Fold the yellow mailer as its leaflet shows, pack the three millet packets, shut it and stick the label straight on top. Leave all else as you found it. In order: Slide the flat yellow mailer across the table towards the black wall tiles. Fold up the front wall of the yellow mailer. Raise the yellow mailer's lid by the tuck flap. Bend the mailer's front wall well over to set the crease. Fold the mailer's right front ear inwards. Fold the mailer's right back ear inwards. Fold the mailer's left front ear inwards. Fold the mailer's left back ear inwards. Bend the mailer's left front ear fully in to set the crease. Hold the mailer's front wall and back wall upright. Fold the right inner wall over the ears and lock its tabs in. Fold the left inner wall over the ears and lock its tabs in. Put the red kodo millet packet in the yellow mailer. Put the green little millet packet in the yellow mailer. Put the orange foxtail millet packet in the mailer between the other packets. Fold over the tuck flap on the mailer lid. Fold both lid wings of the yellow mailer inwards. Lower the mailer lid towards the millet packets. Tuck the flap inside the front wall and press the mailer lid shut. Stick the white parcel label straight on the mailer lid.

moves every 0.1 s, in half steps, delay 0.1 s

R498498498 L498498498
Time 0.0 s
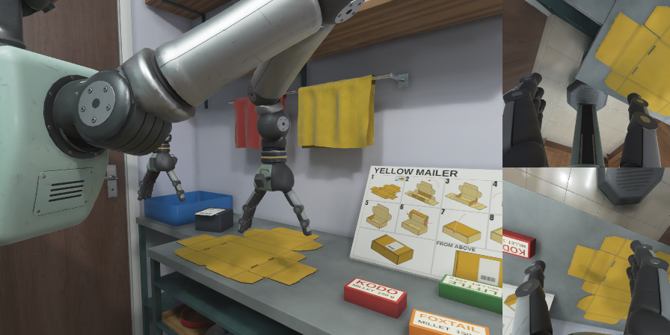C504 R513546423500600499406500534126t500425645i523574647m500574647r477574647e527444356 L423540505499600500594501467126t500576645i523426647m500426647r477426647e355446480

R498494498 L498494498
R498480500e500482504 L496482500e504486500
R498464500e500464506 L496466500e502468500
R496452498e500454504 L496452498e502458500
R496446496e498454502 L496446498e504456498
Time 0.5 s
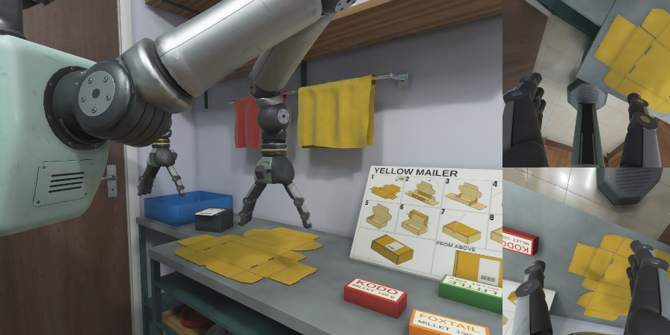C504 R513540423500600500406500534126t500425645i523574647m500574647r477574647e527441355 L423535505499600500594501467126t500576645i523426647m500426647r477426647e355442480

R498450498e498454502 L498450498e504456498
R498456498e500456506 L498456498e504460500
R498458498e500458506 L498460498e504462500
R498458500e500460506 L498460500e504462500
R496460500e502460506 L498462498e504464500
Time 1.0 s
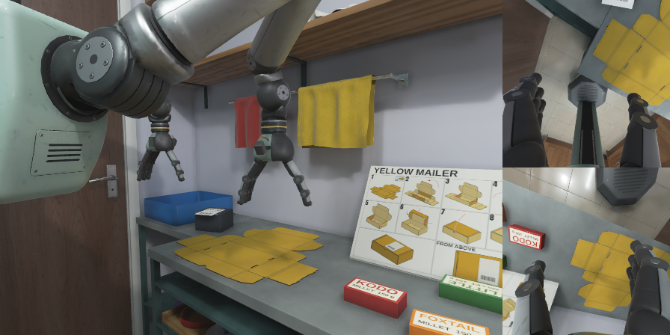C504 R513528423500600499406500534126t500425645i523574647m500574647r477574647e527429355 L423522505499600500594501467126t500576645i523426647m500426647r477426647e355430480

R496462498e502460506 L496462498e504464502
R496470498e504464508 L496470498e504468504
Re504480508 Le504482504
L498496500
hold
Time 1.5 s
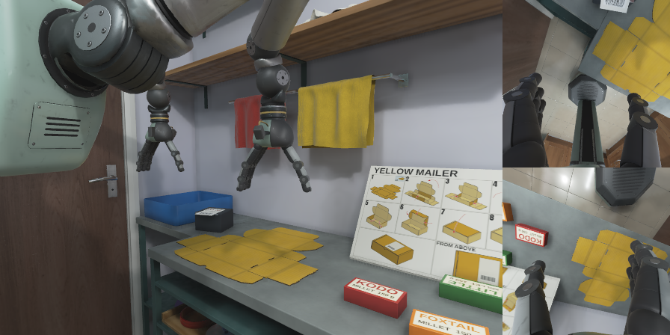C504 R513521422500600499406500534126t500425645i523574647m500574647r477574647e527420356 L423515505499600500594501467126t500576645i523426647m500426647r477426647e355422480

hold
hold
hold
R498496498 B500501492
B500502478
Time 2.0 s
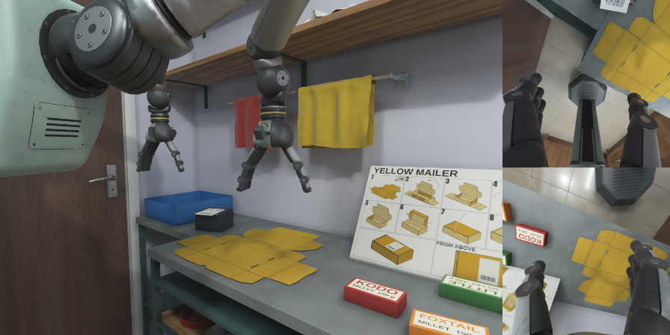C504 R513521422500600499406500534126t500425645i523574647m500574647r477574647e527420356 L423515505499600500594501467126t500576645i523426647m500426647r477426647e355422480

B499503462
B499505449
B499506439
B499506433
B498506430
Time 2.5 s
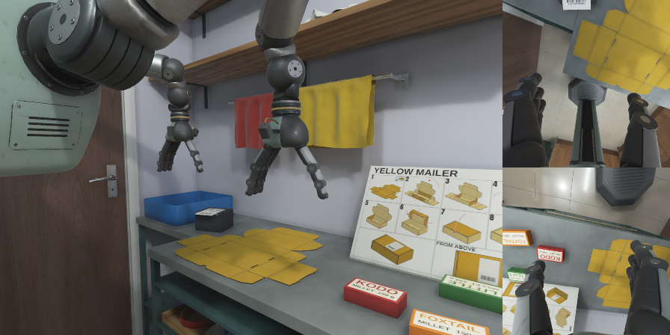C504 R518521400500600500413500550126t500425645i523574647m500574647r477574647e522420335 L444515497499600500587501451126t500576645i523426647m500426647r477426647e370422485

B498506434
B499506441
B499505451
B499503464
B500501481
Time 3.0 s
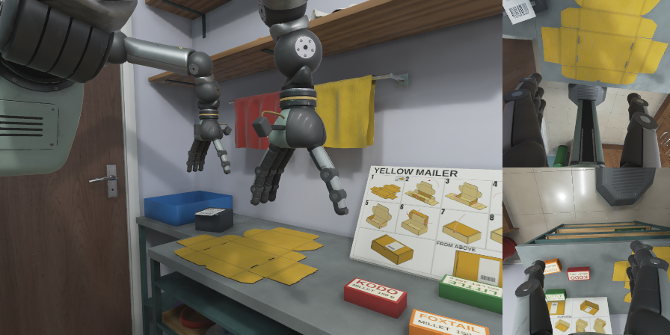C504 R519521372500600500427500568126t500425645i523574647m500574647r477574647e507420306 L468515483499600501574501433126t500576645i523426647m500426647r477426647e395422487

hold
hold
hold
hold
hold
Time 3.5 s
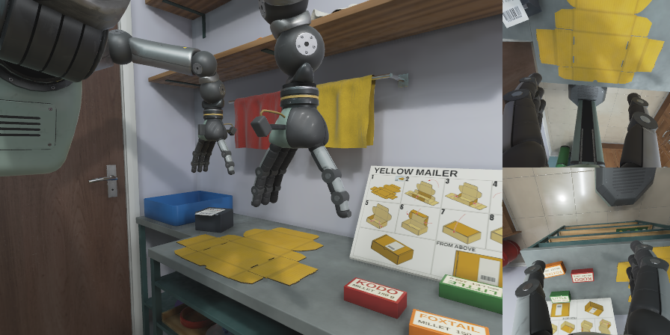C504 R519521369500600500428500569126t500425645i523574647m500574647r477574647e505420302 L470515481499600501573501431126t500576645i523426647m500426647r477426647e398422487

R496498498
hold
hold
L479508517500476502500t500498500i500502500m500502500r500502500
L460516532500450502500t500495500i500505500m500505500r500505500
L456520538500440502500t500491500i500508500m500508500r500508500
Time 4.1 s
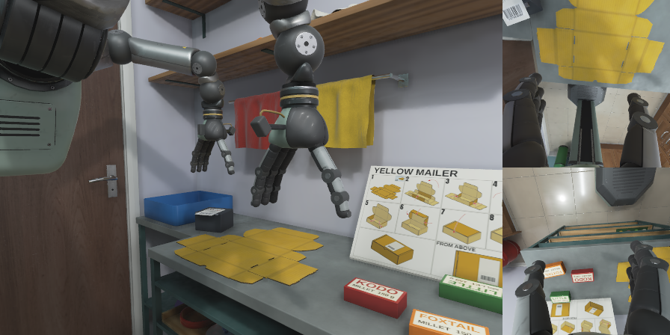C504 R519521369500600500428500569126t500425645i523574647m500574647r477574647e505420302 L469516482499600501577501436126t500575645i523426647m500426647r477426647e398422487

L460520536500440504500t500490500i500510500m500510500r500510500
L464520534500440504500t500490500i500511500m500511500r500511500e485512515
L470520533500442504500t500492500i500511500m500511500r500511500e488504509
L476518535500442504500t500493500i500509500m500509500r500509500e492512510
L478520539500440504500t500494500i500504500m500504500r500504500e493524514
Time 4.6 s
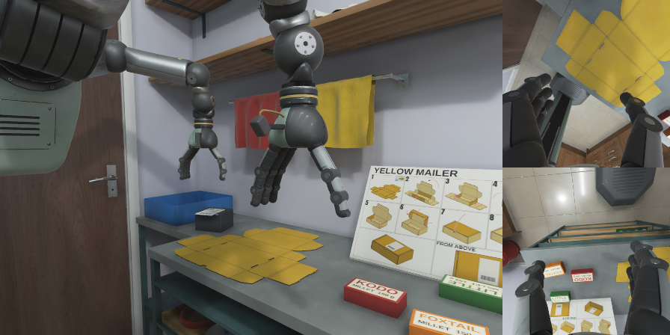C504 R519521369500600500428500569126t500425645i523574647m500574647r477574647e505420302 L460522492496600499599504487104t500563645i523441647m500441647r477441647e391426494

L482520541500440504500t500494500i500503500m500503500r500503500e497528514
L486520543500440502500t500496501i500504500m500504500r500504500e497528514
L488520543500442502500t500503500i500501500m500501500r500501500
L490520546500442504500t500501499i500501500m500501500r500501500
L494522548500442504500t500498499
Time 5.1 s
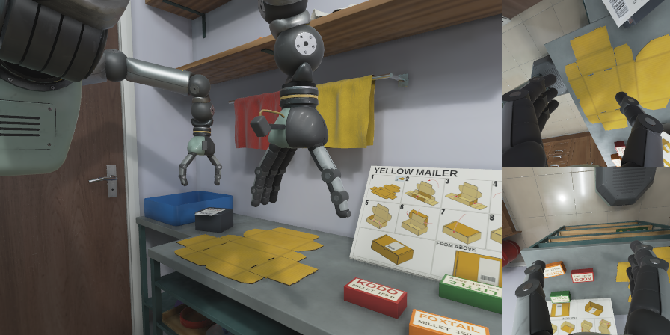C504 R519521369500600500428500569126t500425645i523574647m500574647r477574647e505420302 L456527503494600496590507542092t500557646i523447647m500447647r477447647e389433498

L498528548500446502500t500486500i500507500m500507500r500507500
L504558536500466502500t500498500i500500499m500500499r500500499
L509588520t500500499i500499500m500499500r500499500
L511606515
L511604513t500502499
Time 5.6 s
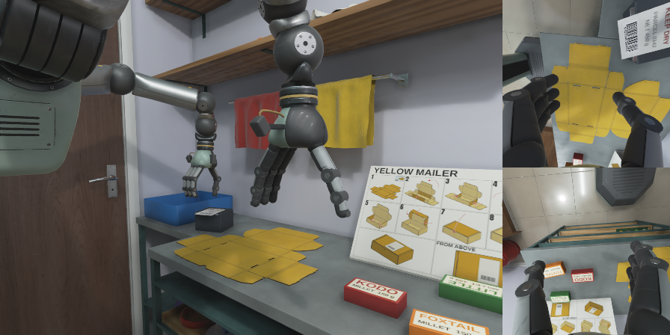C504 R519521369500600500428500569126t500425645i523574647m500574647r477574647e505420302 L456541514493600493568510572086t500553646i523449646m500449646r477449646e393445499

L510604510
L507594512502500498500
L504560508
L500520502
L496498500
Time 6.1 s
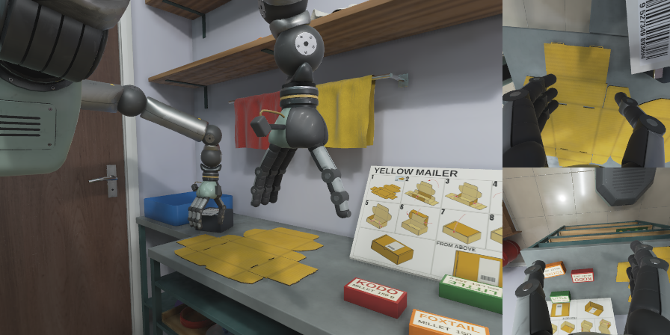C504 R519521369500600500428500569126t500425645i523574647m500574647r477574647e505420302 L459566517493600493569509572090t500555645i523447647m500447647r477447647e401461496

hold
hold
L498498500
hold
hold
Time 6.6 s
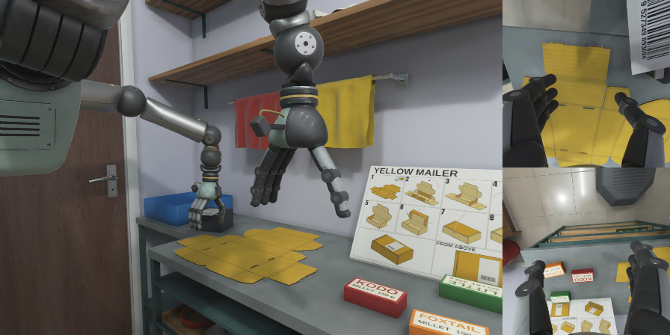C504 R519521369500600500428500569126t500425645i523574647m500574647r477574647e505420302 L459566517494600494569509572090t500554645i523447647m500447647r477447647e401461497

R498498498502502500500
R500498496504504500500
R502498494504504502500
R502500494504504502500
R502500494506506502500e497512486
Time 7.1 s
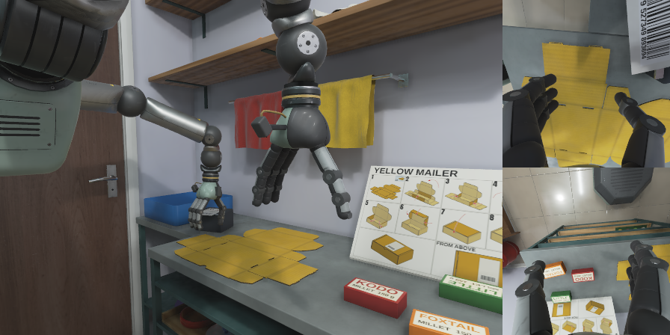C504 R520521369499600502429498571126t500425645i523574647m500574647r477574647e504422300 L459566517494600494569509572090t500554645i523447647m500447647r477447647e401461497

R502500494508508504500
R502502494510508506500
R502504496510508506500
R500506498510508506500
R498508502512508507500
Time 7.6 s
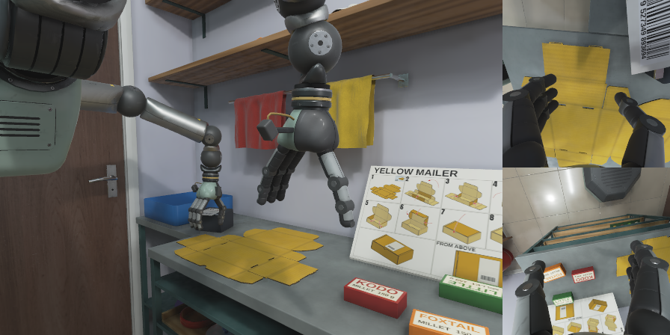C504 R521522368494599510435489575126t500425645i523574647m500574647r477574647e503429293 L459566517494600494569509572090t500554645i523447647m500447647r477447647e401461497

R498508506514506509500
R496510508516506511500
R493514514516506511500e503552478
R489514520516502511500e509562484
R487516527517500513500e510566490
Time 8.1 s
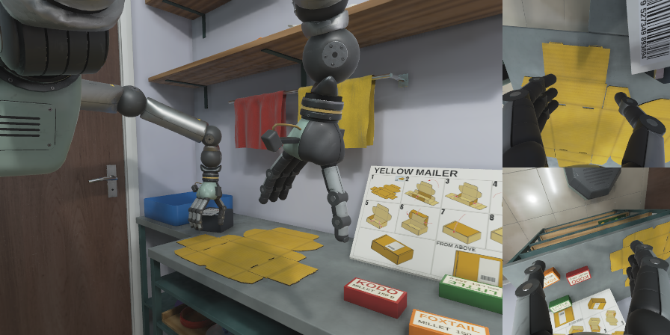C504 R521526370487596523441474577126t500425645i523574647m500574647r477574647e502440286 L459566517494600494569509572090t500554645i523447647m500447647r477447647e401461497

R484516533517500513500e512568499
R480516541517498513500e516574507
R476514549517494513500e521574513
R473512555517490513500
R471508561516488511500
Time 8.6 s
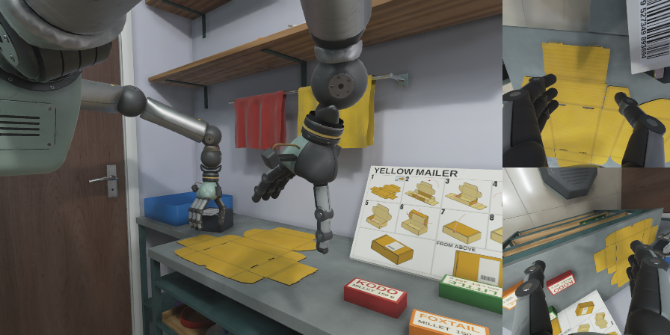C504 R517530381474589538444455570126t500425645i523574647m500574647r477574647e506457285 L459566517494600494569509572090t500554645i523447647m500447647r477447647e401461497

R467506567516486511500e530562539
R465502572516484511500e530552547
R462498576514480509500e531546558
R459496574512478507500e535538566
R457492572510476504500e535528572
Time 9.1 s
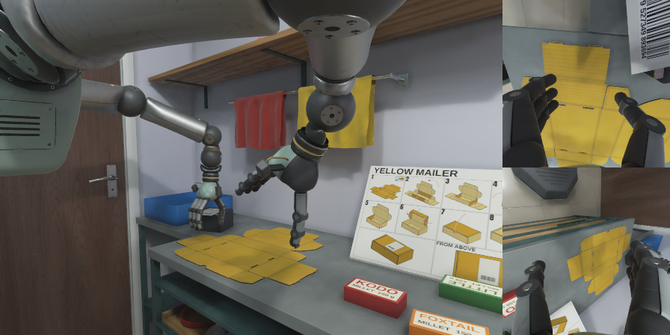C504 R508532399459580545441440554126t500425645i523574647m500574647r477574647e513471296 L459566517494600494569509572090t500554645i523447647m500447647r477447647e401461497

R457488572508476500500e535514576
R457488566506476498500e531504575
R457486564504474496500e530496583
R461484558502474494500e528484585
R463484554502472490500e524476585
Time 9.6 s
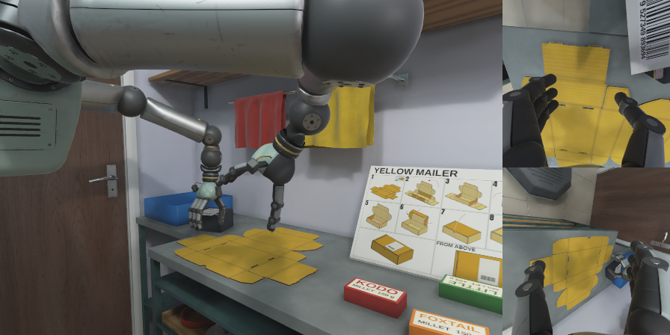C504 R497530418449576539431436535126t500425645i523574647m500574647r477574647e522474316 L459566517494600494569509572090t500554645i523447647m500447647r477447647e401461497

R468484549501474488500e522464585
R474484543497476486500e514452583
R480482537497476484500e512450581
R485484531495478482500e507444574
R493484526493480480500e501438570
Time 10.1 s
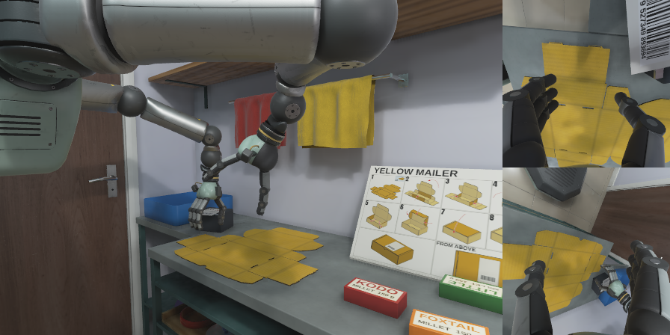C504 R490526431450583526418445517126t500425645i523574647m500574647r477574647e526463337 L459566517494600494569509572090t500554645i523447647m500447647r477447647e401461497

R501482520493482478500e493436566
R507482516493484478500e489434558
R511482513493486478500e486434551
R518480511493488478500e482436547
R522478507493490476500e478436543
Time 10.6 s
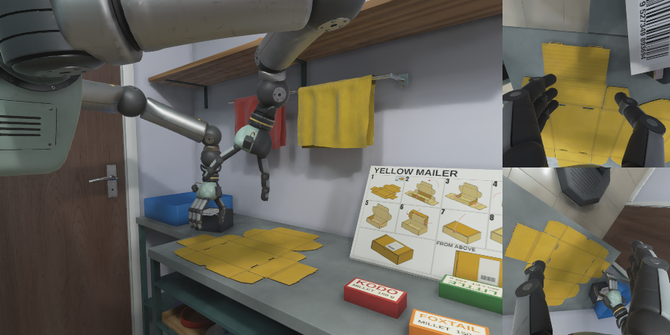C504 R492522436464592513407463505126t500425645i523574647m500574647r477574647e524446353 L459566517494600494569509572090t500554645i523447647m500447647r477447647e401461497

R524478505493492476500e476440537
R526476503493494478500e474444533
R528474501493494480500e473444531
R526474501495496482500e475452525
R524476501497496482500e477460521
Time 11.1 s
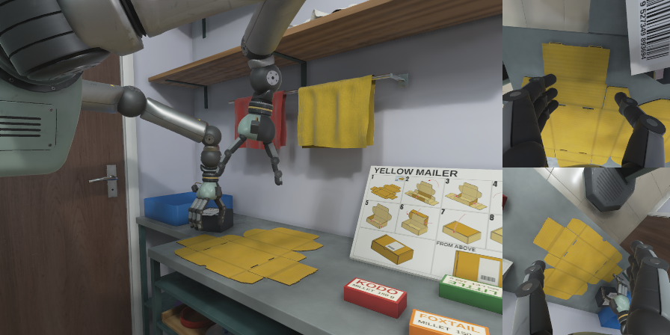C504 R499516438483598504401483500126t500425645i523574647m500574647r477574647e518430361 L459566517494600494569509572090t500554645i523447647m500447647r477447647e401461497

R524478499497498484500e477464519
R522478497497498486500e479468517
R518482497497498488500e481474515
R514486499496500492500e485482513
R508488498498500494500e489488512
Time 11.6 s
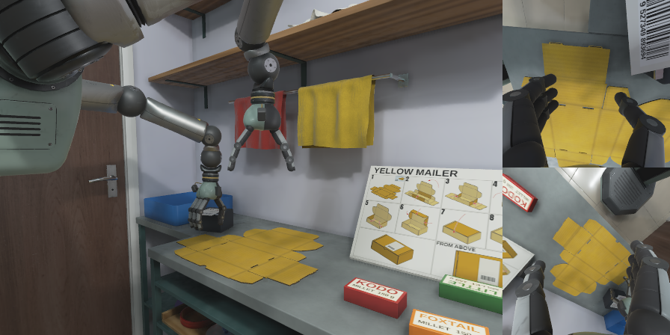C504 R506510438497600501400497498126t500425645i523574647m500574647r477574647e512420364 L459566517494600494569509572090t500554645i523447647m500447647r477447647e401461497

R504490498
R500496498500500498500
hold
hold
R498498498
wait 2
R496496496
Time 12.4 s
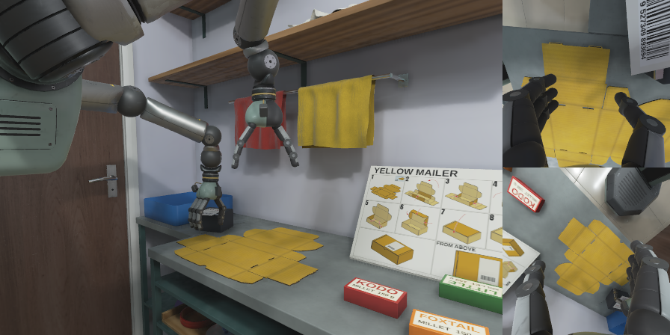C504 R508509438500600500400500498126t500425645i523574647m500574647r477574647e511418365 L459566517494600494569509572090t500554645i523447647m500447647r477447647e401461497

hold
hold
hold
R510522502498476502500t500502500i500498500m500498500r500498500
R522546509498454504500t500505500i500495500m500495500r500495500
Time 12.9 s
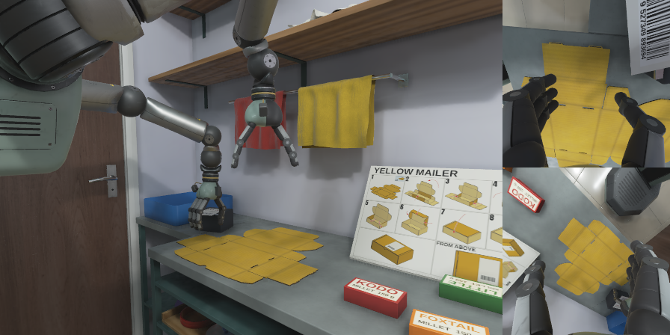C504 R508509438500600500400500496126t500425645i523574647m500574647r477574647e511418365 L459566517494600494569509572090t500554645i523447647m500447647r477447647e401461497

R527556513498446506500t500508500i500492500m500492500r500492500
R531554515498444506500t500510500i500490500m500490500r500490500
R533552518498444506500t500510500i500489500m500489500r500489500
R535554520498444504500t500508500i500489500m500489500r500489500e498538550
R535558522498450504500t500507499i500491499m500491499r500491499
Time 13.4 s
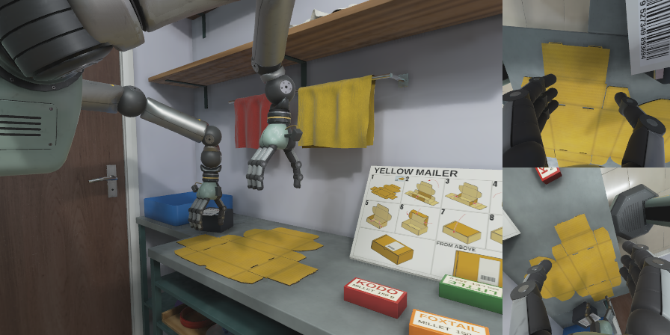C504 R517524442495600496415493447106t500437646i523560647m500560647r477560647e512424373 L459566517494600494569509572090t500554645i523447647m500447647r477447647e401461497

R533566522500458504500t500506500i500496500m500496500r500496500e498554552
R525580521500476502500t500506500i500497500m500497500r500497500e504570544
R519592517500492500500t500505501i500495500m500495500r500495500e506584540
R515596515t500497500i500499500m500499500r500499500e504586534
R513598515502500498500t500499499e498584534
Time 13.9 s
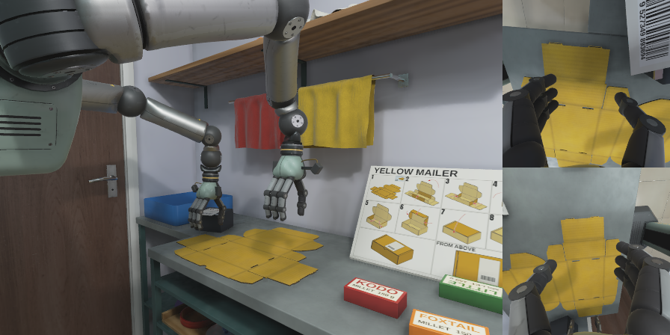C504 R525545448493600493431490428090t500444646i523552647m500552647r477552647e512440385 L459567517494600494569509572090t500554645i523447647m500447647r477447647e401461497

R513596517t500501499i500501500m500501500r500501500e494586534
R511590515t500503499i500501500m500501500r500501500
R506558508
R502516502
hold
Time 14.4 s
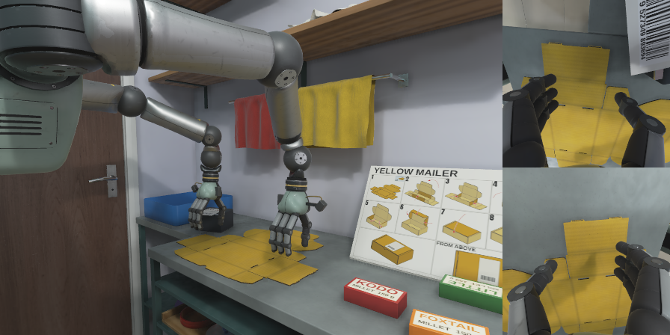C504 R528567451494600493431491428090t500445645i523553647m500553647r477553647e510459392 L459567517494600494569509572090t500554645i523447647m500447647r477447647e401461497

R498496496
R498502498 L496502498
R498526498 L490524502
R498548498500502500500 L484546505500502500500
R498552500 L486546505
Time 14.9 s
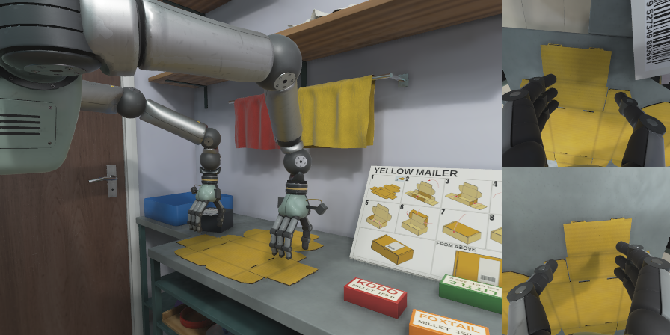C504 R528570451494600493431491428090t500445645i523553647m500553647r477553647e510460393 L458570518494600494569509572090t500554645i523447647m500447647r477447647e400462497

R498540500 L492534504
R496530498 L494528500
R496522494 L494522494
R485516483e504524492 L487514483
R475514473e513520477 L477510471
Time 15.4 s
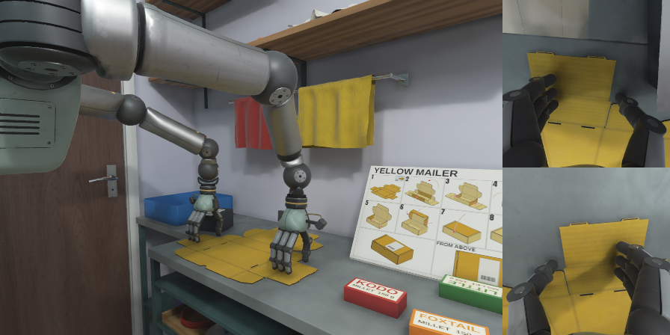C504 R528578451496600495430493428091t500444644i523553647m500553647r477553647e509467394 L456578518495600495569508572092t500556644i523447647m500447647r477447647e401468496

R470512467e515508477 L470508465t500496501
R466508462t500508502 L466506464t500493502
R464508460t500511502 L464506462t500491502
R466508460t500513503 L464506462t500489502
R468508460t500515503 L466506464t500488502
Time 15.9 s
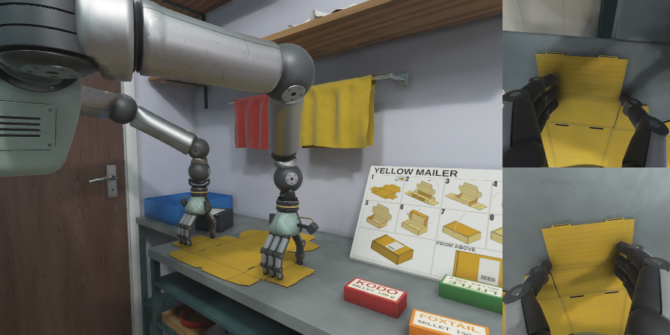C504 R521579444496600496430494428099t500437643i523553647m500553647r477553647e515467385 L450578511496600496570506572097t500561644i523447647m500447647r477447647e392466502

R468508460t500516503 L466506464t500487502
R468508460t500517502 L466506462t500487502
R466508460494498506500t500518502 L464506462t500487502
R466508460t500517501 L464506464t500487501
R468510460t500517501 L464506464t500487501
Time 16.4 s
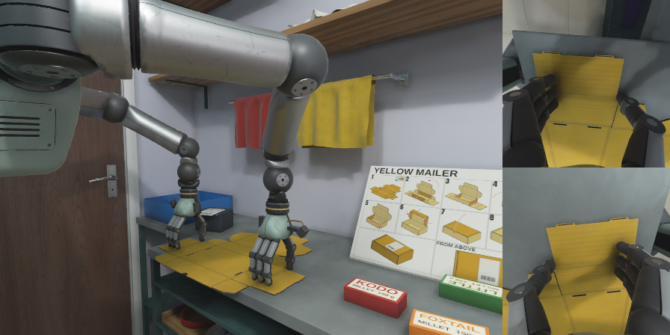C504 R514579436496600496431495428092t500443645i523553647m500553647r477553647e519466378 L443578503496600496570506572092t500557645i523447647m500447647r477447647e384465505

R468510460t500515500 L466506464496498504500
R466510458 L466506464
R466510458 L464506464e488500503
R470508463 L468506466t500492500
R479508473t500510501 L477506477t500493500
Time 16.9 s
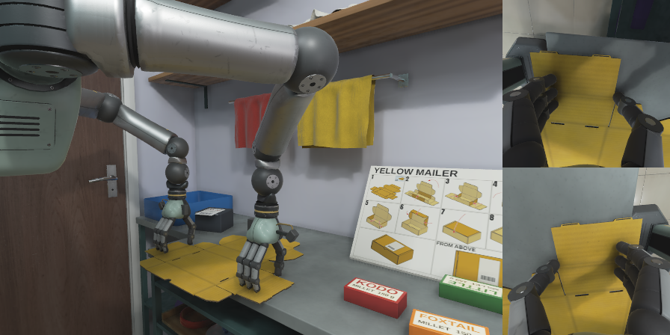C504 R507579428496600496431494428086t500449645i523553647m500553647r477553647e521466371 L435578495496600496569506572087t500552645i523447647m500447647r477447647e378464507

R489510483t500508501 Lt500494500
Rt500507501 Lt500496500
Rt500506501
R496506490t500505501i500499500m500499500r500499500 L494504496t500497500i500501500m500501500r500501500
R500488496t500505500i500495500m500495500r500495500 L498486500496500504500t500496500i500505500m500505500r500505500
R502470500496500502500t500499500i500492500m500492500r500492500 L508468506t500493500i500508500m500508500r500508500
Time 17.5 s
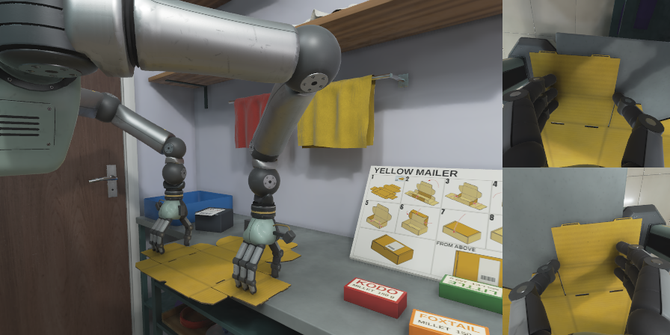C504 R505578426496600495431493428085t500450645i523553647m500553647r477553647e522466370 L433578493495600495569507572086t500551645i523447647m500447647r477447647e376464507

R482466499506500494500i500489500m500489500r500489500 L532464507t500491500i500511500m500511500r500511500
R455472486515498489500i500488500m500488500r500488500 L550474504502500500500i500511500m500511500r500511500
R431480473519498483500i500488500m500488500r500488500e507492478 L568486499504500498500i500505500m500505500r500505500
R417484468523500479500i500488500m500488500r500488500e504494492 L578494498504500496500t500496500i500505500m500505500r500505500
R410486464525500477500t500504500i500499500m500499500r500499500 L582498498t500496499i500507499m500507499r500507499
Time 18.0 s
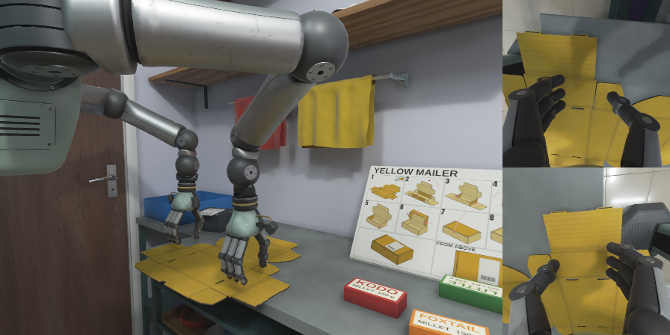C504 R495572424506600505432508427072t500448645i523537647m500537647r477537647e523462366 L446572495495600495569506572065t500542645i523459647m500459647r477459647e384461505

R412484464525500477500t500519499i500494499m500494499r500494499 L578498498502500496500t500499500i500501500m500501500r500501500
R413486466523500479500t500505500i500498500m500498500r500498500 L578496496504500496500t500496500i500502500m500502500r500502500
R423492472519500481500t500505500i500495500m500495500r500495500 L576496496504500496500t500500501i500499500m500499500r500499500
R443500483515500485500t500502500i500496500m500496500r500496500e460518592 L576496496504498496500
R454506492513500489500t500507500i500497500m500497500r500497500e452510592 L576500496504498496500t500501500i500499500m500499500r500499500
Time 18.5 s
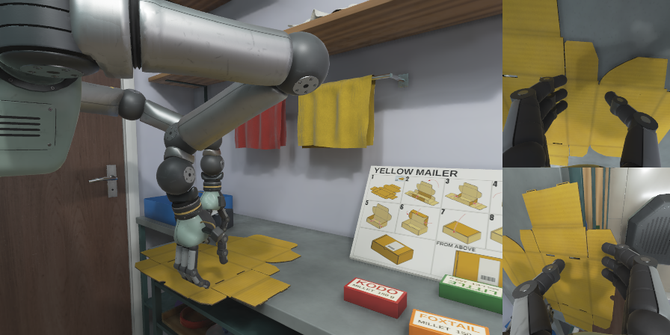C504 R474569416525593526437536431057t500457645i523531647m500531647r477531647e519465377 L468571494498600498569503572059t500539645i523463647m500463647r477463647e402464496

R462510494510500490500t500510500e442498595 L573512483504500496500
R464512494508500490500t500504500i500498500m500498500r500498500e427498601 L563524475
R464512494508502490500t500516496i500491498m500491498r500491498e411502602 L541526478
R462512494508502490500t500501500i500500501m500500501r500501500e395506601 L517528487
R462510496508500490500t500503500i500502500m500502500r500502500e375496598 L504526494
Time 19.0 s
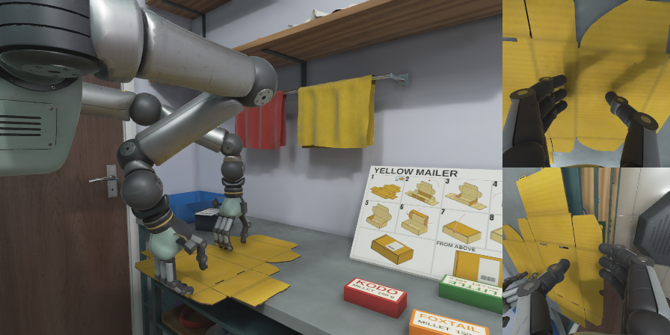C504 R464572415533588535441548435040t500468644i523525646m500525646r477525646e500466405 L484576490499600500569501573060t500539645i523462647m500462647r477462647e418469482

R468514499508500490500t500500501e364492586 L498524496
R482528499506502494500e412510546 L496518498
R496544500
R510540508 L498518498i500500501
R519526517
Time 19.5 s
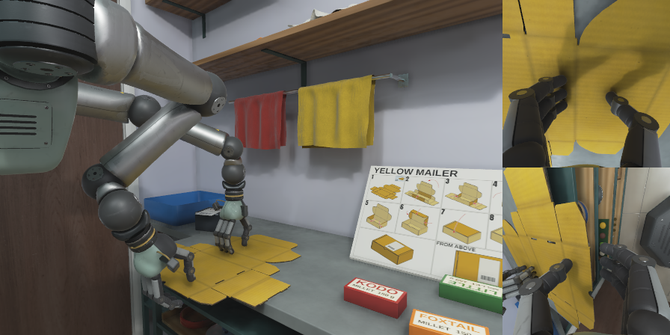C504 R459579416537584540443554438042t500469645i523529646m500529646r477529646e474470421 L485578490500600500569500573060t500540645i523462646m500462646r477462646e420472479

R523514525 Lm500500501
R527500529498500502500e566476463
R521472523490500510500e607458433
R515446517481500519500e629438402
R511440515477498523500e615442393 Lt500501501
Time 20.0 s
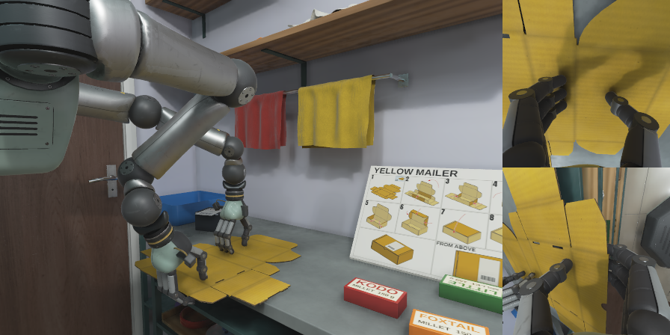C504 R465578422534588534440548436042t500469645i523529646m500529646r477529646e491466412 L485578490499600500569501573060t500539645i523462646m500462646r477462646e420472479

R509440514475498523500m500499500e589454400 Li500501502
R513432519477498523500e562444417 Lm500501501r500501501
R519422525481500519500i500499500r500499500
R525416529487500511500
R528420533494500506500
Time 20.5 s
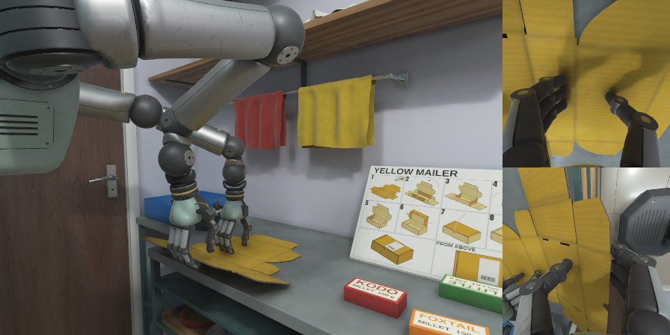C504 R469560426516597517434523429043t500469645i523530646m500530646r477530646e511450389 L485578490499600500569501573060t500539645i523462647m500462647r477462647e420472479

R534424540r500498500
R540428544 Lt500501500
R544436550m500498500
R548444554r500499500e495464486
R551452556
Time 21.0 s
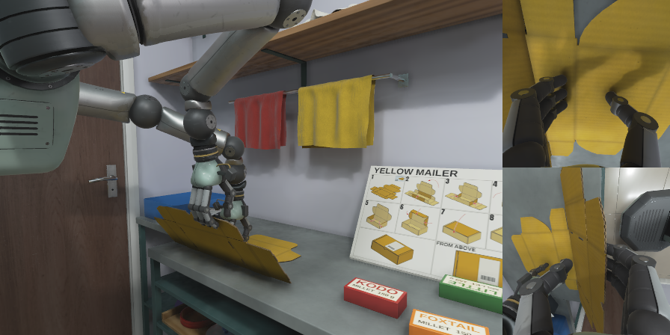C504 R480541438514598515433520428042t500469645i523530647m500529647r477529647e513436381 L485578490499600500569501573060t500540645i523462647m500462647r477462647e420472479

R555458563i500498500
R559470565 Lt500501500i500500501
R557478563
R536488540
R506498508 Li500499500
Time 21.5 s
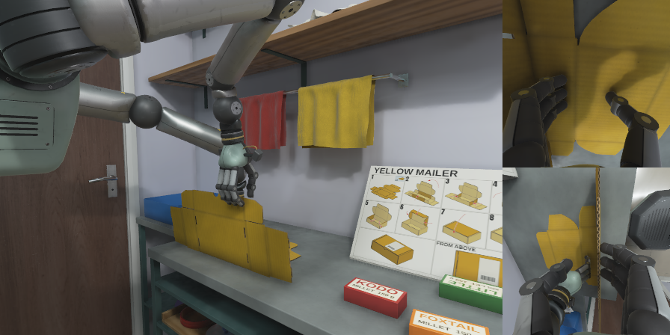C504 R495533454514598515433520428042t500469645i523529647m500529647r477529647e511432381 L485578490499600500569501573060t500540645i523462647m500462647r477462647e420472479

R468512466i500499500
R439524433m500499500r500501500e507500486
R428540421r500501500 Lr500500499
R431552425r500501500 L496512498t500503500i500498500m500498500r500498499
R435566431m500501500r500499500 L496482500t500507500i500494500m500494500r500494499
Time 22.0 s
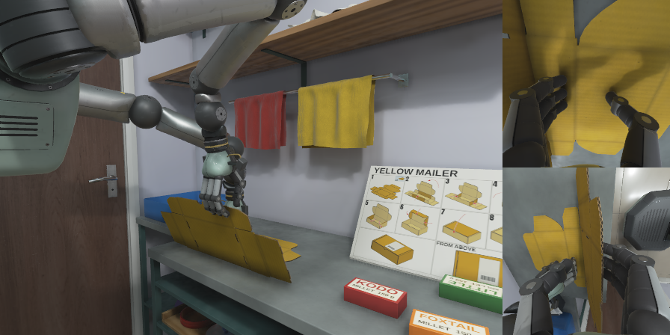C504 R483539441514598515433521428041t500469645i523528647m500528647r477529647e512433380 L485578490499600499569501573060t500540645i523462646m500462647r477462646e420472480

R443572437t500498500i500502500m500502500r500501500 L494446500t500512500i500489500m500489500r500491500
R454566452t500495500i500506500m500506500r500505500 L492414502t500512500i500488500m500488500r500489501
R467554468t500491500i500509500m500509500r500509500e497538524 L488408501t500511500i500488500m500488500r500489501
R475554477502500498500t500489500i500511500m500511500r500511500e495538524 L492408510502500498500t500511500i500489500m500489500r500488500
R483554483504500496500t500487500i500512500m500512500r500512500 L495414520502500498500i500492500m500492500e488446509
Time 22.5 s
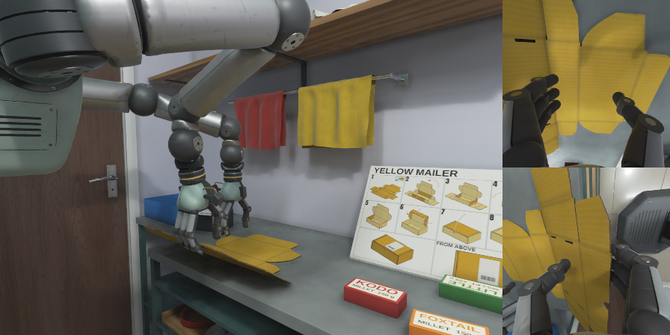C504 R471556428515598515434521428052t500465645i523534647m500534647r477535647e513444385 L484561490500600500569499573086t500552645i523449647m500449647r477449647e415461485

R487554483506500492500t500487500i500512500m500512500r500512500 L499418528504500496500t500506500e486446507
R489552485510500490500t500488500i500511500m500511500r500511500 L499420530504500496500
R489548487517500485500 L497420528504500496500
R489546487523500479500 L499420528504500496500r500499500
R488540489525500477500 L497454516502500498500
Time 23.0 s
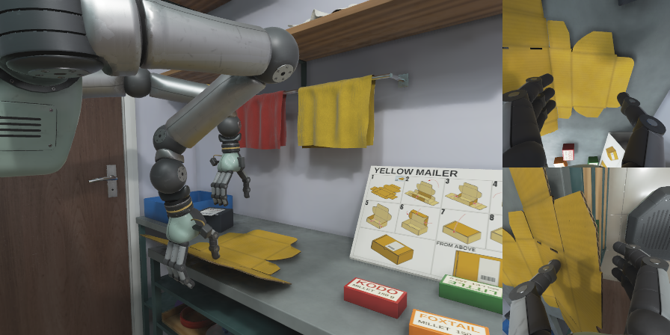C504 R468571425525594526437535431082t500450645i523549647m500549647r477549647e509457394 L484538498504600504568494573099t500559645i523443647m500443647r477443646e410447488

R489536487523500479500
R479520473515500489500e437542555 L500498500
R476502459502500498500e454510538
R500478460490500508500e525464477
R529460471481502515500e594432408
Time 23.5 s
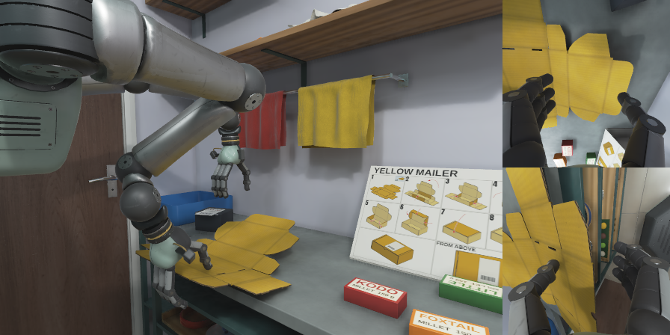C504 R464576418534587536441549436084t500448645i523550647m500550647r477550647e494468409 L484534500505600505568493573099t500559645i523443647m500443647r477442646e409444488

R551462480481500519500e620436363 L500498496
R561476485483498517500e611474341
R567490485487498515500e594510330
R575496483487500513500e567518339
R573502481487500511500e540512374
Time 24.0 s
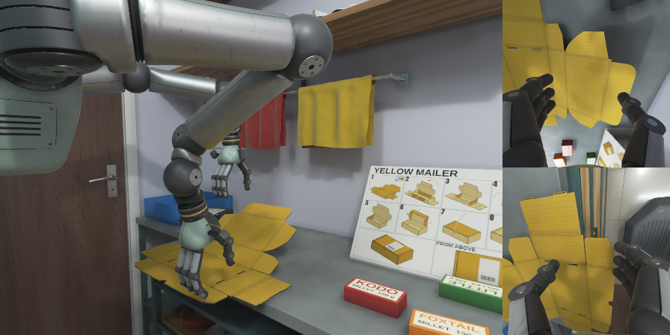C504 R480570413520596522435530430084t500448645i523550647m500550647r477550647e520459376 L484534499505600505568493573099t500559645i523443647m500443647r477442646e409443488

R573502487490500510500e524498407
R570512499490500510500
R564522511490500510500
R541528512
R518528511
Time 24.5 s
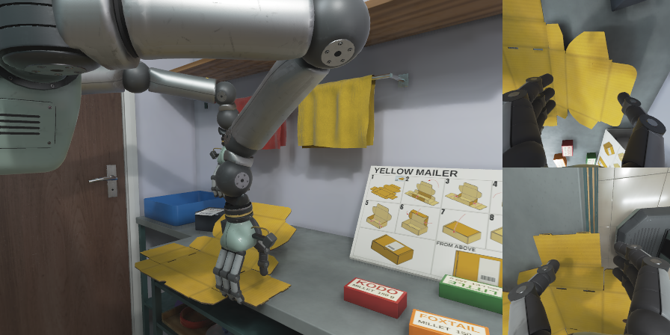C504 R499574412511599511433516428084t500448645i523550647m500550647r477550647e526460353 L484535499505600505568493573099t500559645i523443647m500443647r477442646e409443488

R502516504 L496498500
R498504500
hold
hold
hold
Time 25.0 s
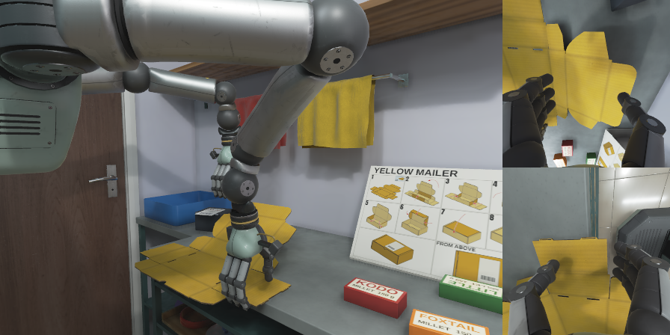C504 R500577412511599511433516428084t500448645i523550647m500550647r477550647e526462354 L484534500505600505568493573099t500559645i523443647m500443647r477442646e409443488

hold
R496498502
R496498502 L494498498
hold
hold
L496498500
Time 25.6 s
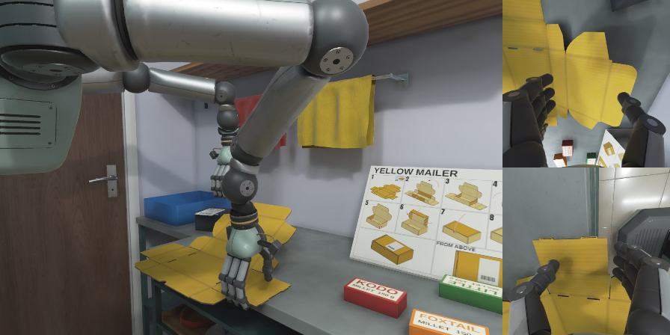C504 R500577413511599511433516428084t500448645i523550647m500550647r477550647e526462354 L484534499505600505568493573099t500559645i523443647m500443647r477442646e409443489

hold
R502500504
R508502510
R508508510
R502516506
R500520502
R498520502
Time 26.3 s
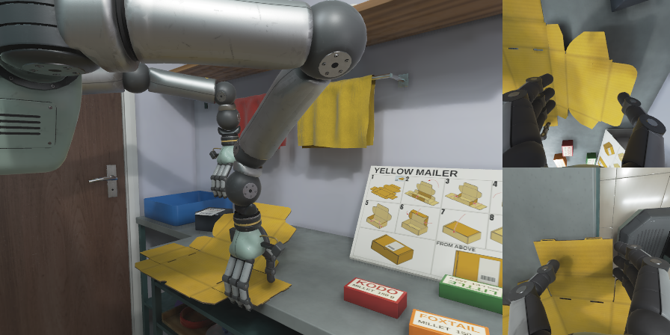C504 R502580415511599511433516428084t500448645i523550647m500550647r477551647e525464355 L484534500505600505568493573099t500559645i523443647m500443647r477442646e409443489

R498514500
R498512500
hold
R498510500
Rt500500501
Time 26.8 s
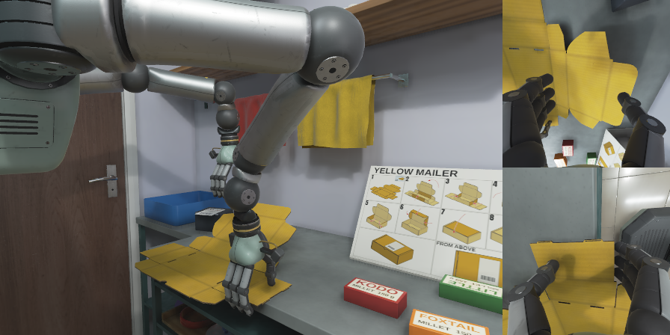C504 R502582415512598513433518428085t500448644i523550647m500550647r477551647e525466355 L483534499505600505568493573099t500559645i523443647m500443647r477442646e409443489

hold
L502502508t500498500i500501500m500501500r500502500
L524522543504498496500t500495500i500504500m500504500r500505500
L546546580508496494500t500491501r500505501
Rt500501501 L550560584506496494500t500499500i500501500m500501500r500501500
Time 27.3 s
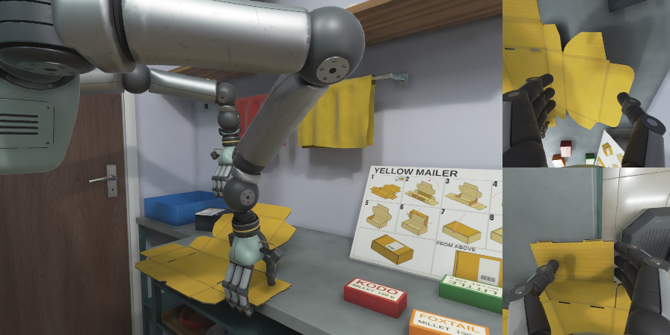C504 R502582415513598513433519428085t500447644i523550647m500550647r477551647e525466355 L486536503506600506568492573097t500558645i523443647m500443647r477444646e411445487

L541562566506498494500t500499500i500502500m500502500r500501500
L520564537t500492500i500506500m500506500r500506500
L502560508t500502500i500501500m500501500r500501500
L486540489502500498500t500499500i500501500m500501500r500501500
R498510500 L477510479502500496500t500503500i500498500m500498500r500498500
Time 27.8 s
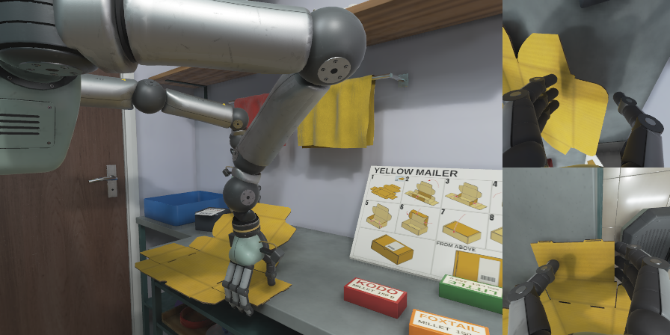C504 R502582415513598514433519428085t500448645i523550647m500550647r477551647e525466355 L494553517508599510566487574085t500552645i523449647m500449647r477449647e423462477

Rt500501502 L473474473502500494500
L469450469504500494500
L462436456506500494500t500499500
L456432446506500496500
L455432426502500498500
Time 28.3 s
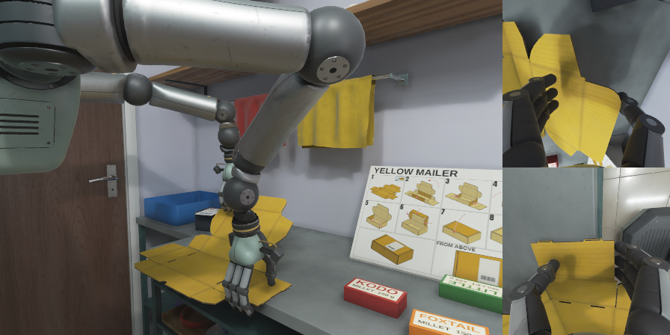C504 R502582415513598514433519428085t500448646i523550647m500550647r477551647e525466355 L487545510513598515565480573091t500556645i523447647m500447647r477448647e408451491

Rt500501500 L460436406t500498500i500502500m500501500r500501500e472452509
L467444394498502502500i500505500m500505500r500505500e490442490
L471452391498502504500i500509500m500508500r500508500e503440478
L467464384496500506500t500499500i500511500m500511500r500511500e509440470
L465474384494500506500i500511500m500511500r500511500e513456473
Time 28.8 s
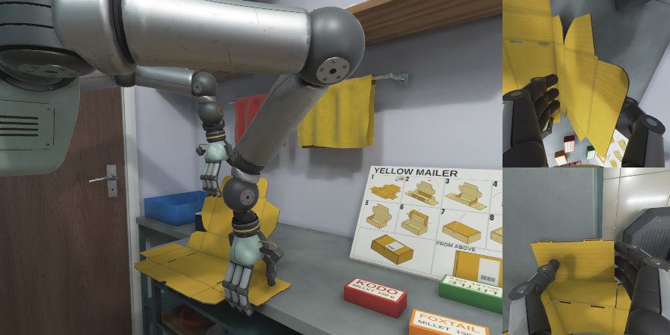C504 R502582415513598514433519428085t500448645i523550647m500550647r477551647e525466355 L477529485514598516565479573087t500555645i523451647m500451647r477451647e400436493

L463484382494500506500t500490500i500501500m500501500r500501500e520460467
L463494386492500508500t500477499i500505500m500505500r500505500e524468467
L457504392487500513500t500464496i500510499m500510499r500510499e523490477
L451514398483502515500t500465494i500513499m500513499r500513499e521512489
L440528409479502517500t500472493i500520497m500520497r500520497e516526501
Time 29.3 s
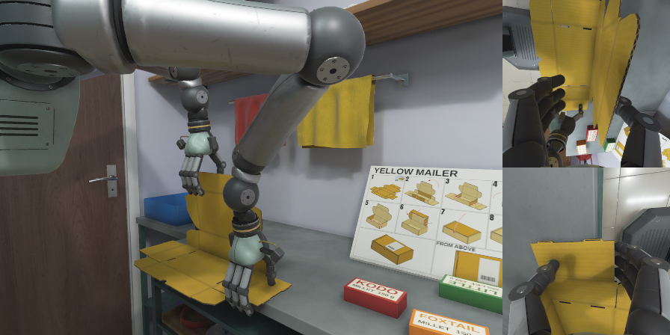C504 R502582415513598514433519428085t500448645i523550647m500550647r477551647e525466355 L468525454508599509566488574061t500540645i523462647m500461647r477461647e405427485

Rt500501500 L432538419479500519500t500512501i500496500m500496500r500496500
L429550425479500519500t500523504i500491501
L431560427477500519500t500529504
L435570433479500519500t500522502
L439580437481500517500t500515500
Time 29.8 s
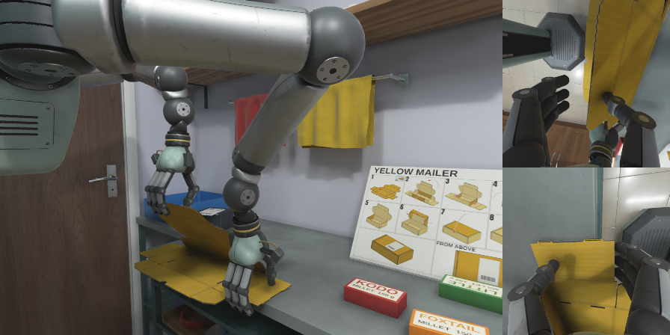C504 R502582415513598514433519428085t500448645i523550647m500550647r477551647e525466355 L450537431492599491566513574056t500538645i523464646m500464646r477464646e409437487

L449590444488500509500e522574497
L454600452494500506500t500503499e524576493
L464592462t500497500e523572487
Rt500501501 L475580473498500500500t500494500e517560489
L483572483t500492500
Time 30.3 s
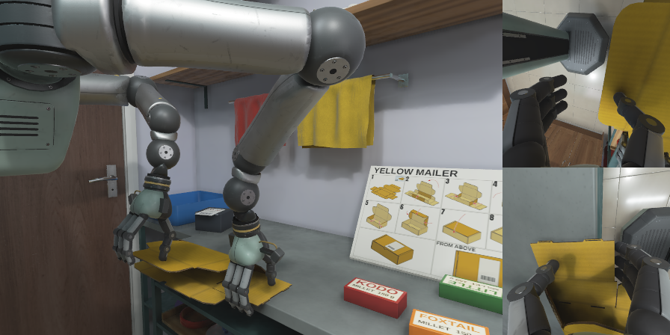C504 R502582415513598514433519428085t500448644i523550647m500550647r477551647e525466355 L437561416482597481565526572072t500552645i523462647m500462646r477463646e415458485

L487564487t500491500
L490538494t500491500
L498504500t500492500
L509446512t500494500
L521398525t500495500
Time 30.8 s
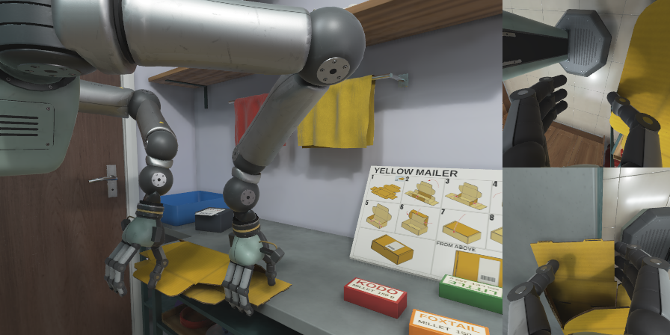C504 R502582415513598514433519428085t500448645i523550647m500550647r477551647e525466355 L434574413483597481565526572061t500541645i523462647m500462646r477463646e417467483

L534378542
L544380550t500499500e469406519
L549396558508500494500t500501500
Rt500502502 L555408565517500487500
L563420571521500481500t500502500
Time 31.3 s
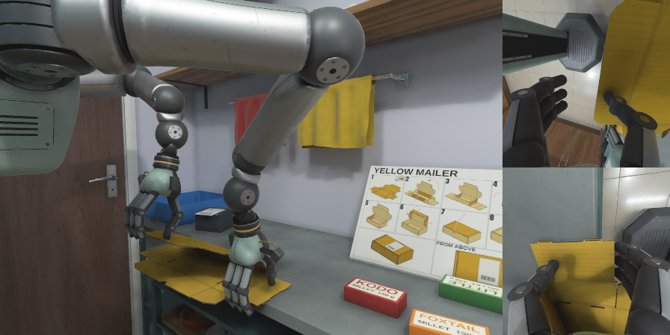C504 R502582415513598513433519428085t500448645i523550647m500550647r477551647e525466355 L444545424485597483565523573057t500537645i523462647m500462646r477463646e410445487

L569434577523500481500t500502501
L574444585523500481500t500502500
L576450590521500479500t500502500e489454487
Rt500502500 L570464599521500481500e484464495
L551472606519500483500e478478505
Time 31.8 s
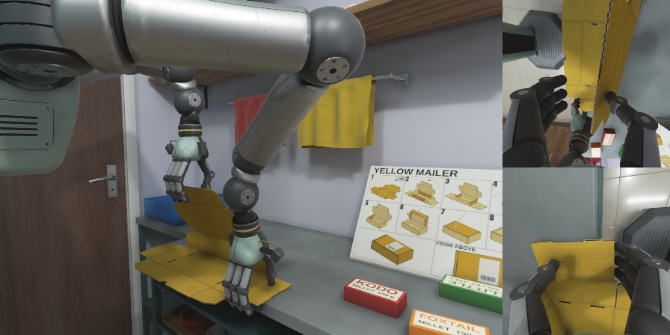C504 R502581415513598514433519428085t500448646i523550647m500550647r477551647e525466355 L463528446503600503567496574059t500539645i523462647m500462646r477463646e406429485

Rt500501500 L505464608e449478526
L457446600500498498500
L422432577494490504500e406460534
L409432554492480508500t500502500i500498500m500498500r500498500e405448518
L410468534490470504500t500505500i500495500m500494500r500494500e411476524
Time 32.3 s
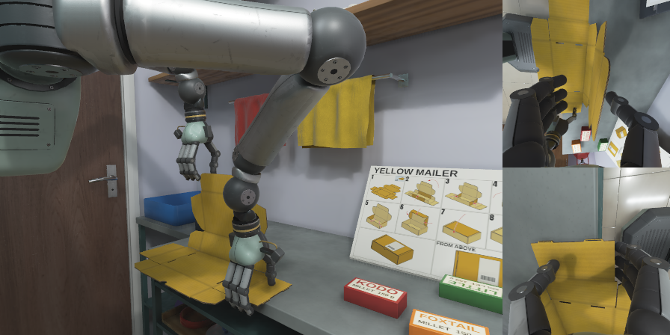C504 R502582415513598514433519428084t500448645i523550647m500550647r477551647e525466355 L461515472508599509564488576060t500540645i523462647m500462646r477463646e389421491

L411510524488462497500t500509500i500491500m500491500r500491500e410514540
L411534522488458495500t500511500i500489500m500489500r500489500
L415534522488458495500t500512500i500488500m500488500r500488500
L423536518488458495500t500513500i500488500m500488500r500488500
L437536515490458498500t500513500i500488500m500488500r500488500
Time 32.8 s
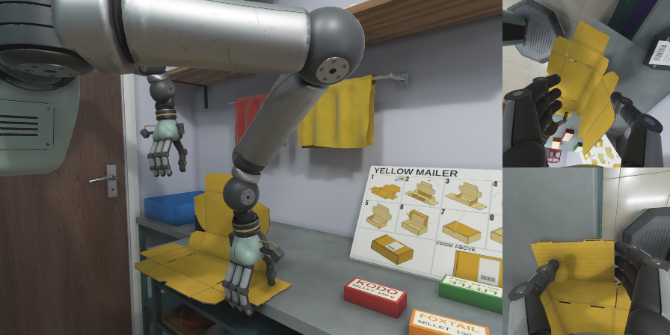C504 R502582415513598513433519428085t500448645i523550647m500550647r477551647e525466355 L437516479509600501534496594081t500549645i523451647m500451646r477452646e364423501

L466542506494454500500t500514500i500488500m500488500r500488500
L494546498498452500500t500513500i500488500m500488500r500488500
Rt500502500 L508548492500452500500t500510500i500488499m500489500r500489500e530518505
L510548492500452500500t500510501i500491500m500492501r500489500
L508548494500450500500i500493500m500493500
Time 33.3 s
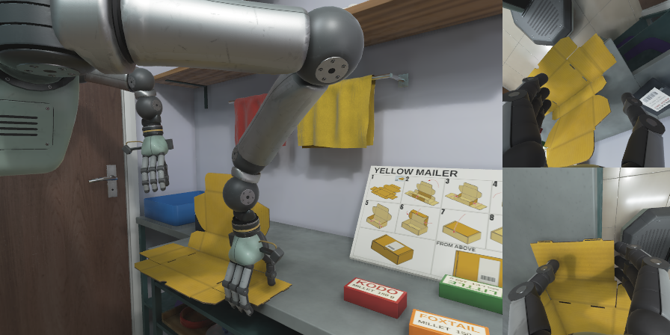C504 R502582415513598513433519428085t500448645i523550647m500550647r477551647e525466355 L429528481511599500492500600117t500567645i523433647m500433647r477433647e357432505

L508548494500450500500t500506500
L508546494500452500500t500503499
L508548494500452500500
L508550494500452500500e540526500
L512554497500454500500
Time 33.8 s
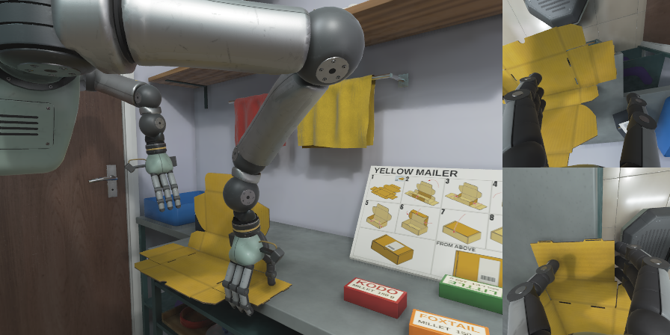C504 R502582415513598513433519428085t500448644i523550647m500550647r477551647e525466355 L432541480509599505448500586126t500575645i523426647m500426647r477426647e366439507

Rt500502501 L520564499500468500500
L530580503500482500500
L534586506500490500500
L532578505500492500500e542550494
L518550501500494498500e528530493
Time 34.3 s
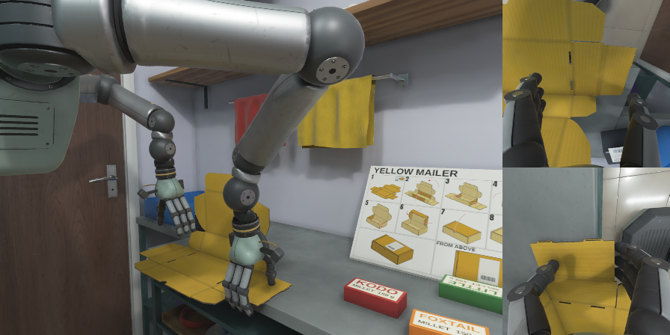C504 R502582415513598513433519428085t500448644i523550647m500550647r477551647e525466355 L438561480507599508427500569126t500575645i523426647m500426647r477426647e379451506

Rt500502502 L506516500
hold
hold
Rt500502501
hold
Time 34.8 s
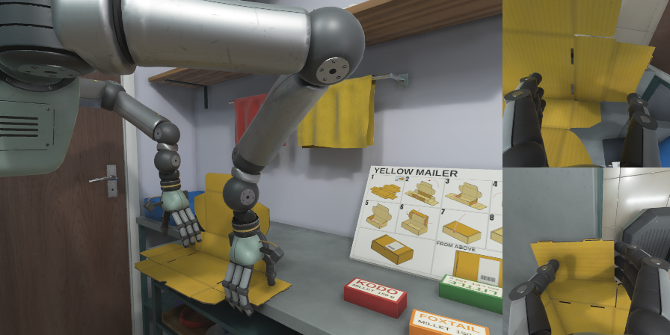C504 R502582415513598514433519428085t500448645i523550647m500550647r477551647e525466355 L441567480507599508426500567126t500575645i523426647m500426647r477426647e382455505

hold
L502500500
hold
Rt500501500
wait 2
Rt500504500i500497500m500497500r500497500 L518524505496500502500
R498506498t500506500i500495500m500496500r500495500 L534548508494500504500
R494490492t500506500m500496500 L530550507
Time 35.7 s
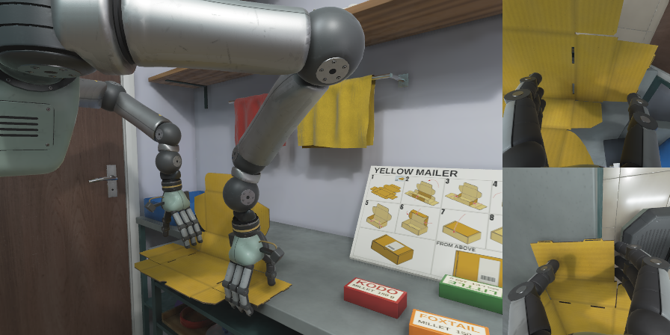C504 R502582415513598513433519428085t500448645i523550647m500550647r477550647e525466355 L443569481507600507426501567126t500575645i523426647m500426647r477426647e383457505

R489468485m500496500r500496500 L516538505498500500500
R477456487500498500500i500498500r500501500 L504526500
R462456492504498496500t500498500i500499500m500500499r500499500 L496518498
R440470499510500490500t500510500i500493500m500494500r500494500 L494512498
R422482504515500485500t500499500i500499500m500499500r500499500
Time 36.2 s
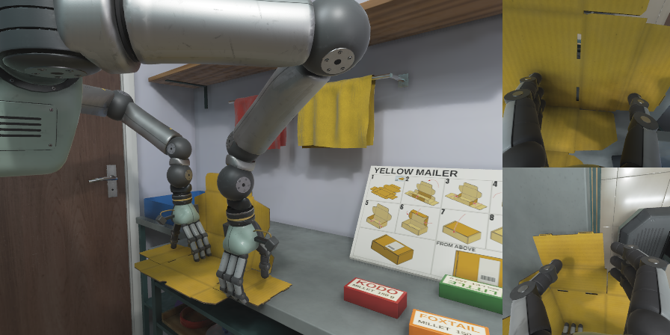C504 R498574413513598514434519428075t500452645i523545647m500545647r477547647e526462353 L448578482506600505426501567126t500577644i523426647m500426647r477426647e388463503

R412488506517498485500t500502500i500499500m500498500r500499500
R407488510517498485500t500498500i500503500m500502500 L494510500t500498501
R413498518515498487500
R415506530510500490500
R416512534508500492500e409516648
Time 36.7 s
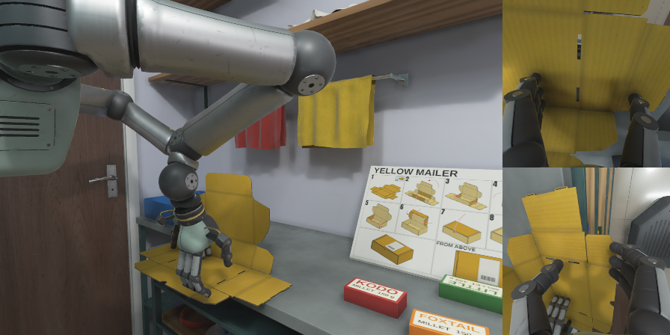C504 R476571416525592528439538431072t500454645i523544647m500544647r477544647e519467377 L448579482506600505426501567126t500577644i523426647m500426647r477426647e388463503

R422514534508500492500e387488649 Lt500497502
R432518533506502492500e382480631
R445524529504502496500e400488587
R461530528502500498500e438506547 Lt500497501
R479530527e473516517 Lt500497501i500501500
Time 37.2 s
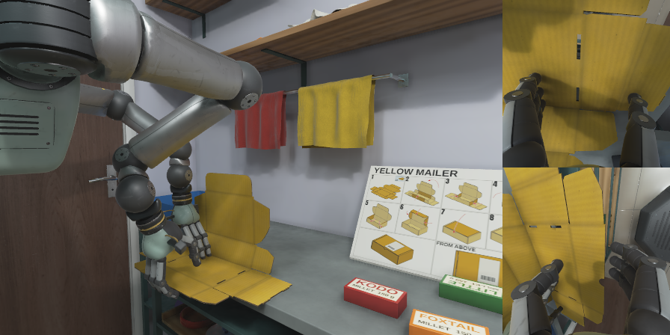C504 R457576425531588535441547434072t500454645i523544647m500544647r477544647e491467412 L448579482505600505426501567126t500576645i523426647m500426647r477426647e389463503

R503520528e506506494
R519504529
R521478521
R513458513
R510450510
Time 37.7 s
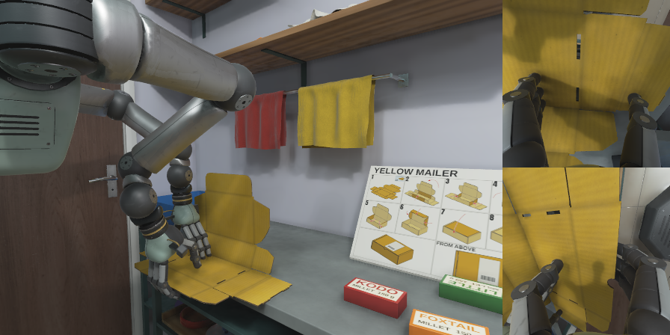C504 R457578433531588535441547434073t500454645i523545647m500545647r477544647e490466413 L448579482505600505426500567126t500576645i523425646m500426646r477426647e389463503

R513448517 Lt500496501i500502501
R519454523i500498500m500498500
R525460529i500497500m500496500r500497500
R530466535i500496500 Lt500496502
R532474540502500498500m500495500r500495500e529482471 Li500504502
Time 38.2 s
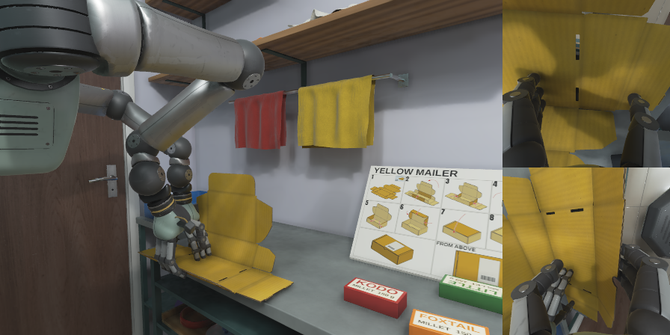C504 R461567437531589535441546434075t500454645i523547647m500547646r477548647e495456409 L448578482506600505425501566126t500576644i523424646m500426646r477426647e389463503

R532484540508500494500i500495500m500494500r500494500e519498483
R530492539515502489500 Li500505502
R526504535519502485500i500495500r500493500 Li500505502
R523510531521502483500i500498500m500495500r500492500 Li500505502
R515508521i500501500 Lt500494503i500505502
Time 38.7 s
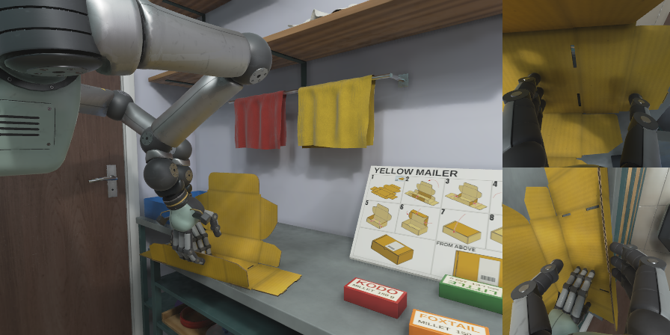C504 R469564446537583541445555437073t500454645i523543647m500545646r477547646e497455407 L448579482505600505425501566126t500578644i523425646m500426646r477426647e389463503

R504502506i500502500r500493500 Lt500493503
R492496490494500506500
R479490475483500515500 Lt500492503i500505502
R470490467483502515500i500501500m500501501r500494501 Li500506502
R466498458485502513500m500502500 Lt500491503
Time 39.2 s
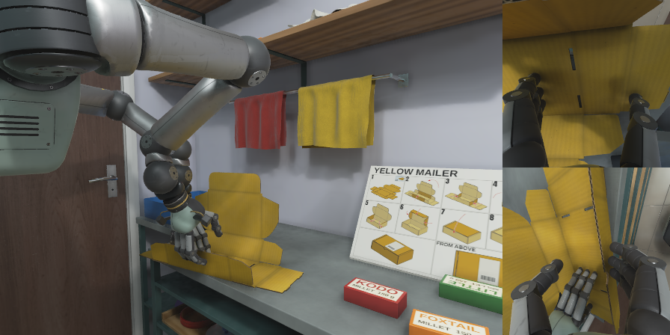C504 R469564446536584540445554437070t500454645i523544647m500542646r477544646e498455406 L447579482505600505425501566126t500578644i523425646m500426646r477426647e388463503

R476504453483500515500m500503500
R494502456483500515500r500498500 Lt500491504m500501500
R501500470489500512500r500503500 Lt500491504i500506503
Rr500505500 Lt500490504
hold
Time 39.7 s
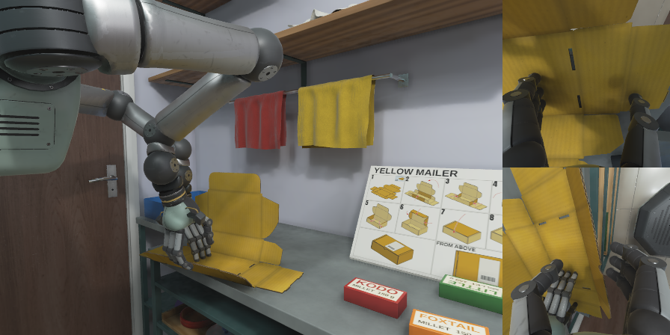C504 R465564436525592528438538431073t500454645i523544647m500544647r477540647e503454401 L447579482505600505425501566126t500577644i523425646m500426646r477426647e388463503

Li500507502
Lt500489504
hold
R502500498
R502500496 Lm500499500
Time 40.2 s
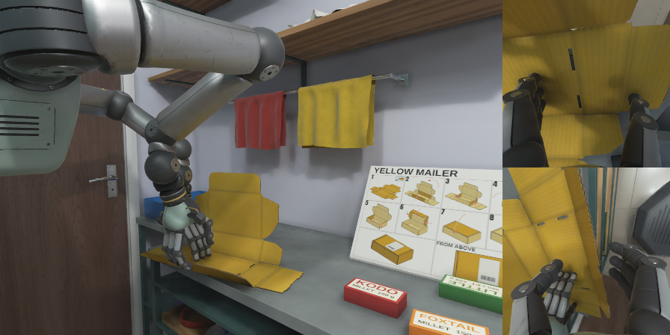C504 R464564436525593528438538431073t500454645i523544647m500544647r477544647e504454400 L447579483505600505425500566126t500577644i523425646m500426646r477426647e389463503

hold
Li500508503
Lt500488504
Lt500488505
R500504496494496504500 L496508496
R502512490483490511500 L496504496494500496500i500509504
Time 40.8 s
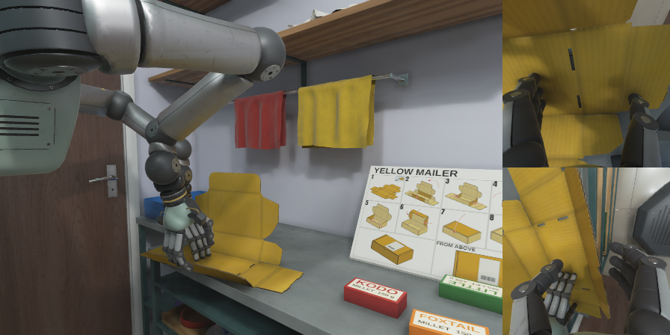C504 R465565435525593528438537430073t500454645i523544647m500544647r477544647e504454400 L447579483505600505425500566126t500577645i523425646m500426646r477426647e389463503

R505518488477486517500 L496502496492500494500
R505518488475484519500e526502467 L498500496492500492500m500501500
R502520490477484519500 L498502494492500492500t500489504i500503501
R500522490481486515500 Li500497499
R498528490488492509500 Li500494497
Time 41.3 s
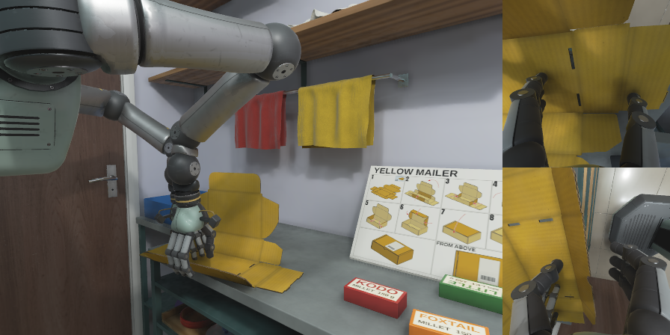C504 R465570432507599510445512418073t500454645i523544647m500544647r477544647e510456392 L447578483508600502425505566126t500575645i523433650m500426646r477426647e385463505

R498536490494496506500 Li500493497
R491530488498500502500
R483514483500506500500 Lt500490503
R473502481502510500500 L500504494
R469500483500510500500
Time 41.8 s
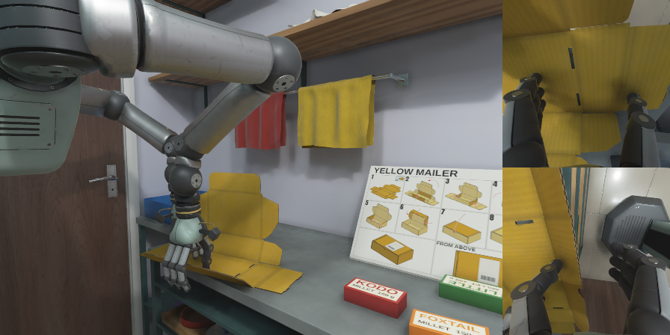C504 R463577429504600505444506417073t500453645i523544647m500544647r477544647e510461392 L447578483508600502425505567126t500575646i523427647m500427646r477426647e385463505

R469500487500512500500
R468500489500512500500
R468500489500512500500 L498506496t500492503
R468498489500512500500t500502500 Lt500493502
R474498491500510500500
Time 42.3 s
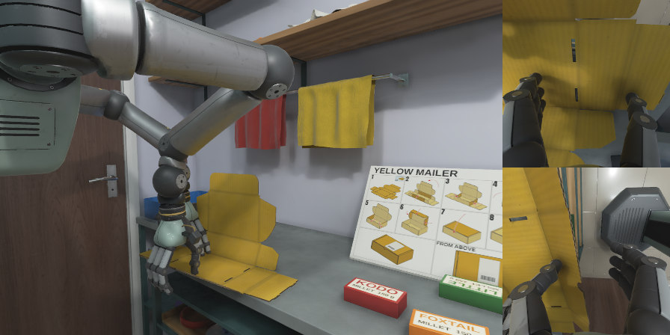C504 R455577426505600505436507424074t500452645i523544647m500544647r477544647e507464396 L447577483508600502425505567126t500573646i523426647m500427646r477426647e385463505

Lt500494502
R498496504504502496500t500503500 L498510496498500498500t500495502
R504488510513500487500e483488521 L496516496500500500500
R507480516521500481500t500502500e473478529 L494520498502500504500t500496502e516508493
R507478518523500479500t500499500e470482533 L492522500504500504500
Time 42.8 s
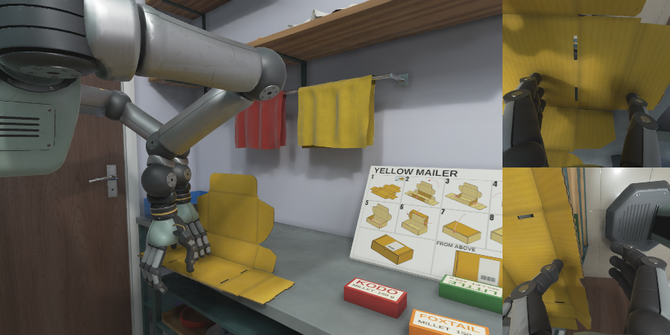C504 R453575427511599512434516427072t500455645i523544647m500544647r477544647e504464400 L447578482506600504425502567126t500574645i523426647m500427646r477426647e387463504

R507478518523500479500t500499500 L490522500502500502500t500496502
R505480518523500479500 Lt500498501
R505484514519500483500 Li500502501
R502492508 Lt500499500
R500498502 Lt500501500i500503502
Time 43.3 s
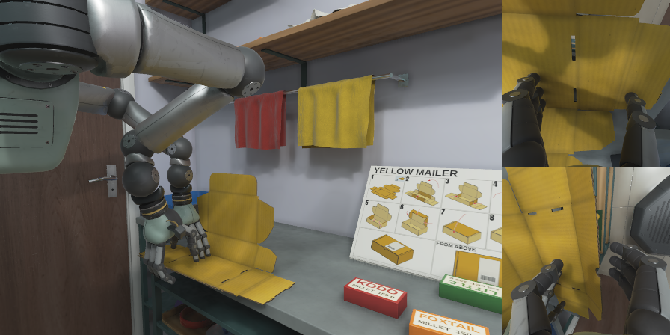C504 R455570432527591530439540432072t500454645i523544647m500544647r477544647e495461409 L447578482504600506426499567126t500572646i523424646m500426646r477426647e390462502

hold
Lt500501500i500504502m500501501
R506506500502498496500 Lt500502499
R516516501508494492500 Lm500500501
R524510507510492492500 Lt500502499i500504501
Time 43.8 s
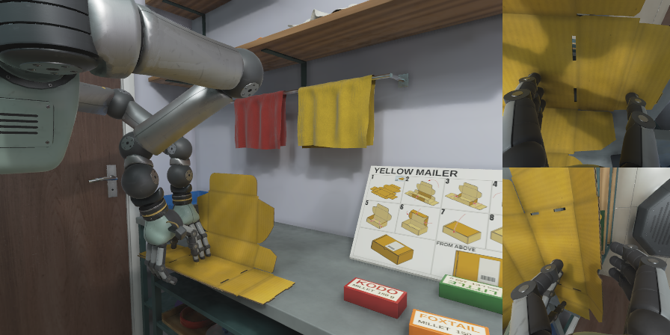C504 R456571432529590532440543432072t500454645i523544647m500544647r477544647e494461410 L447578482504600506426499567126t500573646i523425646m500426647r477426647e390462503

R527490519 Lt500503499
R527472529
R525462531 Lt500503499i500504502
R525462533 Li500504502m500500499
R528470535
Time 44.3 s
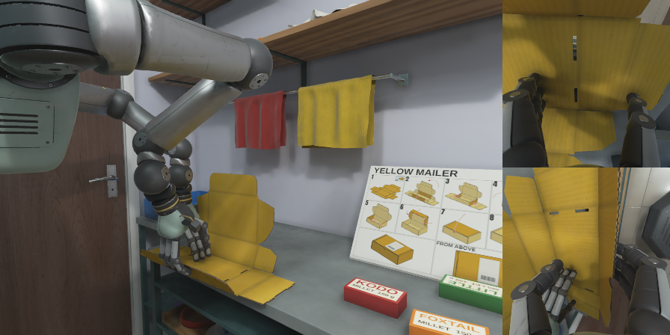C504 R463566438530588536443547432073t500454645i523545647m500545647r477545647e498458406 L447578482504600505426500567126t500574646i523426646m500426647r477426647e390462503

R530480537504500496500r500499499 Lt500503498
R530488539510500490500i500498500m500498500r500498499e498488500 Lt500504498i500504502
R528500537517500487500i500497500m500497500
R528510535521500483500i500496500m500496500r500495500
R521512527519502485500i500495500m500495500
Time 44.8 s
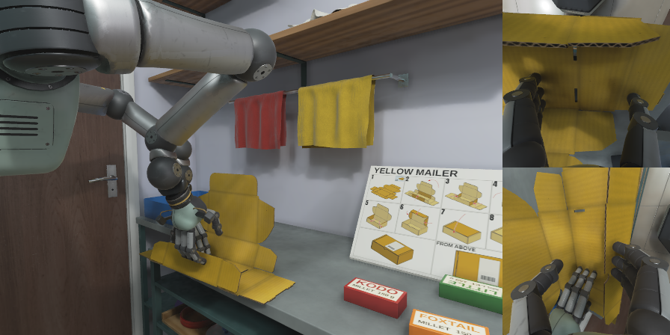C504 R471563447536583543447556436076t500454645i523548647m500548647r477547646e500454404 L447579482505600505425500566126t500575645i523425646m500426646r477426647e389463503

R511508515i500494500m500494500r500495500 Li500505502
R498498498498500502500i500494500
R487490483487500511500i500494500m500494500 L490520500
R473490471483500515500r500497500
R466498460483500513500 Lt500503499
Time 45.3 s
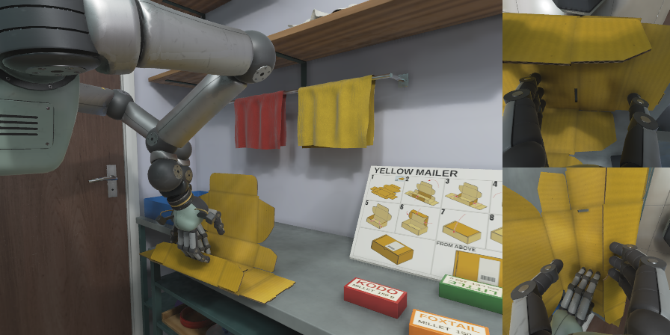C504 R471563447535584542446554436071t500454645i523543646m500543646r477543646e500455404 L447579482505600505425500566126t500576645i523426647m500426646r477426647e389463503

R470504455483500513500i500499500r500500501
R486504451481500515500i500501500m500500501r500502501
R498502460483500513500i500503500m500502500
Rm500503500r500502500
R498500496
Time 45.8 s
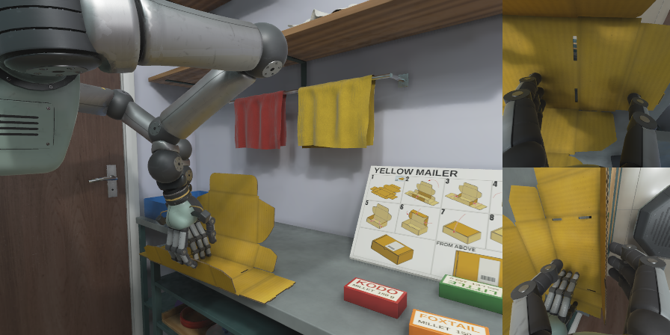C504 R466564436524593528440538429071t500454645i523543646m500542647r477544647e505453399 L447579482505600505425500566126t500576645i523426647m500426646r477426647e389463503

Rm500502500 Lt500502499
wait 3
Li500505502
hold
hold
R515508487499492518500t500499500i500502500m500501500r500501500e547490436
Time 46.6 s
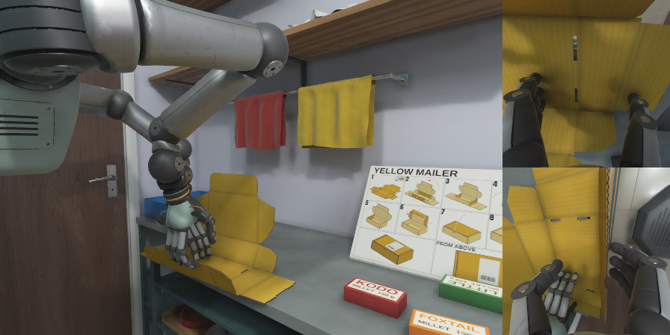C504 R466564436524593528440537429073t500454645i523544646m500544647r477545647e505453398 L447579482505600505425500566126t500576645i523426647m500426646r477426647e389463503

R533514475498482536500e590492362
R542516468498478544500e596520324 Lt500501500
R540518468500476544500m500501500e574548325
R537518470500476544500e549558344
R535518470498478544500
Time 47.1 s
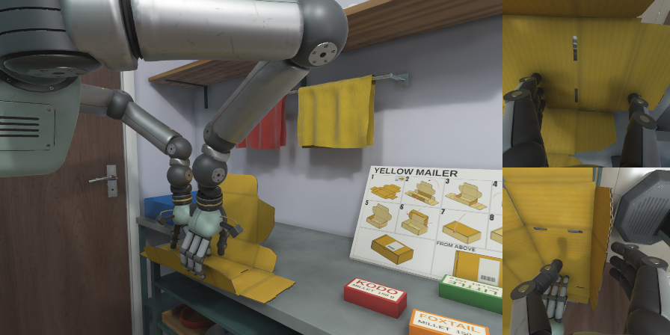C504 R474568429488595527444517419074t500453645i523545646m500545647r477545647e523457367 L447579482505600505425501566126t500576645i523426647m500426646r477426647e389463503

R535520470498480542500 Li500505502
R538522468500480538500
R548522464501486524500e502526454
R558522463e500524456
R552514490500500502500 Lt500500499
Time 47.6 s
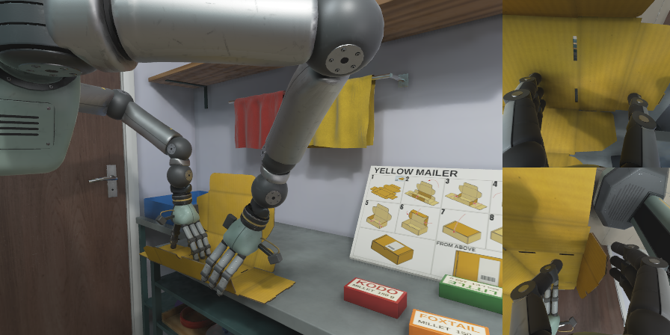C504 R485574419456587522455500411074t500453645i523546646m500545647r477545647e526465344 L447579482505600505425500566126t500576645i523426647m500426646r477426647e389463503

R539504522
R528500541
R524498543
R512498545 Lt500499501
R496498546r500498500 Li500506502
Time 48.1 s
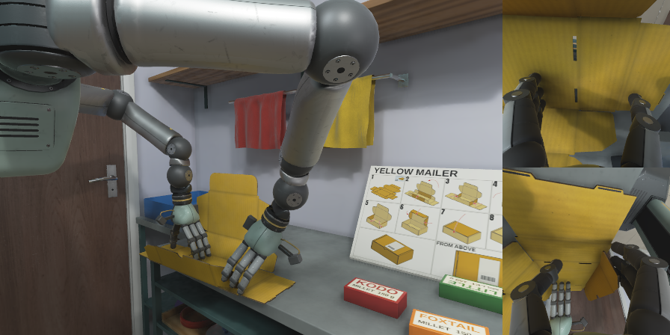C504 R495575425455586522455500411074t500453645i523546646m500545647r477548647e526467347 L447579482505600505425501566126t500577644i523426646m500426646r477426647e389463503

R478500545r500497500
R468500541r500496500
R460500536r500496500 Lt500498501
R456500536r500496500
R454500536r500496500
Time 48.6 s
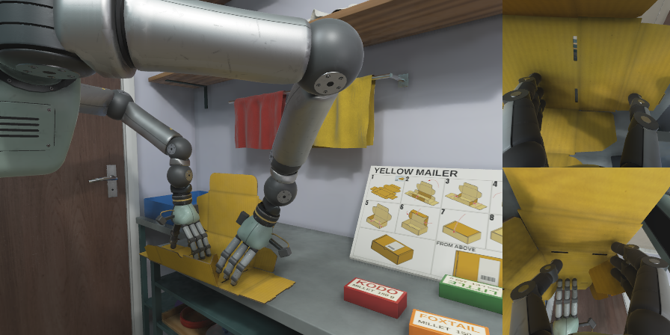C504 R489575436455587522455500411074t500453645i523546646m500545647r477546646e525469356 L447579482505600505425500566126t500577644i523426646m500426646r477426647e389463503

R461500528
R500500500 Li500506503
R544500468r500501500e507488476 Lt500498502
R566500451
R570500449r500502500 Lt500498501i500507503
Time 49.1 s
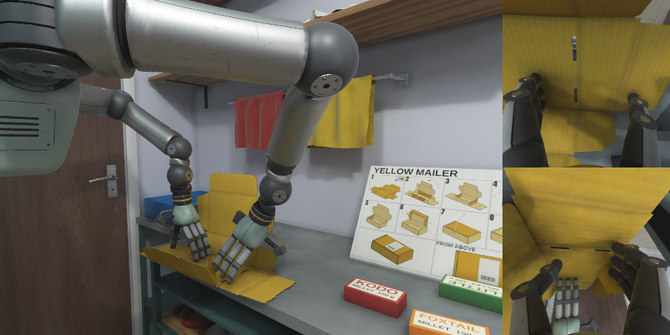C504 R490575436455587522455500411074t500453645i523546646m500545647r477543646e525469359 L447579482505600505425500566126t500576645i523425647m500426646r477426647e389463503

R570500453r500502500
R570500459
R567500477
R562500499
R555500525
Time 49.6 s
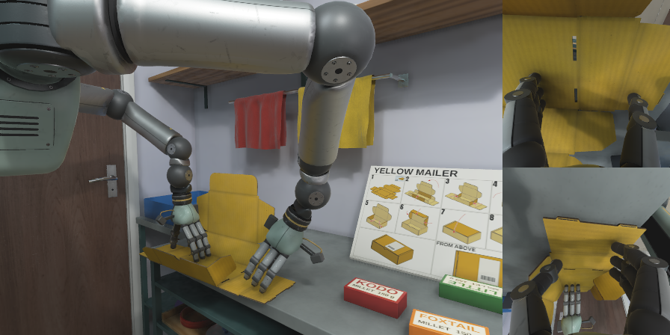C504 R509575426455586523455500411074t500453645i523546646m500545647r477545646e526467349 L447579482505600505425500566126t500576645i523425647m500426646r477426647e389463503

R546500544
R525500557 Li500507502
R499500556
R476498541i500499500 Li500508502
R459498522 Lt500497501
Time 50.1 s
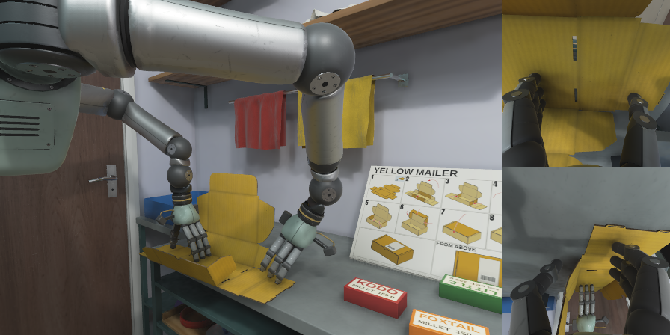C504 R516576438455587522455500411074t500453645i523546646m500545647r477545646e524468362 L447579482505600505425500566126t500576645i523425646m500426646r477426647e389463503

R456498496 Li500508503
R459498476e507492476
R459498470e507494472 Lm500500501
R457500474 Li500509504
R453500486
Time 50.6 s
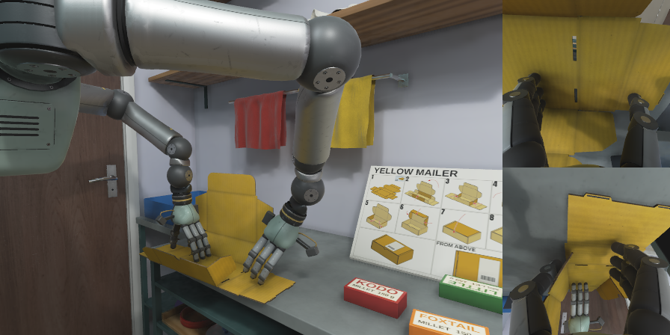C504 R505575435456587523455500411075t500452645i523545646m500545647r477545646e525467358 L447579482505600505425500566126t500576645i523425646m500425646r477426647e389463503

R452500498 Lt500496501
R453500514t500501500
R453500526 Lm500501500
R454498532t500501500 Lt500496502i500510504
R454498536r500501500
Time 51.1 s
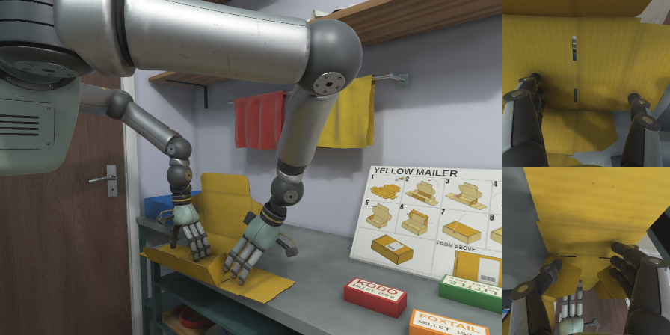C504 R493576437456587523454500411074t500453645i523545646m500545647r477545646e525469357 L447579482505600505425500566126t500576644i523425646m500426647r477426647e389463503

R456498536
R458500534
R473500523t500499500
Lt500495502
Rr500501501 Li500510503m500501500
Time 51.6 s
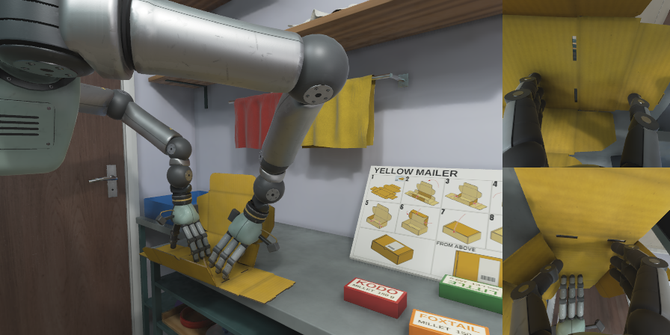C504 R484575445455587522455500411074t500454645i523545646m500545647r477545646e523471365 L447579482505600505425500566126t500576644i523425647m500426647r477426647e389463503

Rt500498500 Lt500495503
Li500511503
hold
R500500498r500501500
R517498483t500498500
R538496464e509484472 Lt500495502i500511504
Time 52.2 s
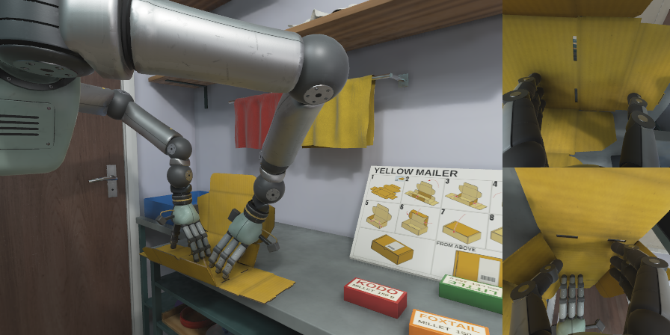C504 R485575444455587523455500411074t500453645i523545646m500545647r477545647e523471365 L447579482505600505425500566126t500576645i523426646m500426646r477426647e389463503

R548496454
R550494452r500501499
R544490452r500500499
R540486452t500501500
R538484448 Lt500495501
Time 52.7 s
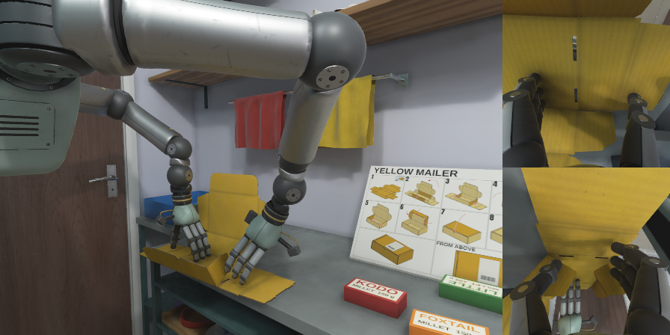C504 R497574433455587523455500411075t500452645i523545646m500545647r477546647e526467354 L447579482505600505425500566126t500576645i523425646m500426646r477426647e389463503

R534480450498502498500t500499500i500502500m500502500r500502500 Li500512505
R511466468492518492500t500495500i500505500m500505500r500505500
R486450493487540483500t500493500i500508500m500508500r500507500
R474440505483550479500i500506500 Lt500494502
R472440507483552479500m500504500e498464506
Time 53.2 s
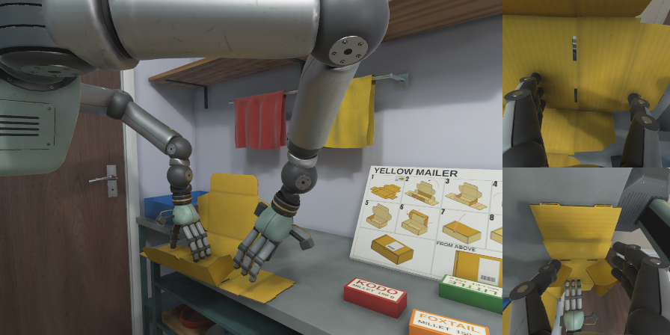C504 R502566423464590524442499418082t500449645i523549646m500549647r477549646e526462341 L447579482505600505425500566126t500576644i523425647m500426646r477426647e388463503

R465456514485554485500 Lt500494503i500513504m500500501
R457474524488558493500
R453484528490558498500
R453484530492558498500 L490520500
R450486532492558500500e491490576 Lm500500499
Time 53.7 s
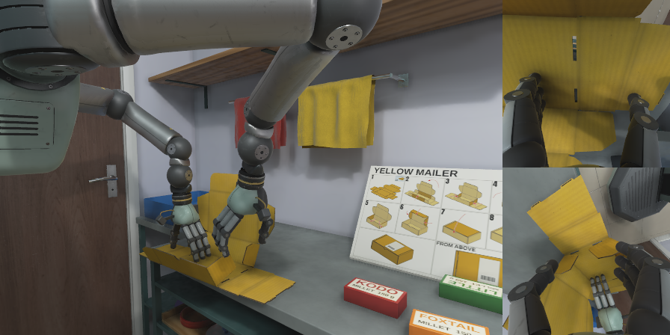C504 R493556427488596524409499458089t500446645i523552646m500553647r477552646e526457347 L447579482505600505425500566126t500576645i523425647m500426647r477426647e389463503

R453486530490558500500 Li500513504
R453484530490560498500 Lt500493503m500500499
R454486532492558498500 Lt500494502i500509503m500502500r500501500
R458504540496560502500 L494512498t500493501i500507501m500505500r500505500
R464522552498560504500 L496500496t500491500i500510500m500508500r500508500
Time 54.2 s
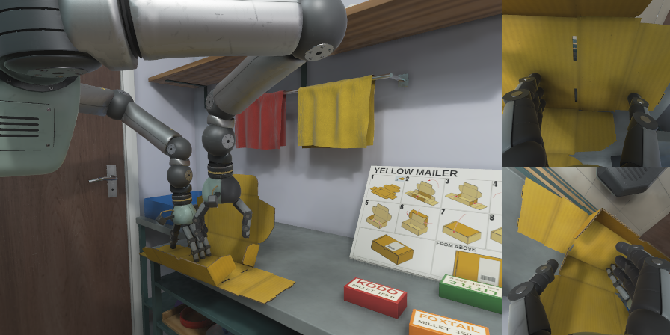C504 R481552435502598520401500511089t500446645i523552646m500553647r477552646e522454369 L447579482505600505425500566126t500576645i523425646m500426646r477426647e389463503

R469532557500560506500e466526579 L490476496t500488501i500513501m500511501r500510500
R469534557500558506500e463528574 L480450495502502500500t500488500i500514500m500511500r500511499
R474544541502544504500e471536555 L468432493504514496500t500491500i500511500m500511500r500511500
R481558523502530502500 L458428490504530492500t500493500i500511500m500511500r500511500
R492570510502516502500 L454424490506544490500t500494500i500511500m500511500r500511500
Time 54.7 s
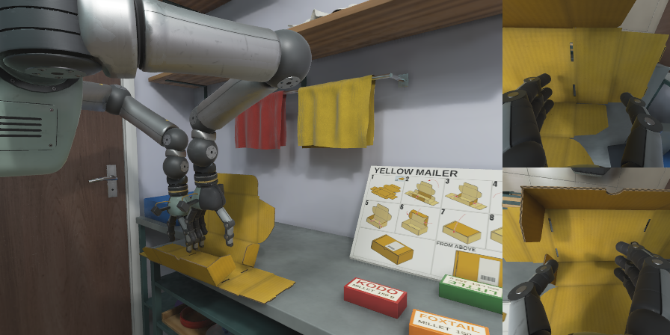C504 R473561450507598516419497558089t500446645i523552646m500553647r477552646e513461389 L443570482505600506428499570105t500563645i523441646m500441647r477441647e384457505

R498578502 L452426490509554488500t500494500i500511500m500511500r500511500
R500562498 L460448490505558486500t500493499i500505500m500505500r500505500e417464512
R500542498 L470474489501560486500t500492499i500504500m500505500r500504500
R500530498 L476490489501562486500t500491499m500502500
R500526498 L480498491499560484500t500491501i500508500m500507500r500507500
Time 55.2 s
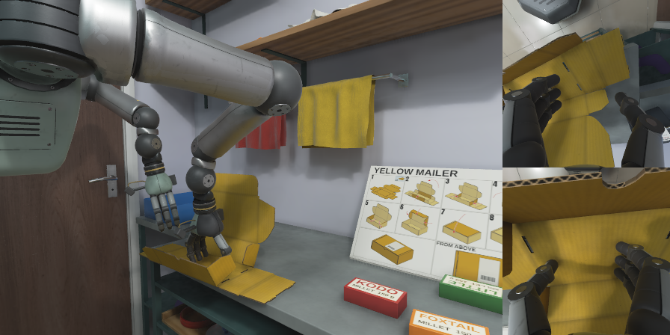C504 R472578451508598516423496564090t500446645i523552646m500553647r477552646e510473391 L433554479520598504471502596084t500554645i523452646m500452647r477453647e363446508

R502528496 L482502491499562484500t500501500i500501500m500501500r500501500e416540506
Ri500502501 L484502493499562484500t500500501
L484502493499562486500t500499500i500499500m500499500r500499500
Rt500502501 L486500493499562486500i500499500m500499500r500499500
Ri500503502 L484498491499562484500
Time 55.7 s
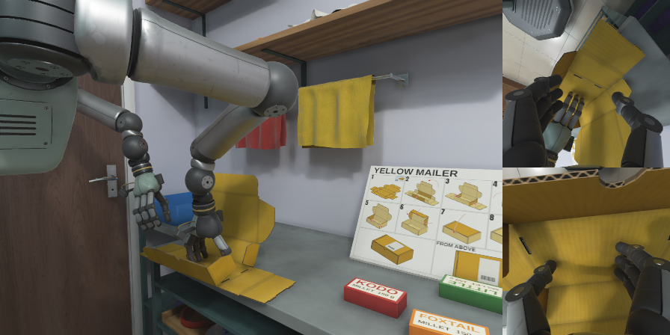C504 R472578451508599515423497564091t500444644i523552645m500553647r477552646e510473392 L428554476532594488528503596077t500550645i523455647m500455647r477455647e343453509

Rt500503502 L484498491499558484500e460524492
L490500496498538490500
Ri500503502
Rt500504502i500504502 L504500500500502500500
hold
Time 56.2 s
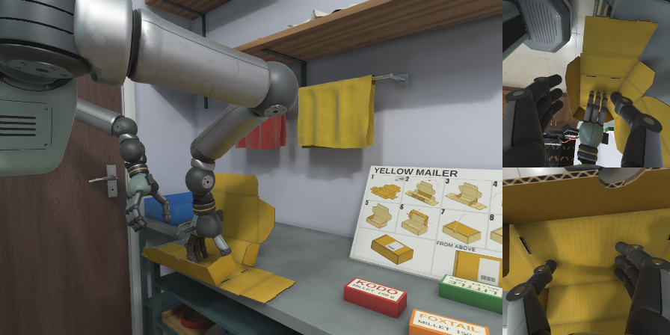C504 R472578451508599515423497564091t500444645i523551646m500553647r477552646e510473392 L424554475533590473563500578075t500548645i523455647m500455647r477455647e334457508

Ri500505502 L502500498500502500500
Rt500504501 L493514484496516496500
L485532469490532492500
Ri500505501 L489548469490532492500
L497560478494522494500
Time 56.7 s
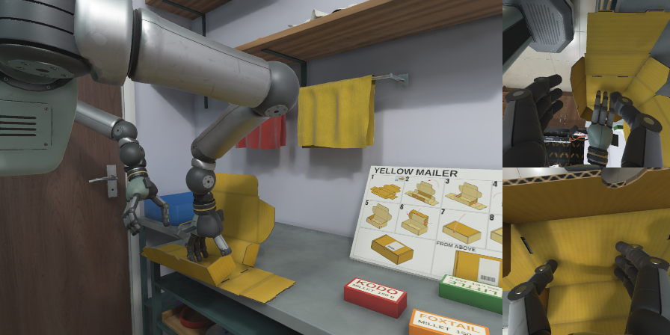C504 R472578451508599515423496564090t500445645i523552647m500553647r477552646e510473392 L423558471532588466572500569075t500548645i523455647m500455647r477455647e334459508

Ri500505500 L505570488498512496500
L508574498e538532506
L517548515500500500500
L529518529
Ri500505500 L534500538
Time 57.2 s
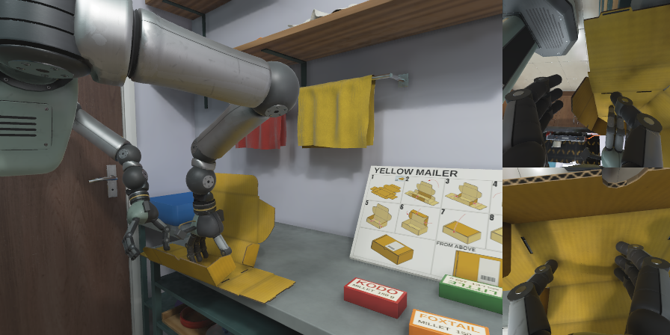C504 R472578451508599515423497564090t500445645i523553647m500553647r477552646e510473392 L424574469531586460580500561075t500548645i523455647m500455647r477455647e342467509

Rt500504501 L536498536
L543498524
L548500510
L550500492
L549498478
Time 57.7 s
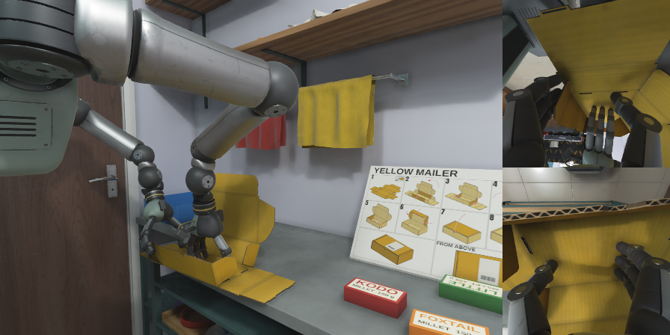C504 R472578451508599515423497564090t500445645i523553646m500553647r477552646e510473392 L434575477530586460580500561075t500548645i523455647m500455647r477452646e351467510

L546498468r500505500
L546498464
Ri500507501 L554496454r500512501e548504496
Rt500508501 L554494456r500517502
Rt500510501i500509501 L523494489r500523502
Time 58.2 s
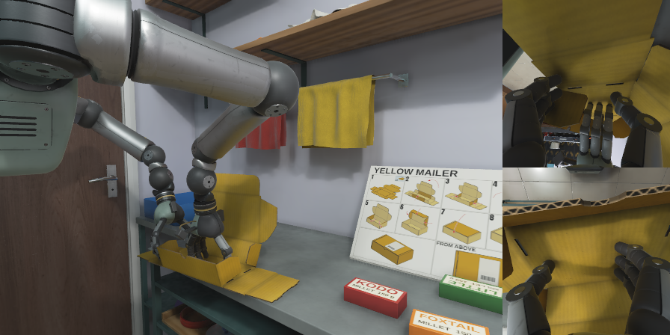C504 R472578452508599515423496563095t500440645i523550646m500553647r477552646e510473391 L443575471529587460581500558075t500548645i523455647m500455647r477440644e362468510

Rt500512501i500511501 L485494529r500528502
Rt500512501i500511501 L451498558r500527501
R490528498t500512501i500510501 L435502565r500514500
L437502565r500499500
Rt500512502i500510501 L447502566r500490500
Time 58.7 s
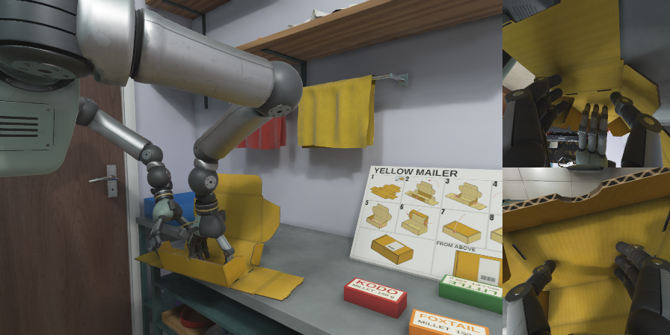C504 R473578451508599515422496563093t500442644i523552646m500553647r477552646e511473391 L438574478530587460580500560075t500548645i523455647m500455647r477466647e354467510

L467502565r500488500e482488501
Rt500513502 L487500565e500496502
Rt500514502i500511500 L515500561e518514501
L535502558r500498500
Rt500515502i500512500 L548502536
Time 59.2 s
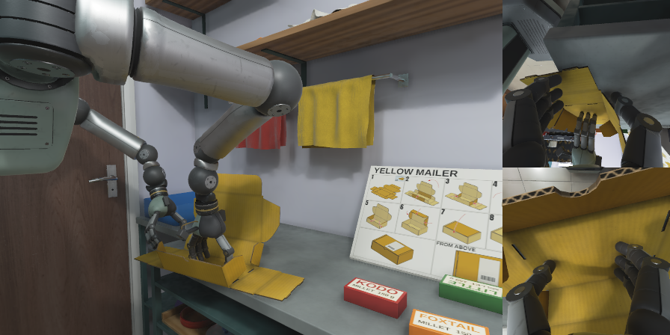C504 R473578451507599516422496563093t500442645i523552647m500553647r477552646e511473391 L431575496531586460579500561075t500548645i523455647m500455647r477456647e349467510

L553500512
L545498486
Rt500515501 L528498467
Rt500516501 L502500456
Ri500512499 L482500457
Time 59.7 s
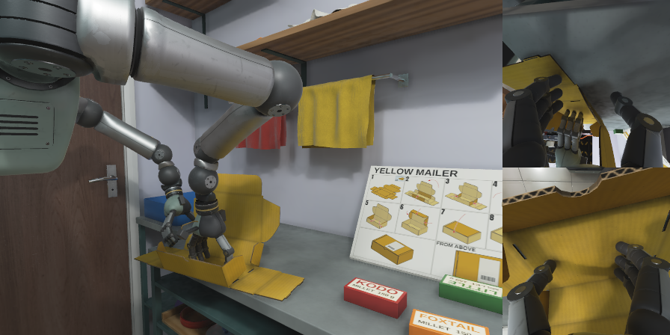C504 R474578451508599515422496563092t500443645i523552647m500553647r477552646e510473391 L443575497530586460579500561075t500548645i523455647m500455647r477455647e359469510

L476500457
L480500455
Rt500516501 L492500456
Ri500512500 L504500456
L520500457e522500499
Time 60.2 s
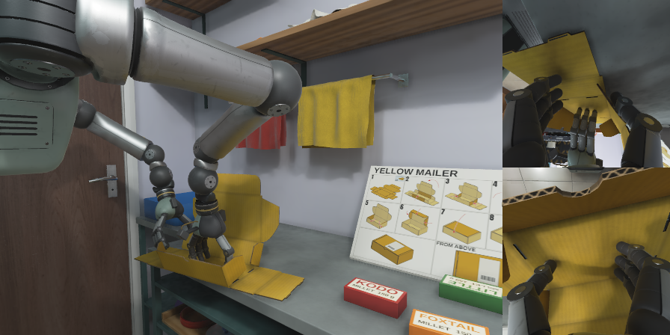C504 R474578451508599515422497563092t500443645i523553646m500553647r477552646e510473391 L439575485531587461579500561075t500548645i523455647m500455647r477455647e354469510

L532500459
L538500464t500499499
Rt500517501 L542500462
L550498454
L552496458
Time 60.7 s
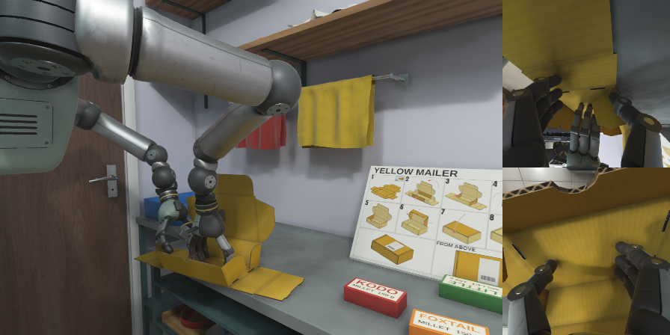C504 R473578451508599515423496563091t500444645i523554647m500553647r477552646e510473391 L445575476531587461578500562072t500545644i523455647m500455647r477455647e360471510

L542494464t500503500
Ri500505500 L525492477i500497501
Ri500502500r500502500 L494494504t500505501
Rt500514501i500499500 L459498530i500497500
Rt500512501i500496501 L444496543
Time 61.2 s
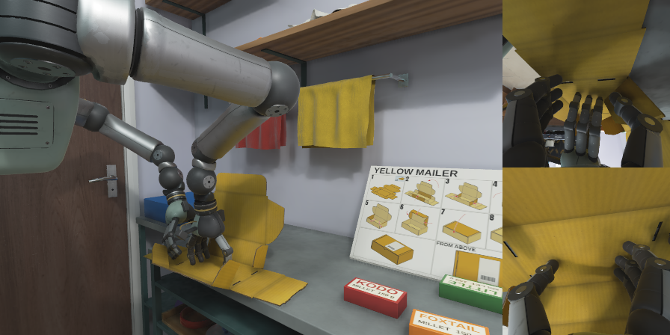C504 R473578451510598515423498564087t500448645i523563646m500553647r477552646e509473392 L451574471531586460579500561074t500546644i523455647m500455647r477455647e365472509

Rt500511501i500493501 L442494543
Ri500492501 L442492537t500499500i500501500e452482504
Rt500512501i500491502 L442488531i500501500
Ri500490502 L443484527
Rt500512502i500488502 L443484525
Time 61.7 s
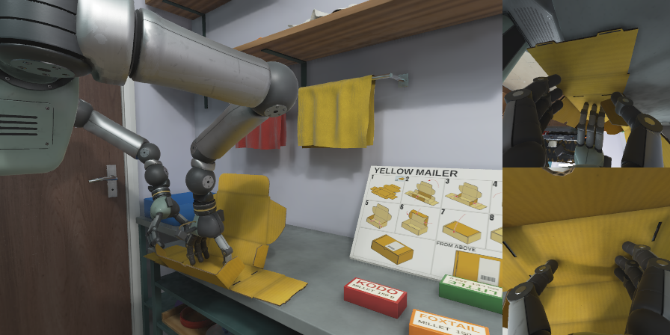C504 R473578451510598515423498564089t500446645i523561645m500553647r477553646e509473393 L435572481531586460579500561076t500548645i523454647m500455647r477455647e350468510

Ri500487502 L461490510496490496500
Ri500486502 L480500497492478490500
Ri500485502 L491506488491472486500
Rt500515501i500485502 L495506486491472486500
Ri500484502 L495504484491472486500
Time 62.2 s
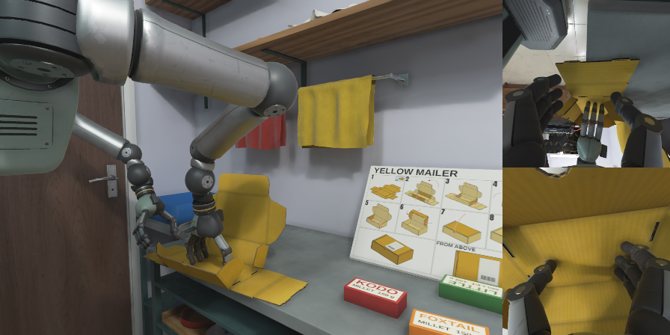C504 R472578452510598515423498564092t500443645i523559645m500553647r477553646e509473393 L426571483542582462570497571075t500548645i523454647m500455647r477455647e333469507

Rt500516501i500483503 L495504484491472486500
Ri500482503 L493506484489470483500
Rt500517501i500481503 L495504486491472486500
Ri500480502 L496502492494482490500
Ri500479502 L500500496
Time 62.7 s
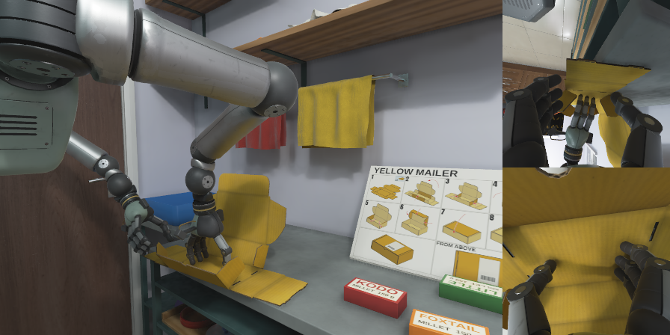C504 R472578452509598515423497564092t500443645i523558646m500553647r477553646e509473392 L424572480562572468549496587075t500548645i523454647m500455647r477455647e320473502

Rt500518501i500478502
Ri500477501
Ri500476501
Rt500519500i500475501
R498520492i500475501 L504500498502504504500t500503500i500497500m500496500r500496500
R498502492t500520500i500475501 L510500498506512508500t500506500i500494500m500493500r500493500
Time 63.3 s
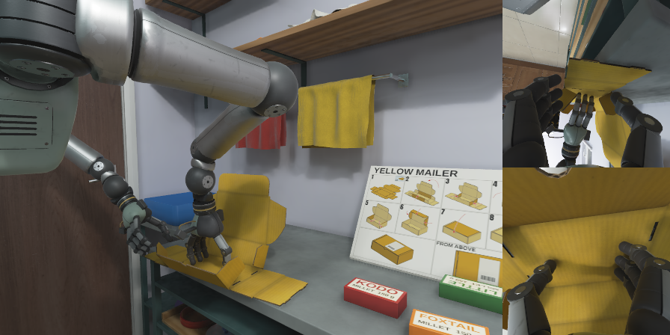C504 R472578452509598515423497564091t500444645i523556646m500553647r477553646e509473392 L424572479564571469547496588075t500548645i523454647m500455647r477455647e318474502

R507490488e508486490 L516500497507518512500
R519486481502496500500t500508500e515482481 L516500493507520514500e553484522
R525488477502494500500t500491500i500505500 L516498491509522514500e555486521
R525496477502494500500t500486500i500516500 L514498491509522512500e559486519
R519506483t500486500i500519500 L515500489509522512500e561488517
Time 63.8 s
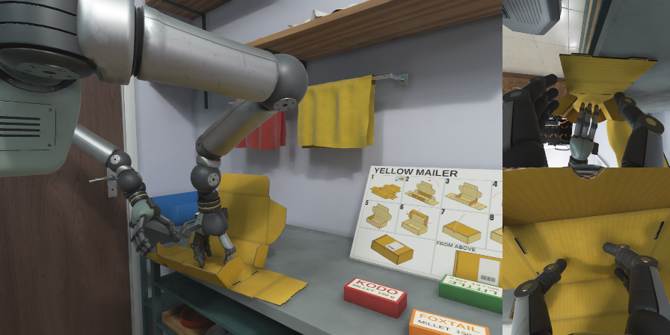C504 R476576449507598516422496562078t500457646i523536647m500553647r477553646e513470388 L428573478549579465562497579087t500553645i523449647m500449647r477449647e328472506

R506516492i500514499 L513502489509520514500e563490515
R502522498 L513504487509520514500e565490513
R500524498 L513504487509520514500e564494509
R502528496t500498500 L519504487507518512500e564496507
L531502487
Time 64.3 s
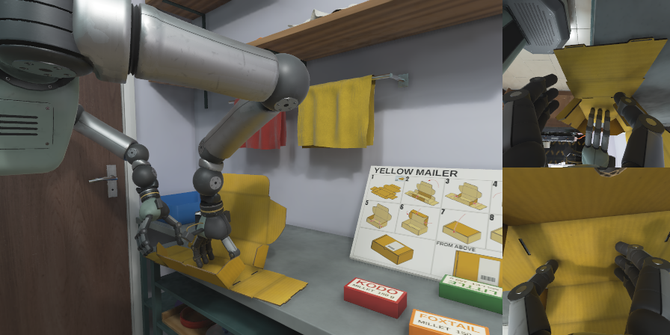C504 R477578447508598516421497561089t500446645i523551646m500553647r477553646e514471387 L431573476532587464576499565087t500553645i523449647m500448647r477448647e344469509

Rt500499500i500503501 L537502490
L538500492
L536500492498500498500
Ri500503502 L537498488496500496500
L535498488496500496500
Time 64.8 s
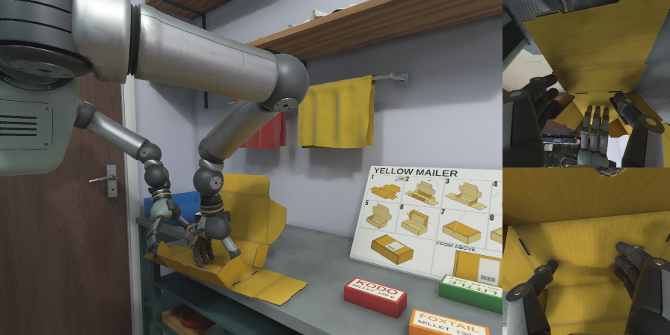C504 R477578447508599515421497561089t500446644i523552646m500553647r477553646e513471387 L440574473531588463577500563087t500553645i523449647m500448647r477448647e355469510

Rt500498501 L535498484496500496500
Ri500504502 L533498479494500496500
L531498475
Rt500498502 L529500473496500498500
Ri500505501 L529500471496500498500
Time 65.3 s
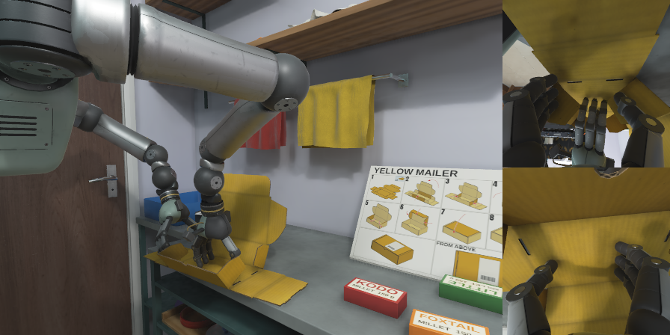C504 R477578448507599516421496561090t500445644i523551647m500553647r477553646e514471386 L449573468533585459577500563087t500553645i523449647m500448647r477448647e361472509

Ri500506501 L527502471
L525504471e528506495
L521504475e520500497
Ri500507500 Lt500501499
L494500506
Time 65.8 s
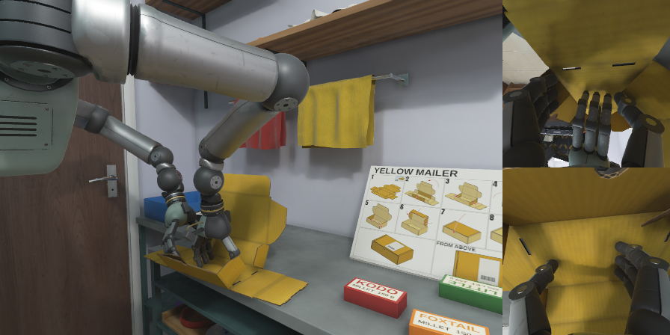C504 R477578447507599515421496561089t500446646i523552647m500553647r477553646e513471387 L455574461534584458577500563087t500553645i523449647m500448647r477448647e367474508

Rt500497500 L469496529500500500500
Ri500507500 L450496542498500498500
L444498543t500501500
Rt500496500i500507500 L444498537496498496500
Ri500508499 L444498533494494494500
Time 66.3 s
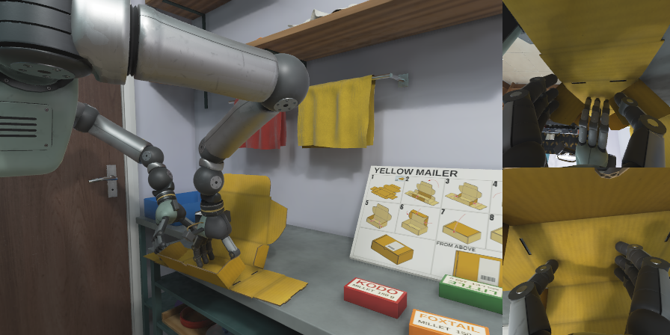C504 R477578447508599515421497561089t500446645i523552647m500553647r477553646e513471387 L444573470535583457577500563088t500554644i523449647m500448647r477448647e357472510

Rt500496500 L449498524492486492500t500500501
L459500512492476490500e422502490
Ri500509500 L468500503492468490500e419508484
Rt500496500 L474500497495464488500e421514480
L478500495495464488500e429514479
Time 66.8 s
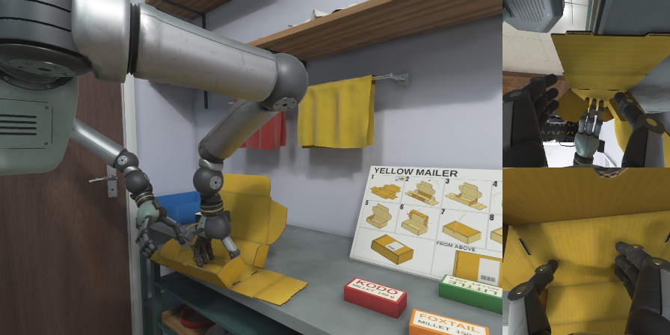C504 R477578447508599515421497561089t500446645i523552646m500553647r477553646e513471387 L432573474551576461563498578088t500554645i523449647m500448647r477448647e336473507

L484498495495466488500e439512479
Ri500510500 L488498497494472490500e457506484
L494500498496484496500e480506491
hold
L504500498500500500500
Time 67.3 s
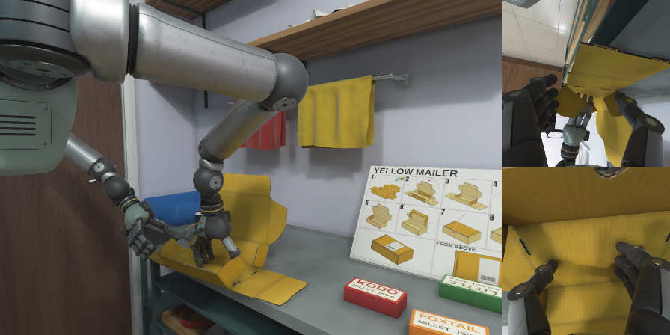C504 R477578447508599515421497561089t500446645i523552646m500553647r477553646e513471387 L429572473565571472543497590088t500554645i523449647m500448647r477448647e322476503

R502528496t500495500
Ri500510500 Lt500502500i500497500m500497500r500497500
Lt500514499i500485499m500485499r500485499
Lt500529493i500470494m500470494r500472494
Lt500542484i500457485m500457485r500458486
Lt500537481i500465485m500466485r500462483
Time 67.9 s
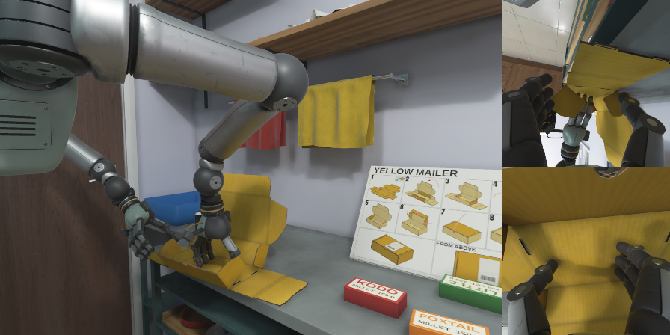C504 R477578448508599515421497561090t500446645i523553646m500553647r477553646e513471387 L429572473565571472543497590111t500564645i523436646m500436646r477436646e322476503

Rt500495500 Lt500526484i500477487m500477487
Lt500513490i500489492m500489492r500489492
Lt500507494
Lt500504496
L508506494
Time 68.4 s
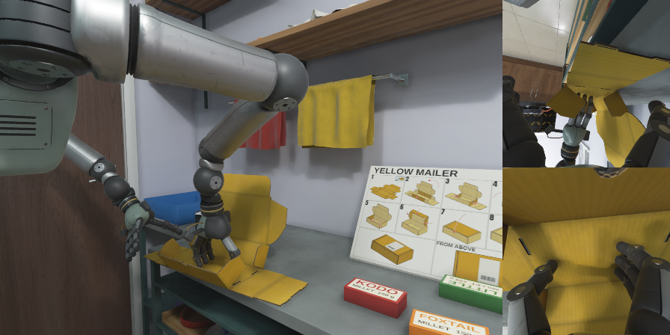C504 R477578448508599515421497561090t500445645i523553646m500553647r477553646e513471387 L429572473565571472543497590126t500600627i523399630m500399630r477398629e322476503

L521516483
L531522475
L533526473
L535522474
Rt500495501 L537516472498500498500
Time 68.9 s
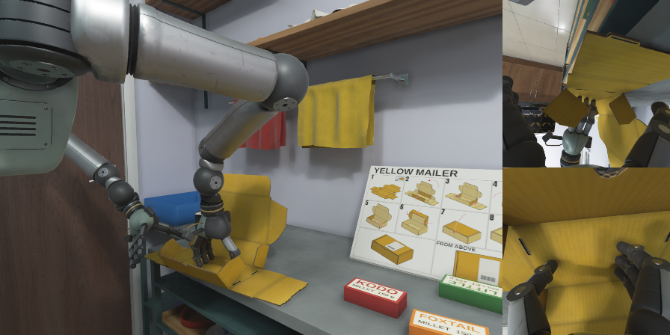C504 R477578448508599515421497561090t500445645i523554647m500553647r477553646e513471387 L434577469565571472543497590126t500602625i523398629m500399629r477398629e329480504

L539508478498500496500
L537502488496500494500
Ri500505500 L536500504492500494500
Ri500503500 L535500522488500495500e526500505
Rt500497500i500504500 L533498530486502497500
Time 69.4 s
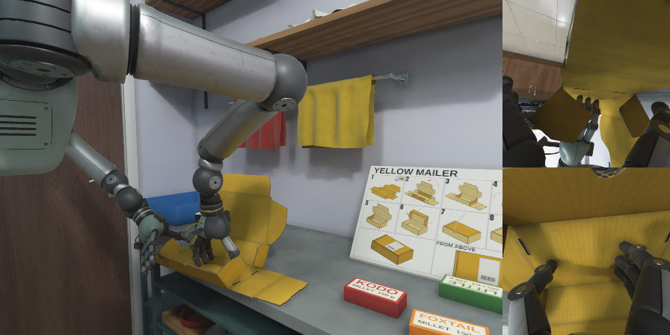C504 R477578448508599515421497561090t500445645i523557647m500553647r477553646e513471387 L444579465568567469543498590126t500602625i523398629m500399629r477398629e337485505

Rt500503500i500499500m500498500r500498500 L536494534486504497500
Rt500508500i500496500m500496500r500496500 L537496524486512497500
Rt500510500i500494501m500495500r500495500 L536496504490524496500
L528496491494526496500t500497503i500504502m500504502
Rt500506501m500499500r500500501 L514496491498514496500t500493506i500508504m500508504
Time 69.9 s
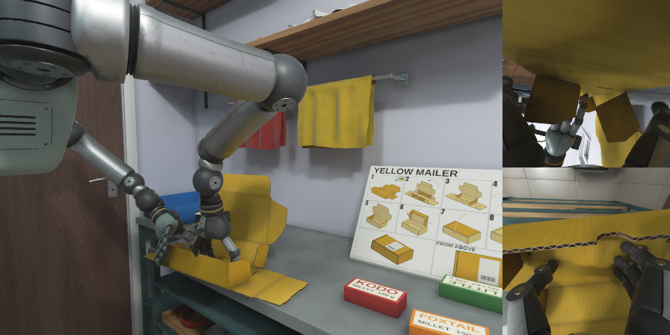C504 R477578447509599515421498561086t500446644i523559645m500550647r477550646e513471387 L453578471566560454553508585126t500602625i523398629m500399629r477397628e346485507

Rt500504501i500493501m500502500 L504496494500504496500t500490509i500511507m500511507
Rt500502501r500502500 L500496496502500496500t500488510i500510507m500510507
Rt500502501i500494501m500503500r500502500 L500496496t500489509i500510507m500510507
Rt500502501 L500496496502498498500t500488509i500511508m500512508
Rt500502501 L500496496502498496500t500500499i500512508m500501500
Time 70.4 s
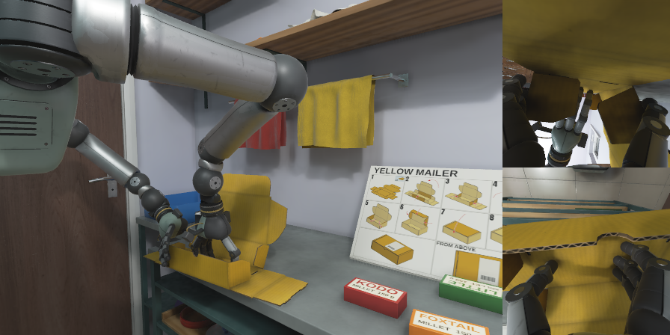C504 R477578448508599515421497561087t500446644i523558645m500550647r477550647e513471387 L454576469564557449558506581126t500592634i523411638m500411637r477397628e348485507

Rm500501500 L502496494t500499500i500508505m500502501
Rt500501501i500496502r500501500 L504496494500500496500t500496502i500500499m500503501r500502502
Rm500501500 L504496496502500496500t500490506i500500499m500506503r500504503
L504494494502500496500t500486508i500502500m500508504r500506504
L502494494502500496500i500504501
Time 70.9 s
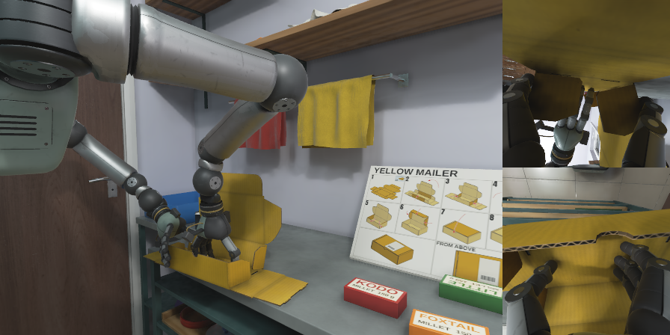C504 R477578448508599515421497561089t500445644i523558645m500552647r477552647e513471387 L454576469566556450558503581126t500587637i523418642m500414639r477399630e346486507

L502494494502500496500i500505502m500507504r500503502
L504494492502500496500i500506503m500508504r500503502
Lt500495502i500506503m500508504r500503502
Li500506503r500503502
Lt500494503i500508504m500507504r500505503
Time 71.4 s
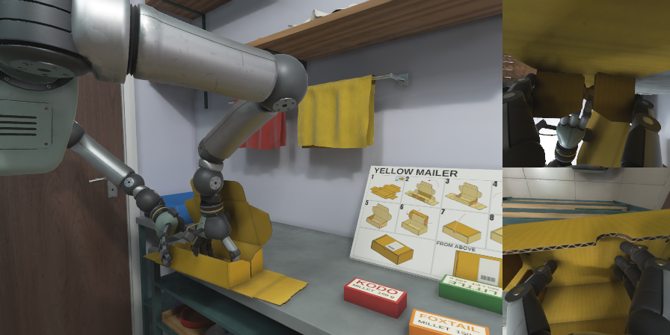C504 R477578448508599515421497561089t500445644i523558646m500552647r477552647e513471387 L453575468568555451558500581126t500579642i523422644m500420642r477405634e345486506

Lt500489505i500512505m500510505r500509504
Li500512505r500508504
L506498494t500487506i500513506m500511506r500507504
Lt500488505m500511505
Li500513505
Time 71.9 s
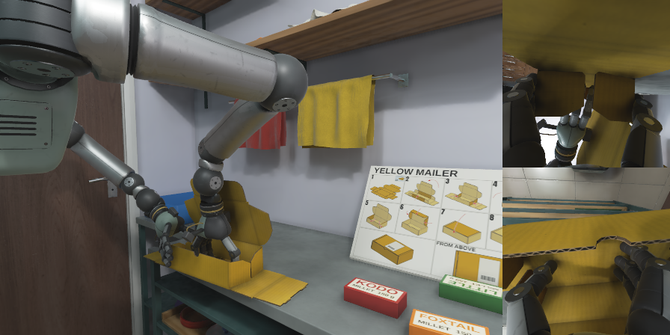C504 R477578448508599515421497561089t500445644i523558646m500552647r477552647e513471387 L453575468568555451558501581126t500579643i523423645m500421644r477414639e345486506

hold
hold
R504510494
R504492494502498502500
R500472492502496500500 Li500514505m500510504r500501500
R497452488502494498500t500503501i500497500
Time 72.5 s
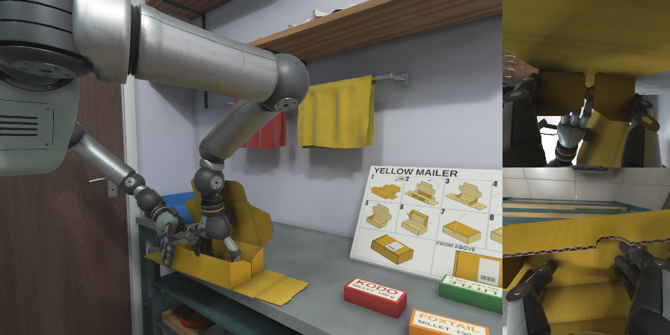C504 R478578447507599515421497561089t500445644i523556647m500552647r477552647e514471386 L454574468568554450559501581126t500579643i523424646m500422644r477417640e345486506

R491440482502490496500t500499501m500501500r500501500
R487434477500488496500t500499500
R489434475498486496500
R493440478498488494500e502456494
R497462486e498468502
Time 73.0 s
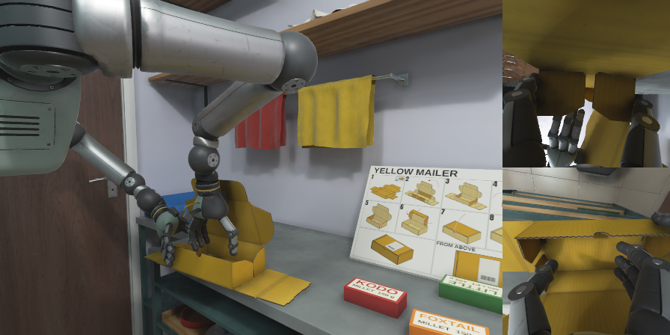C504 R476562443509598516415499553089t500446645i523553647m500552647r477552647e516461383 L454574468568555451558500581126t500579643i523424646m500422645r477418640e345486506

Lt500489505i500515505m500509504
R500498498500498500500
hold
R500500496500500500500
R500498498500498500500t500502500i500498500m500499500r500500499
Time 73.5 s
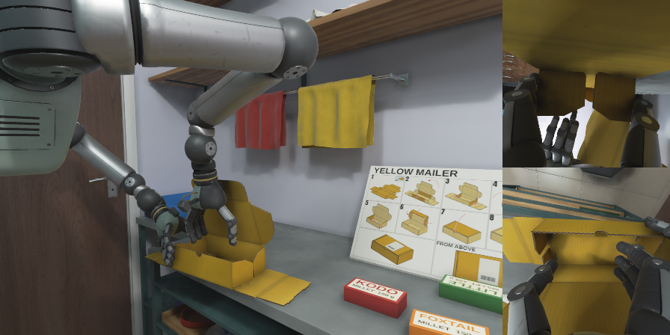C504 R476557442510598516413500550089t500445645i523553647m500553647r477552647e516457383 L454574468568555451558501581126t500580643i523425646m500423645r477418640e345486506

R504486502496478498500t500505500i500495500m500495500r500496500
R508472504492458494500t500509500i500492500m500492500r500493500
R500466504488448491500t500511500i500489500m500489500r500490500
R488466503486446489500t500509500i500488500m500488500r500489500
R482468501487446487500t500507500i500488500m500488500r500489500e470450537
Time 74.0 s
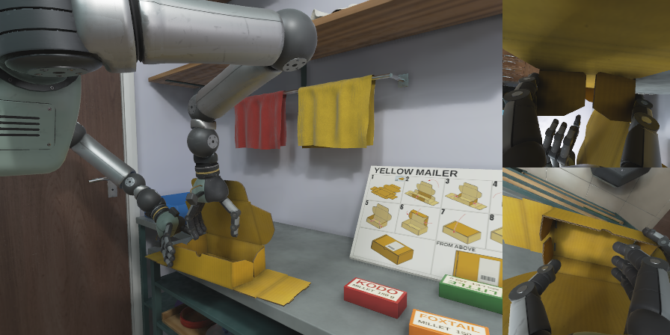C504 R476553442510599514404506526076t500452645i523546647m500546647r477547647e515453384 L454574468568555451558501581126t500580643i523425646m500423645r477418640e345486506

R482468495487444487500t500505500i500488500m500488500r500488500e466434532
R486468489486446489500t500505500i500495500m500495500r500494500e473444521
R495470488488448489500t500507500i500495500m500495500r500495500e481462511
R510472502490450490500t500505500i500497500r500496500e488472505
R527476523494452492500t500505500e492478500
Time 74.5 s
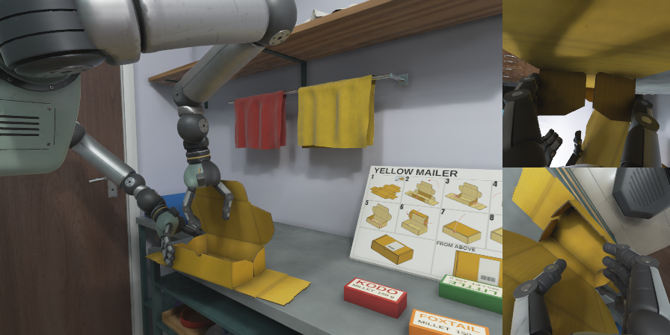C504 R473544442515599508405516475055t500460645i523533647m500533647r477534647e508439391 L454574468568555451558501581126t500580643i523425646m500423645r477418640e345486506

R542480546498458494500t500505500e498486496 Li500515505m500508503
R551482560502462496500t500502500m500498500e498490498
R553488563502474498500t500508499i500495499m500495499r500495499
R549496560502486498500t500513497i500493498m500493498r500493498
R545504556500494498500t500502500i500501500m500501500r500501500
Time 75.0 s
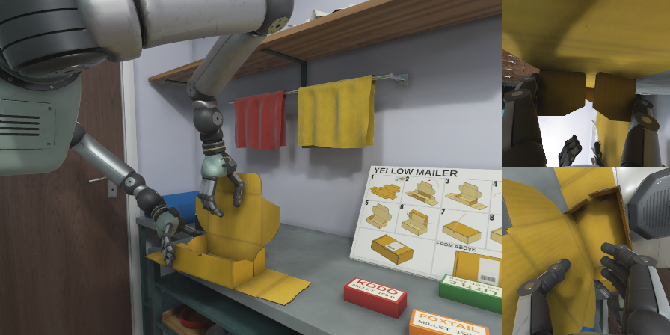C504 R484539455516598512421520442046t500466645i523530647m500530647r477530647e507435390 L454574468568555451558501582126t500580642i523425646m500423645r477418640e345485506

R542506554i500503501
R527504531t500494502i500504501r500504501e497520512
R510500502t500493501
R504494460502494500500t500493501
R503490426502490500500 Lm500506503
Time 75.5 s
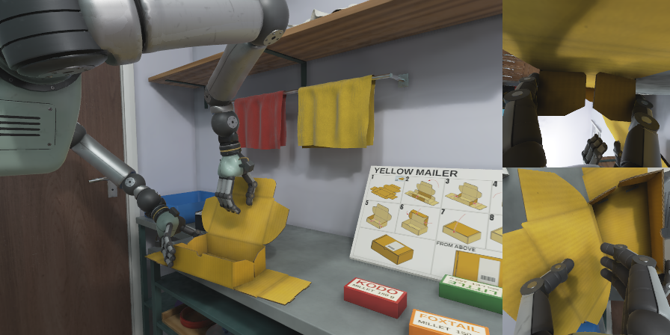C504 R492540465516598512423520440041t500471645i523530647m500530647r477530647e505439394 L454574468568554451558501582126t500580642i523425646m500423645r477418640e345486506

R506490410502490500500t500495501
R510492410500490500500 L500498496502502498500
R524498415500492500500 L496500500502504498500
R536504420500496500500t500501500 L494500502502508498500
R540506422498496500500t500502499e527500425 L492500504500510500500
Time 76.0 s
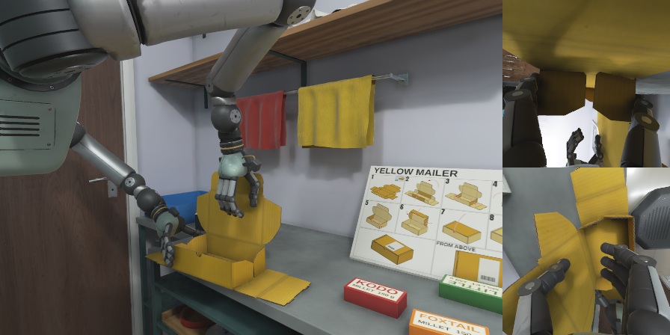C504 R495539444516598514428521433047t500465646i523530647m500530647r477530647e516436375 L454574468568554450559500581126t500580642i523425647m500422645r477418640e345486506

R540506422t500503499e524500423 L492500504500510500500
R540506422500498500500e522506415 L492500504502510500500
R538508420 L494500502502510500500
R526522415504504494500 L494500500
R510536414508510490500 L496500500
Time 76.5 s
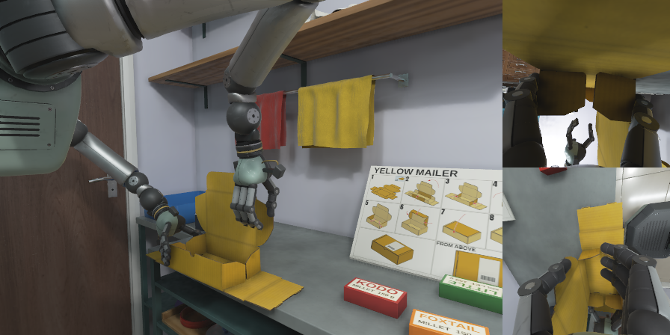C504 R506541423515598515430521432045t500467645i523530647m500530647r477530647e522438352 L452574469563554445566500575126t500580642i523425647m500422645r477418640e346484507

R500542412511512488500e512550422
R498544416511512486500e510568418
R495558432513510487500e507584434
R492574454511506486500e500586456
R487586467511502486500
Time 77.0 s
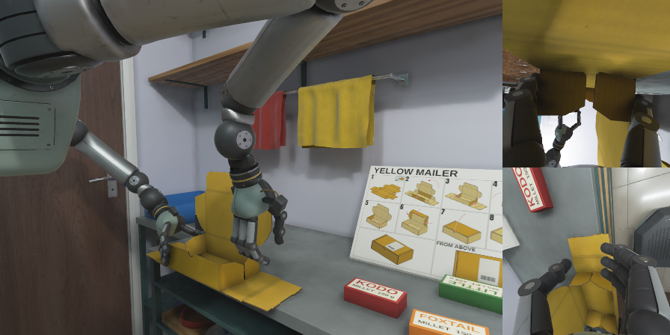C504 R508553401527594522427535441045t500468645i523530647m500530647r477530647e525453330 L452574469563555444566500575126t500580642i523425647m500422645r477418640e346484507

R485584477511500486500e493580468
R491550486508500490500e491552470
Re493520484
hold
Lm500506502
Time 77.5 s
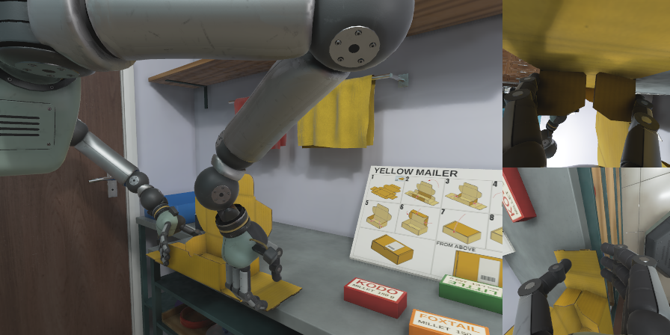C504 R506569395536589528430546445045t500468645i523530647m500530647r477530647e524469323 L452574469563555444566501575126t500580642i523425647m500422645r477418640e346484507

hold
hold
R502524498 Lt500481507i500519505m500508503r500503501
R506548496 Lt500478508i500521506m500509504r500504502
R508556496500498500500 Lt500478508i500522506m500510504r500504502
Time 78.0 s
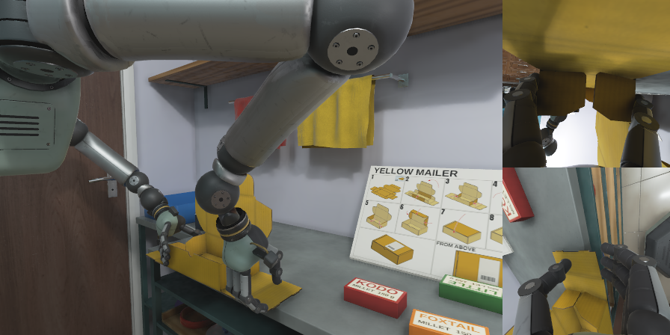C504 R506573395536589528430545444045t500468645i523530647m500530647r477530647e524470322 L452574469563555444566501575126t500580643i523426647m500423645r477419641e347484507

R510548502 Lt500477508i500523506r500504502
R516530511500498500500e496522500 Lr500504502
R519508521e500514506 Lt500479507i500522506m500509504
R519492523
R517482521 Lt500486505i500519505m500505502r500499500
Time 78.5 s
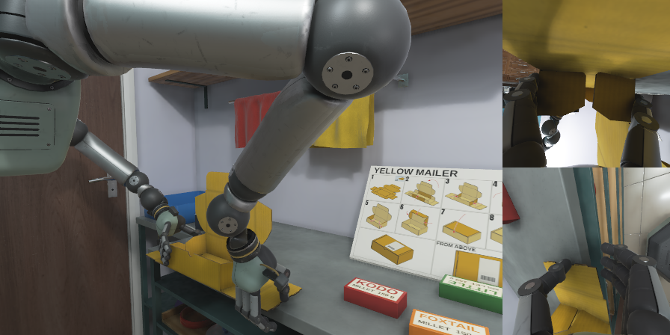C504 R511582398535589528431545443045t500468645i523530647m500530647r477530647e523475322 L452574469563555444566500575126t500579643i523425646m500423645r477422642e346484507

R505462516 Lt500490504i500514504m500503501r500498499
R495444514 Lt500492504i500510503r500497499
R487440513 Lt500487505i500512504m500505502r500501500
R481440517498500502500 Lt500482507i500514505m500507503r500505502
R481442521492500510500 Lr500507503
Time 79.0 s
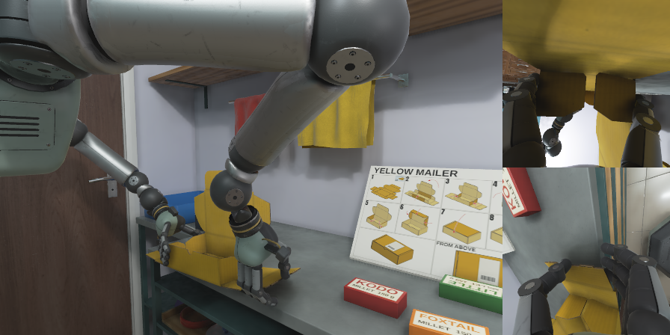C504 R511570402535589528431545443045t500468645i523530647m500530647r477532647e524472325 L452574469563554445566501575126t500581642i523425646m500421644r477419641e346484507

R479446525487500517500r500497499e511454559 Lt500479508i500516505m500509504r500508504
R475450529485500519500e509448570 Lt500476508i500518505m500511504r500509504
R470454533483502519500 Lt500474509m500512505r500511505e510498500
R466460534485502517500e503468572 Li500518505r500513506
R462462540489502514500r500498500e497464574 Lt500471509i500519505m500513505r500515506
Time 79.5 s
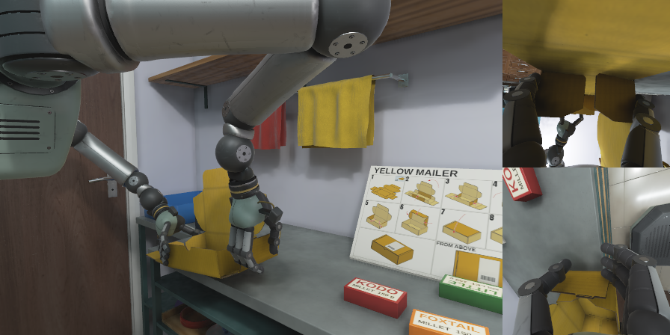C504 R505557410521596517426527439045t500468645i523530647m500530647r477531646e526461339 L451574470563554444566501575126t500581642i523426647m500421644r477419641e346484507

R456474538494502510500e493458576 Lr500517506
R454476540e489458576 Lm500512505r500516506
R458488536r500501500e487476567 Lt500477508m500508503r500508503
R464500532e487498559 Lt500485506i500516505m500503502r500503502
R469510529 Lt500489504i500513504m500502501r500497499
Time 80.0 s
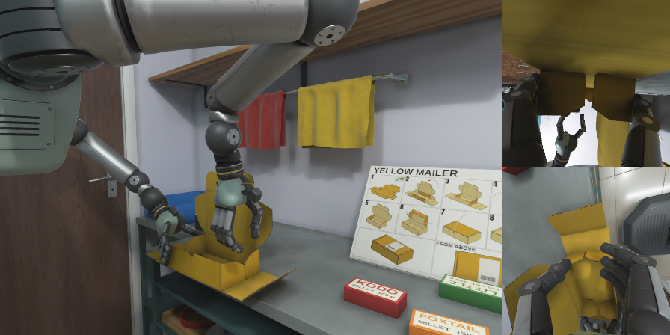C504 R494552420516598513424521438045t500468645i523530647m500530647r477529646e524451358 L452574469562555444566500575126t500579643i523426646m500424645r477424643e347483507

R473518525 Lt500491504i500510504r500495498
R479522517500506502500 Lt500493503i500508503r500494497
R485520511498514504500 Li500508503r500497499
R496514502496528508500 Lt500488505i500512504m500507503r500497499
R500508496495540512500 Lt500486506i500513505r500499500
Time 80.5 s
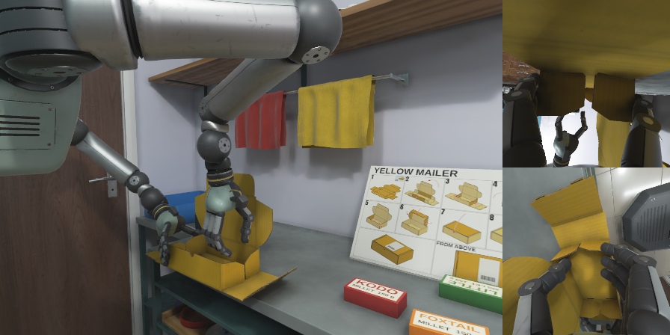C504 R488557426515598511419518444045t500468645i523530647m500530647r477530646e522454369 L452574469562555444566500575126t500580642i523425646m500422645r477417641e347483507

R502506494495544514500 Lt500484506i500514504m500507503r500501500
R504504494495544514500 Lt500484506i500515505m500508503r500502501
R502504492495544514500 Lt500484506i500516505r500502501
R500504492497544514500 Lt500482507i500517506m500510504r500503501
R500504496499544516500e505510482 Lt500480507i500519506m500510504r500503501
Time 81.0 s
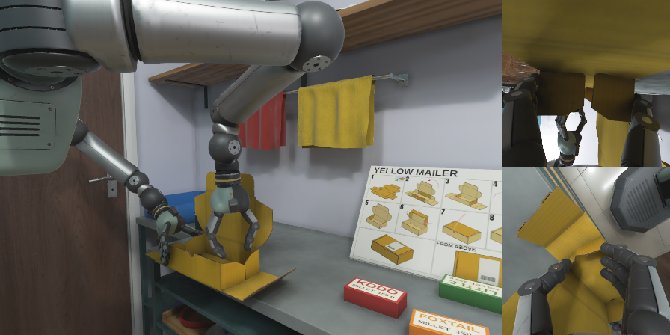C504 R489559424505600502402505481045t500468645i523530647m500530647r477530646e522458368 L452574469563555444566500575126t500578643i523425646m500423645r477418641e347483507

R500506498501542516500 Lr500504502
R500506498505542516500 Lt500482506r500503501
R500508500509542516500
R502506502511542517500 Lt500483506m500509503
R500508502511542517500
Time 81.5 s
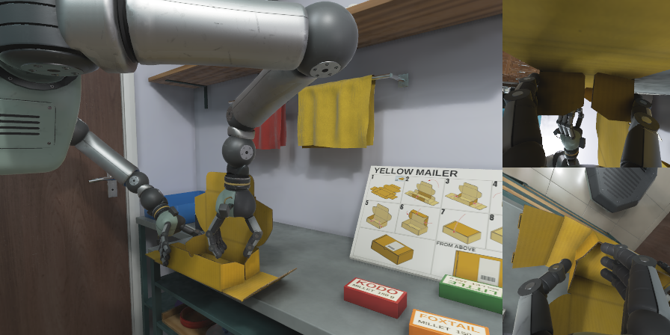C504 R489561425491599507403490521045t500468645i523530647m500530647r477530646e525462360 L452574469563555444566500575126t500578643i523425646m500422645r477420642e347483507

R498506504511542517500 Lt500484506m500508503r500502501
R498506504511542517500 Lr500503502
R498506506511542517500
R496508508511540517500e502514460 Lt500484506r500505502
R494510510511532515500e499516472 Lt500485505m500507503r500505502
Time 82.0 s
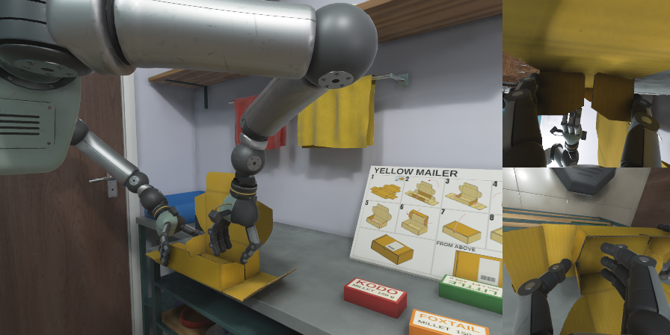C504 R488563427482596522421473555045t500468645i523530647m500530647r477530646e526468347 L452574469563555444566500575126t500578643i523425646m500423645r477420642e347483507

R490514510510522508500t500501500i500498500m500498500r500499500
R490518506506512498500t500502500i500499500m500499500
R490522504503506486500t500509498i500495499m500495499r500496499 Lt500490504i500514504m500503501r500500501
R490524502493504474500t500499500i500497500m500497500r500498500 Lt500492504i500511504r500497499
R492524502486504465500t500503500i500498500m500498500r500499500 Lt500494503i500509503r500495498
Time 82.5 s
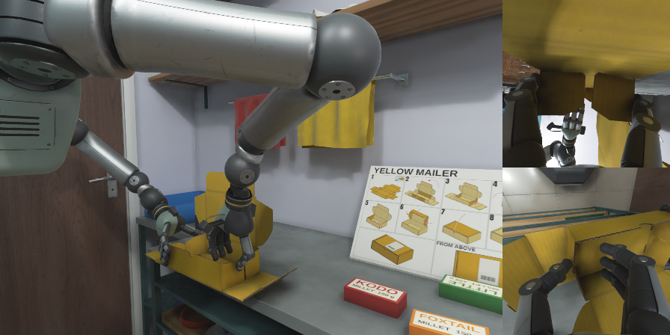C504 R487568429488595529430471565040t500470644i523528646m500528646r477528646e526472344 L452574469562555444566501575126t500578643i523425646m500422645r477420642e347484507

R494524504482502465500t500512497i500495499m500494499r500495499 Lt500490504i500511503m500505502r500501500
R498526502481500471500t500525492i500488497m500488497r500488498 Lt500490504i500509503m500504502
R498526500485500481500t500531487i500484495m500484495r500484496 Lt500497502i500503502m500501501r500502501
R498526498490500494500t500521491i500490497m500490497r500490497 Lt500501500i500500501m500499500r500499500
R502520496t500512497i500491499m500491499r500491499 Lt500501499i500499500
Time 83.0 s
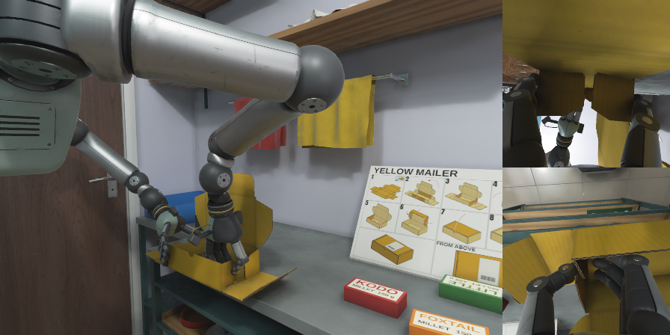C504 R486575429511598515427498568006t500491637i523515643m500515643r477516644e522474366 L452574469563555444566501575126t500580643i523423646m500421644r477419641e347484507

R504510492500500504500t500484509i500507504m500508504r500507503 Lt500501499m500500499r500499499
R506502490504500508500i500504504 Lt500501499i500500499m500499499r500499499
R504498490508500510500t500487507m500505502r500505502 Lt500503498i500498498m500498498r500497498
R506492492512500511500t500506499i500496499m500495499r500495499 Lm500497498r500497498
R506492492512500511500t500517493i500491497m500489497r500489497e510496450 Lt500502498i500498498r500497498
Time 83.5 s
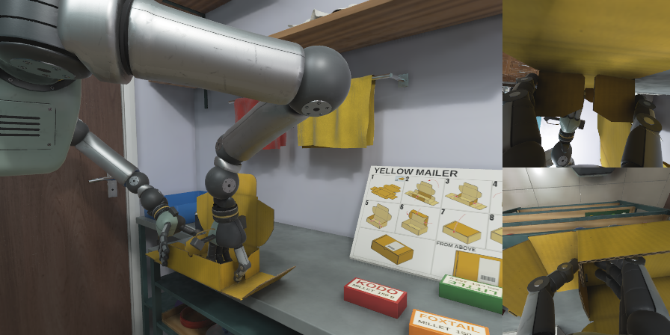C504 R487577428506598518427492568020t500482644i523517646m500520646r477520646e523476362 L452575469563555444566500575126t500582641i523422645m500419643r477416639e347484507

R506492492512500511500t500500501i500498501m500498501r500499501e508494452 Li500499499m500499499
R506492492510500510500t500498503i500498502m500499502r500500502 Lt500501500
R502494494508500508500t500496504i500499502m500499502r500500502 Lt500498502i500503502m500502501r500499500
R502494496506500506500t500500502i500496500m500496500r500497501 Lt500489506i500507503m500506503r500503502
R500494498506500504500t500504501i500494500m500494500r500495500 Lt500480509i500512505m500510505r500507504
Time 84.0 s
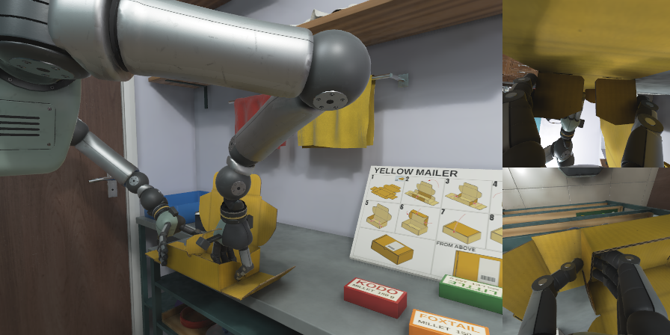C504 R489575427497596526428480567009t500487645i523512647m500514647r477515647e525475350 L452575469563555444566500575126t500585640i523421644m500418642r477413637e347484507

R498494500504500504500t500504500i500495500m500495500r500495500 Lt500483507i500509504m500508504
Rt500505500i500495500m500495500r500495500 Lt500490504i500507503r500504503
R500498500502500502500t500501500i500496500m500494500r500495500 Lt500497501i500506502m500503501r500500501
Ri500499500r500495500 Lt500499500i500505502m500502501r500498499
Rt500504498i500498499m500498499r500499499 Lt500501499i500504501m500501500
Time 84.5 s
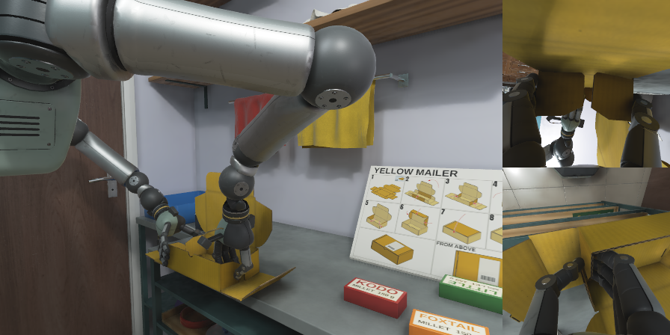C504 R489574427494596529429476566001t500489646i523507647m500507647r477508647e525475346 L452574469563554444566500575126t500578643i523423645m500422644r477417641e347484507

Rt500517492i500491496m500493496r500494497 Lt500501499i500503501m500499500r500498498
R498500498t500528484i500485493m500487493r500488494 Lt500502500i500502501r500497499
Rt500533478i500481490m500482490r500484492 Lt500502500m500499500r500497499
Rt500530480 Lt500501500
R498500496i500481490m500480490 Li500502501
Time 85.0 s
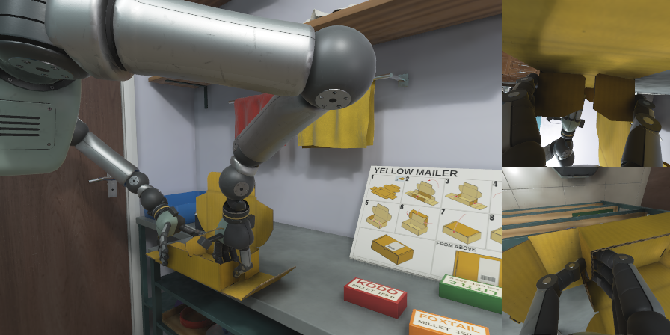C504 R489574427494596529429476566000t500493644i523505647m500507647r477505645e525475346 L452575469563554444566500575126t500582641i523423645m500420643r477414639e347484507

Rm500479489r500489494
Rt500527482r500490495 Lm500500499
Rm500478489 Li500501501
Lt500500499i500501500
hold
Li500501500m500500501
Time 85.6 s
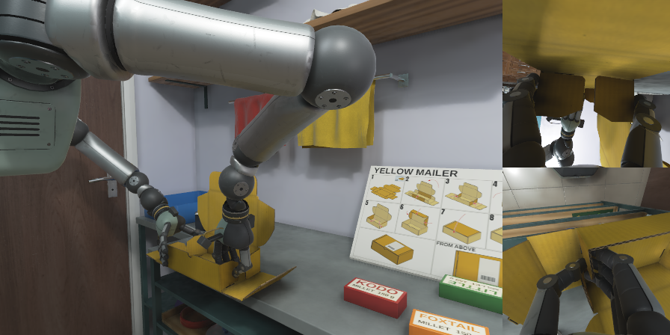C504 R488574427494596529429476566000t500494643i523505646m500508647r477503644e525475346 L452575469563555444566500575126t500582641i523423645m500420642r477413639e347484507

Lt500499501m500501501
Lt500496503i500503501m500503502r500502501
Lt500492504i500505502m500505502r500504501
R498500496500498498500 Lt500488506i500507503m500506503r500505503
R496498498498494496500 Lt500477508i500513504m500512504r500510504
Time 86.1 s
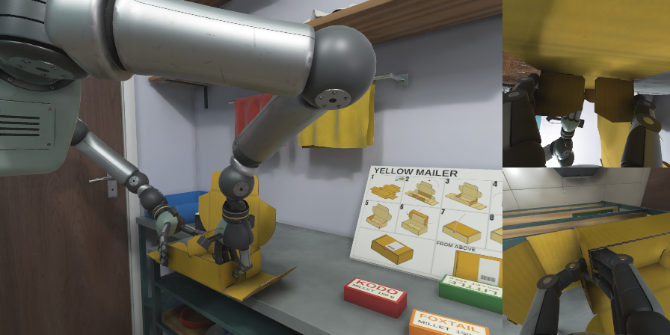C504 R489575427494596529429476566000t500494643i523505646m500508647r477503644e525475346 L452574469563554444566500575126t500581642i523424645m500421643r477415640e347484507

R494498502496488494500 Lt500466509i500520506m500519506r500515506
R496496506494484492500 Lt500466508i500522506m500519506r500515506
R496494506494482492500 Lt500467508i500524507m500520507
R496496504 Lt500471508i500521505m500519507r500510505
R496498500500496498500t500522487i500485493m500482491r500492496 Lt500479507i500516504m500515506r500505504
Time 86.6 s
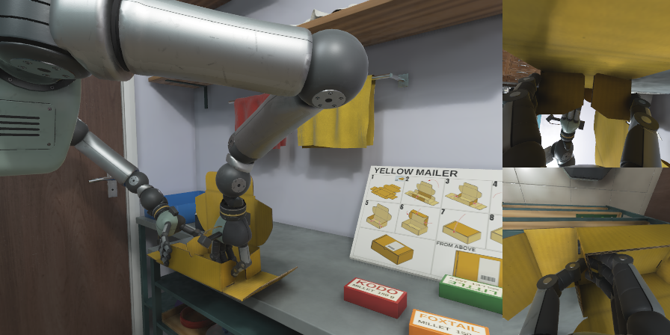C504 R487574428496597524421482558000t500494643i523504646m500508647r477503645e525474351 L452574469563554445566500575126t500576644i523426646m500424645r477422643e347484507

R500498498500498498500t500509496i500495498m500493497r500497499 L498500498500502500500t500486505i500512503m500510505r500501502
R500496498t500499500i500501500m500500501r500500499 Lt500491504i500509502m500507503r500499500
Ri500501500m500501500r500500499 Lt500493503i500507502m500507503
Rt500500499i500501500r500500499 Lt500495502m500506502r500499500
Rt500500499i500501500m500501499r500501500 Lt500495502i500506502r500499500
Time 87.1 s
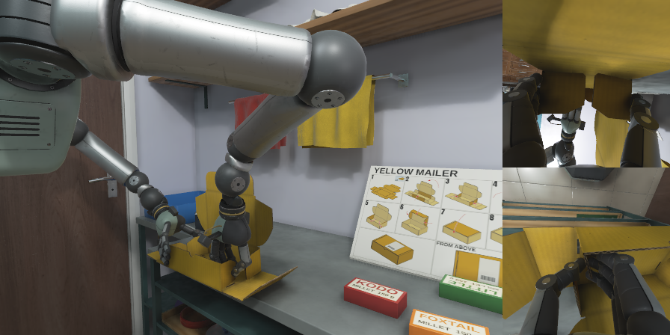C504 R487574428496597523420483558001t500491644i523506646m500510647r477505645e525474353 L452574469563554444567500575126t500579644i523427646m500424646r477420643e347483507

Rt500498500i500503500m500502500r500503500 Lt500496502m500505502
Rt500493500i500509499m500506499r500508500 Li500505502m500504502
Rt500487501i500513500m500510500r500514501 Lt500496502i500505501
Rt500486501i500514500m500511500r500520501 Lt500496502i500504501
Rt500489501m500509500 Lm500503501r500501500
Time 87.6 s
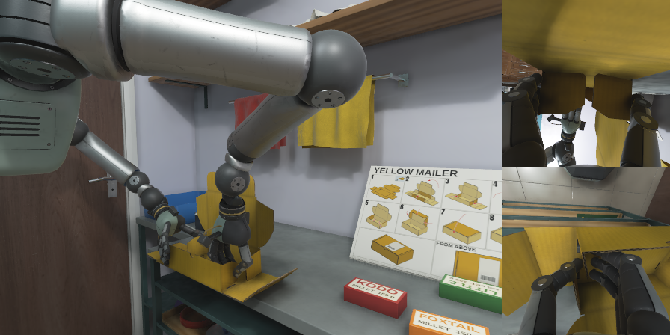C504 R487574428496597524420483557015t500484644i523515646m500516647r477514646e525474352 L452574469562554444567500575126t500579643i523427646m500424646r477418642e347483507

Rm500505500r500507501
Lt500497501
Rr500498500
Rr500498500 Li500503501
Rr500499500
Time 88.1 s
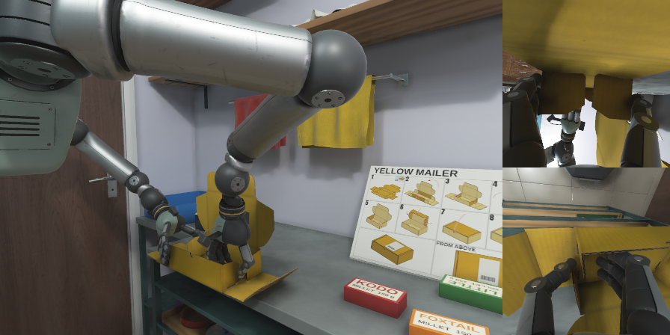C504 R487574428496597524420483557029t500476645i523522646m500523647r477524647e525474352 L452574469563554444567500575126t500579643i523427646m500424646r477419642e347484507

Lt500496502
Li500504501
R500498498
R502484496502506502500
R504466492504512504500t500499500i500502500m500501500r500501500
R509452488508514508500t500495500i500505500m500505500r500504500 Li500503501
R513448485511512513500t500492500i500508500m500508500r500508500
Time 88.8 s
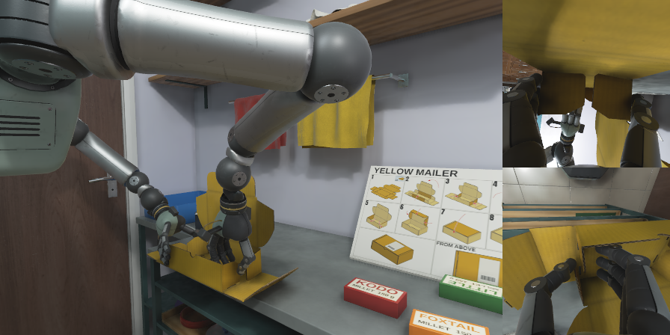C504 R488569427496597526424480561030t500475645i523523646m500523647r477523647e525473350 L452574469563554444567500575126t500579643i523428646m500424645r477419642e347484507

R517444481515508517500t500491500i500509500m500509500r500509500 Lt500497501
R517446481517506519500
R511464486513504515500
R504484494
hold
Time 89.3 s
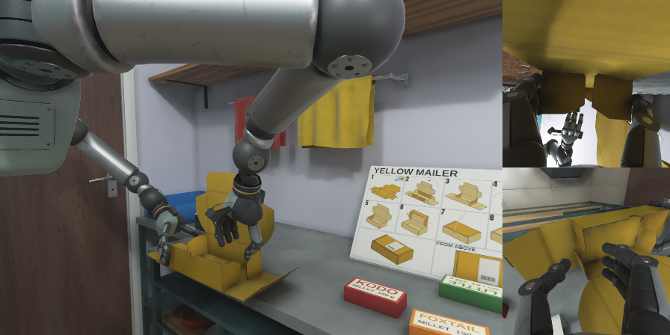C504 R492557423485591538432463563048t500467645i523532646m500533647r477533647e525469329 L452574469563554444567500575126t500579643i523428646m500424646r477419642e347484507

Lt500496502
Rt500499500
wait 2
L498498496
Lt500497502m500502501
hold
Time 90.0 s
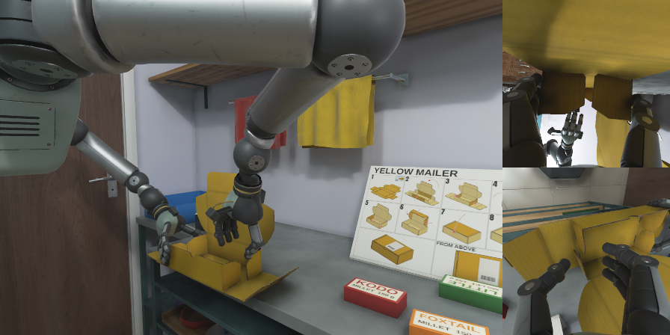C504 R492557423485591538432463563050t500466645i523533646m500533647r477533647e525469329 L452574469563554444567500575126t500579643i523428646m500424646r477419642e347484507

hold
R507508520504502496500t500497500i500503500m500503500r500503500e503498520
R516516543510506490500
R520520547511506488500
R516524539510506490500r500501500
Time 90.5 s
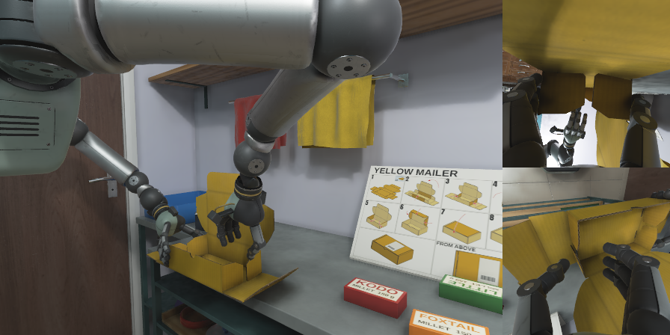C504 R494559428489590541432463563053t500464645i523534646m500534647r477534647e526469332 L452574468563554444566500575126t500580643i523428646m500423645r477419642e347484507

R511532527
R499538514
R489526512
R483510513
R479500513
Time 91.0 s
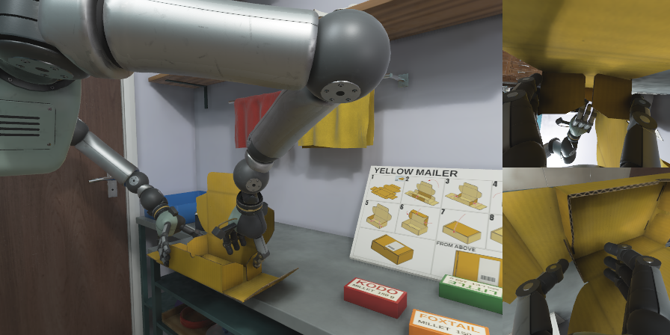C504 R496567435493589545432463563055t500463645i523535646m500535647r477535647e525475338 L452574468563554444567500575126t500579643i523428646m500423645r477419642e347484507

R481500513
hold
R498496500t500498500i500502500m500502500r500502500
R511482482506500508500t500494500i500505500m500505500r500505500
R520466465509498518500t500491500i500509500m500509500r500509500
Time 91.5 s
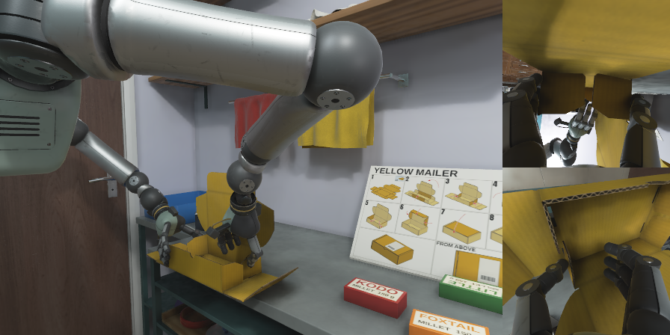C504 R492568438493589545432463563055t500462645i523536646m500536647r477535647e525476341 L452574469563554444567500575126t500579643i523428646m500423645r477419642e347484507

R526456451513496523500t500489500i500511500m500511500r500511500
R528450447515494525500t500488500i500512500m500512500r500512500
R529450441517494529500i500509500m500509500r500509500
R529452441519496529500i500506500r500506500
R535468438519496529500
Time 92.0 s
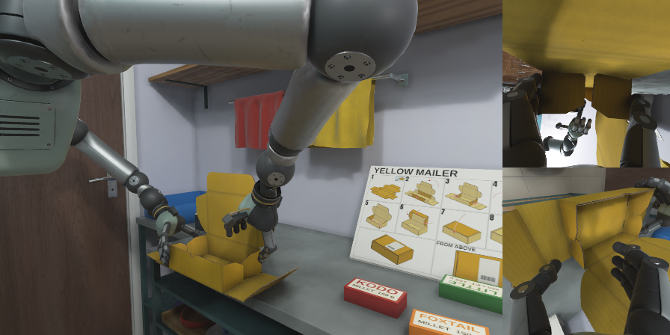C504 R499556426474579555440442555082t500450645i523549646m500549647r477549647e522471317 L452574468563554444567500575126t500579643i523428646m500423645r477419642e347484507

R543484436521496529500
R547494436521496529500
R547498436521496527500
R539518446523498527500t500499500
R526542459523500525500
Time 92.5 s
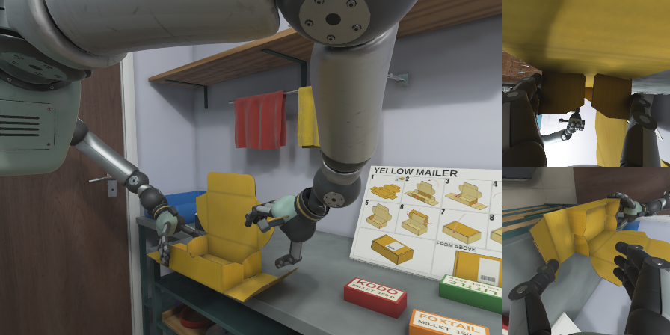C504 R510551409454558567457419540086t500447645i523552646m500551647r477552647e515470299 L452574468563554444567500575126t500579643i523428646m500423645r477419642e347484507

R509562478517500519500e513530531 L498500500
R494562498510500510500
R490538506
R492514502
hold
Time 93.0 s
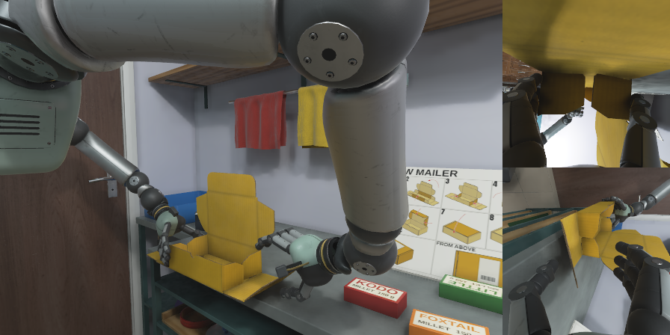C504 R513564404446542573469409529087t500447645i523552646m500551647r477552647e516476304 L452574468563554444567500575126t500579643i523428646m500423645r477419642e347483507

hold
hold
hold
R498496502
R498496504
R498496502
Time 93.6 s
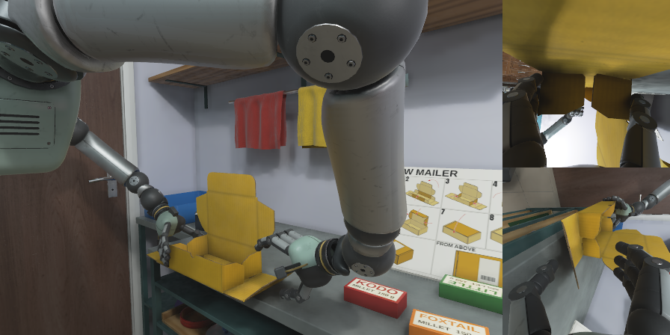C504 R513564405446542573469410529087t500447645i523552646m500551647r477552647e516476304 L452574468563554444567500575126t500579643i523428646m500423645r477419642e347483507

hold
hold
hold
R488504509
R475508519
R471510525
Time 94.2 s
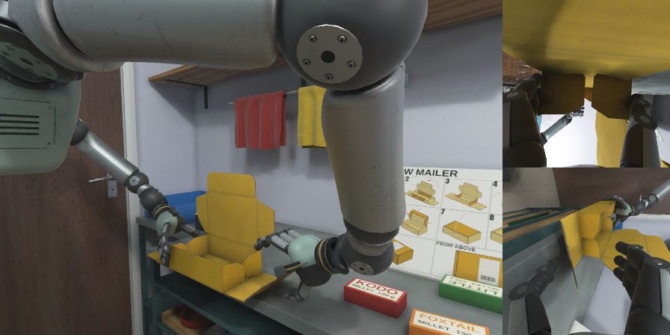C504 R512565406447542573469410529087t500447645i523552646m500551647r477552647e516477304 L452574468563554444567500575126t500579643i523428646m500423645r477419642e347483507

R471508525
R469504525
R471498525
R475488521
R477478517
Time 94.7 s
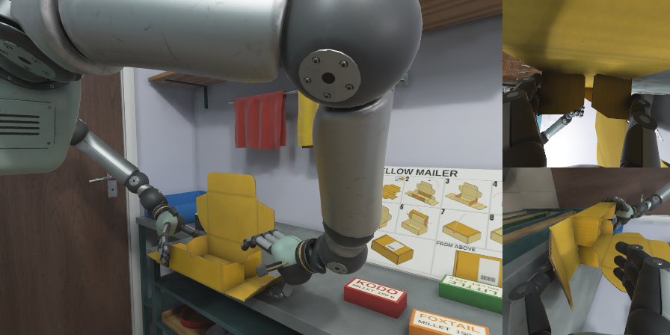C504 R505567413446542573469410529087t500447645i523552646m500551647r477552647e517479307 L452574468563554444567500575126t500579643i523428646m500423645r477419642e347483507

R479474517
R477474519
R473480521t500501500
R469486525
R467486527t500503500
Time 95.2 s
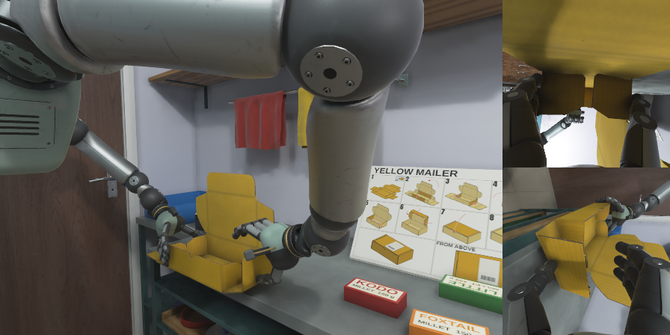C504 R500561417447543573468410530090t500444645i523552646m500551647r477552647e517478307 L451574469562555444567500575126t500580643i523428646m500423645r477419642e347483507

R465482528
R465482530t500508501
R462484532t500509501i500498500m500499500r500499500
R462494532502498500500t500511501i500495500m500496500r500496500
R465504530500498498500
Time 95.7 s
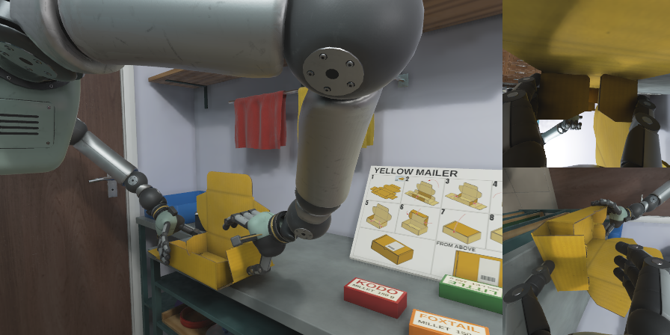C504 R494557422448546572467411532092t500442644i523552646m500551647r477552647e518477308 L451574470564555446565500576126t500586640i523429646m500423645r477419642e346483507

R473510523i500495500m500496500r500495500e509510524 Lt500489505i500501500
Ri500495500m500496500r500495500
Rt500492502m500496500r500495500 Lt500487506i500501501m500503501r500501501
R496510500502500502500t500491502i500497500m500496500 Lt500484508i500503502r500503502
Rt500493501i500499500m500500499r500500499 Lt500479509i500505502m500505502r500505503
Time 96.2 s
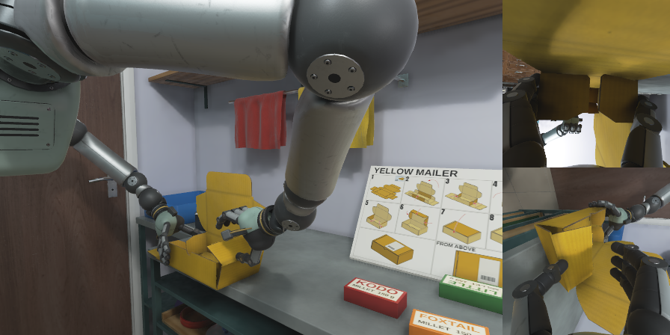C504 R490557427448547571465412533066t500463643i523545646m500546647r477545647e519478311 L451575470564555446565500576126t500585640i523428646m500423645r477419642e346484507

Rt500491501i500499500m500498500r500499500 Lt500474510i500507502m500506502r500508503
Rt500488501 Lt500477509r500506502
Rt500486502 Lt500479509m500505502r500504502
Rt500483502 Lt500480508m500504502r500502501
R498508498t500482502
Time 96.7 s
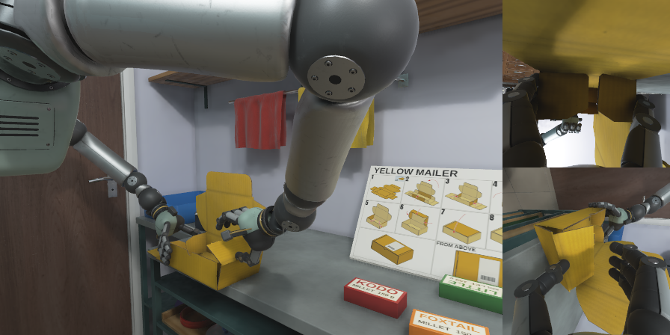C504 R489557427448547571465412533061t500465644i523543646m500543647r477544647e519478311 L451574470564555446564500577126t500583641i523428646m500424645r477422644e345484507

Rt500480501 Lt500480508i500506502m500503502
Rt500479501 Lt500482507
Rt500478500 Lt500484507i500505502m500503502r500502501
Rt500476500 Lt500486506m500503501r500501500
R498510496t500475500 Lt500487506i500504501
R500504490500504500500t500470498i500503500m500503500r500503500
R501500486500506500500t500465497i500506500m500507500r500506500 Lr500501501
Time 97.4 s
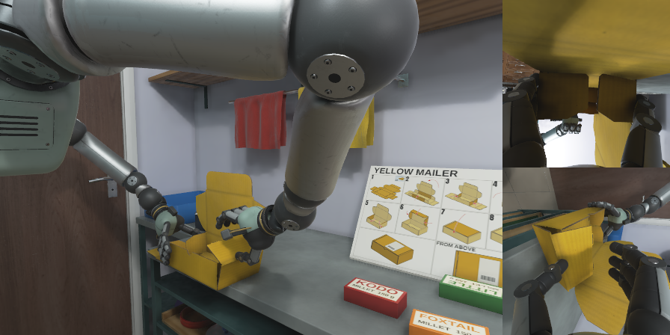C504 R489556427448547572465412532064t500462644i523543646m500543647r477543647e519477311 L451574470564555446564500576126t500583641i523427646m500423645r477421643e345484507

R501502486502506502500t500465495i500507500m500508500r500507500 Lt500484507i500505501r500502501
R497508488t500469495 Lt500483508i500505502r500503502
R492518492t500475495i500503500r500503500
R488522499t500486496 Lt500483507
R486520507t500499500 Lt500485506
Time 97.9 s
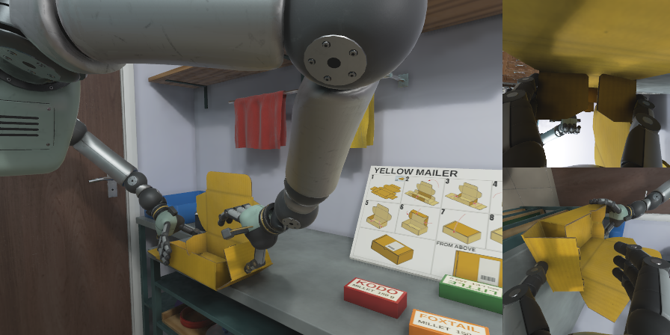C504 R491555423452548573465413534106t500427641i523550647m500551647r477550647e518476307 L451574470564555446565499576126t500583641i523427646m500423645r477421643e345484507

R484518509t500518505i500497500m500498500r500497500 Lt500486506i500505501r500503501
R482518509t500530507i500495500m500496500r500495500
R479516513t500535508i500495500 Lt500484507i500506502r500504502
R475512521t500533507i500495500m500495500r500495500 Lt500483507m500504502r500505502
R471508527t500531506i500496500m500495500r500496500 Lt500484507i500509503m500510504r500504502
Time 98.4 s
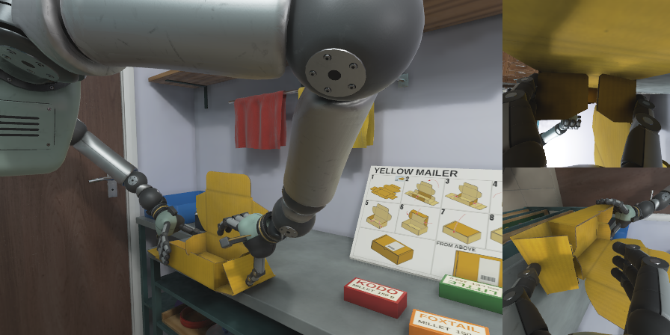C504 R491560423453551572464414537109t500422639i523547647m500548647r477547647e518478309 L451574470564555446565499576126t500582641i523427645m500422645r477421643e345483507

R471508527t500528505
R483510513t500513501
Rt500499501i500498500 Lm500508504r500503502
Rt500507501i500493500m500493500r500493500
Rt500521499i500487499m500486499r500486499 Lt500486506i500508503m500507503r500503501
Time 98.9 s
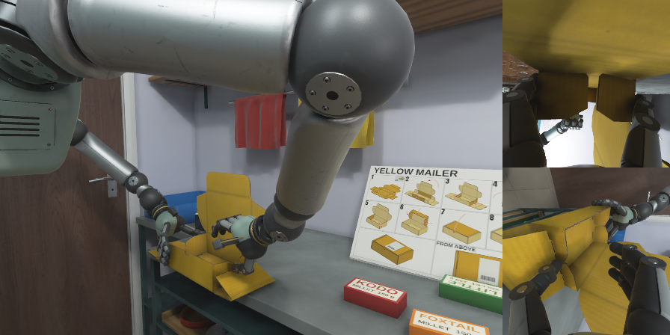C504 R486562428451547573466412534073t500453645i523543647m500544647r477543647e519481313 L451575469563554445566500575126t500582642i523427645m500423645r477421643e346484507

Rt500528496i500485498m500484498r500485498 Lt500488506i500506503m500507503r500502501
R498496496500502502500t500522497i500491499m500490499r500490499 Lt500490505i500505502m500506502r500501500
R500478490500504500500t500503499i500504500m500504500r500504500 Lt500491504m500505502
R503466482502506500500t500481502i500518502m500518502r500518502 Li500505501
R509466476t500471502i500523501m500523501r500523501 Lm500504502
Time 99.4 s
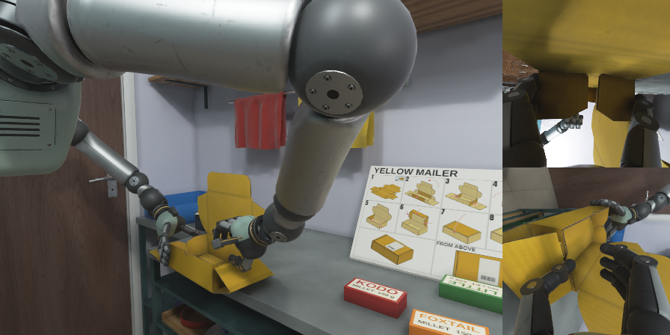C504 R486560427452547574467412534037t500475643i523530645m500530646r477530646e519480311 L452574468563554444567500575126t500582642i523426646m500423645r477420643e347484507

R513468477500502500500t500471501m500518500r500518500 Lt500490504i500506502m500505502r500502501
R515470477t500475498 Lt500488506i500507503m500507503r500503502
R517478477t500481498 Lt500487506i500508503m500508503r500504502
R521490475t500486498 Lt500486506i500509503
R523502471 Lt500487506i500508502m500507503
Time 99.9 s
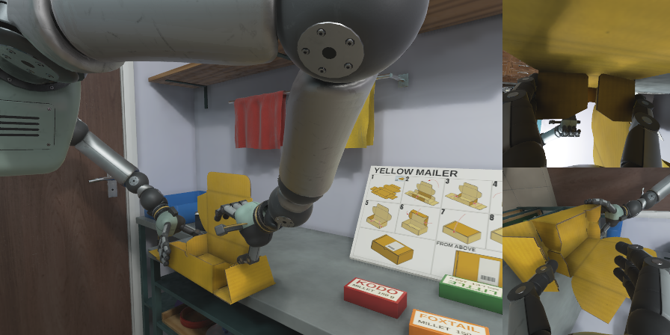C504 R490552422454547575468412534090t500444645i523552646m500552647r477552647e516475303 L452574468563554444567500575126t500582642i523427646m500423645r477420643e347484507

R525512469t500491498 L498498498500496502500t500488505i500507502m500505502r500503501
R527520473 L496498498500492502500t500489505r500502501
R529530479500496500500 L498498498498492500500i500506502
R529538489500492500500 L500500500498494500500t500490504
R526548497500494500500t500482498 Lt500491504
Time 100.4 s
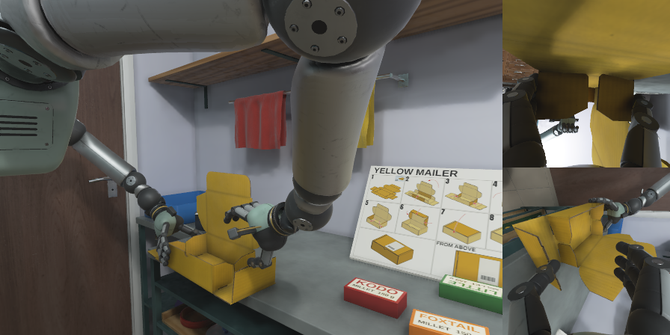C504 R496553414452546575467412534084t500451644i523553646m500553646r477552646e514473299 L451574468565554447564500577126t500581642i523427645m500423645r477421643e345484507

R516554503500496500500t500477498
R502544506t500487498
R496532500t500494499e507514520 L494496496500498500500
R492516496t500499500e505506514
R496502498t500501501e504500508 Lt500492503
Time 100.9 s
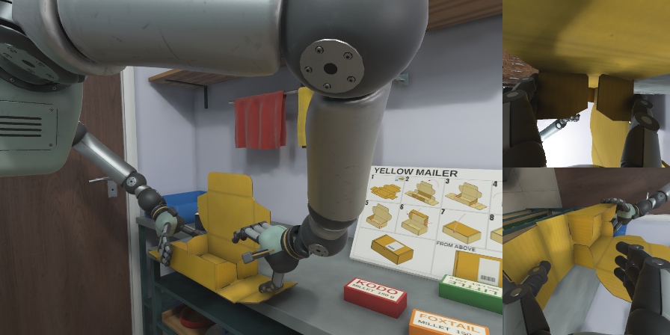C504 R500564415449547573466412533100t500434643i523553646m500553646r477553646e517478305 L452574468565554447563500578126t500581642i523427645m500423645r477420643e345484507

Rt500504501
Rt500505502
Rt500506502 Lt500491504i500507502
Rt500507501 Lt500489505i500508503m500506503r500504502
Rt500506501 L500498500
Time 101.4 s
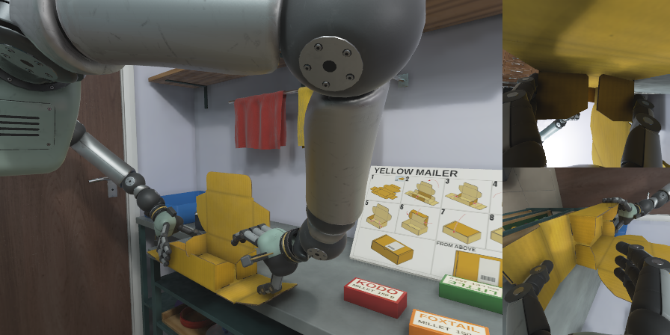C504 R500565414450547573466412533096t500439645i523553646m500553646r477553646e517477306 L451574468565554447563500578126t500581642i523427645m500423645r477421643e344484507

Rt500506500
Rt500503500 Lt500490504i500506502m500505502r500502501
L498500500t500491504
Lt500492504i500505502m500504502r500501501
R498496500
R490476502 Lt500492504
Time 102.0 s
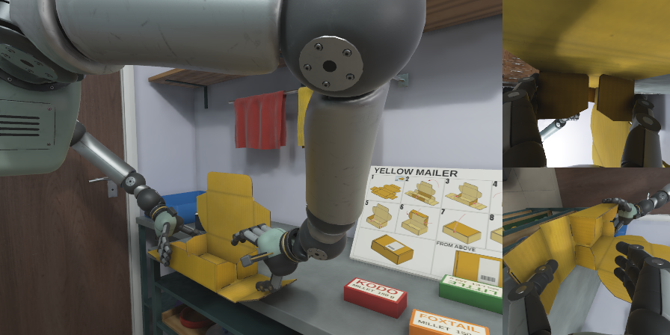C504 R500565414450547573466412533089t500446645i523553646m500553646r477553646e517477306 L451574468565554447563500578126t500582642i523427646m500423645r477420643e345484507

R482448503500504500500 Lt500493503i500504501
R482430503 Lt500494503m500504501r500501500
R486426501
R492428502 Lm500503501
R496428500
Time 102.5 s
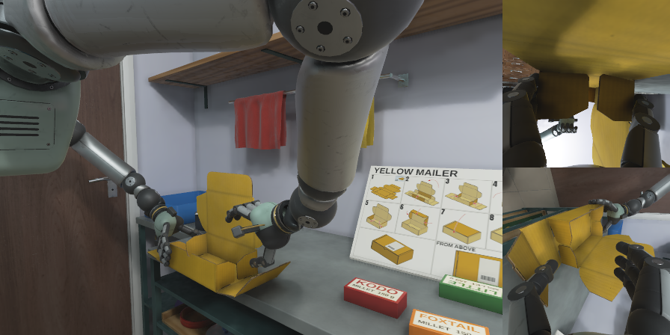C504 R497550415451547574467412534089t500446645i523553646m500553646r477553646e515472299 L451574468566554448562500578126t500582642i523427646m500424645r477420643e345484507

R511436486 Lt500491504i500505502r500502501
R525454469 L498498500m500504502
R538480458
R544508454 Lt500491504i500506502r500503501
R540534460 Lm500505502
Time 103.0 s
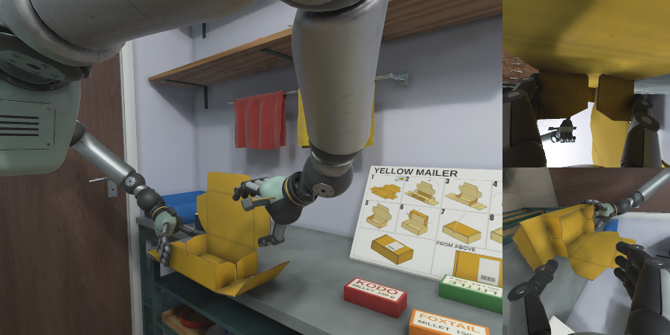C504 R503538409451547574467412534089t500446645i523553646m500553646r477553646e510467292 L451574468566554448562500578126t500581642i523427646m500423645r477420643e344484507

R527552471
R517562481
R511566486 Lt500490504i500507502r500502501
R502568496 Lm500505502
R494568504
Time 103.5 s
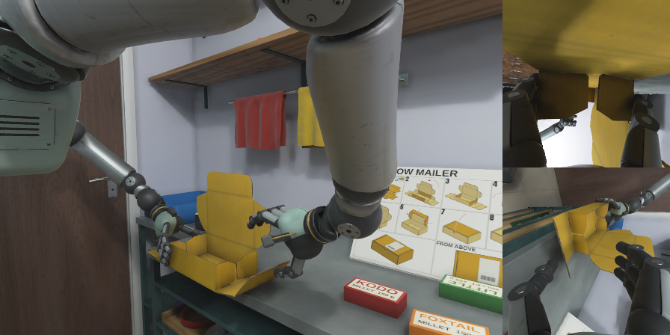C504 R509554402451546574467412534089t500446645i523553646m500553646r477553646e511470294 L451574468566554448562500578126t500581642i523427646m500423645r477422643e345484507

R492546504
R496516502
hold
hold
hold
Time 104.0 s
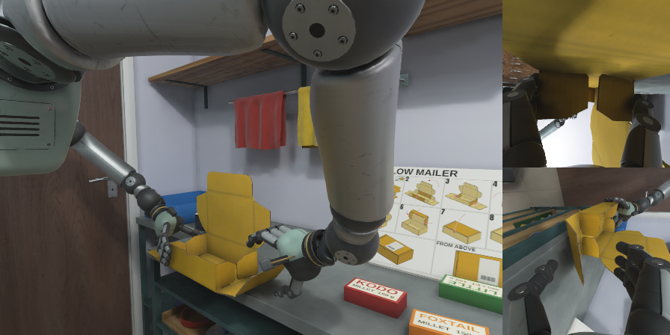C504 R509562403451547574467412534089t500446645i523553646m500553646r477553646e514474298 L451574468566554448562500578126t500581642i523427646m500424645r477421643e345484507

hold
R488498493495486482500t500502500i500497500m500497500r500497500
R476498489488472461500t500506500i500493500m500493500r500493500e508478506
R473498487484466455500t500509500i500490500m500490500r500490500
R475500485484464453500t500511500i500494500m500495500r500495500
R477502481484464453500i500495500m500495500r500495500
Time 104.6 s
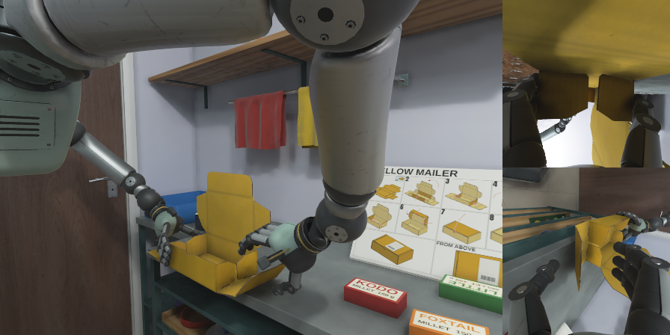C504 R505562401452562562444424532080t500449645i523547646m500547646r477547646e514471298 L451574468566554448562500578126t500581642i523427646m500424645r477421643e344484507

R479502479484464455500t500498500i500498500m500498500r500498500
R485506479486466455500t500509500i500492500m500491500r500491500
R493512482492466456500t500497500i500497500m500497500r500497500
R503520482498464456500t500501499
R511528482504462456500t500503499i500499500m500499500r500499500
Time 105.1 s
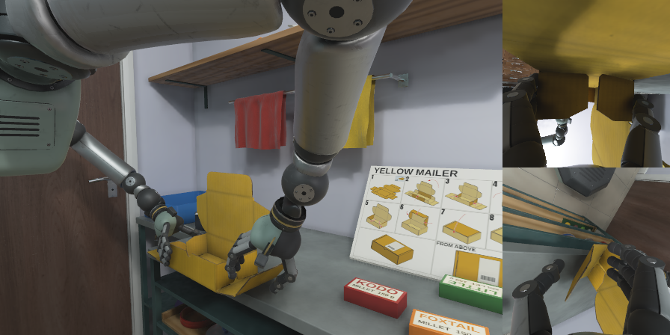C504 R502565396467586539410459514064t500457645i523540646m500539646r477539646e516468301 L451574468566554448562500578126t500581642i523427646m500424645r477421643e344484507

R517528487508462456500t500502500i500501500m500501500r500501500
R522522491508462456500
R524514497508462456500
R524510503508462456500
R526504509508462454500
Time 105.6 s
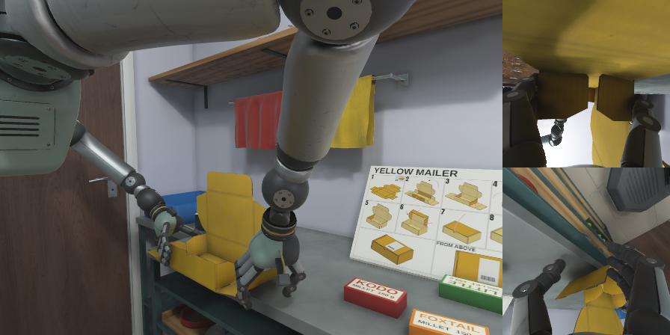C504 R507571393490593536402498478065t500458645i523540646m500540646r477540646e515469300 L451574468566554448562500578126t500581642i523427646m500424645r477421643e344484507

R525496513508462454500
R521490517508462456500
R513488523510464460500
R495492530513474479500
R477496531512488501500e507500512
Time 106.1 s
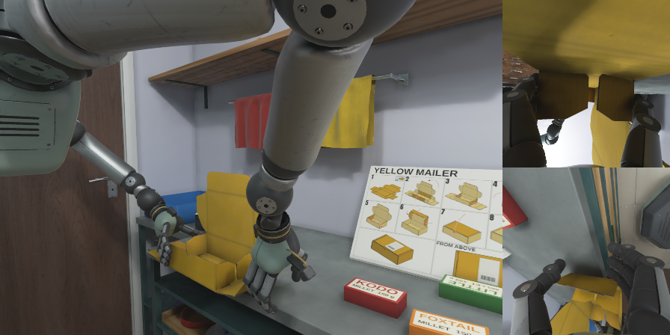C504 R514571397513589544424537447065t500458645i523540646m500540646r477540646e515470299 L451574468566554448562500578126t500581642i523427646m500424645r477421643e344484507

R471488529502498504500
R473474527490504500500 Lt500493503i500505501m500503501
R473464523478508497500 Lt500498501i500502500m500501500r500501500
R475458523472510495500 Lt500501500i500499500m500499500r500499500
R475460523468510493500 Lm500499500
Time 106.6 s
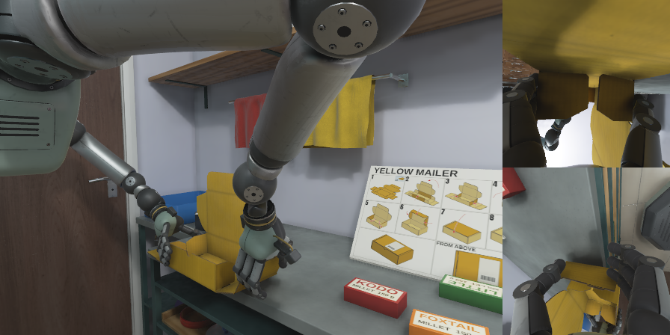C504 R508566405513590541425536444065t500458645i523540646m500540646r477540646e520470309 L451574468566554448562500578126t500582642i523427645m500423645r477421643e344484507

R475462527468510493500 Lt500500499i500499500m500499499r500498499
R473466531472508497500 Lt500500499i500499500m500499499
R471474531476506501500e508462629 Lt500501499i500498500m500498499r500498498
R469478531484504503500e499454606 Lm500498499
R467480530490502504500e492456588
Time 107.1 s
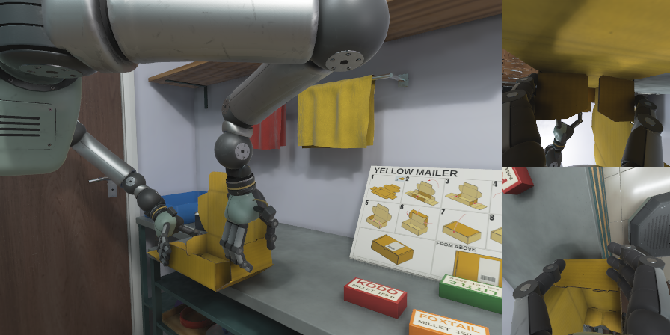C504 R501557412518597517422524442065t500458645i523540646m500540646r477540646e526463343 L451575469565554447562500578126t500584640i523424645m500421643r477419642e344484507

R465488530e489464574
R464494532e485468569
R464498534500500500500e483472567
R467502530500502502500e483486557 Lt500496502i500497498r500497499
R475508523498516506500 Lr500500501
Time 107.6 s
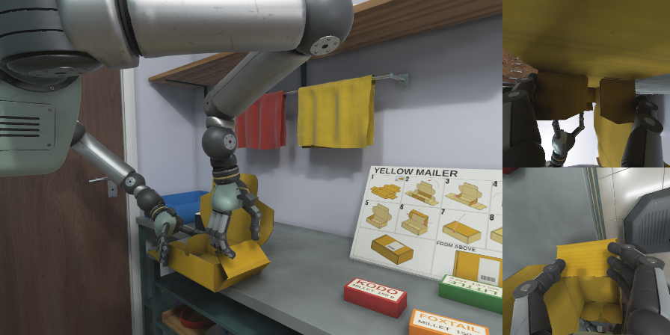C504 R492554422517598512421521442065t500458645i523540646m500540646r477540646e523453364 L451575469566554448562500578126t500586639i523423645m500419643r477417641e344484507

R490514510493532512500 Lr500501502
R498512498495540514500 Lt500498501r500504503
R502508492497544514500 Lt500496502i500501501m500502501r500500499
R505506488497546514500 Lt500491504i500504502m500504502r500502500
R503506488495546514500 Lt500486506i500507503m500507503r500504501
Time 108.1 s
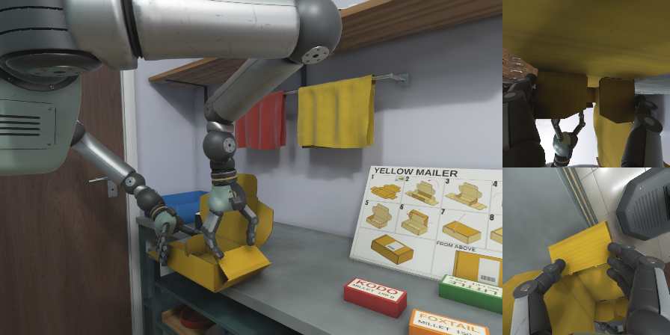C504 R489557424510599505407511466065t500458645i523540646m500540646r477540646e522455369 L451574469566554447562500578126t500584640i523421643m500419642r477416641e344484507

R500506490495546514500 Lt500483507i500508503m500509504r500506503
R498504492497544514500 Lt500484506i500507502m500510504r500507503
R500506492503544516500 Lt500489505i500506502m500508503r500504502
R502508496507542518500e512516455 Lt500491504i500505502m500505502
R502510496507542518500 Lt500495503i500503502m500503502r500499501
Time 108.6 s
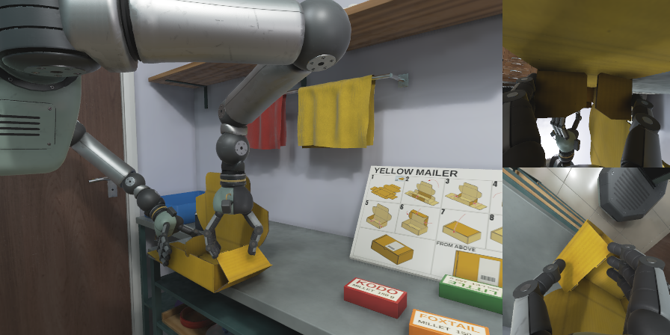C504 R489559422497600501400497507065t500458645i523540646m500540646r477540646e524459362 L451574469566554448562500578126t500578643i523425645m500423644r477421642e344484507

R500508498509542518500 Lt500497502i500501501m500501501r500498500
R500508502511542519500i500500501e507536444 Lt500498501m500500501r500497499
R498510502513540519500e505536442 Lt500499500i500499500
R496512500515540519500e503528438 Lm500500499
R494510502517540519500 Lt500499500m500501500
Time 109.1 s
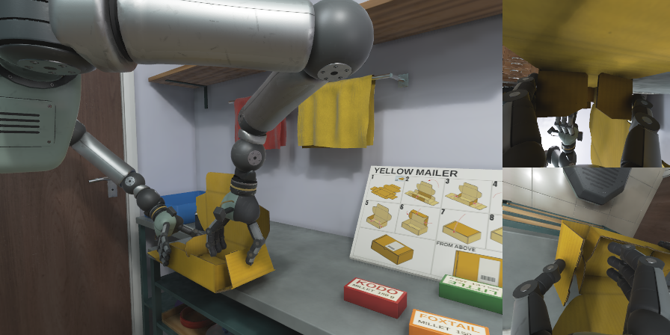C504 R489562423483598514413478544065t500458645i523541647m500541646r477540646e526466348 L451574468566554448562500578126t500580642i523424646m500421644r477418642e344484507

R494508506517540519500i500500499 Lt500499500i500499499r500499499
R492510506515538517500 Lt500501500
R494506502510524510500
hold
Lt500499501
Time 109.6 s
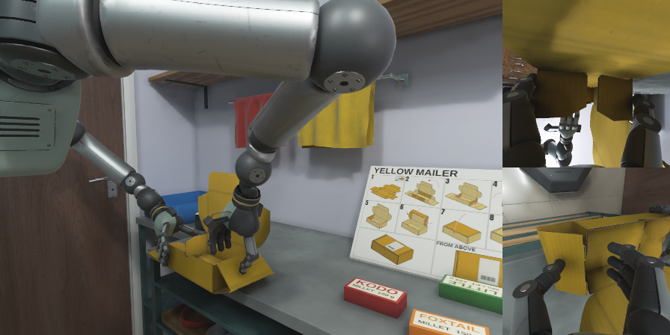C504 R488564424477592533436460565066t500457645i523541646m500541646r477540646e526472334 L451574468565554447563500578126t500582641i523423645m500420643r477417641e344484507

Rt500501499 Lm500501501
hold
hold
Lt500498500
Rt500502500
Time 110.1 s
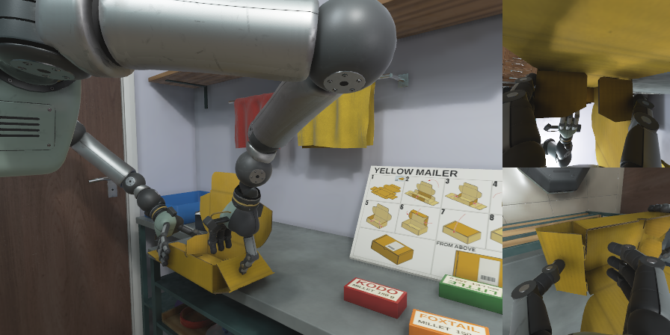C504 R488564424477591533436460565066t500457644i523541646m500541646r477540646e525472334 L451574469566554447563500578126t500583641i523423645m500419643r477417641e344484507

R500494496504500502500t500499500i500503500m500503500r500503500 Li500499500r500499500
R505482486510502504500t500494500i500506500m500506500r500507500 Lt500498501i500500501m500503501r500500501
R511476476518506509500t500489500i500510500m500509500r500510500 Lt500495502i500502501m500505502r500502501
R515476471521506513500t500486500i500510500m500510500r500510500 Lt500492504i500505502m500507503r500504502
R519480469523504517500t500487500r500507500 Lt500493503i500504501m500505502
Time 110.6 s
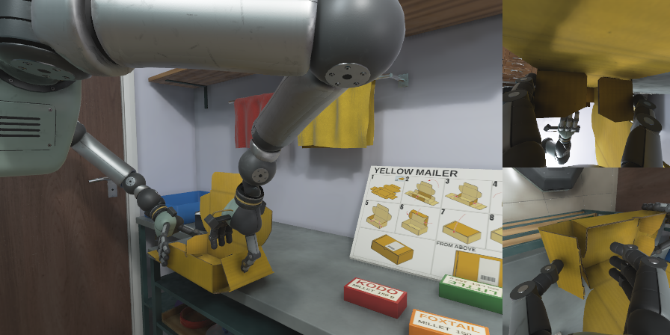C504 R489561422474588540439453564075t500453644i523546646m500546647r477546647e524472325 L451574469565554447563500578126t500582641i523422645m500420643r477416641e344484507

R521484471525504519500t500494500 Lt500495503i500502501r500502501
R525492473527504519500t500499500 Lt500497502i500501500m500502501
R523500475529504519500t500502500 Lr500500499
R521510477529504521500 Lt500498501i500501500m500500501r500499500
R517516479527504521500 Lt500499500i500499500r500498499
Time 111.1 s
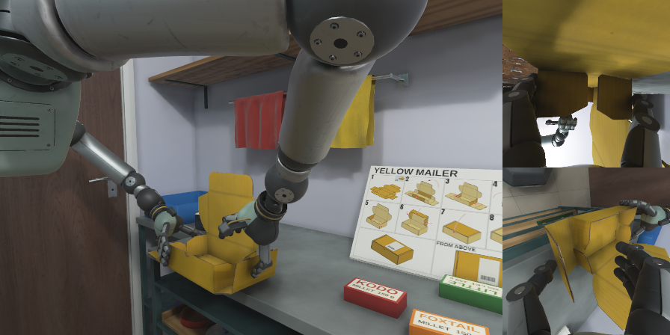C504 R495558415463571560451430552091t500444645i523552646m500553647r477552647e517472304 L451574468566554448562500578126t500580642i523424645m500422644r477419642e344484507

R513524483525502521500 Lm500501500
R508530490523502521500 Lt500500499i500499500
R502528496519500517500
R498516498510500508500
Lt500498501i500501500m500502501
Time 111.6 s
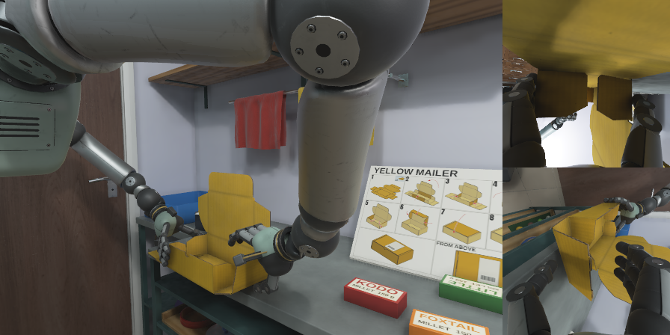C504 R498564412453548574467412535090t500445644i523552646m500553646r477552647e515477302 L451574468566554448562500578126t500581641i523423645m500421643r477417641e344484507

Lt500495503i500503501m500504502r500502501
Lt500490505i500505502m500506503r500504502
Lr500505502
Lt500493503m500504502r500503501
Lt500496502i500502501m500502501r500501500
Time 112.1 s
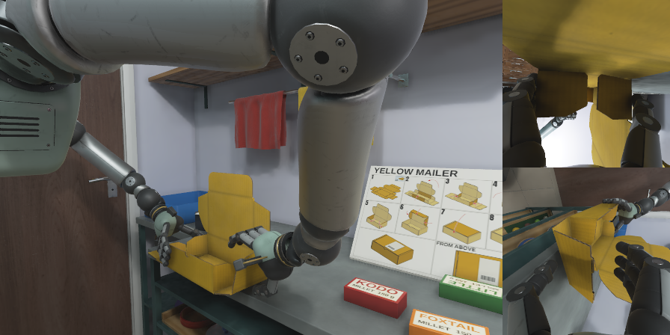C504 R498565412452546575468412534090t500445644i523552646m500553646r477552647e515477302 L451574468566554448562500578126t500579642i523424645m500422644r477420642e344484507

Lt500497502r500499500
R496502502 Lt500499500i500501500m500501500r500498499
R488510505 Lt500499500
R481516511 Lt500499500
R479510517 Li500500501m500500501r500499499
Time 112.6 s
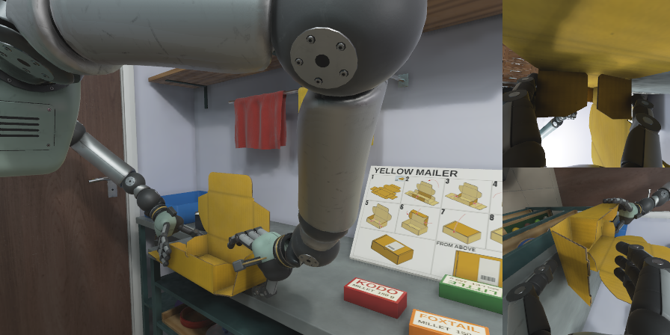C504 R497566412452546575468412534090t500445644i523552646m500553646r477552647e516478303 L451574468566554448562500578126t500580642i523424645m500422644r477419642e344484507

R479502519e507504518 Lt500500501i500499500r500499500
R479494519
R481486517 Lr500499500
R485478513t500501500 Lt500499500m500502500
R488474509
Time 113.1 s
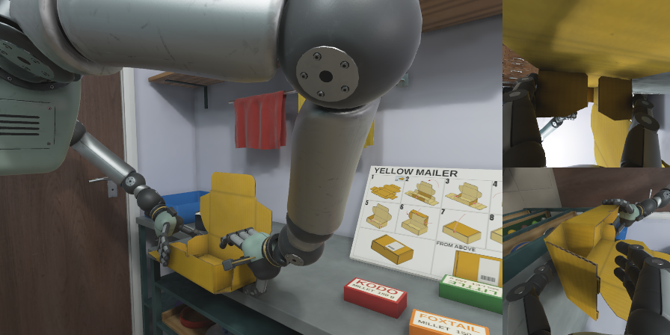C504 R492567417452547575468412534090t500444644i523552646m500553646r477552647e517479306 L451574468566554448562500578126t500582642i523423645m500420644r477417641e345484507

R485474511t500501501
R485478511t500502501
R492486508 Lt500498501m500501501
R496494502 Lt500496502i500501500m500502501r500501500
hold
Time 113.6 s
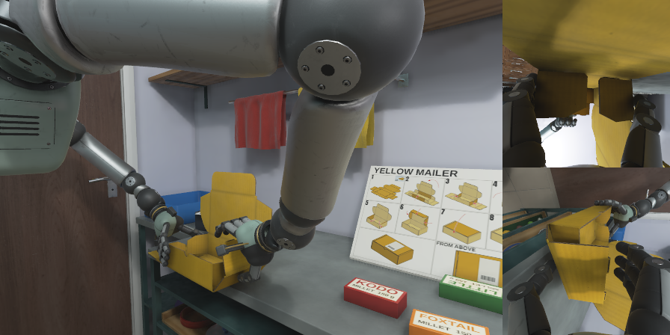C504 R490561420453547575467412535091t500444645i523552646m500553646r477552647e517478306 L451574469565554447562500578126t500583641i523423645m500421643r477417641e345484507

Lr500501501
R496498502t500502500 Lt500495502r500501501
R492494506 Lt500494503i500502501m500504502r500502501
R490492510t500501500i500496500m500497500r500497500
R490494510i500493500m500493500r500494500 Li500503501r500503501
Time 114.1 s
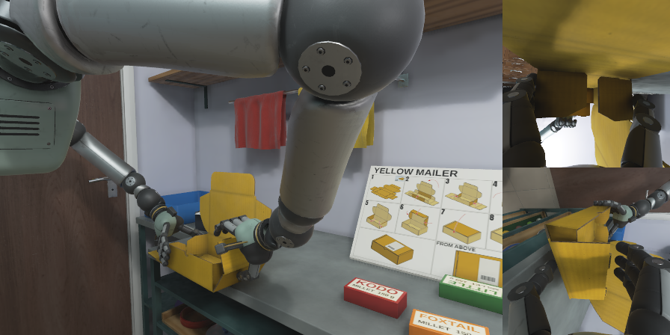C504 R489561421453547575467412534090t500445645i523552646m500553646r477552647e517478306 L451574469566554448562500578126t500581642i523424645m500421643r477418642e344484507

R490496510498500498500i500490500m500490500r500490500 Lt500496502m500502501r500501501
R490498510496500496500i500489500m500489500r500489500 Lt500498501i500501501m500501501r500499500
R490498510496500496500t500504500i500499500m500500501r500500501
R488500509496500496500t500508500i500501500m500501500r500502500 Lt500499500m500500501
R488502509494500494500t500511500i500499500m500499500r500499500 Lr500499499
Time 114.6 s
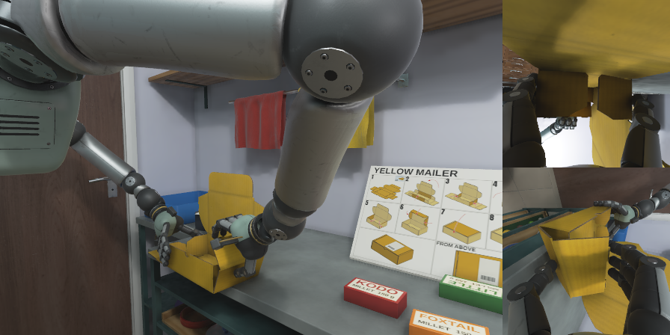C504 R487560423454550573465414537081t500445645i523543646m500544647r477544647e518478307 L451574469566554448562500578126t500581642i523424646m500421644r477418642e344484507

R488502509494500494500 Li500500499m500501500
R488500507494500494500i500496500 Lt500499501i500499499m500501500
R492500506i500495500
Lm500501500
Lm500502501
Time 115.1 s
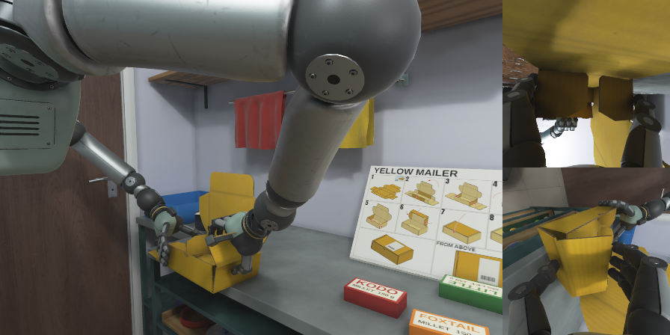C504 R485561425457556571461418541077t500449645i523545646m500544647r477542647e519478310 L451574469566554448562500578126t500583641i523424645m500420643r477418641e344484507

hold
R496498500504498502500t500504500i500497500m500498500
R496494500508500506500t500501500i500499500m500499500r500499500
R496492498510500510500t500499500i500501500m500501500r500501500
R498492496512500511500 Lt500498501
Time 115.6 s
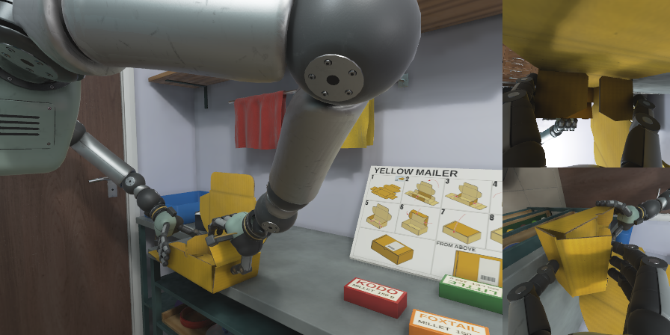C504 R485560425455553572463416539079t500448644i523545646m500544647r477542647e518478309 L451574469566554448562500578126t500583641i523424645m500420643r477418641e344484507

R500492496512500511500i500502500m500502500r500502500 Lr500499500
R498494498512500511500t500500501i500502500m500502500r500503500
R498496500512500511500t500499500i500503500m500503500r500503500 Li500499500
R498498500512500511500
R498498500510500508500t500505500i500496500m500497500r500497500
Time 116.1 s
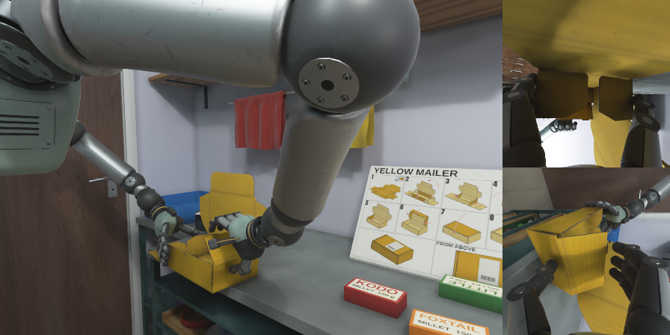C504 R485559425451541577472409531084t500445644i523548646m500546647r477545647e517480308 L451574468566554447563500578126t500582641i523423645m500420643r477416641e344484507

R498500500i500492500m500493500r500493500
R498502500500500498500t500506501i500489500m500489500r500489500
R498504500i500488500m500488500r500488500
R498504498498500498500t500505501i500499500m500499500r500499500
R498504498t500517499i500495499m500496499r500496499
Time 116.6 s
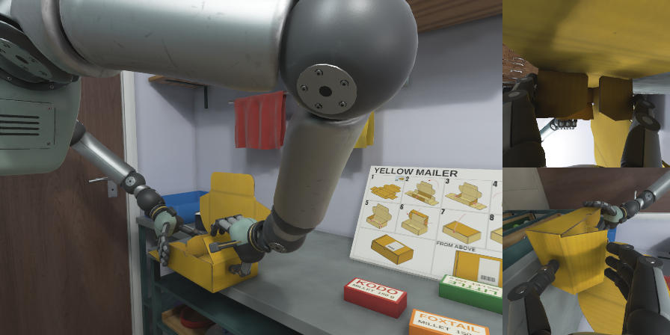C504 R485560425450539578473408529070t500448645i523537647m500536647r477535647e517481308 L451574469566554448562500578126t500582641i523422645m500420643r477416641e344484507

R498504500496500496500t500531496i500489498m500490498r500490498
R496504502490500494500t500541490i500482497m500482496r500482496
R496502502488498489500t500537489i500481496m500481496r500481496
R496504504487498487500t500498502i500503502m500503502r500504502e509488514
R494504504487498487500t500485506i500509503m500509503
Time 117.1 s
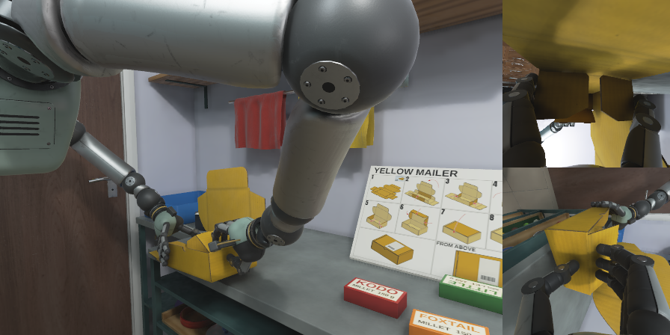C504 R485561424453548574467413535018t500484638i523522644m500520643r477518643e518480309 L451574469566554448562500578126t500583641i523422645m500420643r477416641e344484507

R494504504486498489500t500477508i500512504r500512503
R494504504485498487500t500483504i500505501
R496502504483498485500t500489502i500501500
R494502504481498485500i500499499
R492504504479498483500t500495500
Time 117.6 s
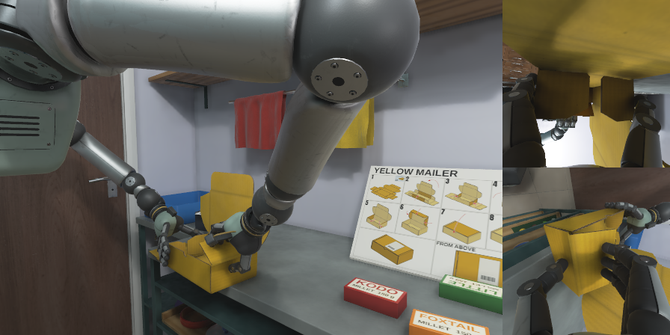C504 R485563425458564565456423547052t500461646i523532647m500531647r477530647e520478312 L451574468566554448562500578126t500583641i523422645m500420643r477417641e344484507

R492504506477498481500t500508498i500497499m500497499r500497499
R492502506477498481500t500510498
R496502504481500483500t500510498m500497500
R496500502490500490500
Rt500506499i500497500m500498500r500498500
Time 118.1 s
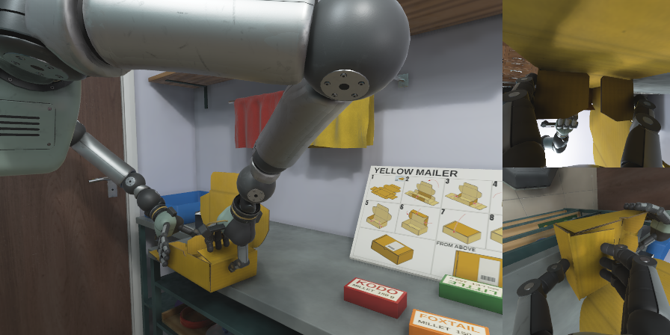C504 R484564427469580551445441559045t500465645i523530646m500528646r477528646e523476322 L451574469566554448562500578126t500583641i523422645m500420643r477417641e344484507

Ri500496500
Rt500505499m500498500r500497500
Rt500505499i500496500m500498500
Rt500505499m500498500r500498500
Ri500497500m500498500r500498500
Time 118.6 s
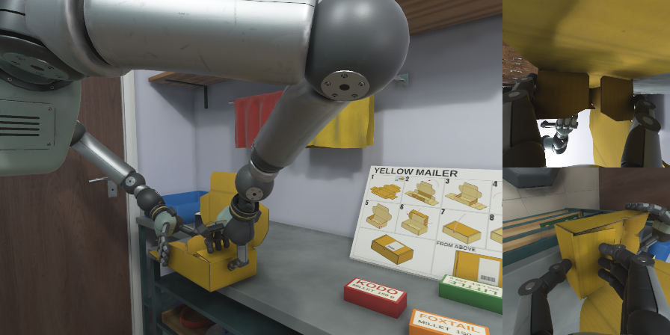C504 R483564426469580551445441559040t500468645i523527646m500526646r477525646e523476323 L451574468566554448562500578126t500583641i523422645m500420643r477417641e344484507

hold
Rt500503500
Rt500501500r500500501 Lt500498501m500501501
R496498500498502498500i500499500m500501500 Lt500499500m500501500
R494498500 L498498496t500501500m500500499
R492500500496502496500r500501500 L498498494t500501499i500499499m500500499r500499499
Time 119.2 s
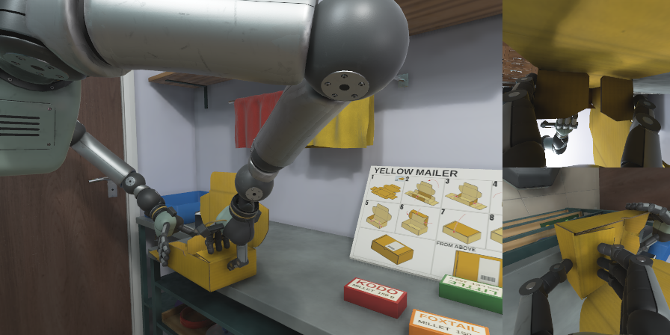C504 R483564426470581550445442560037t500469645i523526646m500524646r477524646e523476323 L451574468566554448562500578126t500583641i523422645m500419643r477417641e344484507

R492500500494502494500t500501500 Lt500502499i500498499m500499499r500498499
R492502502486502489500t500501500m500499500r500500499e510490543 Lt500501499m500498499r500498498
R494506502481502483500t500499500i500501500m500499500r500501500e511488565 Lt500502498i500497498m500498499r500498498
R496508502479500479500t500500499r500500501 L500500498t500501499i500498499m500498499r500499499
R496508502477500477500t500500499r500500501 Lr500500501
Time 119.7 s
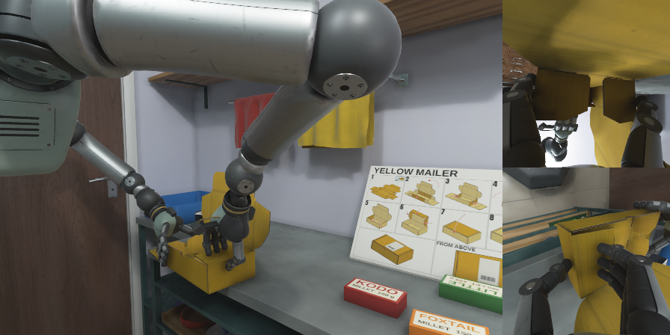C504 R482565427477587543441452566038t500469645i523525646m500525646r477525646e525474331 L451574468566554448562500578126t500586639i523421644m500417641r477415640e344484507

R496508500479502475500t500501500 L498498498i500497498m500498499r500499499
R496508502481502475500m500501500 Lm500499500r500503502
R494510502481502475500t500502500 Lt500496502i500503502m500501501r500502501
R496510502481502475500t500501501i500501501m500502501r500501500 Lt500493504i500506503m500504502r500503502
R496512500479500477500t500500501m500501500r500499499 Lt500490505i500508504m500506503r500504502
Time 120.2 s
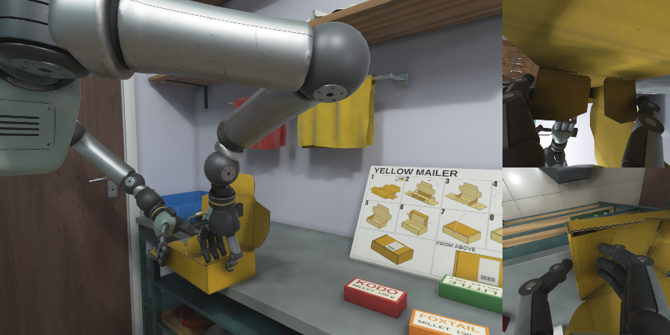C504 R481567427497597526435479573037t500470644i523527646m500525646r477525647e525472353 L451574468566554448562500578126t500587638i523418642m500415640r477415640e344484507

R498514498477500477500t500503500i500498500m500498500r500497499e473482607 Lt500492504m500504502
R498512498477500477500t500504499r500496499e465472611 Lt500494503i500503501r500502501
R498512498477500479500e457470606 Lt500497501i500501500m500501500
R498512498477500479500e451476600 Lt500499501m500499500r500499500
R500512496477500479500e444478596 Li500499500
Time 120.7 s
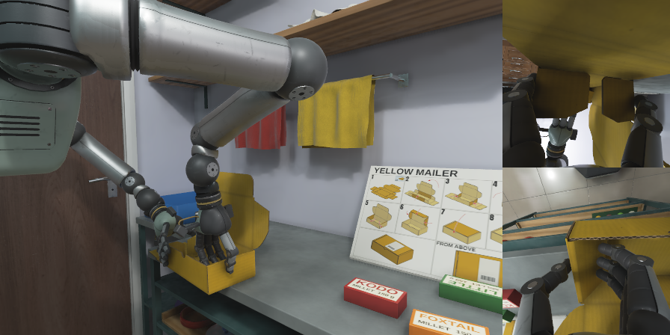C504 R481570428518598506433507574034t500472644i523526646m500524646r477522646e517466380 L451574468566554448562500578126t500583640i523425645m500418642r477418642e344484507

R500514496477500479500e438478593 Lt500500501r500498499
R500514498479500481500e440484579 Lt500497502i500501501m500503502r500501501
R500506498488500489500e464496542
Lm500502501
R500500494t500504500i500496500m500497500r500497500 Lt500498501
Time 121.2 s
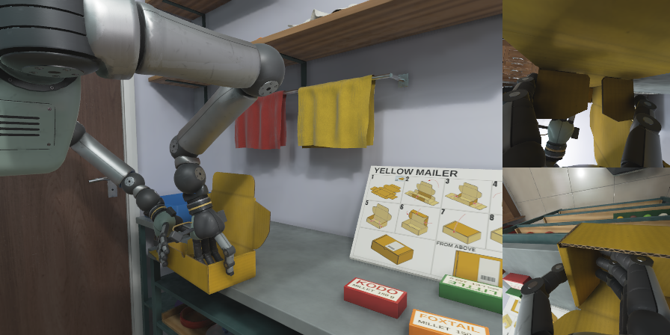C504 R481573428533594489436531571033t500473644i523526646m500523646r477521646e504462401 L451574468566554448562500578126t500584640i523424646m500418642r477417641e344484507

R500498496500500500500t500505499
Rt500506499i500495500m500496500r500497500
Rt500507498i500494498m500496499r500496499
R498500498t500508498i500493498m500496499r500496499
Rt500506499i500495499r500498500
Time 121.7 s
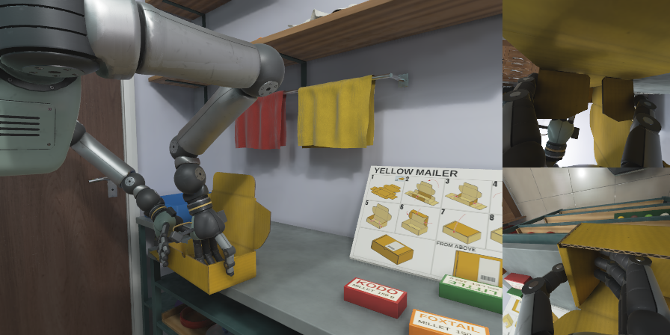C504 R482573427533594489437531571029t500474644i523525647m500520646r477518646e503462401 L451574468566554448562500578126t500584640i523425646m500418642r477417642e344484507

R498500496t500504499i500497500m500499500
Rt500502500i500499500m500501500r500502501
Rt500501500m500502501
Rt500500501
Ri500500501r500502500
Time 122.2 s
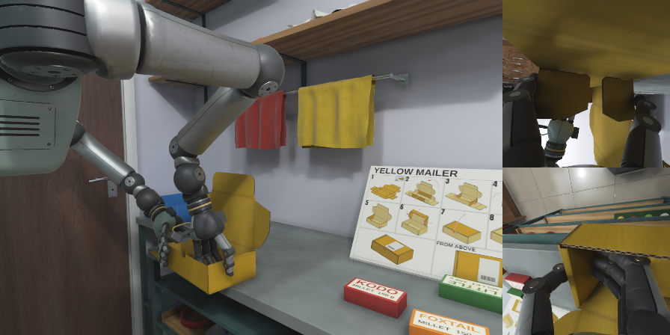C504 R481573427533594489437531571027t500475644i523523646m500520646r477517646e503462401 L451574468566554448562500578126t500584640i523425646m500418642r477417642e344484507

hold
Rt500501499
R502502496502500500500
R500506494512502509500t500500499e521492477
R500510492521502519500t500501500i500498500m500499500
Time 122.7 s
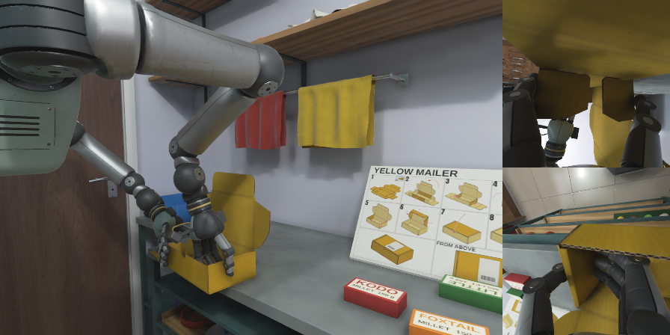C504 R481573427533594489436531571030t500473645i523524647m500521647r477519646e504462401 L451574468566554448562500578126t500584640i523425646m500418642r477417642e344484507

R502512490527500525500t500506499i500496499m500497499r500498500
R504514490529500527500t500513497i500493498m500493498r500495499e565506401
R504508490525500521500t500512497m500494498
R504502492519500515500t500511497i500494499m500494499r500495499
R504498492515500513500t500510497i500493498m500493498r500494498
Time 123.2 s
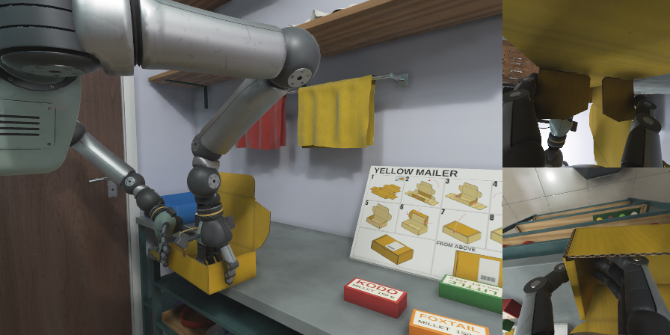C504 R482576426514598510434502575023t500478644i523521646m500518646r477517646e518461380 L451574468566554448562500578126t500584640i523425646m500418642r477417642e344484507

R504494492515500515500t500510497i500492498m500492498r500493498
R506492492517500515500t500511496i500491497m500490497r500492497 Li500499500
R506490492515500513500t500512496r500491497 Lr500501500
R504492492512500511500t500512496i500492498m500491497r500491497
R502494494508500506500t500513496m500490497r500490497 Lt500498501i500501500m500501500
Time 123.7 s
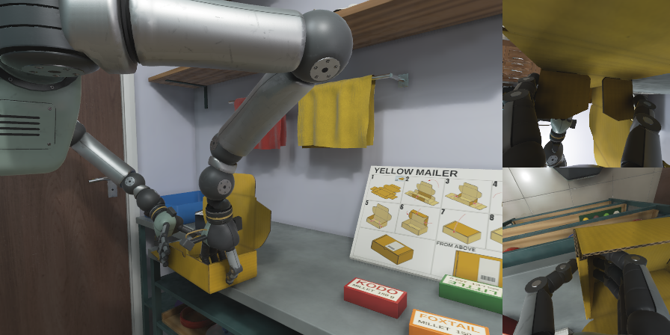C504 R483575424502597524435483574019t500480643i523518646m500517646r477516646e524463361 L451574468566554448562500578126t500583641i523424646m500419642r477418642e344484507

R500496498506500504500i500492498 Lt500501499i500493496m500499499r500499500
R498496500506500504500t500514495i500491497m500489496r500490496 Lt500499500i500495497m500501500r500501501
R498496500 Lt500502499i500493496m500498499r500499500
Rt500516494i500490496m500488495r500489495 Lt500502499
Lr500499499
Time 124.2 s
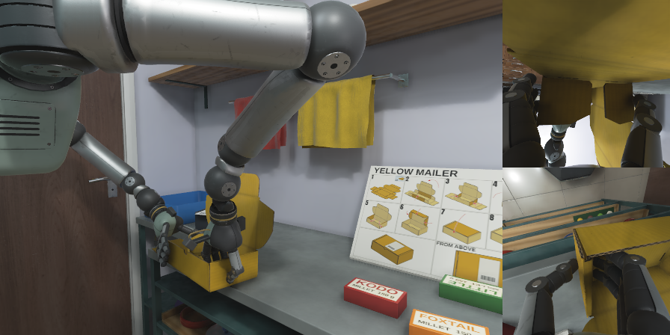C504 R484574424498596529436477573018t500481643i523518646m500517646r477515646e526464355 L451574468566554448562500578126t500582641i523419643m500419642r477418642e344484507

Rt500518493i500489496m500487495r500488495
hold
R498498498t500519492i500489496m500487495r500487495
hold
Rt500521492i500488496m500486495r500486495 Lt500502499i500499499m500498499r500499499
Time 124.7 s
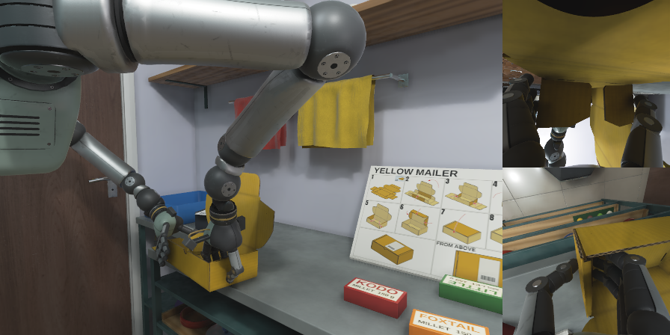C504 R483574424498596529436477573018t500481643i523518646m500516646r477515646e525464355 L451574468566554448562500578126t500584640i523417642m500418642r477417641e344484507

Lt500503498i500498498m500497498r500498498
Rt500522491i500487496m500485494r500486494
Rt500522490i500487495r500485493 Lr500498499
L496494504r500499500
Rt500523489i500486495m500484493r500484493 L487482519
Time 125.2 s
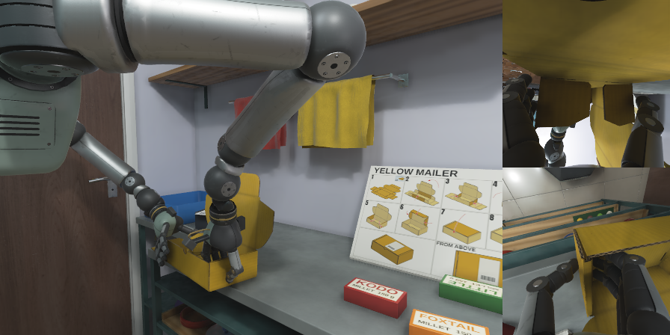C504 R483574424498596529436476573017t500481643i523517646m500516646r477515646e525464355 L451574468566554448562500578126t500586638i523415640m500415640r477415640e344484507

L476470535
Rt500525488i500485495m500483493r500483493 L472464543
Rr500483493 L470460545t500497502i500501501m500503502r500503502
Rt500518493i500491497m500488496r500487495 L462458542t500493504i500505503m500506504r500506504
Rt500516493i500494497m500490496r500489495 L454454542500500502500t500490506i500508505m500509506r500509506
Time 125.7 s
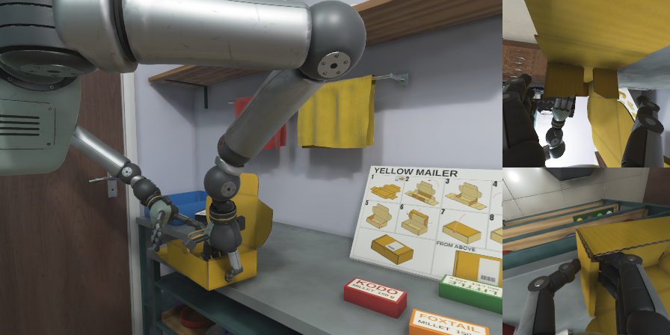C504 R483574424498596529436476573008t500485642i523512645m500511645r477510645e526464355 L445566478566554448562500578126t500586639i523415640m500416640r477416641e337479507

Ri500495498 L452452534498496508500t500488505i500511506m500511505r500511505
Rt500517493i500494498m500490496r500488495 L457450522493490516500t500490504i500510505m500512504r500512504
L472454501489482530500t500491502i500510503m500513502r500512502
R500498500500498500500 L487460483484474541500t500496501i500510501m500510501r500510501
R504498506500494500500 L493462476482472547500t500497500i500510500m500510500r500510500e506472504
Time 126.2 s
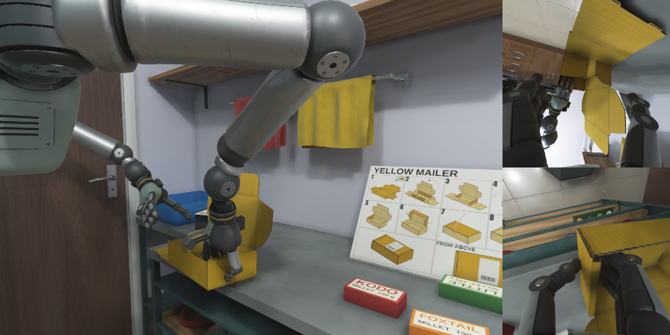C504 R483574424498596529436476573008t500485643i523512645m500511645r477510645e526464355 L434554484562561451552515584122t500572645i523429647m500432647r477432647e324470505

R505498512502492500500 L493464474484472547500t500497500i500510500m500509500r500510500e516472507
R505498516502490500500t500517492i500492497m500489496 L493464476484472547500t500494500i500510500m500510500r500511500e526468509
R505498516500490500500 L491462476482472545500t500491500i500511500m500511500r500511500e528474511
R503500516500490500500 L491464476482472545500t500489500i500512500m500511500r500511500e534478512
R503498514500492500500 L503468468482470543500t500489500i500512500m500511500r500511500e547478512
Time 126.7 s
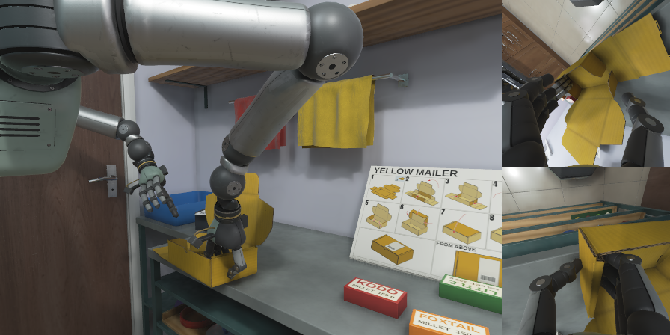C504 R485574428495596529430476568005t500486643i523511645m500509645r477508644e525463356 L432545478545577454515544588100t500565645i523445647m500447647r477448647e327463506

R502498506500494500500 L540480452480466533500t500490500i500512500m500511500r500511500
L575496437481462523500t500491500i500512500m500512500r500511500
L587504432481458519500t500490500i500512500m500512500r500512500
R500498498 L587504434481458517500t500489500i500512500m500512500r500512500e590516510
L583504436481458515500t500489500i500512500m500512500r500512500
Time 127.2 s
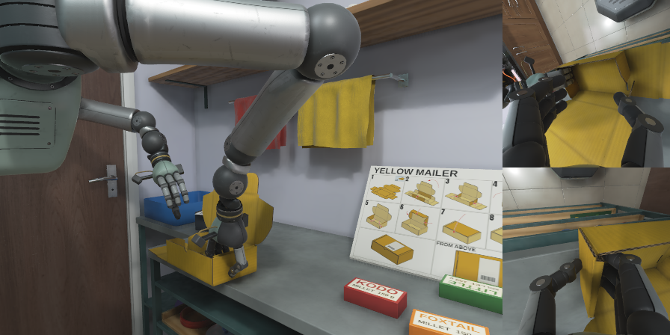C504 R485574430494596528428476565005t500486643i523511645m500509645r477508644e525463358 L447542464540580454472558577071t500552645i523462647m500464647r477464647e344462510

Ri500494498r500489495 L581506440481458515500t500489500i500512500m500512500r500512500
L583506444479460511500t500490500i500512500m500512500r500512500
L582506456480468503500t500490500i500512500m500512500r500512500
L588506468478474489500t500489500i500512500m500507500r500506500e545542490
L589506480477480477500t500488500i500506500m500506500r500506500e527552489
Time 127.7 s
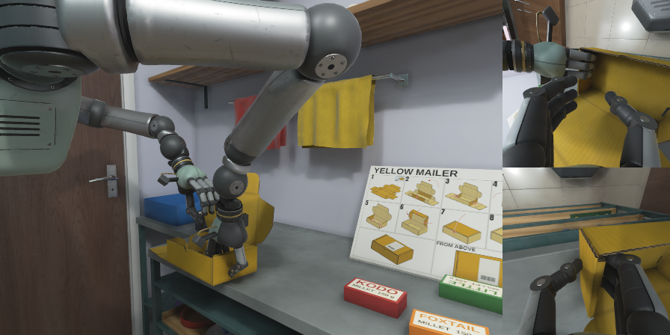C504 R485574430494596528428476565004t500487642i523511645m500509645r477508644e525463358 L471544450549575455445566551040t500538646i523479647m500480647r477480647e366469509

L589506486477484471500t500487500i500505500m500505500r500505500e525562485
L579506490481486473500t500487500
L550506492489490481500t500487500
L520506495t500494498i500504499m500503499r500503499
L504506494t500498500i500501500m500500499r500500499
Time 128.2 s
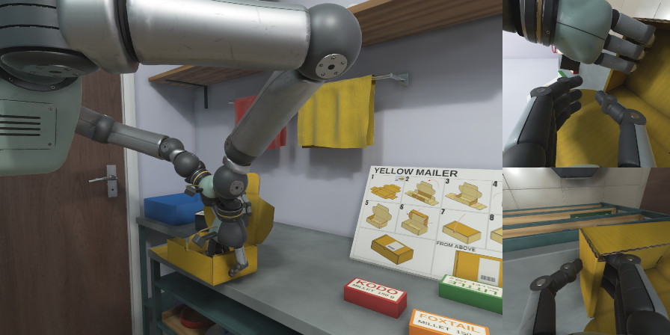C504 R485574430494596528428476565004t500487643i523511645m500509645r477508644e525463358 L491546446567557452454582533017t500521646i523486647m500486647r477486647e373482506

L500506494500500498500t500497500
L500506496t500495498i500501499m500501499r500501499
L502506496t500487495i500505497m500505498r500505498
L502506494t500498500i500499500m500499501r500499501
L502506494t500498499i500500501m500500501r500500501
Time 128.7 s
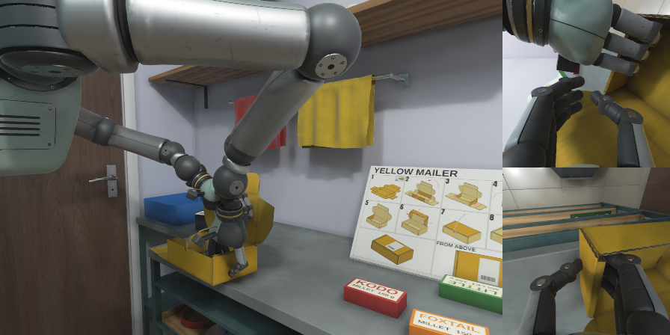C504 R485574430494596528428476565004t500487643i523511645m500509645r477508644e525463358 L492548445567556452455583533007t500513643i523489645m500489645r477489645e374485505

L502506494t500504502i500496501m500496501r500496501
L502506494i500498501m500498501r500498501
L502506494m500499500r500499500
L502506494t500501501
L502508494
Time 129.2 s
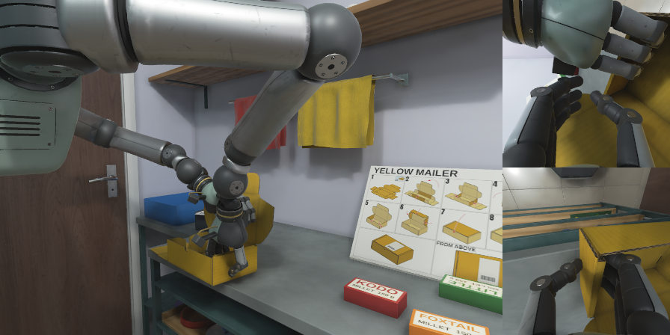C504 R485574430494596528428476565004t500487643i523511645m500509645r477508644e525463358 L493550444567556452455583533012t500516644i523486647m500486647r477486647e376486504

L502508494
L502506494
L500504496
L500506494
L502506494
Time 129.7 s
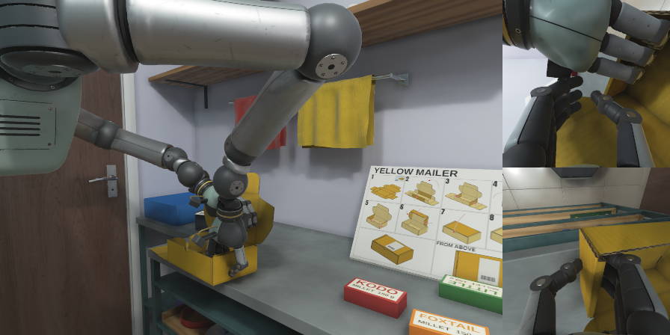C504 R485574430494596528428476565004t500487643i523511645m500509645r477508644e525463358 L494552443567556452455583533012t500516645i523486647m500486646r477486647e377488503

L504506494
L502506494
L502508494
L502506494
L502506494
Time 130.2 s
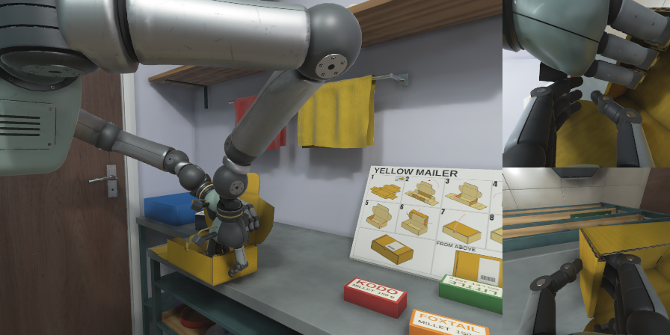C504 R485574430494596528428476565004t500487643i523511645m500509645r477508644e525463358 L495555441567556452455583533012t500516645i523486647m500486646r477486647e379489502

L500506494
L502506494
L502504494
L502504494
L502502494
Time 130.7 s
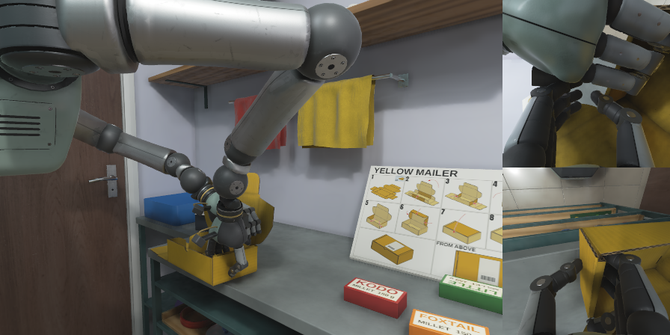C504 R485574430494596528428476565004t500487643i523511645m500509645r477508644e525463358 L496556440567556452455583533012t500516645i523486647m500486646r477486647e380491501

L502500496
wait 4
Rt500516493i500494498m500489495r500488495
L496498498
hold
hold
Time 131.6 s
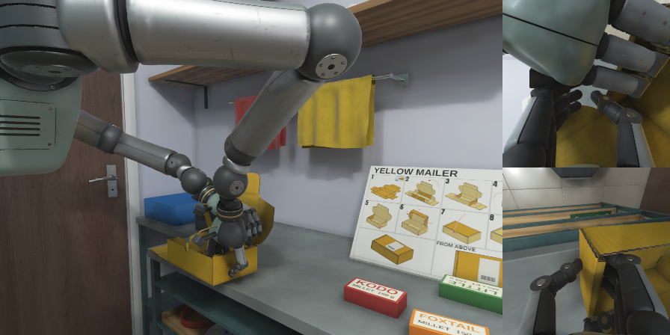C504 R485574430494596528428476565004t500487643i523511645m500509645r477508644e525463358 L497557439567556452455583533012t500516645i523486647m500486646r477486647e381491501

hold
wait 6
R498502500496502494500t500512495i500496499m500492497r500491496 L496508504
R498506500491504488500t500508497i500498500m500494498r500493497 L496516508
R496508504489504487500t500505499i500499501m500495499r500494498 L494522510e502504498
R496508504489504487500t500503499i500500501m500496499r500495498 L494522508
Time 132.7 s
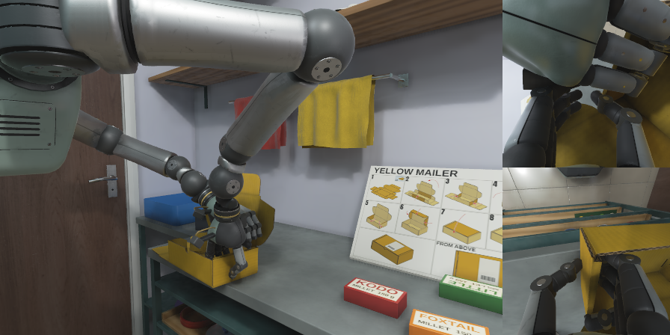C504 R485575430500597524428483567005t500486643i523511646m500509645r477507644e524463363 L497559440567556452455583533012t500516645i523486647m500486646r477486647e381492500

R496504500492502492500t500503500i500501501m500497499r500496499 L496522504
Rt500502500m500498499r500498499 L494526502
Rt500504499i500497499m500497499r500497499 L496528502t500507503
L496532504500500502500t500511504
Rt500505498m500496499 L496534504t500516506
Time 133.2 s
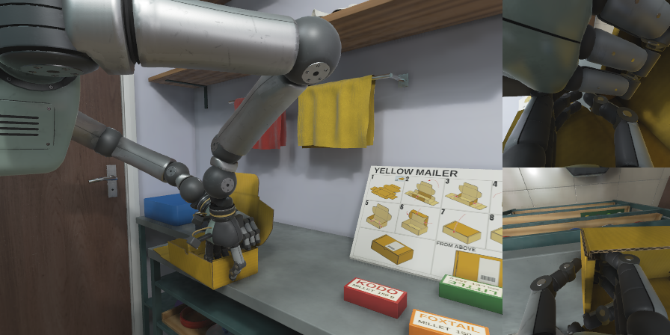C504 R485576430505598520428490569006t500485644i523511647m500509646r477507645e522463370 L496563441568555451456583533000t500504640i523486647m500486646r477486647e380493500

Rt500505499 L494534504t500520508
Rt500504499 L496530504t500525510
Lt500530512
Lt500535513
Rr500497499 Lt500539513
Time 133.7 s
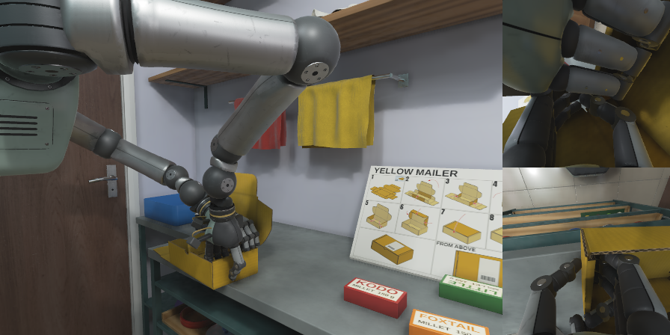C504 R485576430505598520428490569006t500485644i523511646m500509646r477507645e522463370 L495565442568554451456584532000t500499637i523486647m500486646r477486647e380495499

Lt500542513
Lt500545512
Lt500548511
Lt500551510
Rt500506498i500496498m500495498r500496499 L496528502
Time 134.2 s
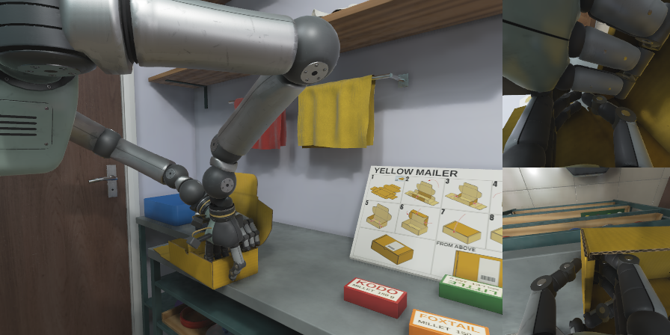C504 R485576430505598520428490569006t500485644i523511646m500509646r477507645e522463370 L495564442568554451457584532000t500503639i523486647m500486646r477486647e380495499

Rt500516493i500491496m500490496r500491496 L496504502
Rt500527485i500485493m500484492r500485493 L494480504
Rt500529483i500484492m500483491r500483491 L483466511t500543506e485472515
Rt500528484i500483492m500482491 L469460527t500534503e471466521
L452462542t500518501e451468524
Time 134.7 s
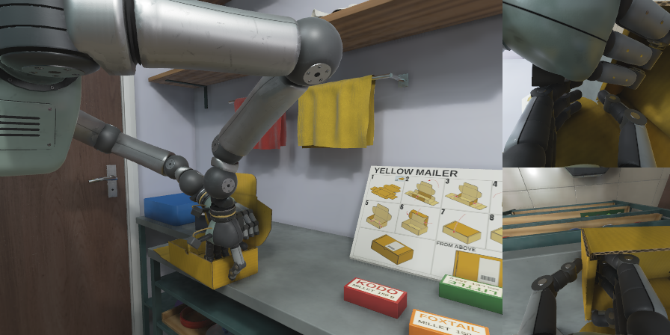C504 R485576430504598520428489569003t500488643i523510646m500508646r477507645e522463370 L494558443567556452454583533033t500537649i523486647m500486646r477486646e378491502

L440460549502502500500t500486498i500495500m500495500r500495500e439464525
Rt500525486i500485493m500483492r500484492 L420472546512512509500t500479496i500492500m500492500r500491500e445446525
Rt500520490i500488495m500486494r500487494 L406480538521526519500t500483496i500489500m500489500r500488500
Rt500519491m500487494r500488495 L400486533525532525500t500495497i500488500m500488500r500488500
L400488531527532525500t500501498i500490500m500490500r500490500
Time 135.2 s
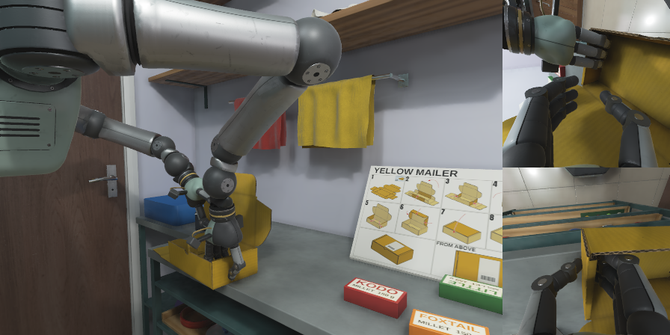C504 R485576430505598519428490569003t500487643i523510646m500508646r477507645e522463370 L473550455556567451452575546034t500530646i523478647m500478646r477477647e364478508

Rt500519491 L400490531527532525500t500503499r500494500
L400490533529532523500e490434506
L412494534529536515500
L428498533532542505500
L446506536534548494500
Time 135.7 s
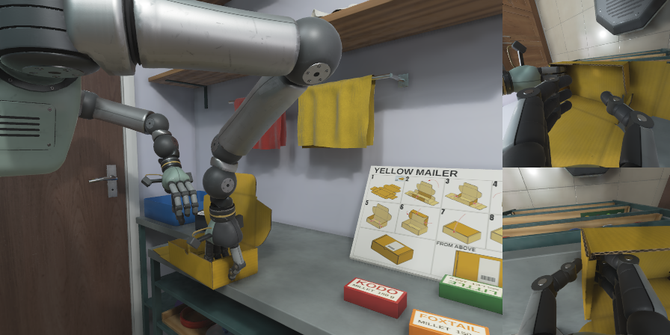C504 R485576430505598520428490569004t500487644i523510646m500508646r477507645e522463370 L448548465529586458460551576045t500532645i523470647m500470647r477470647e358461510

L458510536535552486500
L462512536535554484500
L462512536535554482500e478480499
L462512536535552482500
L464512536533552481500
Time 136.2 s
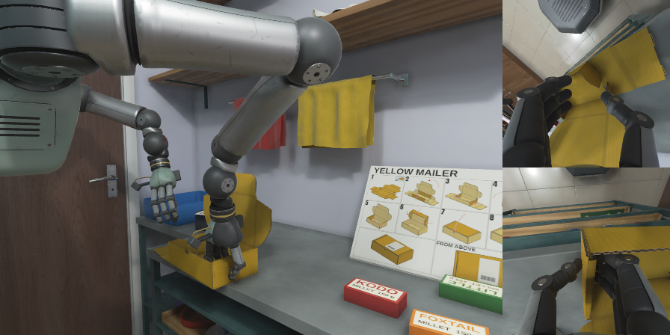C504 R485576430505598520428490569004t500487644i523510646m500508646r477507645e522463370 L437551475525593474509525597045t500532645i523470647m500470647r477470647e352455510

L470524533521556479500
L483538527509558478500
L495548528501560478500
L505552524497560478500e516522501
L515552521495562478500
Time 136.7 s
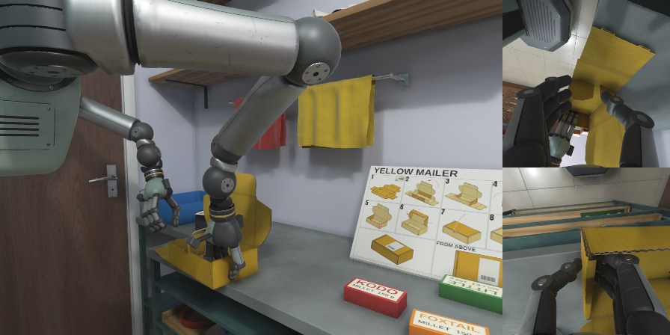C504 R485576430505598519428490569004t500487644i523510646m500508646r477507645e522463370 L432560484529591471560507580045t500532645i523470647m500470647r477470647e344458510

L519550517495560480500
L514532511497538486500
Rt500521490r500487494 L504508502500512494500
hold
Rt500524487i500486493m500485493r500485493
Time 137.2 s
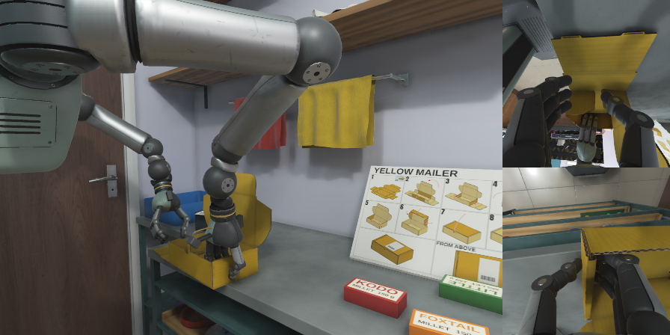C504 R485576430505598520428490569004t500487644i523510646m500508646r477507645e522462370 L435569487527586458584500554045t500532645i523470647m500470647r477470647e352462510

Rt500519490i500488494m500487494r500488494 L500498498
Rt500519491i500488495
R500500498 L502498498
Rt500521490r500487494 L504498496
hold
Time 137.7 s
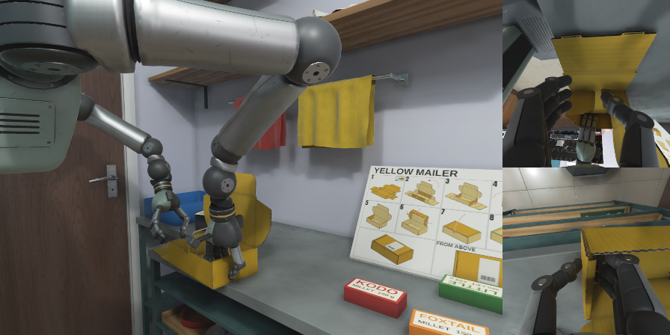C504 R485576430505598520428490569004t500487644i523510646m500508646r477507645e522462370 L435569487528586458584500555045t500532645i523470647m500470647r477470647e352462510

Rt500520490 L500500498
Rt500521490i500487494
Rt500524487i500485493m500485493r500485493
Rt500528484i500483492m500482492r500483492 L510500494500504500500
L531502487500508500500
Rt500523488i500486494m500485493r500486493 L545504482500512500500
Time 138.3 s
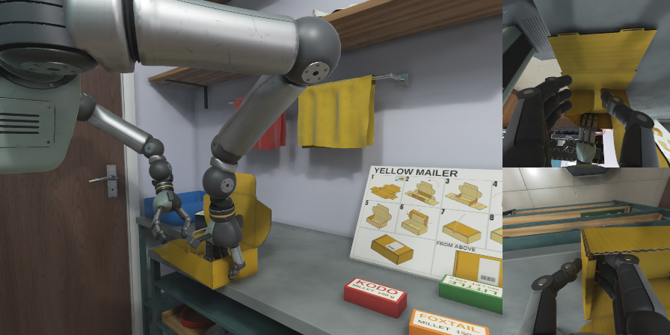C504 R485576430505598519428490569003t500487644i523510646m500508646r477506645e522462370 L437569486527586457585500553045t500532645i523470647m500470647r477470647e353462510

Rt500519491i500489495m500488494r500488494 L545504478500512500500
Rt500522488i500487494m500486493r500487493 L541502474500508500500
Rt500525486i500485493m500484492r500485492 L536502468
Rt500528484i500483492m500483491r500483491 L532502461
L530500461e534502494
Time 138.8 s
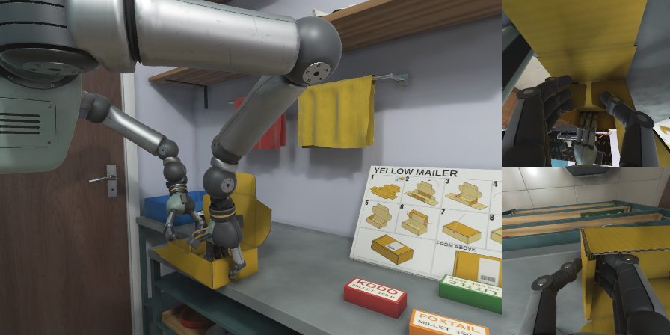C504 R485576430505598520428490569003t500487644i523510646m500508646r477507645e522462370 L448571480524586455588500547045t500532645i523470647m500470647r477470647e366464509

Rt500526486i500485493m500484492r500484492 L530498461
R500500498t500526485 L528498465
Rt500528484i500484492m500483492r500483492 L521498473t500504500i500496500m500496500r500496500
Lt500509500i500493500m500493500r500491500
Lt500514500i500490500m500490500r500486500
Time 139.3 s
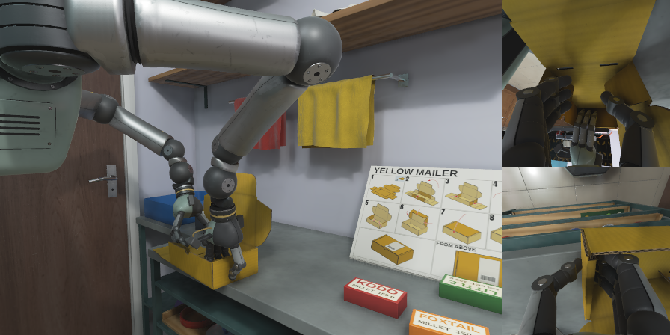C504 R485576430505598520428490569003t500487644i523510646m500508646r477506645e522463370 L455571472524586456588500547047t500533645i523468647m500468647r477469647e374465508

Lt500518500i500488500m500489500r500482500
Lt500520499i500488500m500488500r500480499
Lt500520498i500489500m500489500r500480498
Lt500517498r500484498
hold
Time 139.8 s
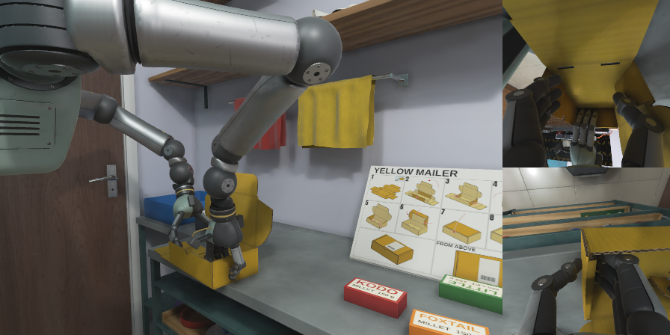C504 R485576430505598520428490569003t500487644i523510646m500508646r477506645e522463370 L455571472524586456588500547084t500554644i523453647m500453647r477449646e374465508

L498498498
Lt500504499
Lt500502500r500492499
Lt500501500r500493499
Lt500498500r500496499
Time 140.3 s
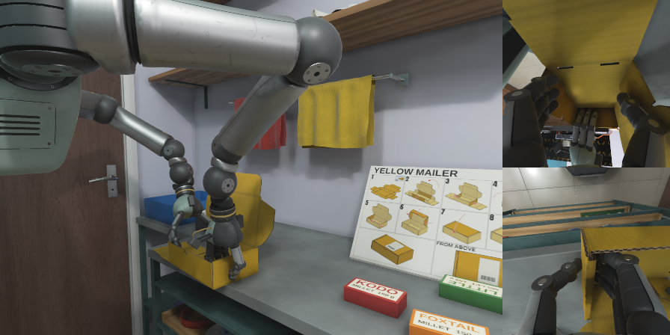C504 R485576430505598520428490569003t500487644i523510646m500508646r477506645e522463370 L455571472524586456588500548090t500558644i523450647m500450647r477447646e374465508

Lt500491501i500502500m500502500r500502500
Lt500486501i500504500m500505500r500506501
Lt500484500i500506500m500507500r500508501
Lm500505500
Lt500495500i500502500m500501500
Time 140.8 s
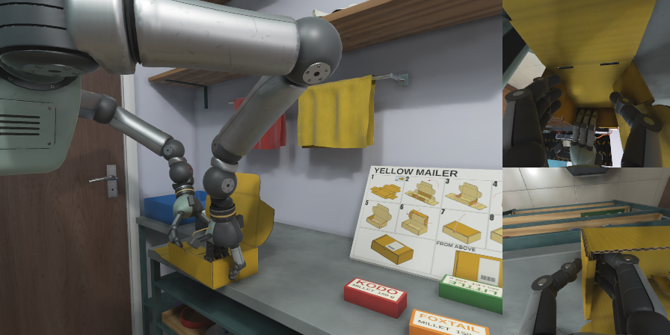C504 R485576430505598520428490569003t500487644i523510646m500508646r477506645e522463370 L455570472524586456588500547072t500545645i523454647m500455647r477453647e374465508

Lt500502500i500499500m500498500r500499500
Lt500505500i500497500m500497500
Lt500506500m500497500r500497500
Li500497500m500497500
Lt500505500r500497500
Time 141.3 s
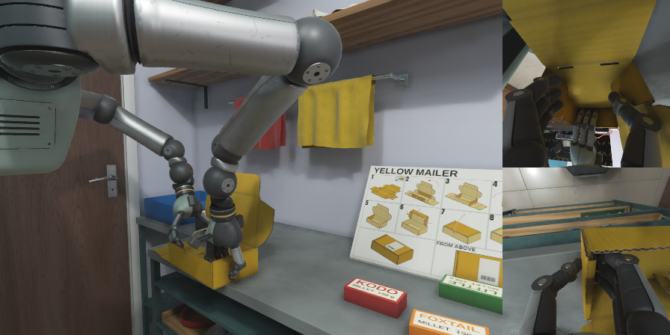C504 R485576430505598520428490569003t500487644i523510646m500508646r477506645e522463370 L455571472524586456588500547074t500545645i523453647m500453647r477454647e374465508

Lm500498500r500497500
L490498510t500488499i500510499m500511499r500508499
L473498529t500475496i500517498m500518498r500514498
L460496544t500463491i500523497m500524497r500521497
L456496548t500465489i500522497m500522497r500520497
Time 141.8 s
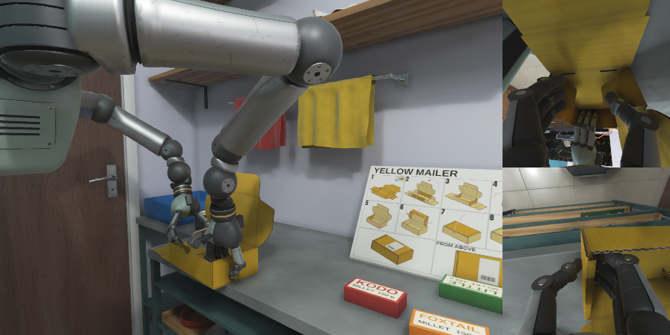C504 R485576430505598520428490569003t500487644i523510646m500508646r477506645e522463370 L452570476524586456588500547053t500534644i523463646m500464646r477463646e371465508

L456494550t500472490i500520497m500520497r500520497
L458492546t500515505i500496502m500496502r500497502
R500500498500498500500 L458486546i500491503m500490503
R500500498500496500500 L466486536
L485490517
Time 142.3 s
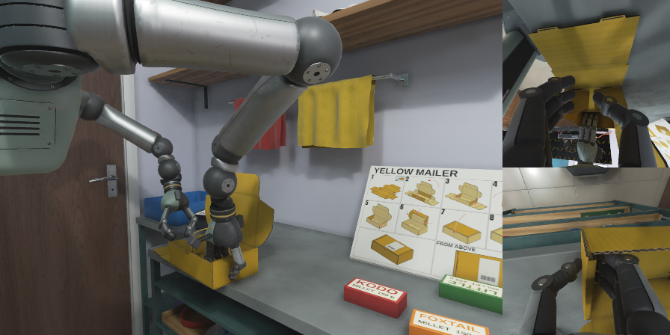C504 R485576430505598520428490568003t500487644i523510646m500508646r477506645e522463370 L440568489524586456588500547033t500524643i523473646m500473646r477472646e360462510

hold
Lt500502501
L498498500
R500498500500498500500 L490494508
R502498500500494500500 L487492513502500500500
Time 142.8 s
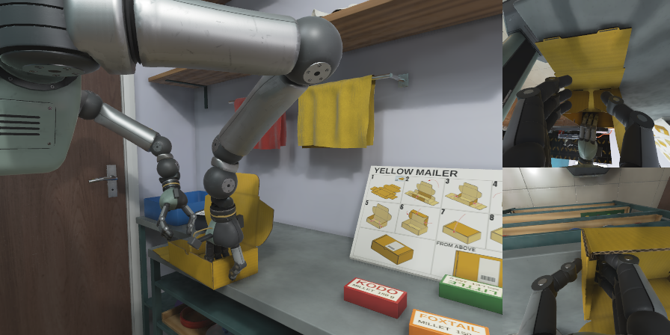C504 R485576430504598520427490568003t500487644i523510646m500508646r477506645e522463369 L439567491524586455588500547045t500532645i523470647m500470646r477470647e359461510

R502498500500492500500t500527484 L492494508
R502498500500492500500t500526486m500484492r500485492
R502500498500490500500t500528484i500483492m500483491r500484491
R502500498500490500500t500527484
Rt500522489i500486494m500486494r500487494
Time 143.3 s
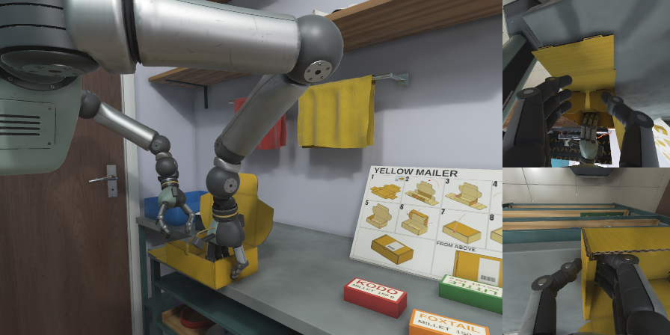C504 R486576430503598520422490562003t500487644i523510646m500508646r477506645e522462369 L437567492524587456588500547045t500532645i523470647m500470646r477470647e357461510

R500498498t500523488m500486493r500487493
Rt500526485i500484492m500484492r500485492
Rt500527484m500483491r500484491
Rt500524487i500485493m500485493r500485493
Rt500521489i500487494m500486494r500487494
R498498498t500519491i500488495m500488495r500489495 L498498498
Rt500520490i500488494m500487494r500488494 L496498498
Rt500523488i500486493m500485493r500486493
Rt500521490i500487494m500487494r500488494
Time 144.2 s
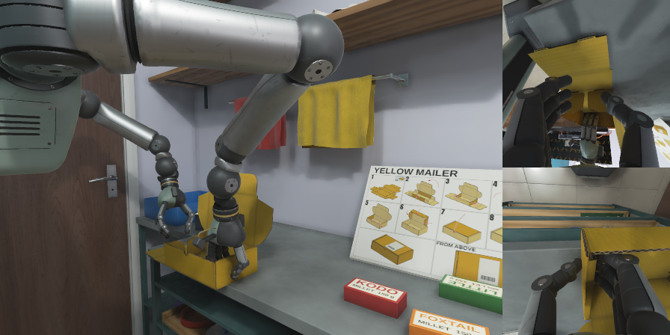C504 R486576430503598520421490561004t500487644i523510646m500508646r477506645e522462368 L437567492524587456588500547045t500532645i523470647m500470646r477470647e357460510

Rt500520490
Ri500488494
Rt500509496i500494498m500494498r500494498
Rt500499500i500501500m500500501r500500501
Rm500501500r500501500
Ri500501500
Rt500500499m500501499r500501499
Rt500499500i500502500m500502500r500502500
Rt500494500i500507500m500507500r500508500
Rt500489501i500510500m500512500r500513501
Rt500486501i500512500m500514500r500516501
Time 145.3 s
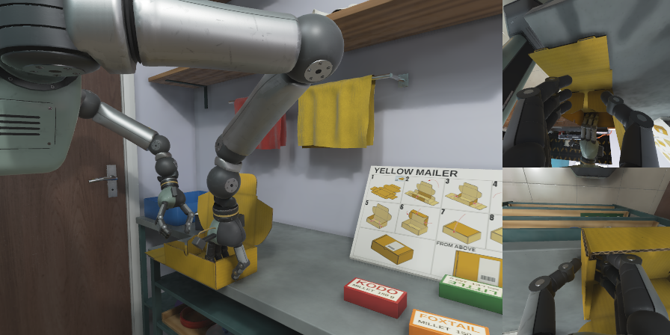C504 R486576430503598520421490561013t500482644i523515646m500513646r477512646e522462368 L437567492524587456588500547045t500532645i523470647m500470646r477470647e357460510

Rt500486500i500513500m500514500r500515500
Rt500487500i500513500m500513500r500514500
Rt500492500
Rt500496500m500506500
hold
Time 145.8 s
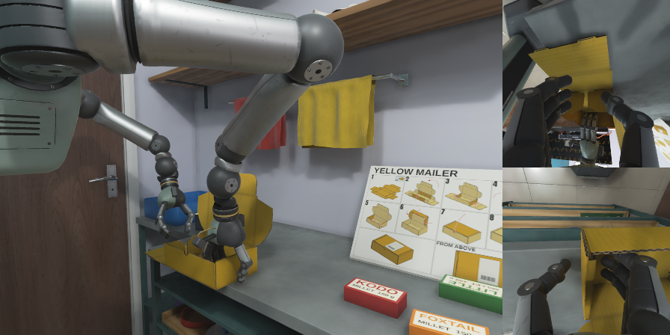C504 R486576430503598520421490561048t500466645i523532646m500531646r477531646e522462368 L437567492524587456588500547045t500532645i523470647m500470646r477470647e357460510

hold
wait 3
R496478498500508500500
R494452498500518500500
R492426498502516500500
R492410498e498444492
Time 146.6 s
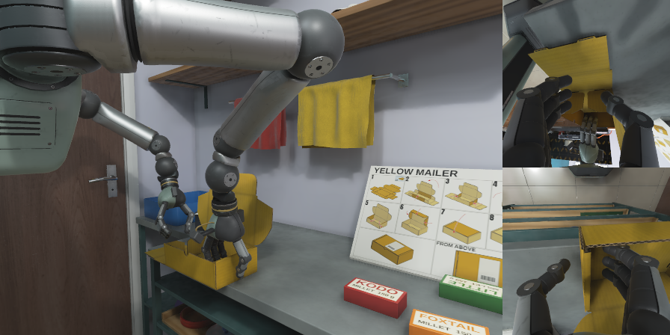C504 R485571430504598520425490566050t500465645i523533646m500533646r477532646e522460368 L437567492524587456588500547045t500532645i523470647m500470646r477470647e357460510

R496430504500486500500e496450496
R497468514502462498500
R497496520504448496500
R495502524504444496500
R493500524504446496500
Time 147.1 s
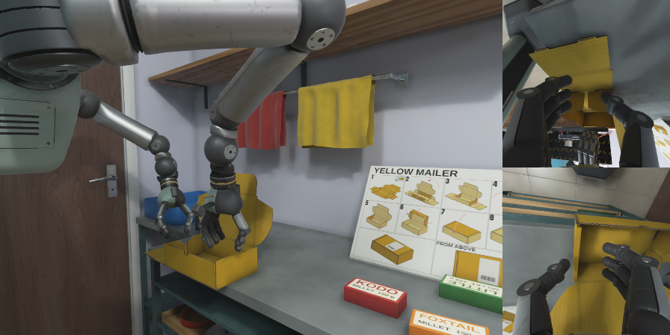C504 R484558433501597522413489549050t500465645i523533646m500533646r477532646e522451366 L437567492524587456588500547045t500532645i523470647m500470646r477470647e357460510

R489498526504446496500e495496514
R487498525504446498500e493490518
R485498525504444498500
R483498525506444496500 L482498495512490501500
R481498523506446496500 L459496488526478499500
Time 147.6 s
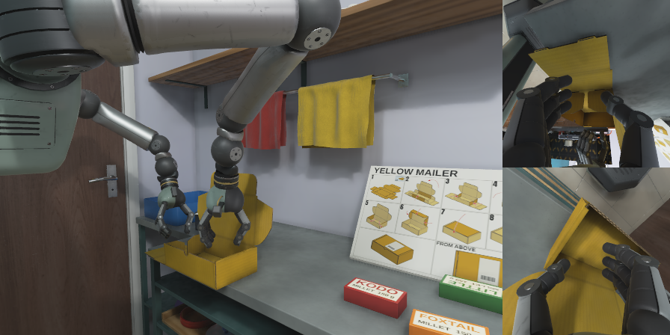C504 R481558441491597523400491499050t500465645i523533646m500533646r477532646e521449369 L437567492524587456588500547045t500532645i523470647m500470646r477470647e357460510

R485520515504462498500 L443494481534470498500
R490550504502484500500 L441494479534468498500
R498570498e495546522 L443496479534468500500e436512493
R502576498e495546522 L445496479536468500500e448520490
R502562500e495542516 L449502482538470500500e476516493
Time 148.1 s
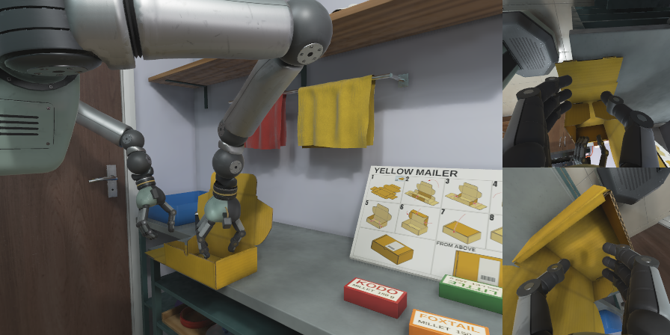C504 R478567444486596523404493471050t500465645i523533646m500533646r477532646e520455375 L423566489532594489573483566045t500532645i523470647m500470646r477470647e337460509

R500538498e500538504 L455510484538470502500e516516501
R500526498e500534498 L459516482538470504500e548532510
R500524498e498534496 L461518482538472504500e584538512
R500520496e500526498 L475512487528480501500e582528510
Ri500499501 L492504496514492501500e550514504
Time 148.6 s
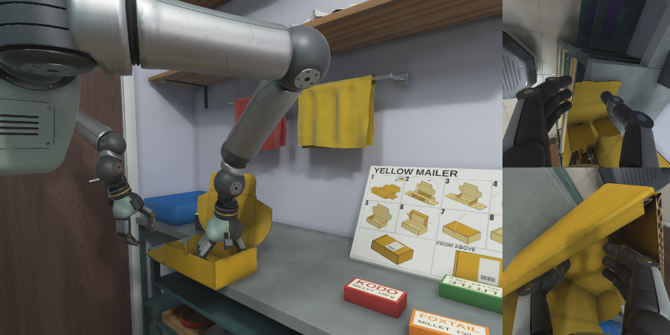C504 R478578445486596523404492471049t500466644i523534646m500533646r477532646e520464376 L411569485528591531554459573045t500532645i523470647m500470646r477470647e342467509

R498518496500500498500t500499501
R498518496i500498502
Rt500498501
hold
Rt500498501i500498502
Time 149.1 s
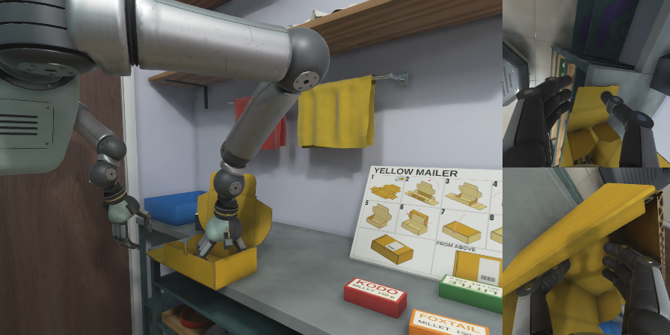C504 R478578445486596522404493471049t500466644i523534646m500533646r477532646e519464376 L410569485526589537552455572045t500532645i523470647m500470646r477470647e348469510

Ri500498502 L502500500
hold
Ri500497502 L502498500
Rt500498501
hold
Ri500498502 L502508500
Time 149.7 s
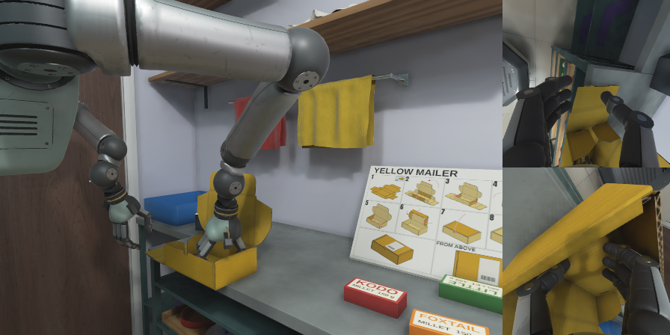C504 R478578445486597522404492471050t500465645i523533646m500533646r477532646e519464376 L410569485526589537552455572045t500532645i523470647m500470646r477470647e348469510

L504532500
Rt500498501 L508550502
Ri500498502 L512550507
L516536511
L523520519
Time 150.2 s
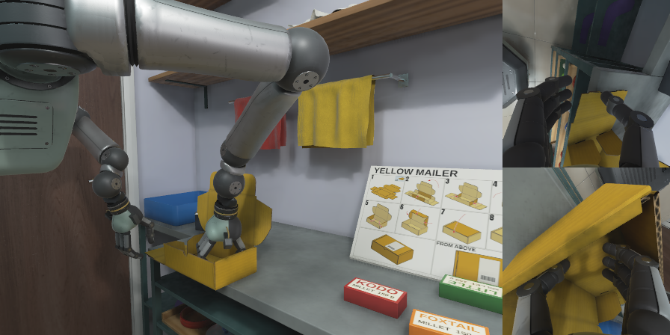C504 R478578445486597522404492471050t500465645i523533646m500533646r477532646e519464376 L412578486526589537552455572045t500532645i523470647m500470646r477470647e348474509

Rt500499501i500498502 L527498521
L521472517e510478504
L516454505e514470505
L516442493e524468505
Ri500498502 L521438487498500502500r500501500e536464506
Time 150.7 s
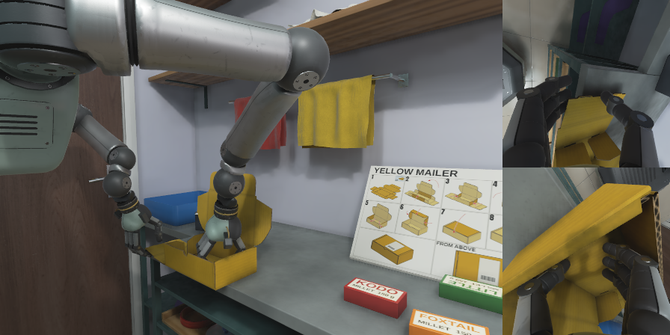C504 R478578445486597522404492471050t500465645i523533646m500533646r477532646e519464376 L417576490526589537552455572045t500532645i523470647m500470646r477468647e351472510

L525438483492500506500r500502500
L529440481485500511500
L531444477481500515500r500503500
L535450474479500515500
L540456468481500515500r500503499e554454492
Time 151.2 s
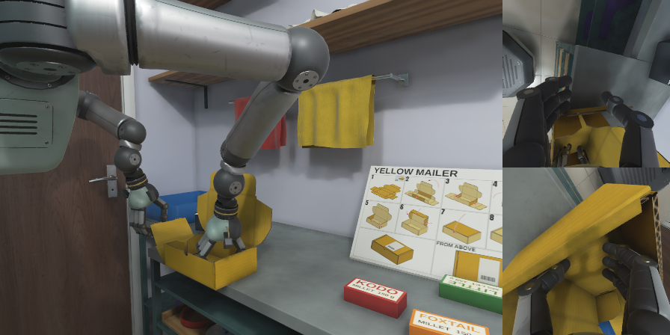C504 R478578445486597522404492471050t500465645i523533647m500533646r477532646e519464376 L423560485520594528555465576045t500532645i523470647m500470646r477468647e360461510

Ri500499502 L544462464485500511500r500503499e569444485
L546470460490500508500e567456483
L546476456e563474483
L542488462e561480481
L536502468e557476479
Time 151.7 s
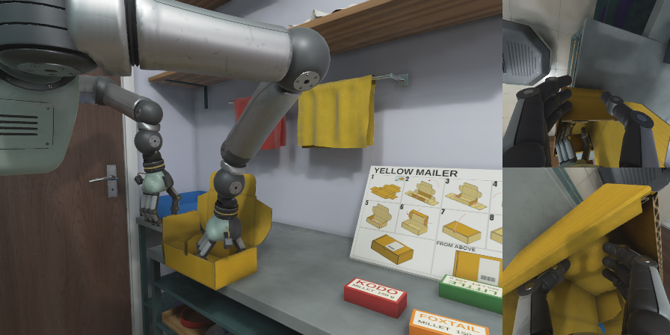C504 R478578445486597522405492471050t500466645i523533647m500533646r477532646e519464376 L434551476512598517558479579045t500532645i523470647m500470646r477471646e376450507

L529512473
L525516479496494502500t500502500i500497500m500498500r500498501
Rt500498500 L516516493486480505500t500506500i500494500m500494500r500493501
L510512508477468511500t500509500i500491500m500491500r500487501
L503510514473462513500t500511500i500490500m500490500r500484500
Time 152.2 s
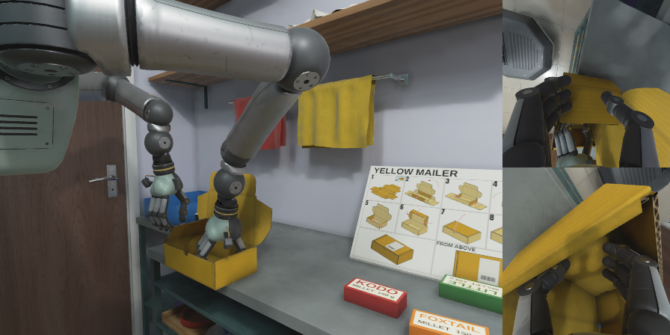C504 R478578445486596522405492471050t500465645i523533647m500533646r477532646e519464376 L442553469509599514553484583048t500533645i523468647m500468646r477469646e387449503

L501510514473462511500t500508500r500486500
L499512512472460509500r500488499
L497512512470460507500
L497512512470462503500
L495514512470464499500r500498500
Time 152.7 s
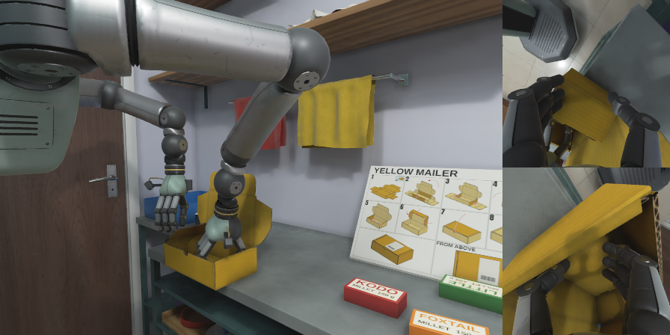C504 R478578445485596522405492471050t500465645i523533647m500533646r477532646e519464376 L442556472499599489521511597067t500543645i523459647m500459646r477453646e380455506

L496514508470462497500r500501501
L496512504470462497500r500503501
L496512502472462499500r500504501e452528508
L498512500470462497500r500505501
Ri500500501 L498512498472464493500r500505501
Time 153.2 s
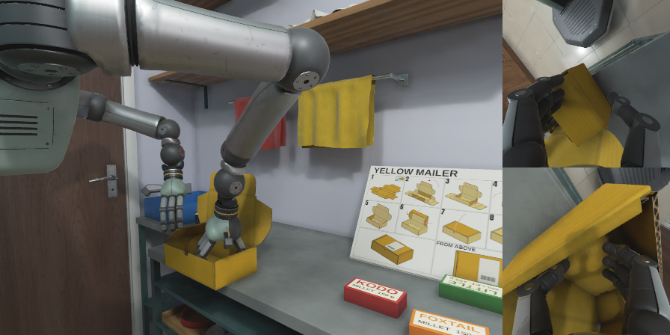C504 R478578445485597522405492471050t500465645i523533647m500533646r477532646e519464376 L441559474510592463487539591067t500543645i523458647m500458646r477452646e365464510

L498512496474462489500r500505500
Rt500499501 L500512492477460487500r500505500
L502512492477460485500
L504512492479460485500r500503500
Ri500500502 L506510490479460485500
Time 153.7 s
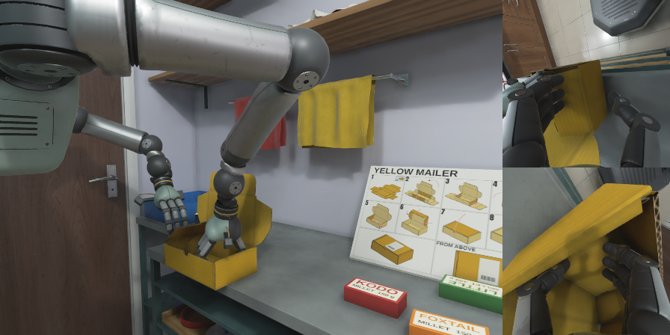C504 R478578445486597522404492471050t500465645i523533646m500533646r477532646e519464376 L441562472535579450463561570067t500543645i523458647m500458646r477458647e346474509

L507510488477460485500
L506508490481466485500
L506504494490480492500r500499500
hold
hold
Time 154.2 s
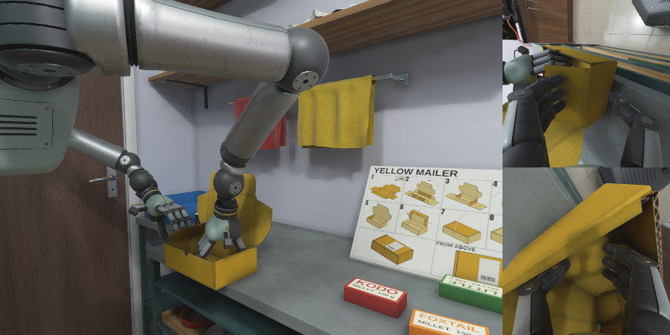C504 R478578445486597522404493471050t500465645i523533646m500533646r477532646e519464376 L442564470560564452454576545067t500543645i523458647m500458646r477460647e332482505

L502502498500500500500i500499500r500499500
Lr500499500
hold
L502500496502500502500t500498500i500502500m500503500r500503500
L506498492504500504500t500495500i500505500m500505500r500505500
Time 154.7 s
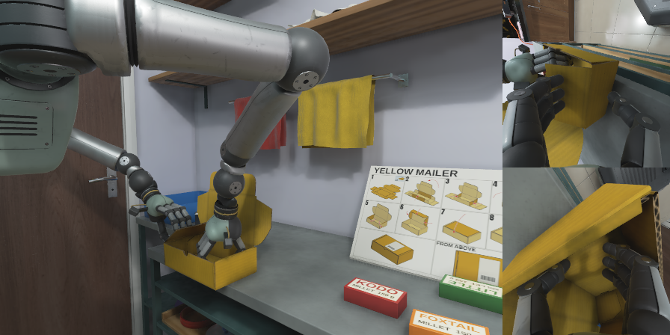C504 R478578445486597522404493471050t500465645i523533646m500533646r477532646e519464376 L443564470560564452454577544067t500543645i523458646m500458646r477459647e332482505

L511496488506500504500
Rt500498500 L513494487506500506500t500499500i500501500m500501500r500501500e520490507
L513494489508500508500t500491499i500504500m500504500r500505500
L510498490514500511500t500480496i500510499m500511499r500511499
L508502490517498515500t500477495i500512499m500512498r500512498
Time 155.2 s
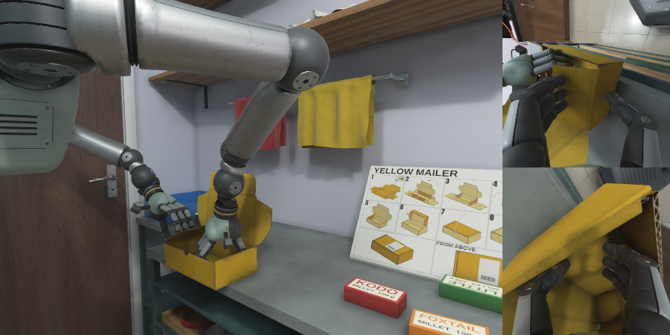C504 R478578445486597522404492471050t500465645i523533646m500533646r477532646e519464376 L445563468557569455450572548059t500539645i523463646m500462646r477463647e336480506

L506504490521498519500t500469489i500519497m500519496r500518496
L509504488523498523500t500480494i500514498m500511498r500511498
L511504486529498527500t500485496i500512498m500508499r500508499
L515504483533498528500t500490498i500506500m500502501r500502501
Rt500499501 L513510483537498528500t500496500i500502501m500498502r500498502
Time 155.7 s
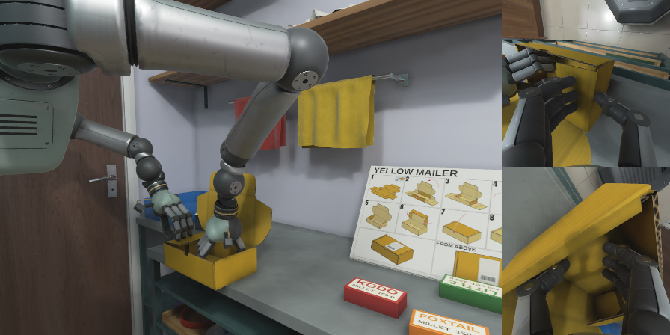C504 R478578445486597521405492471050t500465645i523533646m500533646r477532646e519464376 L445565468543586472437551559023t500521642i523476645m500481644r477481644e348477509

L511516484539498526500t500502502i500499501m500495502r500494502e622480494
L509526484539498524500t500506503i500496502m500493502r500493502
L507536488539498524500t500504502i500497501m500498501r500498501
L504538494531498523500t500496500i500501501m500502500r500503500
L502530500521500519500
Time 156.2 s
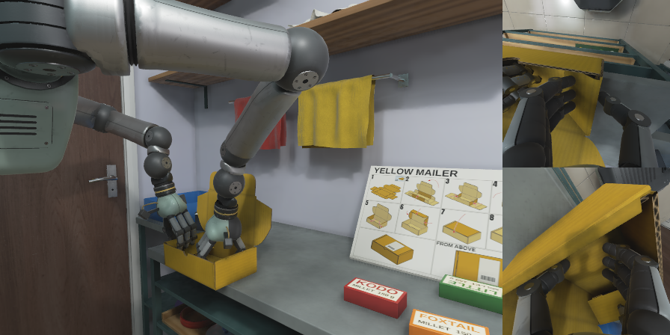C504 R478578445486597522405492471050t500465645i523533646m500533646r477532646e519464376 L446570466521598505429512569033t500527644i523475646m500476646r477476646e378474506

Ri500500502 L498528502509500512500t500493499i500503500
L496526502500500504500t500493498i500503500m500502500r500502500
L494518504492500496500t500492498i500504500m500503500r500503500
Rt500498501 L492508506488500491500t500492498m500504500
L492500506487500487500t500492498i500504499m500504499r500504499
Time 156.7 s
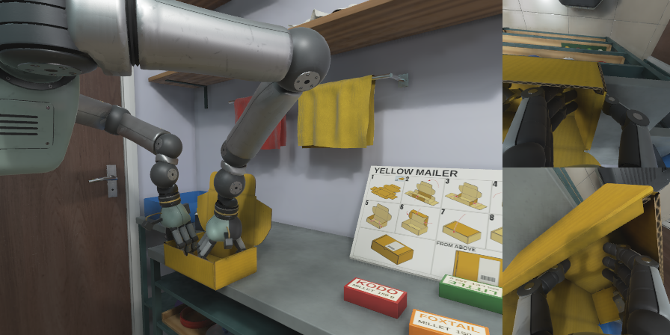C504 R478578445485596522405492471049t500466645i523534646m500533646r477532646e519464376 L446575467514598512428502569026t500523644i523477646m500479646r477480646e386476503

L494494506487500485500t500493498i500506499m500506499r500505499
L494492506487500487500t500493498i500507498m500507498r500506498
L494492506487500487500t500493498m500507498r500507498
Rt500497500 L494494506490500490500t500491497i500506498m500507498r500507498
Ri500499502 L494494506494500494500t500491497m500507498r500507498
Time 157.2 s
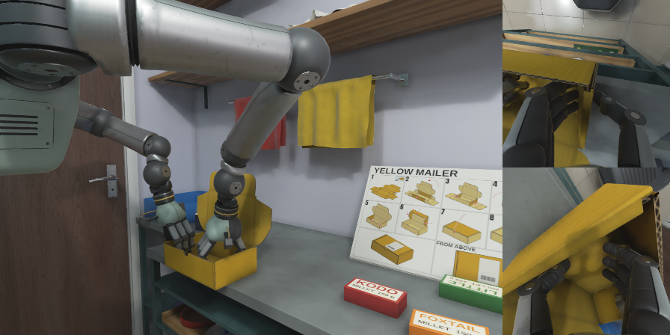C504 R478578445486596522405492471049t500466645i523534646m500533646r477532646e519464376 L445575468525597500429518568019t500518643i523481646m500482646r477482646e370477507

L496494504496500496500t500491497i500507498m500508498r500509498
L498494502496498496500t500490497i500508498m500510498r500510497
Rt500497501 Lt500490496m500510497
Lt500488496i500509498m500510497r500511497
Lt500486494i500509497m500511496r500512496
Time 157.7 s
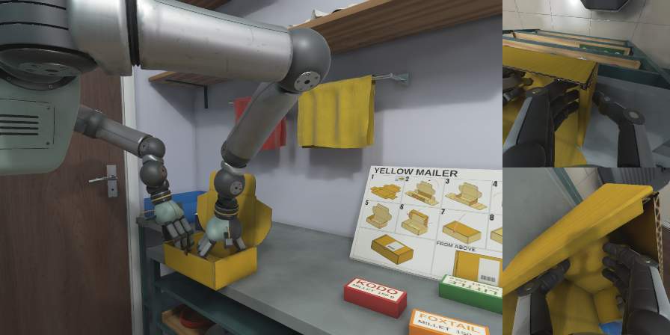C504 R478578445485596522405492471050t500465645i523533646m500533646r477532646e519464376 L444574468529596496430524567017t500517643i523482646m500482647r477483646e365478508

Li500510497
L498496504t500484493m500512496r500513495
Li500510496
hold
Lt500482492i500511496m500513495r500514495
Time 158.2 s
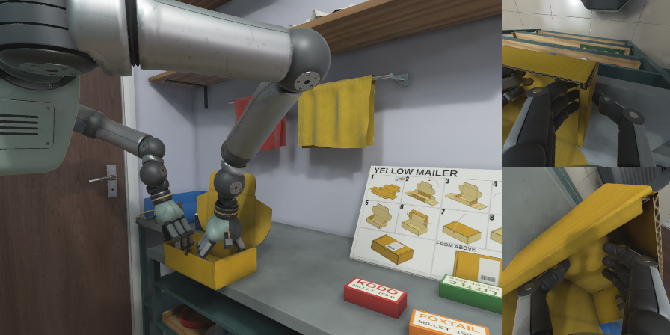C504 R478578445485596522405492471050t500465645i523533647m500533646r477532646e519464376 L445574468529596496430524567016t500517643i523483646m500483647r477483647e365478508

hold
Lt500481491i500512495m500514495
hold
Lt500480490i500513495r500515494
Ri500500502
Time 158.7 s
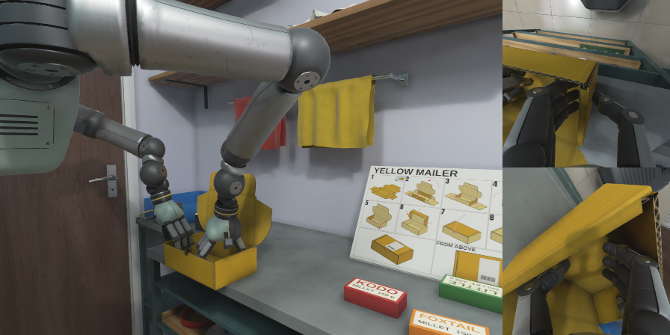C504 R478578445485596522405492471050t500465645i523533647m500533646r477532646e519464376 L445574468529596496430524567015t500516643i523483646m500483647r477484647e365478508

Lt500478489i500514495m500515494r500516494
hold
Lt500477488m500516494r500517493
hold
Lt500476487i500514494m500516494r500517493
Lt500474486i500514494m500516494r500517493
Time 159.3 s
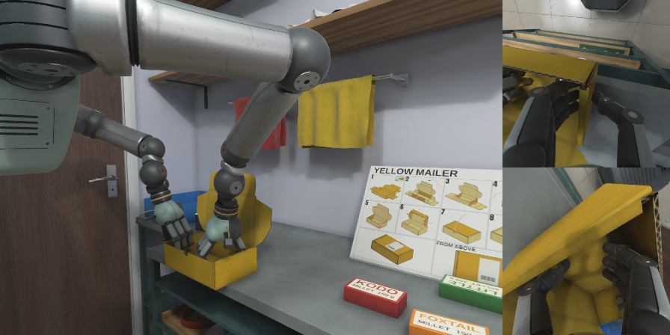C504 R478578445485596522405492471050t500465645i523533646m500533646r477532646e519464376 L444574468529596496430524567013t500516643i523485646m500485646r477485646e365478508

hold
Lt500473485i500513495r500516493
hold
Lt500473484i500511496m500513495r500516494
hold
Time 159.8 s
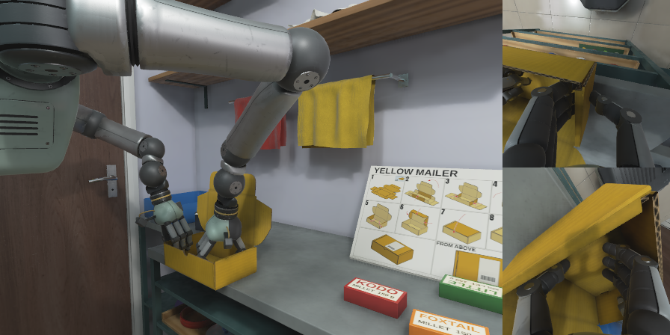C504 R478578445486597522405492471050t500465645i523533646m500533646r477532646e519464376 L444574469529596496430524567004t500512642i523491643m500490645r477489645e364478508

R500504496
R500478496
R500450496t500499500
R500432496t500501499
R496436498500510508500t500504499i500493498m500497500r500497500
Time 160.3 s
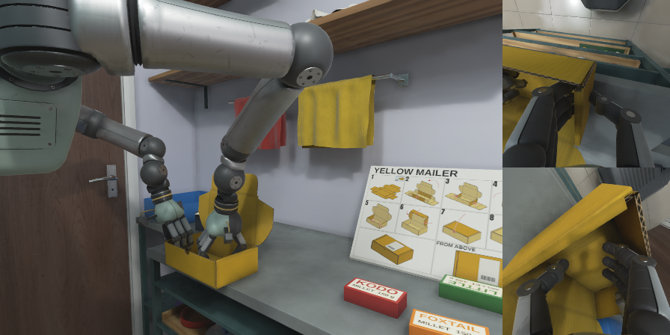C504 R478573445486596522404493472052t500463646i523533648m500533646r477532646e520461374 L445574469529596496430524567004t500512642i523491644m500490645r477490645e364478508

R488450501497530522500t500508499i500489498m500493500r500494500
R484462505495546532500t500510500i500487498m500490500r500490500e511504468
R486468505494550536500t500512500i500487499m500488500r500489500e512510464
R488468503494550538500t500512500i500490500m500488500r500489500
R488470499494550538500t500512500i500495500m500490500r500490500
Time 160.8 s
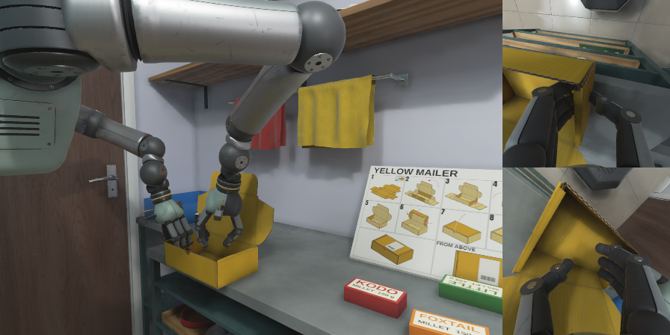C504 R476560446473593526404472501034t500472645i523521646m500524646r477524646e523458366 L444574469529596496430524567004t500512642i523491644m500490645r477490645e364478508

R486470497494550536500t500505500i500496500m500495500r500496500
R488472497494548536500t500505500i500498500m500496500r500496500
R488476499496548536500t500502499m500499500r500499500
R486478505498546536500t500509497i500495499m500495499r500496499
R483488529505536532500t500502500i500499500m500499500r500498500e501530480
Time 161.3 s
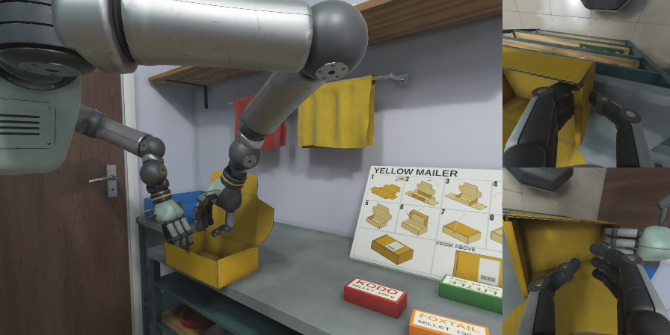C504 R472552446458582538430444544015t500482645i523514647m500515647r477516646e526465352 L444574469529596496430524567004t500512642i523491644m500490645r477490645e364478508

R477502565517526529500t500504499i500498499m500497499r500498499e496544510 Le504496500
R472512591525518525500t500498502i500502501m500501501r500500501e489562532
R469514601527516525500t500499501e484568537
R464516590523512521500i500502501e480566545
R457516570516506511500i500501500e480548551 L498498498
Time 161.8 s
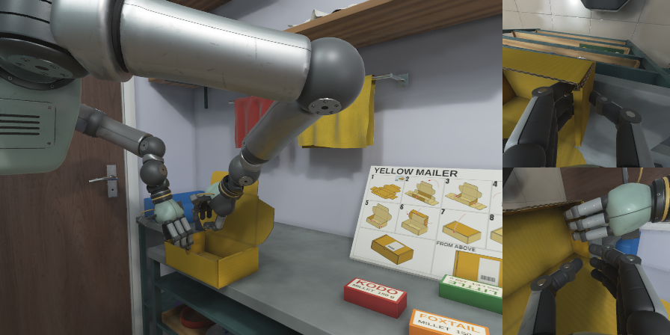C504 R466552464449563559460422548011t500485645i523513647m500513647r477514647e524478354 L444574469529596496430524567004t500511642i523491644m500490645r477490645e365477508

R447516558
R444518551502502500500
R456512540
R477506517
hold
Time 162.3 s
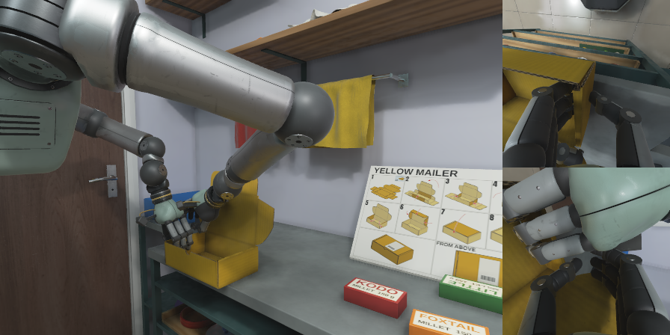C504 R453557480448556564465417544012t500485645i523514647m500514647r477514647e518487368 L444574469529596496430524567004t500511642i523491644m500490645r477490645e365477508

hold
hold
hold
R500508500 L500504498506500506500t500475485i500510496m500511496r500513494
R500518500 L500508496511500513500t500480490i500507498m500508498r500510496
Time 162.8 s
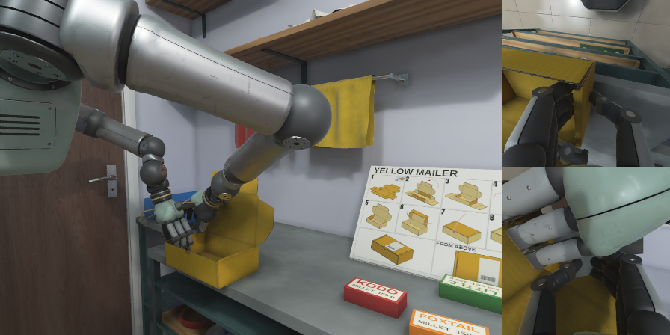C504 R453557481448556565465417544012t500485645i523514647m500514647r477514647e518488369 L444574468529596496430524567004t500511642i523491644m500490645r477490645e365477508

R500522496 L504508494513502513500t500486493i500504499m500504499r500507497
R502522496 L502508494511500513500t500490496i500502500m500503500r500505499
R502522496 L502508494508500508500t500492497i500501500m500502499r500503499
R502526496t500498501 Lt500493497i500501500m500501499
R502530496t500495502 Lt500494498m500501499r500503499
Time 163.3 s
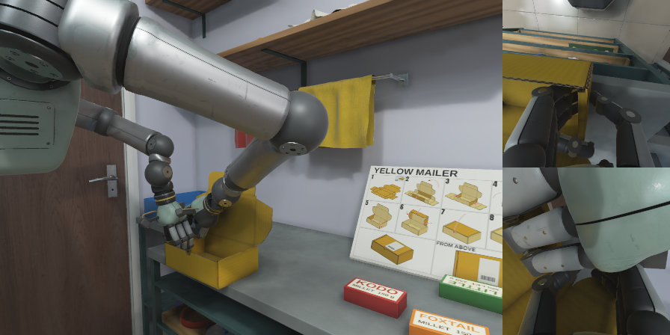C504 R453562480448556565465417544007t500489643i523514647m500514647r477514647e517490369 L445575468520598506428510569005t500512642i523489645m500490646r477490645e376476506

R502532496t500490504 Lt500495499i500501500m500501500
R504536496t500486505e494512504 Lt500496499i500501500r500502500
R504538496t500482507e494512506 Li500500499m500501500
Rt500476509 Lt500496499
Rt500471510
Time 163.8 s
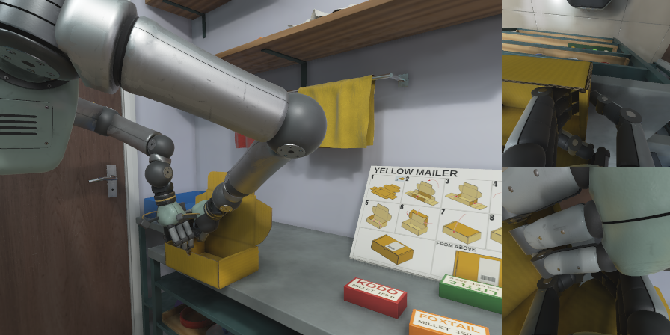C504 R454565480448555565465417543000t500501638i523514647m500514647r477514647e516491369 L445575468519598506428510569006t500512643i523489645m500489646r477490646e377476506

R502530498t500467511m500500499 Lt500497499
Rt500463511 Lr500501499
Rt500459512 Li500500501
Rt500456511
Rt500454510 Lm500499500r500501500
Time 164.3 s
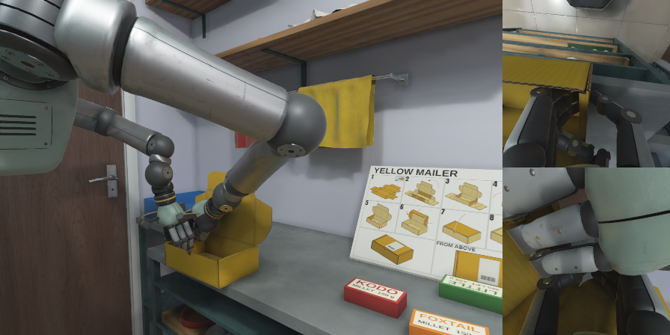C504 R454564480448555565465417543000t500499639i523514647m500514646r477514647e516491369 L445575468519598506428510569007t500513643i523488645m500489646r477490646e377476506

Rt500453509
R504534496t500454509 Lt500494498i500502500m500501500r500502500
R504510496 Lt500484492i500507497m500509496r500508497
R504484494 Lt500474485i500513494m500515493r500514494
R515470485t500461505 Lt500473483i500515493m500516492r500516492
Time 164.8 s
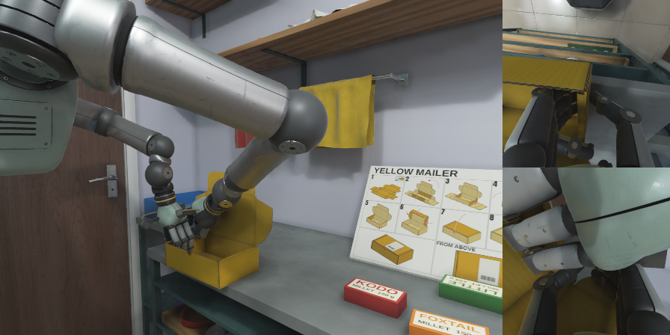C504 R454561480448556565465417543011t500485645i523514647m500514646r477514647e517490369 L445575468519598506428510569004t500511642i523489645m500489646r477490646e377477506

R528462467 L504500498r500516493
R546462450t500479500e525466445 L524500499t500475485m500516493
R557462437500496498500t500490499i500503500m500503500r500503500e525460437 L546500502
R552464420497482484500t500514497i500506500m500506500r500506500e525440443 L558500503r500516493
R538466406493466468500t500518497i500510500m500509501r500510500e522418457 L556500503
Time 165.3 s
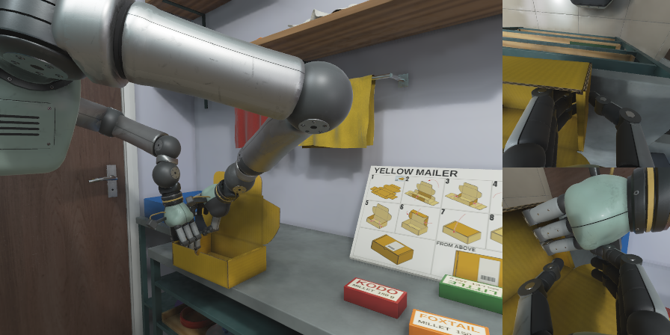C504 R464551469448558563462418544043t500454649i523517647m500515646r477515647e522482358 L451576468519598505429510569003t500510642i523489645m500490646r477490645e381477505

R525468395488456461500t500514497i500507498m500511501r500511500e515414469 L554500510
R521468389486452459500t500504497i500508497m500512500r500512500e511416472 L555500517
R521476385486452457500t500496499i500506497m500512500r500512500 L561500517
R533466401488454457500t500491499i500510499m500512499r500512499 L554502506
R540464406488458459500t500489500i500510501m500513500r500513500 L556500505
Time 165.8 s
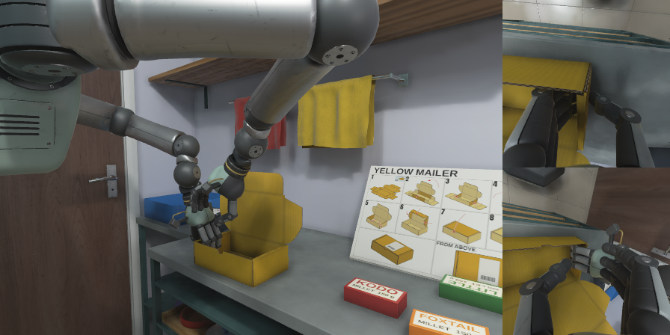C504 R473542442454580538423442527046t500467645i523534646m500531647r477531647e526461347 L466576470520598506428510569003t500510642i523489645m500490646r477490646e392477500

R548460410490460461500t500487500i500509501m500513500r500513500 L556500505
R550460412488460463500i500508501m500510500r500510500e493436474 L552500504
R552458410488460461500t500493500i500505500e489438475 L554500504
R552458410488460461500e487446471 L554500504
R552458412490462461500e485454467 L554502504
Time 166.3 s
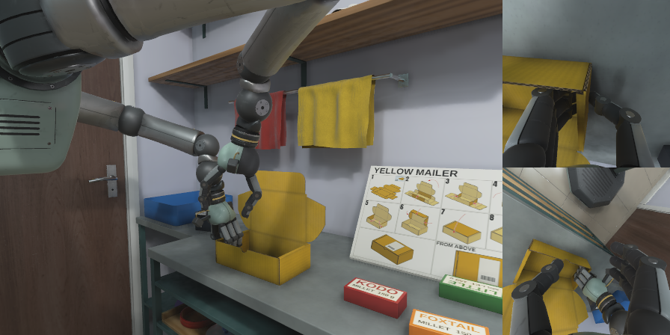C504 R487532417475595516403475498073t500454645i523545647m500545647r477545647e525444337 L481576472519598505428510569003t500510642i523489645m500490646r477490646e402477494

R550460412490462461500 L552500504
R548462418490464465500e484464465 L552502504
R530476449491476478500e489470481 L554502506
R509490484 L550500506t500481490i500511496m500512495r500512495
R500498500 L530502505t500493497i500504498m500504498r500504498
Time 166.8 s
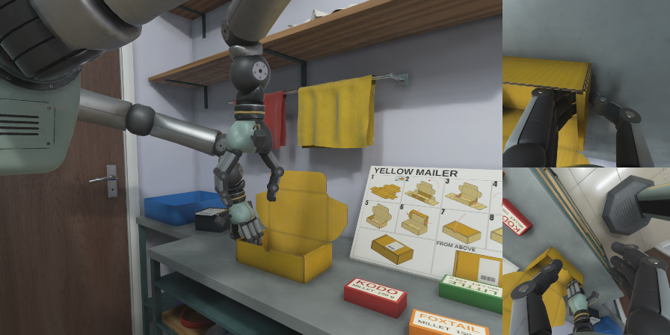C504 R499523398498600506404499472075t500453645i523546647m500545647r477546647e521435326 L496575473519598505428510569003t500510642i523489645m500490646r477490646e414477485

L508502502t500501500i500499500m500499500r500499500
hold
Lt500501500i500499500m500499500r500499500
hold
Lt500503500i500497500m500497500r500497500
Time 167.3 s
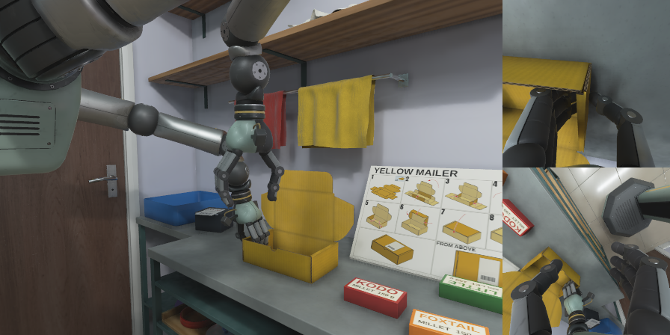C504 R499523399498600505404499472075t500453645i523546647m500545647r477546647e521434327 L499576474519598505428510569007t500512642i523487646m500488646r477488646e417477481

Lt500509501i500492500m500491500r500490500
Lt500517502i500489500m500488500r500487500
Lt500517503i500488501m500487501r500487501
Lt500511502
Lt500505501
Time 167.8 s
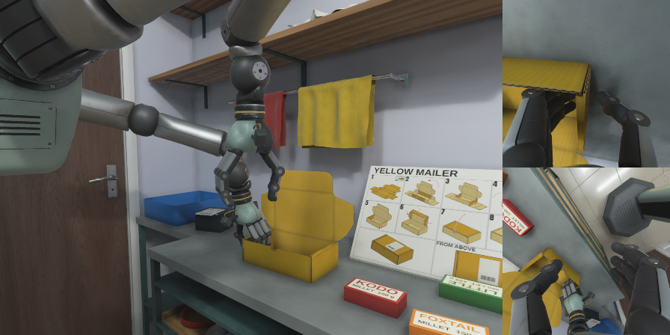C504 R499523399498600505404499472075t500453645i523546647m500545647r477546647e521434327 L499576474519598505428510569034t500527644i523476646m500476646r477476646e417478481

Li500497500
hold
Li500499500r500499500
hold
L496492500
L496472502
L496446502
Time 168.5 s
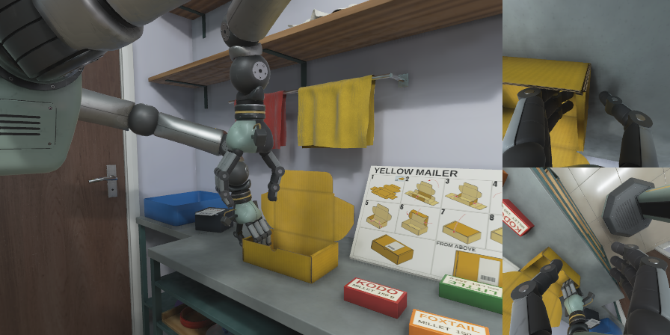C504 R499523399498600505404499472075t500453645i523546647m500545647r477546647e521434327 L499575474519598505428510569039t500529645i523472646m500473647r477472647e417477481

L496420498
L492406500500504498500t500499500i500501500m500502500r500502500e489444520
L469406519502524490500t500496500i500505500m500506500r500505500
L442414539505544480500
L428422553503554474500t500496500r500505500
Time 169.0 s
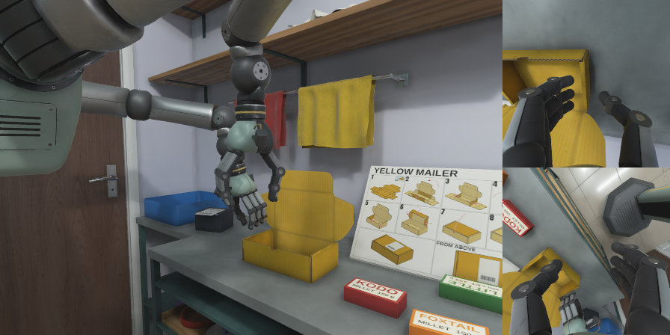C504 R499524398498600505404499472075t500453645i523546647m500545647r477546647e521434327 L495553476525597505437513577035t500528645i523474646m500475647r477475647e411465489

L423428557503558474500t500496500i500504500
L427440555505558474500t500494499m500504499r500504499
L431454555505556474500t500500501i500501500m500501500r500501500e372486540
L431460559503556474500t500499500i500501500m500502500r500502500
L433460559503556476500m500499500r500499500
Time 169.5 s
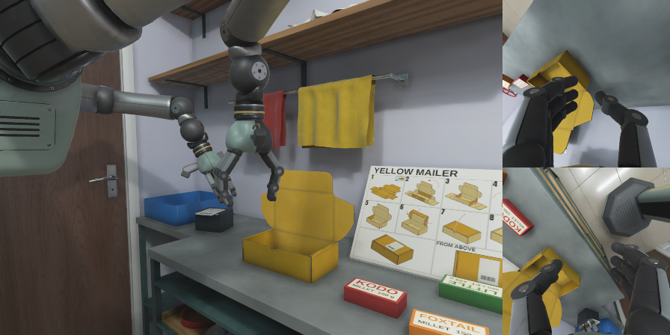C504 R499523399498600505404499472075t500453645i523546647m500545647r477546647e521434327 L476537491546588489489518598026t500523645i523479646m500480647r477479646e374458508

L433462559505556474500
L431460563505558474500r500499500
L431462559505556474500
L433460561505556474500e460482496
L433462559505558474500e482474497
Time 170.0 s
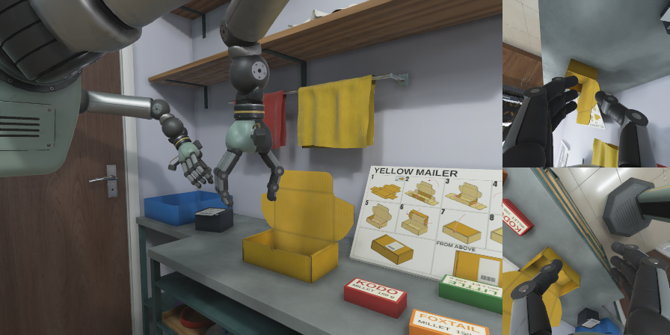C504 R499523399498600505404500472075t500453645i523546647m500545647r477546647e521434327 L458526507554577466543510590026t500523645i523479646m500479647r477479646e348457510

L439464555505554476500
L465478530503532486500
L488490507
hold
hold
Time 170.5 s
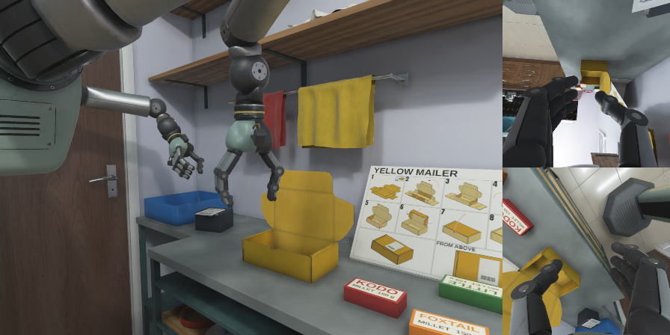C504 R499523399498600505404499472075t500453645i523546647m500545647r477546647e521434327 L448520516551571451569500572026t500523645i523479646m500479647r477479646e345452509

hold
hold
L498500498
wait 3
B502497500
B507488500
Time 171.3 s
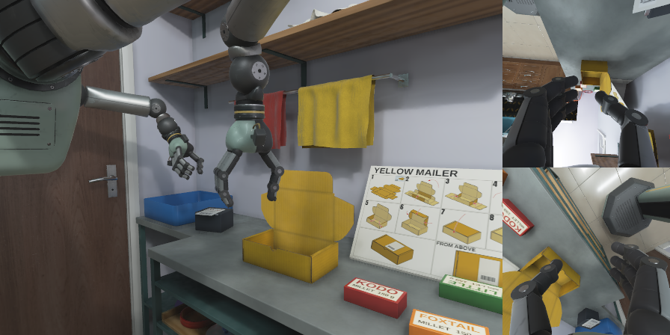C504 R499523399498600505404500472075t500453645i523546647m500545647r477546647e521434327 L448520516551571451569500572026t500523645i523479646m500479647r477479646e345452509

B515475500
B522463500
B527455500
B529451500
B530451500
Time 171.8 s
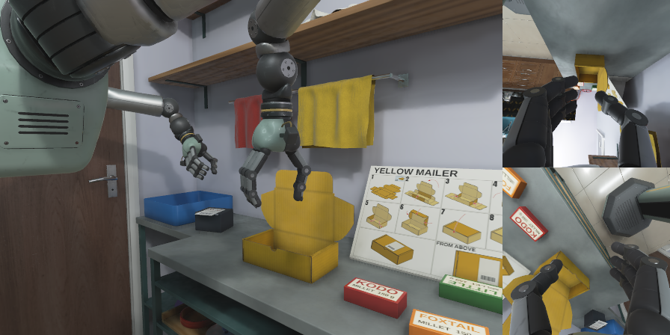C504 R516523395498600505404500472075t500453645i523546647m500545647r477546647e538435323 L465520512551571451569500573026t500523645i523479646m500479647r477479646e363452506

L488496499 B527455500
R488494499500500498500 B523463500
R492496500 B516474500
L492498500500502498500 B508487500
hold
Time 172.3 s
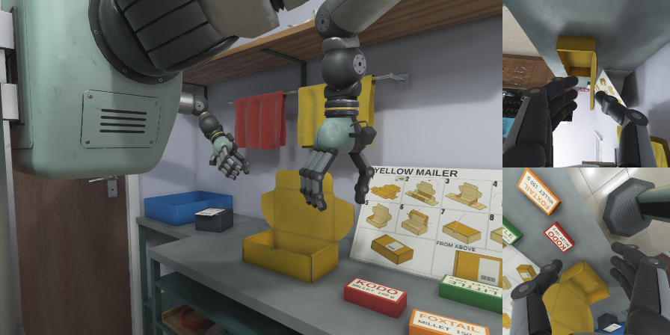C504 R542524389498600505404499472075t500453645i523546647m500545647r477546647e563434318 L491520506551571451569501573026t500523645i523479646m500479647r477479646e387452500

hold
hold
hold
hold
hold
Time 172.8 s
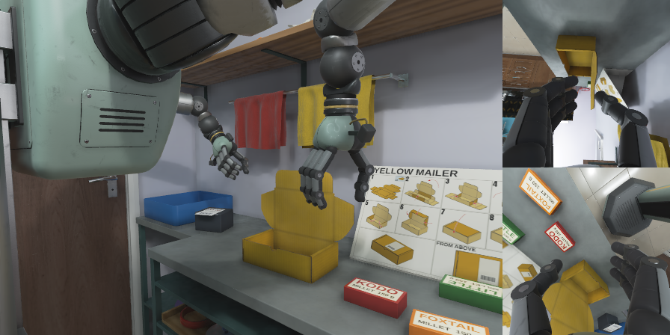C504 R541523390499600505404500472075t500453645i523546647m500545647r477546647e563434318 L489520507551570451569500572026t500523645i523479646m500479647r477479646e388452500

hold
hold
hold
R502504502500496500500
R529534519498478498500
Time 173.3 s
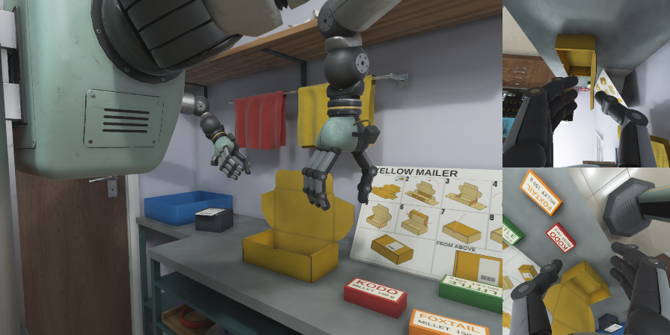C504 R542523389498600505404500472075t500453645i523546647m500545647r477546647e564434318 L490520506551571451569500572026t500523645i523479646m500479647r477479646e388452500

R558566539496460498500
R572580547496450498500
R570580547498450498500e511526563
R566578541498452496500e507522566
R556576537498456496500
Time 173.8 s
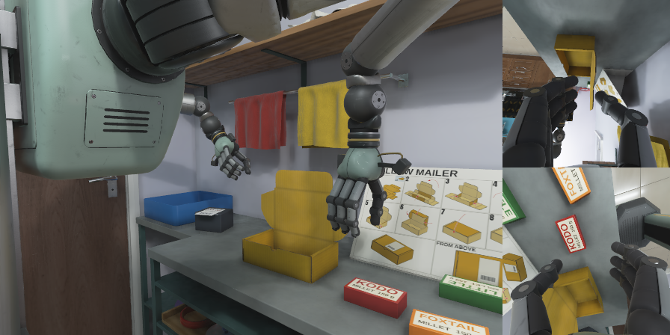C504 R556540399498600501419499441075t500453645i523546647m500546647r477546647e566440330 L491520507551571451569500572026t500523645i523479646m500479647r477479646e388452500

R533568522500474496500
R510556506
R500532498e504528508
R498510496
hold
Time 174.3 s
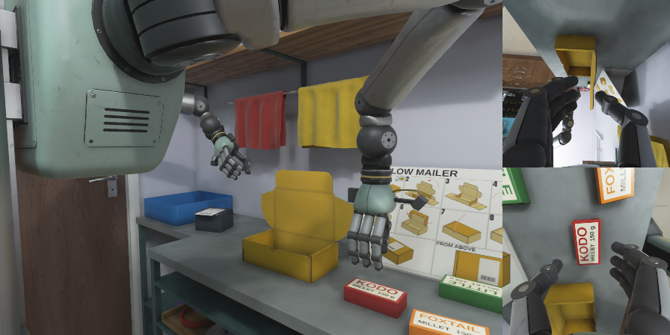C504 R564556404500600500433500426075t500453645i523546647m500546647r477546647e568447340 L490520507551571451569500572026t500523645i523479646m500479647r477479646e388452500

R498498498500500500500
hold
R498504498t500501500i500499500m500498500r500498500
R496530494t500502500m500499500r500499500
R496558490t500506500i500497500m500497500r500497500
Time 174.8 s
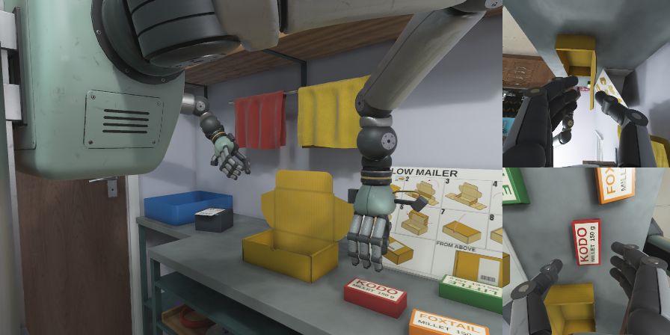C504 R564557404500600500433500426075t500453645i523546647m500545647r477545647e568448340 L490520507551571451569500572026t500523645i523479646m500479647r477479646e388452500

R496566492500502500500t500499500i500500499m500499500r500499500
R498558496t500503500i500498500m500497500r500497500
R498550498t500499500i500499500m500501500r500501500e504542506
R498542498t500501500i500498500m500498500r500498500e504542502
R498526496t500504500i500495500m500495500r500495500
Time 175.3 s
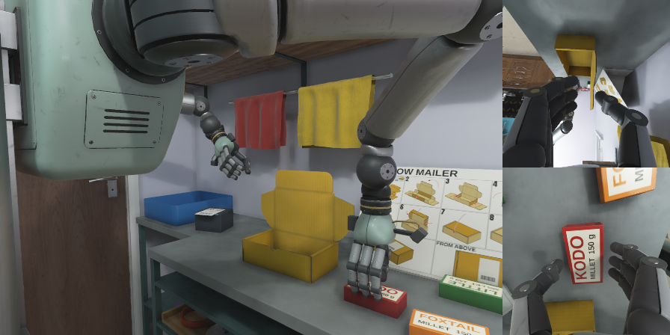C504 R564572403500600500433500426070t500456645i523544647m500543647r477543647e569457342 L490520507551571451569500572026t500523645i523479646m500479647r477479646e388452500

Rt500507500i500492500m500492500r500492500
Rt500510500i500489500m500489500r500489500
Rt500512500i500488500m500488500r500488500
Rt500501499i500501500m500501500r500501500
Rt500504499i500501500m500501500r500501500
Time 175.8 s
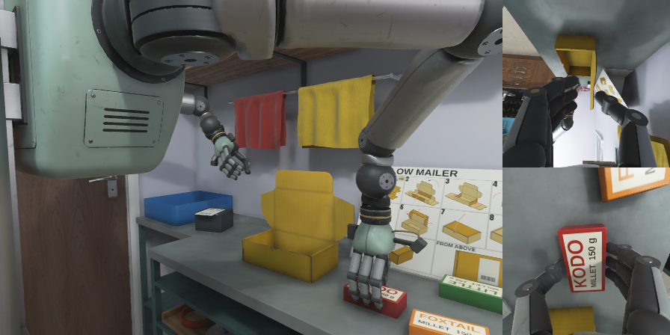C504 R563576403500600500432500426056t500461646i523535647m500535647r477535647e569461342 L490520506551571451569500572026t500523645i523479646m500479647r477479646e388452500

Rt500508498i500500499m500500499r500500499
Ri500497499m500497499r500497499
Rt500509498i500494499m500494499r500494499
Rt500509499
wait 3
R500494498
R500468498
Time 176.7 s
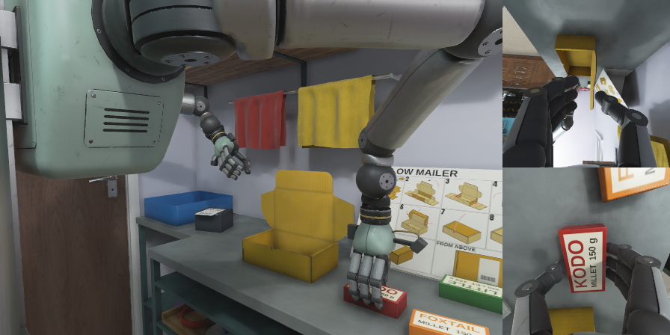C504 R563576403500600500432500426055t500462645i523535646m500535646r477535646e569461342 L490520506551571451569500572026t500523645i523479646m500479647r477479646e388452500

R498438498
R498412498
R498400500500502500500
R494414510500516500500e496458496
R485442519500534502500e495472516
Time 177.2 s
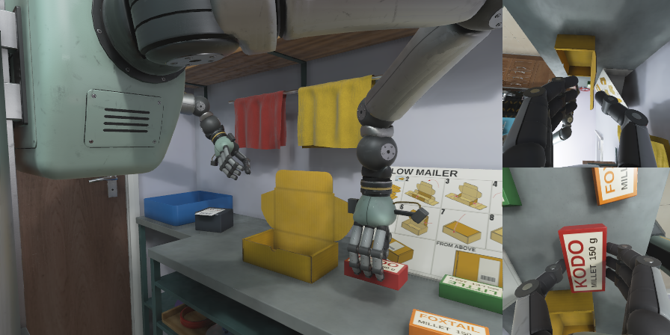C504 R564559403500600500432500427055t500462645i523535646m500535646r477535646e569452337 L490520506551571451569500572026t500523645i523479646m500479647r477479646e388452500

R480466533500550502500
R476482539498560500500
R474488541498566500500
R474486541500566500500
R472486541502566500500e492498544
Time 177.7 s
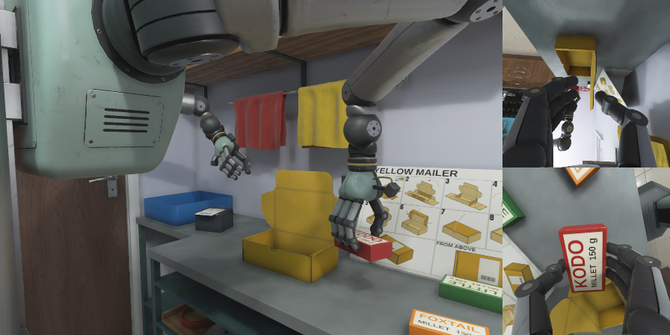C504 R558550412500600499406500465055t500462645i523535646m500535646r477535646e568449345 L490520507551571451569500572026t500523645i523479646m500479647r477479646e388452500

R474488539502564500500e488484547
R474486541500566500500e486486551
R472488543500564502500e486498551
R461496554500556502500e479498565
R449504568500546500500e470494581
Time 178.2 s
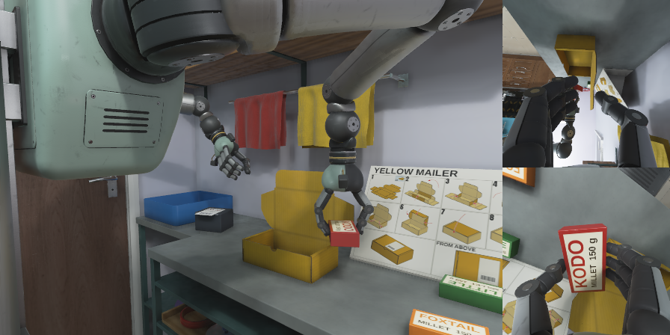C504 R551547424500600500403500525055t500462645i523535646m500535646r477535646e565447357 L490520507551571451569500572026t500523645i523479646m500479647r477479646e388452500

R436514583500536500500e459508598
R424520595502528500500e451522604
R417524598502524500500e441530605
R419524598500522500500e429536607
R421522598500522500500e419534602
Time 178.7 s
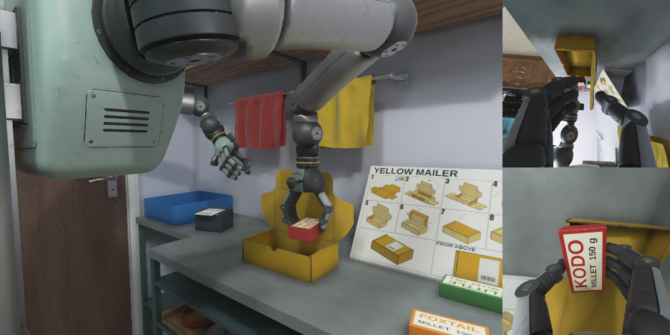C504 R534551447500600500417500556055t500462645i523535646m500535646r477535646e553450382 L490520507551571451569500572026t500523645i523479646m500479647r477479646e388452500

R426520591502522500500
R453512554502514500500
R483502517
hold
hold
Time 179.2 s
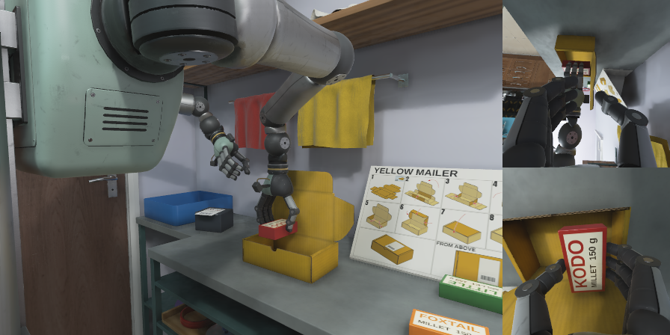C504 R519556466500600499426500567055t500462645i523535646m500535646r477535646e537457400 L490520507551571451569500572026t500523645i523479646m500479647r477479646e388451500

hold
hold
R500530496
R502562496500498500500
R502570494
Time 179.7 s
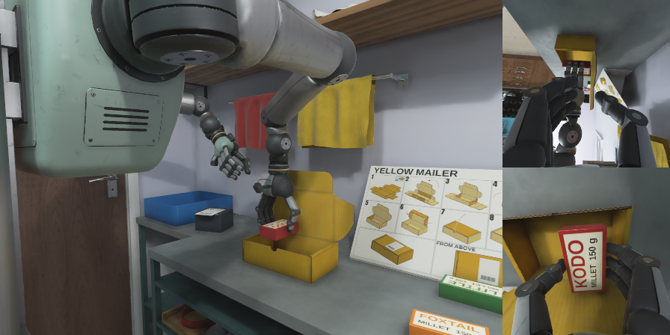C504 R519558466500600500426500567055t500462645i523535646m500535646r477535646e538458400 L490520507551571451569500572026t500523645i523479646m500479647r477479646e388451500

R500558496
R498544496
R500534496t500507500i500496500m500496500r500496500
R500516498t500502500i500499500m500499500r500499500
Rt500499500i500501500m500501500r500501500
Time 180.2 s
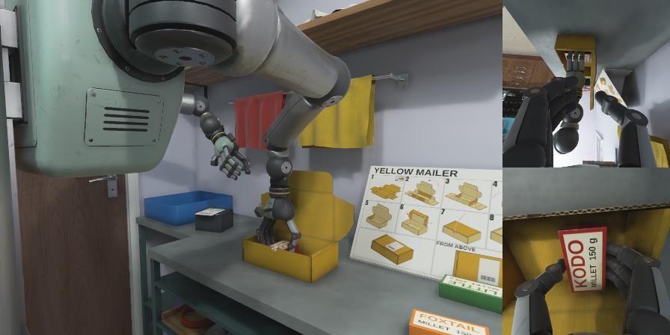C504 R520574465500600499425500566055t500462645i523535646m500535646r477535646e535468401 L490520507551571451569500572026t500523645i523479646m500479647r477479646e388451500

hold
Rt500499500i500501500m500501500r500501500
Ri500501500m500501500r500501500
Rt500498500i500503500m500503500r500503500
Rt500497500
hold
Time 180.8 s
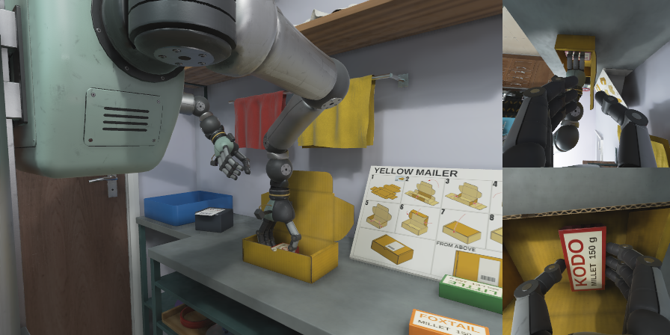C504 R520574466500600500425500566061t500460645i523538647m500538647r477538647e535468401 L490520507551571451569500572026t500523645i523479646m500479647r477479646e388451500

Rt500499500
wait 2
R500498496502500502500
R502494492515500515500
R504488492527500529500e577506427
R504484494532500538500e580514416
R496482502534500540500
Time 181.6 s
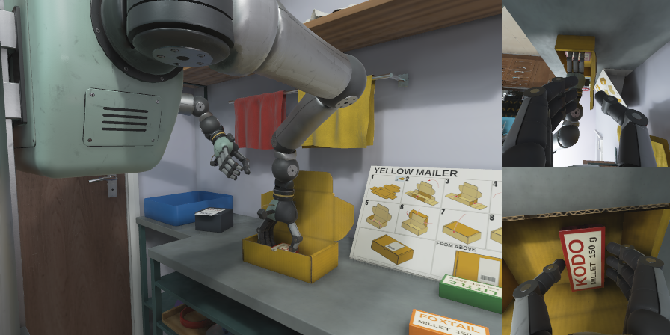C504 R520573465489599509426486566064t500458645i523539646m500539647r477539647e544469393 L490520507551571451569500572026t500523645i523479646m500479647r477479646e388452500

R488486507530500533500
R483490511525500527500
R481492513515500517500
R481496513508500508500
R488496507504500504500
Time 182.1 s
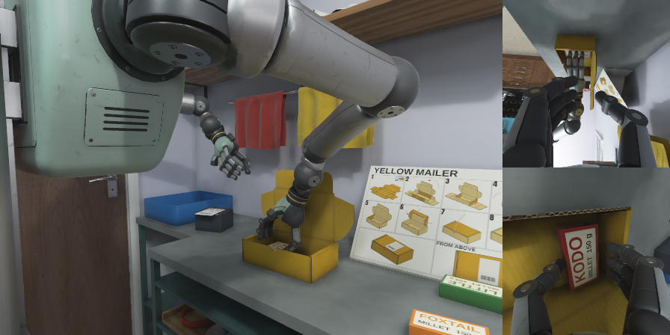C504 R517571468464588532434452558064t500458645i523539646m500539647r477539647e555476377 L490520507551571451569500572026t500523645i523479646m500479647r477479646e388451500

R496496498500500500500t500501499
R504480490489500487500
R513462483477500475500
R528448463475500469500
R541444444475500471500e495426516
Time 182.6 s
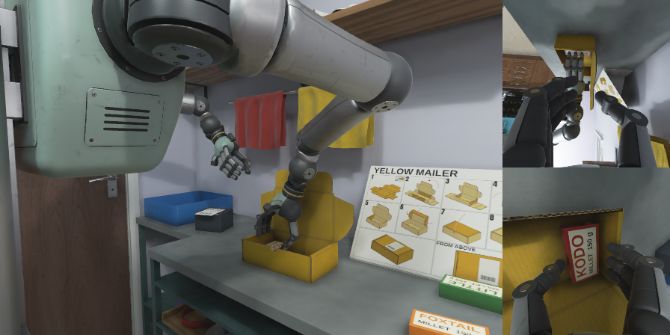C504 R516566468471592525431461561063t500459644i523539646m500539647r477539647e553471382 L490520506551571451569500572026t500523645i523479646m500479647r477479646e388451500

R551438432475500471500
R555438428475496473500t500498501i500502500m500502500r500502500
R568452419485484479500t500495501i500505500m500505500r500505500
R578468409495470488500t500494500i500506500m500506500r500506500
R587478404498462494500t500495500i500505500m500505500r500505500e540468420
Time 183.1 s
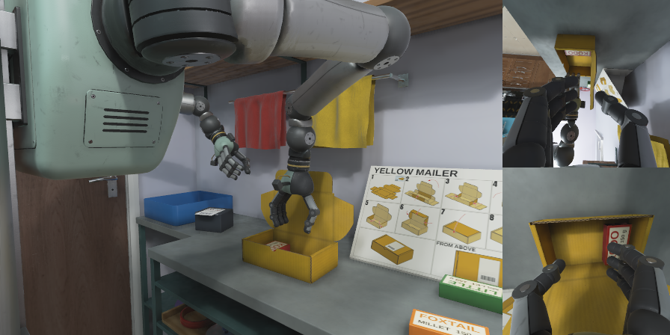C504 R530552451494600506422491562066t500457645i523541647m500541647r477541647e555453380 L490520507551571451570500572026t500523645i523479646m500479647r477479646e388452500

R587478404498460494500e534466417
R582480406500462494500e530472411
R582480410500460494500e524478413
R588486422498456494500e515480429
R599492434498452492500
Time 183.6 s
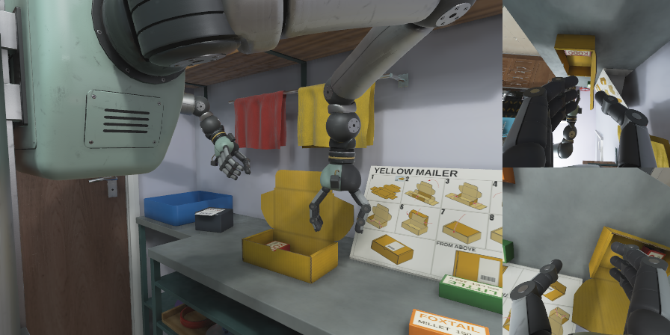C504 R554546426498600505405496530075t500453645i523545647m500545647r477545647e565445354 L490520506551571451569500572026t500523645i523479646m500479647r477479646e388452500

R608500455500446490500
R614508469500440490500
R617508475500438490500e504514490
R617508475501436488500e506526494
R615510475501436488500e506528498
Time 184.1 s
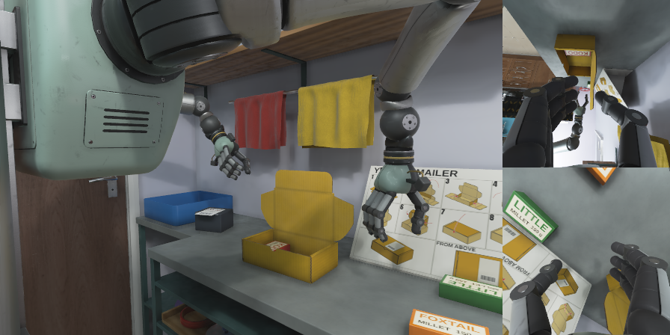C504 R583547414502600505402503479075t500453645i523545647m500545647r477545647e567444344 L490520507551571451569500572026t500523645i523479646m500479647r477479646e388452500

R617510473501436488500e504528506
R613510475500440490500e501526514
R597516478500446490500e501532524
R559534489500466494500e501536524
R518548495500488496500e501536518
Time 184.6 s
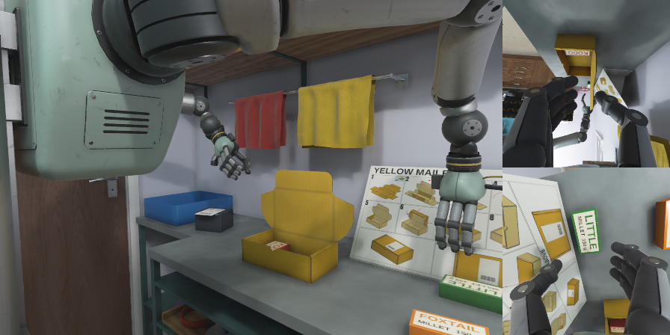C504 R614550407507599508429511430075t500453645i523546647m500545647r477545647e568451344 L490520506551571451569500572026t500523645i523479646m500479647r477479646e388452500

R498534500
hold
hold
hold
R496530494t500502500i500498500m500498500r500499500
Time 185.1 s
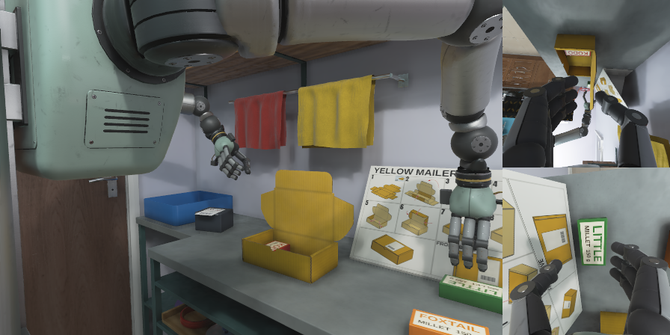C504 R617557407508599508433512427075t500453645i523546647m500545647r477545647e568456346 L490520506551571451569500572026t500523645i523479646m500479647r477479646e388452500

R495562488t500504500r500498500
R495570488500502500500t500502500m500499500
R496560492502502500500t500503500i500498500m500499500r500498500
R496550496t500499500i500499500r500499500
R496542498t500501500i500498500m500498500r500498500
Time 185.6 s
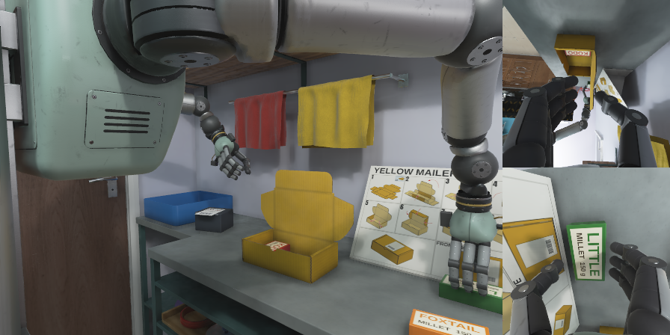C504 R616571405508599509432512427072t500455645i523544647m500544647r477544647e568463347 L491520506551571451569500572026t500523645i523479646m500479647r477479646e388452500

R496524500t500505500i500495500m500495500r500495500
R498508498t500508500i500492500m500492500r500492500
Rt500511500i500489500m500489500r500489500
Rt500512500i500488500m500488500r500488500
Rt500501500i500499500m500500499r500499500
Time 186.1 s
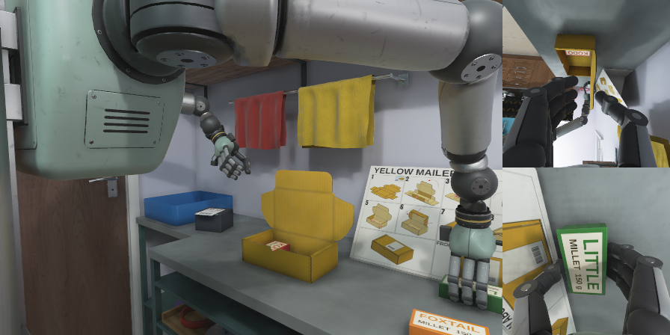C504 R616577405508599509432512427059t500461645i523537647m500537647r477537647e568467348 L490520506551571451569500572026t500523645i523479646m500479647r477479646e388452500

Rt500505499m500501499
Rt500509498i500499499m500500499r500499499
R498498498m500498500
Rt500509499i500494499m500495500r500494499
Rm500494500
hold
Rt500509499
Rm500496500
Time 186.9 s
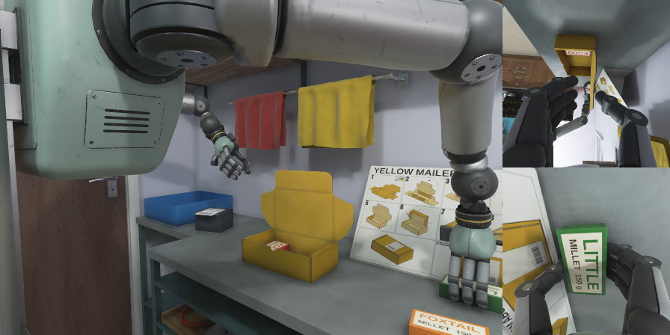C504 R616577405508599509432512427056t500462645i523536646m500536646r477536646e568467348 L490520506551571451569500572026t500523645i523479646m500479647r477479646e388452500

R498492498
R498468498
R498440498
R498414498
R494400500500502500500
R474412505500514500500
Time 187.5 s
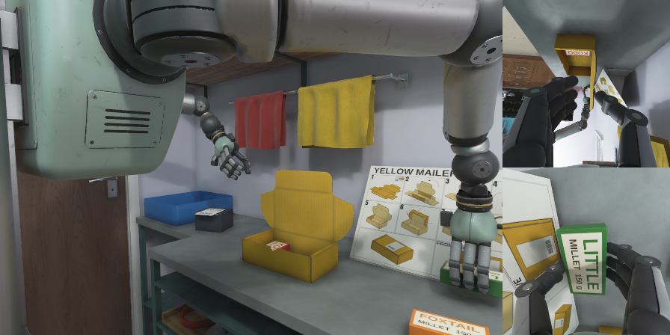C504 R616566405508599509432512427056t500462645i523536646m500536647r477536646e568461344 L491520506551571451569500572026t500523645i523479646m500479647r477479646e388452500

R450438510500530502500
R425460517500546502500
R409476522498558500500e498488508
R399482523498562500500
R401484523500562500500
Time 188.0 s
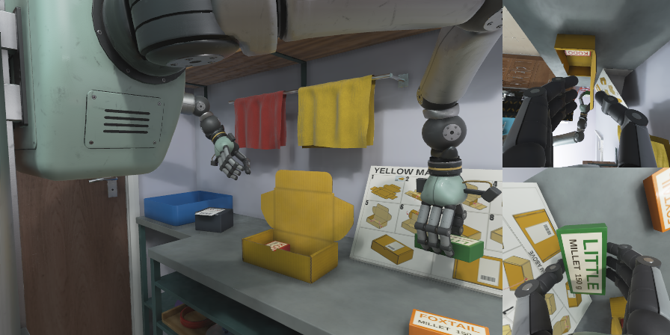C504 R601551409511599506413512453056t500462645i523536646m500536647r477536646e568453340 L490520506551571451569500572026t500523645i523479646m500479647r477479646e388452500

R399484523500564502500e497494532
R399484521500564502500e490468550
R399484521500564502500e485460557
R401486523500562502500e483468559
R404492534500558502500e479478571
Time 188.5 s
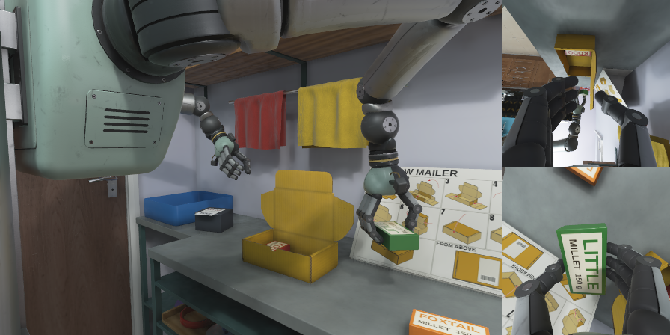C504 R574547415512599499401512509056t500462645i523536646m500536647r477536646e567447348 L490520506551571451570500572026t500523645i523479646m500479647r477479646e388452500

R412500544500550500500e472482583
R417512566500540500500e463498600
R420522586500530502500e457516608
R424528593500526502500e451530606
R424528595500524502500e435522611
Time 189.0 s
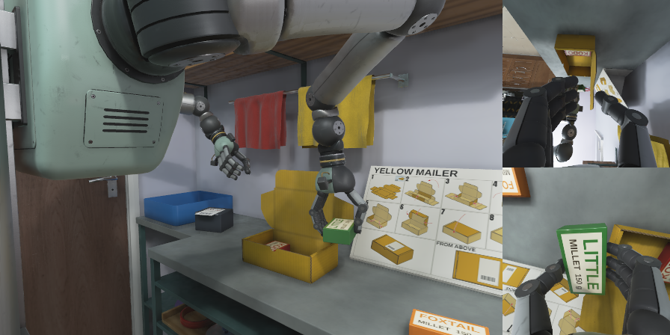C504 R551549431511599493413513549056t500462645i523536646m500536647r477536646e558445371 L490520507551571451569500572026t500523645i523479646m500479647r477479646e388452500

R424530593500524500500e425522607
R432524585502522500500e428532591
R456514550502514500500e453526554
R487502513e483508517
hold
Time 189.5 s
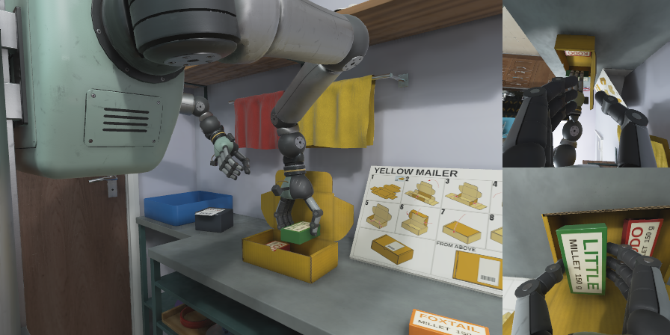C504 R532557454509599491425513565056t500462645i523536646m500536647r477536646e541451395 L490520507551571451569500572026t500523645i523479646m500479647r477479646e388452500

hold
hold
R498498498
R496516500
R496548498
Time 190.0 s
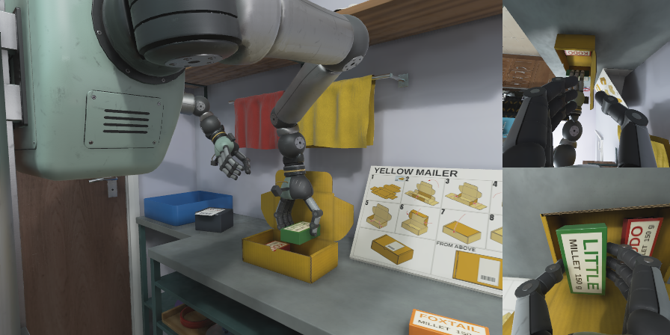C504 R533557454509599492425512565056t500462645i523536646m500536647r477536646e542451395 L490520507551571451569500572026t500523645i523479646m500479647r477479646e388452500

R498566496500502500500
R500564496
R500550498
R500538498
R500524496t500505500i500497500m500498500r500498500
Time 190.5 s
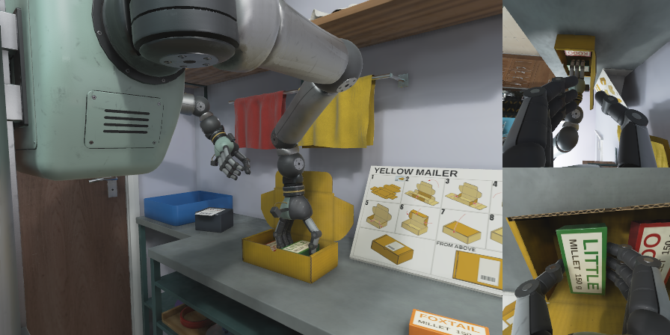C504 R532572454509599491426512566056t500462645i523536646m500536647r477536646e540462398 L490520507551571451569500572026t500523645i523479646m500479647r477479646e388452500

R498510496t500499500i500499500m500499500r500499500
R498500498i500501500m500501500r500501500
hold
Rt500499500i500502500m500502500r500502500
Rm500502500
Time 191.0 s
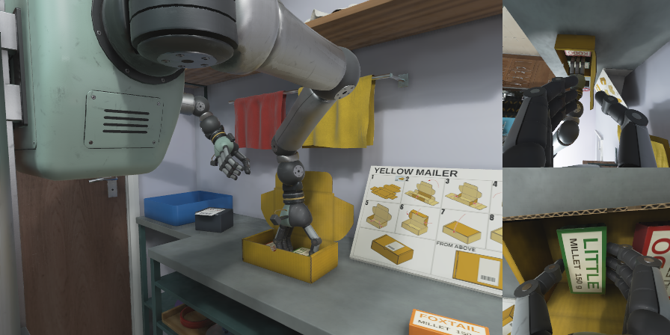C504 R532576454509599491426512566059t500460645i523537647m500537647r477537647e539464398 L490520507551571451569500572026t500523645i523479646m500479647r477479646e388452500

Rt500498500i500503500m500503500r500503500
Rt500498500i500502500
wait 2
R498492498494500492500
R496480502483500479500
R498474500475500471500
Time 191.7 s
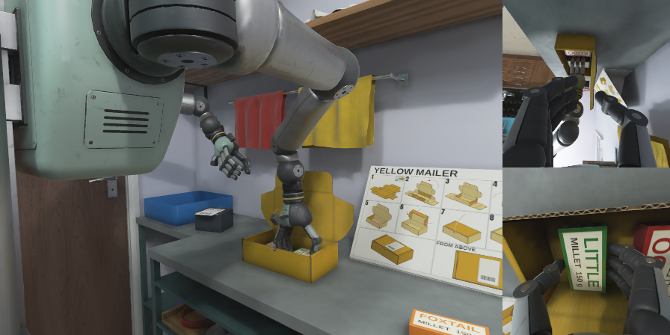C504 R532575454511599490426515565064t500458645i523539647m500540647r477540647e538464400 L490520507551571451569500572026t500523645i523479646m500479647r477479646e388452500

R504482492471500469500
R511490486475500473500
R515492483483500479500
R517494481489500485500
R517496481492500492500
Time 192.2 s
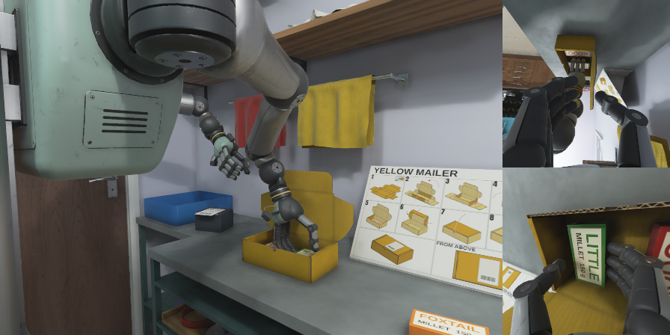C504 R534570453534589470433545559065t500458645i523540647m500540647r477540647e517467412 L490520507551571451569500572026t500523645i523479646m500479647r477479646e388452500

R513498487
R506498490500500498500
R500490494506500504500e518482495
R498474498515500517500e559454475
R490458502523500527500e586436456
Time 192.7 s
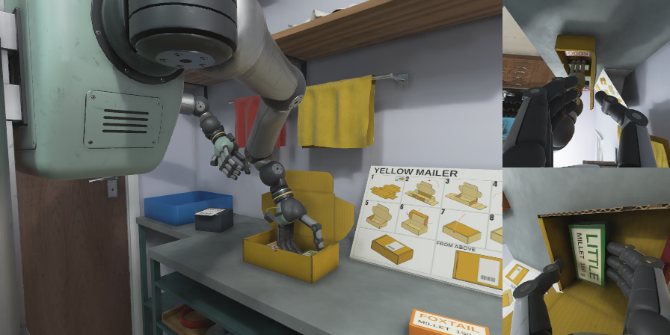C504 R536570450536588468434548558064t500458645i523540647m500540647r477540647e517466412 L490520507551571451569500572026t500523645i523479646m500479647r477479646e388452500

R476446505527500529500e582432448
R464436506527500529500e569430445
R457430510527500531500e563444443
R485438485519486527500t500496500i500504500m500503500r500503500e567456431
R539452440509462516500t500494500i500506500m500506500r500506500e572456415
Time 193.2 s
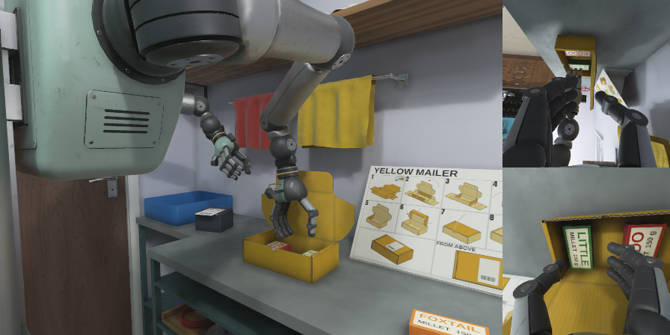C504 R529556453512599490426516565064t500458645i523540647m500540647r477540647e538448398 L490520506551571451570500572026t500523645i523479646m500479647r477479646e388452500

R577468403502444508500
R589470394500438504500
R585476394498438504500
R577482393498438504500
R571492389500434504500e543494384
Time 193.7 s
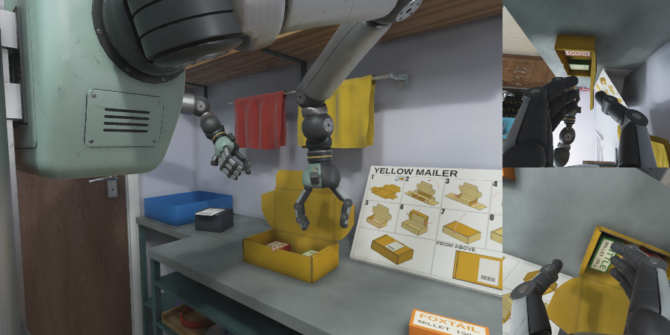C504 R546546431506600497403506524075t500453645i523545647m500546647r477546647e557437370 L491520506551571451570500572026t500523645i523479646m500479647r477479646e388452500

R567500387500432502500e542518376
R565506387500434502500e534534375
R563508387498434504500e524538377
R563506385498432504500
R563506387500432502500e499530384
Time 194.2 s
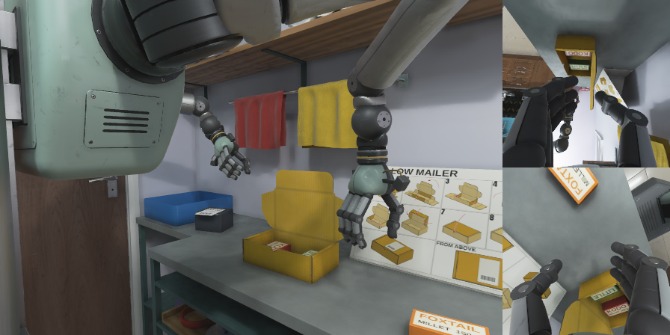C504 R565546401503600500407502463076t500453645i523546647m500546647r477546647e567441335 L490520506551571451569500572026t500523645i523479646m500479647r477479646e388452500

R561506389500432502500e491532391
R563506387498432502500
R548520416498448502500
R522544459500474500500e499534480
R504546492e506528504
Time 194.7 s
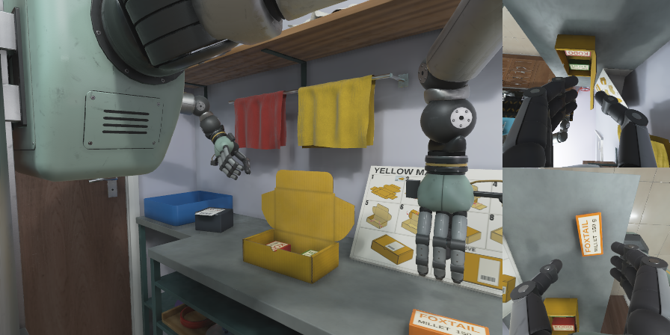C504 R581549372499600500443500418076t500453645i523546647m500546647r477546647e564448307 L490520506551571451569500572026t500523645i523479646m500479647r477479646e388452500

R498524502e505514514
hold
hold
hold
hold
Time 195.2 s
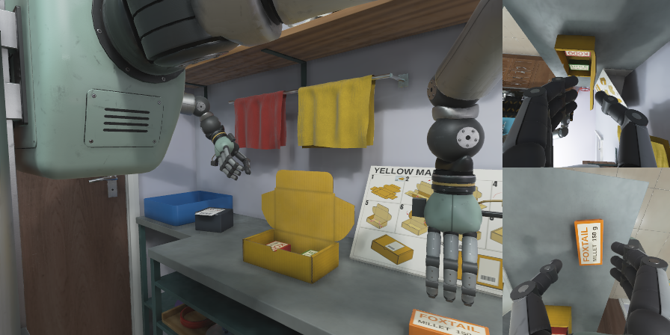C504 R582556371500600500445500416076t500453645i523546647m500546647r477546647e565452307 L490520506551571451569500572026t500523645i523479646m500479647r477479646e388452500

R494530494500502500500t500502500i500498500m500499500r500498500e504520506
R490562490i500499500r500499500e504544502
R493568488500502500500t500506500i500497500m500497500r500497500e504546504
R496556494t500499500i500499500m500500499r500499500
R496548498t500503500i500498500m500498500r500498500
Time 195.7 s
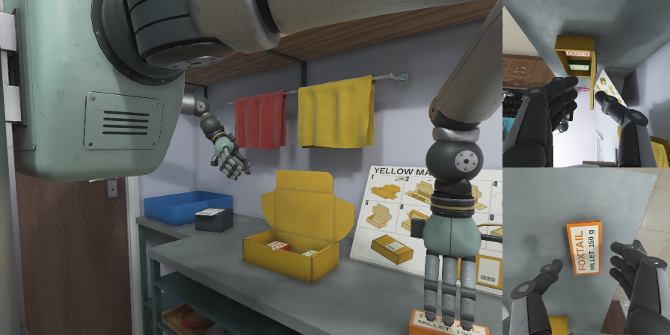C504 R581566370500600499444499417073t500454645i523545647m500545647r477545647e565459307 L490520506551571451569500572026t500523645i523479646m500479647r477479646e388452500

R496544498t500501500
R498526498t500505500i500495500m500495500r500495500
R498508500t500508500i500492500m500492500r500492500
Rt500511500i500489500m500489500r500489500
Rt500512500i500488500m500488500r500488500
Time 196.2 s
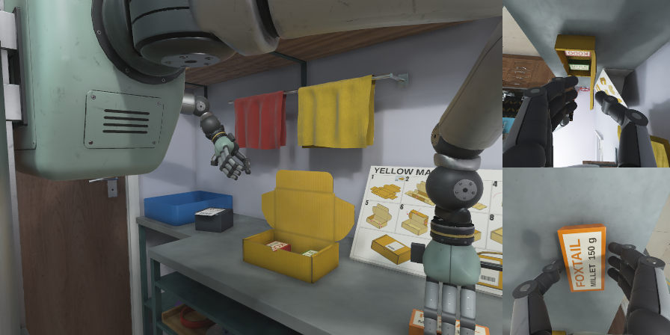C504 R580576369500600500444500417065t500458645i523540647m500541646r477541647e566463309 L490520506551571451569500572026t500523645i523479646m500479647r477479646e388452500

Rt500501500i500501500m500501500r500501500
Rt500504499i500501500m500501500r500501500
Rt500508498i500499499m500500499r500500499
Ri500497499m500498499r500497499
Rt500509498i500493499m500494499r500494499
hold
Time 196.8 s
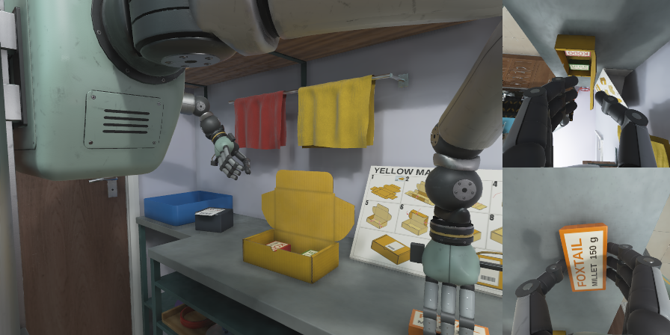C504 R580576369500600500444500417056t500463645i523536646m500537646r477537646e566463309 L490520506551571451569500572026t500523645i523479646m500479647r477479646e388452500

Rr500494500
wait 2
R498492498
R498468498
R498438500
R498412498
R496400502500502500500
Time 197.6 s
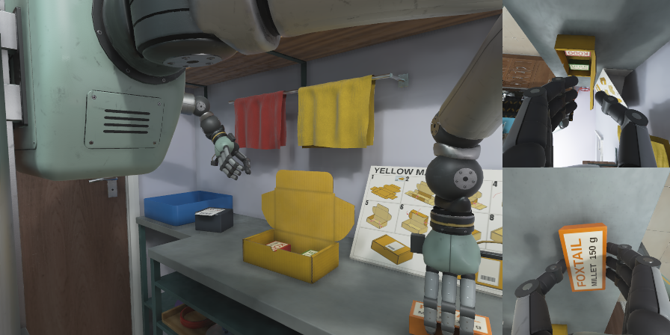C504 R580569369500600500444500417055t500463645i523536647m500536646r477536647e565461307 L491520506551571451569500572026t500523645i523479646m500479647r477479646e388452500

R487416521500516500500
R474442547500532500500e510474539
R461466572498548500500e519476569
R452480586498560502500e520484587
R448486594500564502500e515482599
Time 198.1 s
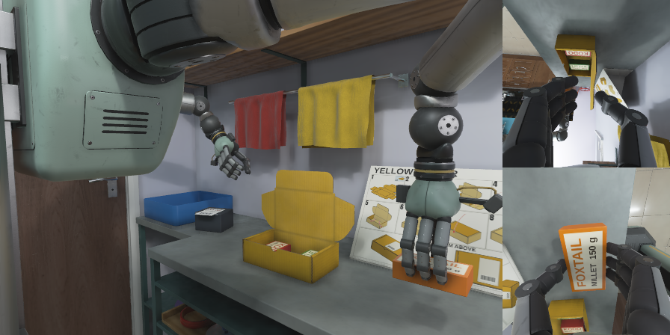C504 R576551379500600500427500431055t500463645i523536647m500536646r477536647e566454311 L490520506551571451569500572026t500523645i523479646m500479647r477479646e388452500

R448488592500564500500e509476601
R448486592500566500500e505482602
R448486592502566500500e499484600
R450488590502564502500e491480600
R450488592500566502500e485486603
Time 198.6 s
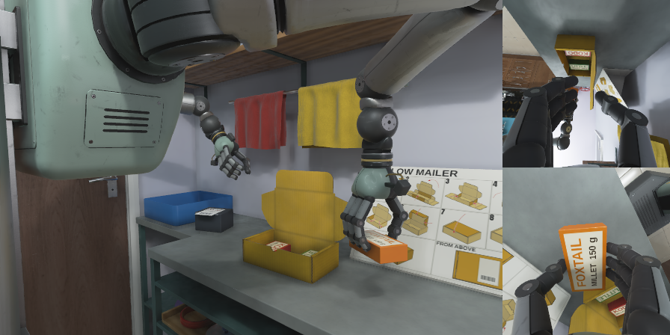C504 R562548404500600500401500485055t500463645i523536647m500536646r477536647e568449336 L490520506551571451569500572026t500523645i523479646m500479647r477479646e388452500

R450488592500566500500e479488601
R448492590500562500500e474488597
R440504593502550500500e467500601
R429518597502538500500
R425526597500530500500
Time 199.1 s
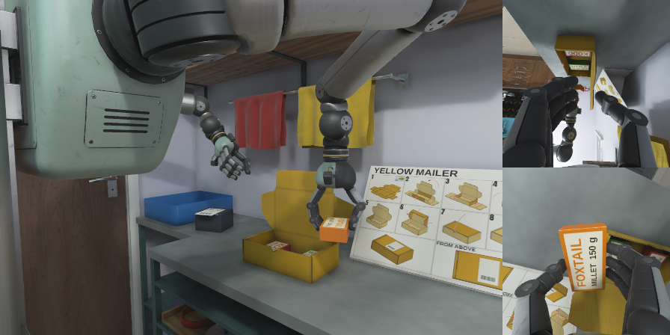C504 R548546430500600500408500540055t500463645i523536647m500536646r477536647e562446364 L490520507551571451569500572026t500523645i523479646m500479647r477479646e388452500

R423528597500530500500
R425528597502530500500
R430526591502528500500
R457514554502516500500
R485504515502506500500
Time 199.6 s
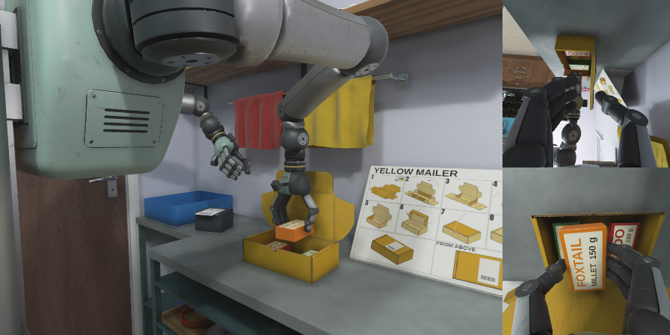C504 R528554457500600499423500564055t500463645i523536647m500536646r477536647e546456391 L490520507551571451569500572026t500523645i523479646m500479647r477479646e388452500

R502498494e498496502
hold
hold
hold
hold
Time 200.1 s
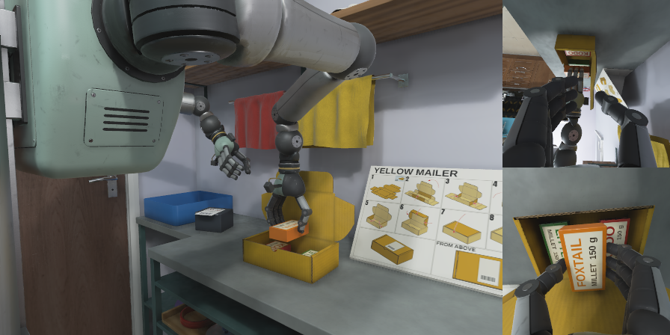C504 R526555459500600500425500566055t500463645i523536647m500536646r477536647e544456393 L490520506551571451569500572026t500523645i523479646m500479647r477479646e388451500

R500526496
R502554494
R502556494
R502538498
R498530498
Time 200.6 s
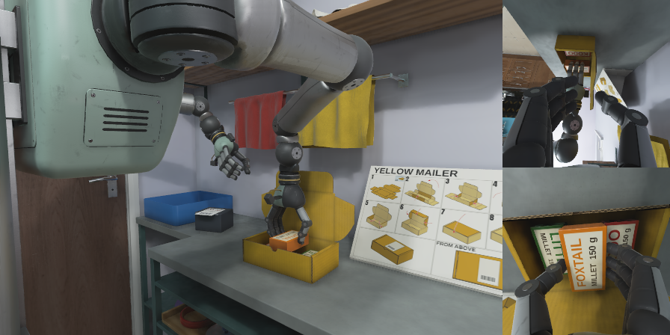C504 R526564459500600500425500566055t500463645i523536647m500536646r477536647e544461394 L490520507551571451569500572026t500523645i523479646m500479647r477479646e388452500

R498528496t500507499i500496499m500497500r500496499
R500516496t500502500i500499500m500499500r500499500
R500504498t500499500i500501500m500501500r500501500
hold
Rt500499500i500501500m500501500r500502500
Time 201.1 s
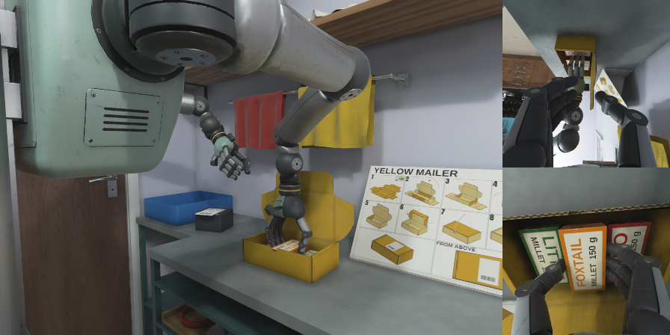C504 R526570459500600500425500566057t500462645i523536647m500536646r477536647e543465395 L490520507551571451569500572026t500523645i523479646m500479647r477479646e388451500

Ri500501500m500501500
Rt500498500i500503500m500503500r500503500
Rm500502500r500504500
Ri500502500
hold
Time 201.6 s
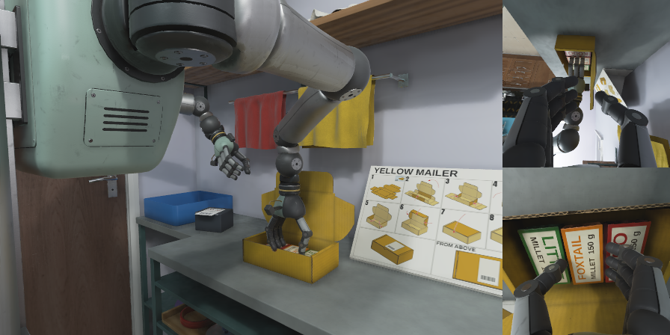C504 R526570460500600500425500566061t500460645i523538647m500539646r477538647e543465395 L490520507551571451569500572026t500523645i523479646m500479647r477479646e388452500

Rr500501500
Rr500499500
R500494496t500498500i500502500m500502500r500501500
R500474496t500496500i500504500m500504500r500503500
R500450496
R500428496
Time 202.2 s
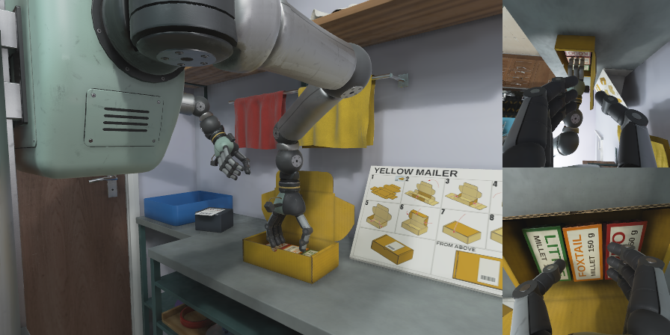C504 R526567460500600500425500566066t500457645i523541647m500541646r477541647e543464395 L490520507551571451569500572026t500523645i523479646m500479647r477479646e388452500

R500422496e504450494
R500448496
hold
hold
R500500498
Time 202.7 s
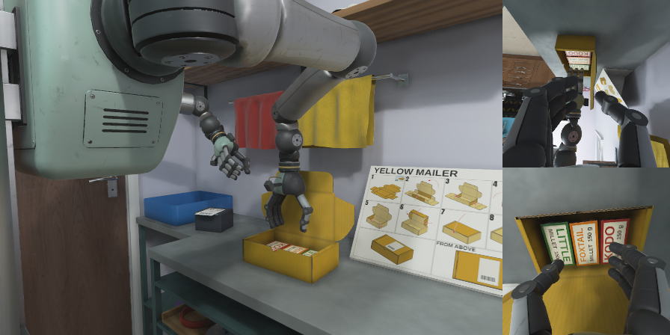C504 R526554459500600500425500566069t500456645i523543647m500542646r477543647e545455393 L490520507551571451569500572026t500523645i523479646m500479647r477479646e388452500

hold
hold
hold
R500498494
hold
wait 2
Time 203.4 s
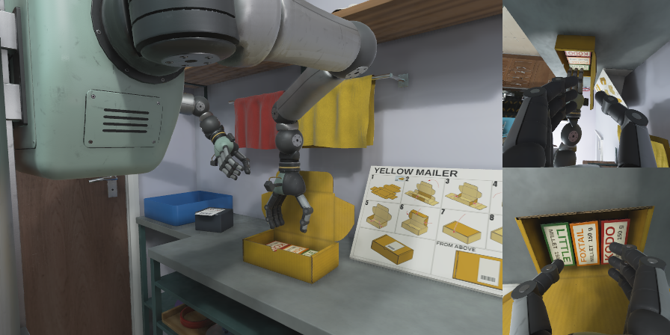C504 R526554459500600500425500566069t500456645i523543647m500542646r477543647e545455393 L490520507551571451569500572026t500523645i523479646m500479647r477479646e388452500

R522486467508476496500t500504500i500496500m500496500r500496500 L529488477496498498500
R545474436518452493500t500507500i500493500m500493500r500493500 L556478461492496496500
R558468421522442493500t500510500i500490500m500490500r500490500 L572472449492496494500
R554468418522442493500t500512500i500488500m500488500r500489500 L572472447492496494500
R550470424520442491500t500512500i500488500m500488500r500488500e551470382 L568474451490496494500
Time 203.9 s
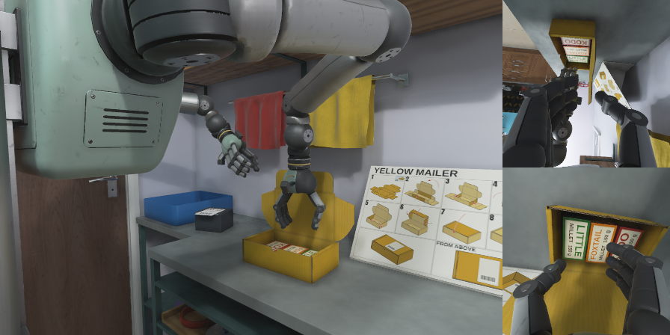C504 R534550449502599511409498542059t500460645i523537647m500537646r477537647e556450377 L500517501554567449568501573026t500523645i523479646m500479647r477479646e392453500

R549472430520444493500t500512500i500489500m500489500r500489500 L560480457490496494500
R549472444524444497500t500508498i500496499m500496499r500495499 L552500462
R550476456526446503500t500501500i500499500m500499500r500499500 L544520464498498498500
R552480464528448507500t500501500i500498500m500498500r500498500 L538532464
R553480470530446509500t500506499i500497500m500497500r500497500 L534534464
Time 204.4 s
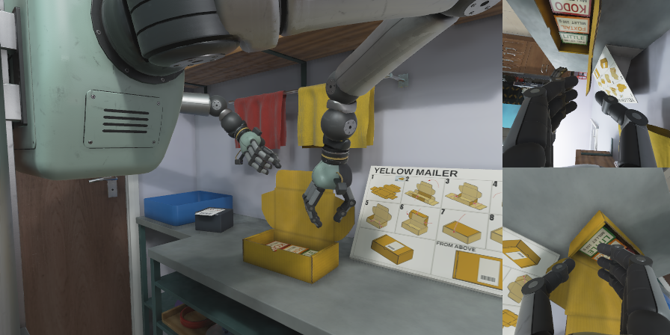C504 R548543433495595532401498490034t500474644i523525646m500525646r477525646e568447342 L516515489558562447566503575026t500523645i523479646m500479647r477479646e401458501

R551480472532446509500t500518494i500491498m500491498r500490498 L530532467
R551480476532446509500t500502500i500499500m500499500r500498500e499512444 L523524475t500499500i500501500m500502500r500501500
R550480494528450511500t500505499i500497499m500497499r500496499 L511512486t500496500i500504500m500505500r500505500
R551478520526452511500t500493503i500503501m500503501r500503501
R547480558521458513500 L496502502t500496500i500504500m500505500r500505500
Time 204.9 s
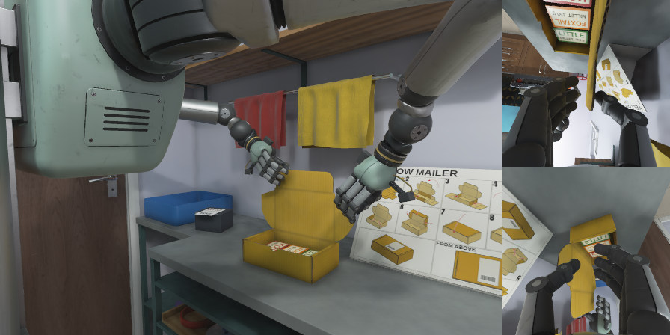C504 R562538427466581548417498444022t500481643i523521646m500521646r477520646e568451323 L524523482558562447566503575024t500522645i523480646m500480647r477480647e407462500

R544478588519466515500r500503501 Lt500496500i500504500m500505500r500505500
R525484567512480511500t500497501 Lt500496500i500504500m500505500r500505500
R507492526504492502500 Lt500496500i500504500m500505500r500505500
Lt500496500i500504500m500505500r500505500
L496494492502500498500t500496500i500504500m500505500r500505500
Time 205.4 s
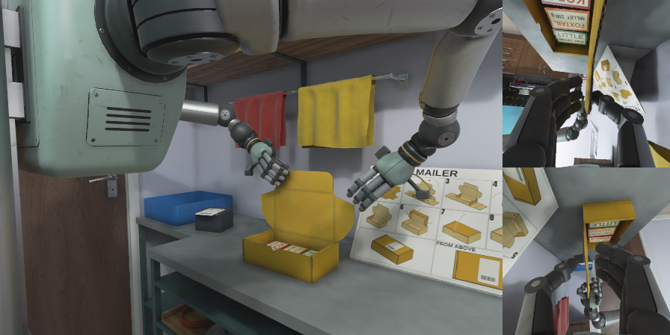C504 R571534442446571546434499425028t500476645i523523646m500522646r477523647e568453343 L524524483558562447566503575012t500517644i523486646m500488647r477487647e407462500

L492498490517500485500t500496500i500504500m500505500r500505500
R500500500 L487502487536500468500t500496500i500504500m500505500r500505500
L483504485544500460500t500496500i500505500m500504500r500505500
L481504483546500458500t500501500i500505500e434514499
L481506481546500458500t500496498i500502499m500503499r500502499
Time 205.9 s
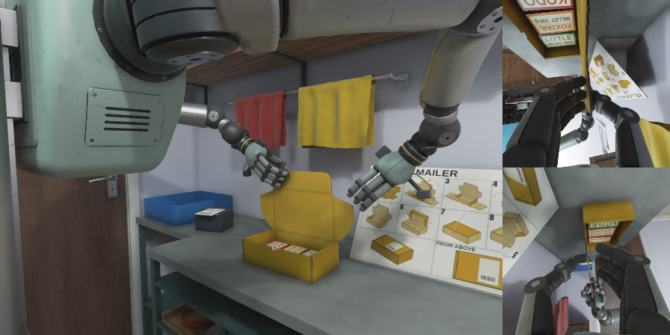C504 R571534441447571547434500425029t500476645i523523646m500522646r477523647e568453343 L522524480569560460564474572002t500513645i523490647m500494647r477494647e396464501

L483508483546498458500t500482491i500509495m500508496r500507496
L487512485546498458500t500470482i500515492m500514492r500513492
L486516489546500458500t500467479i500519491m500516491r500514492
L488518491546500458500t500469481i500520491
L490522494548498456500r500507497e488550489
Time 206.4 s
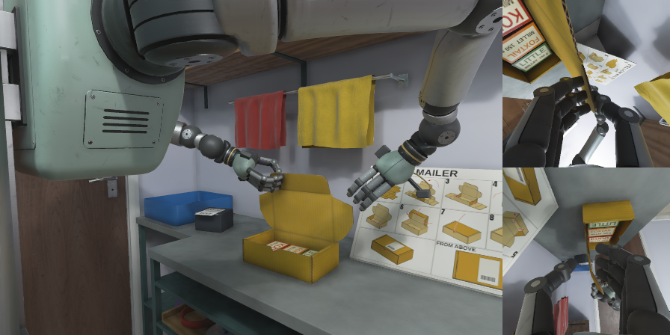C504 R571534441447571547434500425029t500476645i523523646m500522646r477523647e568453343 L519526476589542482545426550000t500512644i523489646m500496646r477502642e382472499

L490524496548500456500e499556488
L492524498548500456500t500470481r500508496e507564486
L494526502548498458500e517568485
L496528502548498456500e529570483
L496528504548500456500e539570480
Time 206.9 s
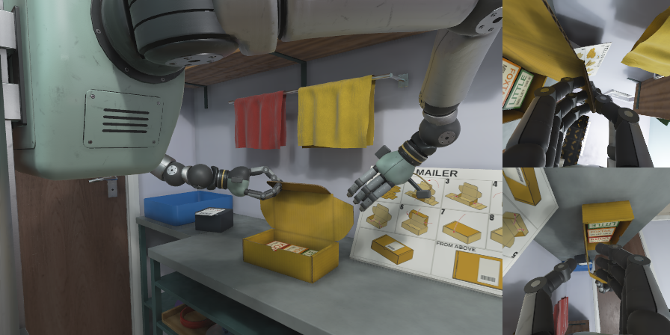C504 R571534441447571547434500425029t500476645i523523646m500522646r477523647e568453343 L518530475599510493511401512000t500511644i523491646m500496646r477502643e381487496

L498526502548500456500
L502526506550498456500
L504522504544498460500
L500508500515500487500
L494490496479502519500t500475486i500514494m500513494r500507496
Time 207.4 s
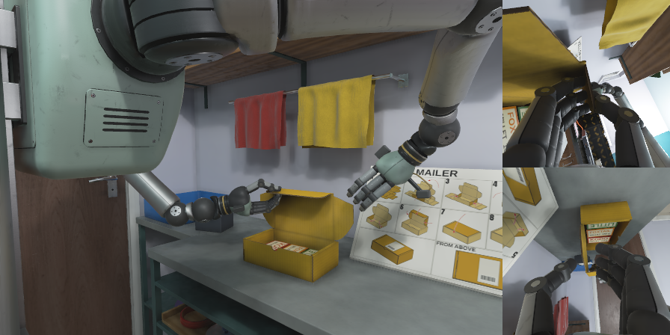C504 R571534441447571547434500425029t500476645i523523646m500522646r477523647e568453343 L518536476596475491474408470000t500511644i523491646m500496646r477501643e392504489

L494478494460500536500t500490496i500505498m500505498r500503499
L494476494456500538500t500501500i500499500m500499500r500501500e465438524
L498476496456502538500i500499500r500500499e473436523
L500478498458502538500i500499500m500499500r500499500e477438519
L502480498460502536500t500500499i500499500m500499500
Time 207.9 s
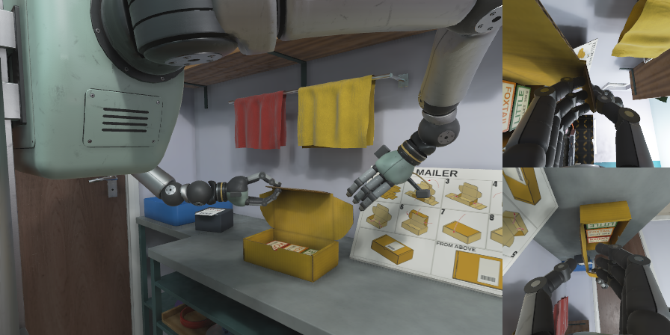C504 R570534441447571547434500425029t500476645i523523646m500522646r477523647e568453343 L517532475600500494500400501002t500514645i523490646m500495646r477501643e383491494

L502482500467502530500t500501499i500497500m500497500r500497500
L504484500469502529500t500506499i500493500m500491500r500489501
L502482502469500529500t500512500i500490500m500486500r500480502
L480474509471500529500t500513501i500489500m500484501r500479503
L455466518471502527500t500509501
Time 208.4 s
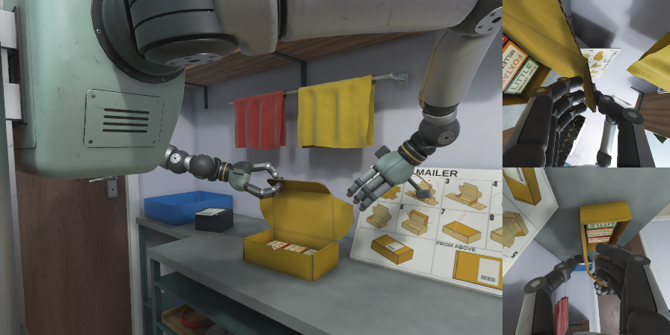C504 R571534441447571547434500425029t500476645i523523646m500522646r477523647e568453343 L518528476596527490529410533013t500518644i523484646m500488646r477492644e379479497

L441466529471502525500t500504500i500495500
L438470541473502525500t500500501
L443478553471502527500t500499500
L453484562471502529500
L471502559468500535500e518470507
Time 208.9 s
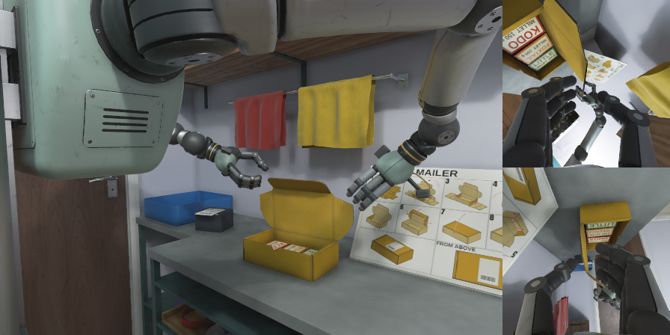C504 R570534441447571547434500425029t500476645i523523646m500522646r477523647e568453343 L503521485587545480548431555032t500526645i523476646m500477647r477477646e367467495

L486516551466498540500
L498526542466498544500
L502532538466498546500
L504536536466498548500
L504534534468496545500
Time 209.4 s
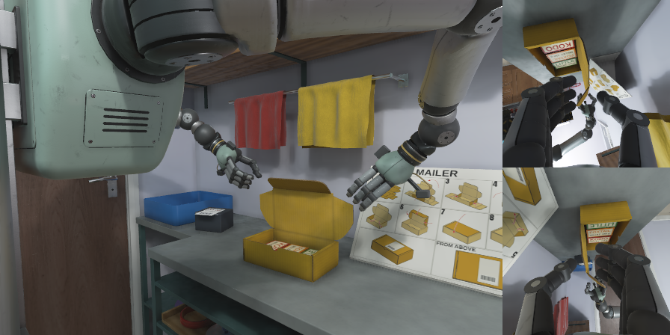C504 R571534441447571547434500425029t500476645i523523646m500522646r477523647e568453343 L499526499567564463565474572032t500526645i523476647m500476647r477477646e379461499

L503520522479498531500
L500506506
hold
hold
hold
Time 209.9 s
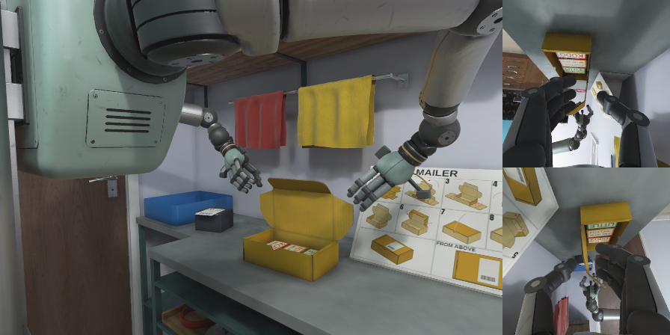C504 R571534441447571547434500425029t500476645i523523646m500522646r477523647e568453342 L500531504553571453566500575032t500526645i523476647m500476647r477477646e394459501

hold
hold
R500502500 L500500498
L500500498
hold
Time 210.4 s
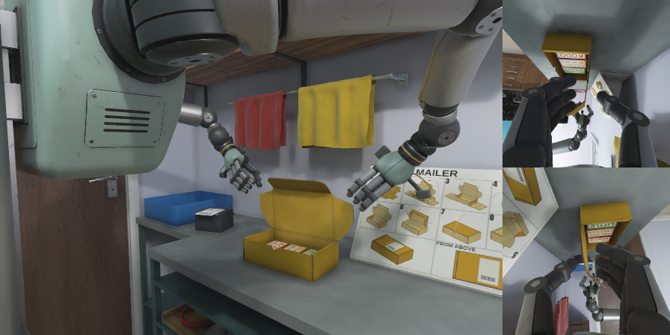C504 R571534442447571547434500425029t500476645i523523646m500522646r477523647e568453343 L500531504553571453566500575032t500526645i523476647m500476647r477477646e394459501

hold
R487516513502498498500t500501500i500499500m500499500r500499500 L509520484502496498500t500499500i500501500m500502500
R477532529504496496500t500502500m500500501 L519542471504494496500t500498500m500501500
R470540533504496498500t500506498i500497499m500498499r500497499 L526548467t500491498i500504499m500505499r500503500
R475534529t500501500i500500501m500501500r500499500 L525540473502496496500t500498500i500502500m500502500r500502500
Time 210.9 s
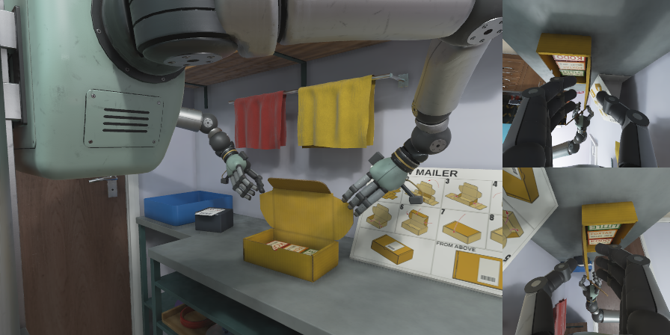C504 R568539446447571547436502424028t500477645i523522646m500522647r477522647e568456346 L503537500555571456565498576030t500525645i523477646m500477647r477477646e394463501

R475532521i500499500m500499500 L523534475t500494498i500503499m500504499r500503499
R475526517502500498500t500500501r500499501 L521530477t500501500i500500501m500501500r500500501
R484514507t500504500i500496500m500496500r500496500 L515514487t500497501i500503501m500504501r500503501
Rt500504500i500495500m500495500r500495500 L504504494i500504501m500504501r500503501
Rt500505500r500494500 Lt500497501i500505500m500505500r500505500
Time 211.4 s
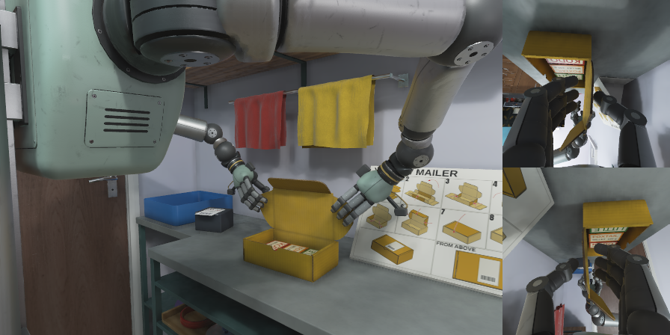C504 R563546451447571547436503423023t500480645i523520646m500520646r477519647e567461350 L508545495556571457564497577021t500520644i523480647m500481647r477479647e398468501

Rt500504500i500495500m500496500r500495500 Lt500496501i500506500m500506500r500506500
Rt500504500i500495500m500495500r500495500 Lt500495500i500506500m500506500r500506500
Rt500504500i500495500r500495500 Lt500495500i500506500m500506500r500505500
Rt500504500i500495500m500495500r500495500 Lt500494500i500506500m500506500r500506500
Rt500504500i500495500m500495500r500495500 Lt500494500i500506500m500506500r500506500
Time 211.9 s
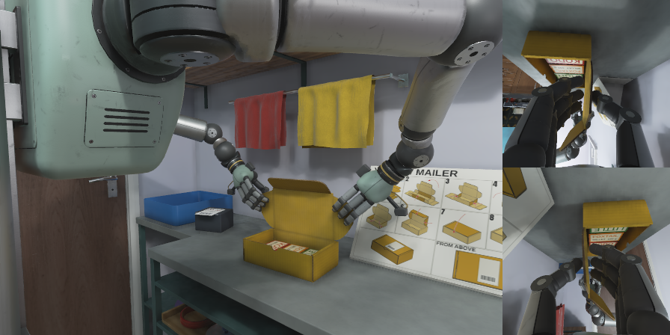C504 R563546451447571547436504423011t500485645i523513647m500514646r477512647e567461350 L508545495556570457564496577008t500515645i523488647m500489647r477487647e398468501

Rt500504500i500495500m500495500r500494500 Lt500500499i500506500m500506500r500506500
Rt500504500i500495500m500495500r500494500 Lt500501499i500506499r500506499
Rt500504500i500495500m500495500r500499499 Lt500491496i500504498m500504498r500504498
Rt500499500i500496500m500495500 Lt500478489i500509495m500510494r500509495
Rt500506497i500497498m500498499r500495498 Lt500468481i500514492m500515491r500513492
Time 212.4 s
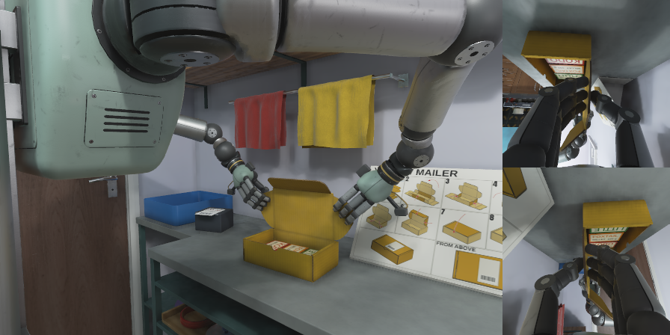C504 R563546450447571547436504423001t500489645i523507647m500508647r477508647e567461350 L508545495556571457564496577000t500512645i523495646m500495647r477495646e398468501

Rt500518490i500491495m500492495r500487495 Lt500468480i500516491m500517490r500514492
Rt500529481i500486492m500486492r500482492 Lt500470481
R500498498t500531480i500484492m500485492r500482491 Lr500514493
hold
Rt500529481r500482491
Ri500484492
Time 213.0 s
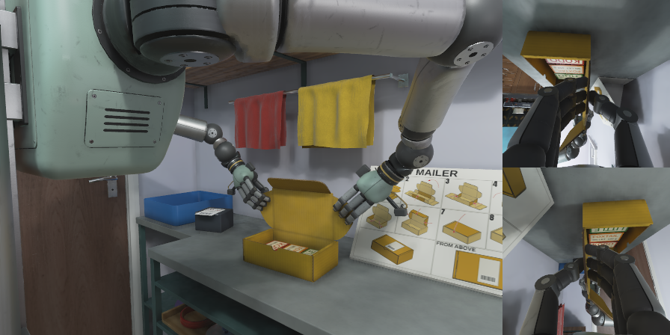C504 R563546451447571547436503423000t500491644i523506646m500506646r477506646e567461350 L508545495556571457564497577000t500509644i523495646m500495646r477495645e398468501

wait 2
R498498496500504500500 L496498498500498500500
R492498492502524500500 L492498490500478498500e472504503
R485500485502544500500e510516422 L489498481500456498500
R479498481504554500500e508518412 L485500473500446496500
R479498483504556500500 L487500473500444496500
R479498487504554504500 L491500476496446496500
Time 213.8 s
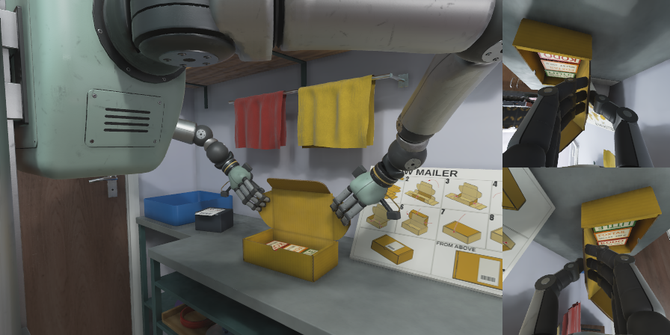C504 R561546449461570560418504443000t500491644i523506646m500506646r477506646e569463336 L507546493566570473541496591000t500509644i523495645m500495646r477495645e387470500

R478500491504554508500 L493500476492446496500
R474500491505552512500 L495502474488448493500
R472500493505552518500 L495502472484448491500
R472500497505550520500 L499502472482450491500i500514493r500516492
R472500499507550520500e498518498 L503502472480450491500
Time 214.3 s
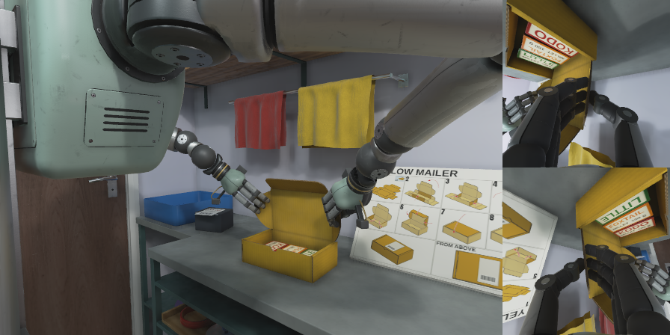C504 R555547446490566575401497489000t500491644i523505646m500506646r477506646e568470322 L505546487575566504492503600000t500509644i523496645m500495646r477494645e379476498

R474500503509550520500t500528482r500481490 L507502474480450489500e526528499
R474500507509550520500 L509502474481450487500e532530499
R472502509513550515500 L511504472487450485500e542542496
R472504507516546507500 L511506472495454484500t500472482r500518490e548548492
R474508501516534501500 L507510472501468484500e542542492
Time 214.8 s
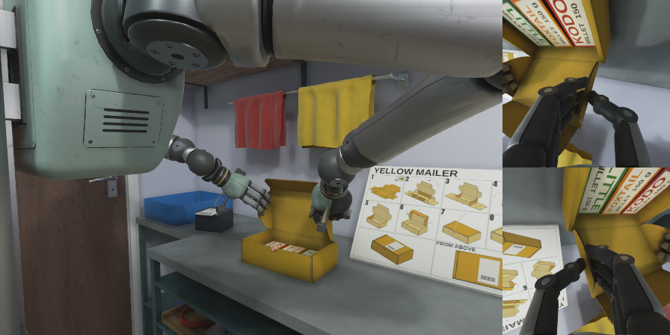C504 R550547447516560579408479535000t500492643i523505646m500506646r477506647e568476324 L507546482574560530449520584000t500509643i523496645m500495646r477493646e384484497

R478510497514518497500t500527483r500480489e490550506 L499512478507482486500
R480512495514508493500e486554499 L497514480509490488500t500472483i500516491
R482514493514506493500e484554501 L495518482511492488500
R484520491514504491500e480558501 L491522484513496489500e557538487
R484524489515500487500e476562501 L489528483517500487500e549554476
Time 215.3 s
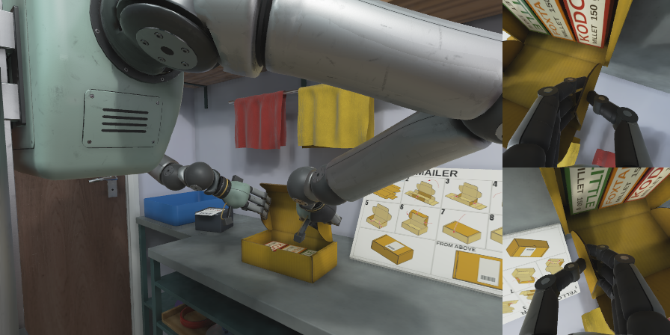C504 R546549446534548581416476549000t500492643i523506647m500506646r477506646e565488325 L507548478573548548436524573000t500508643i523495646m500494646r477494645e395492495

R485528487517500485500e474562503 L487532485519500487500e536566468
R487532487519500485500e472560509 L487534485521500487500e518574461
R487542487523498481500 L487544483525500483500t500474484m500519490r500519490e500590446
R487550485525500477500t500526484i500483490m500484492 L485552483527500479500e489594437
R488538489515500483500 L488540489519500487500e488562455
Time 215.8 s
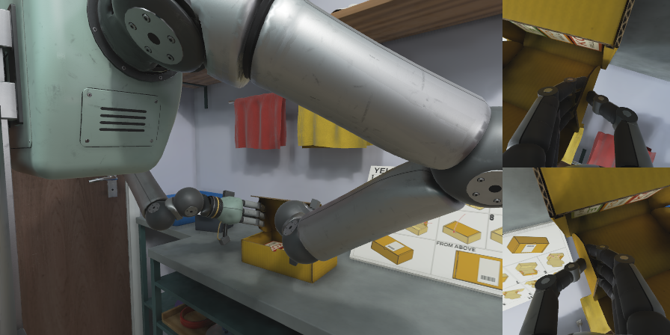C504 R543555442540528588414479546000t500493643i523506647m500507646r477507646e557505326 L504554474579528555439520577000t500508643i523494646m500494646r477493645e401510486

R496520500 L496522496508500496500
R500508504
L500508500
hold
R498508502498500500500 L500508500
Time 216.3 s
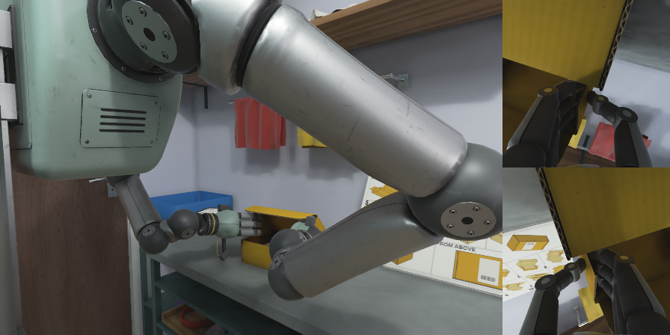C504 R541559440542517589412483544000t500492643i523506647m500507646r477507645e553511327 L502558472580517557440517578000t500508643i523495646m500494646r477492645e400518480

R498512502500500498500 L498512498502500500500t500475485i500517490r500520490e494508492
R498512500502498498500t500515493i500490495m500491496r500488495 L498514498e490512490
R498510502t500501500i500499500m500499500r500499500 L498512498502502500500
Rt500499500i500501500m500501500r500500501 L500508500500502502500
R498506504i500501500r500500499
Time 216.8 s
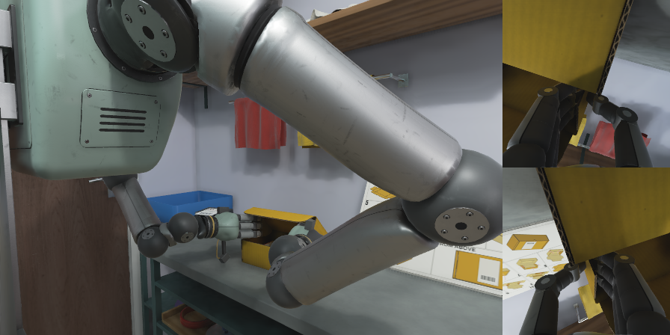C504 R541560440542514590412483544000t500492643i523506647m500507646r477508646e552513328 L502559472580514558441517579000t500508643i523495646m500494646r477492645e399520478

Rt500500499i500501499m500501499r500500499 L500506500
Rt500500499i500502500r500500499
Rt500496500i500505500m500505500r500503500
Rt500490501i500511500m500509500r500509500
Rt500488501i500509500
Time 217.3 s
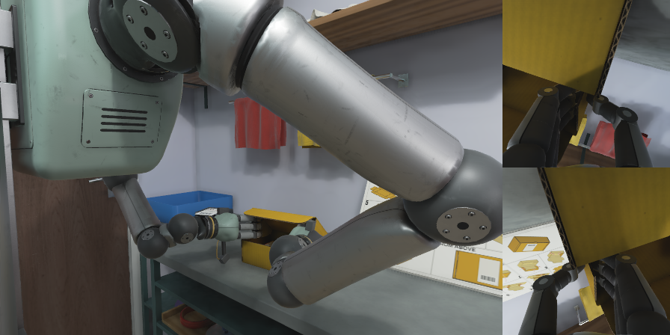C504 R541561440542515590412483544003t500489643i523509647m500509646r477510646e552513328 L502559472580514558441517579000t500508643i523495646m500494646r477493645e399520478

Rt500488501
Rt500491501i500503500m500503501r500502501
Rt500499501
R493496488t500503501 Lt500475486i500518489
R482492461
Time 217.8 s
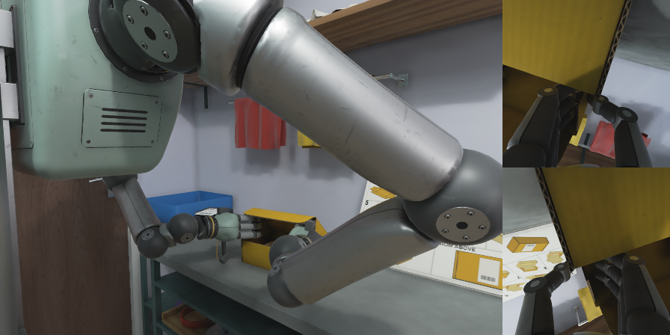C504 R541561440541515590412483544024t500476645i523518647m500518647r477518647e552513328 L502559472580515558441517579000t500508643i523495646m500494646r477492645e399520478

R471490439t500498500i500506500m500505500r500506500
R469488433t500493500i500509500m500509500r500509500e485508439
R481480437490496502500t500489500i500512500m500512500r500512500e497480424
R506468448468484503500t500490500i500510500m500510500r500510500
R524458459454476502500
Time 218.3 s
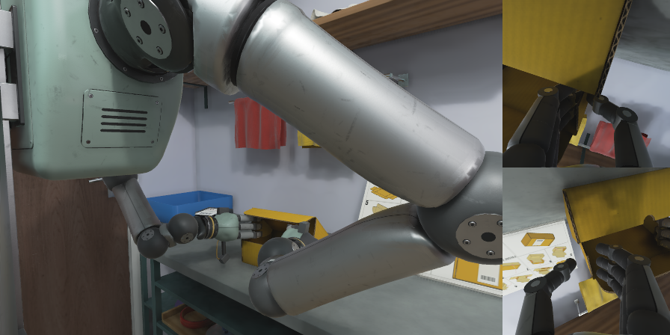C504 R535558426540519590411484543034t500474645i523525647m500525647r477525647e551512314 L502559472580515558441517579000t500508643i523495646m500494646r477492645e399520478

R524462465454476502500
R517470469460480504500
R517472473464482504500
R519470473464480502500e502406458
R519474473462480502500e505420480
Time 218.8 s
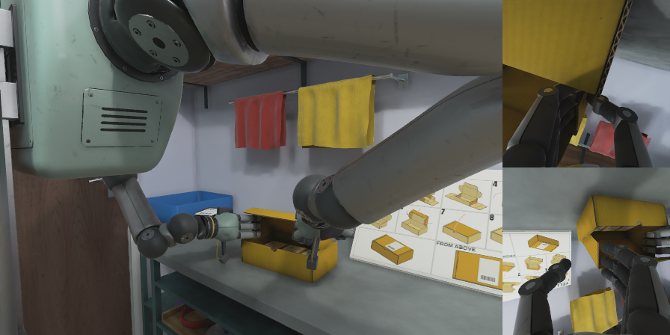C504 R541549417523553582405495529047t500467645i523532647m500531647r477531647e559480295 L502559472580515558441517579000t500508643i523495646m500494646r477492645e399520478

R521476473462482502500e506438498
R519472485460476502500
R510464506458462502500
R501460526458452500500
R494456542460446500500
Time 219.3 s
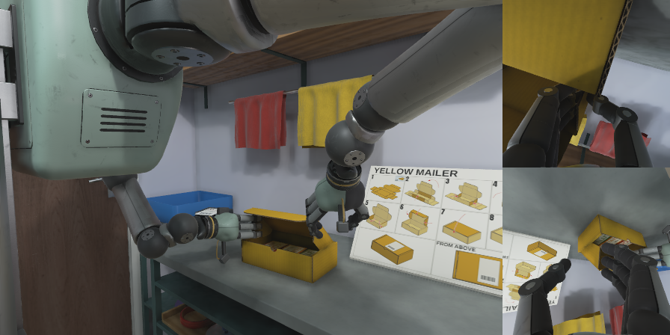C504 R544542412504578563400500507047t500467645i523532647m500531647r477531647e562464297 L502559472580515558441517579000t500508643i523495646m500494646r477493645e399520478

R488456551462442500500e534442634
R483456555464442500500e521438645
R484456553466444500500e505438648 Lt500476487i500519489r500521490
R482456553464442502500
R463472562468450497500
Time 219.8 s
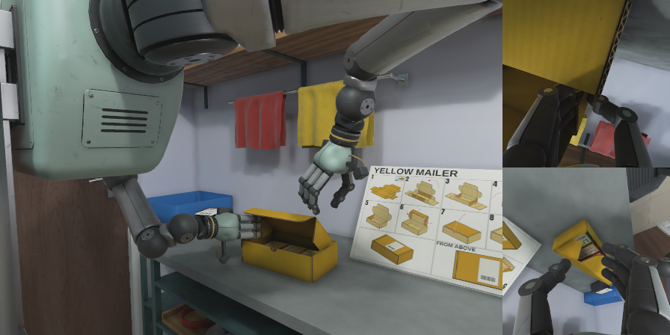C504 R541531423479593529410493457047t500467645i523532647m500531647r477531647e568450331 L502559472580515558441517579000t500508643i523495646m500494646r477493645e399520478

R436496577476464489500
R416510586481470485500e436466669
R412514588483474483500e412458664
R414518588483474483500e395470657
R416522582485476485500e381482641
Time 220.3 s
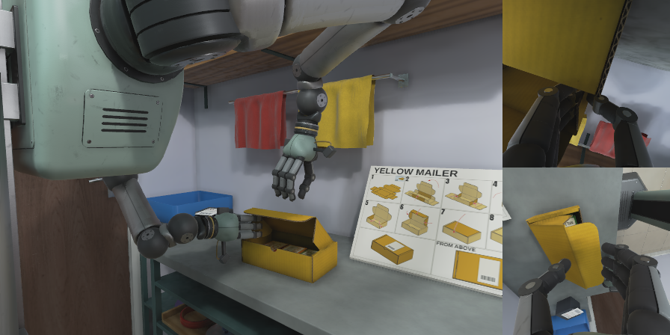C504 R525530443482598498429486430047t500467645i523532647m500531647r477531647e554438375 L502559472580515558441517579000t500508643i523495646m500494646r477492645e399520478

R439536557488482491500e403498602
R473550525492492498500 Lt500477488i500517490r500520490
R498546502496498502500 Lt500489495i500508496m500509496r500511496
R504522496 Lt500500499i500499500m500500501r500501500
Lt500501500m500499500r500499500
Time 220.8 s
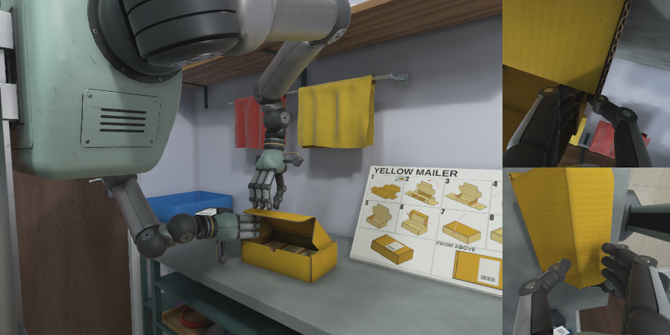C504 R512539456489598486438482424047t500467645i523532647m500531647r477531647e535439398 L502559472581515557441517579000t500508643i523495646m500494646r477492646e399520478

Li500499500
Lt500501500m500499499r500499500
Li500498500m500499500
Lt500505500i500494500m500494499r500496499
Lt500511501i500488500m500489500r500490500
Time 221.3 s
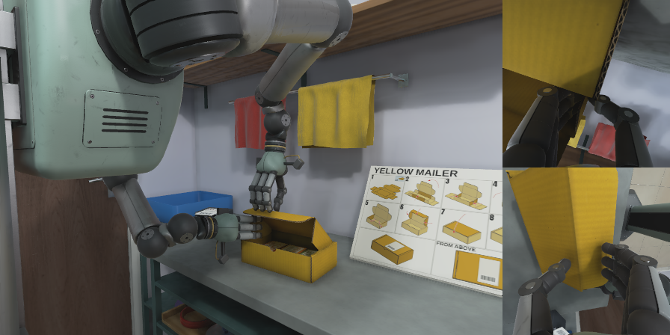C504 R512540456489598486438483423047t500467645i523532647m500531647r477531647e535439398 L502560472580516557440517579002t500511644i523494646m500492647r477489646e399520478

Lt500513501m500490500
Lt500513501r500494501
Lt500504500
Lt500499500
L485494487i500499500e482508491
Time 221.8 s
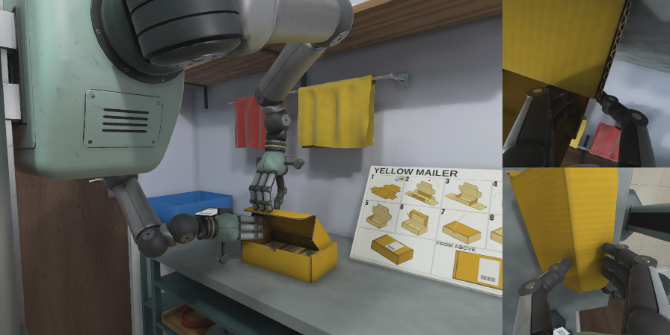C504 R512540456489598486438483423047t500467645i523532647m500531647r477531647e536439398 L502560472581516557441517579025t500524645i523482646m500481647r477481646e399520478

L457490468t500497500e449524476
L440488457e428532465
Rm500500499 L436486455e424530458
L437482475499504512500e413496484
L438476503495514530500e395446523
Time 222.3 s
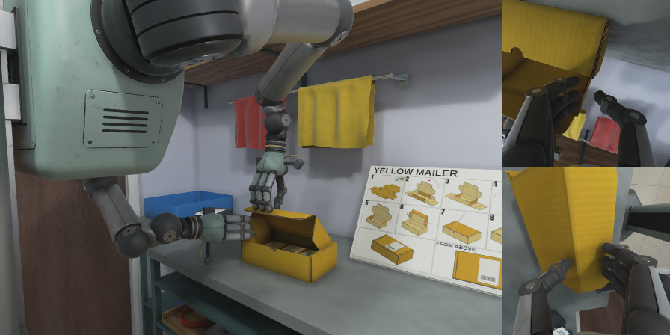C504 R512540456489598486438483423047t500467645i523532647m500531647r477531647e536439397 L491558464581516557441517579022t500521645i523481646m500481647r477481647e385526472

L443472525492520540500e394406549
Rm500500501 L453472530492522540500e411386556
L461472528492522538500
L473478527494522534500t500497500i500503500m500504500r500503500
L491488528497526526500i500501500m500502500r500502500
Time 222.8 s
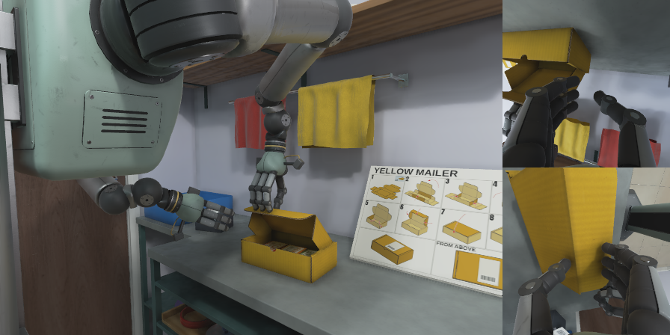C504 R512540456489598486438482423047t500467645i523532647m500532647r477532647e535439398 L477552469579545542451504587022t500521645i523481646m500481647r477481647e360502482

L503498528499528520500t500487495i500506498m500507498r500507498
L509502532499530520500t500499500i500501500m500502500r500502500
L524506543499542520500t500495498i500502499m500503499r500503499e507444518
L539510558499556522500t500489496i500506498m500507498r500506498e533458528
L549512566499564524500t500502502i500500501m500499501r500500501
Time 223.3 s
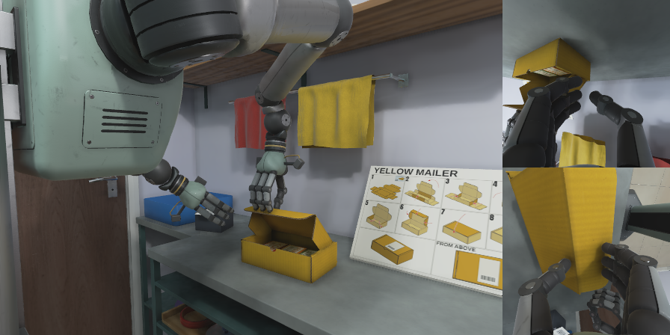C504 R512540456489598486438483423047t500467645i523532647m500531647r477532647e536439397 L478552478576561520477497597011t500515643i523485646m500486646r477485646e354479487

L551512568499566522500t500499500i500500501m500501500r500501500
L555512565499564522500t500507504i500497502m500496502r500497502
Rm500500499 L563512559501562520500t500505502i500499501
L584514544503552516500
L609520531505540514500m500499500
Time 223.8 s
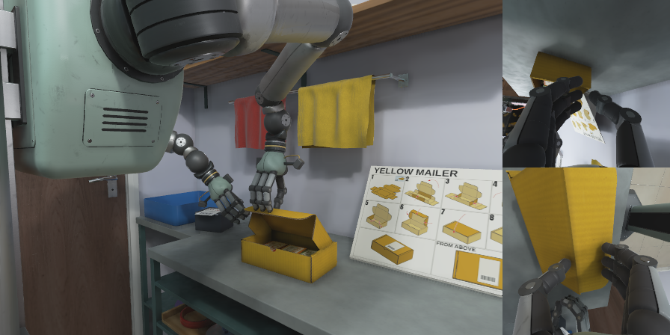C504 R512540456489598486438483423047t500467645i523532647m500532647r477532647e536439397 L492556496562575477536499593010t500514644i523485646m500486647r477486646e377476497

L613526521505532512500e684492498
L605524519506528508500e679488480
L594522506506520506500
L579526478
R498500496 L566532455
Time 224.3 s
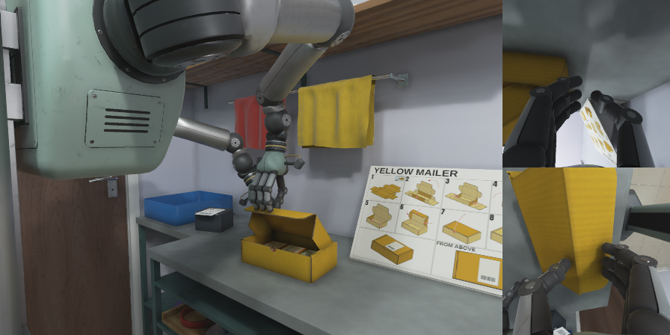C504 R513540456489598486438483423047t500467645i523532647m500531646r477532647e536439397 L520562502545581463562501578013t500516645i523485647m500485647r477485647e423475496

L562534449
L556530449
L536528454502500500500
L518516467
L505506482
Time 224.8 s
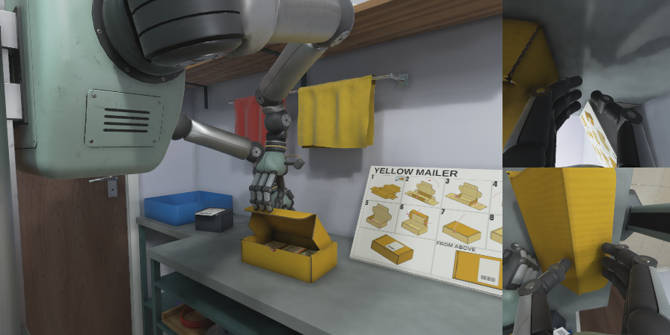C504 R513540456489598486438483423047t500466645i523532647m500531646r477532647e536439397 L536571490544582464563501578013t500516645i523485647m500485647r477485647e438481488

hold
hold
Li500498500
hold
hold
R498498496 Li500497501
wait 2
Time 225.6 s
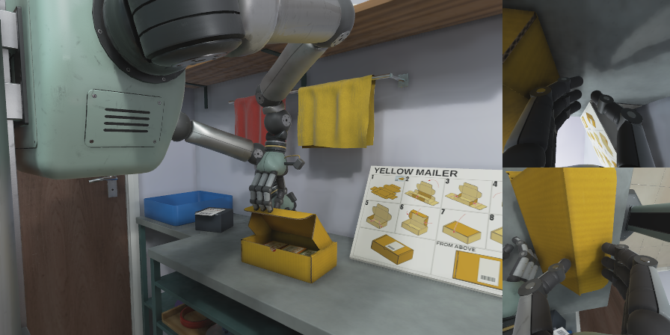C504 R512540456489598486438483423047t500466645i523532647m500531646r477532647e536439397 L537572488544582464563500578013t500516645i523486647m500485647r477485647e439482487

hold
R498510496506500496500 Li500498500
R496522494510502492500
R496528494512502491500
R496530498510500492500i500499500
R500532500506500494500 Li500497500
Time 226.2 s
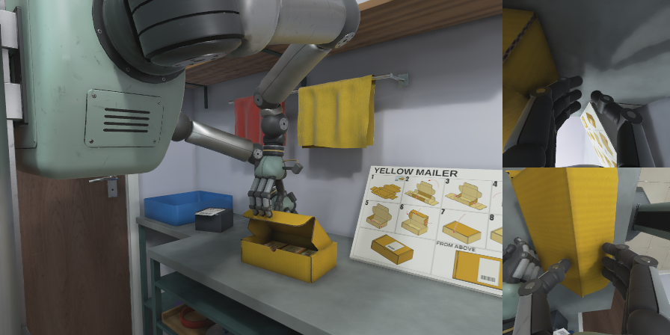C504 R512544455494600492437490423047t500467645i523532647m500531646r477532647e538440396 L537572488544582464563500578013t500516645i523486647m500485647r477485647e439482487

R504532504504500496500
R510528510506500496500i500498500m500500501
R515522515508500494500r500498500
R517514519508500492500i500496499r500497499
R517512519508502492500i500495499m500496500r500496499
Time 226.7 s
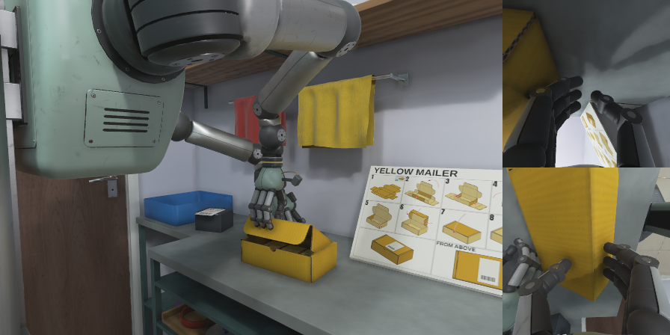C504 R513551457498600498437497423049t500467645i523535647m500534647r477534647e539444397 L537571488545582464563500578013t500516645i523486646m500485647r477485647e439482487

R508516508506502494500t500501499i500497499m500498499r500497499 Li500496501
R498522494506500496500t500503499m500497499
R491526486506500496500t500501500i500499500m500499500r500499500
R487524483t500497500i500501500m500501500r500501500
R483522477496500504500t500495501i500501500m500502500r500502500 Li500496500
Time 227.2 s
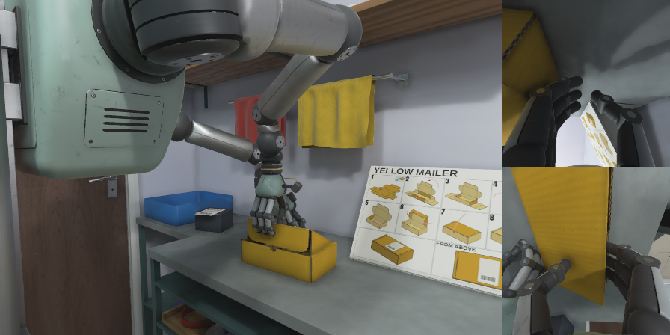C504 R514556458503600504436505423051t500467644i523535647m500535647r477535647e539447397 L537572488544582464563500578013t500516645i523485647m500485647r477485647e439482487

R481518473485500511500i500501500
R487514481475500519500t500498500
R494512492473498521500i500501500
R498508496481498515500t500502500 Li500499501
Rt500503500 Li500500501
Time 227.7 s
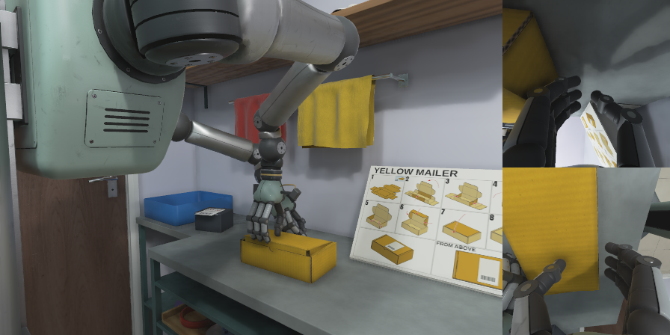C504 R511559455493599491437489423061t500458645i523537647m500537647r477537647e538451399 L537572488544582464563500578013t500516645i523483647m500485647r477485647e438482488

Rt500504500
Li500502500
R496502496498500502500t500505500 L496496502500500502500t500502500i500501499m500498500r500498500
R498508496496500504500 L483480525496500510500t500506500i500497499m500495500r500495500
R498514498494500506500t500505500 L466460550491502518500t500506500i500496499m500494500r500494500
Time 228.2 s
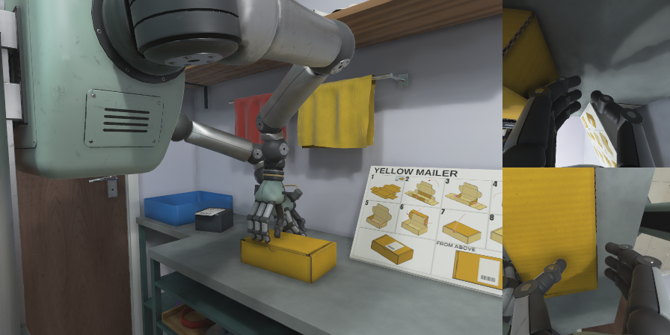C504 R511560455491599488437485424060t500460645i523537647m500537647r477537647e537452400 L536571489544582464563501578014t500517645i523483647m500485647r477485647e438482488

R500518498492500508500 L441442563491502518500i500496500
R498518496492500508500t500503500 L419436564493500516500
R494520492492500506500 L409440562493496512500
R494516490t500502501i500498500m500498500r500498500 L416448550490492506500
R494498490500498500500t500505501i500495500m500495500r500495500 L433466527484478493500
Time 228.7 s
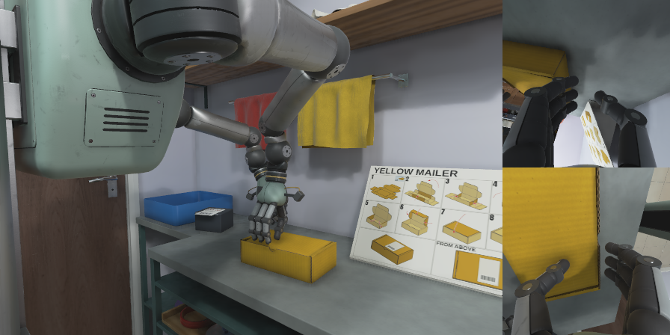C504 R512561456488598485437481425055t500465644i523537647m500537647r477537647e535454401 L520557505533584458561514578025t500522645i523479647m500479647r477479647e437470491

R496478492504498496500t500508501i500491500m500491500r500491500e506478492 L450480506479462481500
R510458504506500494500t500510501i500489500m500489500r500489500e502464492 L454484498477454475500
R525446517508500494500t500512500i500488500m500488500r500488500 L454478498477450471500
R539446524508500494500t500512500i500488500m500488500r500488500 L456480496475450471500
R547450528506500494500t500508500r500492500 L460482496475452471500
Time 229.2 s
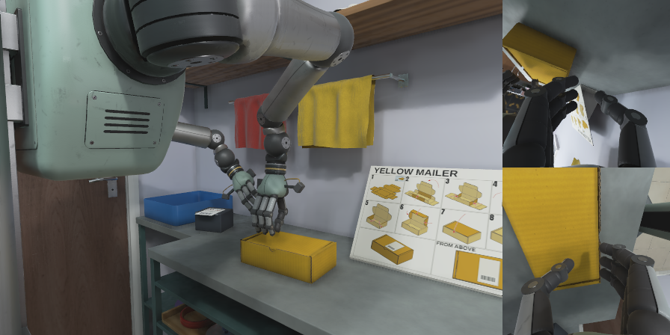C504 R514554457492599490437487423035t500473645i523526647m500526647r477526647e536447399 L505551509560569460535522591026t500522645i523479647m500479647r477479647e398479499

R549452530504500496500t500508498i500496499m500495499r500496499 L460486496475452471500
R547450530506500496500t500501500i500499500m500499500r500499500 L458486496475450471500e386526463
R543450526506500494500t500502500i500496500m500496500r500496500 L458484496475450471500
R541448522506500494500t500508498i500495499m500495499r500496499 L458484494475452471500
R539446522506500494500t500500501i500499500m500499500r500499500 L460486492475452471500
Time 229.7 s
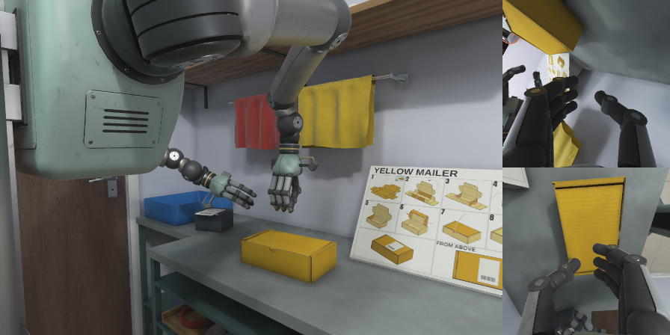C504 R527541466497600496437494423019t500482644i523519647m500518647r477518647e535440398 L495547509589543483500538592026t500522645i523479647m500479647r477479647e364488490

R537450518506500494500t500499500i500499500m500499500r500499500 L460488494475452471500
R524468509t500507497i500495499m500495499r500495499 L458492498475452473500
R510488500t500499500i500500501m500499500r500500501 L454500504473450475500
Rt500503500i500499500m500499500r500499500 L451506510471450475500
Rt500496502i500502501m500502501r500501501 L447512514469452475500
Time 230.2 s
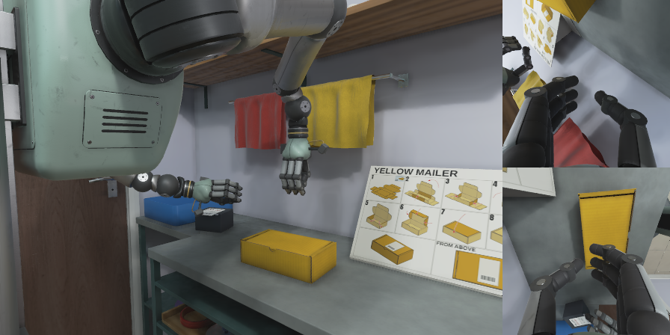C504 R534531470500600499436499423008t500487643i523513646m500513646r477514646e533435398 L483544510596519518473562574026t500522645i523479647m500479647r477479647e350490481

L447514516469454475500
L447512514469452475500
L449512514471452475500
L449512516471454475500e507542480
L449512516469454475500
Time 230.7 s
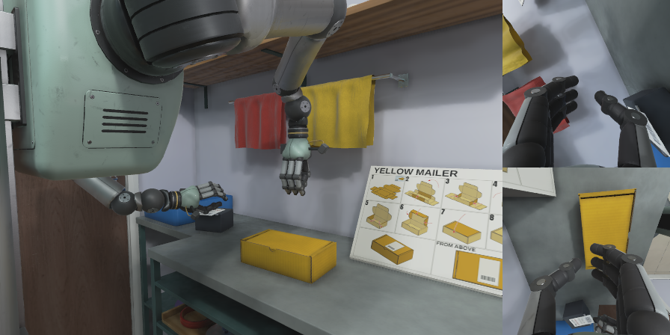C504 R534531470500600499436499423013t500484645i523515647m500515647r477515647e533435398 L468547515583509555465586538026t500522645i523479647m500479647r477479647e347498475

L451510516469452477500
L451512516469452477500
L455510514471456479500
L472506507483470485500
L490500502494488494500
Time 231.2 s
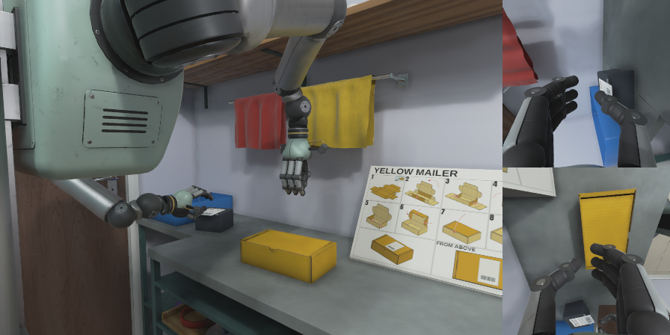C504 R534531470500600499436499423014t500483645i523515647m500515647r477515647e533435398 L454550521555514582478598498026t500522645i523479647m500479647r477479647e348508469

L500498498
hold
hold
hold
L502496496
L502494496
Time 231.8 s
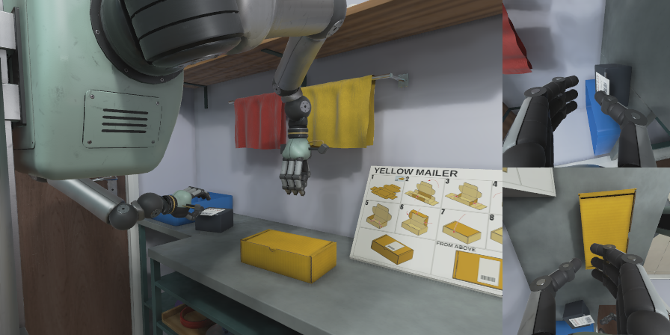C504 R534531470500600499436499423014t500483645i523515647m500515647r477515647e533435398 L453551521551514585481598495026t500522645i523479647m500479647r477479647e349510468

hold
hold
hold
L480502505486480491500
L461506512475464483500
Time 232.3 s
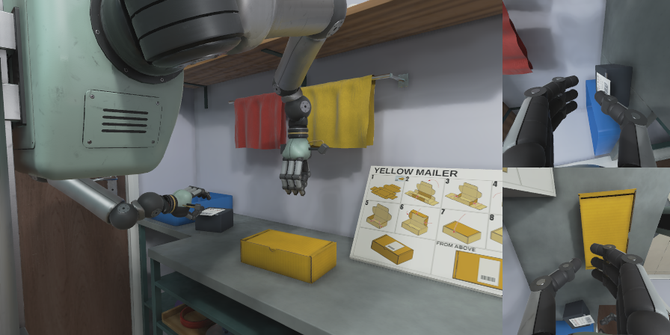C504 R534531470500600499436499423014t500483645i523515647m500515647r477515647e533435398 L452550521550515585482598493026t500522645i523479647m500479647r477479647e349510468

L472504507483474485500
hold
hold
hold
hold
L502522510500502500500
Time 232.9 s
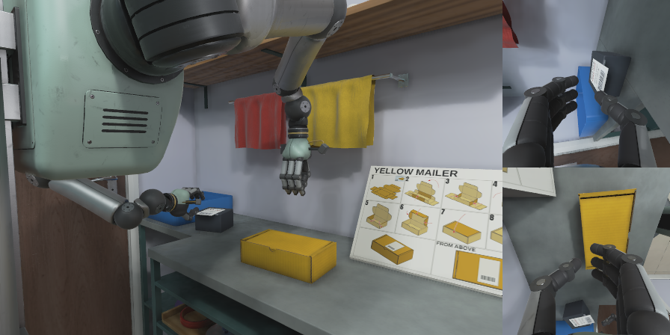C504 R534531470500600499436499423014t500483645i523515647m500515647r477515647e533435398 L447551523538520590492598481026t500522645i523479647m500479647r477479647e351514466

L503544522500504500500
L507548528
L511538529500502500500
L515524531500502500500
L515514531
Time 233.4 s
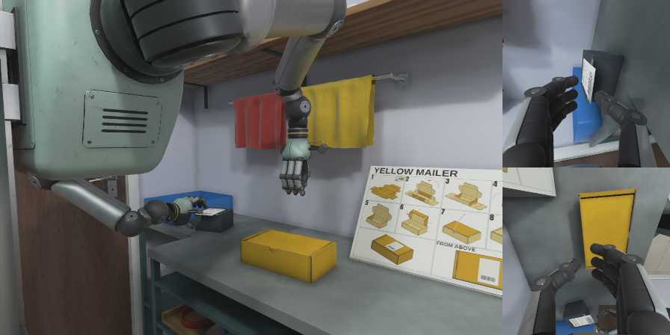C504 R534531470500600499436499423014t500483645i523515647m500515647r477515647e533435398 L449561529539520590492598481026t500522645i523479647m500479647r477479647e353516466

L513506529
L511500525
L507498512
hold
hold
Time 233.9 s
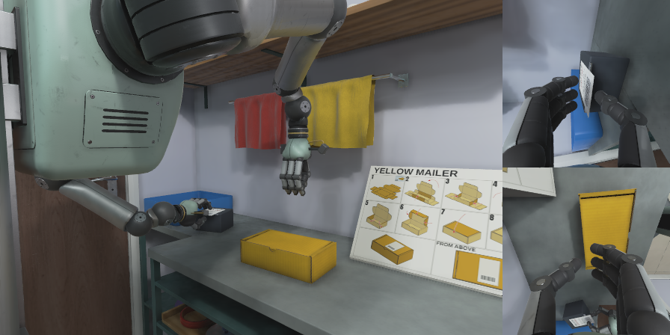C504 R534531470500600499436499423014t500483645i523515647m500515647r477515647e533435398 L452563537540521589492598481026t500522645i523479647m500479647r477479647e356516468

Lt500498500i500502500m500502500r500502500
Lt500495500i500505500m500505500r500506500
hold
Lt500495500i500505500m500505500r500506500
Lt500495500i500505500m500505500r500506500
Lt500495500i500505500m500505500r500506500
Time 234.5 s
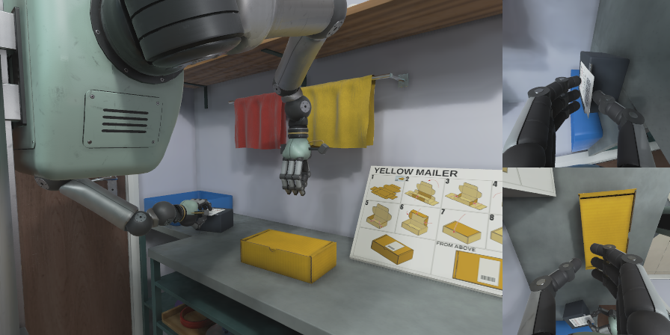C504 R534531470500600499436499423014t500483645i523515647m500515647r477515647e533435398 L452563537540521589492598481017t500518645i523484647m500484647r477484647e356516468

Lt500495500i500505500m500505500r500506500
Lt500495500i500505500m500505500r500506500
Lt500495500i500505500m500505500r500506500
Lt500495500i500505500m500505500
Lt500495500i500505500m500505500r500503499
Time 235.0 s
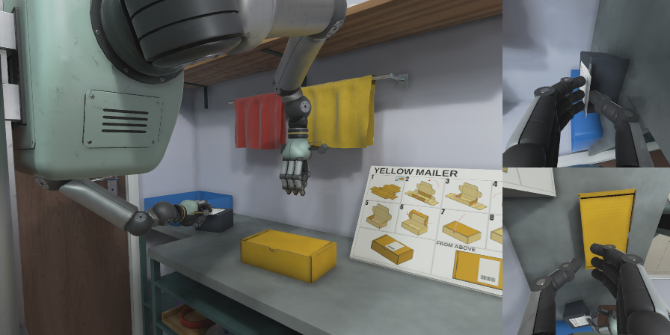C504 R534531470500600499436499423014t500483645i523515647m500515647r477515647e533435398 L452563537540521589492598481004t500512645i523491647m500490647r477493647e356516468

Lt500497500i500502500m500502500
Lt500497498i500501499m500501499r500504498
Lt500494497i500503498m500503498r500506498
Lt500492496i500504498m500504498
hold
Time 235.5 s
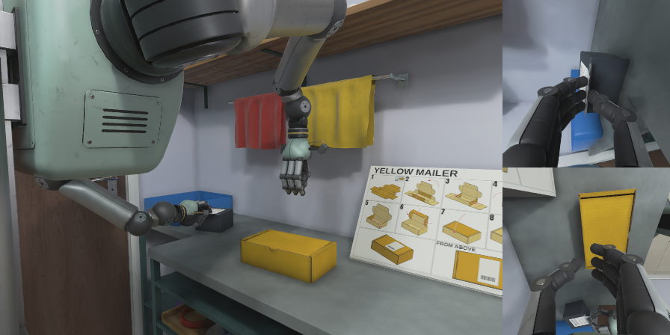C504 R534531470500600499436499423014t500483645i523515647m500515647r477515647e533435398 L452563537540521589492598481000t500509645i523494647m500493647r477494647e356516468

L500496496r500507497
L500480496
L500462496
L500448498t500493497m500504498r500505498
L502442500m500505498r500502500
L504436502m500506497r500500501
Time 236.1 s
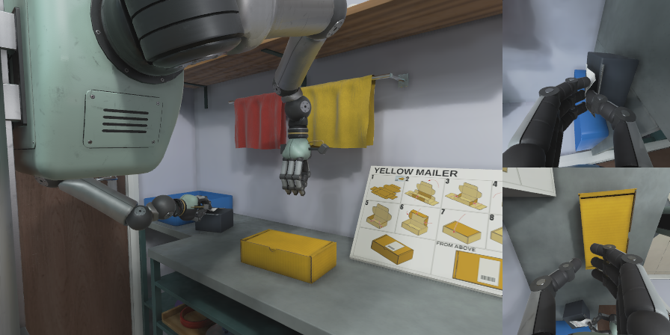C504 R534531470500600499436499423014t500483645i523515647m500515647r477515647e533435398 L452557537540521589492598481000t500507644i523497645m500493647r477499645e354513469

L504432504m500507497
L506432502
L512438493500502500500
L532462459500504500500e516510505
L553484426500506502500
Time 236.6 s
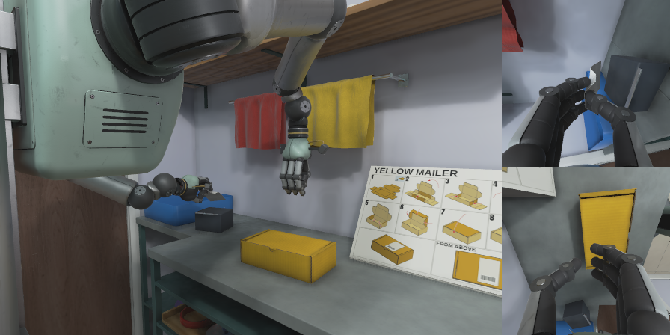C504 R534531470500600499436499423014t500483645i523515647m500515647r477515647e533435398 L454540538540521589492598481000t500507644i523497645m500493646r477498646e351506473

L564494411498506502500
L564496409498506500500
L564496409500508500500
L562496411500508502500e561586427
R498498498 L564498409498508502500e565596395
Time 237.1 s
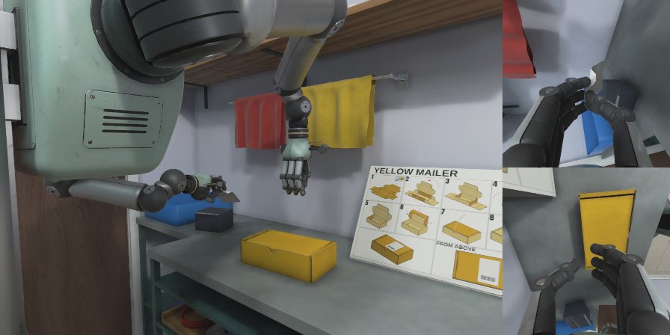C504 R534531470500600499436499423014t500483645i523515647m500515647r477515647e533435398 L470538516546523586490597480000t500507644i523497645m500493646r477498646e364524466

L560496413500506500500e566586381
L562496411500506500500e568574371
L564498411500506502500e569554383
L564498411500508502500e570532425
L562496413498508500500e566518453
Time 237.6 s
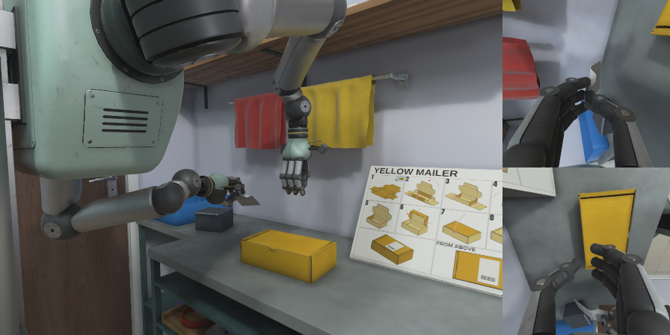C504 R534531470500600499436499423014t500483645i523515647m500515647r477515647e533435398 L488537492551524583487597479000t500507644i523497645m500493646r477498646e382545434

L564496413498508500500e568514451
L564498411498508502500e567510445
L564496409498508502500e565504445
L564496409498508500500e563500445
L562496411498508500500e559496447
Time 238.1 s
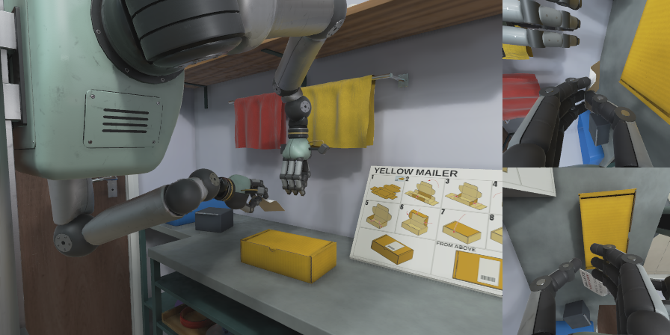C504 R534531470500600499436499423014t500483645i523515647m500515647r477515647e533435398 L506537468556526578484596479000t500507644i523497645m500493646r477498646e400548419

L560498415498508502500i500501500m500508497e556494449
L547508434496506504500e542492462
L532522455494504504500
L515534477494502506500
L502542494494502506500
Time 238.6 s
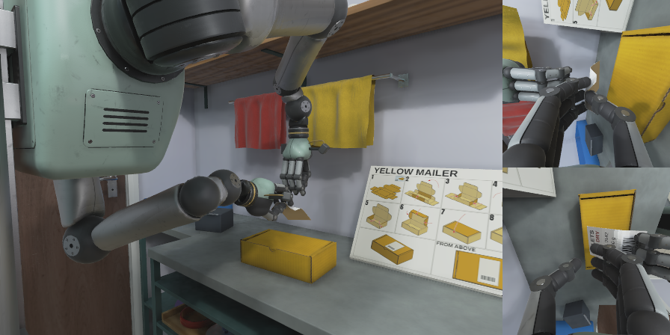C504 R534531470500600500436499423014t500483645i523515647m500515647r477515647e533435398 L520539449560530574481595477000t500507644i523498645m500493647r477498646e412547407

L498544502494500504500e486502489
L496542502e481502479
L498538498500500500500e481502483
L498536498e483502487
L498536500e486502493
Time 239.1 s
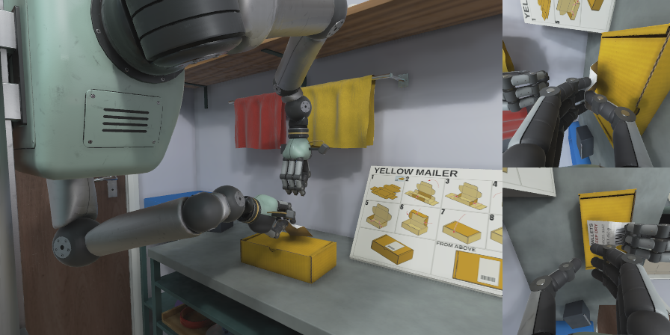C504 R534531470500600499436499423014t500483645i523515647m500515647r477515647e533435398 L521550448559534573478594473000t500507644i523498645m500493647r477498646e409547403

L498534498
L498522500
hold
hold
L498498498
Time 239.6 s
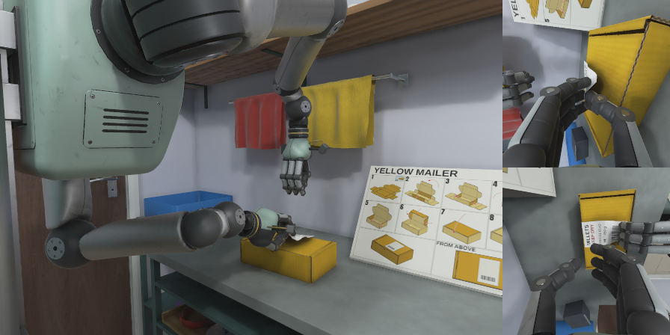C504 R534531470500600499436499423014t500483645i523515647m500515647r477515647e533435398 L521558448559534573478594473000t500507644i523498645m500493647r477498646e407548402

Lm500509496
hold
hold
L496500500
hold
hold
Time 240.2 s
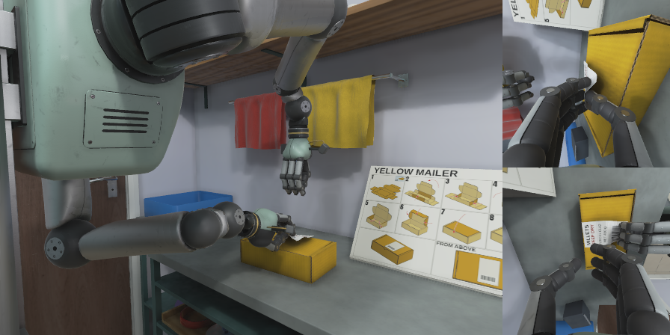C504 R534531470500600500436499423014t500483645i523515647m500515647r477515647e533435398 L521558448559534573478594473000t500507644i523498645m500493646r477498646e406548402

hold
L498498490500506500500
L497498482500512500500
hold
L496498496
hold
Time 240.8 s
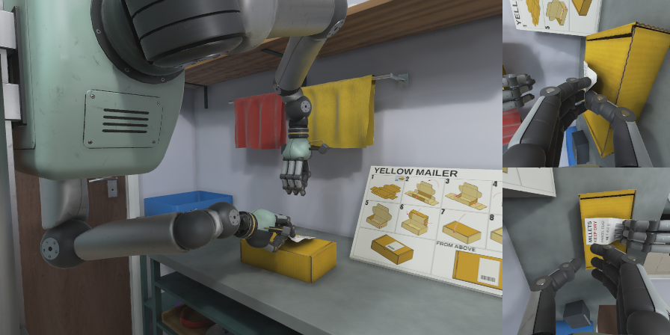C504 R534531470500600500436499423014t500483645i523515647m500515647r477515647e533435398 L520558446563534570477594475000t500507644i523498645m500493646r477498646e403548403

hold
R504534492
R507570486
R509586484
R511584486502500500500
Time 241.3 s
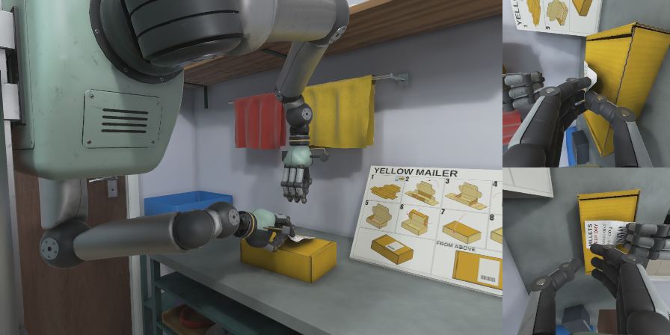C504 R535538469500600499437499423014t500483645i523515647m500515647r477515647e534439398 L520558446563534570477594475000t500507644i523498645m500493646r477498646e403548403

R511582486
R509574486
R502552492
R498532496
R498520500
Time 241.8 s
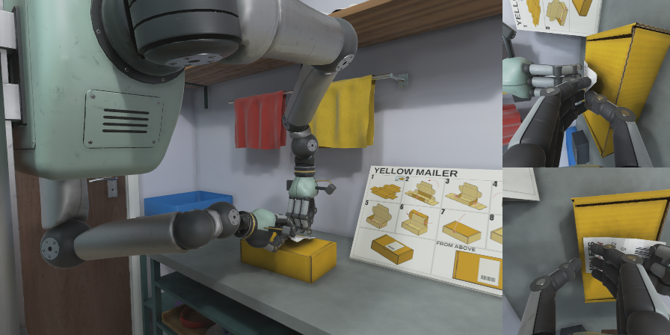C504 R538559466500600500436500423014t500483645i523515647m500515647r477515647e538452399 L520558446563534570477594475000t500507644i523498645m500493646r477498646e403548403

R498518498
R498514498
R498518498
R500518498r500501500
Rr500502501
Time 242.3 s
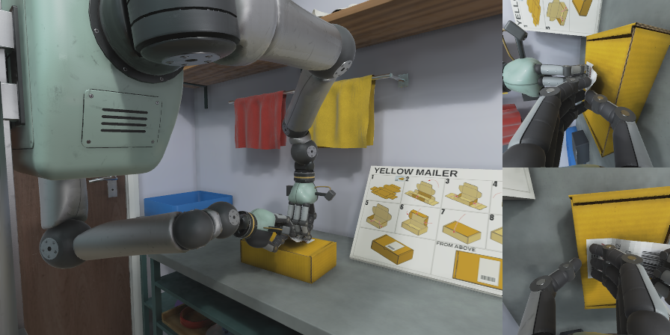C504 R538562466500600500436500423012t500483645i523514646m500514646r477513646e537454400 L520557446563534570477594475000t500507644i523498645m500493646r477498647e403548403

Rm500502501
Rr500503501
Rm500502501
Ri500503502m500503502
Rr500503502 Lt500496499m500507497
Lt500499500m500502499
Rr500504502 Lt500501500m500499500r500499500
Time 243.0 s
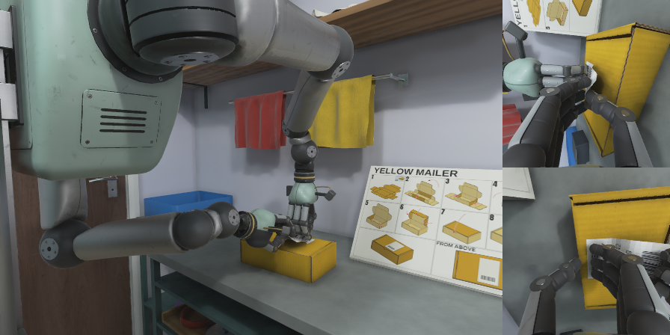C504 R538562466500600500436499423013t500483645i523514646m500514646r477514646e537455400 L520558446563534570477594475000t500507644i523498645m500493646r477498647e403548403

Ri500503502m500503502 Li500499500
Rr500504502 Lt500501500i500498500m500499500r500498500
Lt500502500m500499500r500498500
Lt500504500i500496500m500497500r500496500
Ri500503502m500503502r500504502 Lt500509500i500491501m500493500r500491500
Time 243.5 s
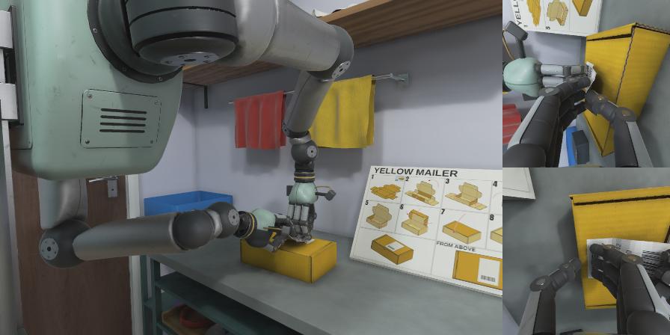C504 R538562466500600500437500423013t500483645i523514646m500514646r477514646e537455400 L520557446563534570477594475000t500508644i523497645m500492647r477496647e403548403

L500500500t500514500i500488501m500490500r500487500
Ri500504503m500504503 Lt500518500i500486501m500489500r500485500
Rr500505503 Lt500517500i500489501
Lt500513499
hold
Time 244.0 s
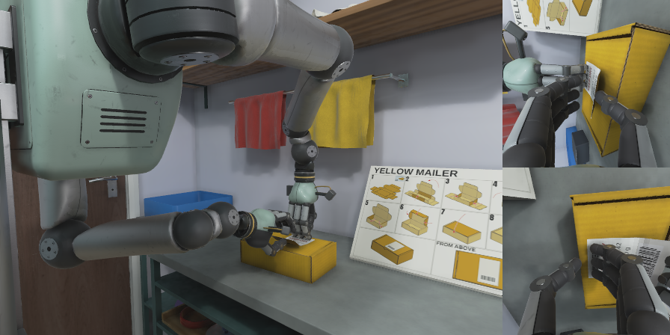C504 R538562466500600500436500423014t500483645i523515647m500515647r477515647e537454400 L520557446563534570477594475026t500524644i523482646m500481647r477482646e403548403

Lt500507500
Lt500506501
Rm500504501r500505501
L498504498t500504502
L494506492
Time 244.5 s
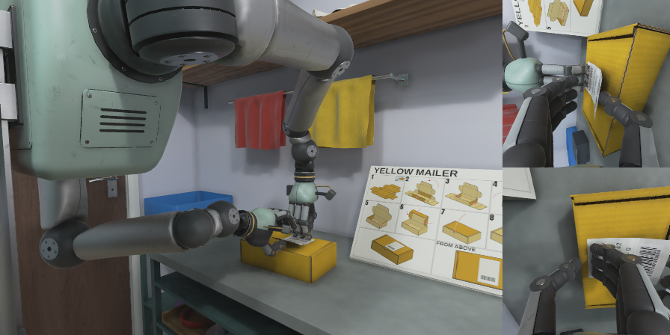C504 R538562466500600500437500423014t500483645i523515647m500515647r477515647e537454400 L520557446563534570477594475031t500527643i523479647m500479647r477479647e404548403

L489506485t500503502
Ri500504502 L483506479t500502502
L477508473t500501501
Ri500503501 L470508463t500500501
R498516496i500501501m500501501r500502501 L458504458t500501500
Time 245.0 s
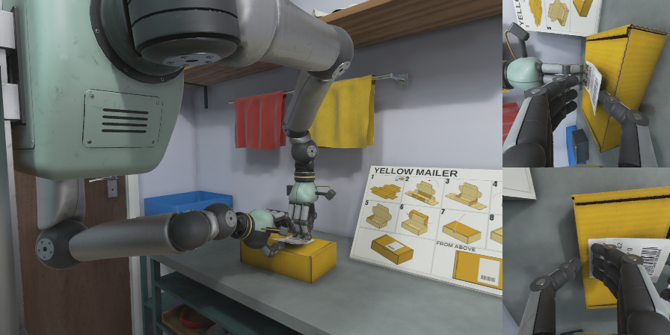C504 R538562466500600499436499423016t500483645i523517647m500517647r477517647e536454400 L518557444563533570478594475030t500527646i523479647m500479647r477479647e401548402

R498506496r500499500 L435496473t500500499
R498496496i500497500m500497500r500497500 L416484500i500499500
R508492494i500497500m500497500r500498500 L415480528t500502499i500495500m500496500r500496500e422496534
R518494495m500497499r500497499 L418484536t500505499i500492500m500492500r500492500
R516510495i500498499 L420486540500500500500t500509499i500489500m500489500r500489500
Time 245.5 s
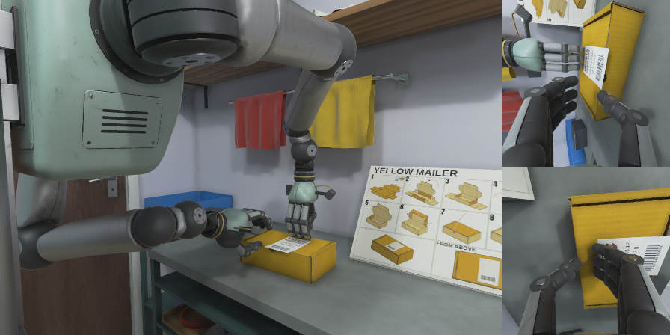C504 R538561465500600499437499423016t500483645i523517648m500517648r477518647e538454399 L502555442563534569477594475031t500527646i523478647m500478647r477478647e386548403

R506522496 L420486542t500511499i500488500m500488500r500488500
R500518498r500499500 L420484542t500511500i500489500m500489500r500489500
R500516498 L426486543t500507500m500493500r500493500
R502504498 L459492528
R498492502m500501501 L487498511t500501500
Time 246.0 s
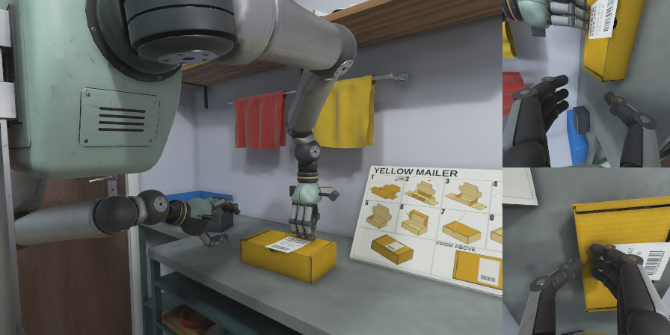C504 R540562465500600500436500423013t500483645i523514646m500514646r477515646e538455399 L480551453564534569477594474057t500539645i523464647m500464647r477464647e364542414

R483490513
R467494523
R471508517e475508521
R488520505
R498518498
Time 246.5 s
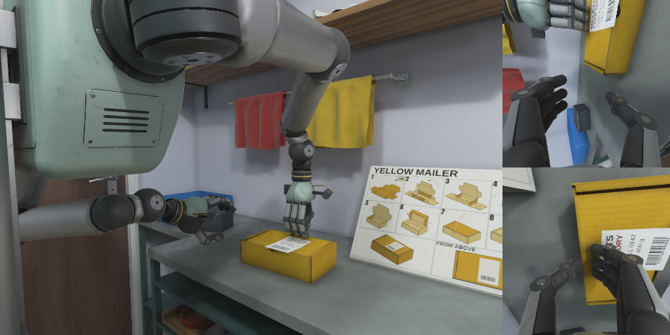C504 R536562469500600500436500423014t500483645i523515646m500515647r477515647e535454402 L479551454563535569477594474059t500540645i523462647m500463647r477462647e362542415

R500516498
R500504500
R496492496
R479490473i500502501m500502501
R466492450i500501500m500501500
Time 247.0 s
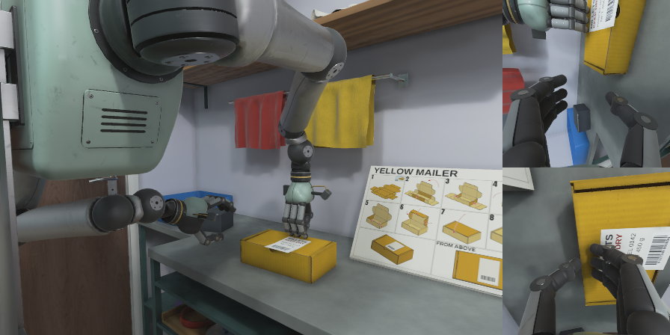C504 R535562469500600500437499423014t500483645i523515646m500515647r477515647e534454402 L479551455563535569477594474059t500540645i523462647m500463647r477462647e363542415

R472506459
R489520481
R498520496
R498514498i500499500m500499500
R500504498
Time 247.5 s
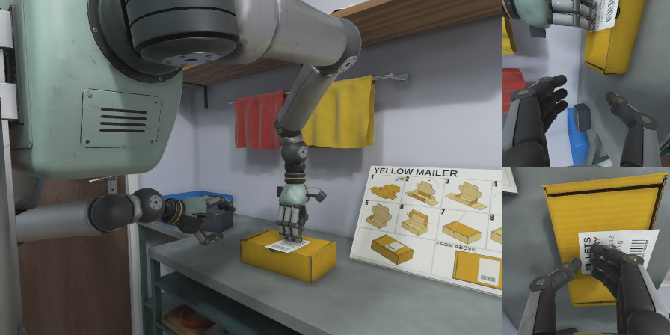C504 R531562462501600501436501423014t500484644i523516646m500516646r477515647e539452398 L478551454563534569477594475059t500540645i523462647m500463647r477462647e362542415

R498492490
R494490462
R493494436
R494508450
R497520480
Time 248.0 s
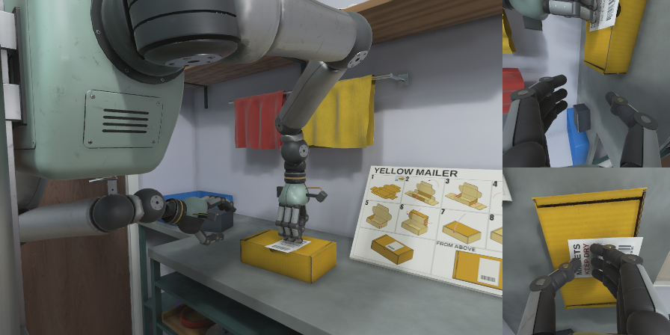C504 R530561455500600500437500423014t500483645i523515646m500515647r477515647e544450393 L479551455563535569477594474059t500540645i523462647m500463647r477462647e362542415

R498518498
R498512498
R498502496
R494490492
R481488473t500499501e506486490
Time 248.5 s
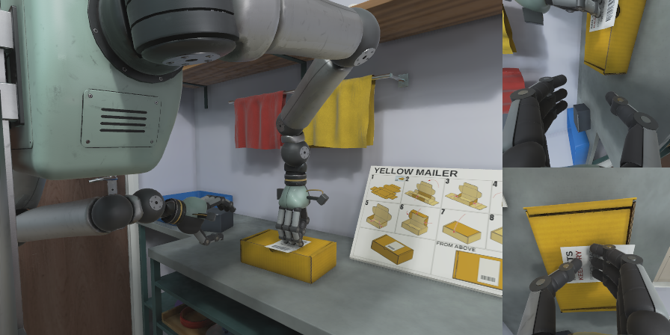C504 R530562453501600501437501423013t500484644i523515646m500515647r477515647e545451391 L479551454563535569477594474059t500540645i523462647m500463647r477462647e362542415

R470492457e513486483
R476510465e508500490
R491522488
R498518500
R498512500
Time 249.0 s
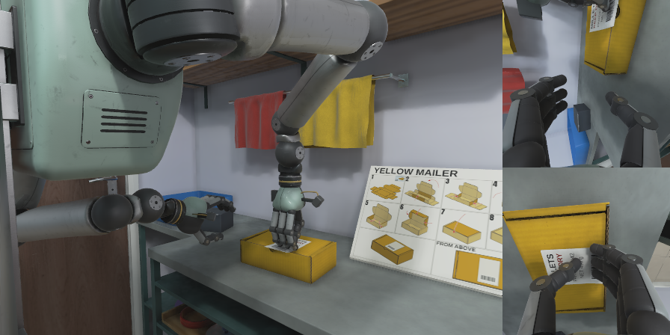C504 R525563447500600500436501423013t500484645i523515646m500515647r477515647e547449389 L478551454563534569477594475060t500540645i523462647m500463647r477462647e362542415

R498500498
R496488502i500501500m500501500
R481486513
R467494525
R473510517
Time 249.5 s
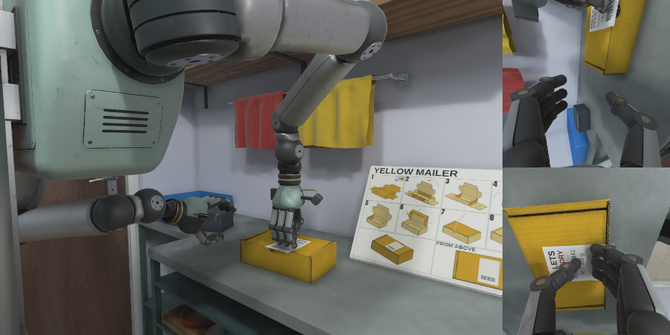C504 R524561448500600500437500423014t500483645i523515646m500515647r477515647e547448390 L479551455563535569477594474060t500540645i523462647m500463647r477462647e363542415

R490522506
R498518500
R498506498t500497500i500501500m500502500r500502500
R500470498t500493500i500506500m500506500r500506500
R506432496t500488500i500509500m500510500r500511500
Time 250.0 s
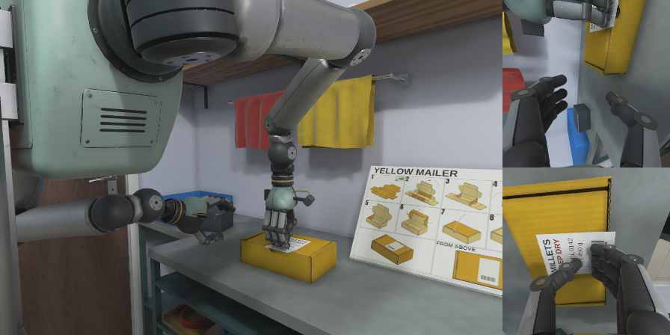C504 R521563451500600500436500423014t500484645i523515646m500515646r477515646e544450393 L479551454563534569477594474060t500540645i523462647m500463647r477462647e362542415

R529432471496500504500t500488500i500511500m500511500r500512500
R553460436492500506500t500488500i500512500m500511500r500512500e537466446
R564480421492500508500t500489500i500512500m500511500r500511500 Le502500510
R568482419492500508500t500488500i500512500m500512500r500511500
R566482419492500508500
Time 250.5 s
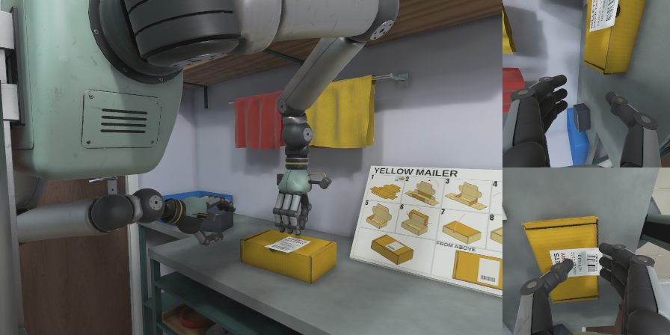C504 R530550440497600496437495423042t500469645i523530646m500529646r477530647e551441381 L478551454563534569477594474060t500540645i523462647m500463647r477462647e362542416

R564482417490500508500
R560480415490500508500
R554480422492500506500
R534486450494500504500
hold
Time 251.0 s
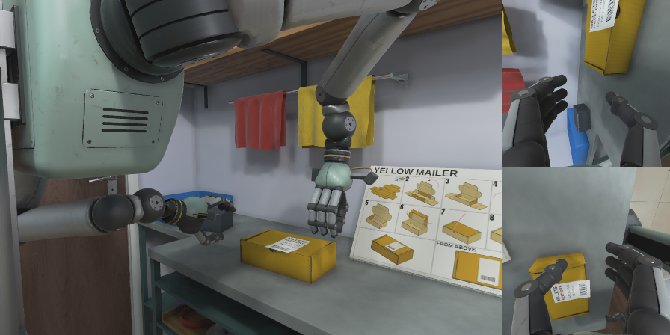C504 R547546418490599488437484424059t500461645i523537646m500538646r477537647e560437362 L479551454563534569477594474060t500540645i523462647m500463647r477462647e363542416

hold
hold
hold
hold
hold
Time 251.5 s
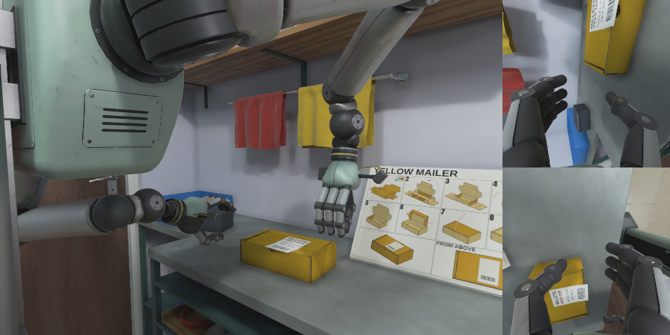C504 R548545416489598486437482424060t500461645i523538646m500538646r477537647e561437361 L479551454563535569477594474060t500540645i523462647m500463647r477462647e363542416

hold
hold
R487504525501504516500t500502500i500498500m500498500r500498500e497510516 L515504487t500498500i500502500m500502500r500502500
R474512549503508530500t500505500i500495500m500495500r500495500 L531508475t500495500i500505500m500505500r500505500
R471516557502508536500t500509500i500491500m500491500r500491500 L539510472498500502500t500491500i500509500m500509500r500509500
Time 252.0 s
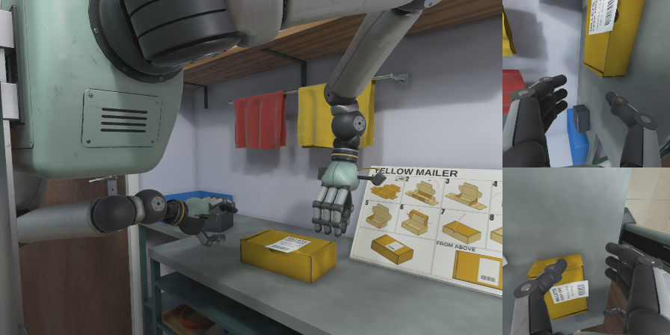C504 R546546420481597487437478425059t500461645i523537646m500537646r477537647e561438362 L481552452563534569477594474059t500539645i523463647m500463647r477463647e364542415

R473518555504508536500t500511500i500489500m500489500r500489500 L539508472t500489500i500511500m500511500r500511500e542514452
R476518549505508532500t500512500i500488500m500488500r500488500 L537508470498500502500t500494500i500504500m500503500r500503500e539508440
R478516539503506526500t500512500i500488500m500488500r500488500 L535508470498500502500t500495498i500503499m500503499r500503499e540506450
R487512527501504516500i500493500m500493500r500493500 L535508470498500502500t500498500i500502500m500502500r500501500
R495514518502502508500t500504499i500498499m500498499r500498499 L537508472498500502500t500496500i500505500m500505500r500505500
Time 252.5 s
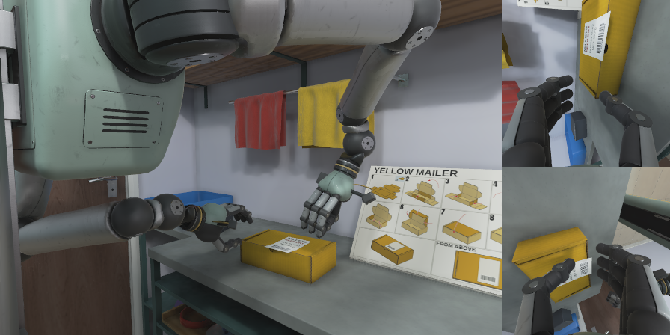C504 R540551433453588492441462429030t500475645i523522647m500522647r477522647e559449371 L492555445562537569475593473040t500529645i523472646m500472646r477472646e375545402

R497514514502502504500t500501500i500499500m500499500r500499500 L537508474t500496500
R497514512500502504500t500503500i500497500m500496500r500497500 L537508472498500502500t500499500i500501500m500501500r500501500
R495512512500502504500t500502500i500499500m500499500r500499500 L537506472t500493498i500503499m500504499r500503499
R495514512500502504500t500508498i500496499m500496499r500496499 L537506472498500502500t500499500i500502500m500502500r500501500
R497514512500502504500t500501500i500498500m500499500r500498500 L539504472t500497500
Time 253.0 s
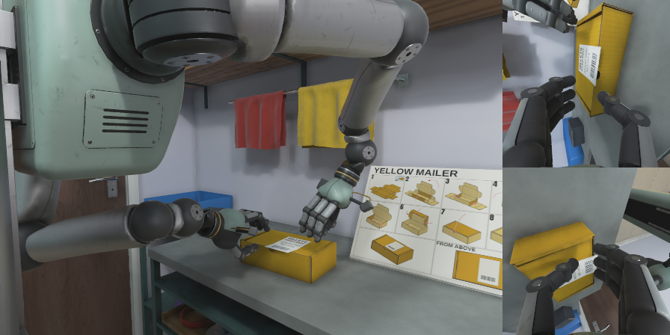C504 R539555437449586493442459429022t500479645i523519646m500519646r477519646e557454376 L503557437561539569474592471031t500525644i523476646m500476646r477476646e386546395

R497514512500502504500t500502500i500499500r500499500 L537504476496500502500t500493498i500504499m500504499r500504499
R498516510t500506498i500497499m500497499r500497499 L529512489494500504500t500500501i500501500m500501500r500500501
R498516506502500502500t500499500i500501500m500501500r500501500 L518520507494500504500i500499500m500499500r500501500
R496518504t500504499i500498500m500498500r500498500 L513522517494500506500i500498501r500499501
R496518502t500497502i500501501m500501501r500501501 L511522517494500506500
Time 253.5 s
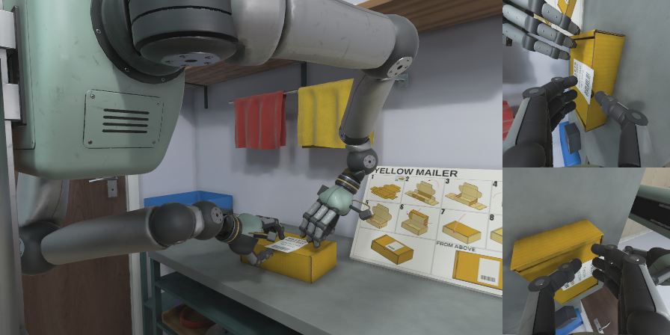C504 R539559440446584494443458430016t500484643i523517646m500517646r477517646e555458380 L511561435560544567471590467027t500523645i523478646m500478646r477477647e396546390

R496512500t500500501 L506514508
Rt500505498i500498499m500497499r500497499 L500504502498500500500t500501500
Rt500496502i500500501m500499500r500500501 L498498500
Rt500495502r500501500
Rt500493503i500501501m500501501r500502501
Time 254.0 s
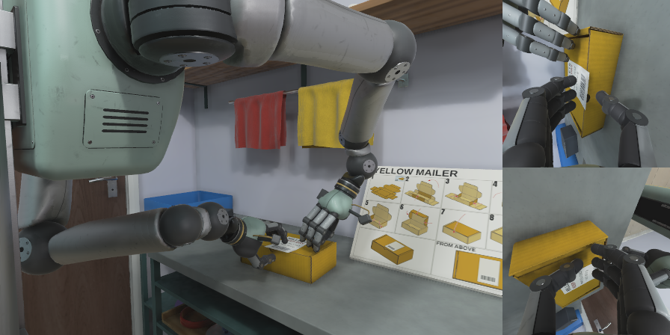C504 R539562440446584494443458430012t500486643i523517647m500516646r477516647e555460380 L513563437559547566469588465030t500524645i523477647m500477646r477477647e398546391

Rt500492503r500501500
Rt500491503
Rt500491503 L498498502
Rt500490503
Rt500489503
hold
Rt500488504
Rt500488504 L500498506
Rt500487504 L505498514
Rt500487504 L511496521e515504519
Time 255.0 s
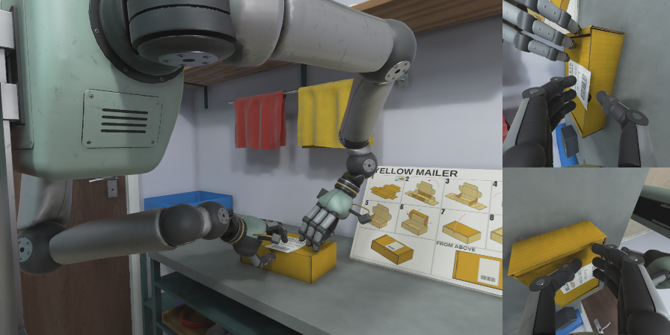C504 R539561440446584494443458430015t500484644i523517647m500517647r477517647e555460380 L513563437559547566469588465030t500525645i523477647m500477646r477477647e399546391

Rt500486504 L511494521
L507490516
Rt500485504 L502486508e511502515
L500482502e511504521
L500480502e511504521
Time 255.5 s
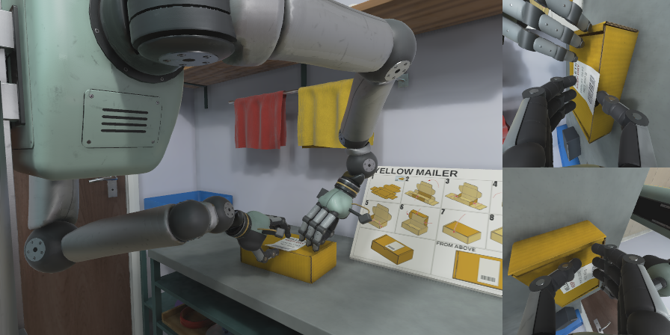C504 R539561440446584494443458430016t500483645i523517647m500517647r477517647e555460380 L515561441559547566469588465030t500525645i523477647m500477646r477477647e402547395

Rt500484503 L502482504e511502515
L504484508
L506488510
L507492512
Rt500484504 L509494512
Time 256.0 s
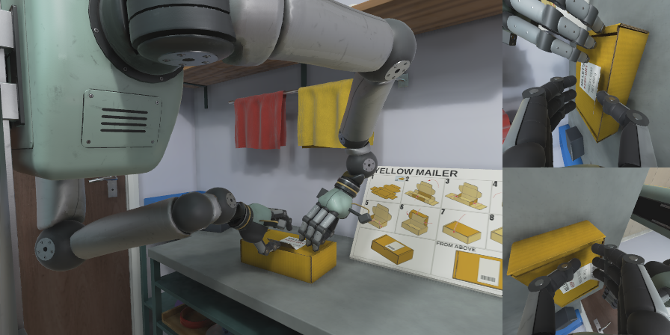C504 R539561440446584494443458430017t500482644i523517647m500517647r477517647e555460380 L516557443559547566469588465031t500525645i523477647m500477646r477477647e405547398

L511496513e515502521
L508498510e513502525
hold
hold
hold
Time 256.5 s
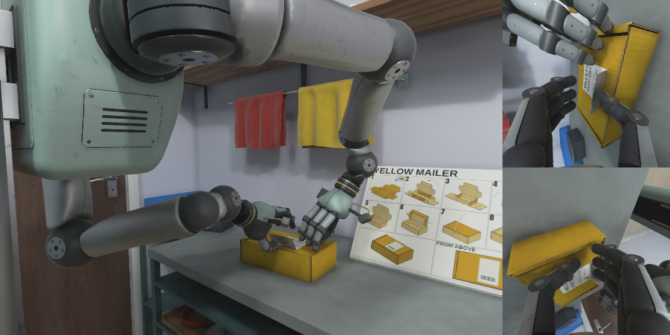C504 R539561440446584494443458430017t500482644i523517647m500517647r477517647e555460380 L519556445559547566469588465031t500525645i523477647m500477646r477477647e407547402

L498502500t500496500i500504500m500503501r500504500e498500492
L496504500t500494500i500506500m500504501r500506500e495498486
L496506498m500505500e494498490
L496506496t500495500i500506500m500506500r500506500
L496506498t500495500i500506500m500506500r500506500
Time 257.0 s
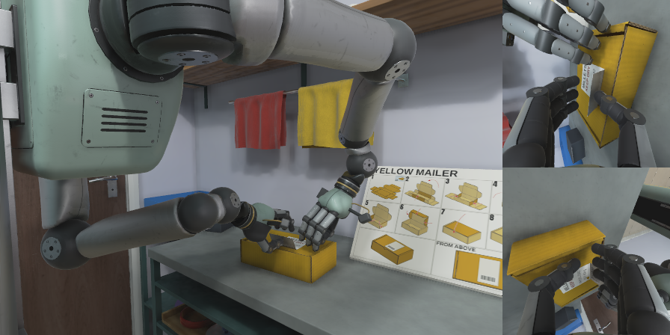C504 R539561440446584494443458430017t500482644i523517647m500517647r477517647e555460380 L518558445559547566469588465022t500520645i523482647m500481647r477482647e406547400

Rt500485503 L496506498t500495500i500506500m500506500r500506500
L496506498t500495500i500506500m500506500r500506500
L496504498t500495500i500506500m500506500r500506500
L496504498t500495500i500506500m500506500r500506500
Rt500486504 L496506498t500495500i500506500m500506500r500506500
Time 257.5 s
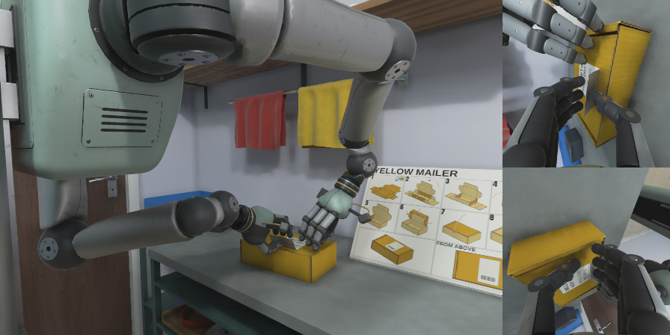C504 R539561440446584494443458430017t500482644i523517647m500517647r477517647e555460380 L518559444559547566469588465008t500514645i523490647m500489647r477490647e405547400

Lt500495500i500505500m500506500r500505500
L498502500t500495500
Lt500498499i500502499m500502499r500502499
Lt500494497i500504498m500504498r500505498
Lt500488494i500507496m500507496r500508496
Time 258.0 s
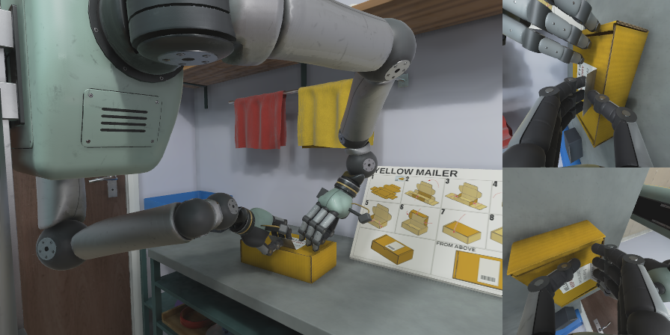C504 R539561440446584494443458430017t500482644i523517647m500517647r477517647e555460380 L517560444559547566469588465000t500511646i523494647m500494647r477494648e404547399

L500498502t500485492i500508496m500508496r500509496
L504492506
Rt500487504 L507484512i500506498m500508496
Rt500487503 L511480517t500488495i500504499m500510496r500505498e519502515
L511480515t500492496i500503499r500503498e519502521
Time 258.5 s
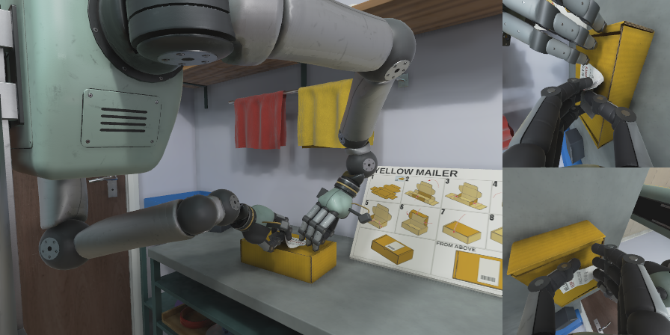C504 R539561440446584494443458430017t500482645i523517647m500517647r477517647e555460380 L518558445559547566469588465000t500505642i523501644m500492647r477501644e406547400

Rt500487503 L509480512t500494497m500514494e515500517
L509480514502500498500t500496498m500515493e511500513
L507480514504500496500t500496499m500516493
L507478514506500494500
L507478512
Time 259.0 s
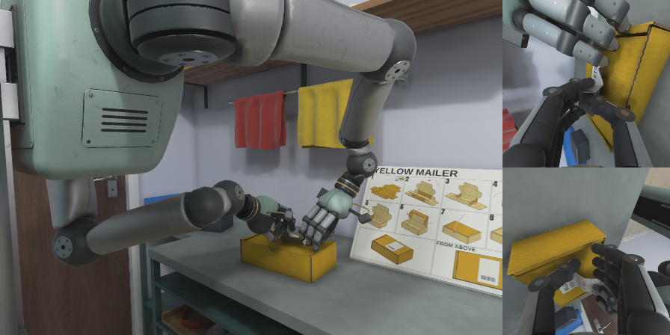C504 R539561440446584494443458430017t500482644i523517647m500517647r477517647e555460380 L521552449560544567470590467000t500504642i523502644m500492648r477503643e410547403

L508480510504500496500
L508478510504500494500
L508478510504500494500
L508478510504500496500
L506478510506500496500
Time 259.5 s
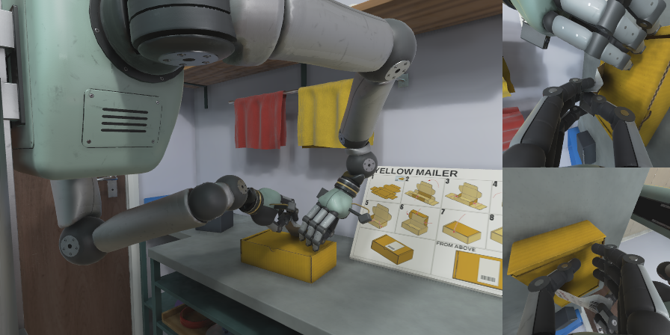C504 R539561440446584494443458430017t500482644i523517647m500517647r477517647e555460380 L524547451561539569474592471000t500504642i523502644m500492648r477503643e412547405

Rt500487504 L506478510506500496500i500501500m500516492r500501500
L506480510504500496500
L506478508502500496500e511500519
L502476504502500496500e513500523
Rt500488503 L498474502502500498500e509498514
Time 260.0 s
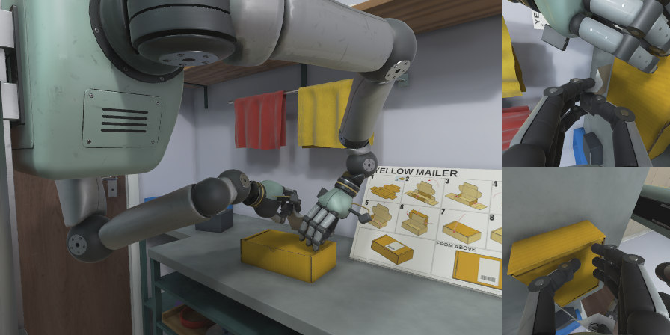C504 R539561440446584494443458430017t500482644i523517647m500517647r477517647e555460380 L526541454563534570477594474000t500504642i523503644m500492648r477504643e414547408

L496476500502500498500e508498502
L496484498
hold
Lm500517491
hold
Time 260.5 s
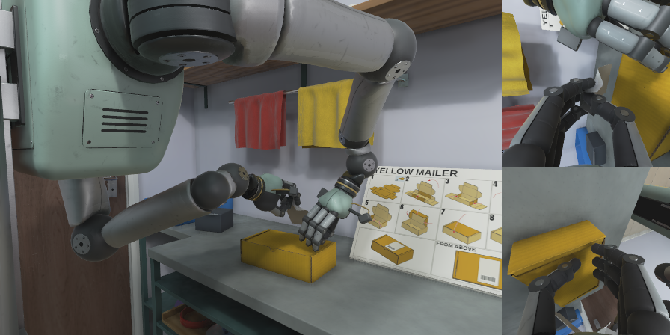C504 R539561440446584494443458430017t500483644i523517647m500517647r477517647e555460380 L525537454563533570478595475000t500504642i523503644m500492648r477504643e415547409

hold
hold
R506484496t500497502i500499500m500499500r500499500 L491506488500498500500e500500506
R514464493500500498500t500503499i500497499m500497499r500497499 L483514473500496502500t500496499m500518491e496500498
R518448497502500492500t500512496i500494498m500495498r500495498 L477518467498496502500e493500488
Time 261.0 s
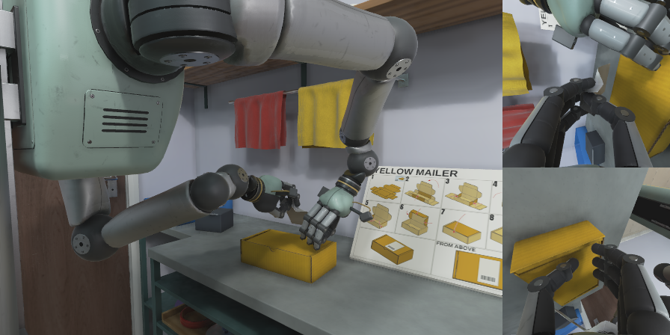C504 R540559440446584494443458430021t500478646i523517647m500517647r477517647e555459380 L524538452562533571478594475000t500504642i523503644m500492648r477504643e415547410

R518440503505498484500t500516494i500493498m500493498r500493498 L477518467498496502500e494500492
R520436507507496478500t500501500i500501500m500500501r500500501 L483522479496498504500e496500498
R520438511509496476500t500496502i500503501m500502501 L490528492494498506500e498500498
R519442517509496476500t500493503 L492530496492500506500
R513448523507496474500 L494530496492500506500
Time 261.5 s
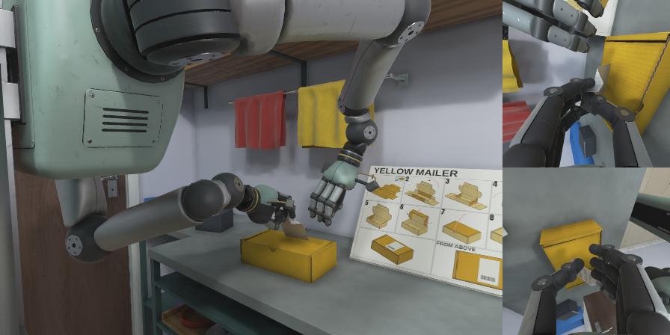C504 R547544441461592498438472426010t500486644i523514646m500514646r477514647e557446374 L521545446559538571476593471000t500505643i523503644m500493648r477504643e413547408

R490462536503496476500r500501500 L494530498e491502486
R470476549501498478500 L496528498498500502500
R459480558501498478500 L496528500498500502500
R459482560501498480500 L496528502498500502500e490500490
R459482558501498480500 L496528500498500502500m500518490e489500487
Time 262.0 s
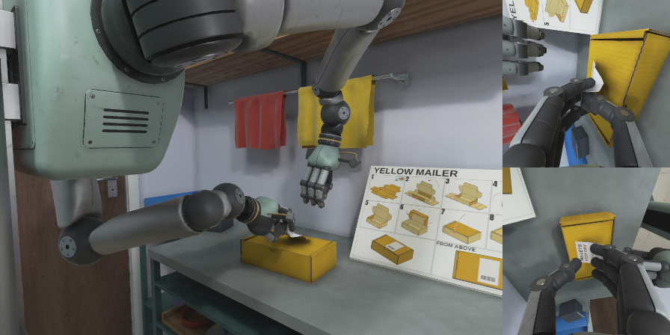C504 R543535453481598500436488424013t500484645i523515646m500515646r477515647e551438381 L520553446558542570473591468000t500505643i523503644m500493648r477504643e411547405

R459480556501498478500 L498524498
R461478556501498478500 L498516498498500500500
R461480554499498480500
R476488533501500488500
hold
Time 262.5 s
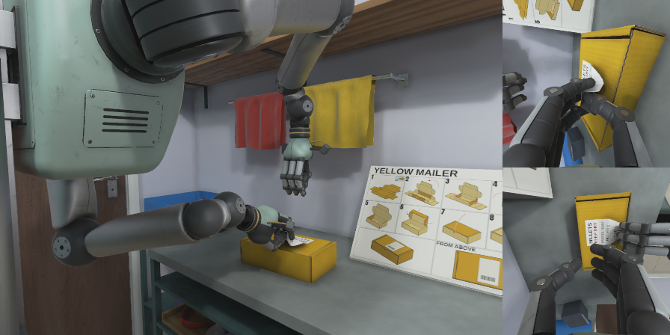C504 R533530469499600499437499422013t500484645i523515646m500515646r477515647e535434396 L520558446558544569472590466000t500505643i523503644m500493647r477504643e409547404

hold
hold
hold
hold
L502496502
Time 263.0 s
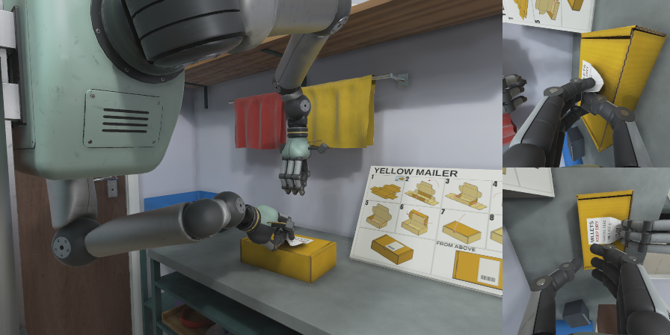C504 R533530469500600500436500423013t500484645i523515646m500515646r477515647e534434397 L520558446558544569472590466000t500505643i523503644m500493647r477504643e409547404

L504494504
L506496506
L504498506
L504500504
L504502504
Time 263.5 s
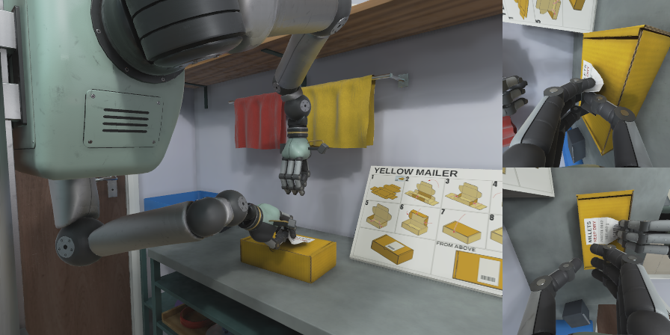C504 R533531469500600500436500423013t500484645i523515646m500515646r477515647e534434397 L521557447557544569472590466000t500505643i523503644m500493647r477504643e410547404

hold
hold
hold
R504534496
R510570492
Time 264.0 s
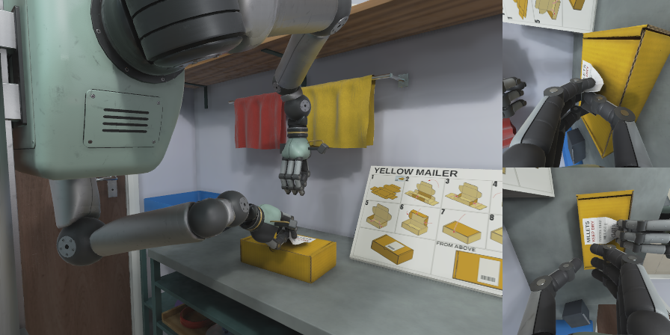C504 R533531469500600500436500423013t500484645i523515646m500515646r477515647e534434397 L522558448558544569472590466000t500505643i523503644m500493647r477504643e411547405

R515588489
R514584491e508548508
R510576490
R508566492
R504550496
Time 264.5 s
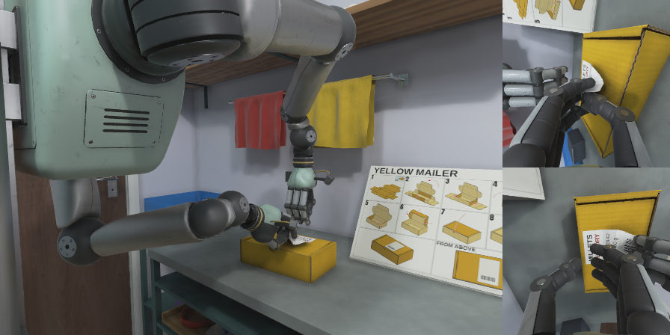C504 R537553467500600500436500423013t500484645i523515646m500515646r477515647e537446399 L522558448558544569472590466000t500505643i523503644m500493647r477504643e411547405

R500536498
R498522500
R496514498
R498510498
R498510498
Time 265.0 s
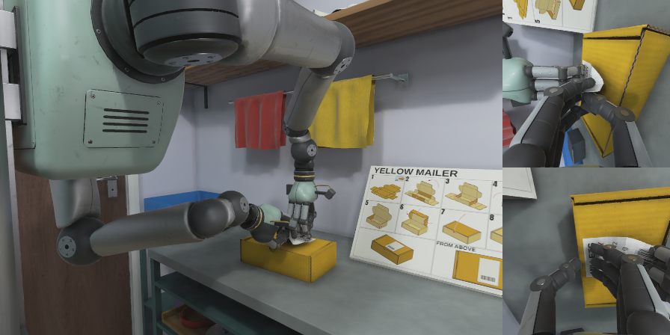C504 R538561466500600500436500423013t500484645i523515646m500515646r477515647e537452400 L522558448558544569472590466000t500505643i523503644m500493647r477504643e411547405

R498512498
R500516500
R500516500m500501501
Ri500501501
hold
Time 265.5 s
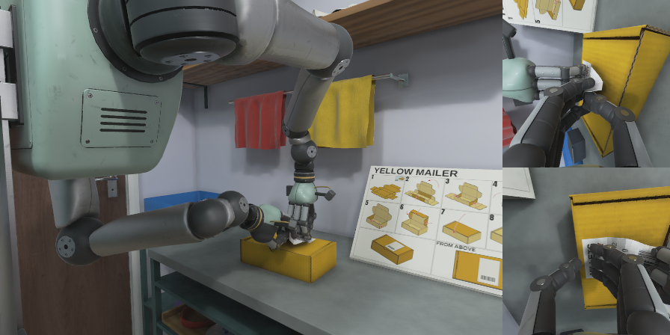C504 R538562466500600500436500423013t500484645i523515646m500514646r477515646e536454400 L522558448558544569472590466000t500506643i523503644m500493647r477504643e411547405

hold
Ri500501502m500502502r500501501 L500498502t500497499m500509496
L502496502t500499500m500501500
Rr500501502 L502494502t500501500i500499500m500499500r500499500
L502494502
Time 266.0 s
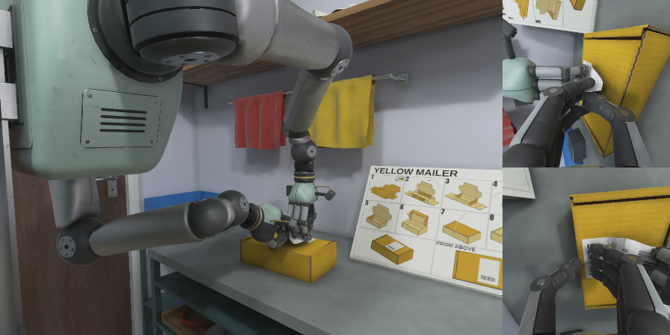C504 R538562466500600500436500423013t500484645i523514646m500514646r477515646e536454400 L522557448558544569472590466000t500506644i523503644m500492648r477504643e411547405

Ri500502502 L502494502t500502500i500498500m500499499r500498500
L502496502t500502500i500498500r500498500
Rm500503502 L502496502t500506500i500494500m500495499r500494500e505500512
Lt500512501i500486502m500493500r500486503e505500518
Lt500518501i500483503m500491500r500483503
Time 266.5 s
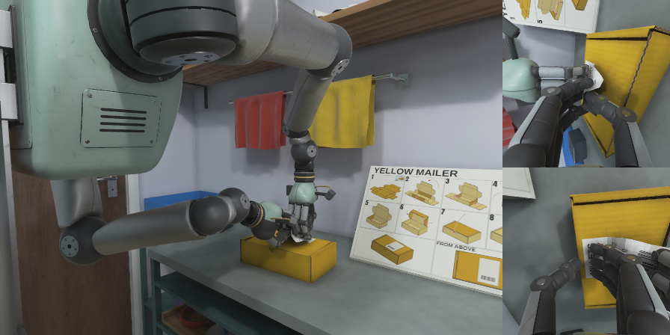C504 R538562466500600500436500423013t500484645i523515647m500514647r477515647e536454400 L523556448558544569472590466002t500509643i523500643m500489647r477500643e412547406

Rm500503501r500501501 Lt500517501i500485503m500494500r500485503
L494500496t500514501
Ri500502501 L490502490t500510500r500495501e491500482
L489502487t500506500e487500477
L487502485t500502500e489502485
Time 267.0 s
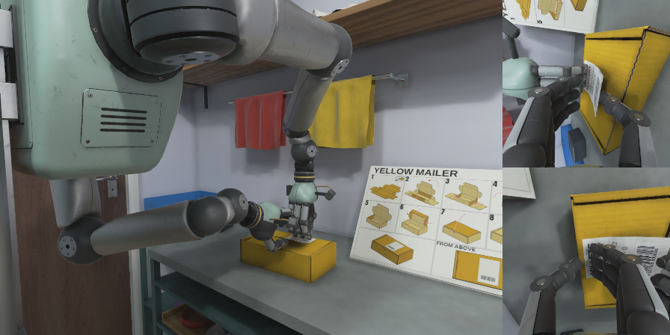C504 R538562467500600500436499423013t500484645i523515647m500515647r477515647e536454400 L521556447558544569472590466029t500529645i523483646m500482647r477483646e411547406

Rm500503501 L483500479t500494500i500499500
L477500475t500491500
L475500475t500491500r500499500
L471500477e471498469
Ri500502501m500504501r500502500 L448498490e444494449
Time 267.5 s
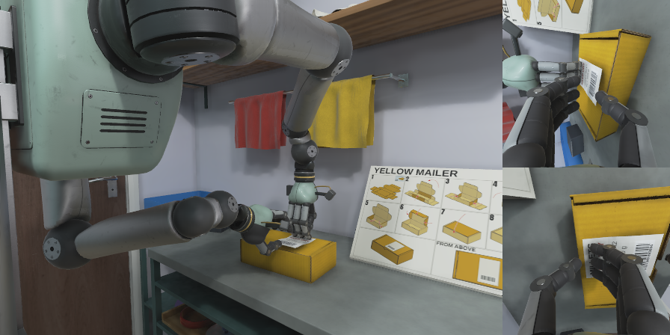C504 R538562467500600500436500423013t500484645i523515647m500515647r477515647e536454400 L516557441558544569472590466023t500522645i523482647m500482647r477482646e407547401

L422494504t500501500i500497500m500497500r500497500e417490442
L411490522t500505500i500493500m500494500r500494500e409492474
R498516498i500502502r500501501 L414486534t500509500i500490500m500490500r500490500
L420486542t500511500i500489500m500489500r500489500
Rm500504502 L422486544t500512500i500488500m500488500r500488500
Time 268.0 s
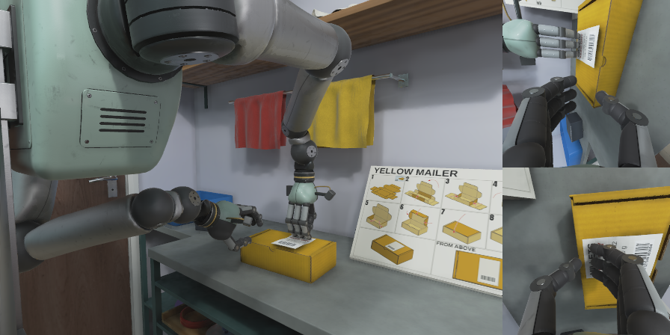C504 R538562466500600500436500423013t500484645i523515646m500515646r477515646e536454401 L495554445558544569472590466033t500526645i523475647m500476647r477476646e386546393

L422486546t500513500i500488500m500488499r500488500
L428486541t500509500
L453490526t500506500m500495500
Ri500503502 Lm500498500
Rm500504502 L500500502
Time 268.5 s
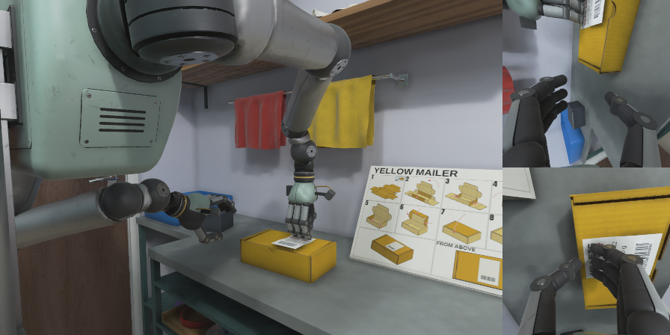C504 R538562467500600499436500423013t500484645i523515646m500515646r477515646e536454401 L478551454558544569472590466059t500538645i523462647m500462647r477463646e368543402

hold
R498512498
R498494498
R500474498
R512472497m500501500
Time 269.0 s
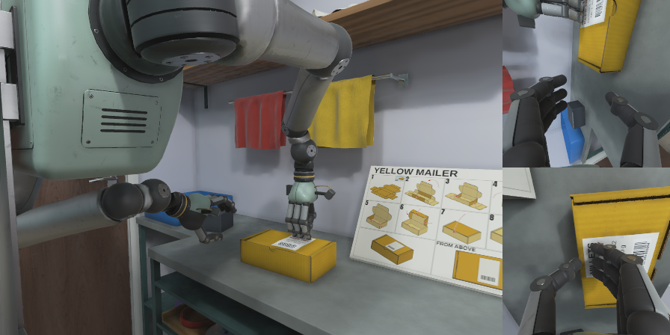C504 R538561467500600499436500423016t500484645i523517648m500517648r477516647e536453400 L479552455558544569472590466059t500539645i523462647m500462647r477462646e367543402

R520484495i500498499m500498499r500499500
R514504495m500497499
R504516498r500499499
R500526498i500499499 L500500498
R498528498
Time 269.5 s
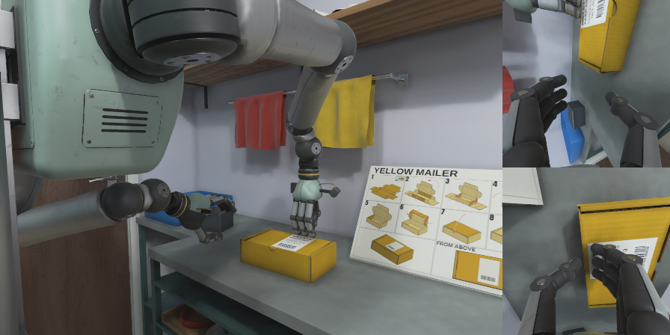C504 R541561466500600500436500423014t500484645i523516647m500516647r477515647e537452399 L479551455558544569472590466059t500539645i523462647m500462647r477462646e367543402

R498516498
R498510500
R500492500r500501501
R498474502i500501501
R481472515
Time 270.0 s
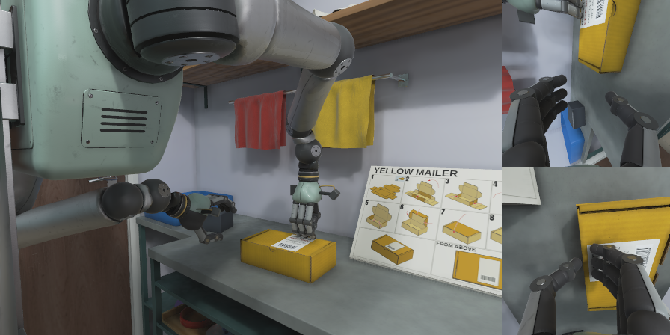C504 R541561466500600500436500423014t500484645i523515646m500515647r477515646e537454400 L479552455558544569472590466059t500539645i523462647m500462647r477462646e368543402

R465484522
R471504517
R490516506
R500526498
R502526498
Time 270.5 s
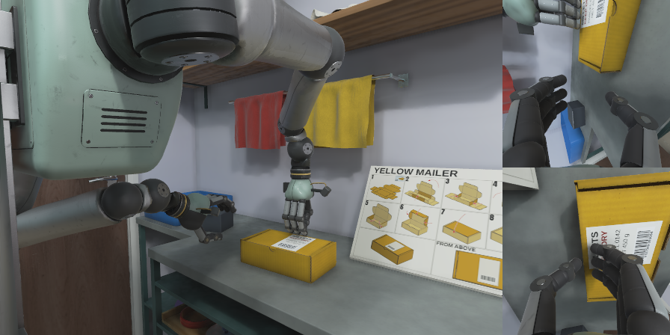C504 R536561470500600500436500423014t500484645i523515647m500515647r477515647e533454402 L479551455558544569472590466059t500539645i523462647m500462647r477462646e367543402

R500518498
R500512498
R500492498
R498474494
R481472471
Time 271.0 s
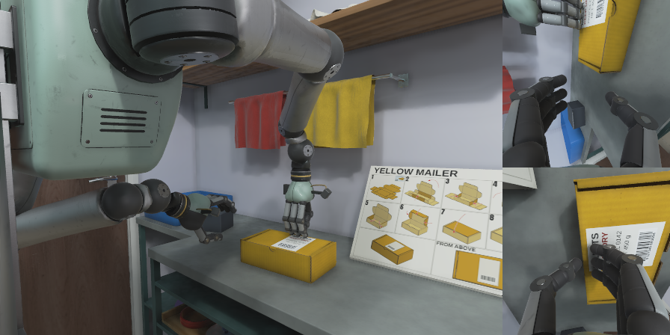C504 R536561470500600500436500423014t500484645i523515647m500515647r477515647e533455403 L479552455558544569472590466059t500539645i523462647m500462647r477462646e368543402

R464484450
R472502461
R491516486
R500528498
R500530500
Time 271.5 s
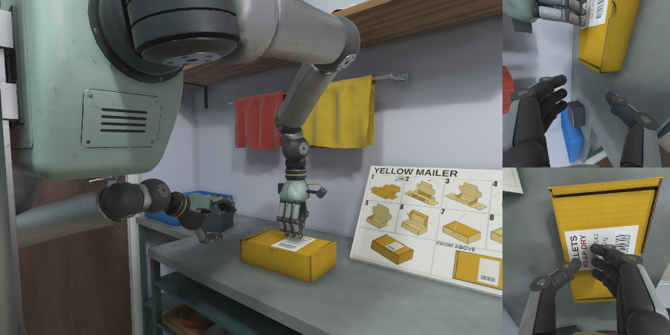C504 R531561463500600500436500423014t500484645i523515647m500515647r477515647e539451398 L479551454558544569472590466059t500539645i523462647m500462647r477462646e367543402

R498518498
R496516496
Rt500498501
hold
Rt500497502
hold
R498512496
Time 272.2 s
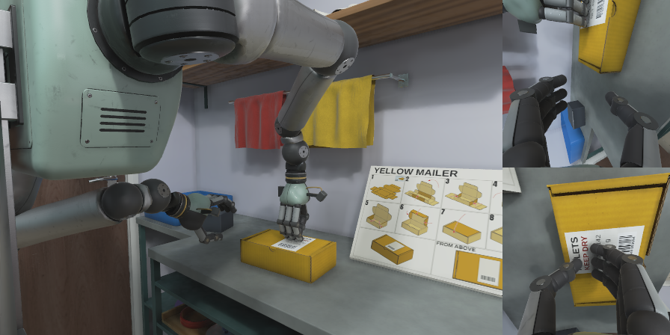C504 R531562464501600501436501423013t500485644i523515647m500515647r477515647e538453398 L479551454558544569472590466059t500539645i523462647m500462647r477462646e368543402

R498492496
R496472490t500496502
R496472462t500498501
R493486434t500500499
R496502446t500501499
R499514480
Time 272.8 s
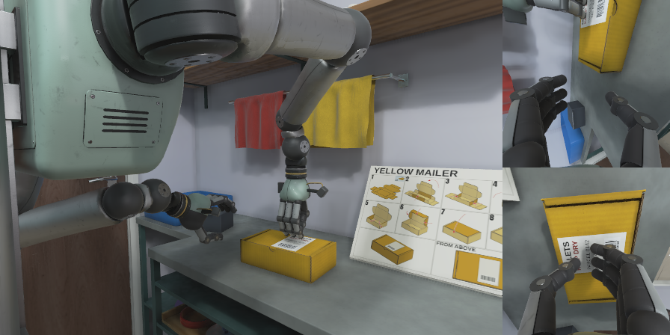C504 R531558456500600500436500423016t500482646i523515647m500515647r477515647e544449392 L479551455558544569472590466059t500539645i523462647m500462647r477462646e367543402

R500528500
R498532504
R498520500
R496510496
R496490496
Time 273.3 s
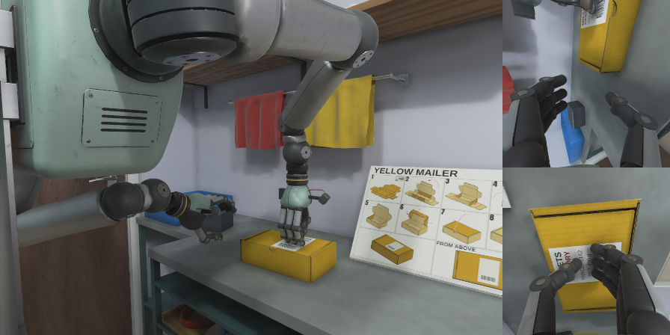C504 R531562454501600500436501423013t500484644i523515647m500515647r477515647e545451392 L479551455558544569472590466059t500539645i523462647m500462647r477462646e367543402

R494470494t500499501
R481468477
R468484456e513480481
R474504465
R491516486
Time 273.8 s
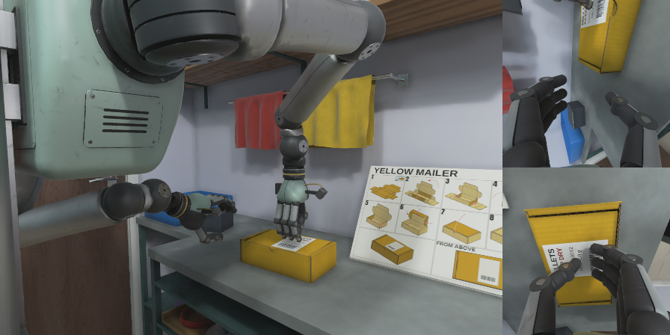C504 R527558450500600500436500423015t500483645i523515647m500515647r477515647e547447389 L479551455558544569472590466059t500539645i523462647m500462647r477462646e367543402

R498530498
R500534502
R498522500
R496510496
R498490496
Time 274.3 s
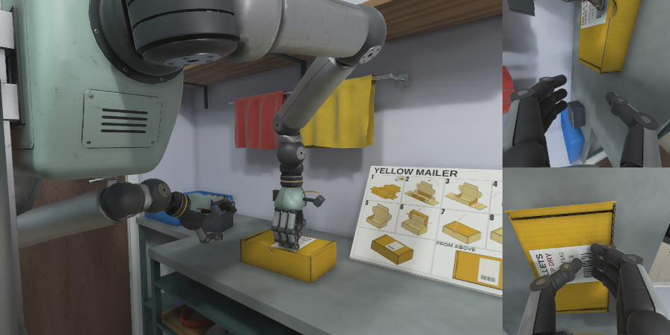C504 R526563448501600500436501423013t500485644i523515647m500515647r477515647e547450389 L479551454558544569472590466059t500539645i523462647m500462647r477462646e368543402

R496468498
R481468513
R467484523
R473504517
R490516506
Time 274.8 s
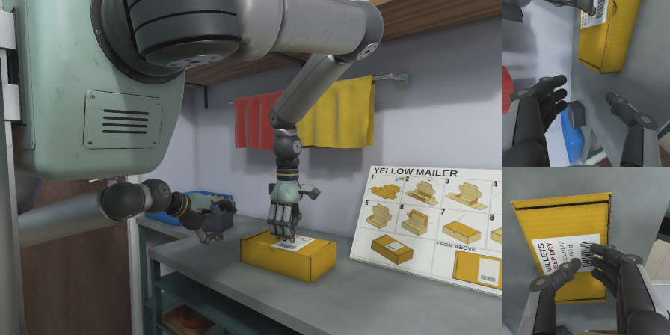C504 R523558451500600500436500423014t500483645i523515647m500515647r477515647e545448391 L479551455558544569472590466059t500539645i523462647m500462647r477462646e368543402

R500528500
R502532498
R500520498
R496510496
R496484496
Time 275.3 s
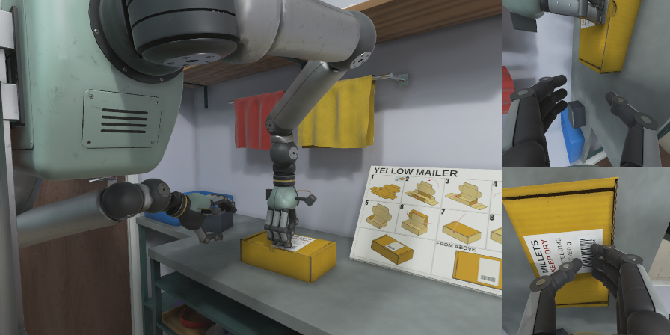C504 R522563452501600501436501423013t500484644i523515647m500515647r477515647e544451393 L479551454558544569472590466059t500539645i523462647m500462647r477462646e368543402

R500452492t500496501i500502500m500502500r500502500
R519424477t500494501i500506500m500505500r500506500e518442467
R536422454500502502500t500491500i500509500m500509500r500509500
R557444431498504502500t500489500i500511500m500511500r500511500
R570476415496506502500t500488500i500512500m500512500r500512500
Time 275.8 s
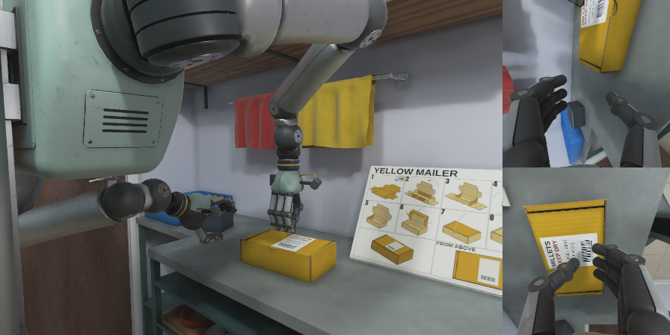C504 R526550448500600500436500423022t500479645i523519647m500519647r477519647e548442386 L479551455558544569472590466059t500539645i523462647m500462647r477462646e367543402

R574492411496508502500t500488500i500512500m500512500r500512500
R574492409498508504500t500487500i500512500m500512500r500512500
R570492411498506504500e536490410
R570490409496508502500
R566490409496508502500
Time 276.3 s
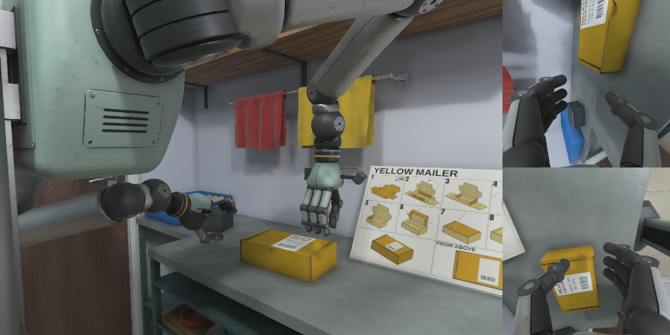C504 R545546424497600498431496427054t500463645i523536647m500535647r477535647e561438362 L479551455558544569472590466059t500539645i523462647m500462647r477462646e367543402

R566490411498508502500e526518403
R568492407496508502500
R568492405496508502500
R564490409496506502500
R558490413498506502500
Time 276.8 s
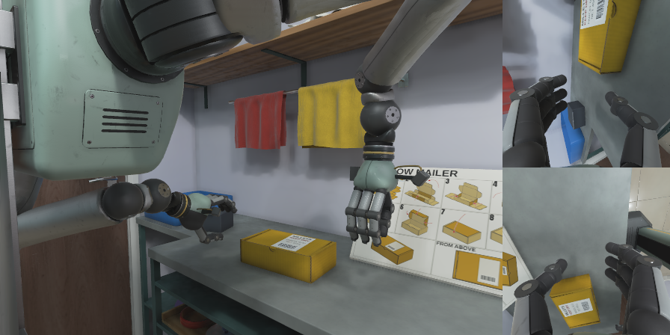C504 R564544399494600496426493433059t500461645i523537647m500537647r477537647e567440335 L479551454558544569472590466059t500539645i523462647m500462647r477462646e367543402

R534492448
R509496482498502500500
hold
hold
hold
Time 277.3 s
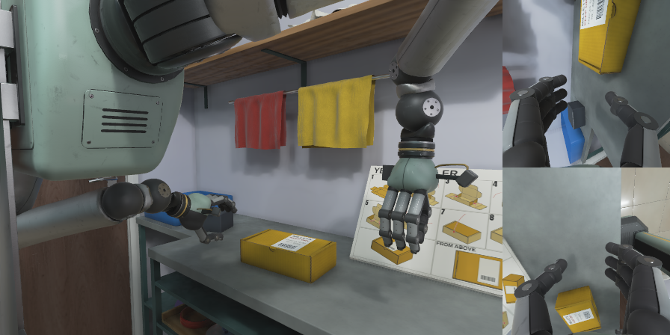C504 R573543387493600495424491436059t500460645i523537647m500537647r477537647e567441324 L479551454558544569472590466059t500539645i523462647m500462647r477462646e367543402

hold
hold
hold
hold
hold
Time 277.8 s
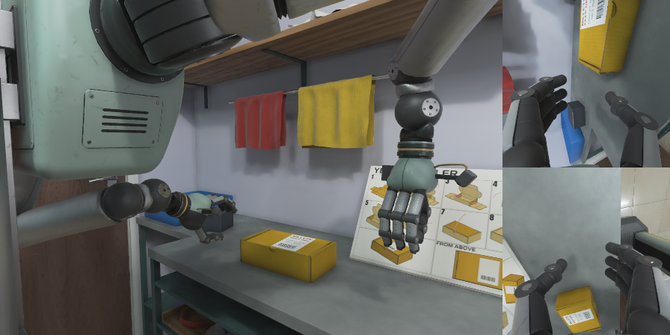C504 R573543387493600494424491436059t500460645i523537647m500537647r477537647e567441324 L479551454558544569472590466059t500539645i523462647m500462647r477462646e368543402

hold
hold
hold
hold
hold
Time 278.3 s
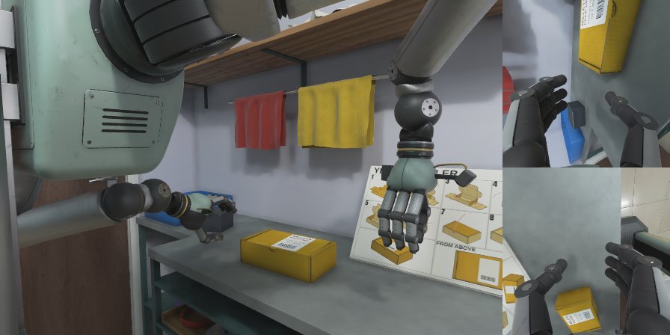C504 R573543387493600494424491436059t500460645i523537647m500537647r477537647e567441324 L479551454558544569472590466059t500539645i523462647m500462647r477462646e368543402

hold
hold
hold
hold
hold
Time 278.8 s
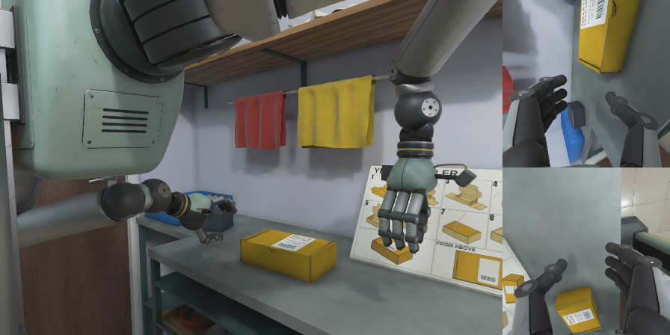C504 R573543387493600494424491436059t500460645i523537647m500537647r477537647e567441324 L479551454558544569472590466059t500539645i523462647m500462647r477462646e368543402

done
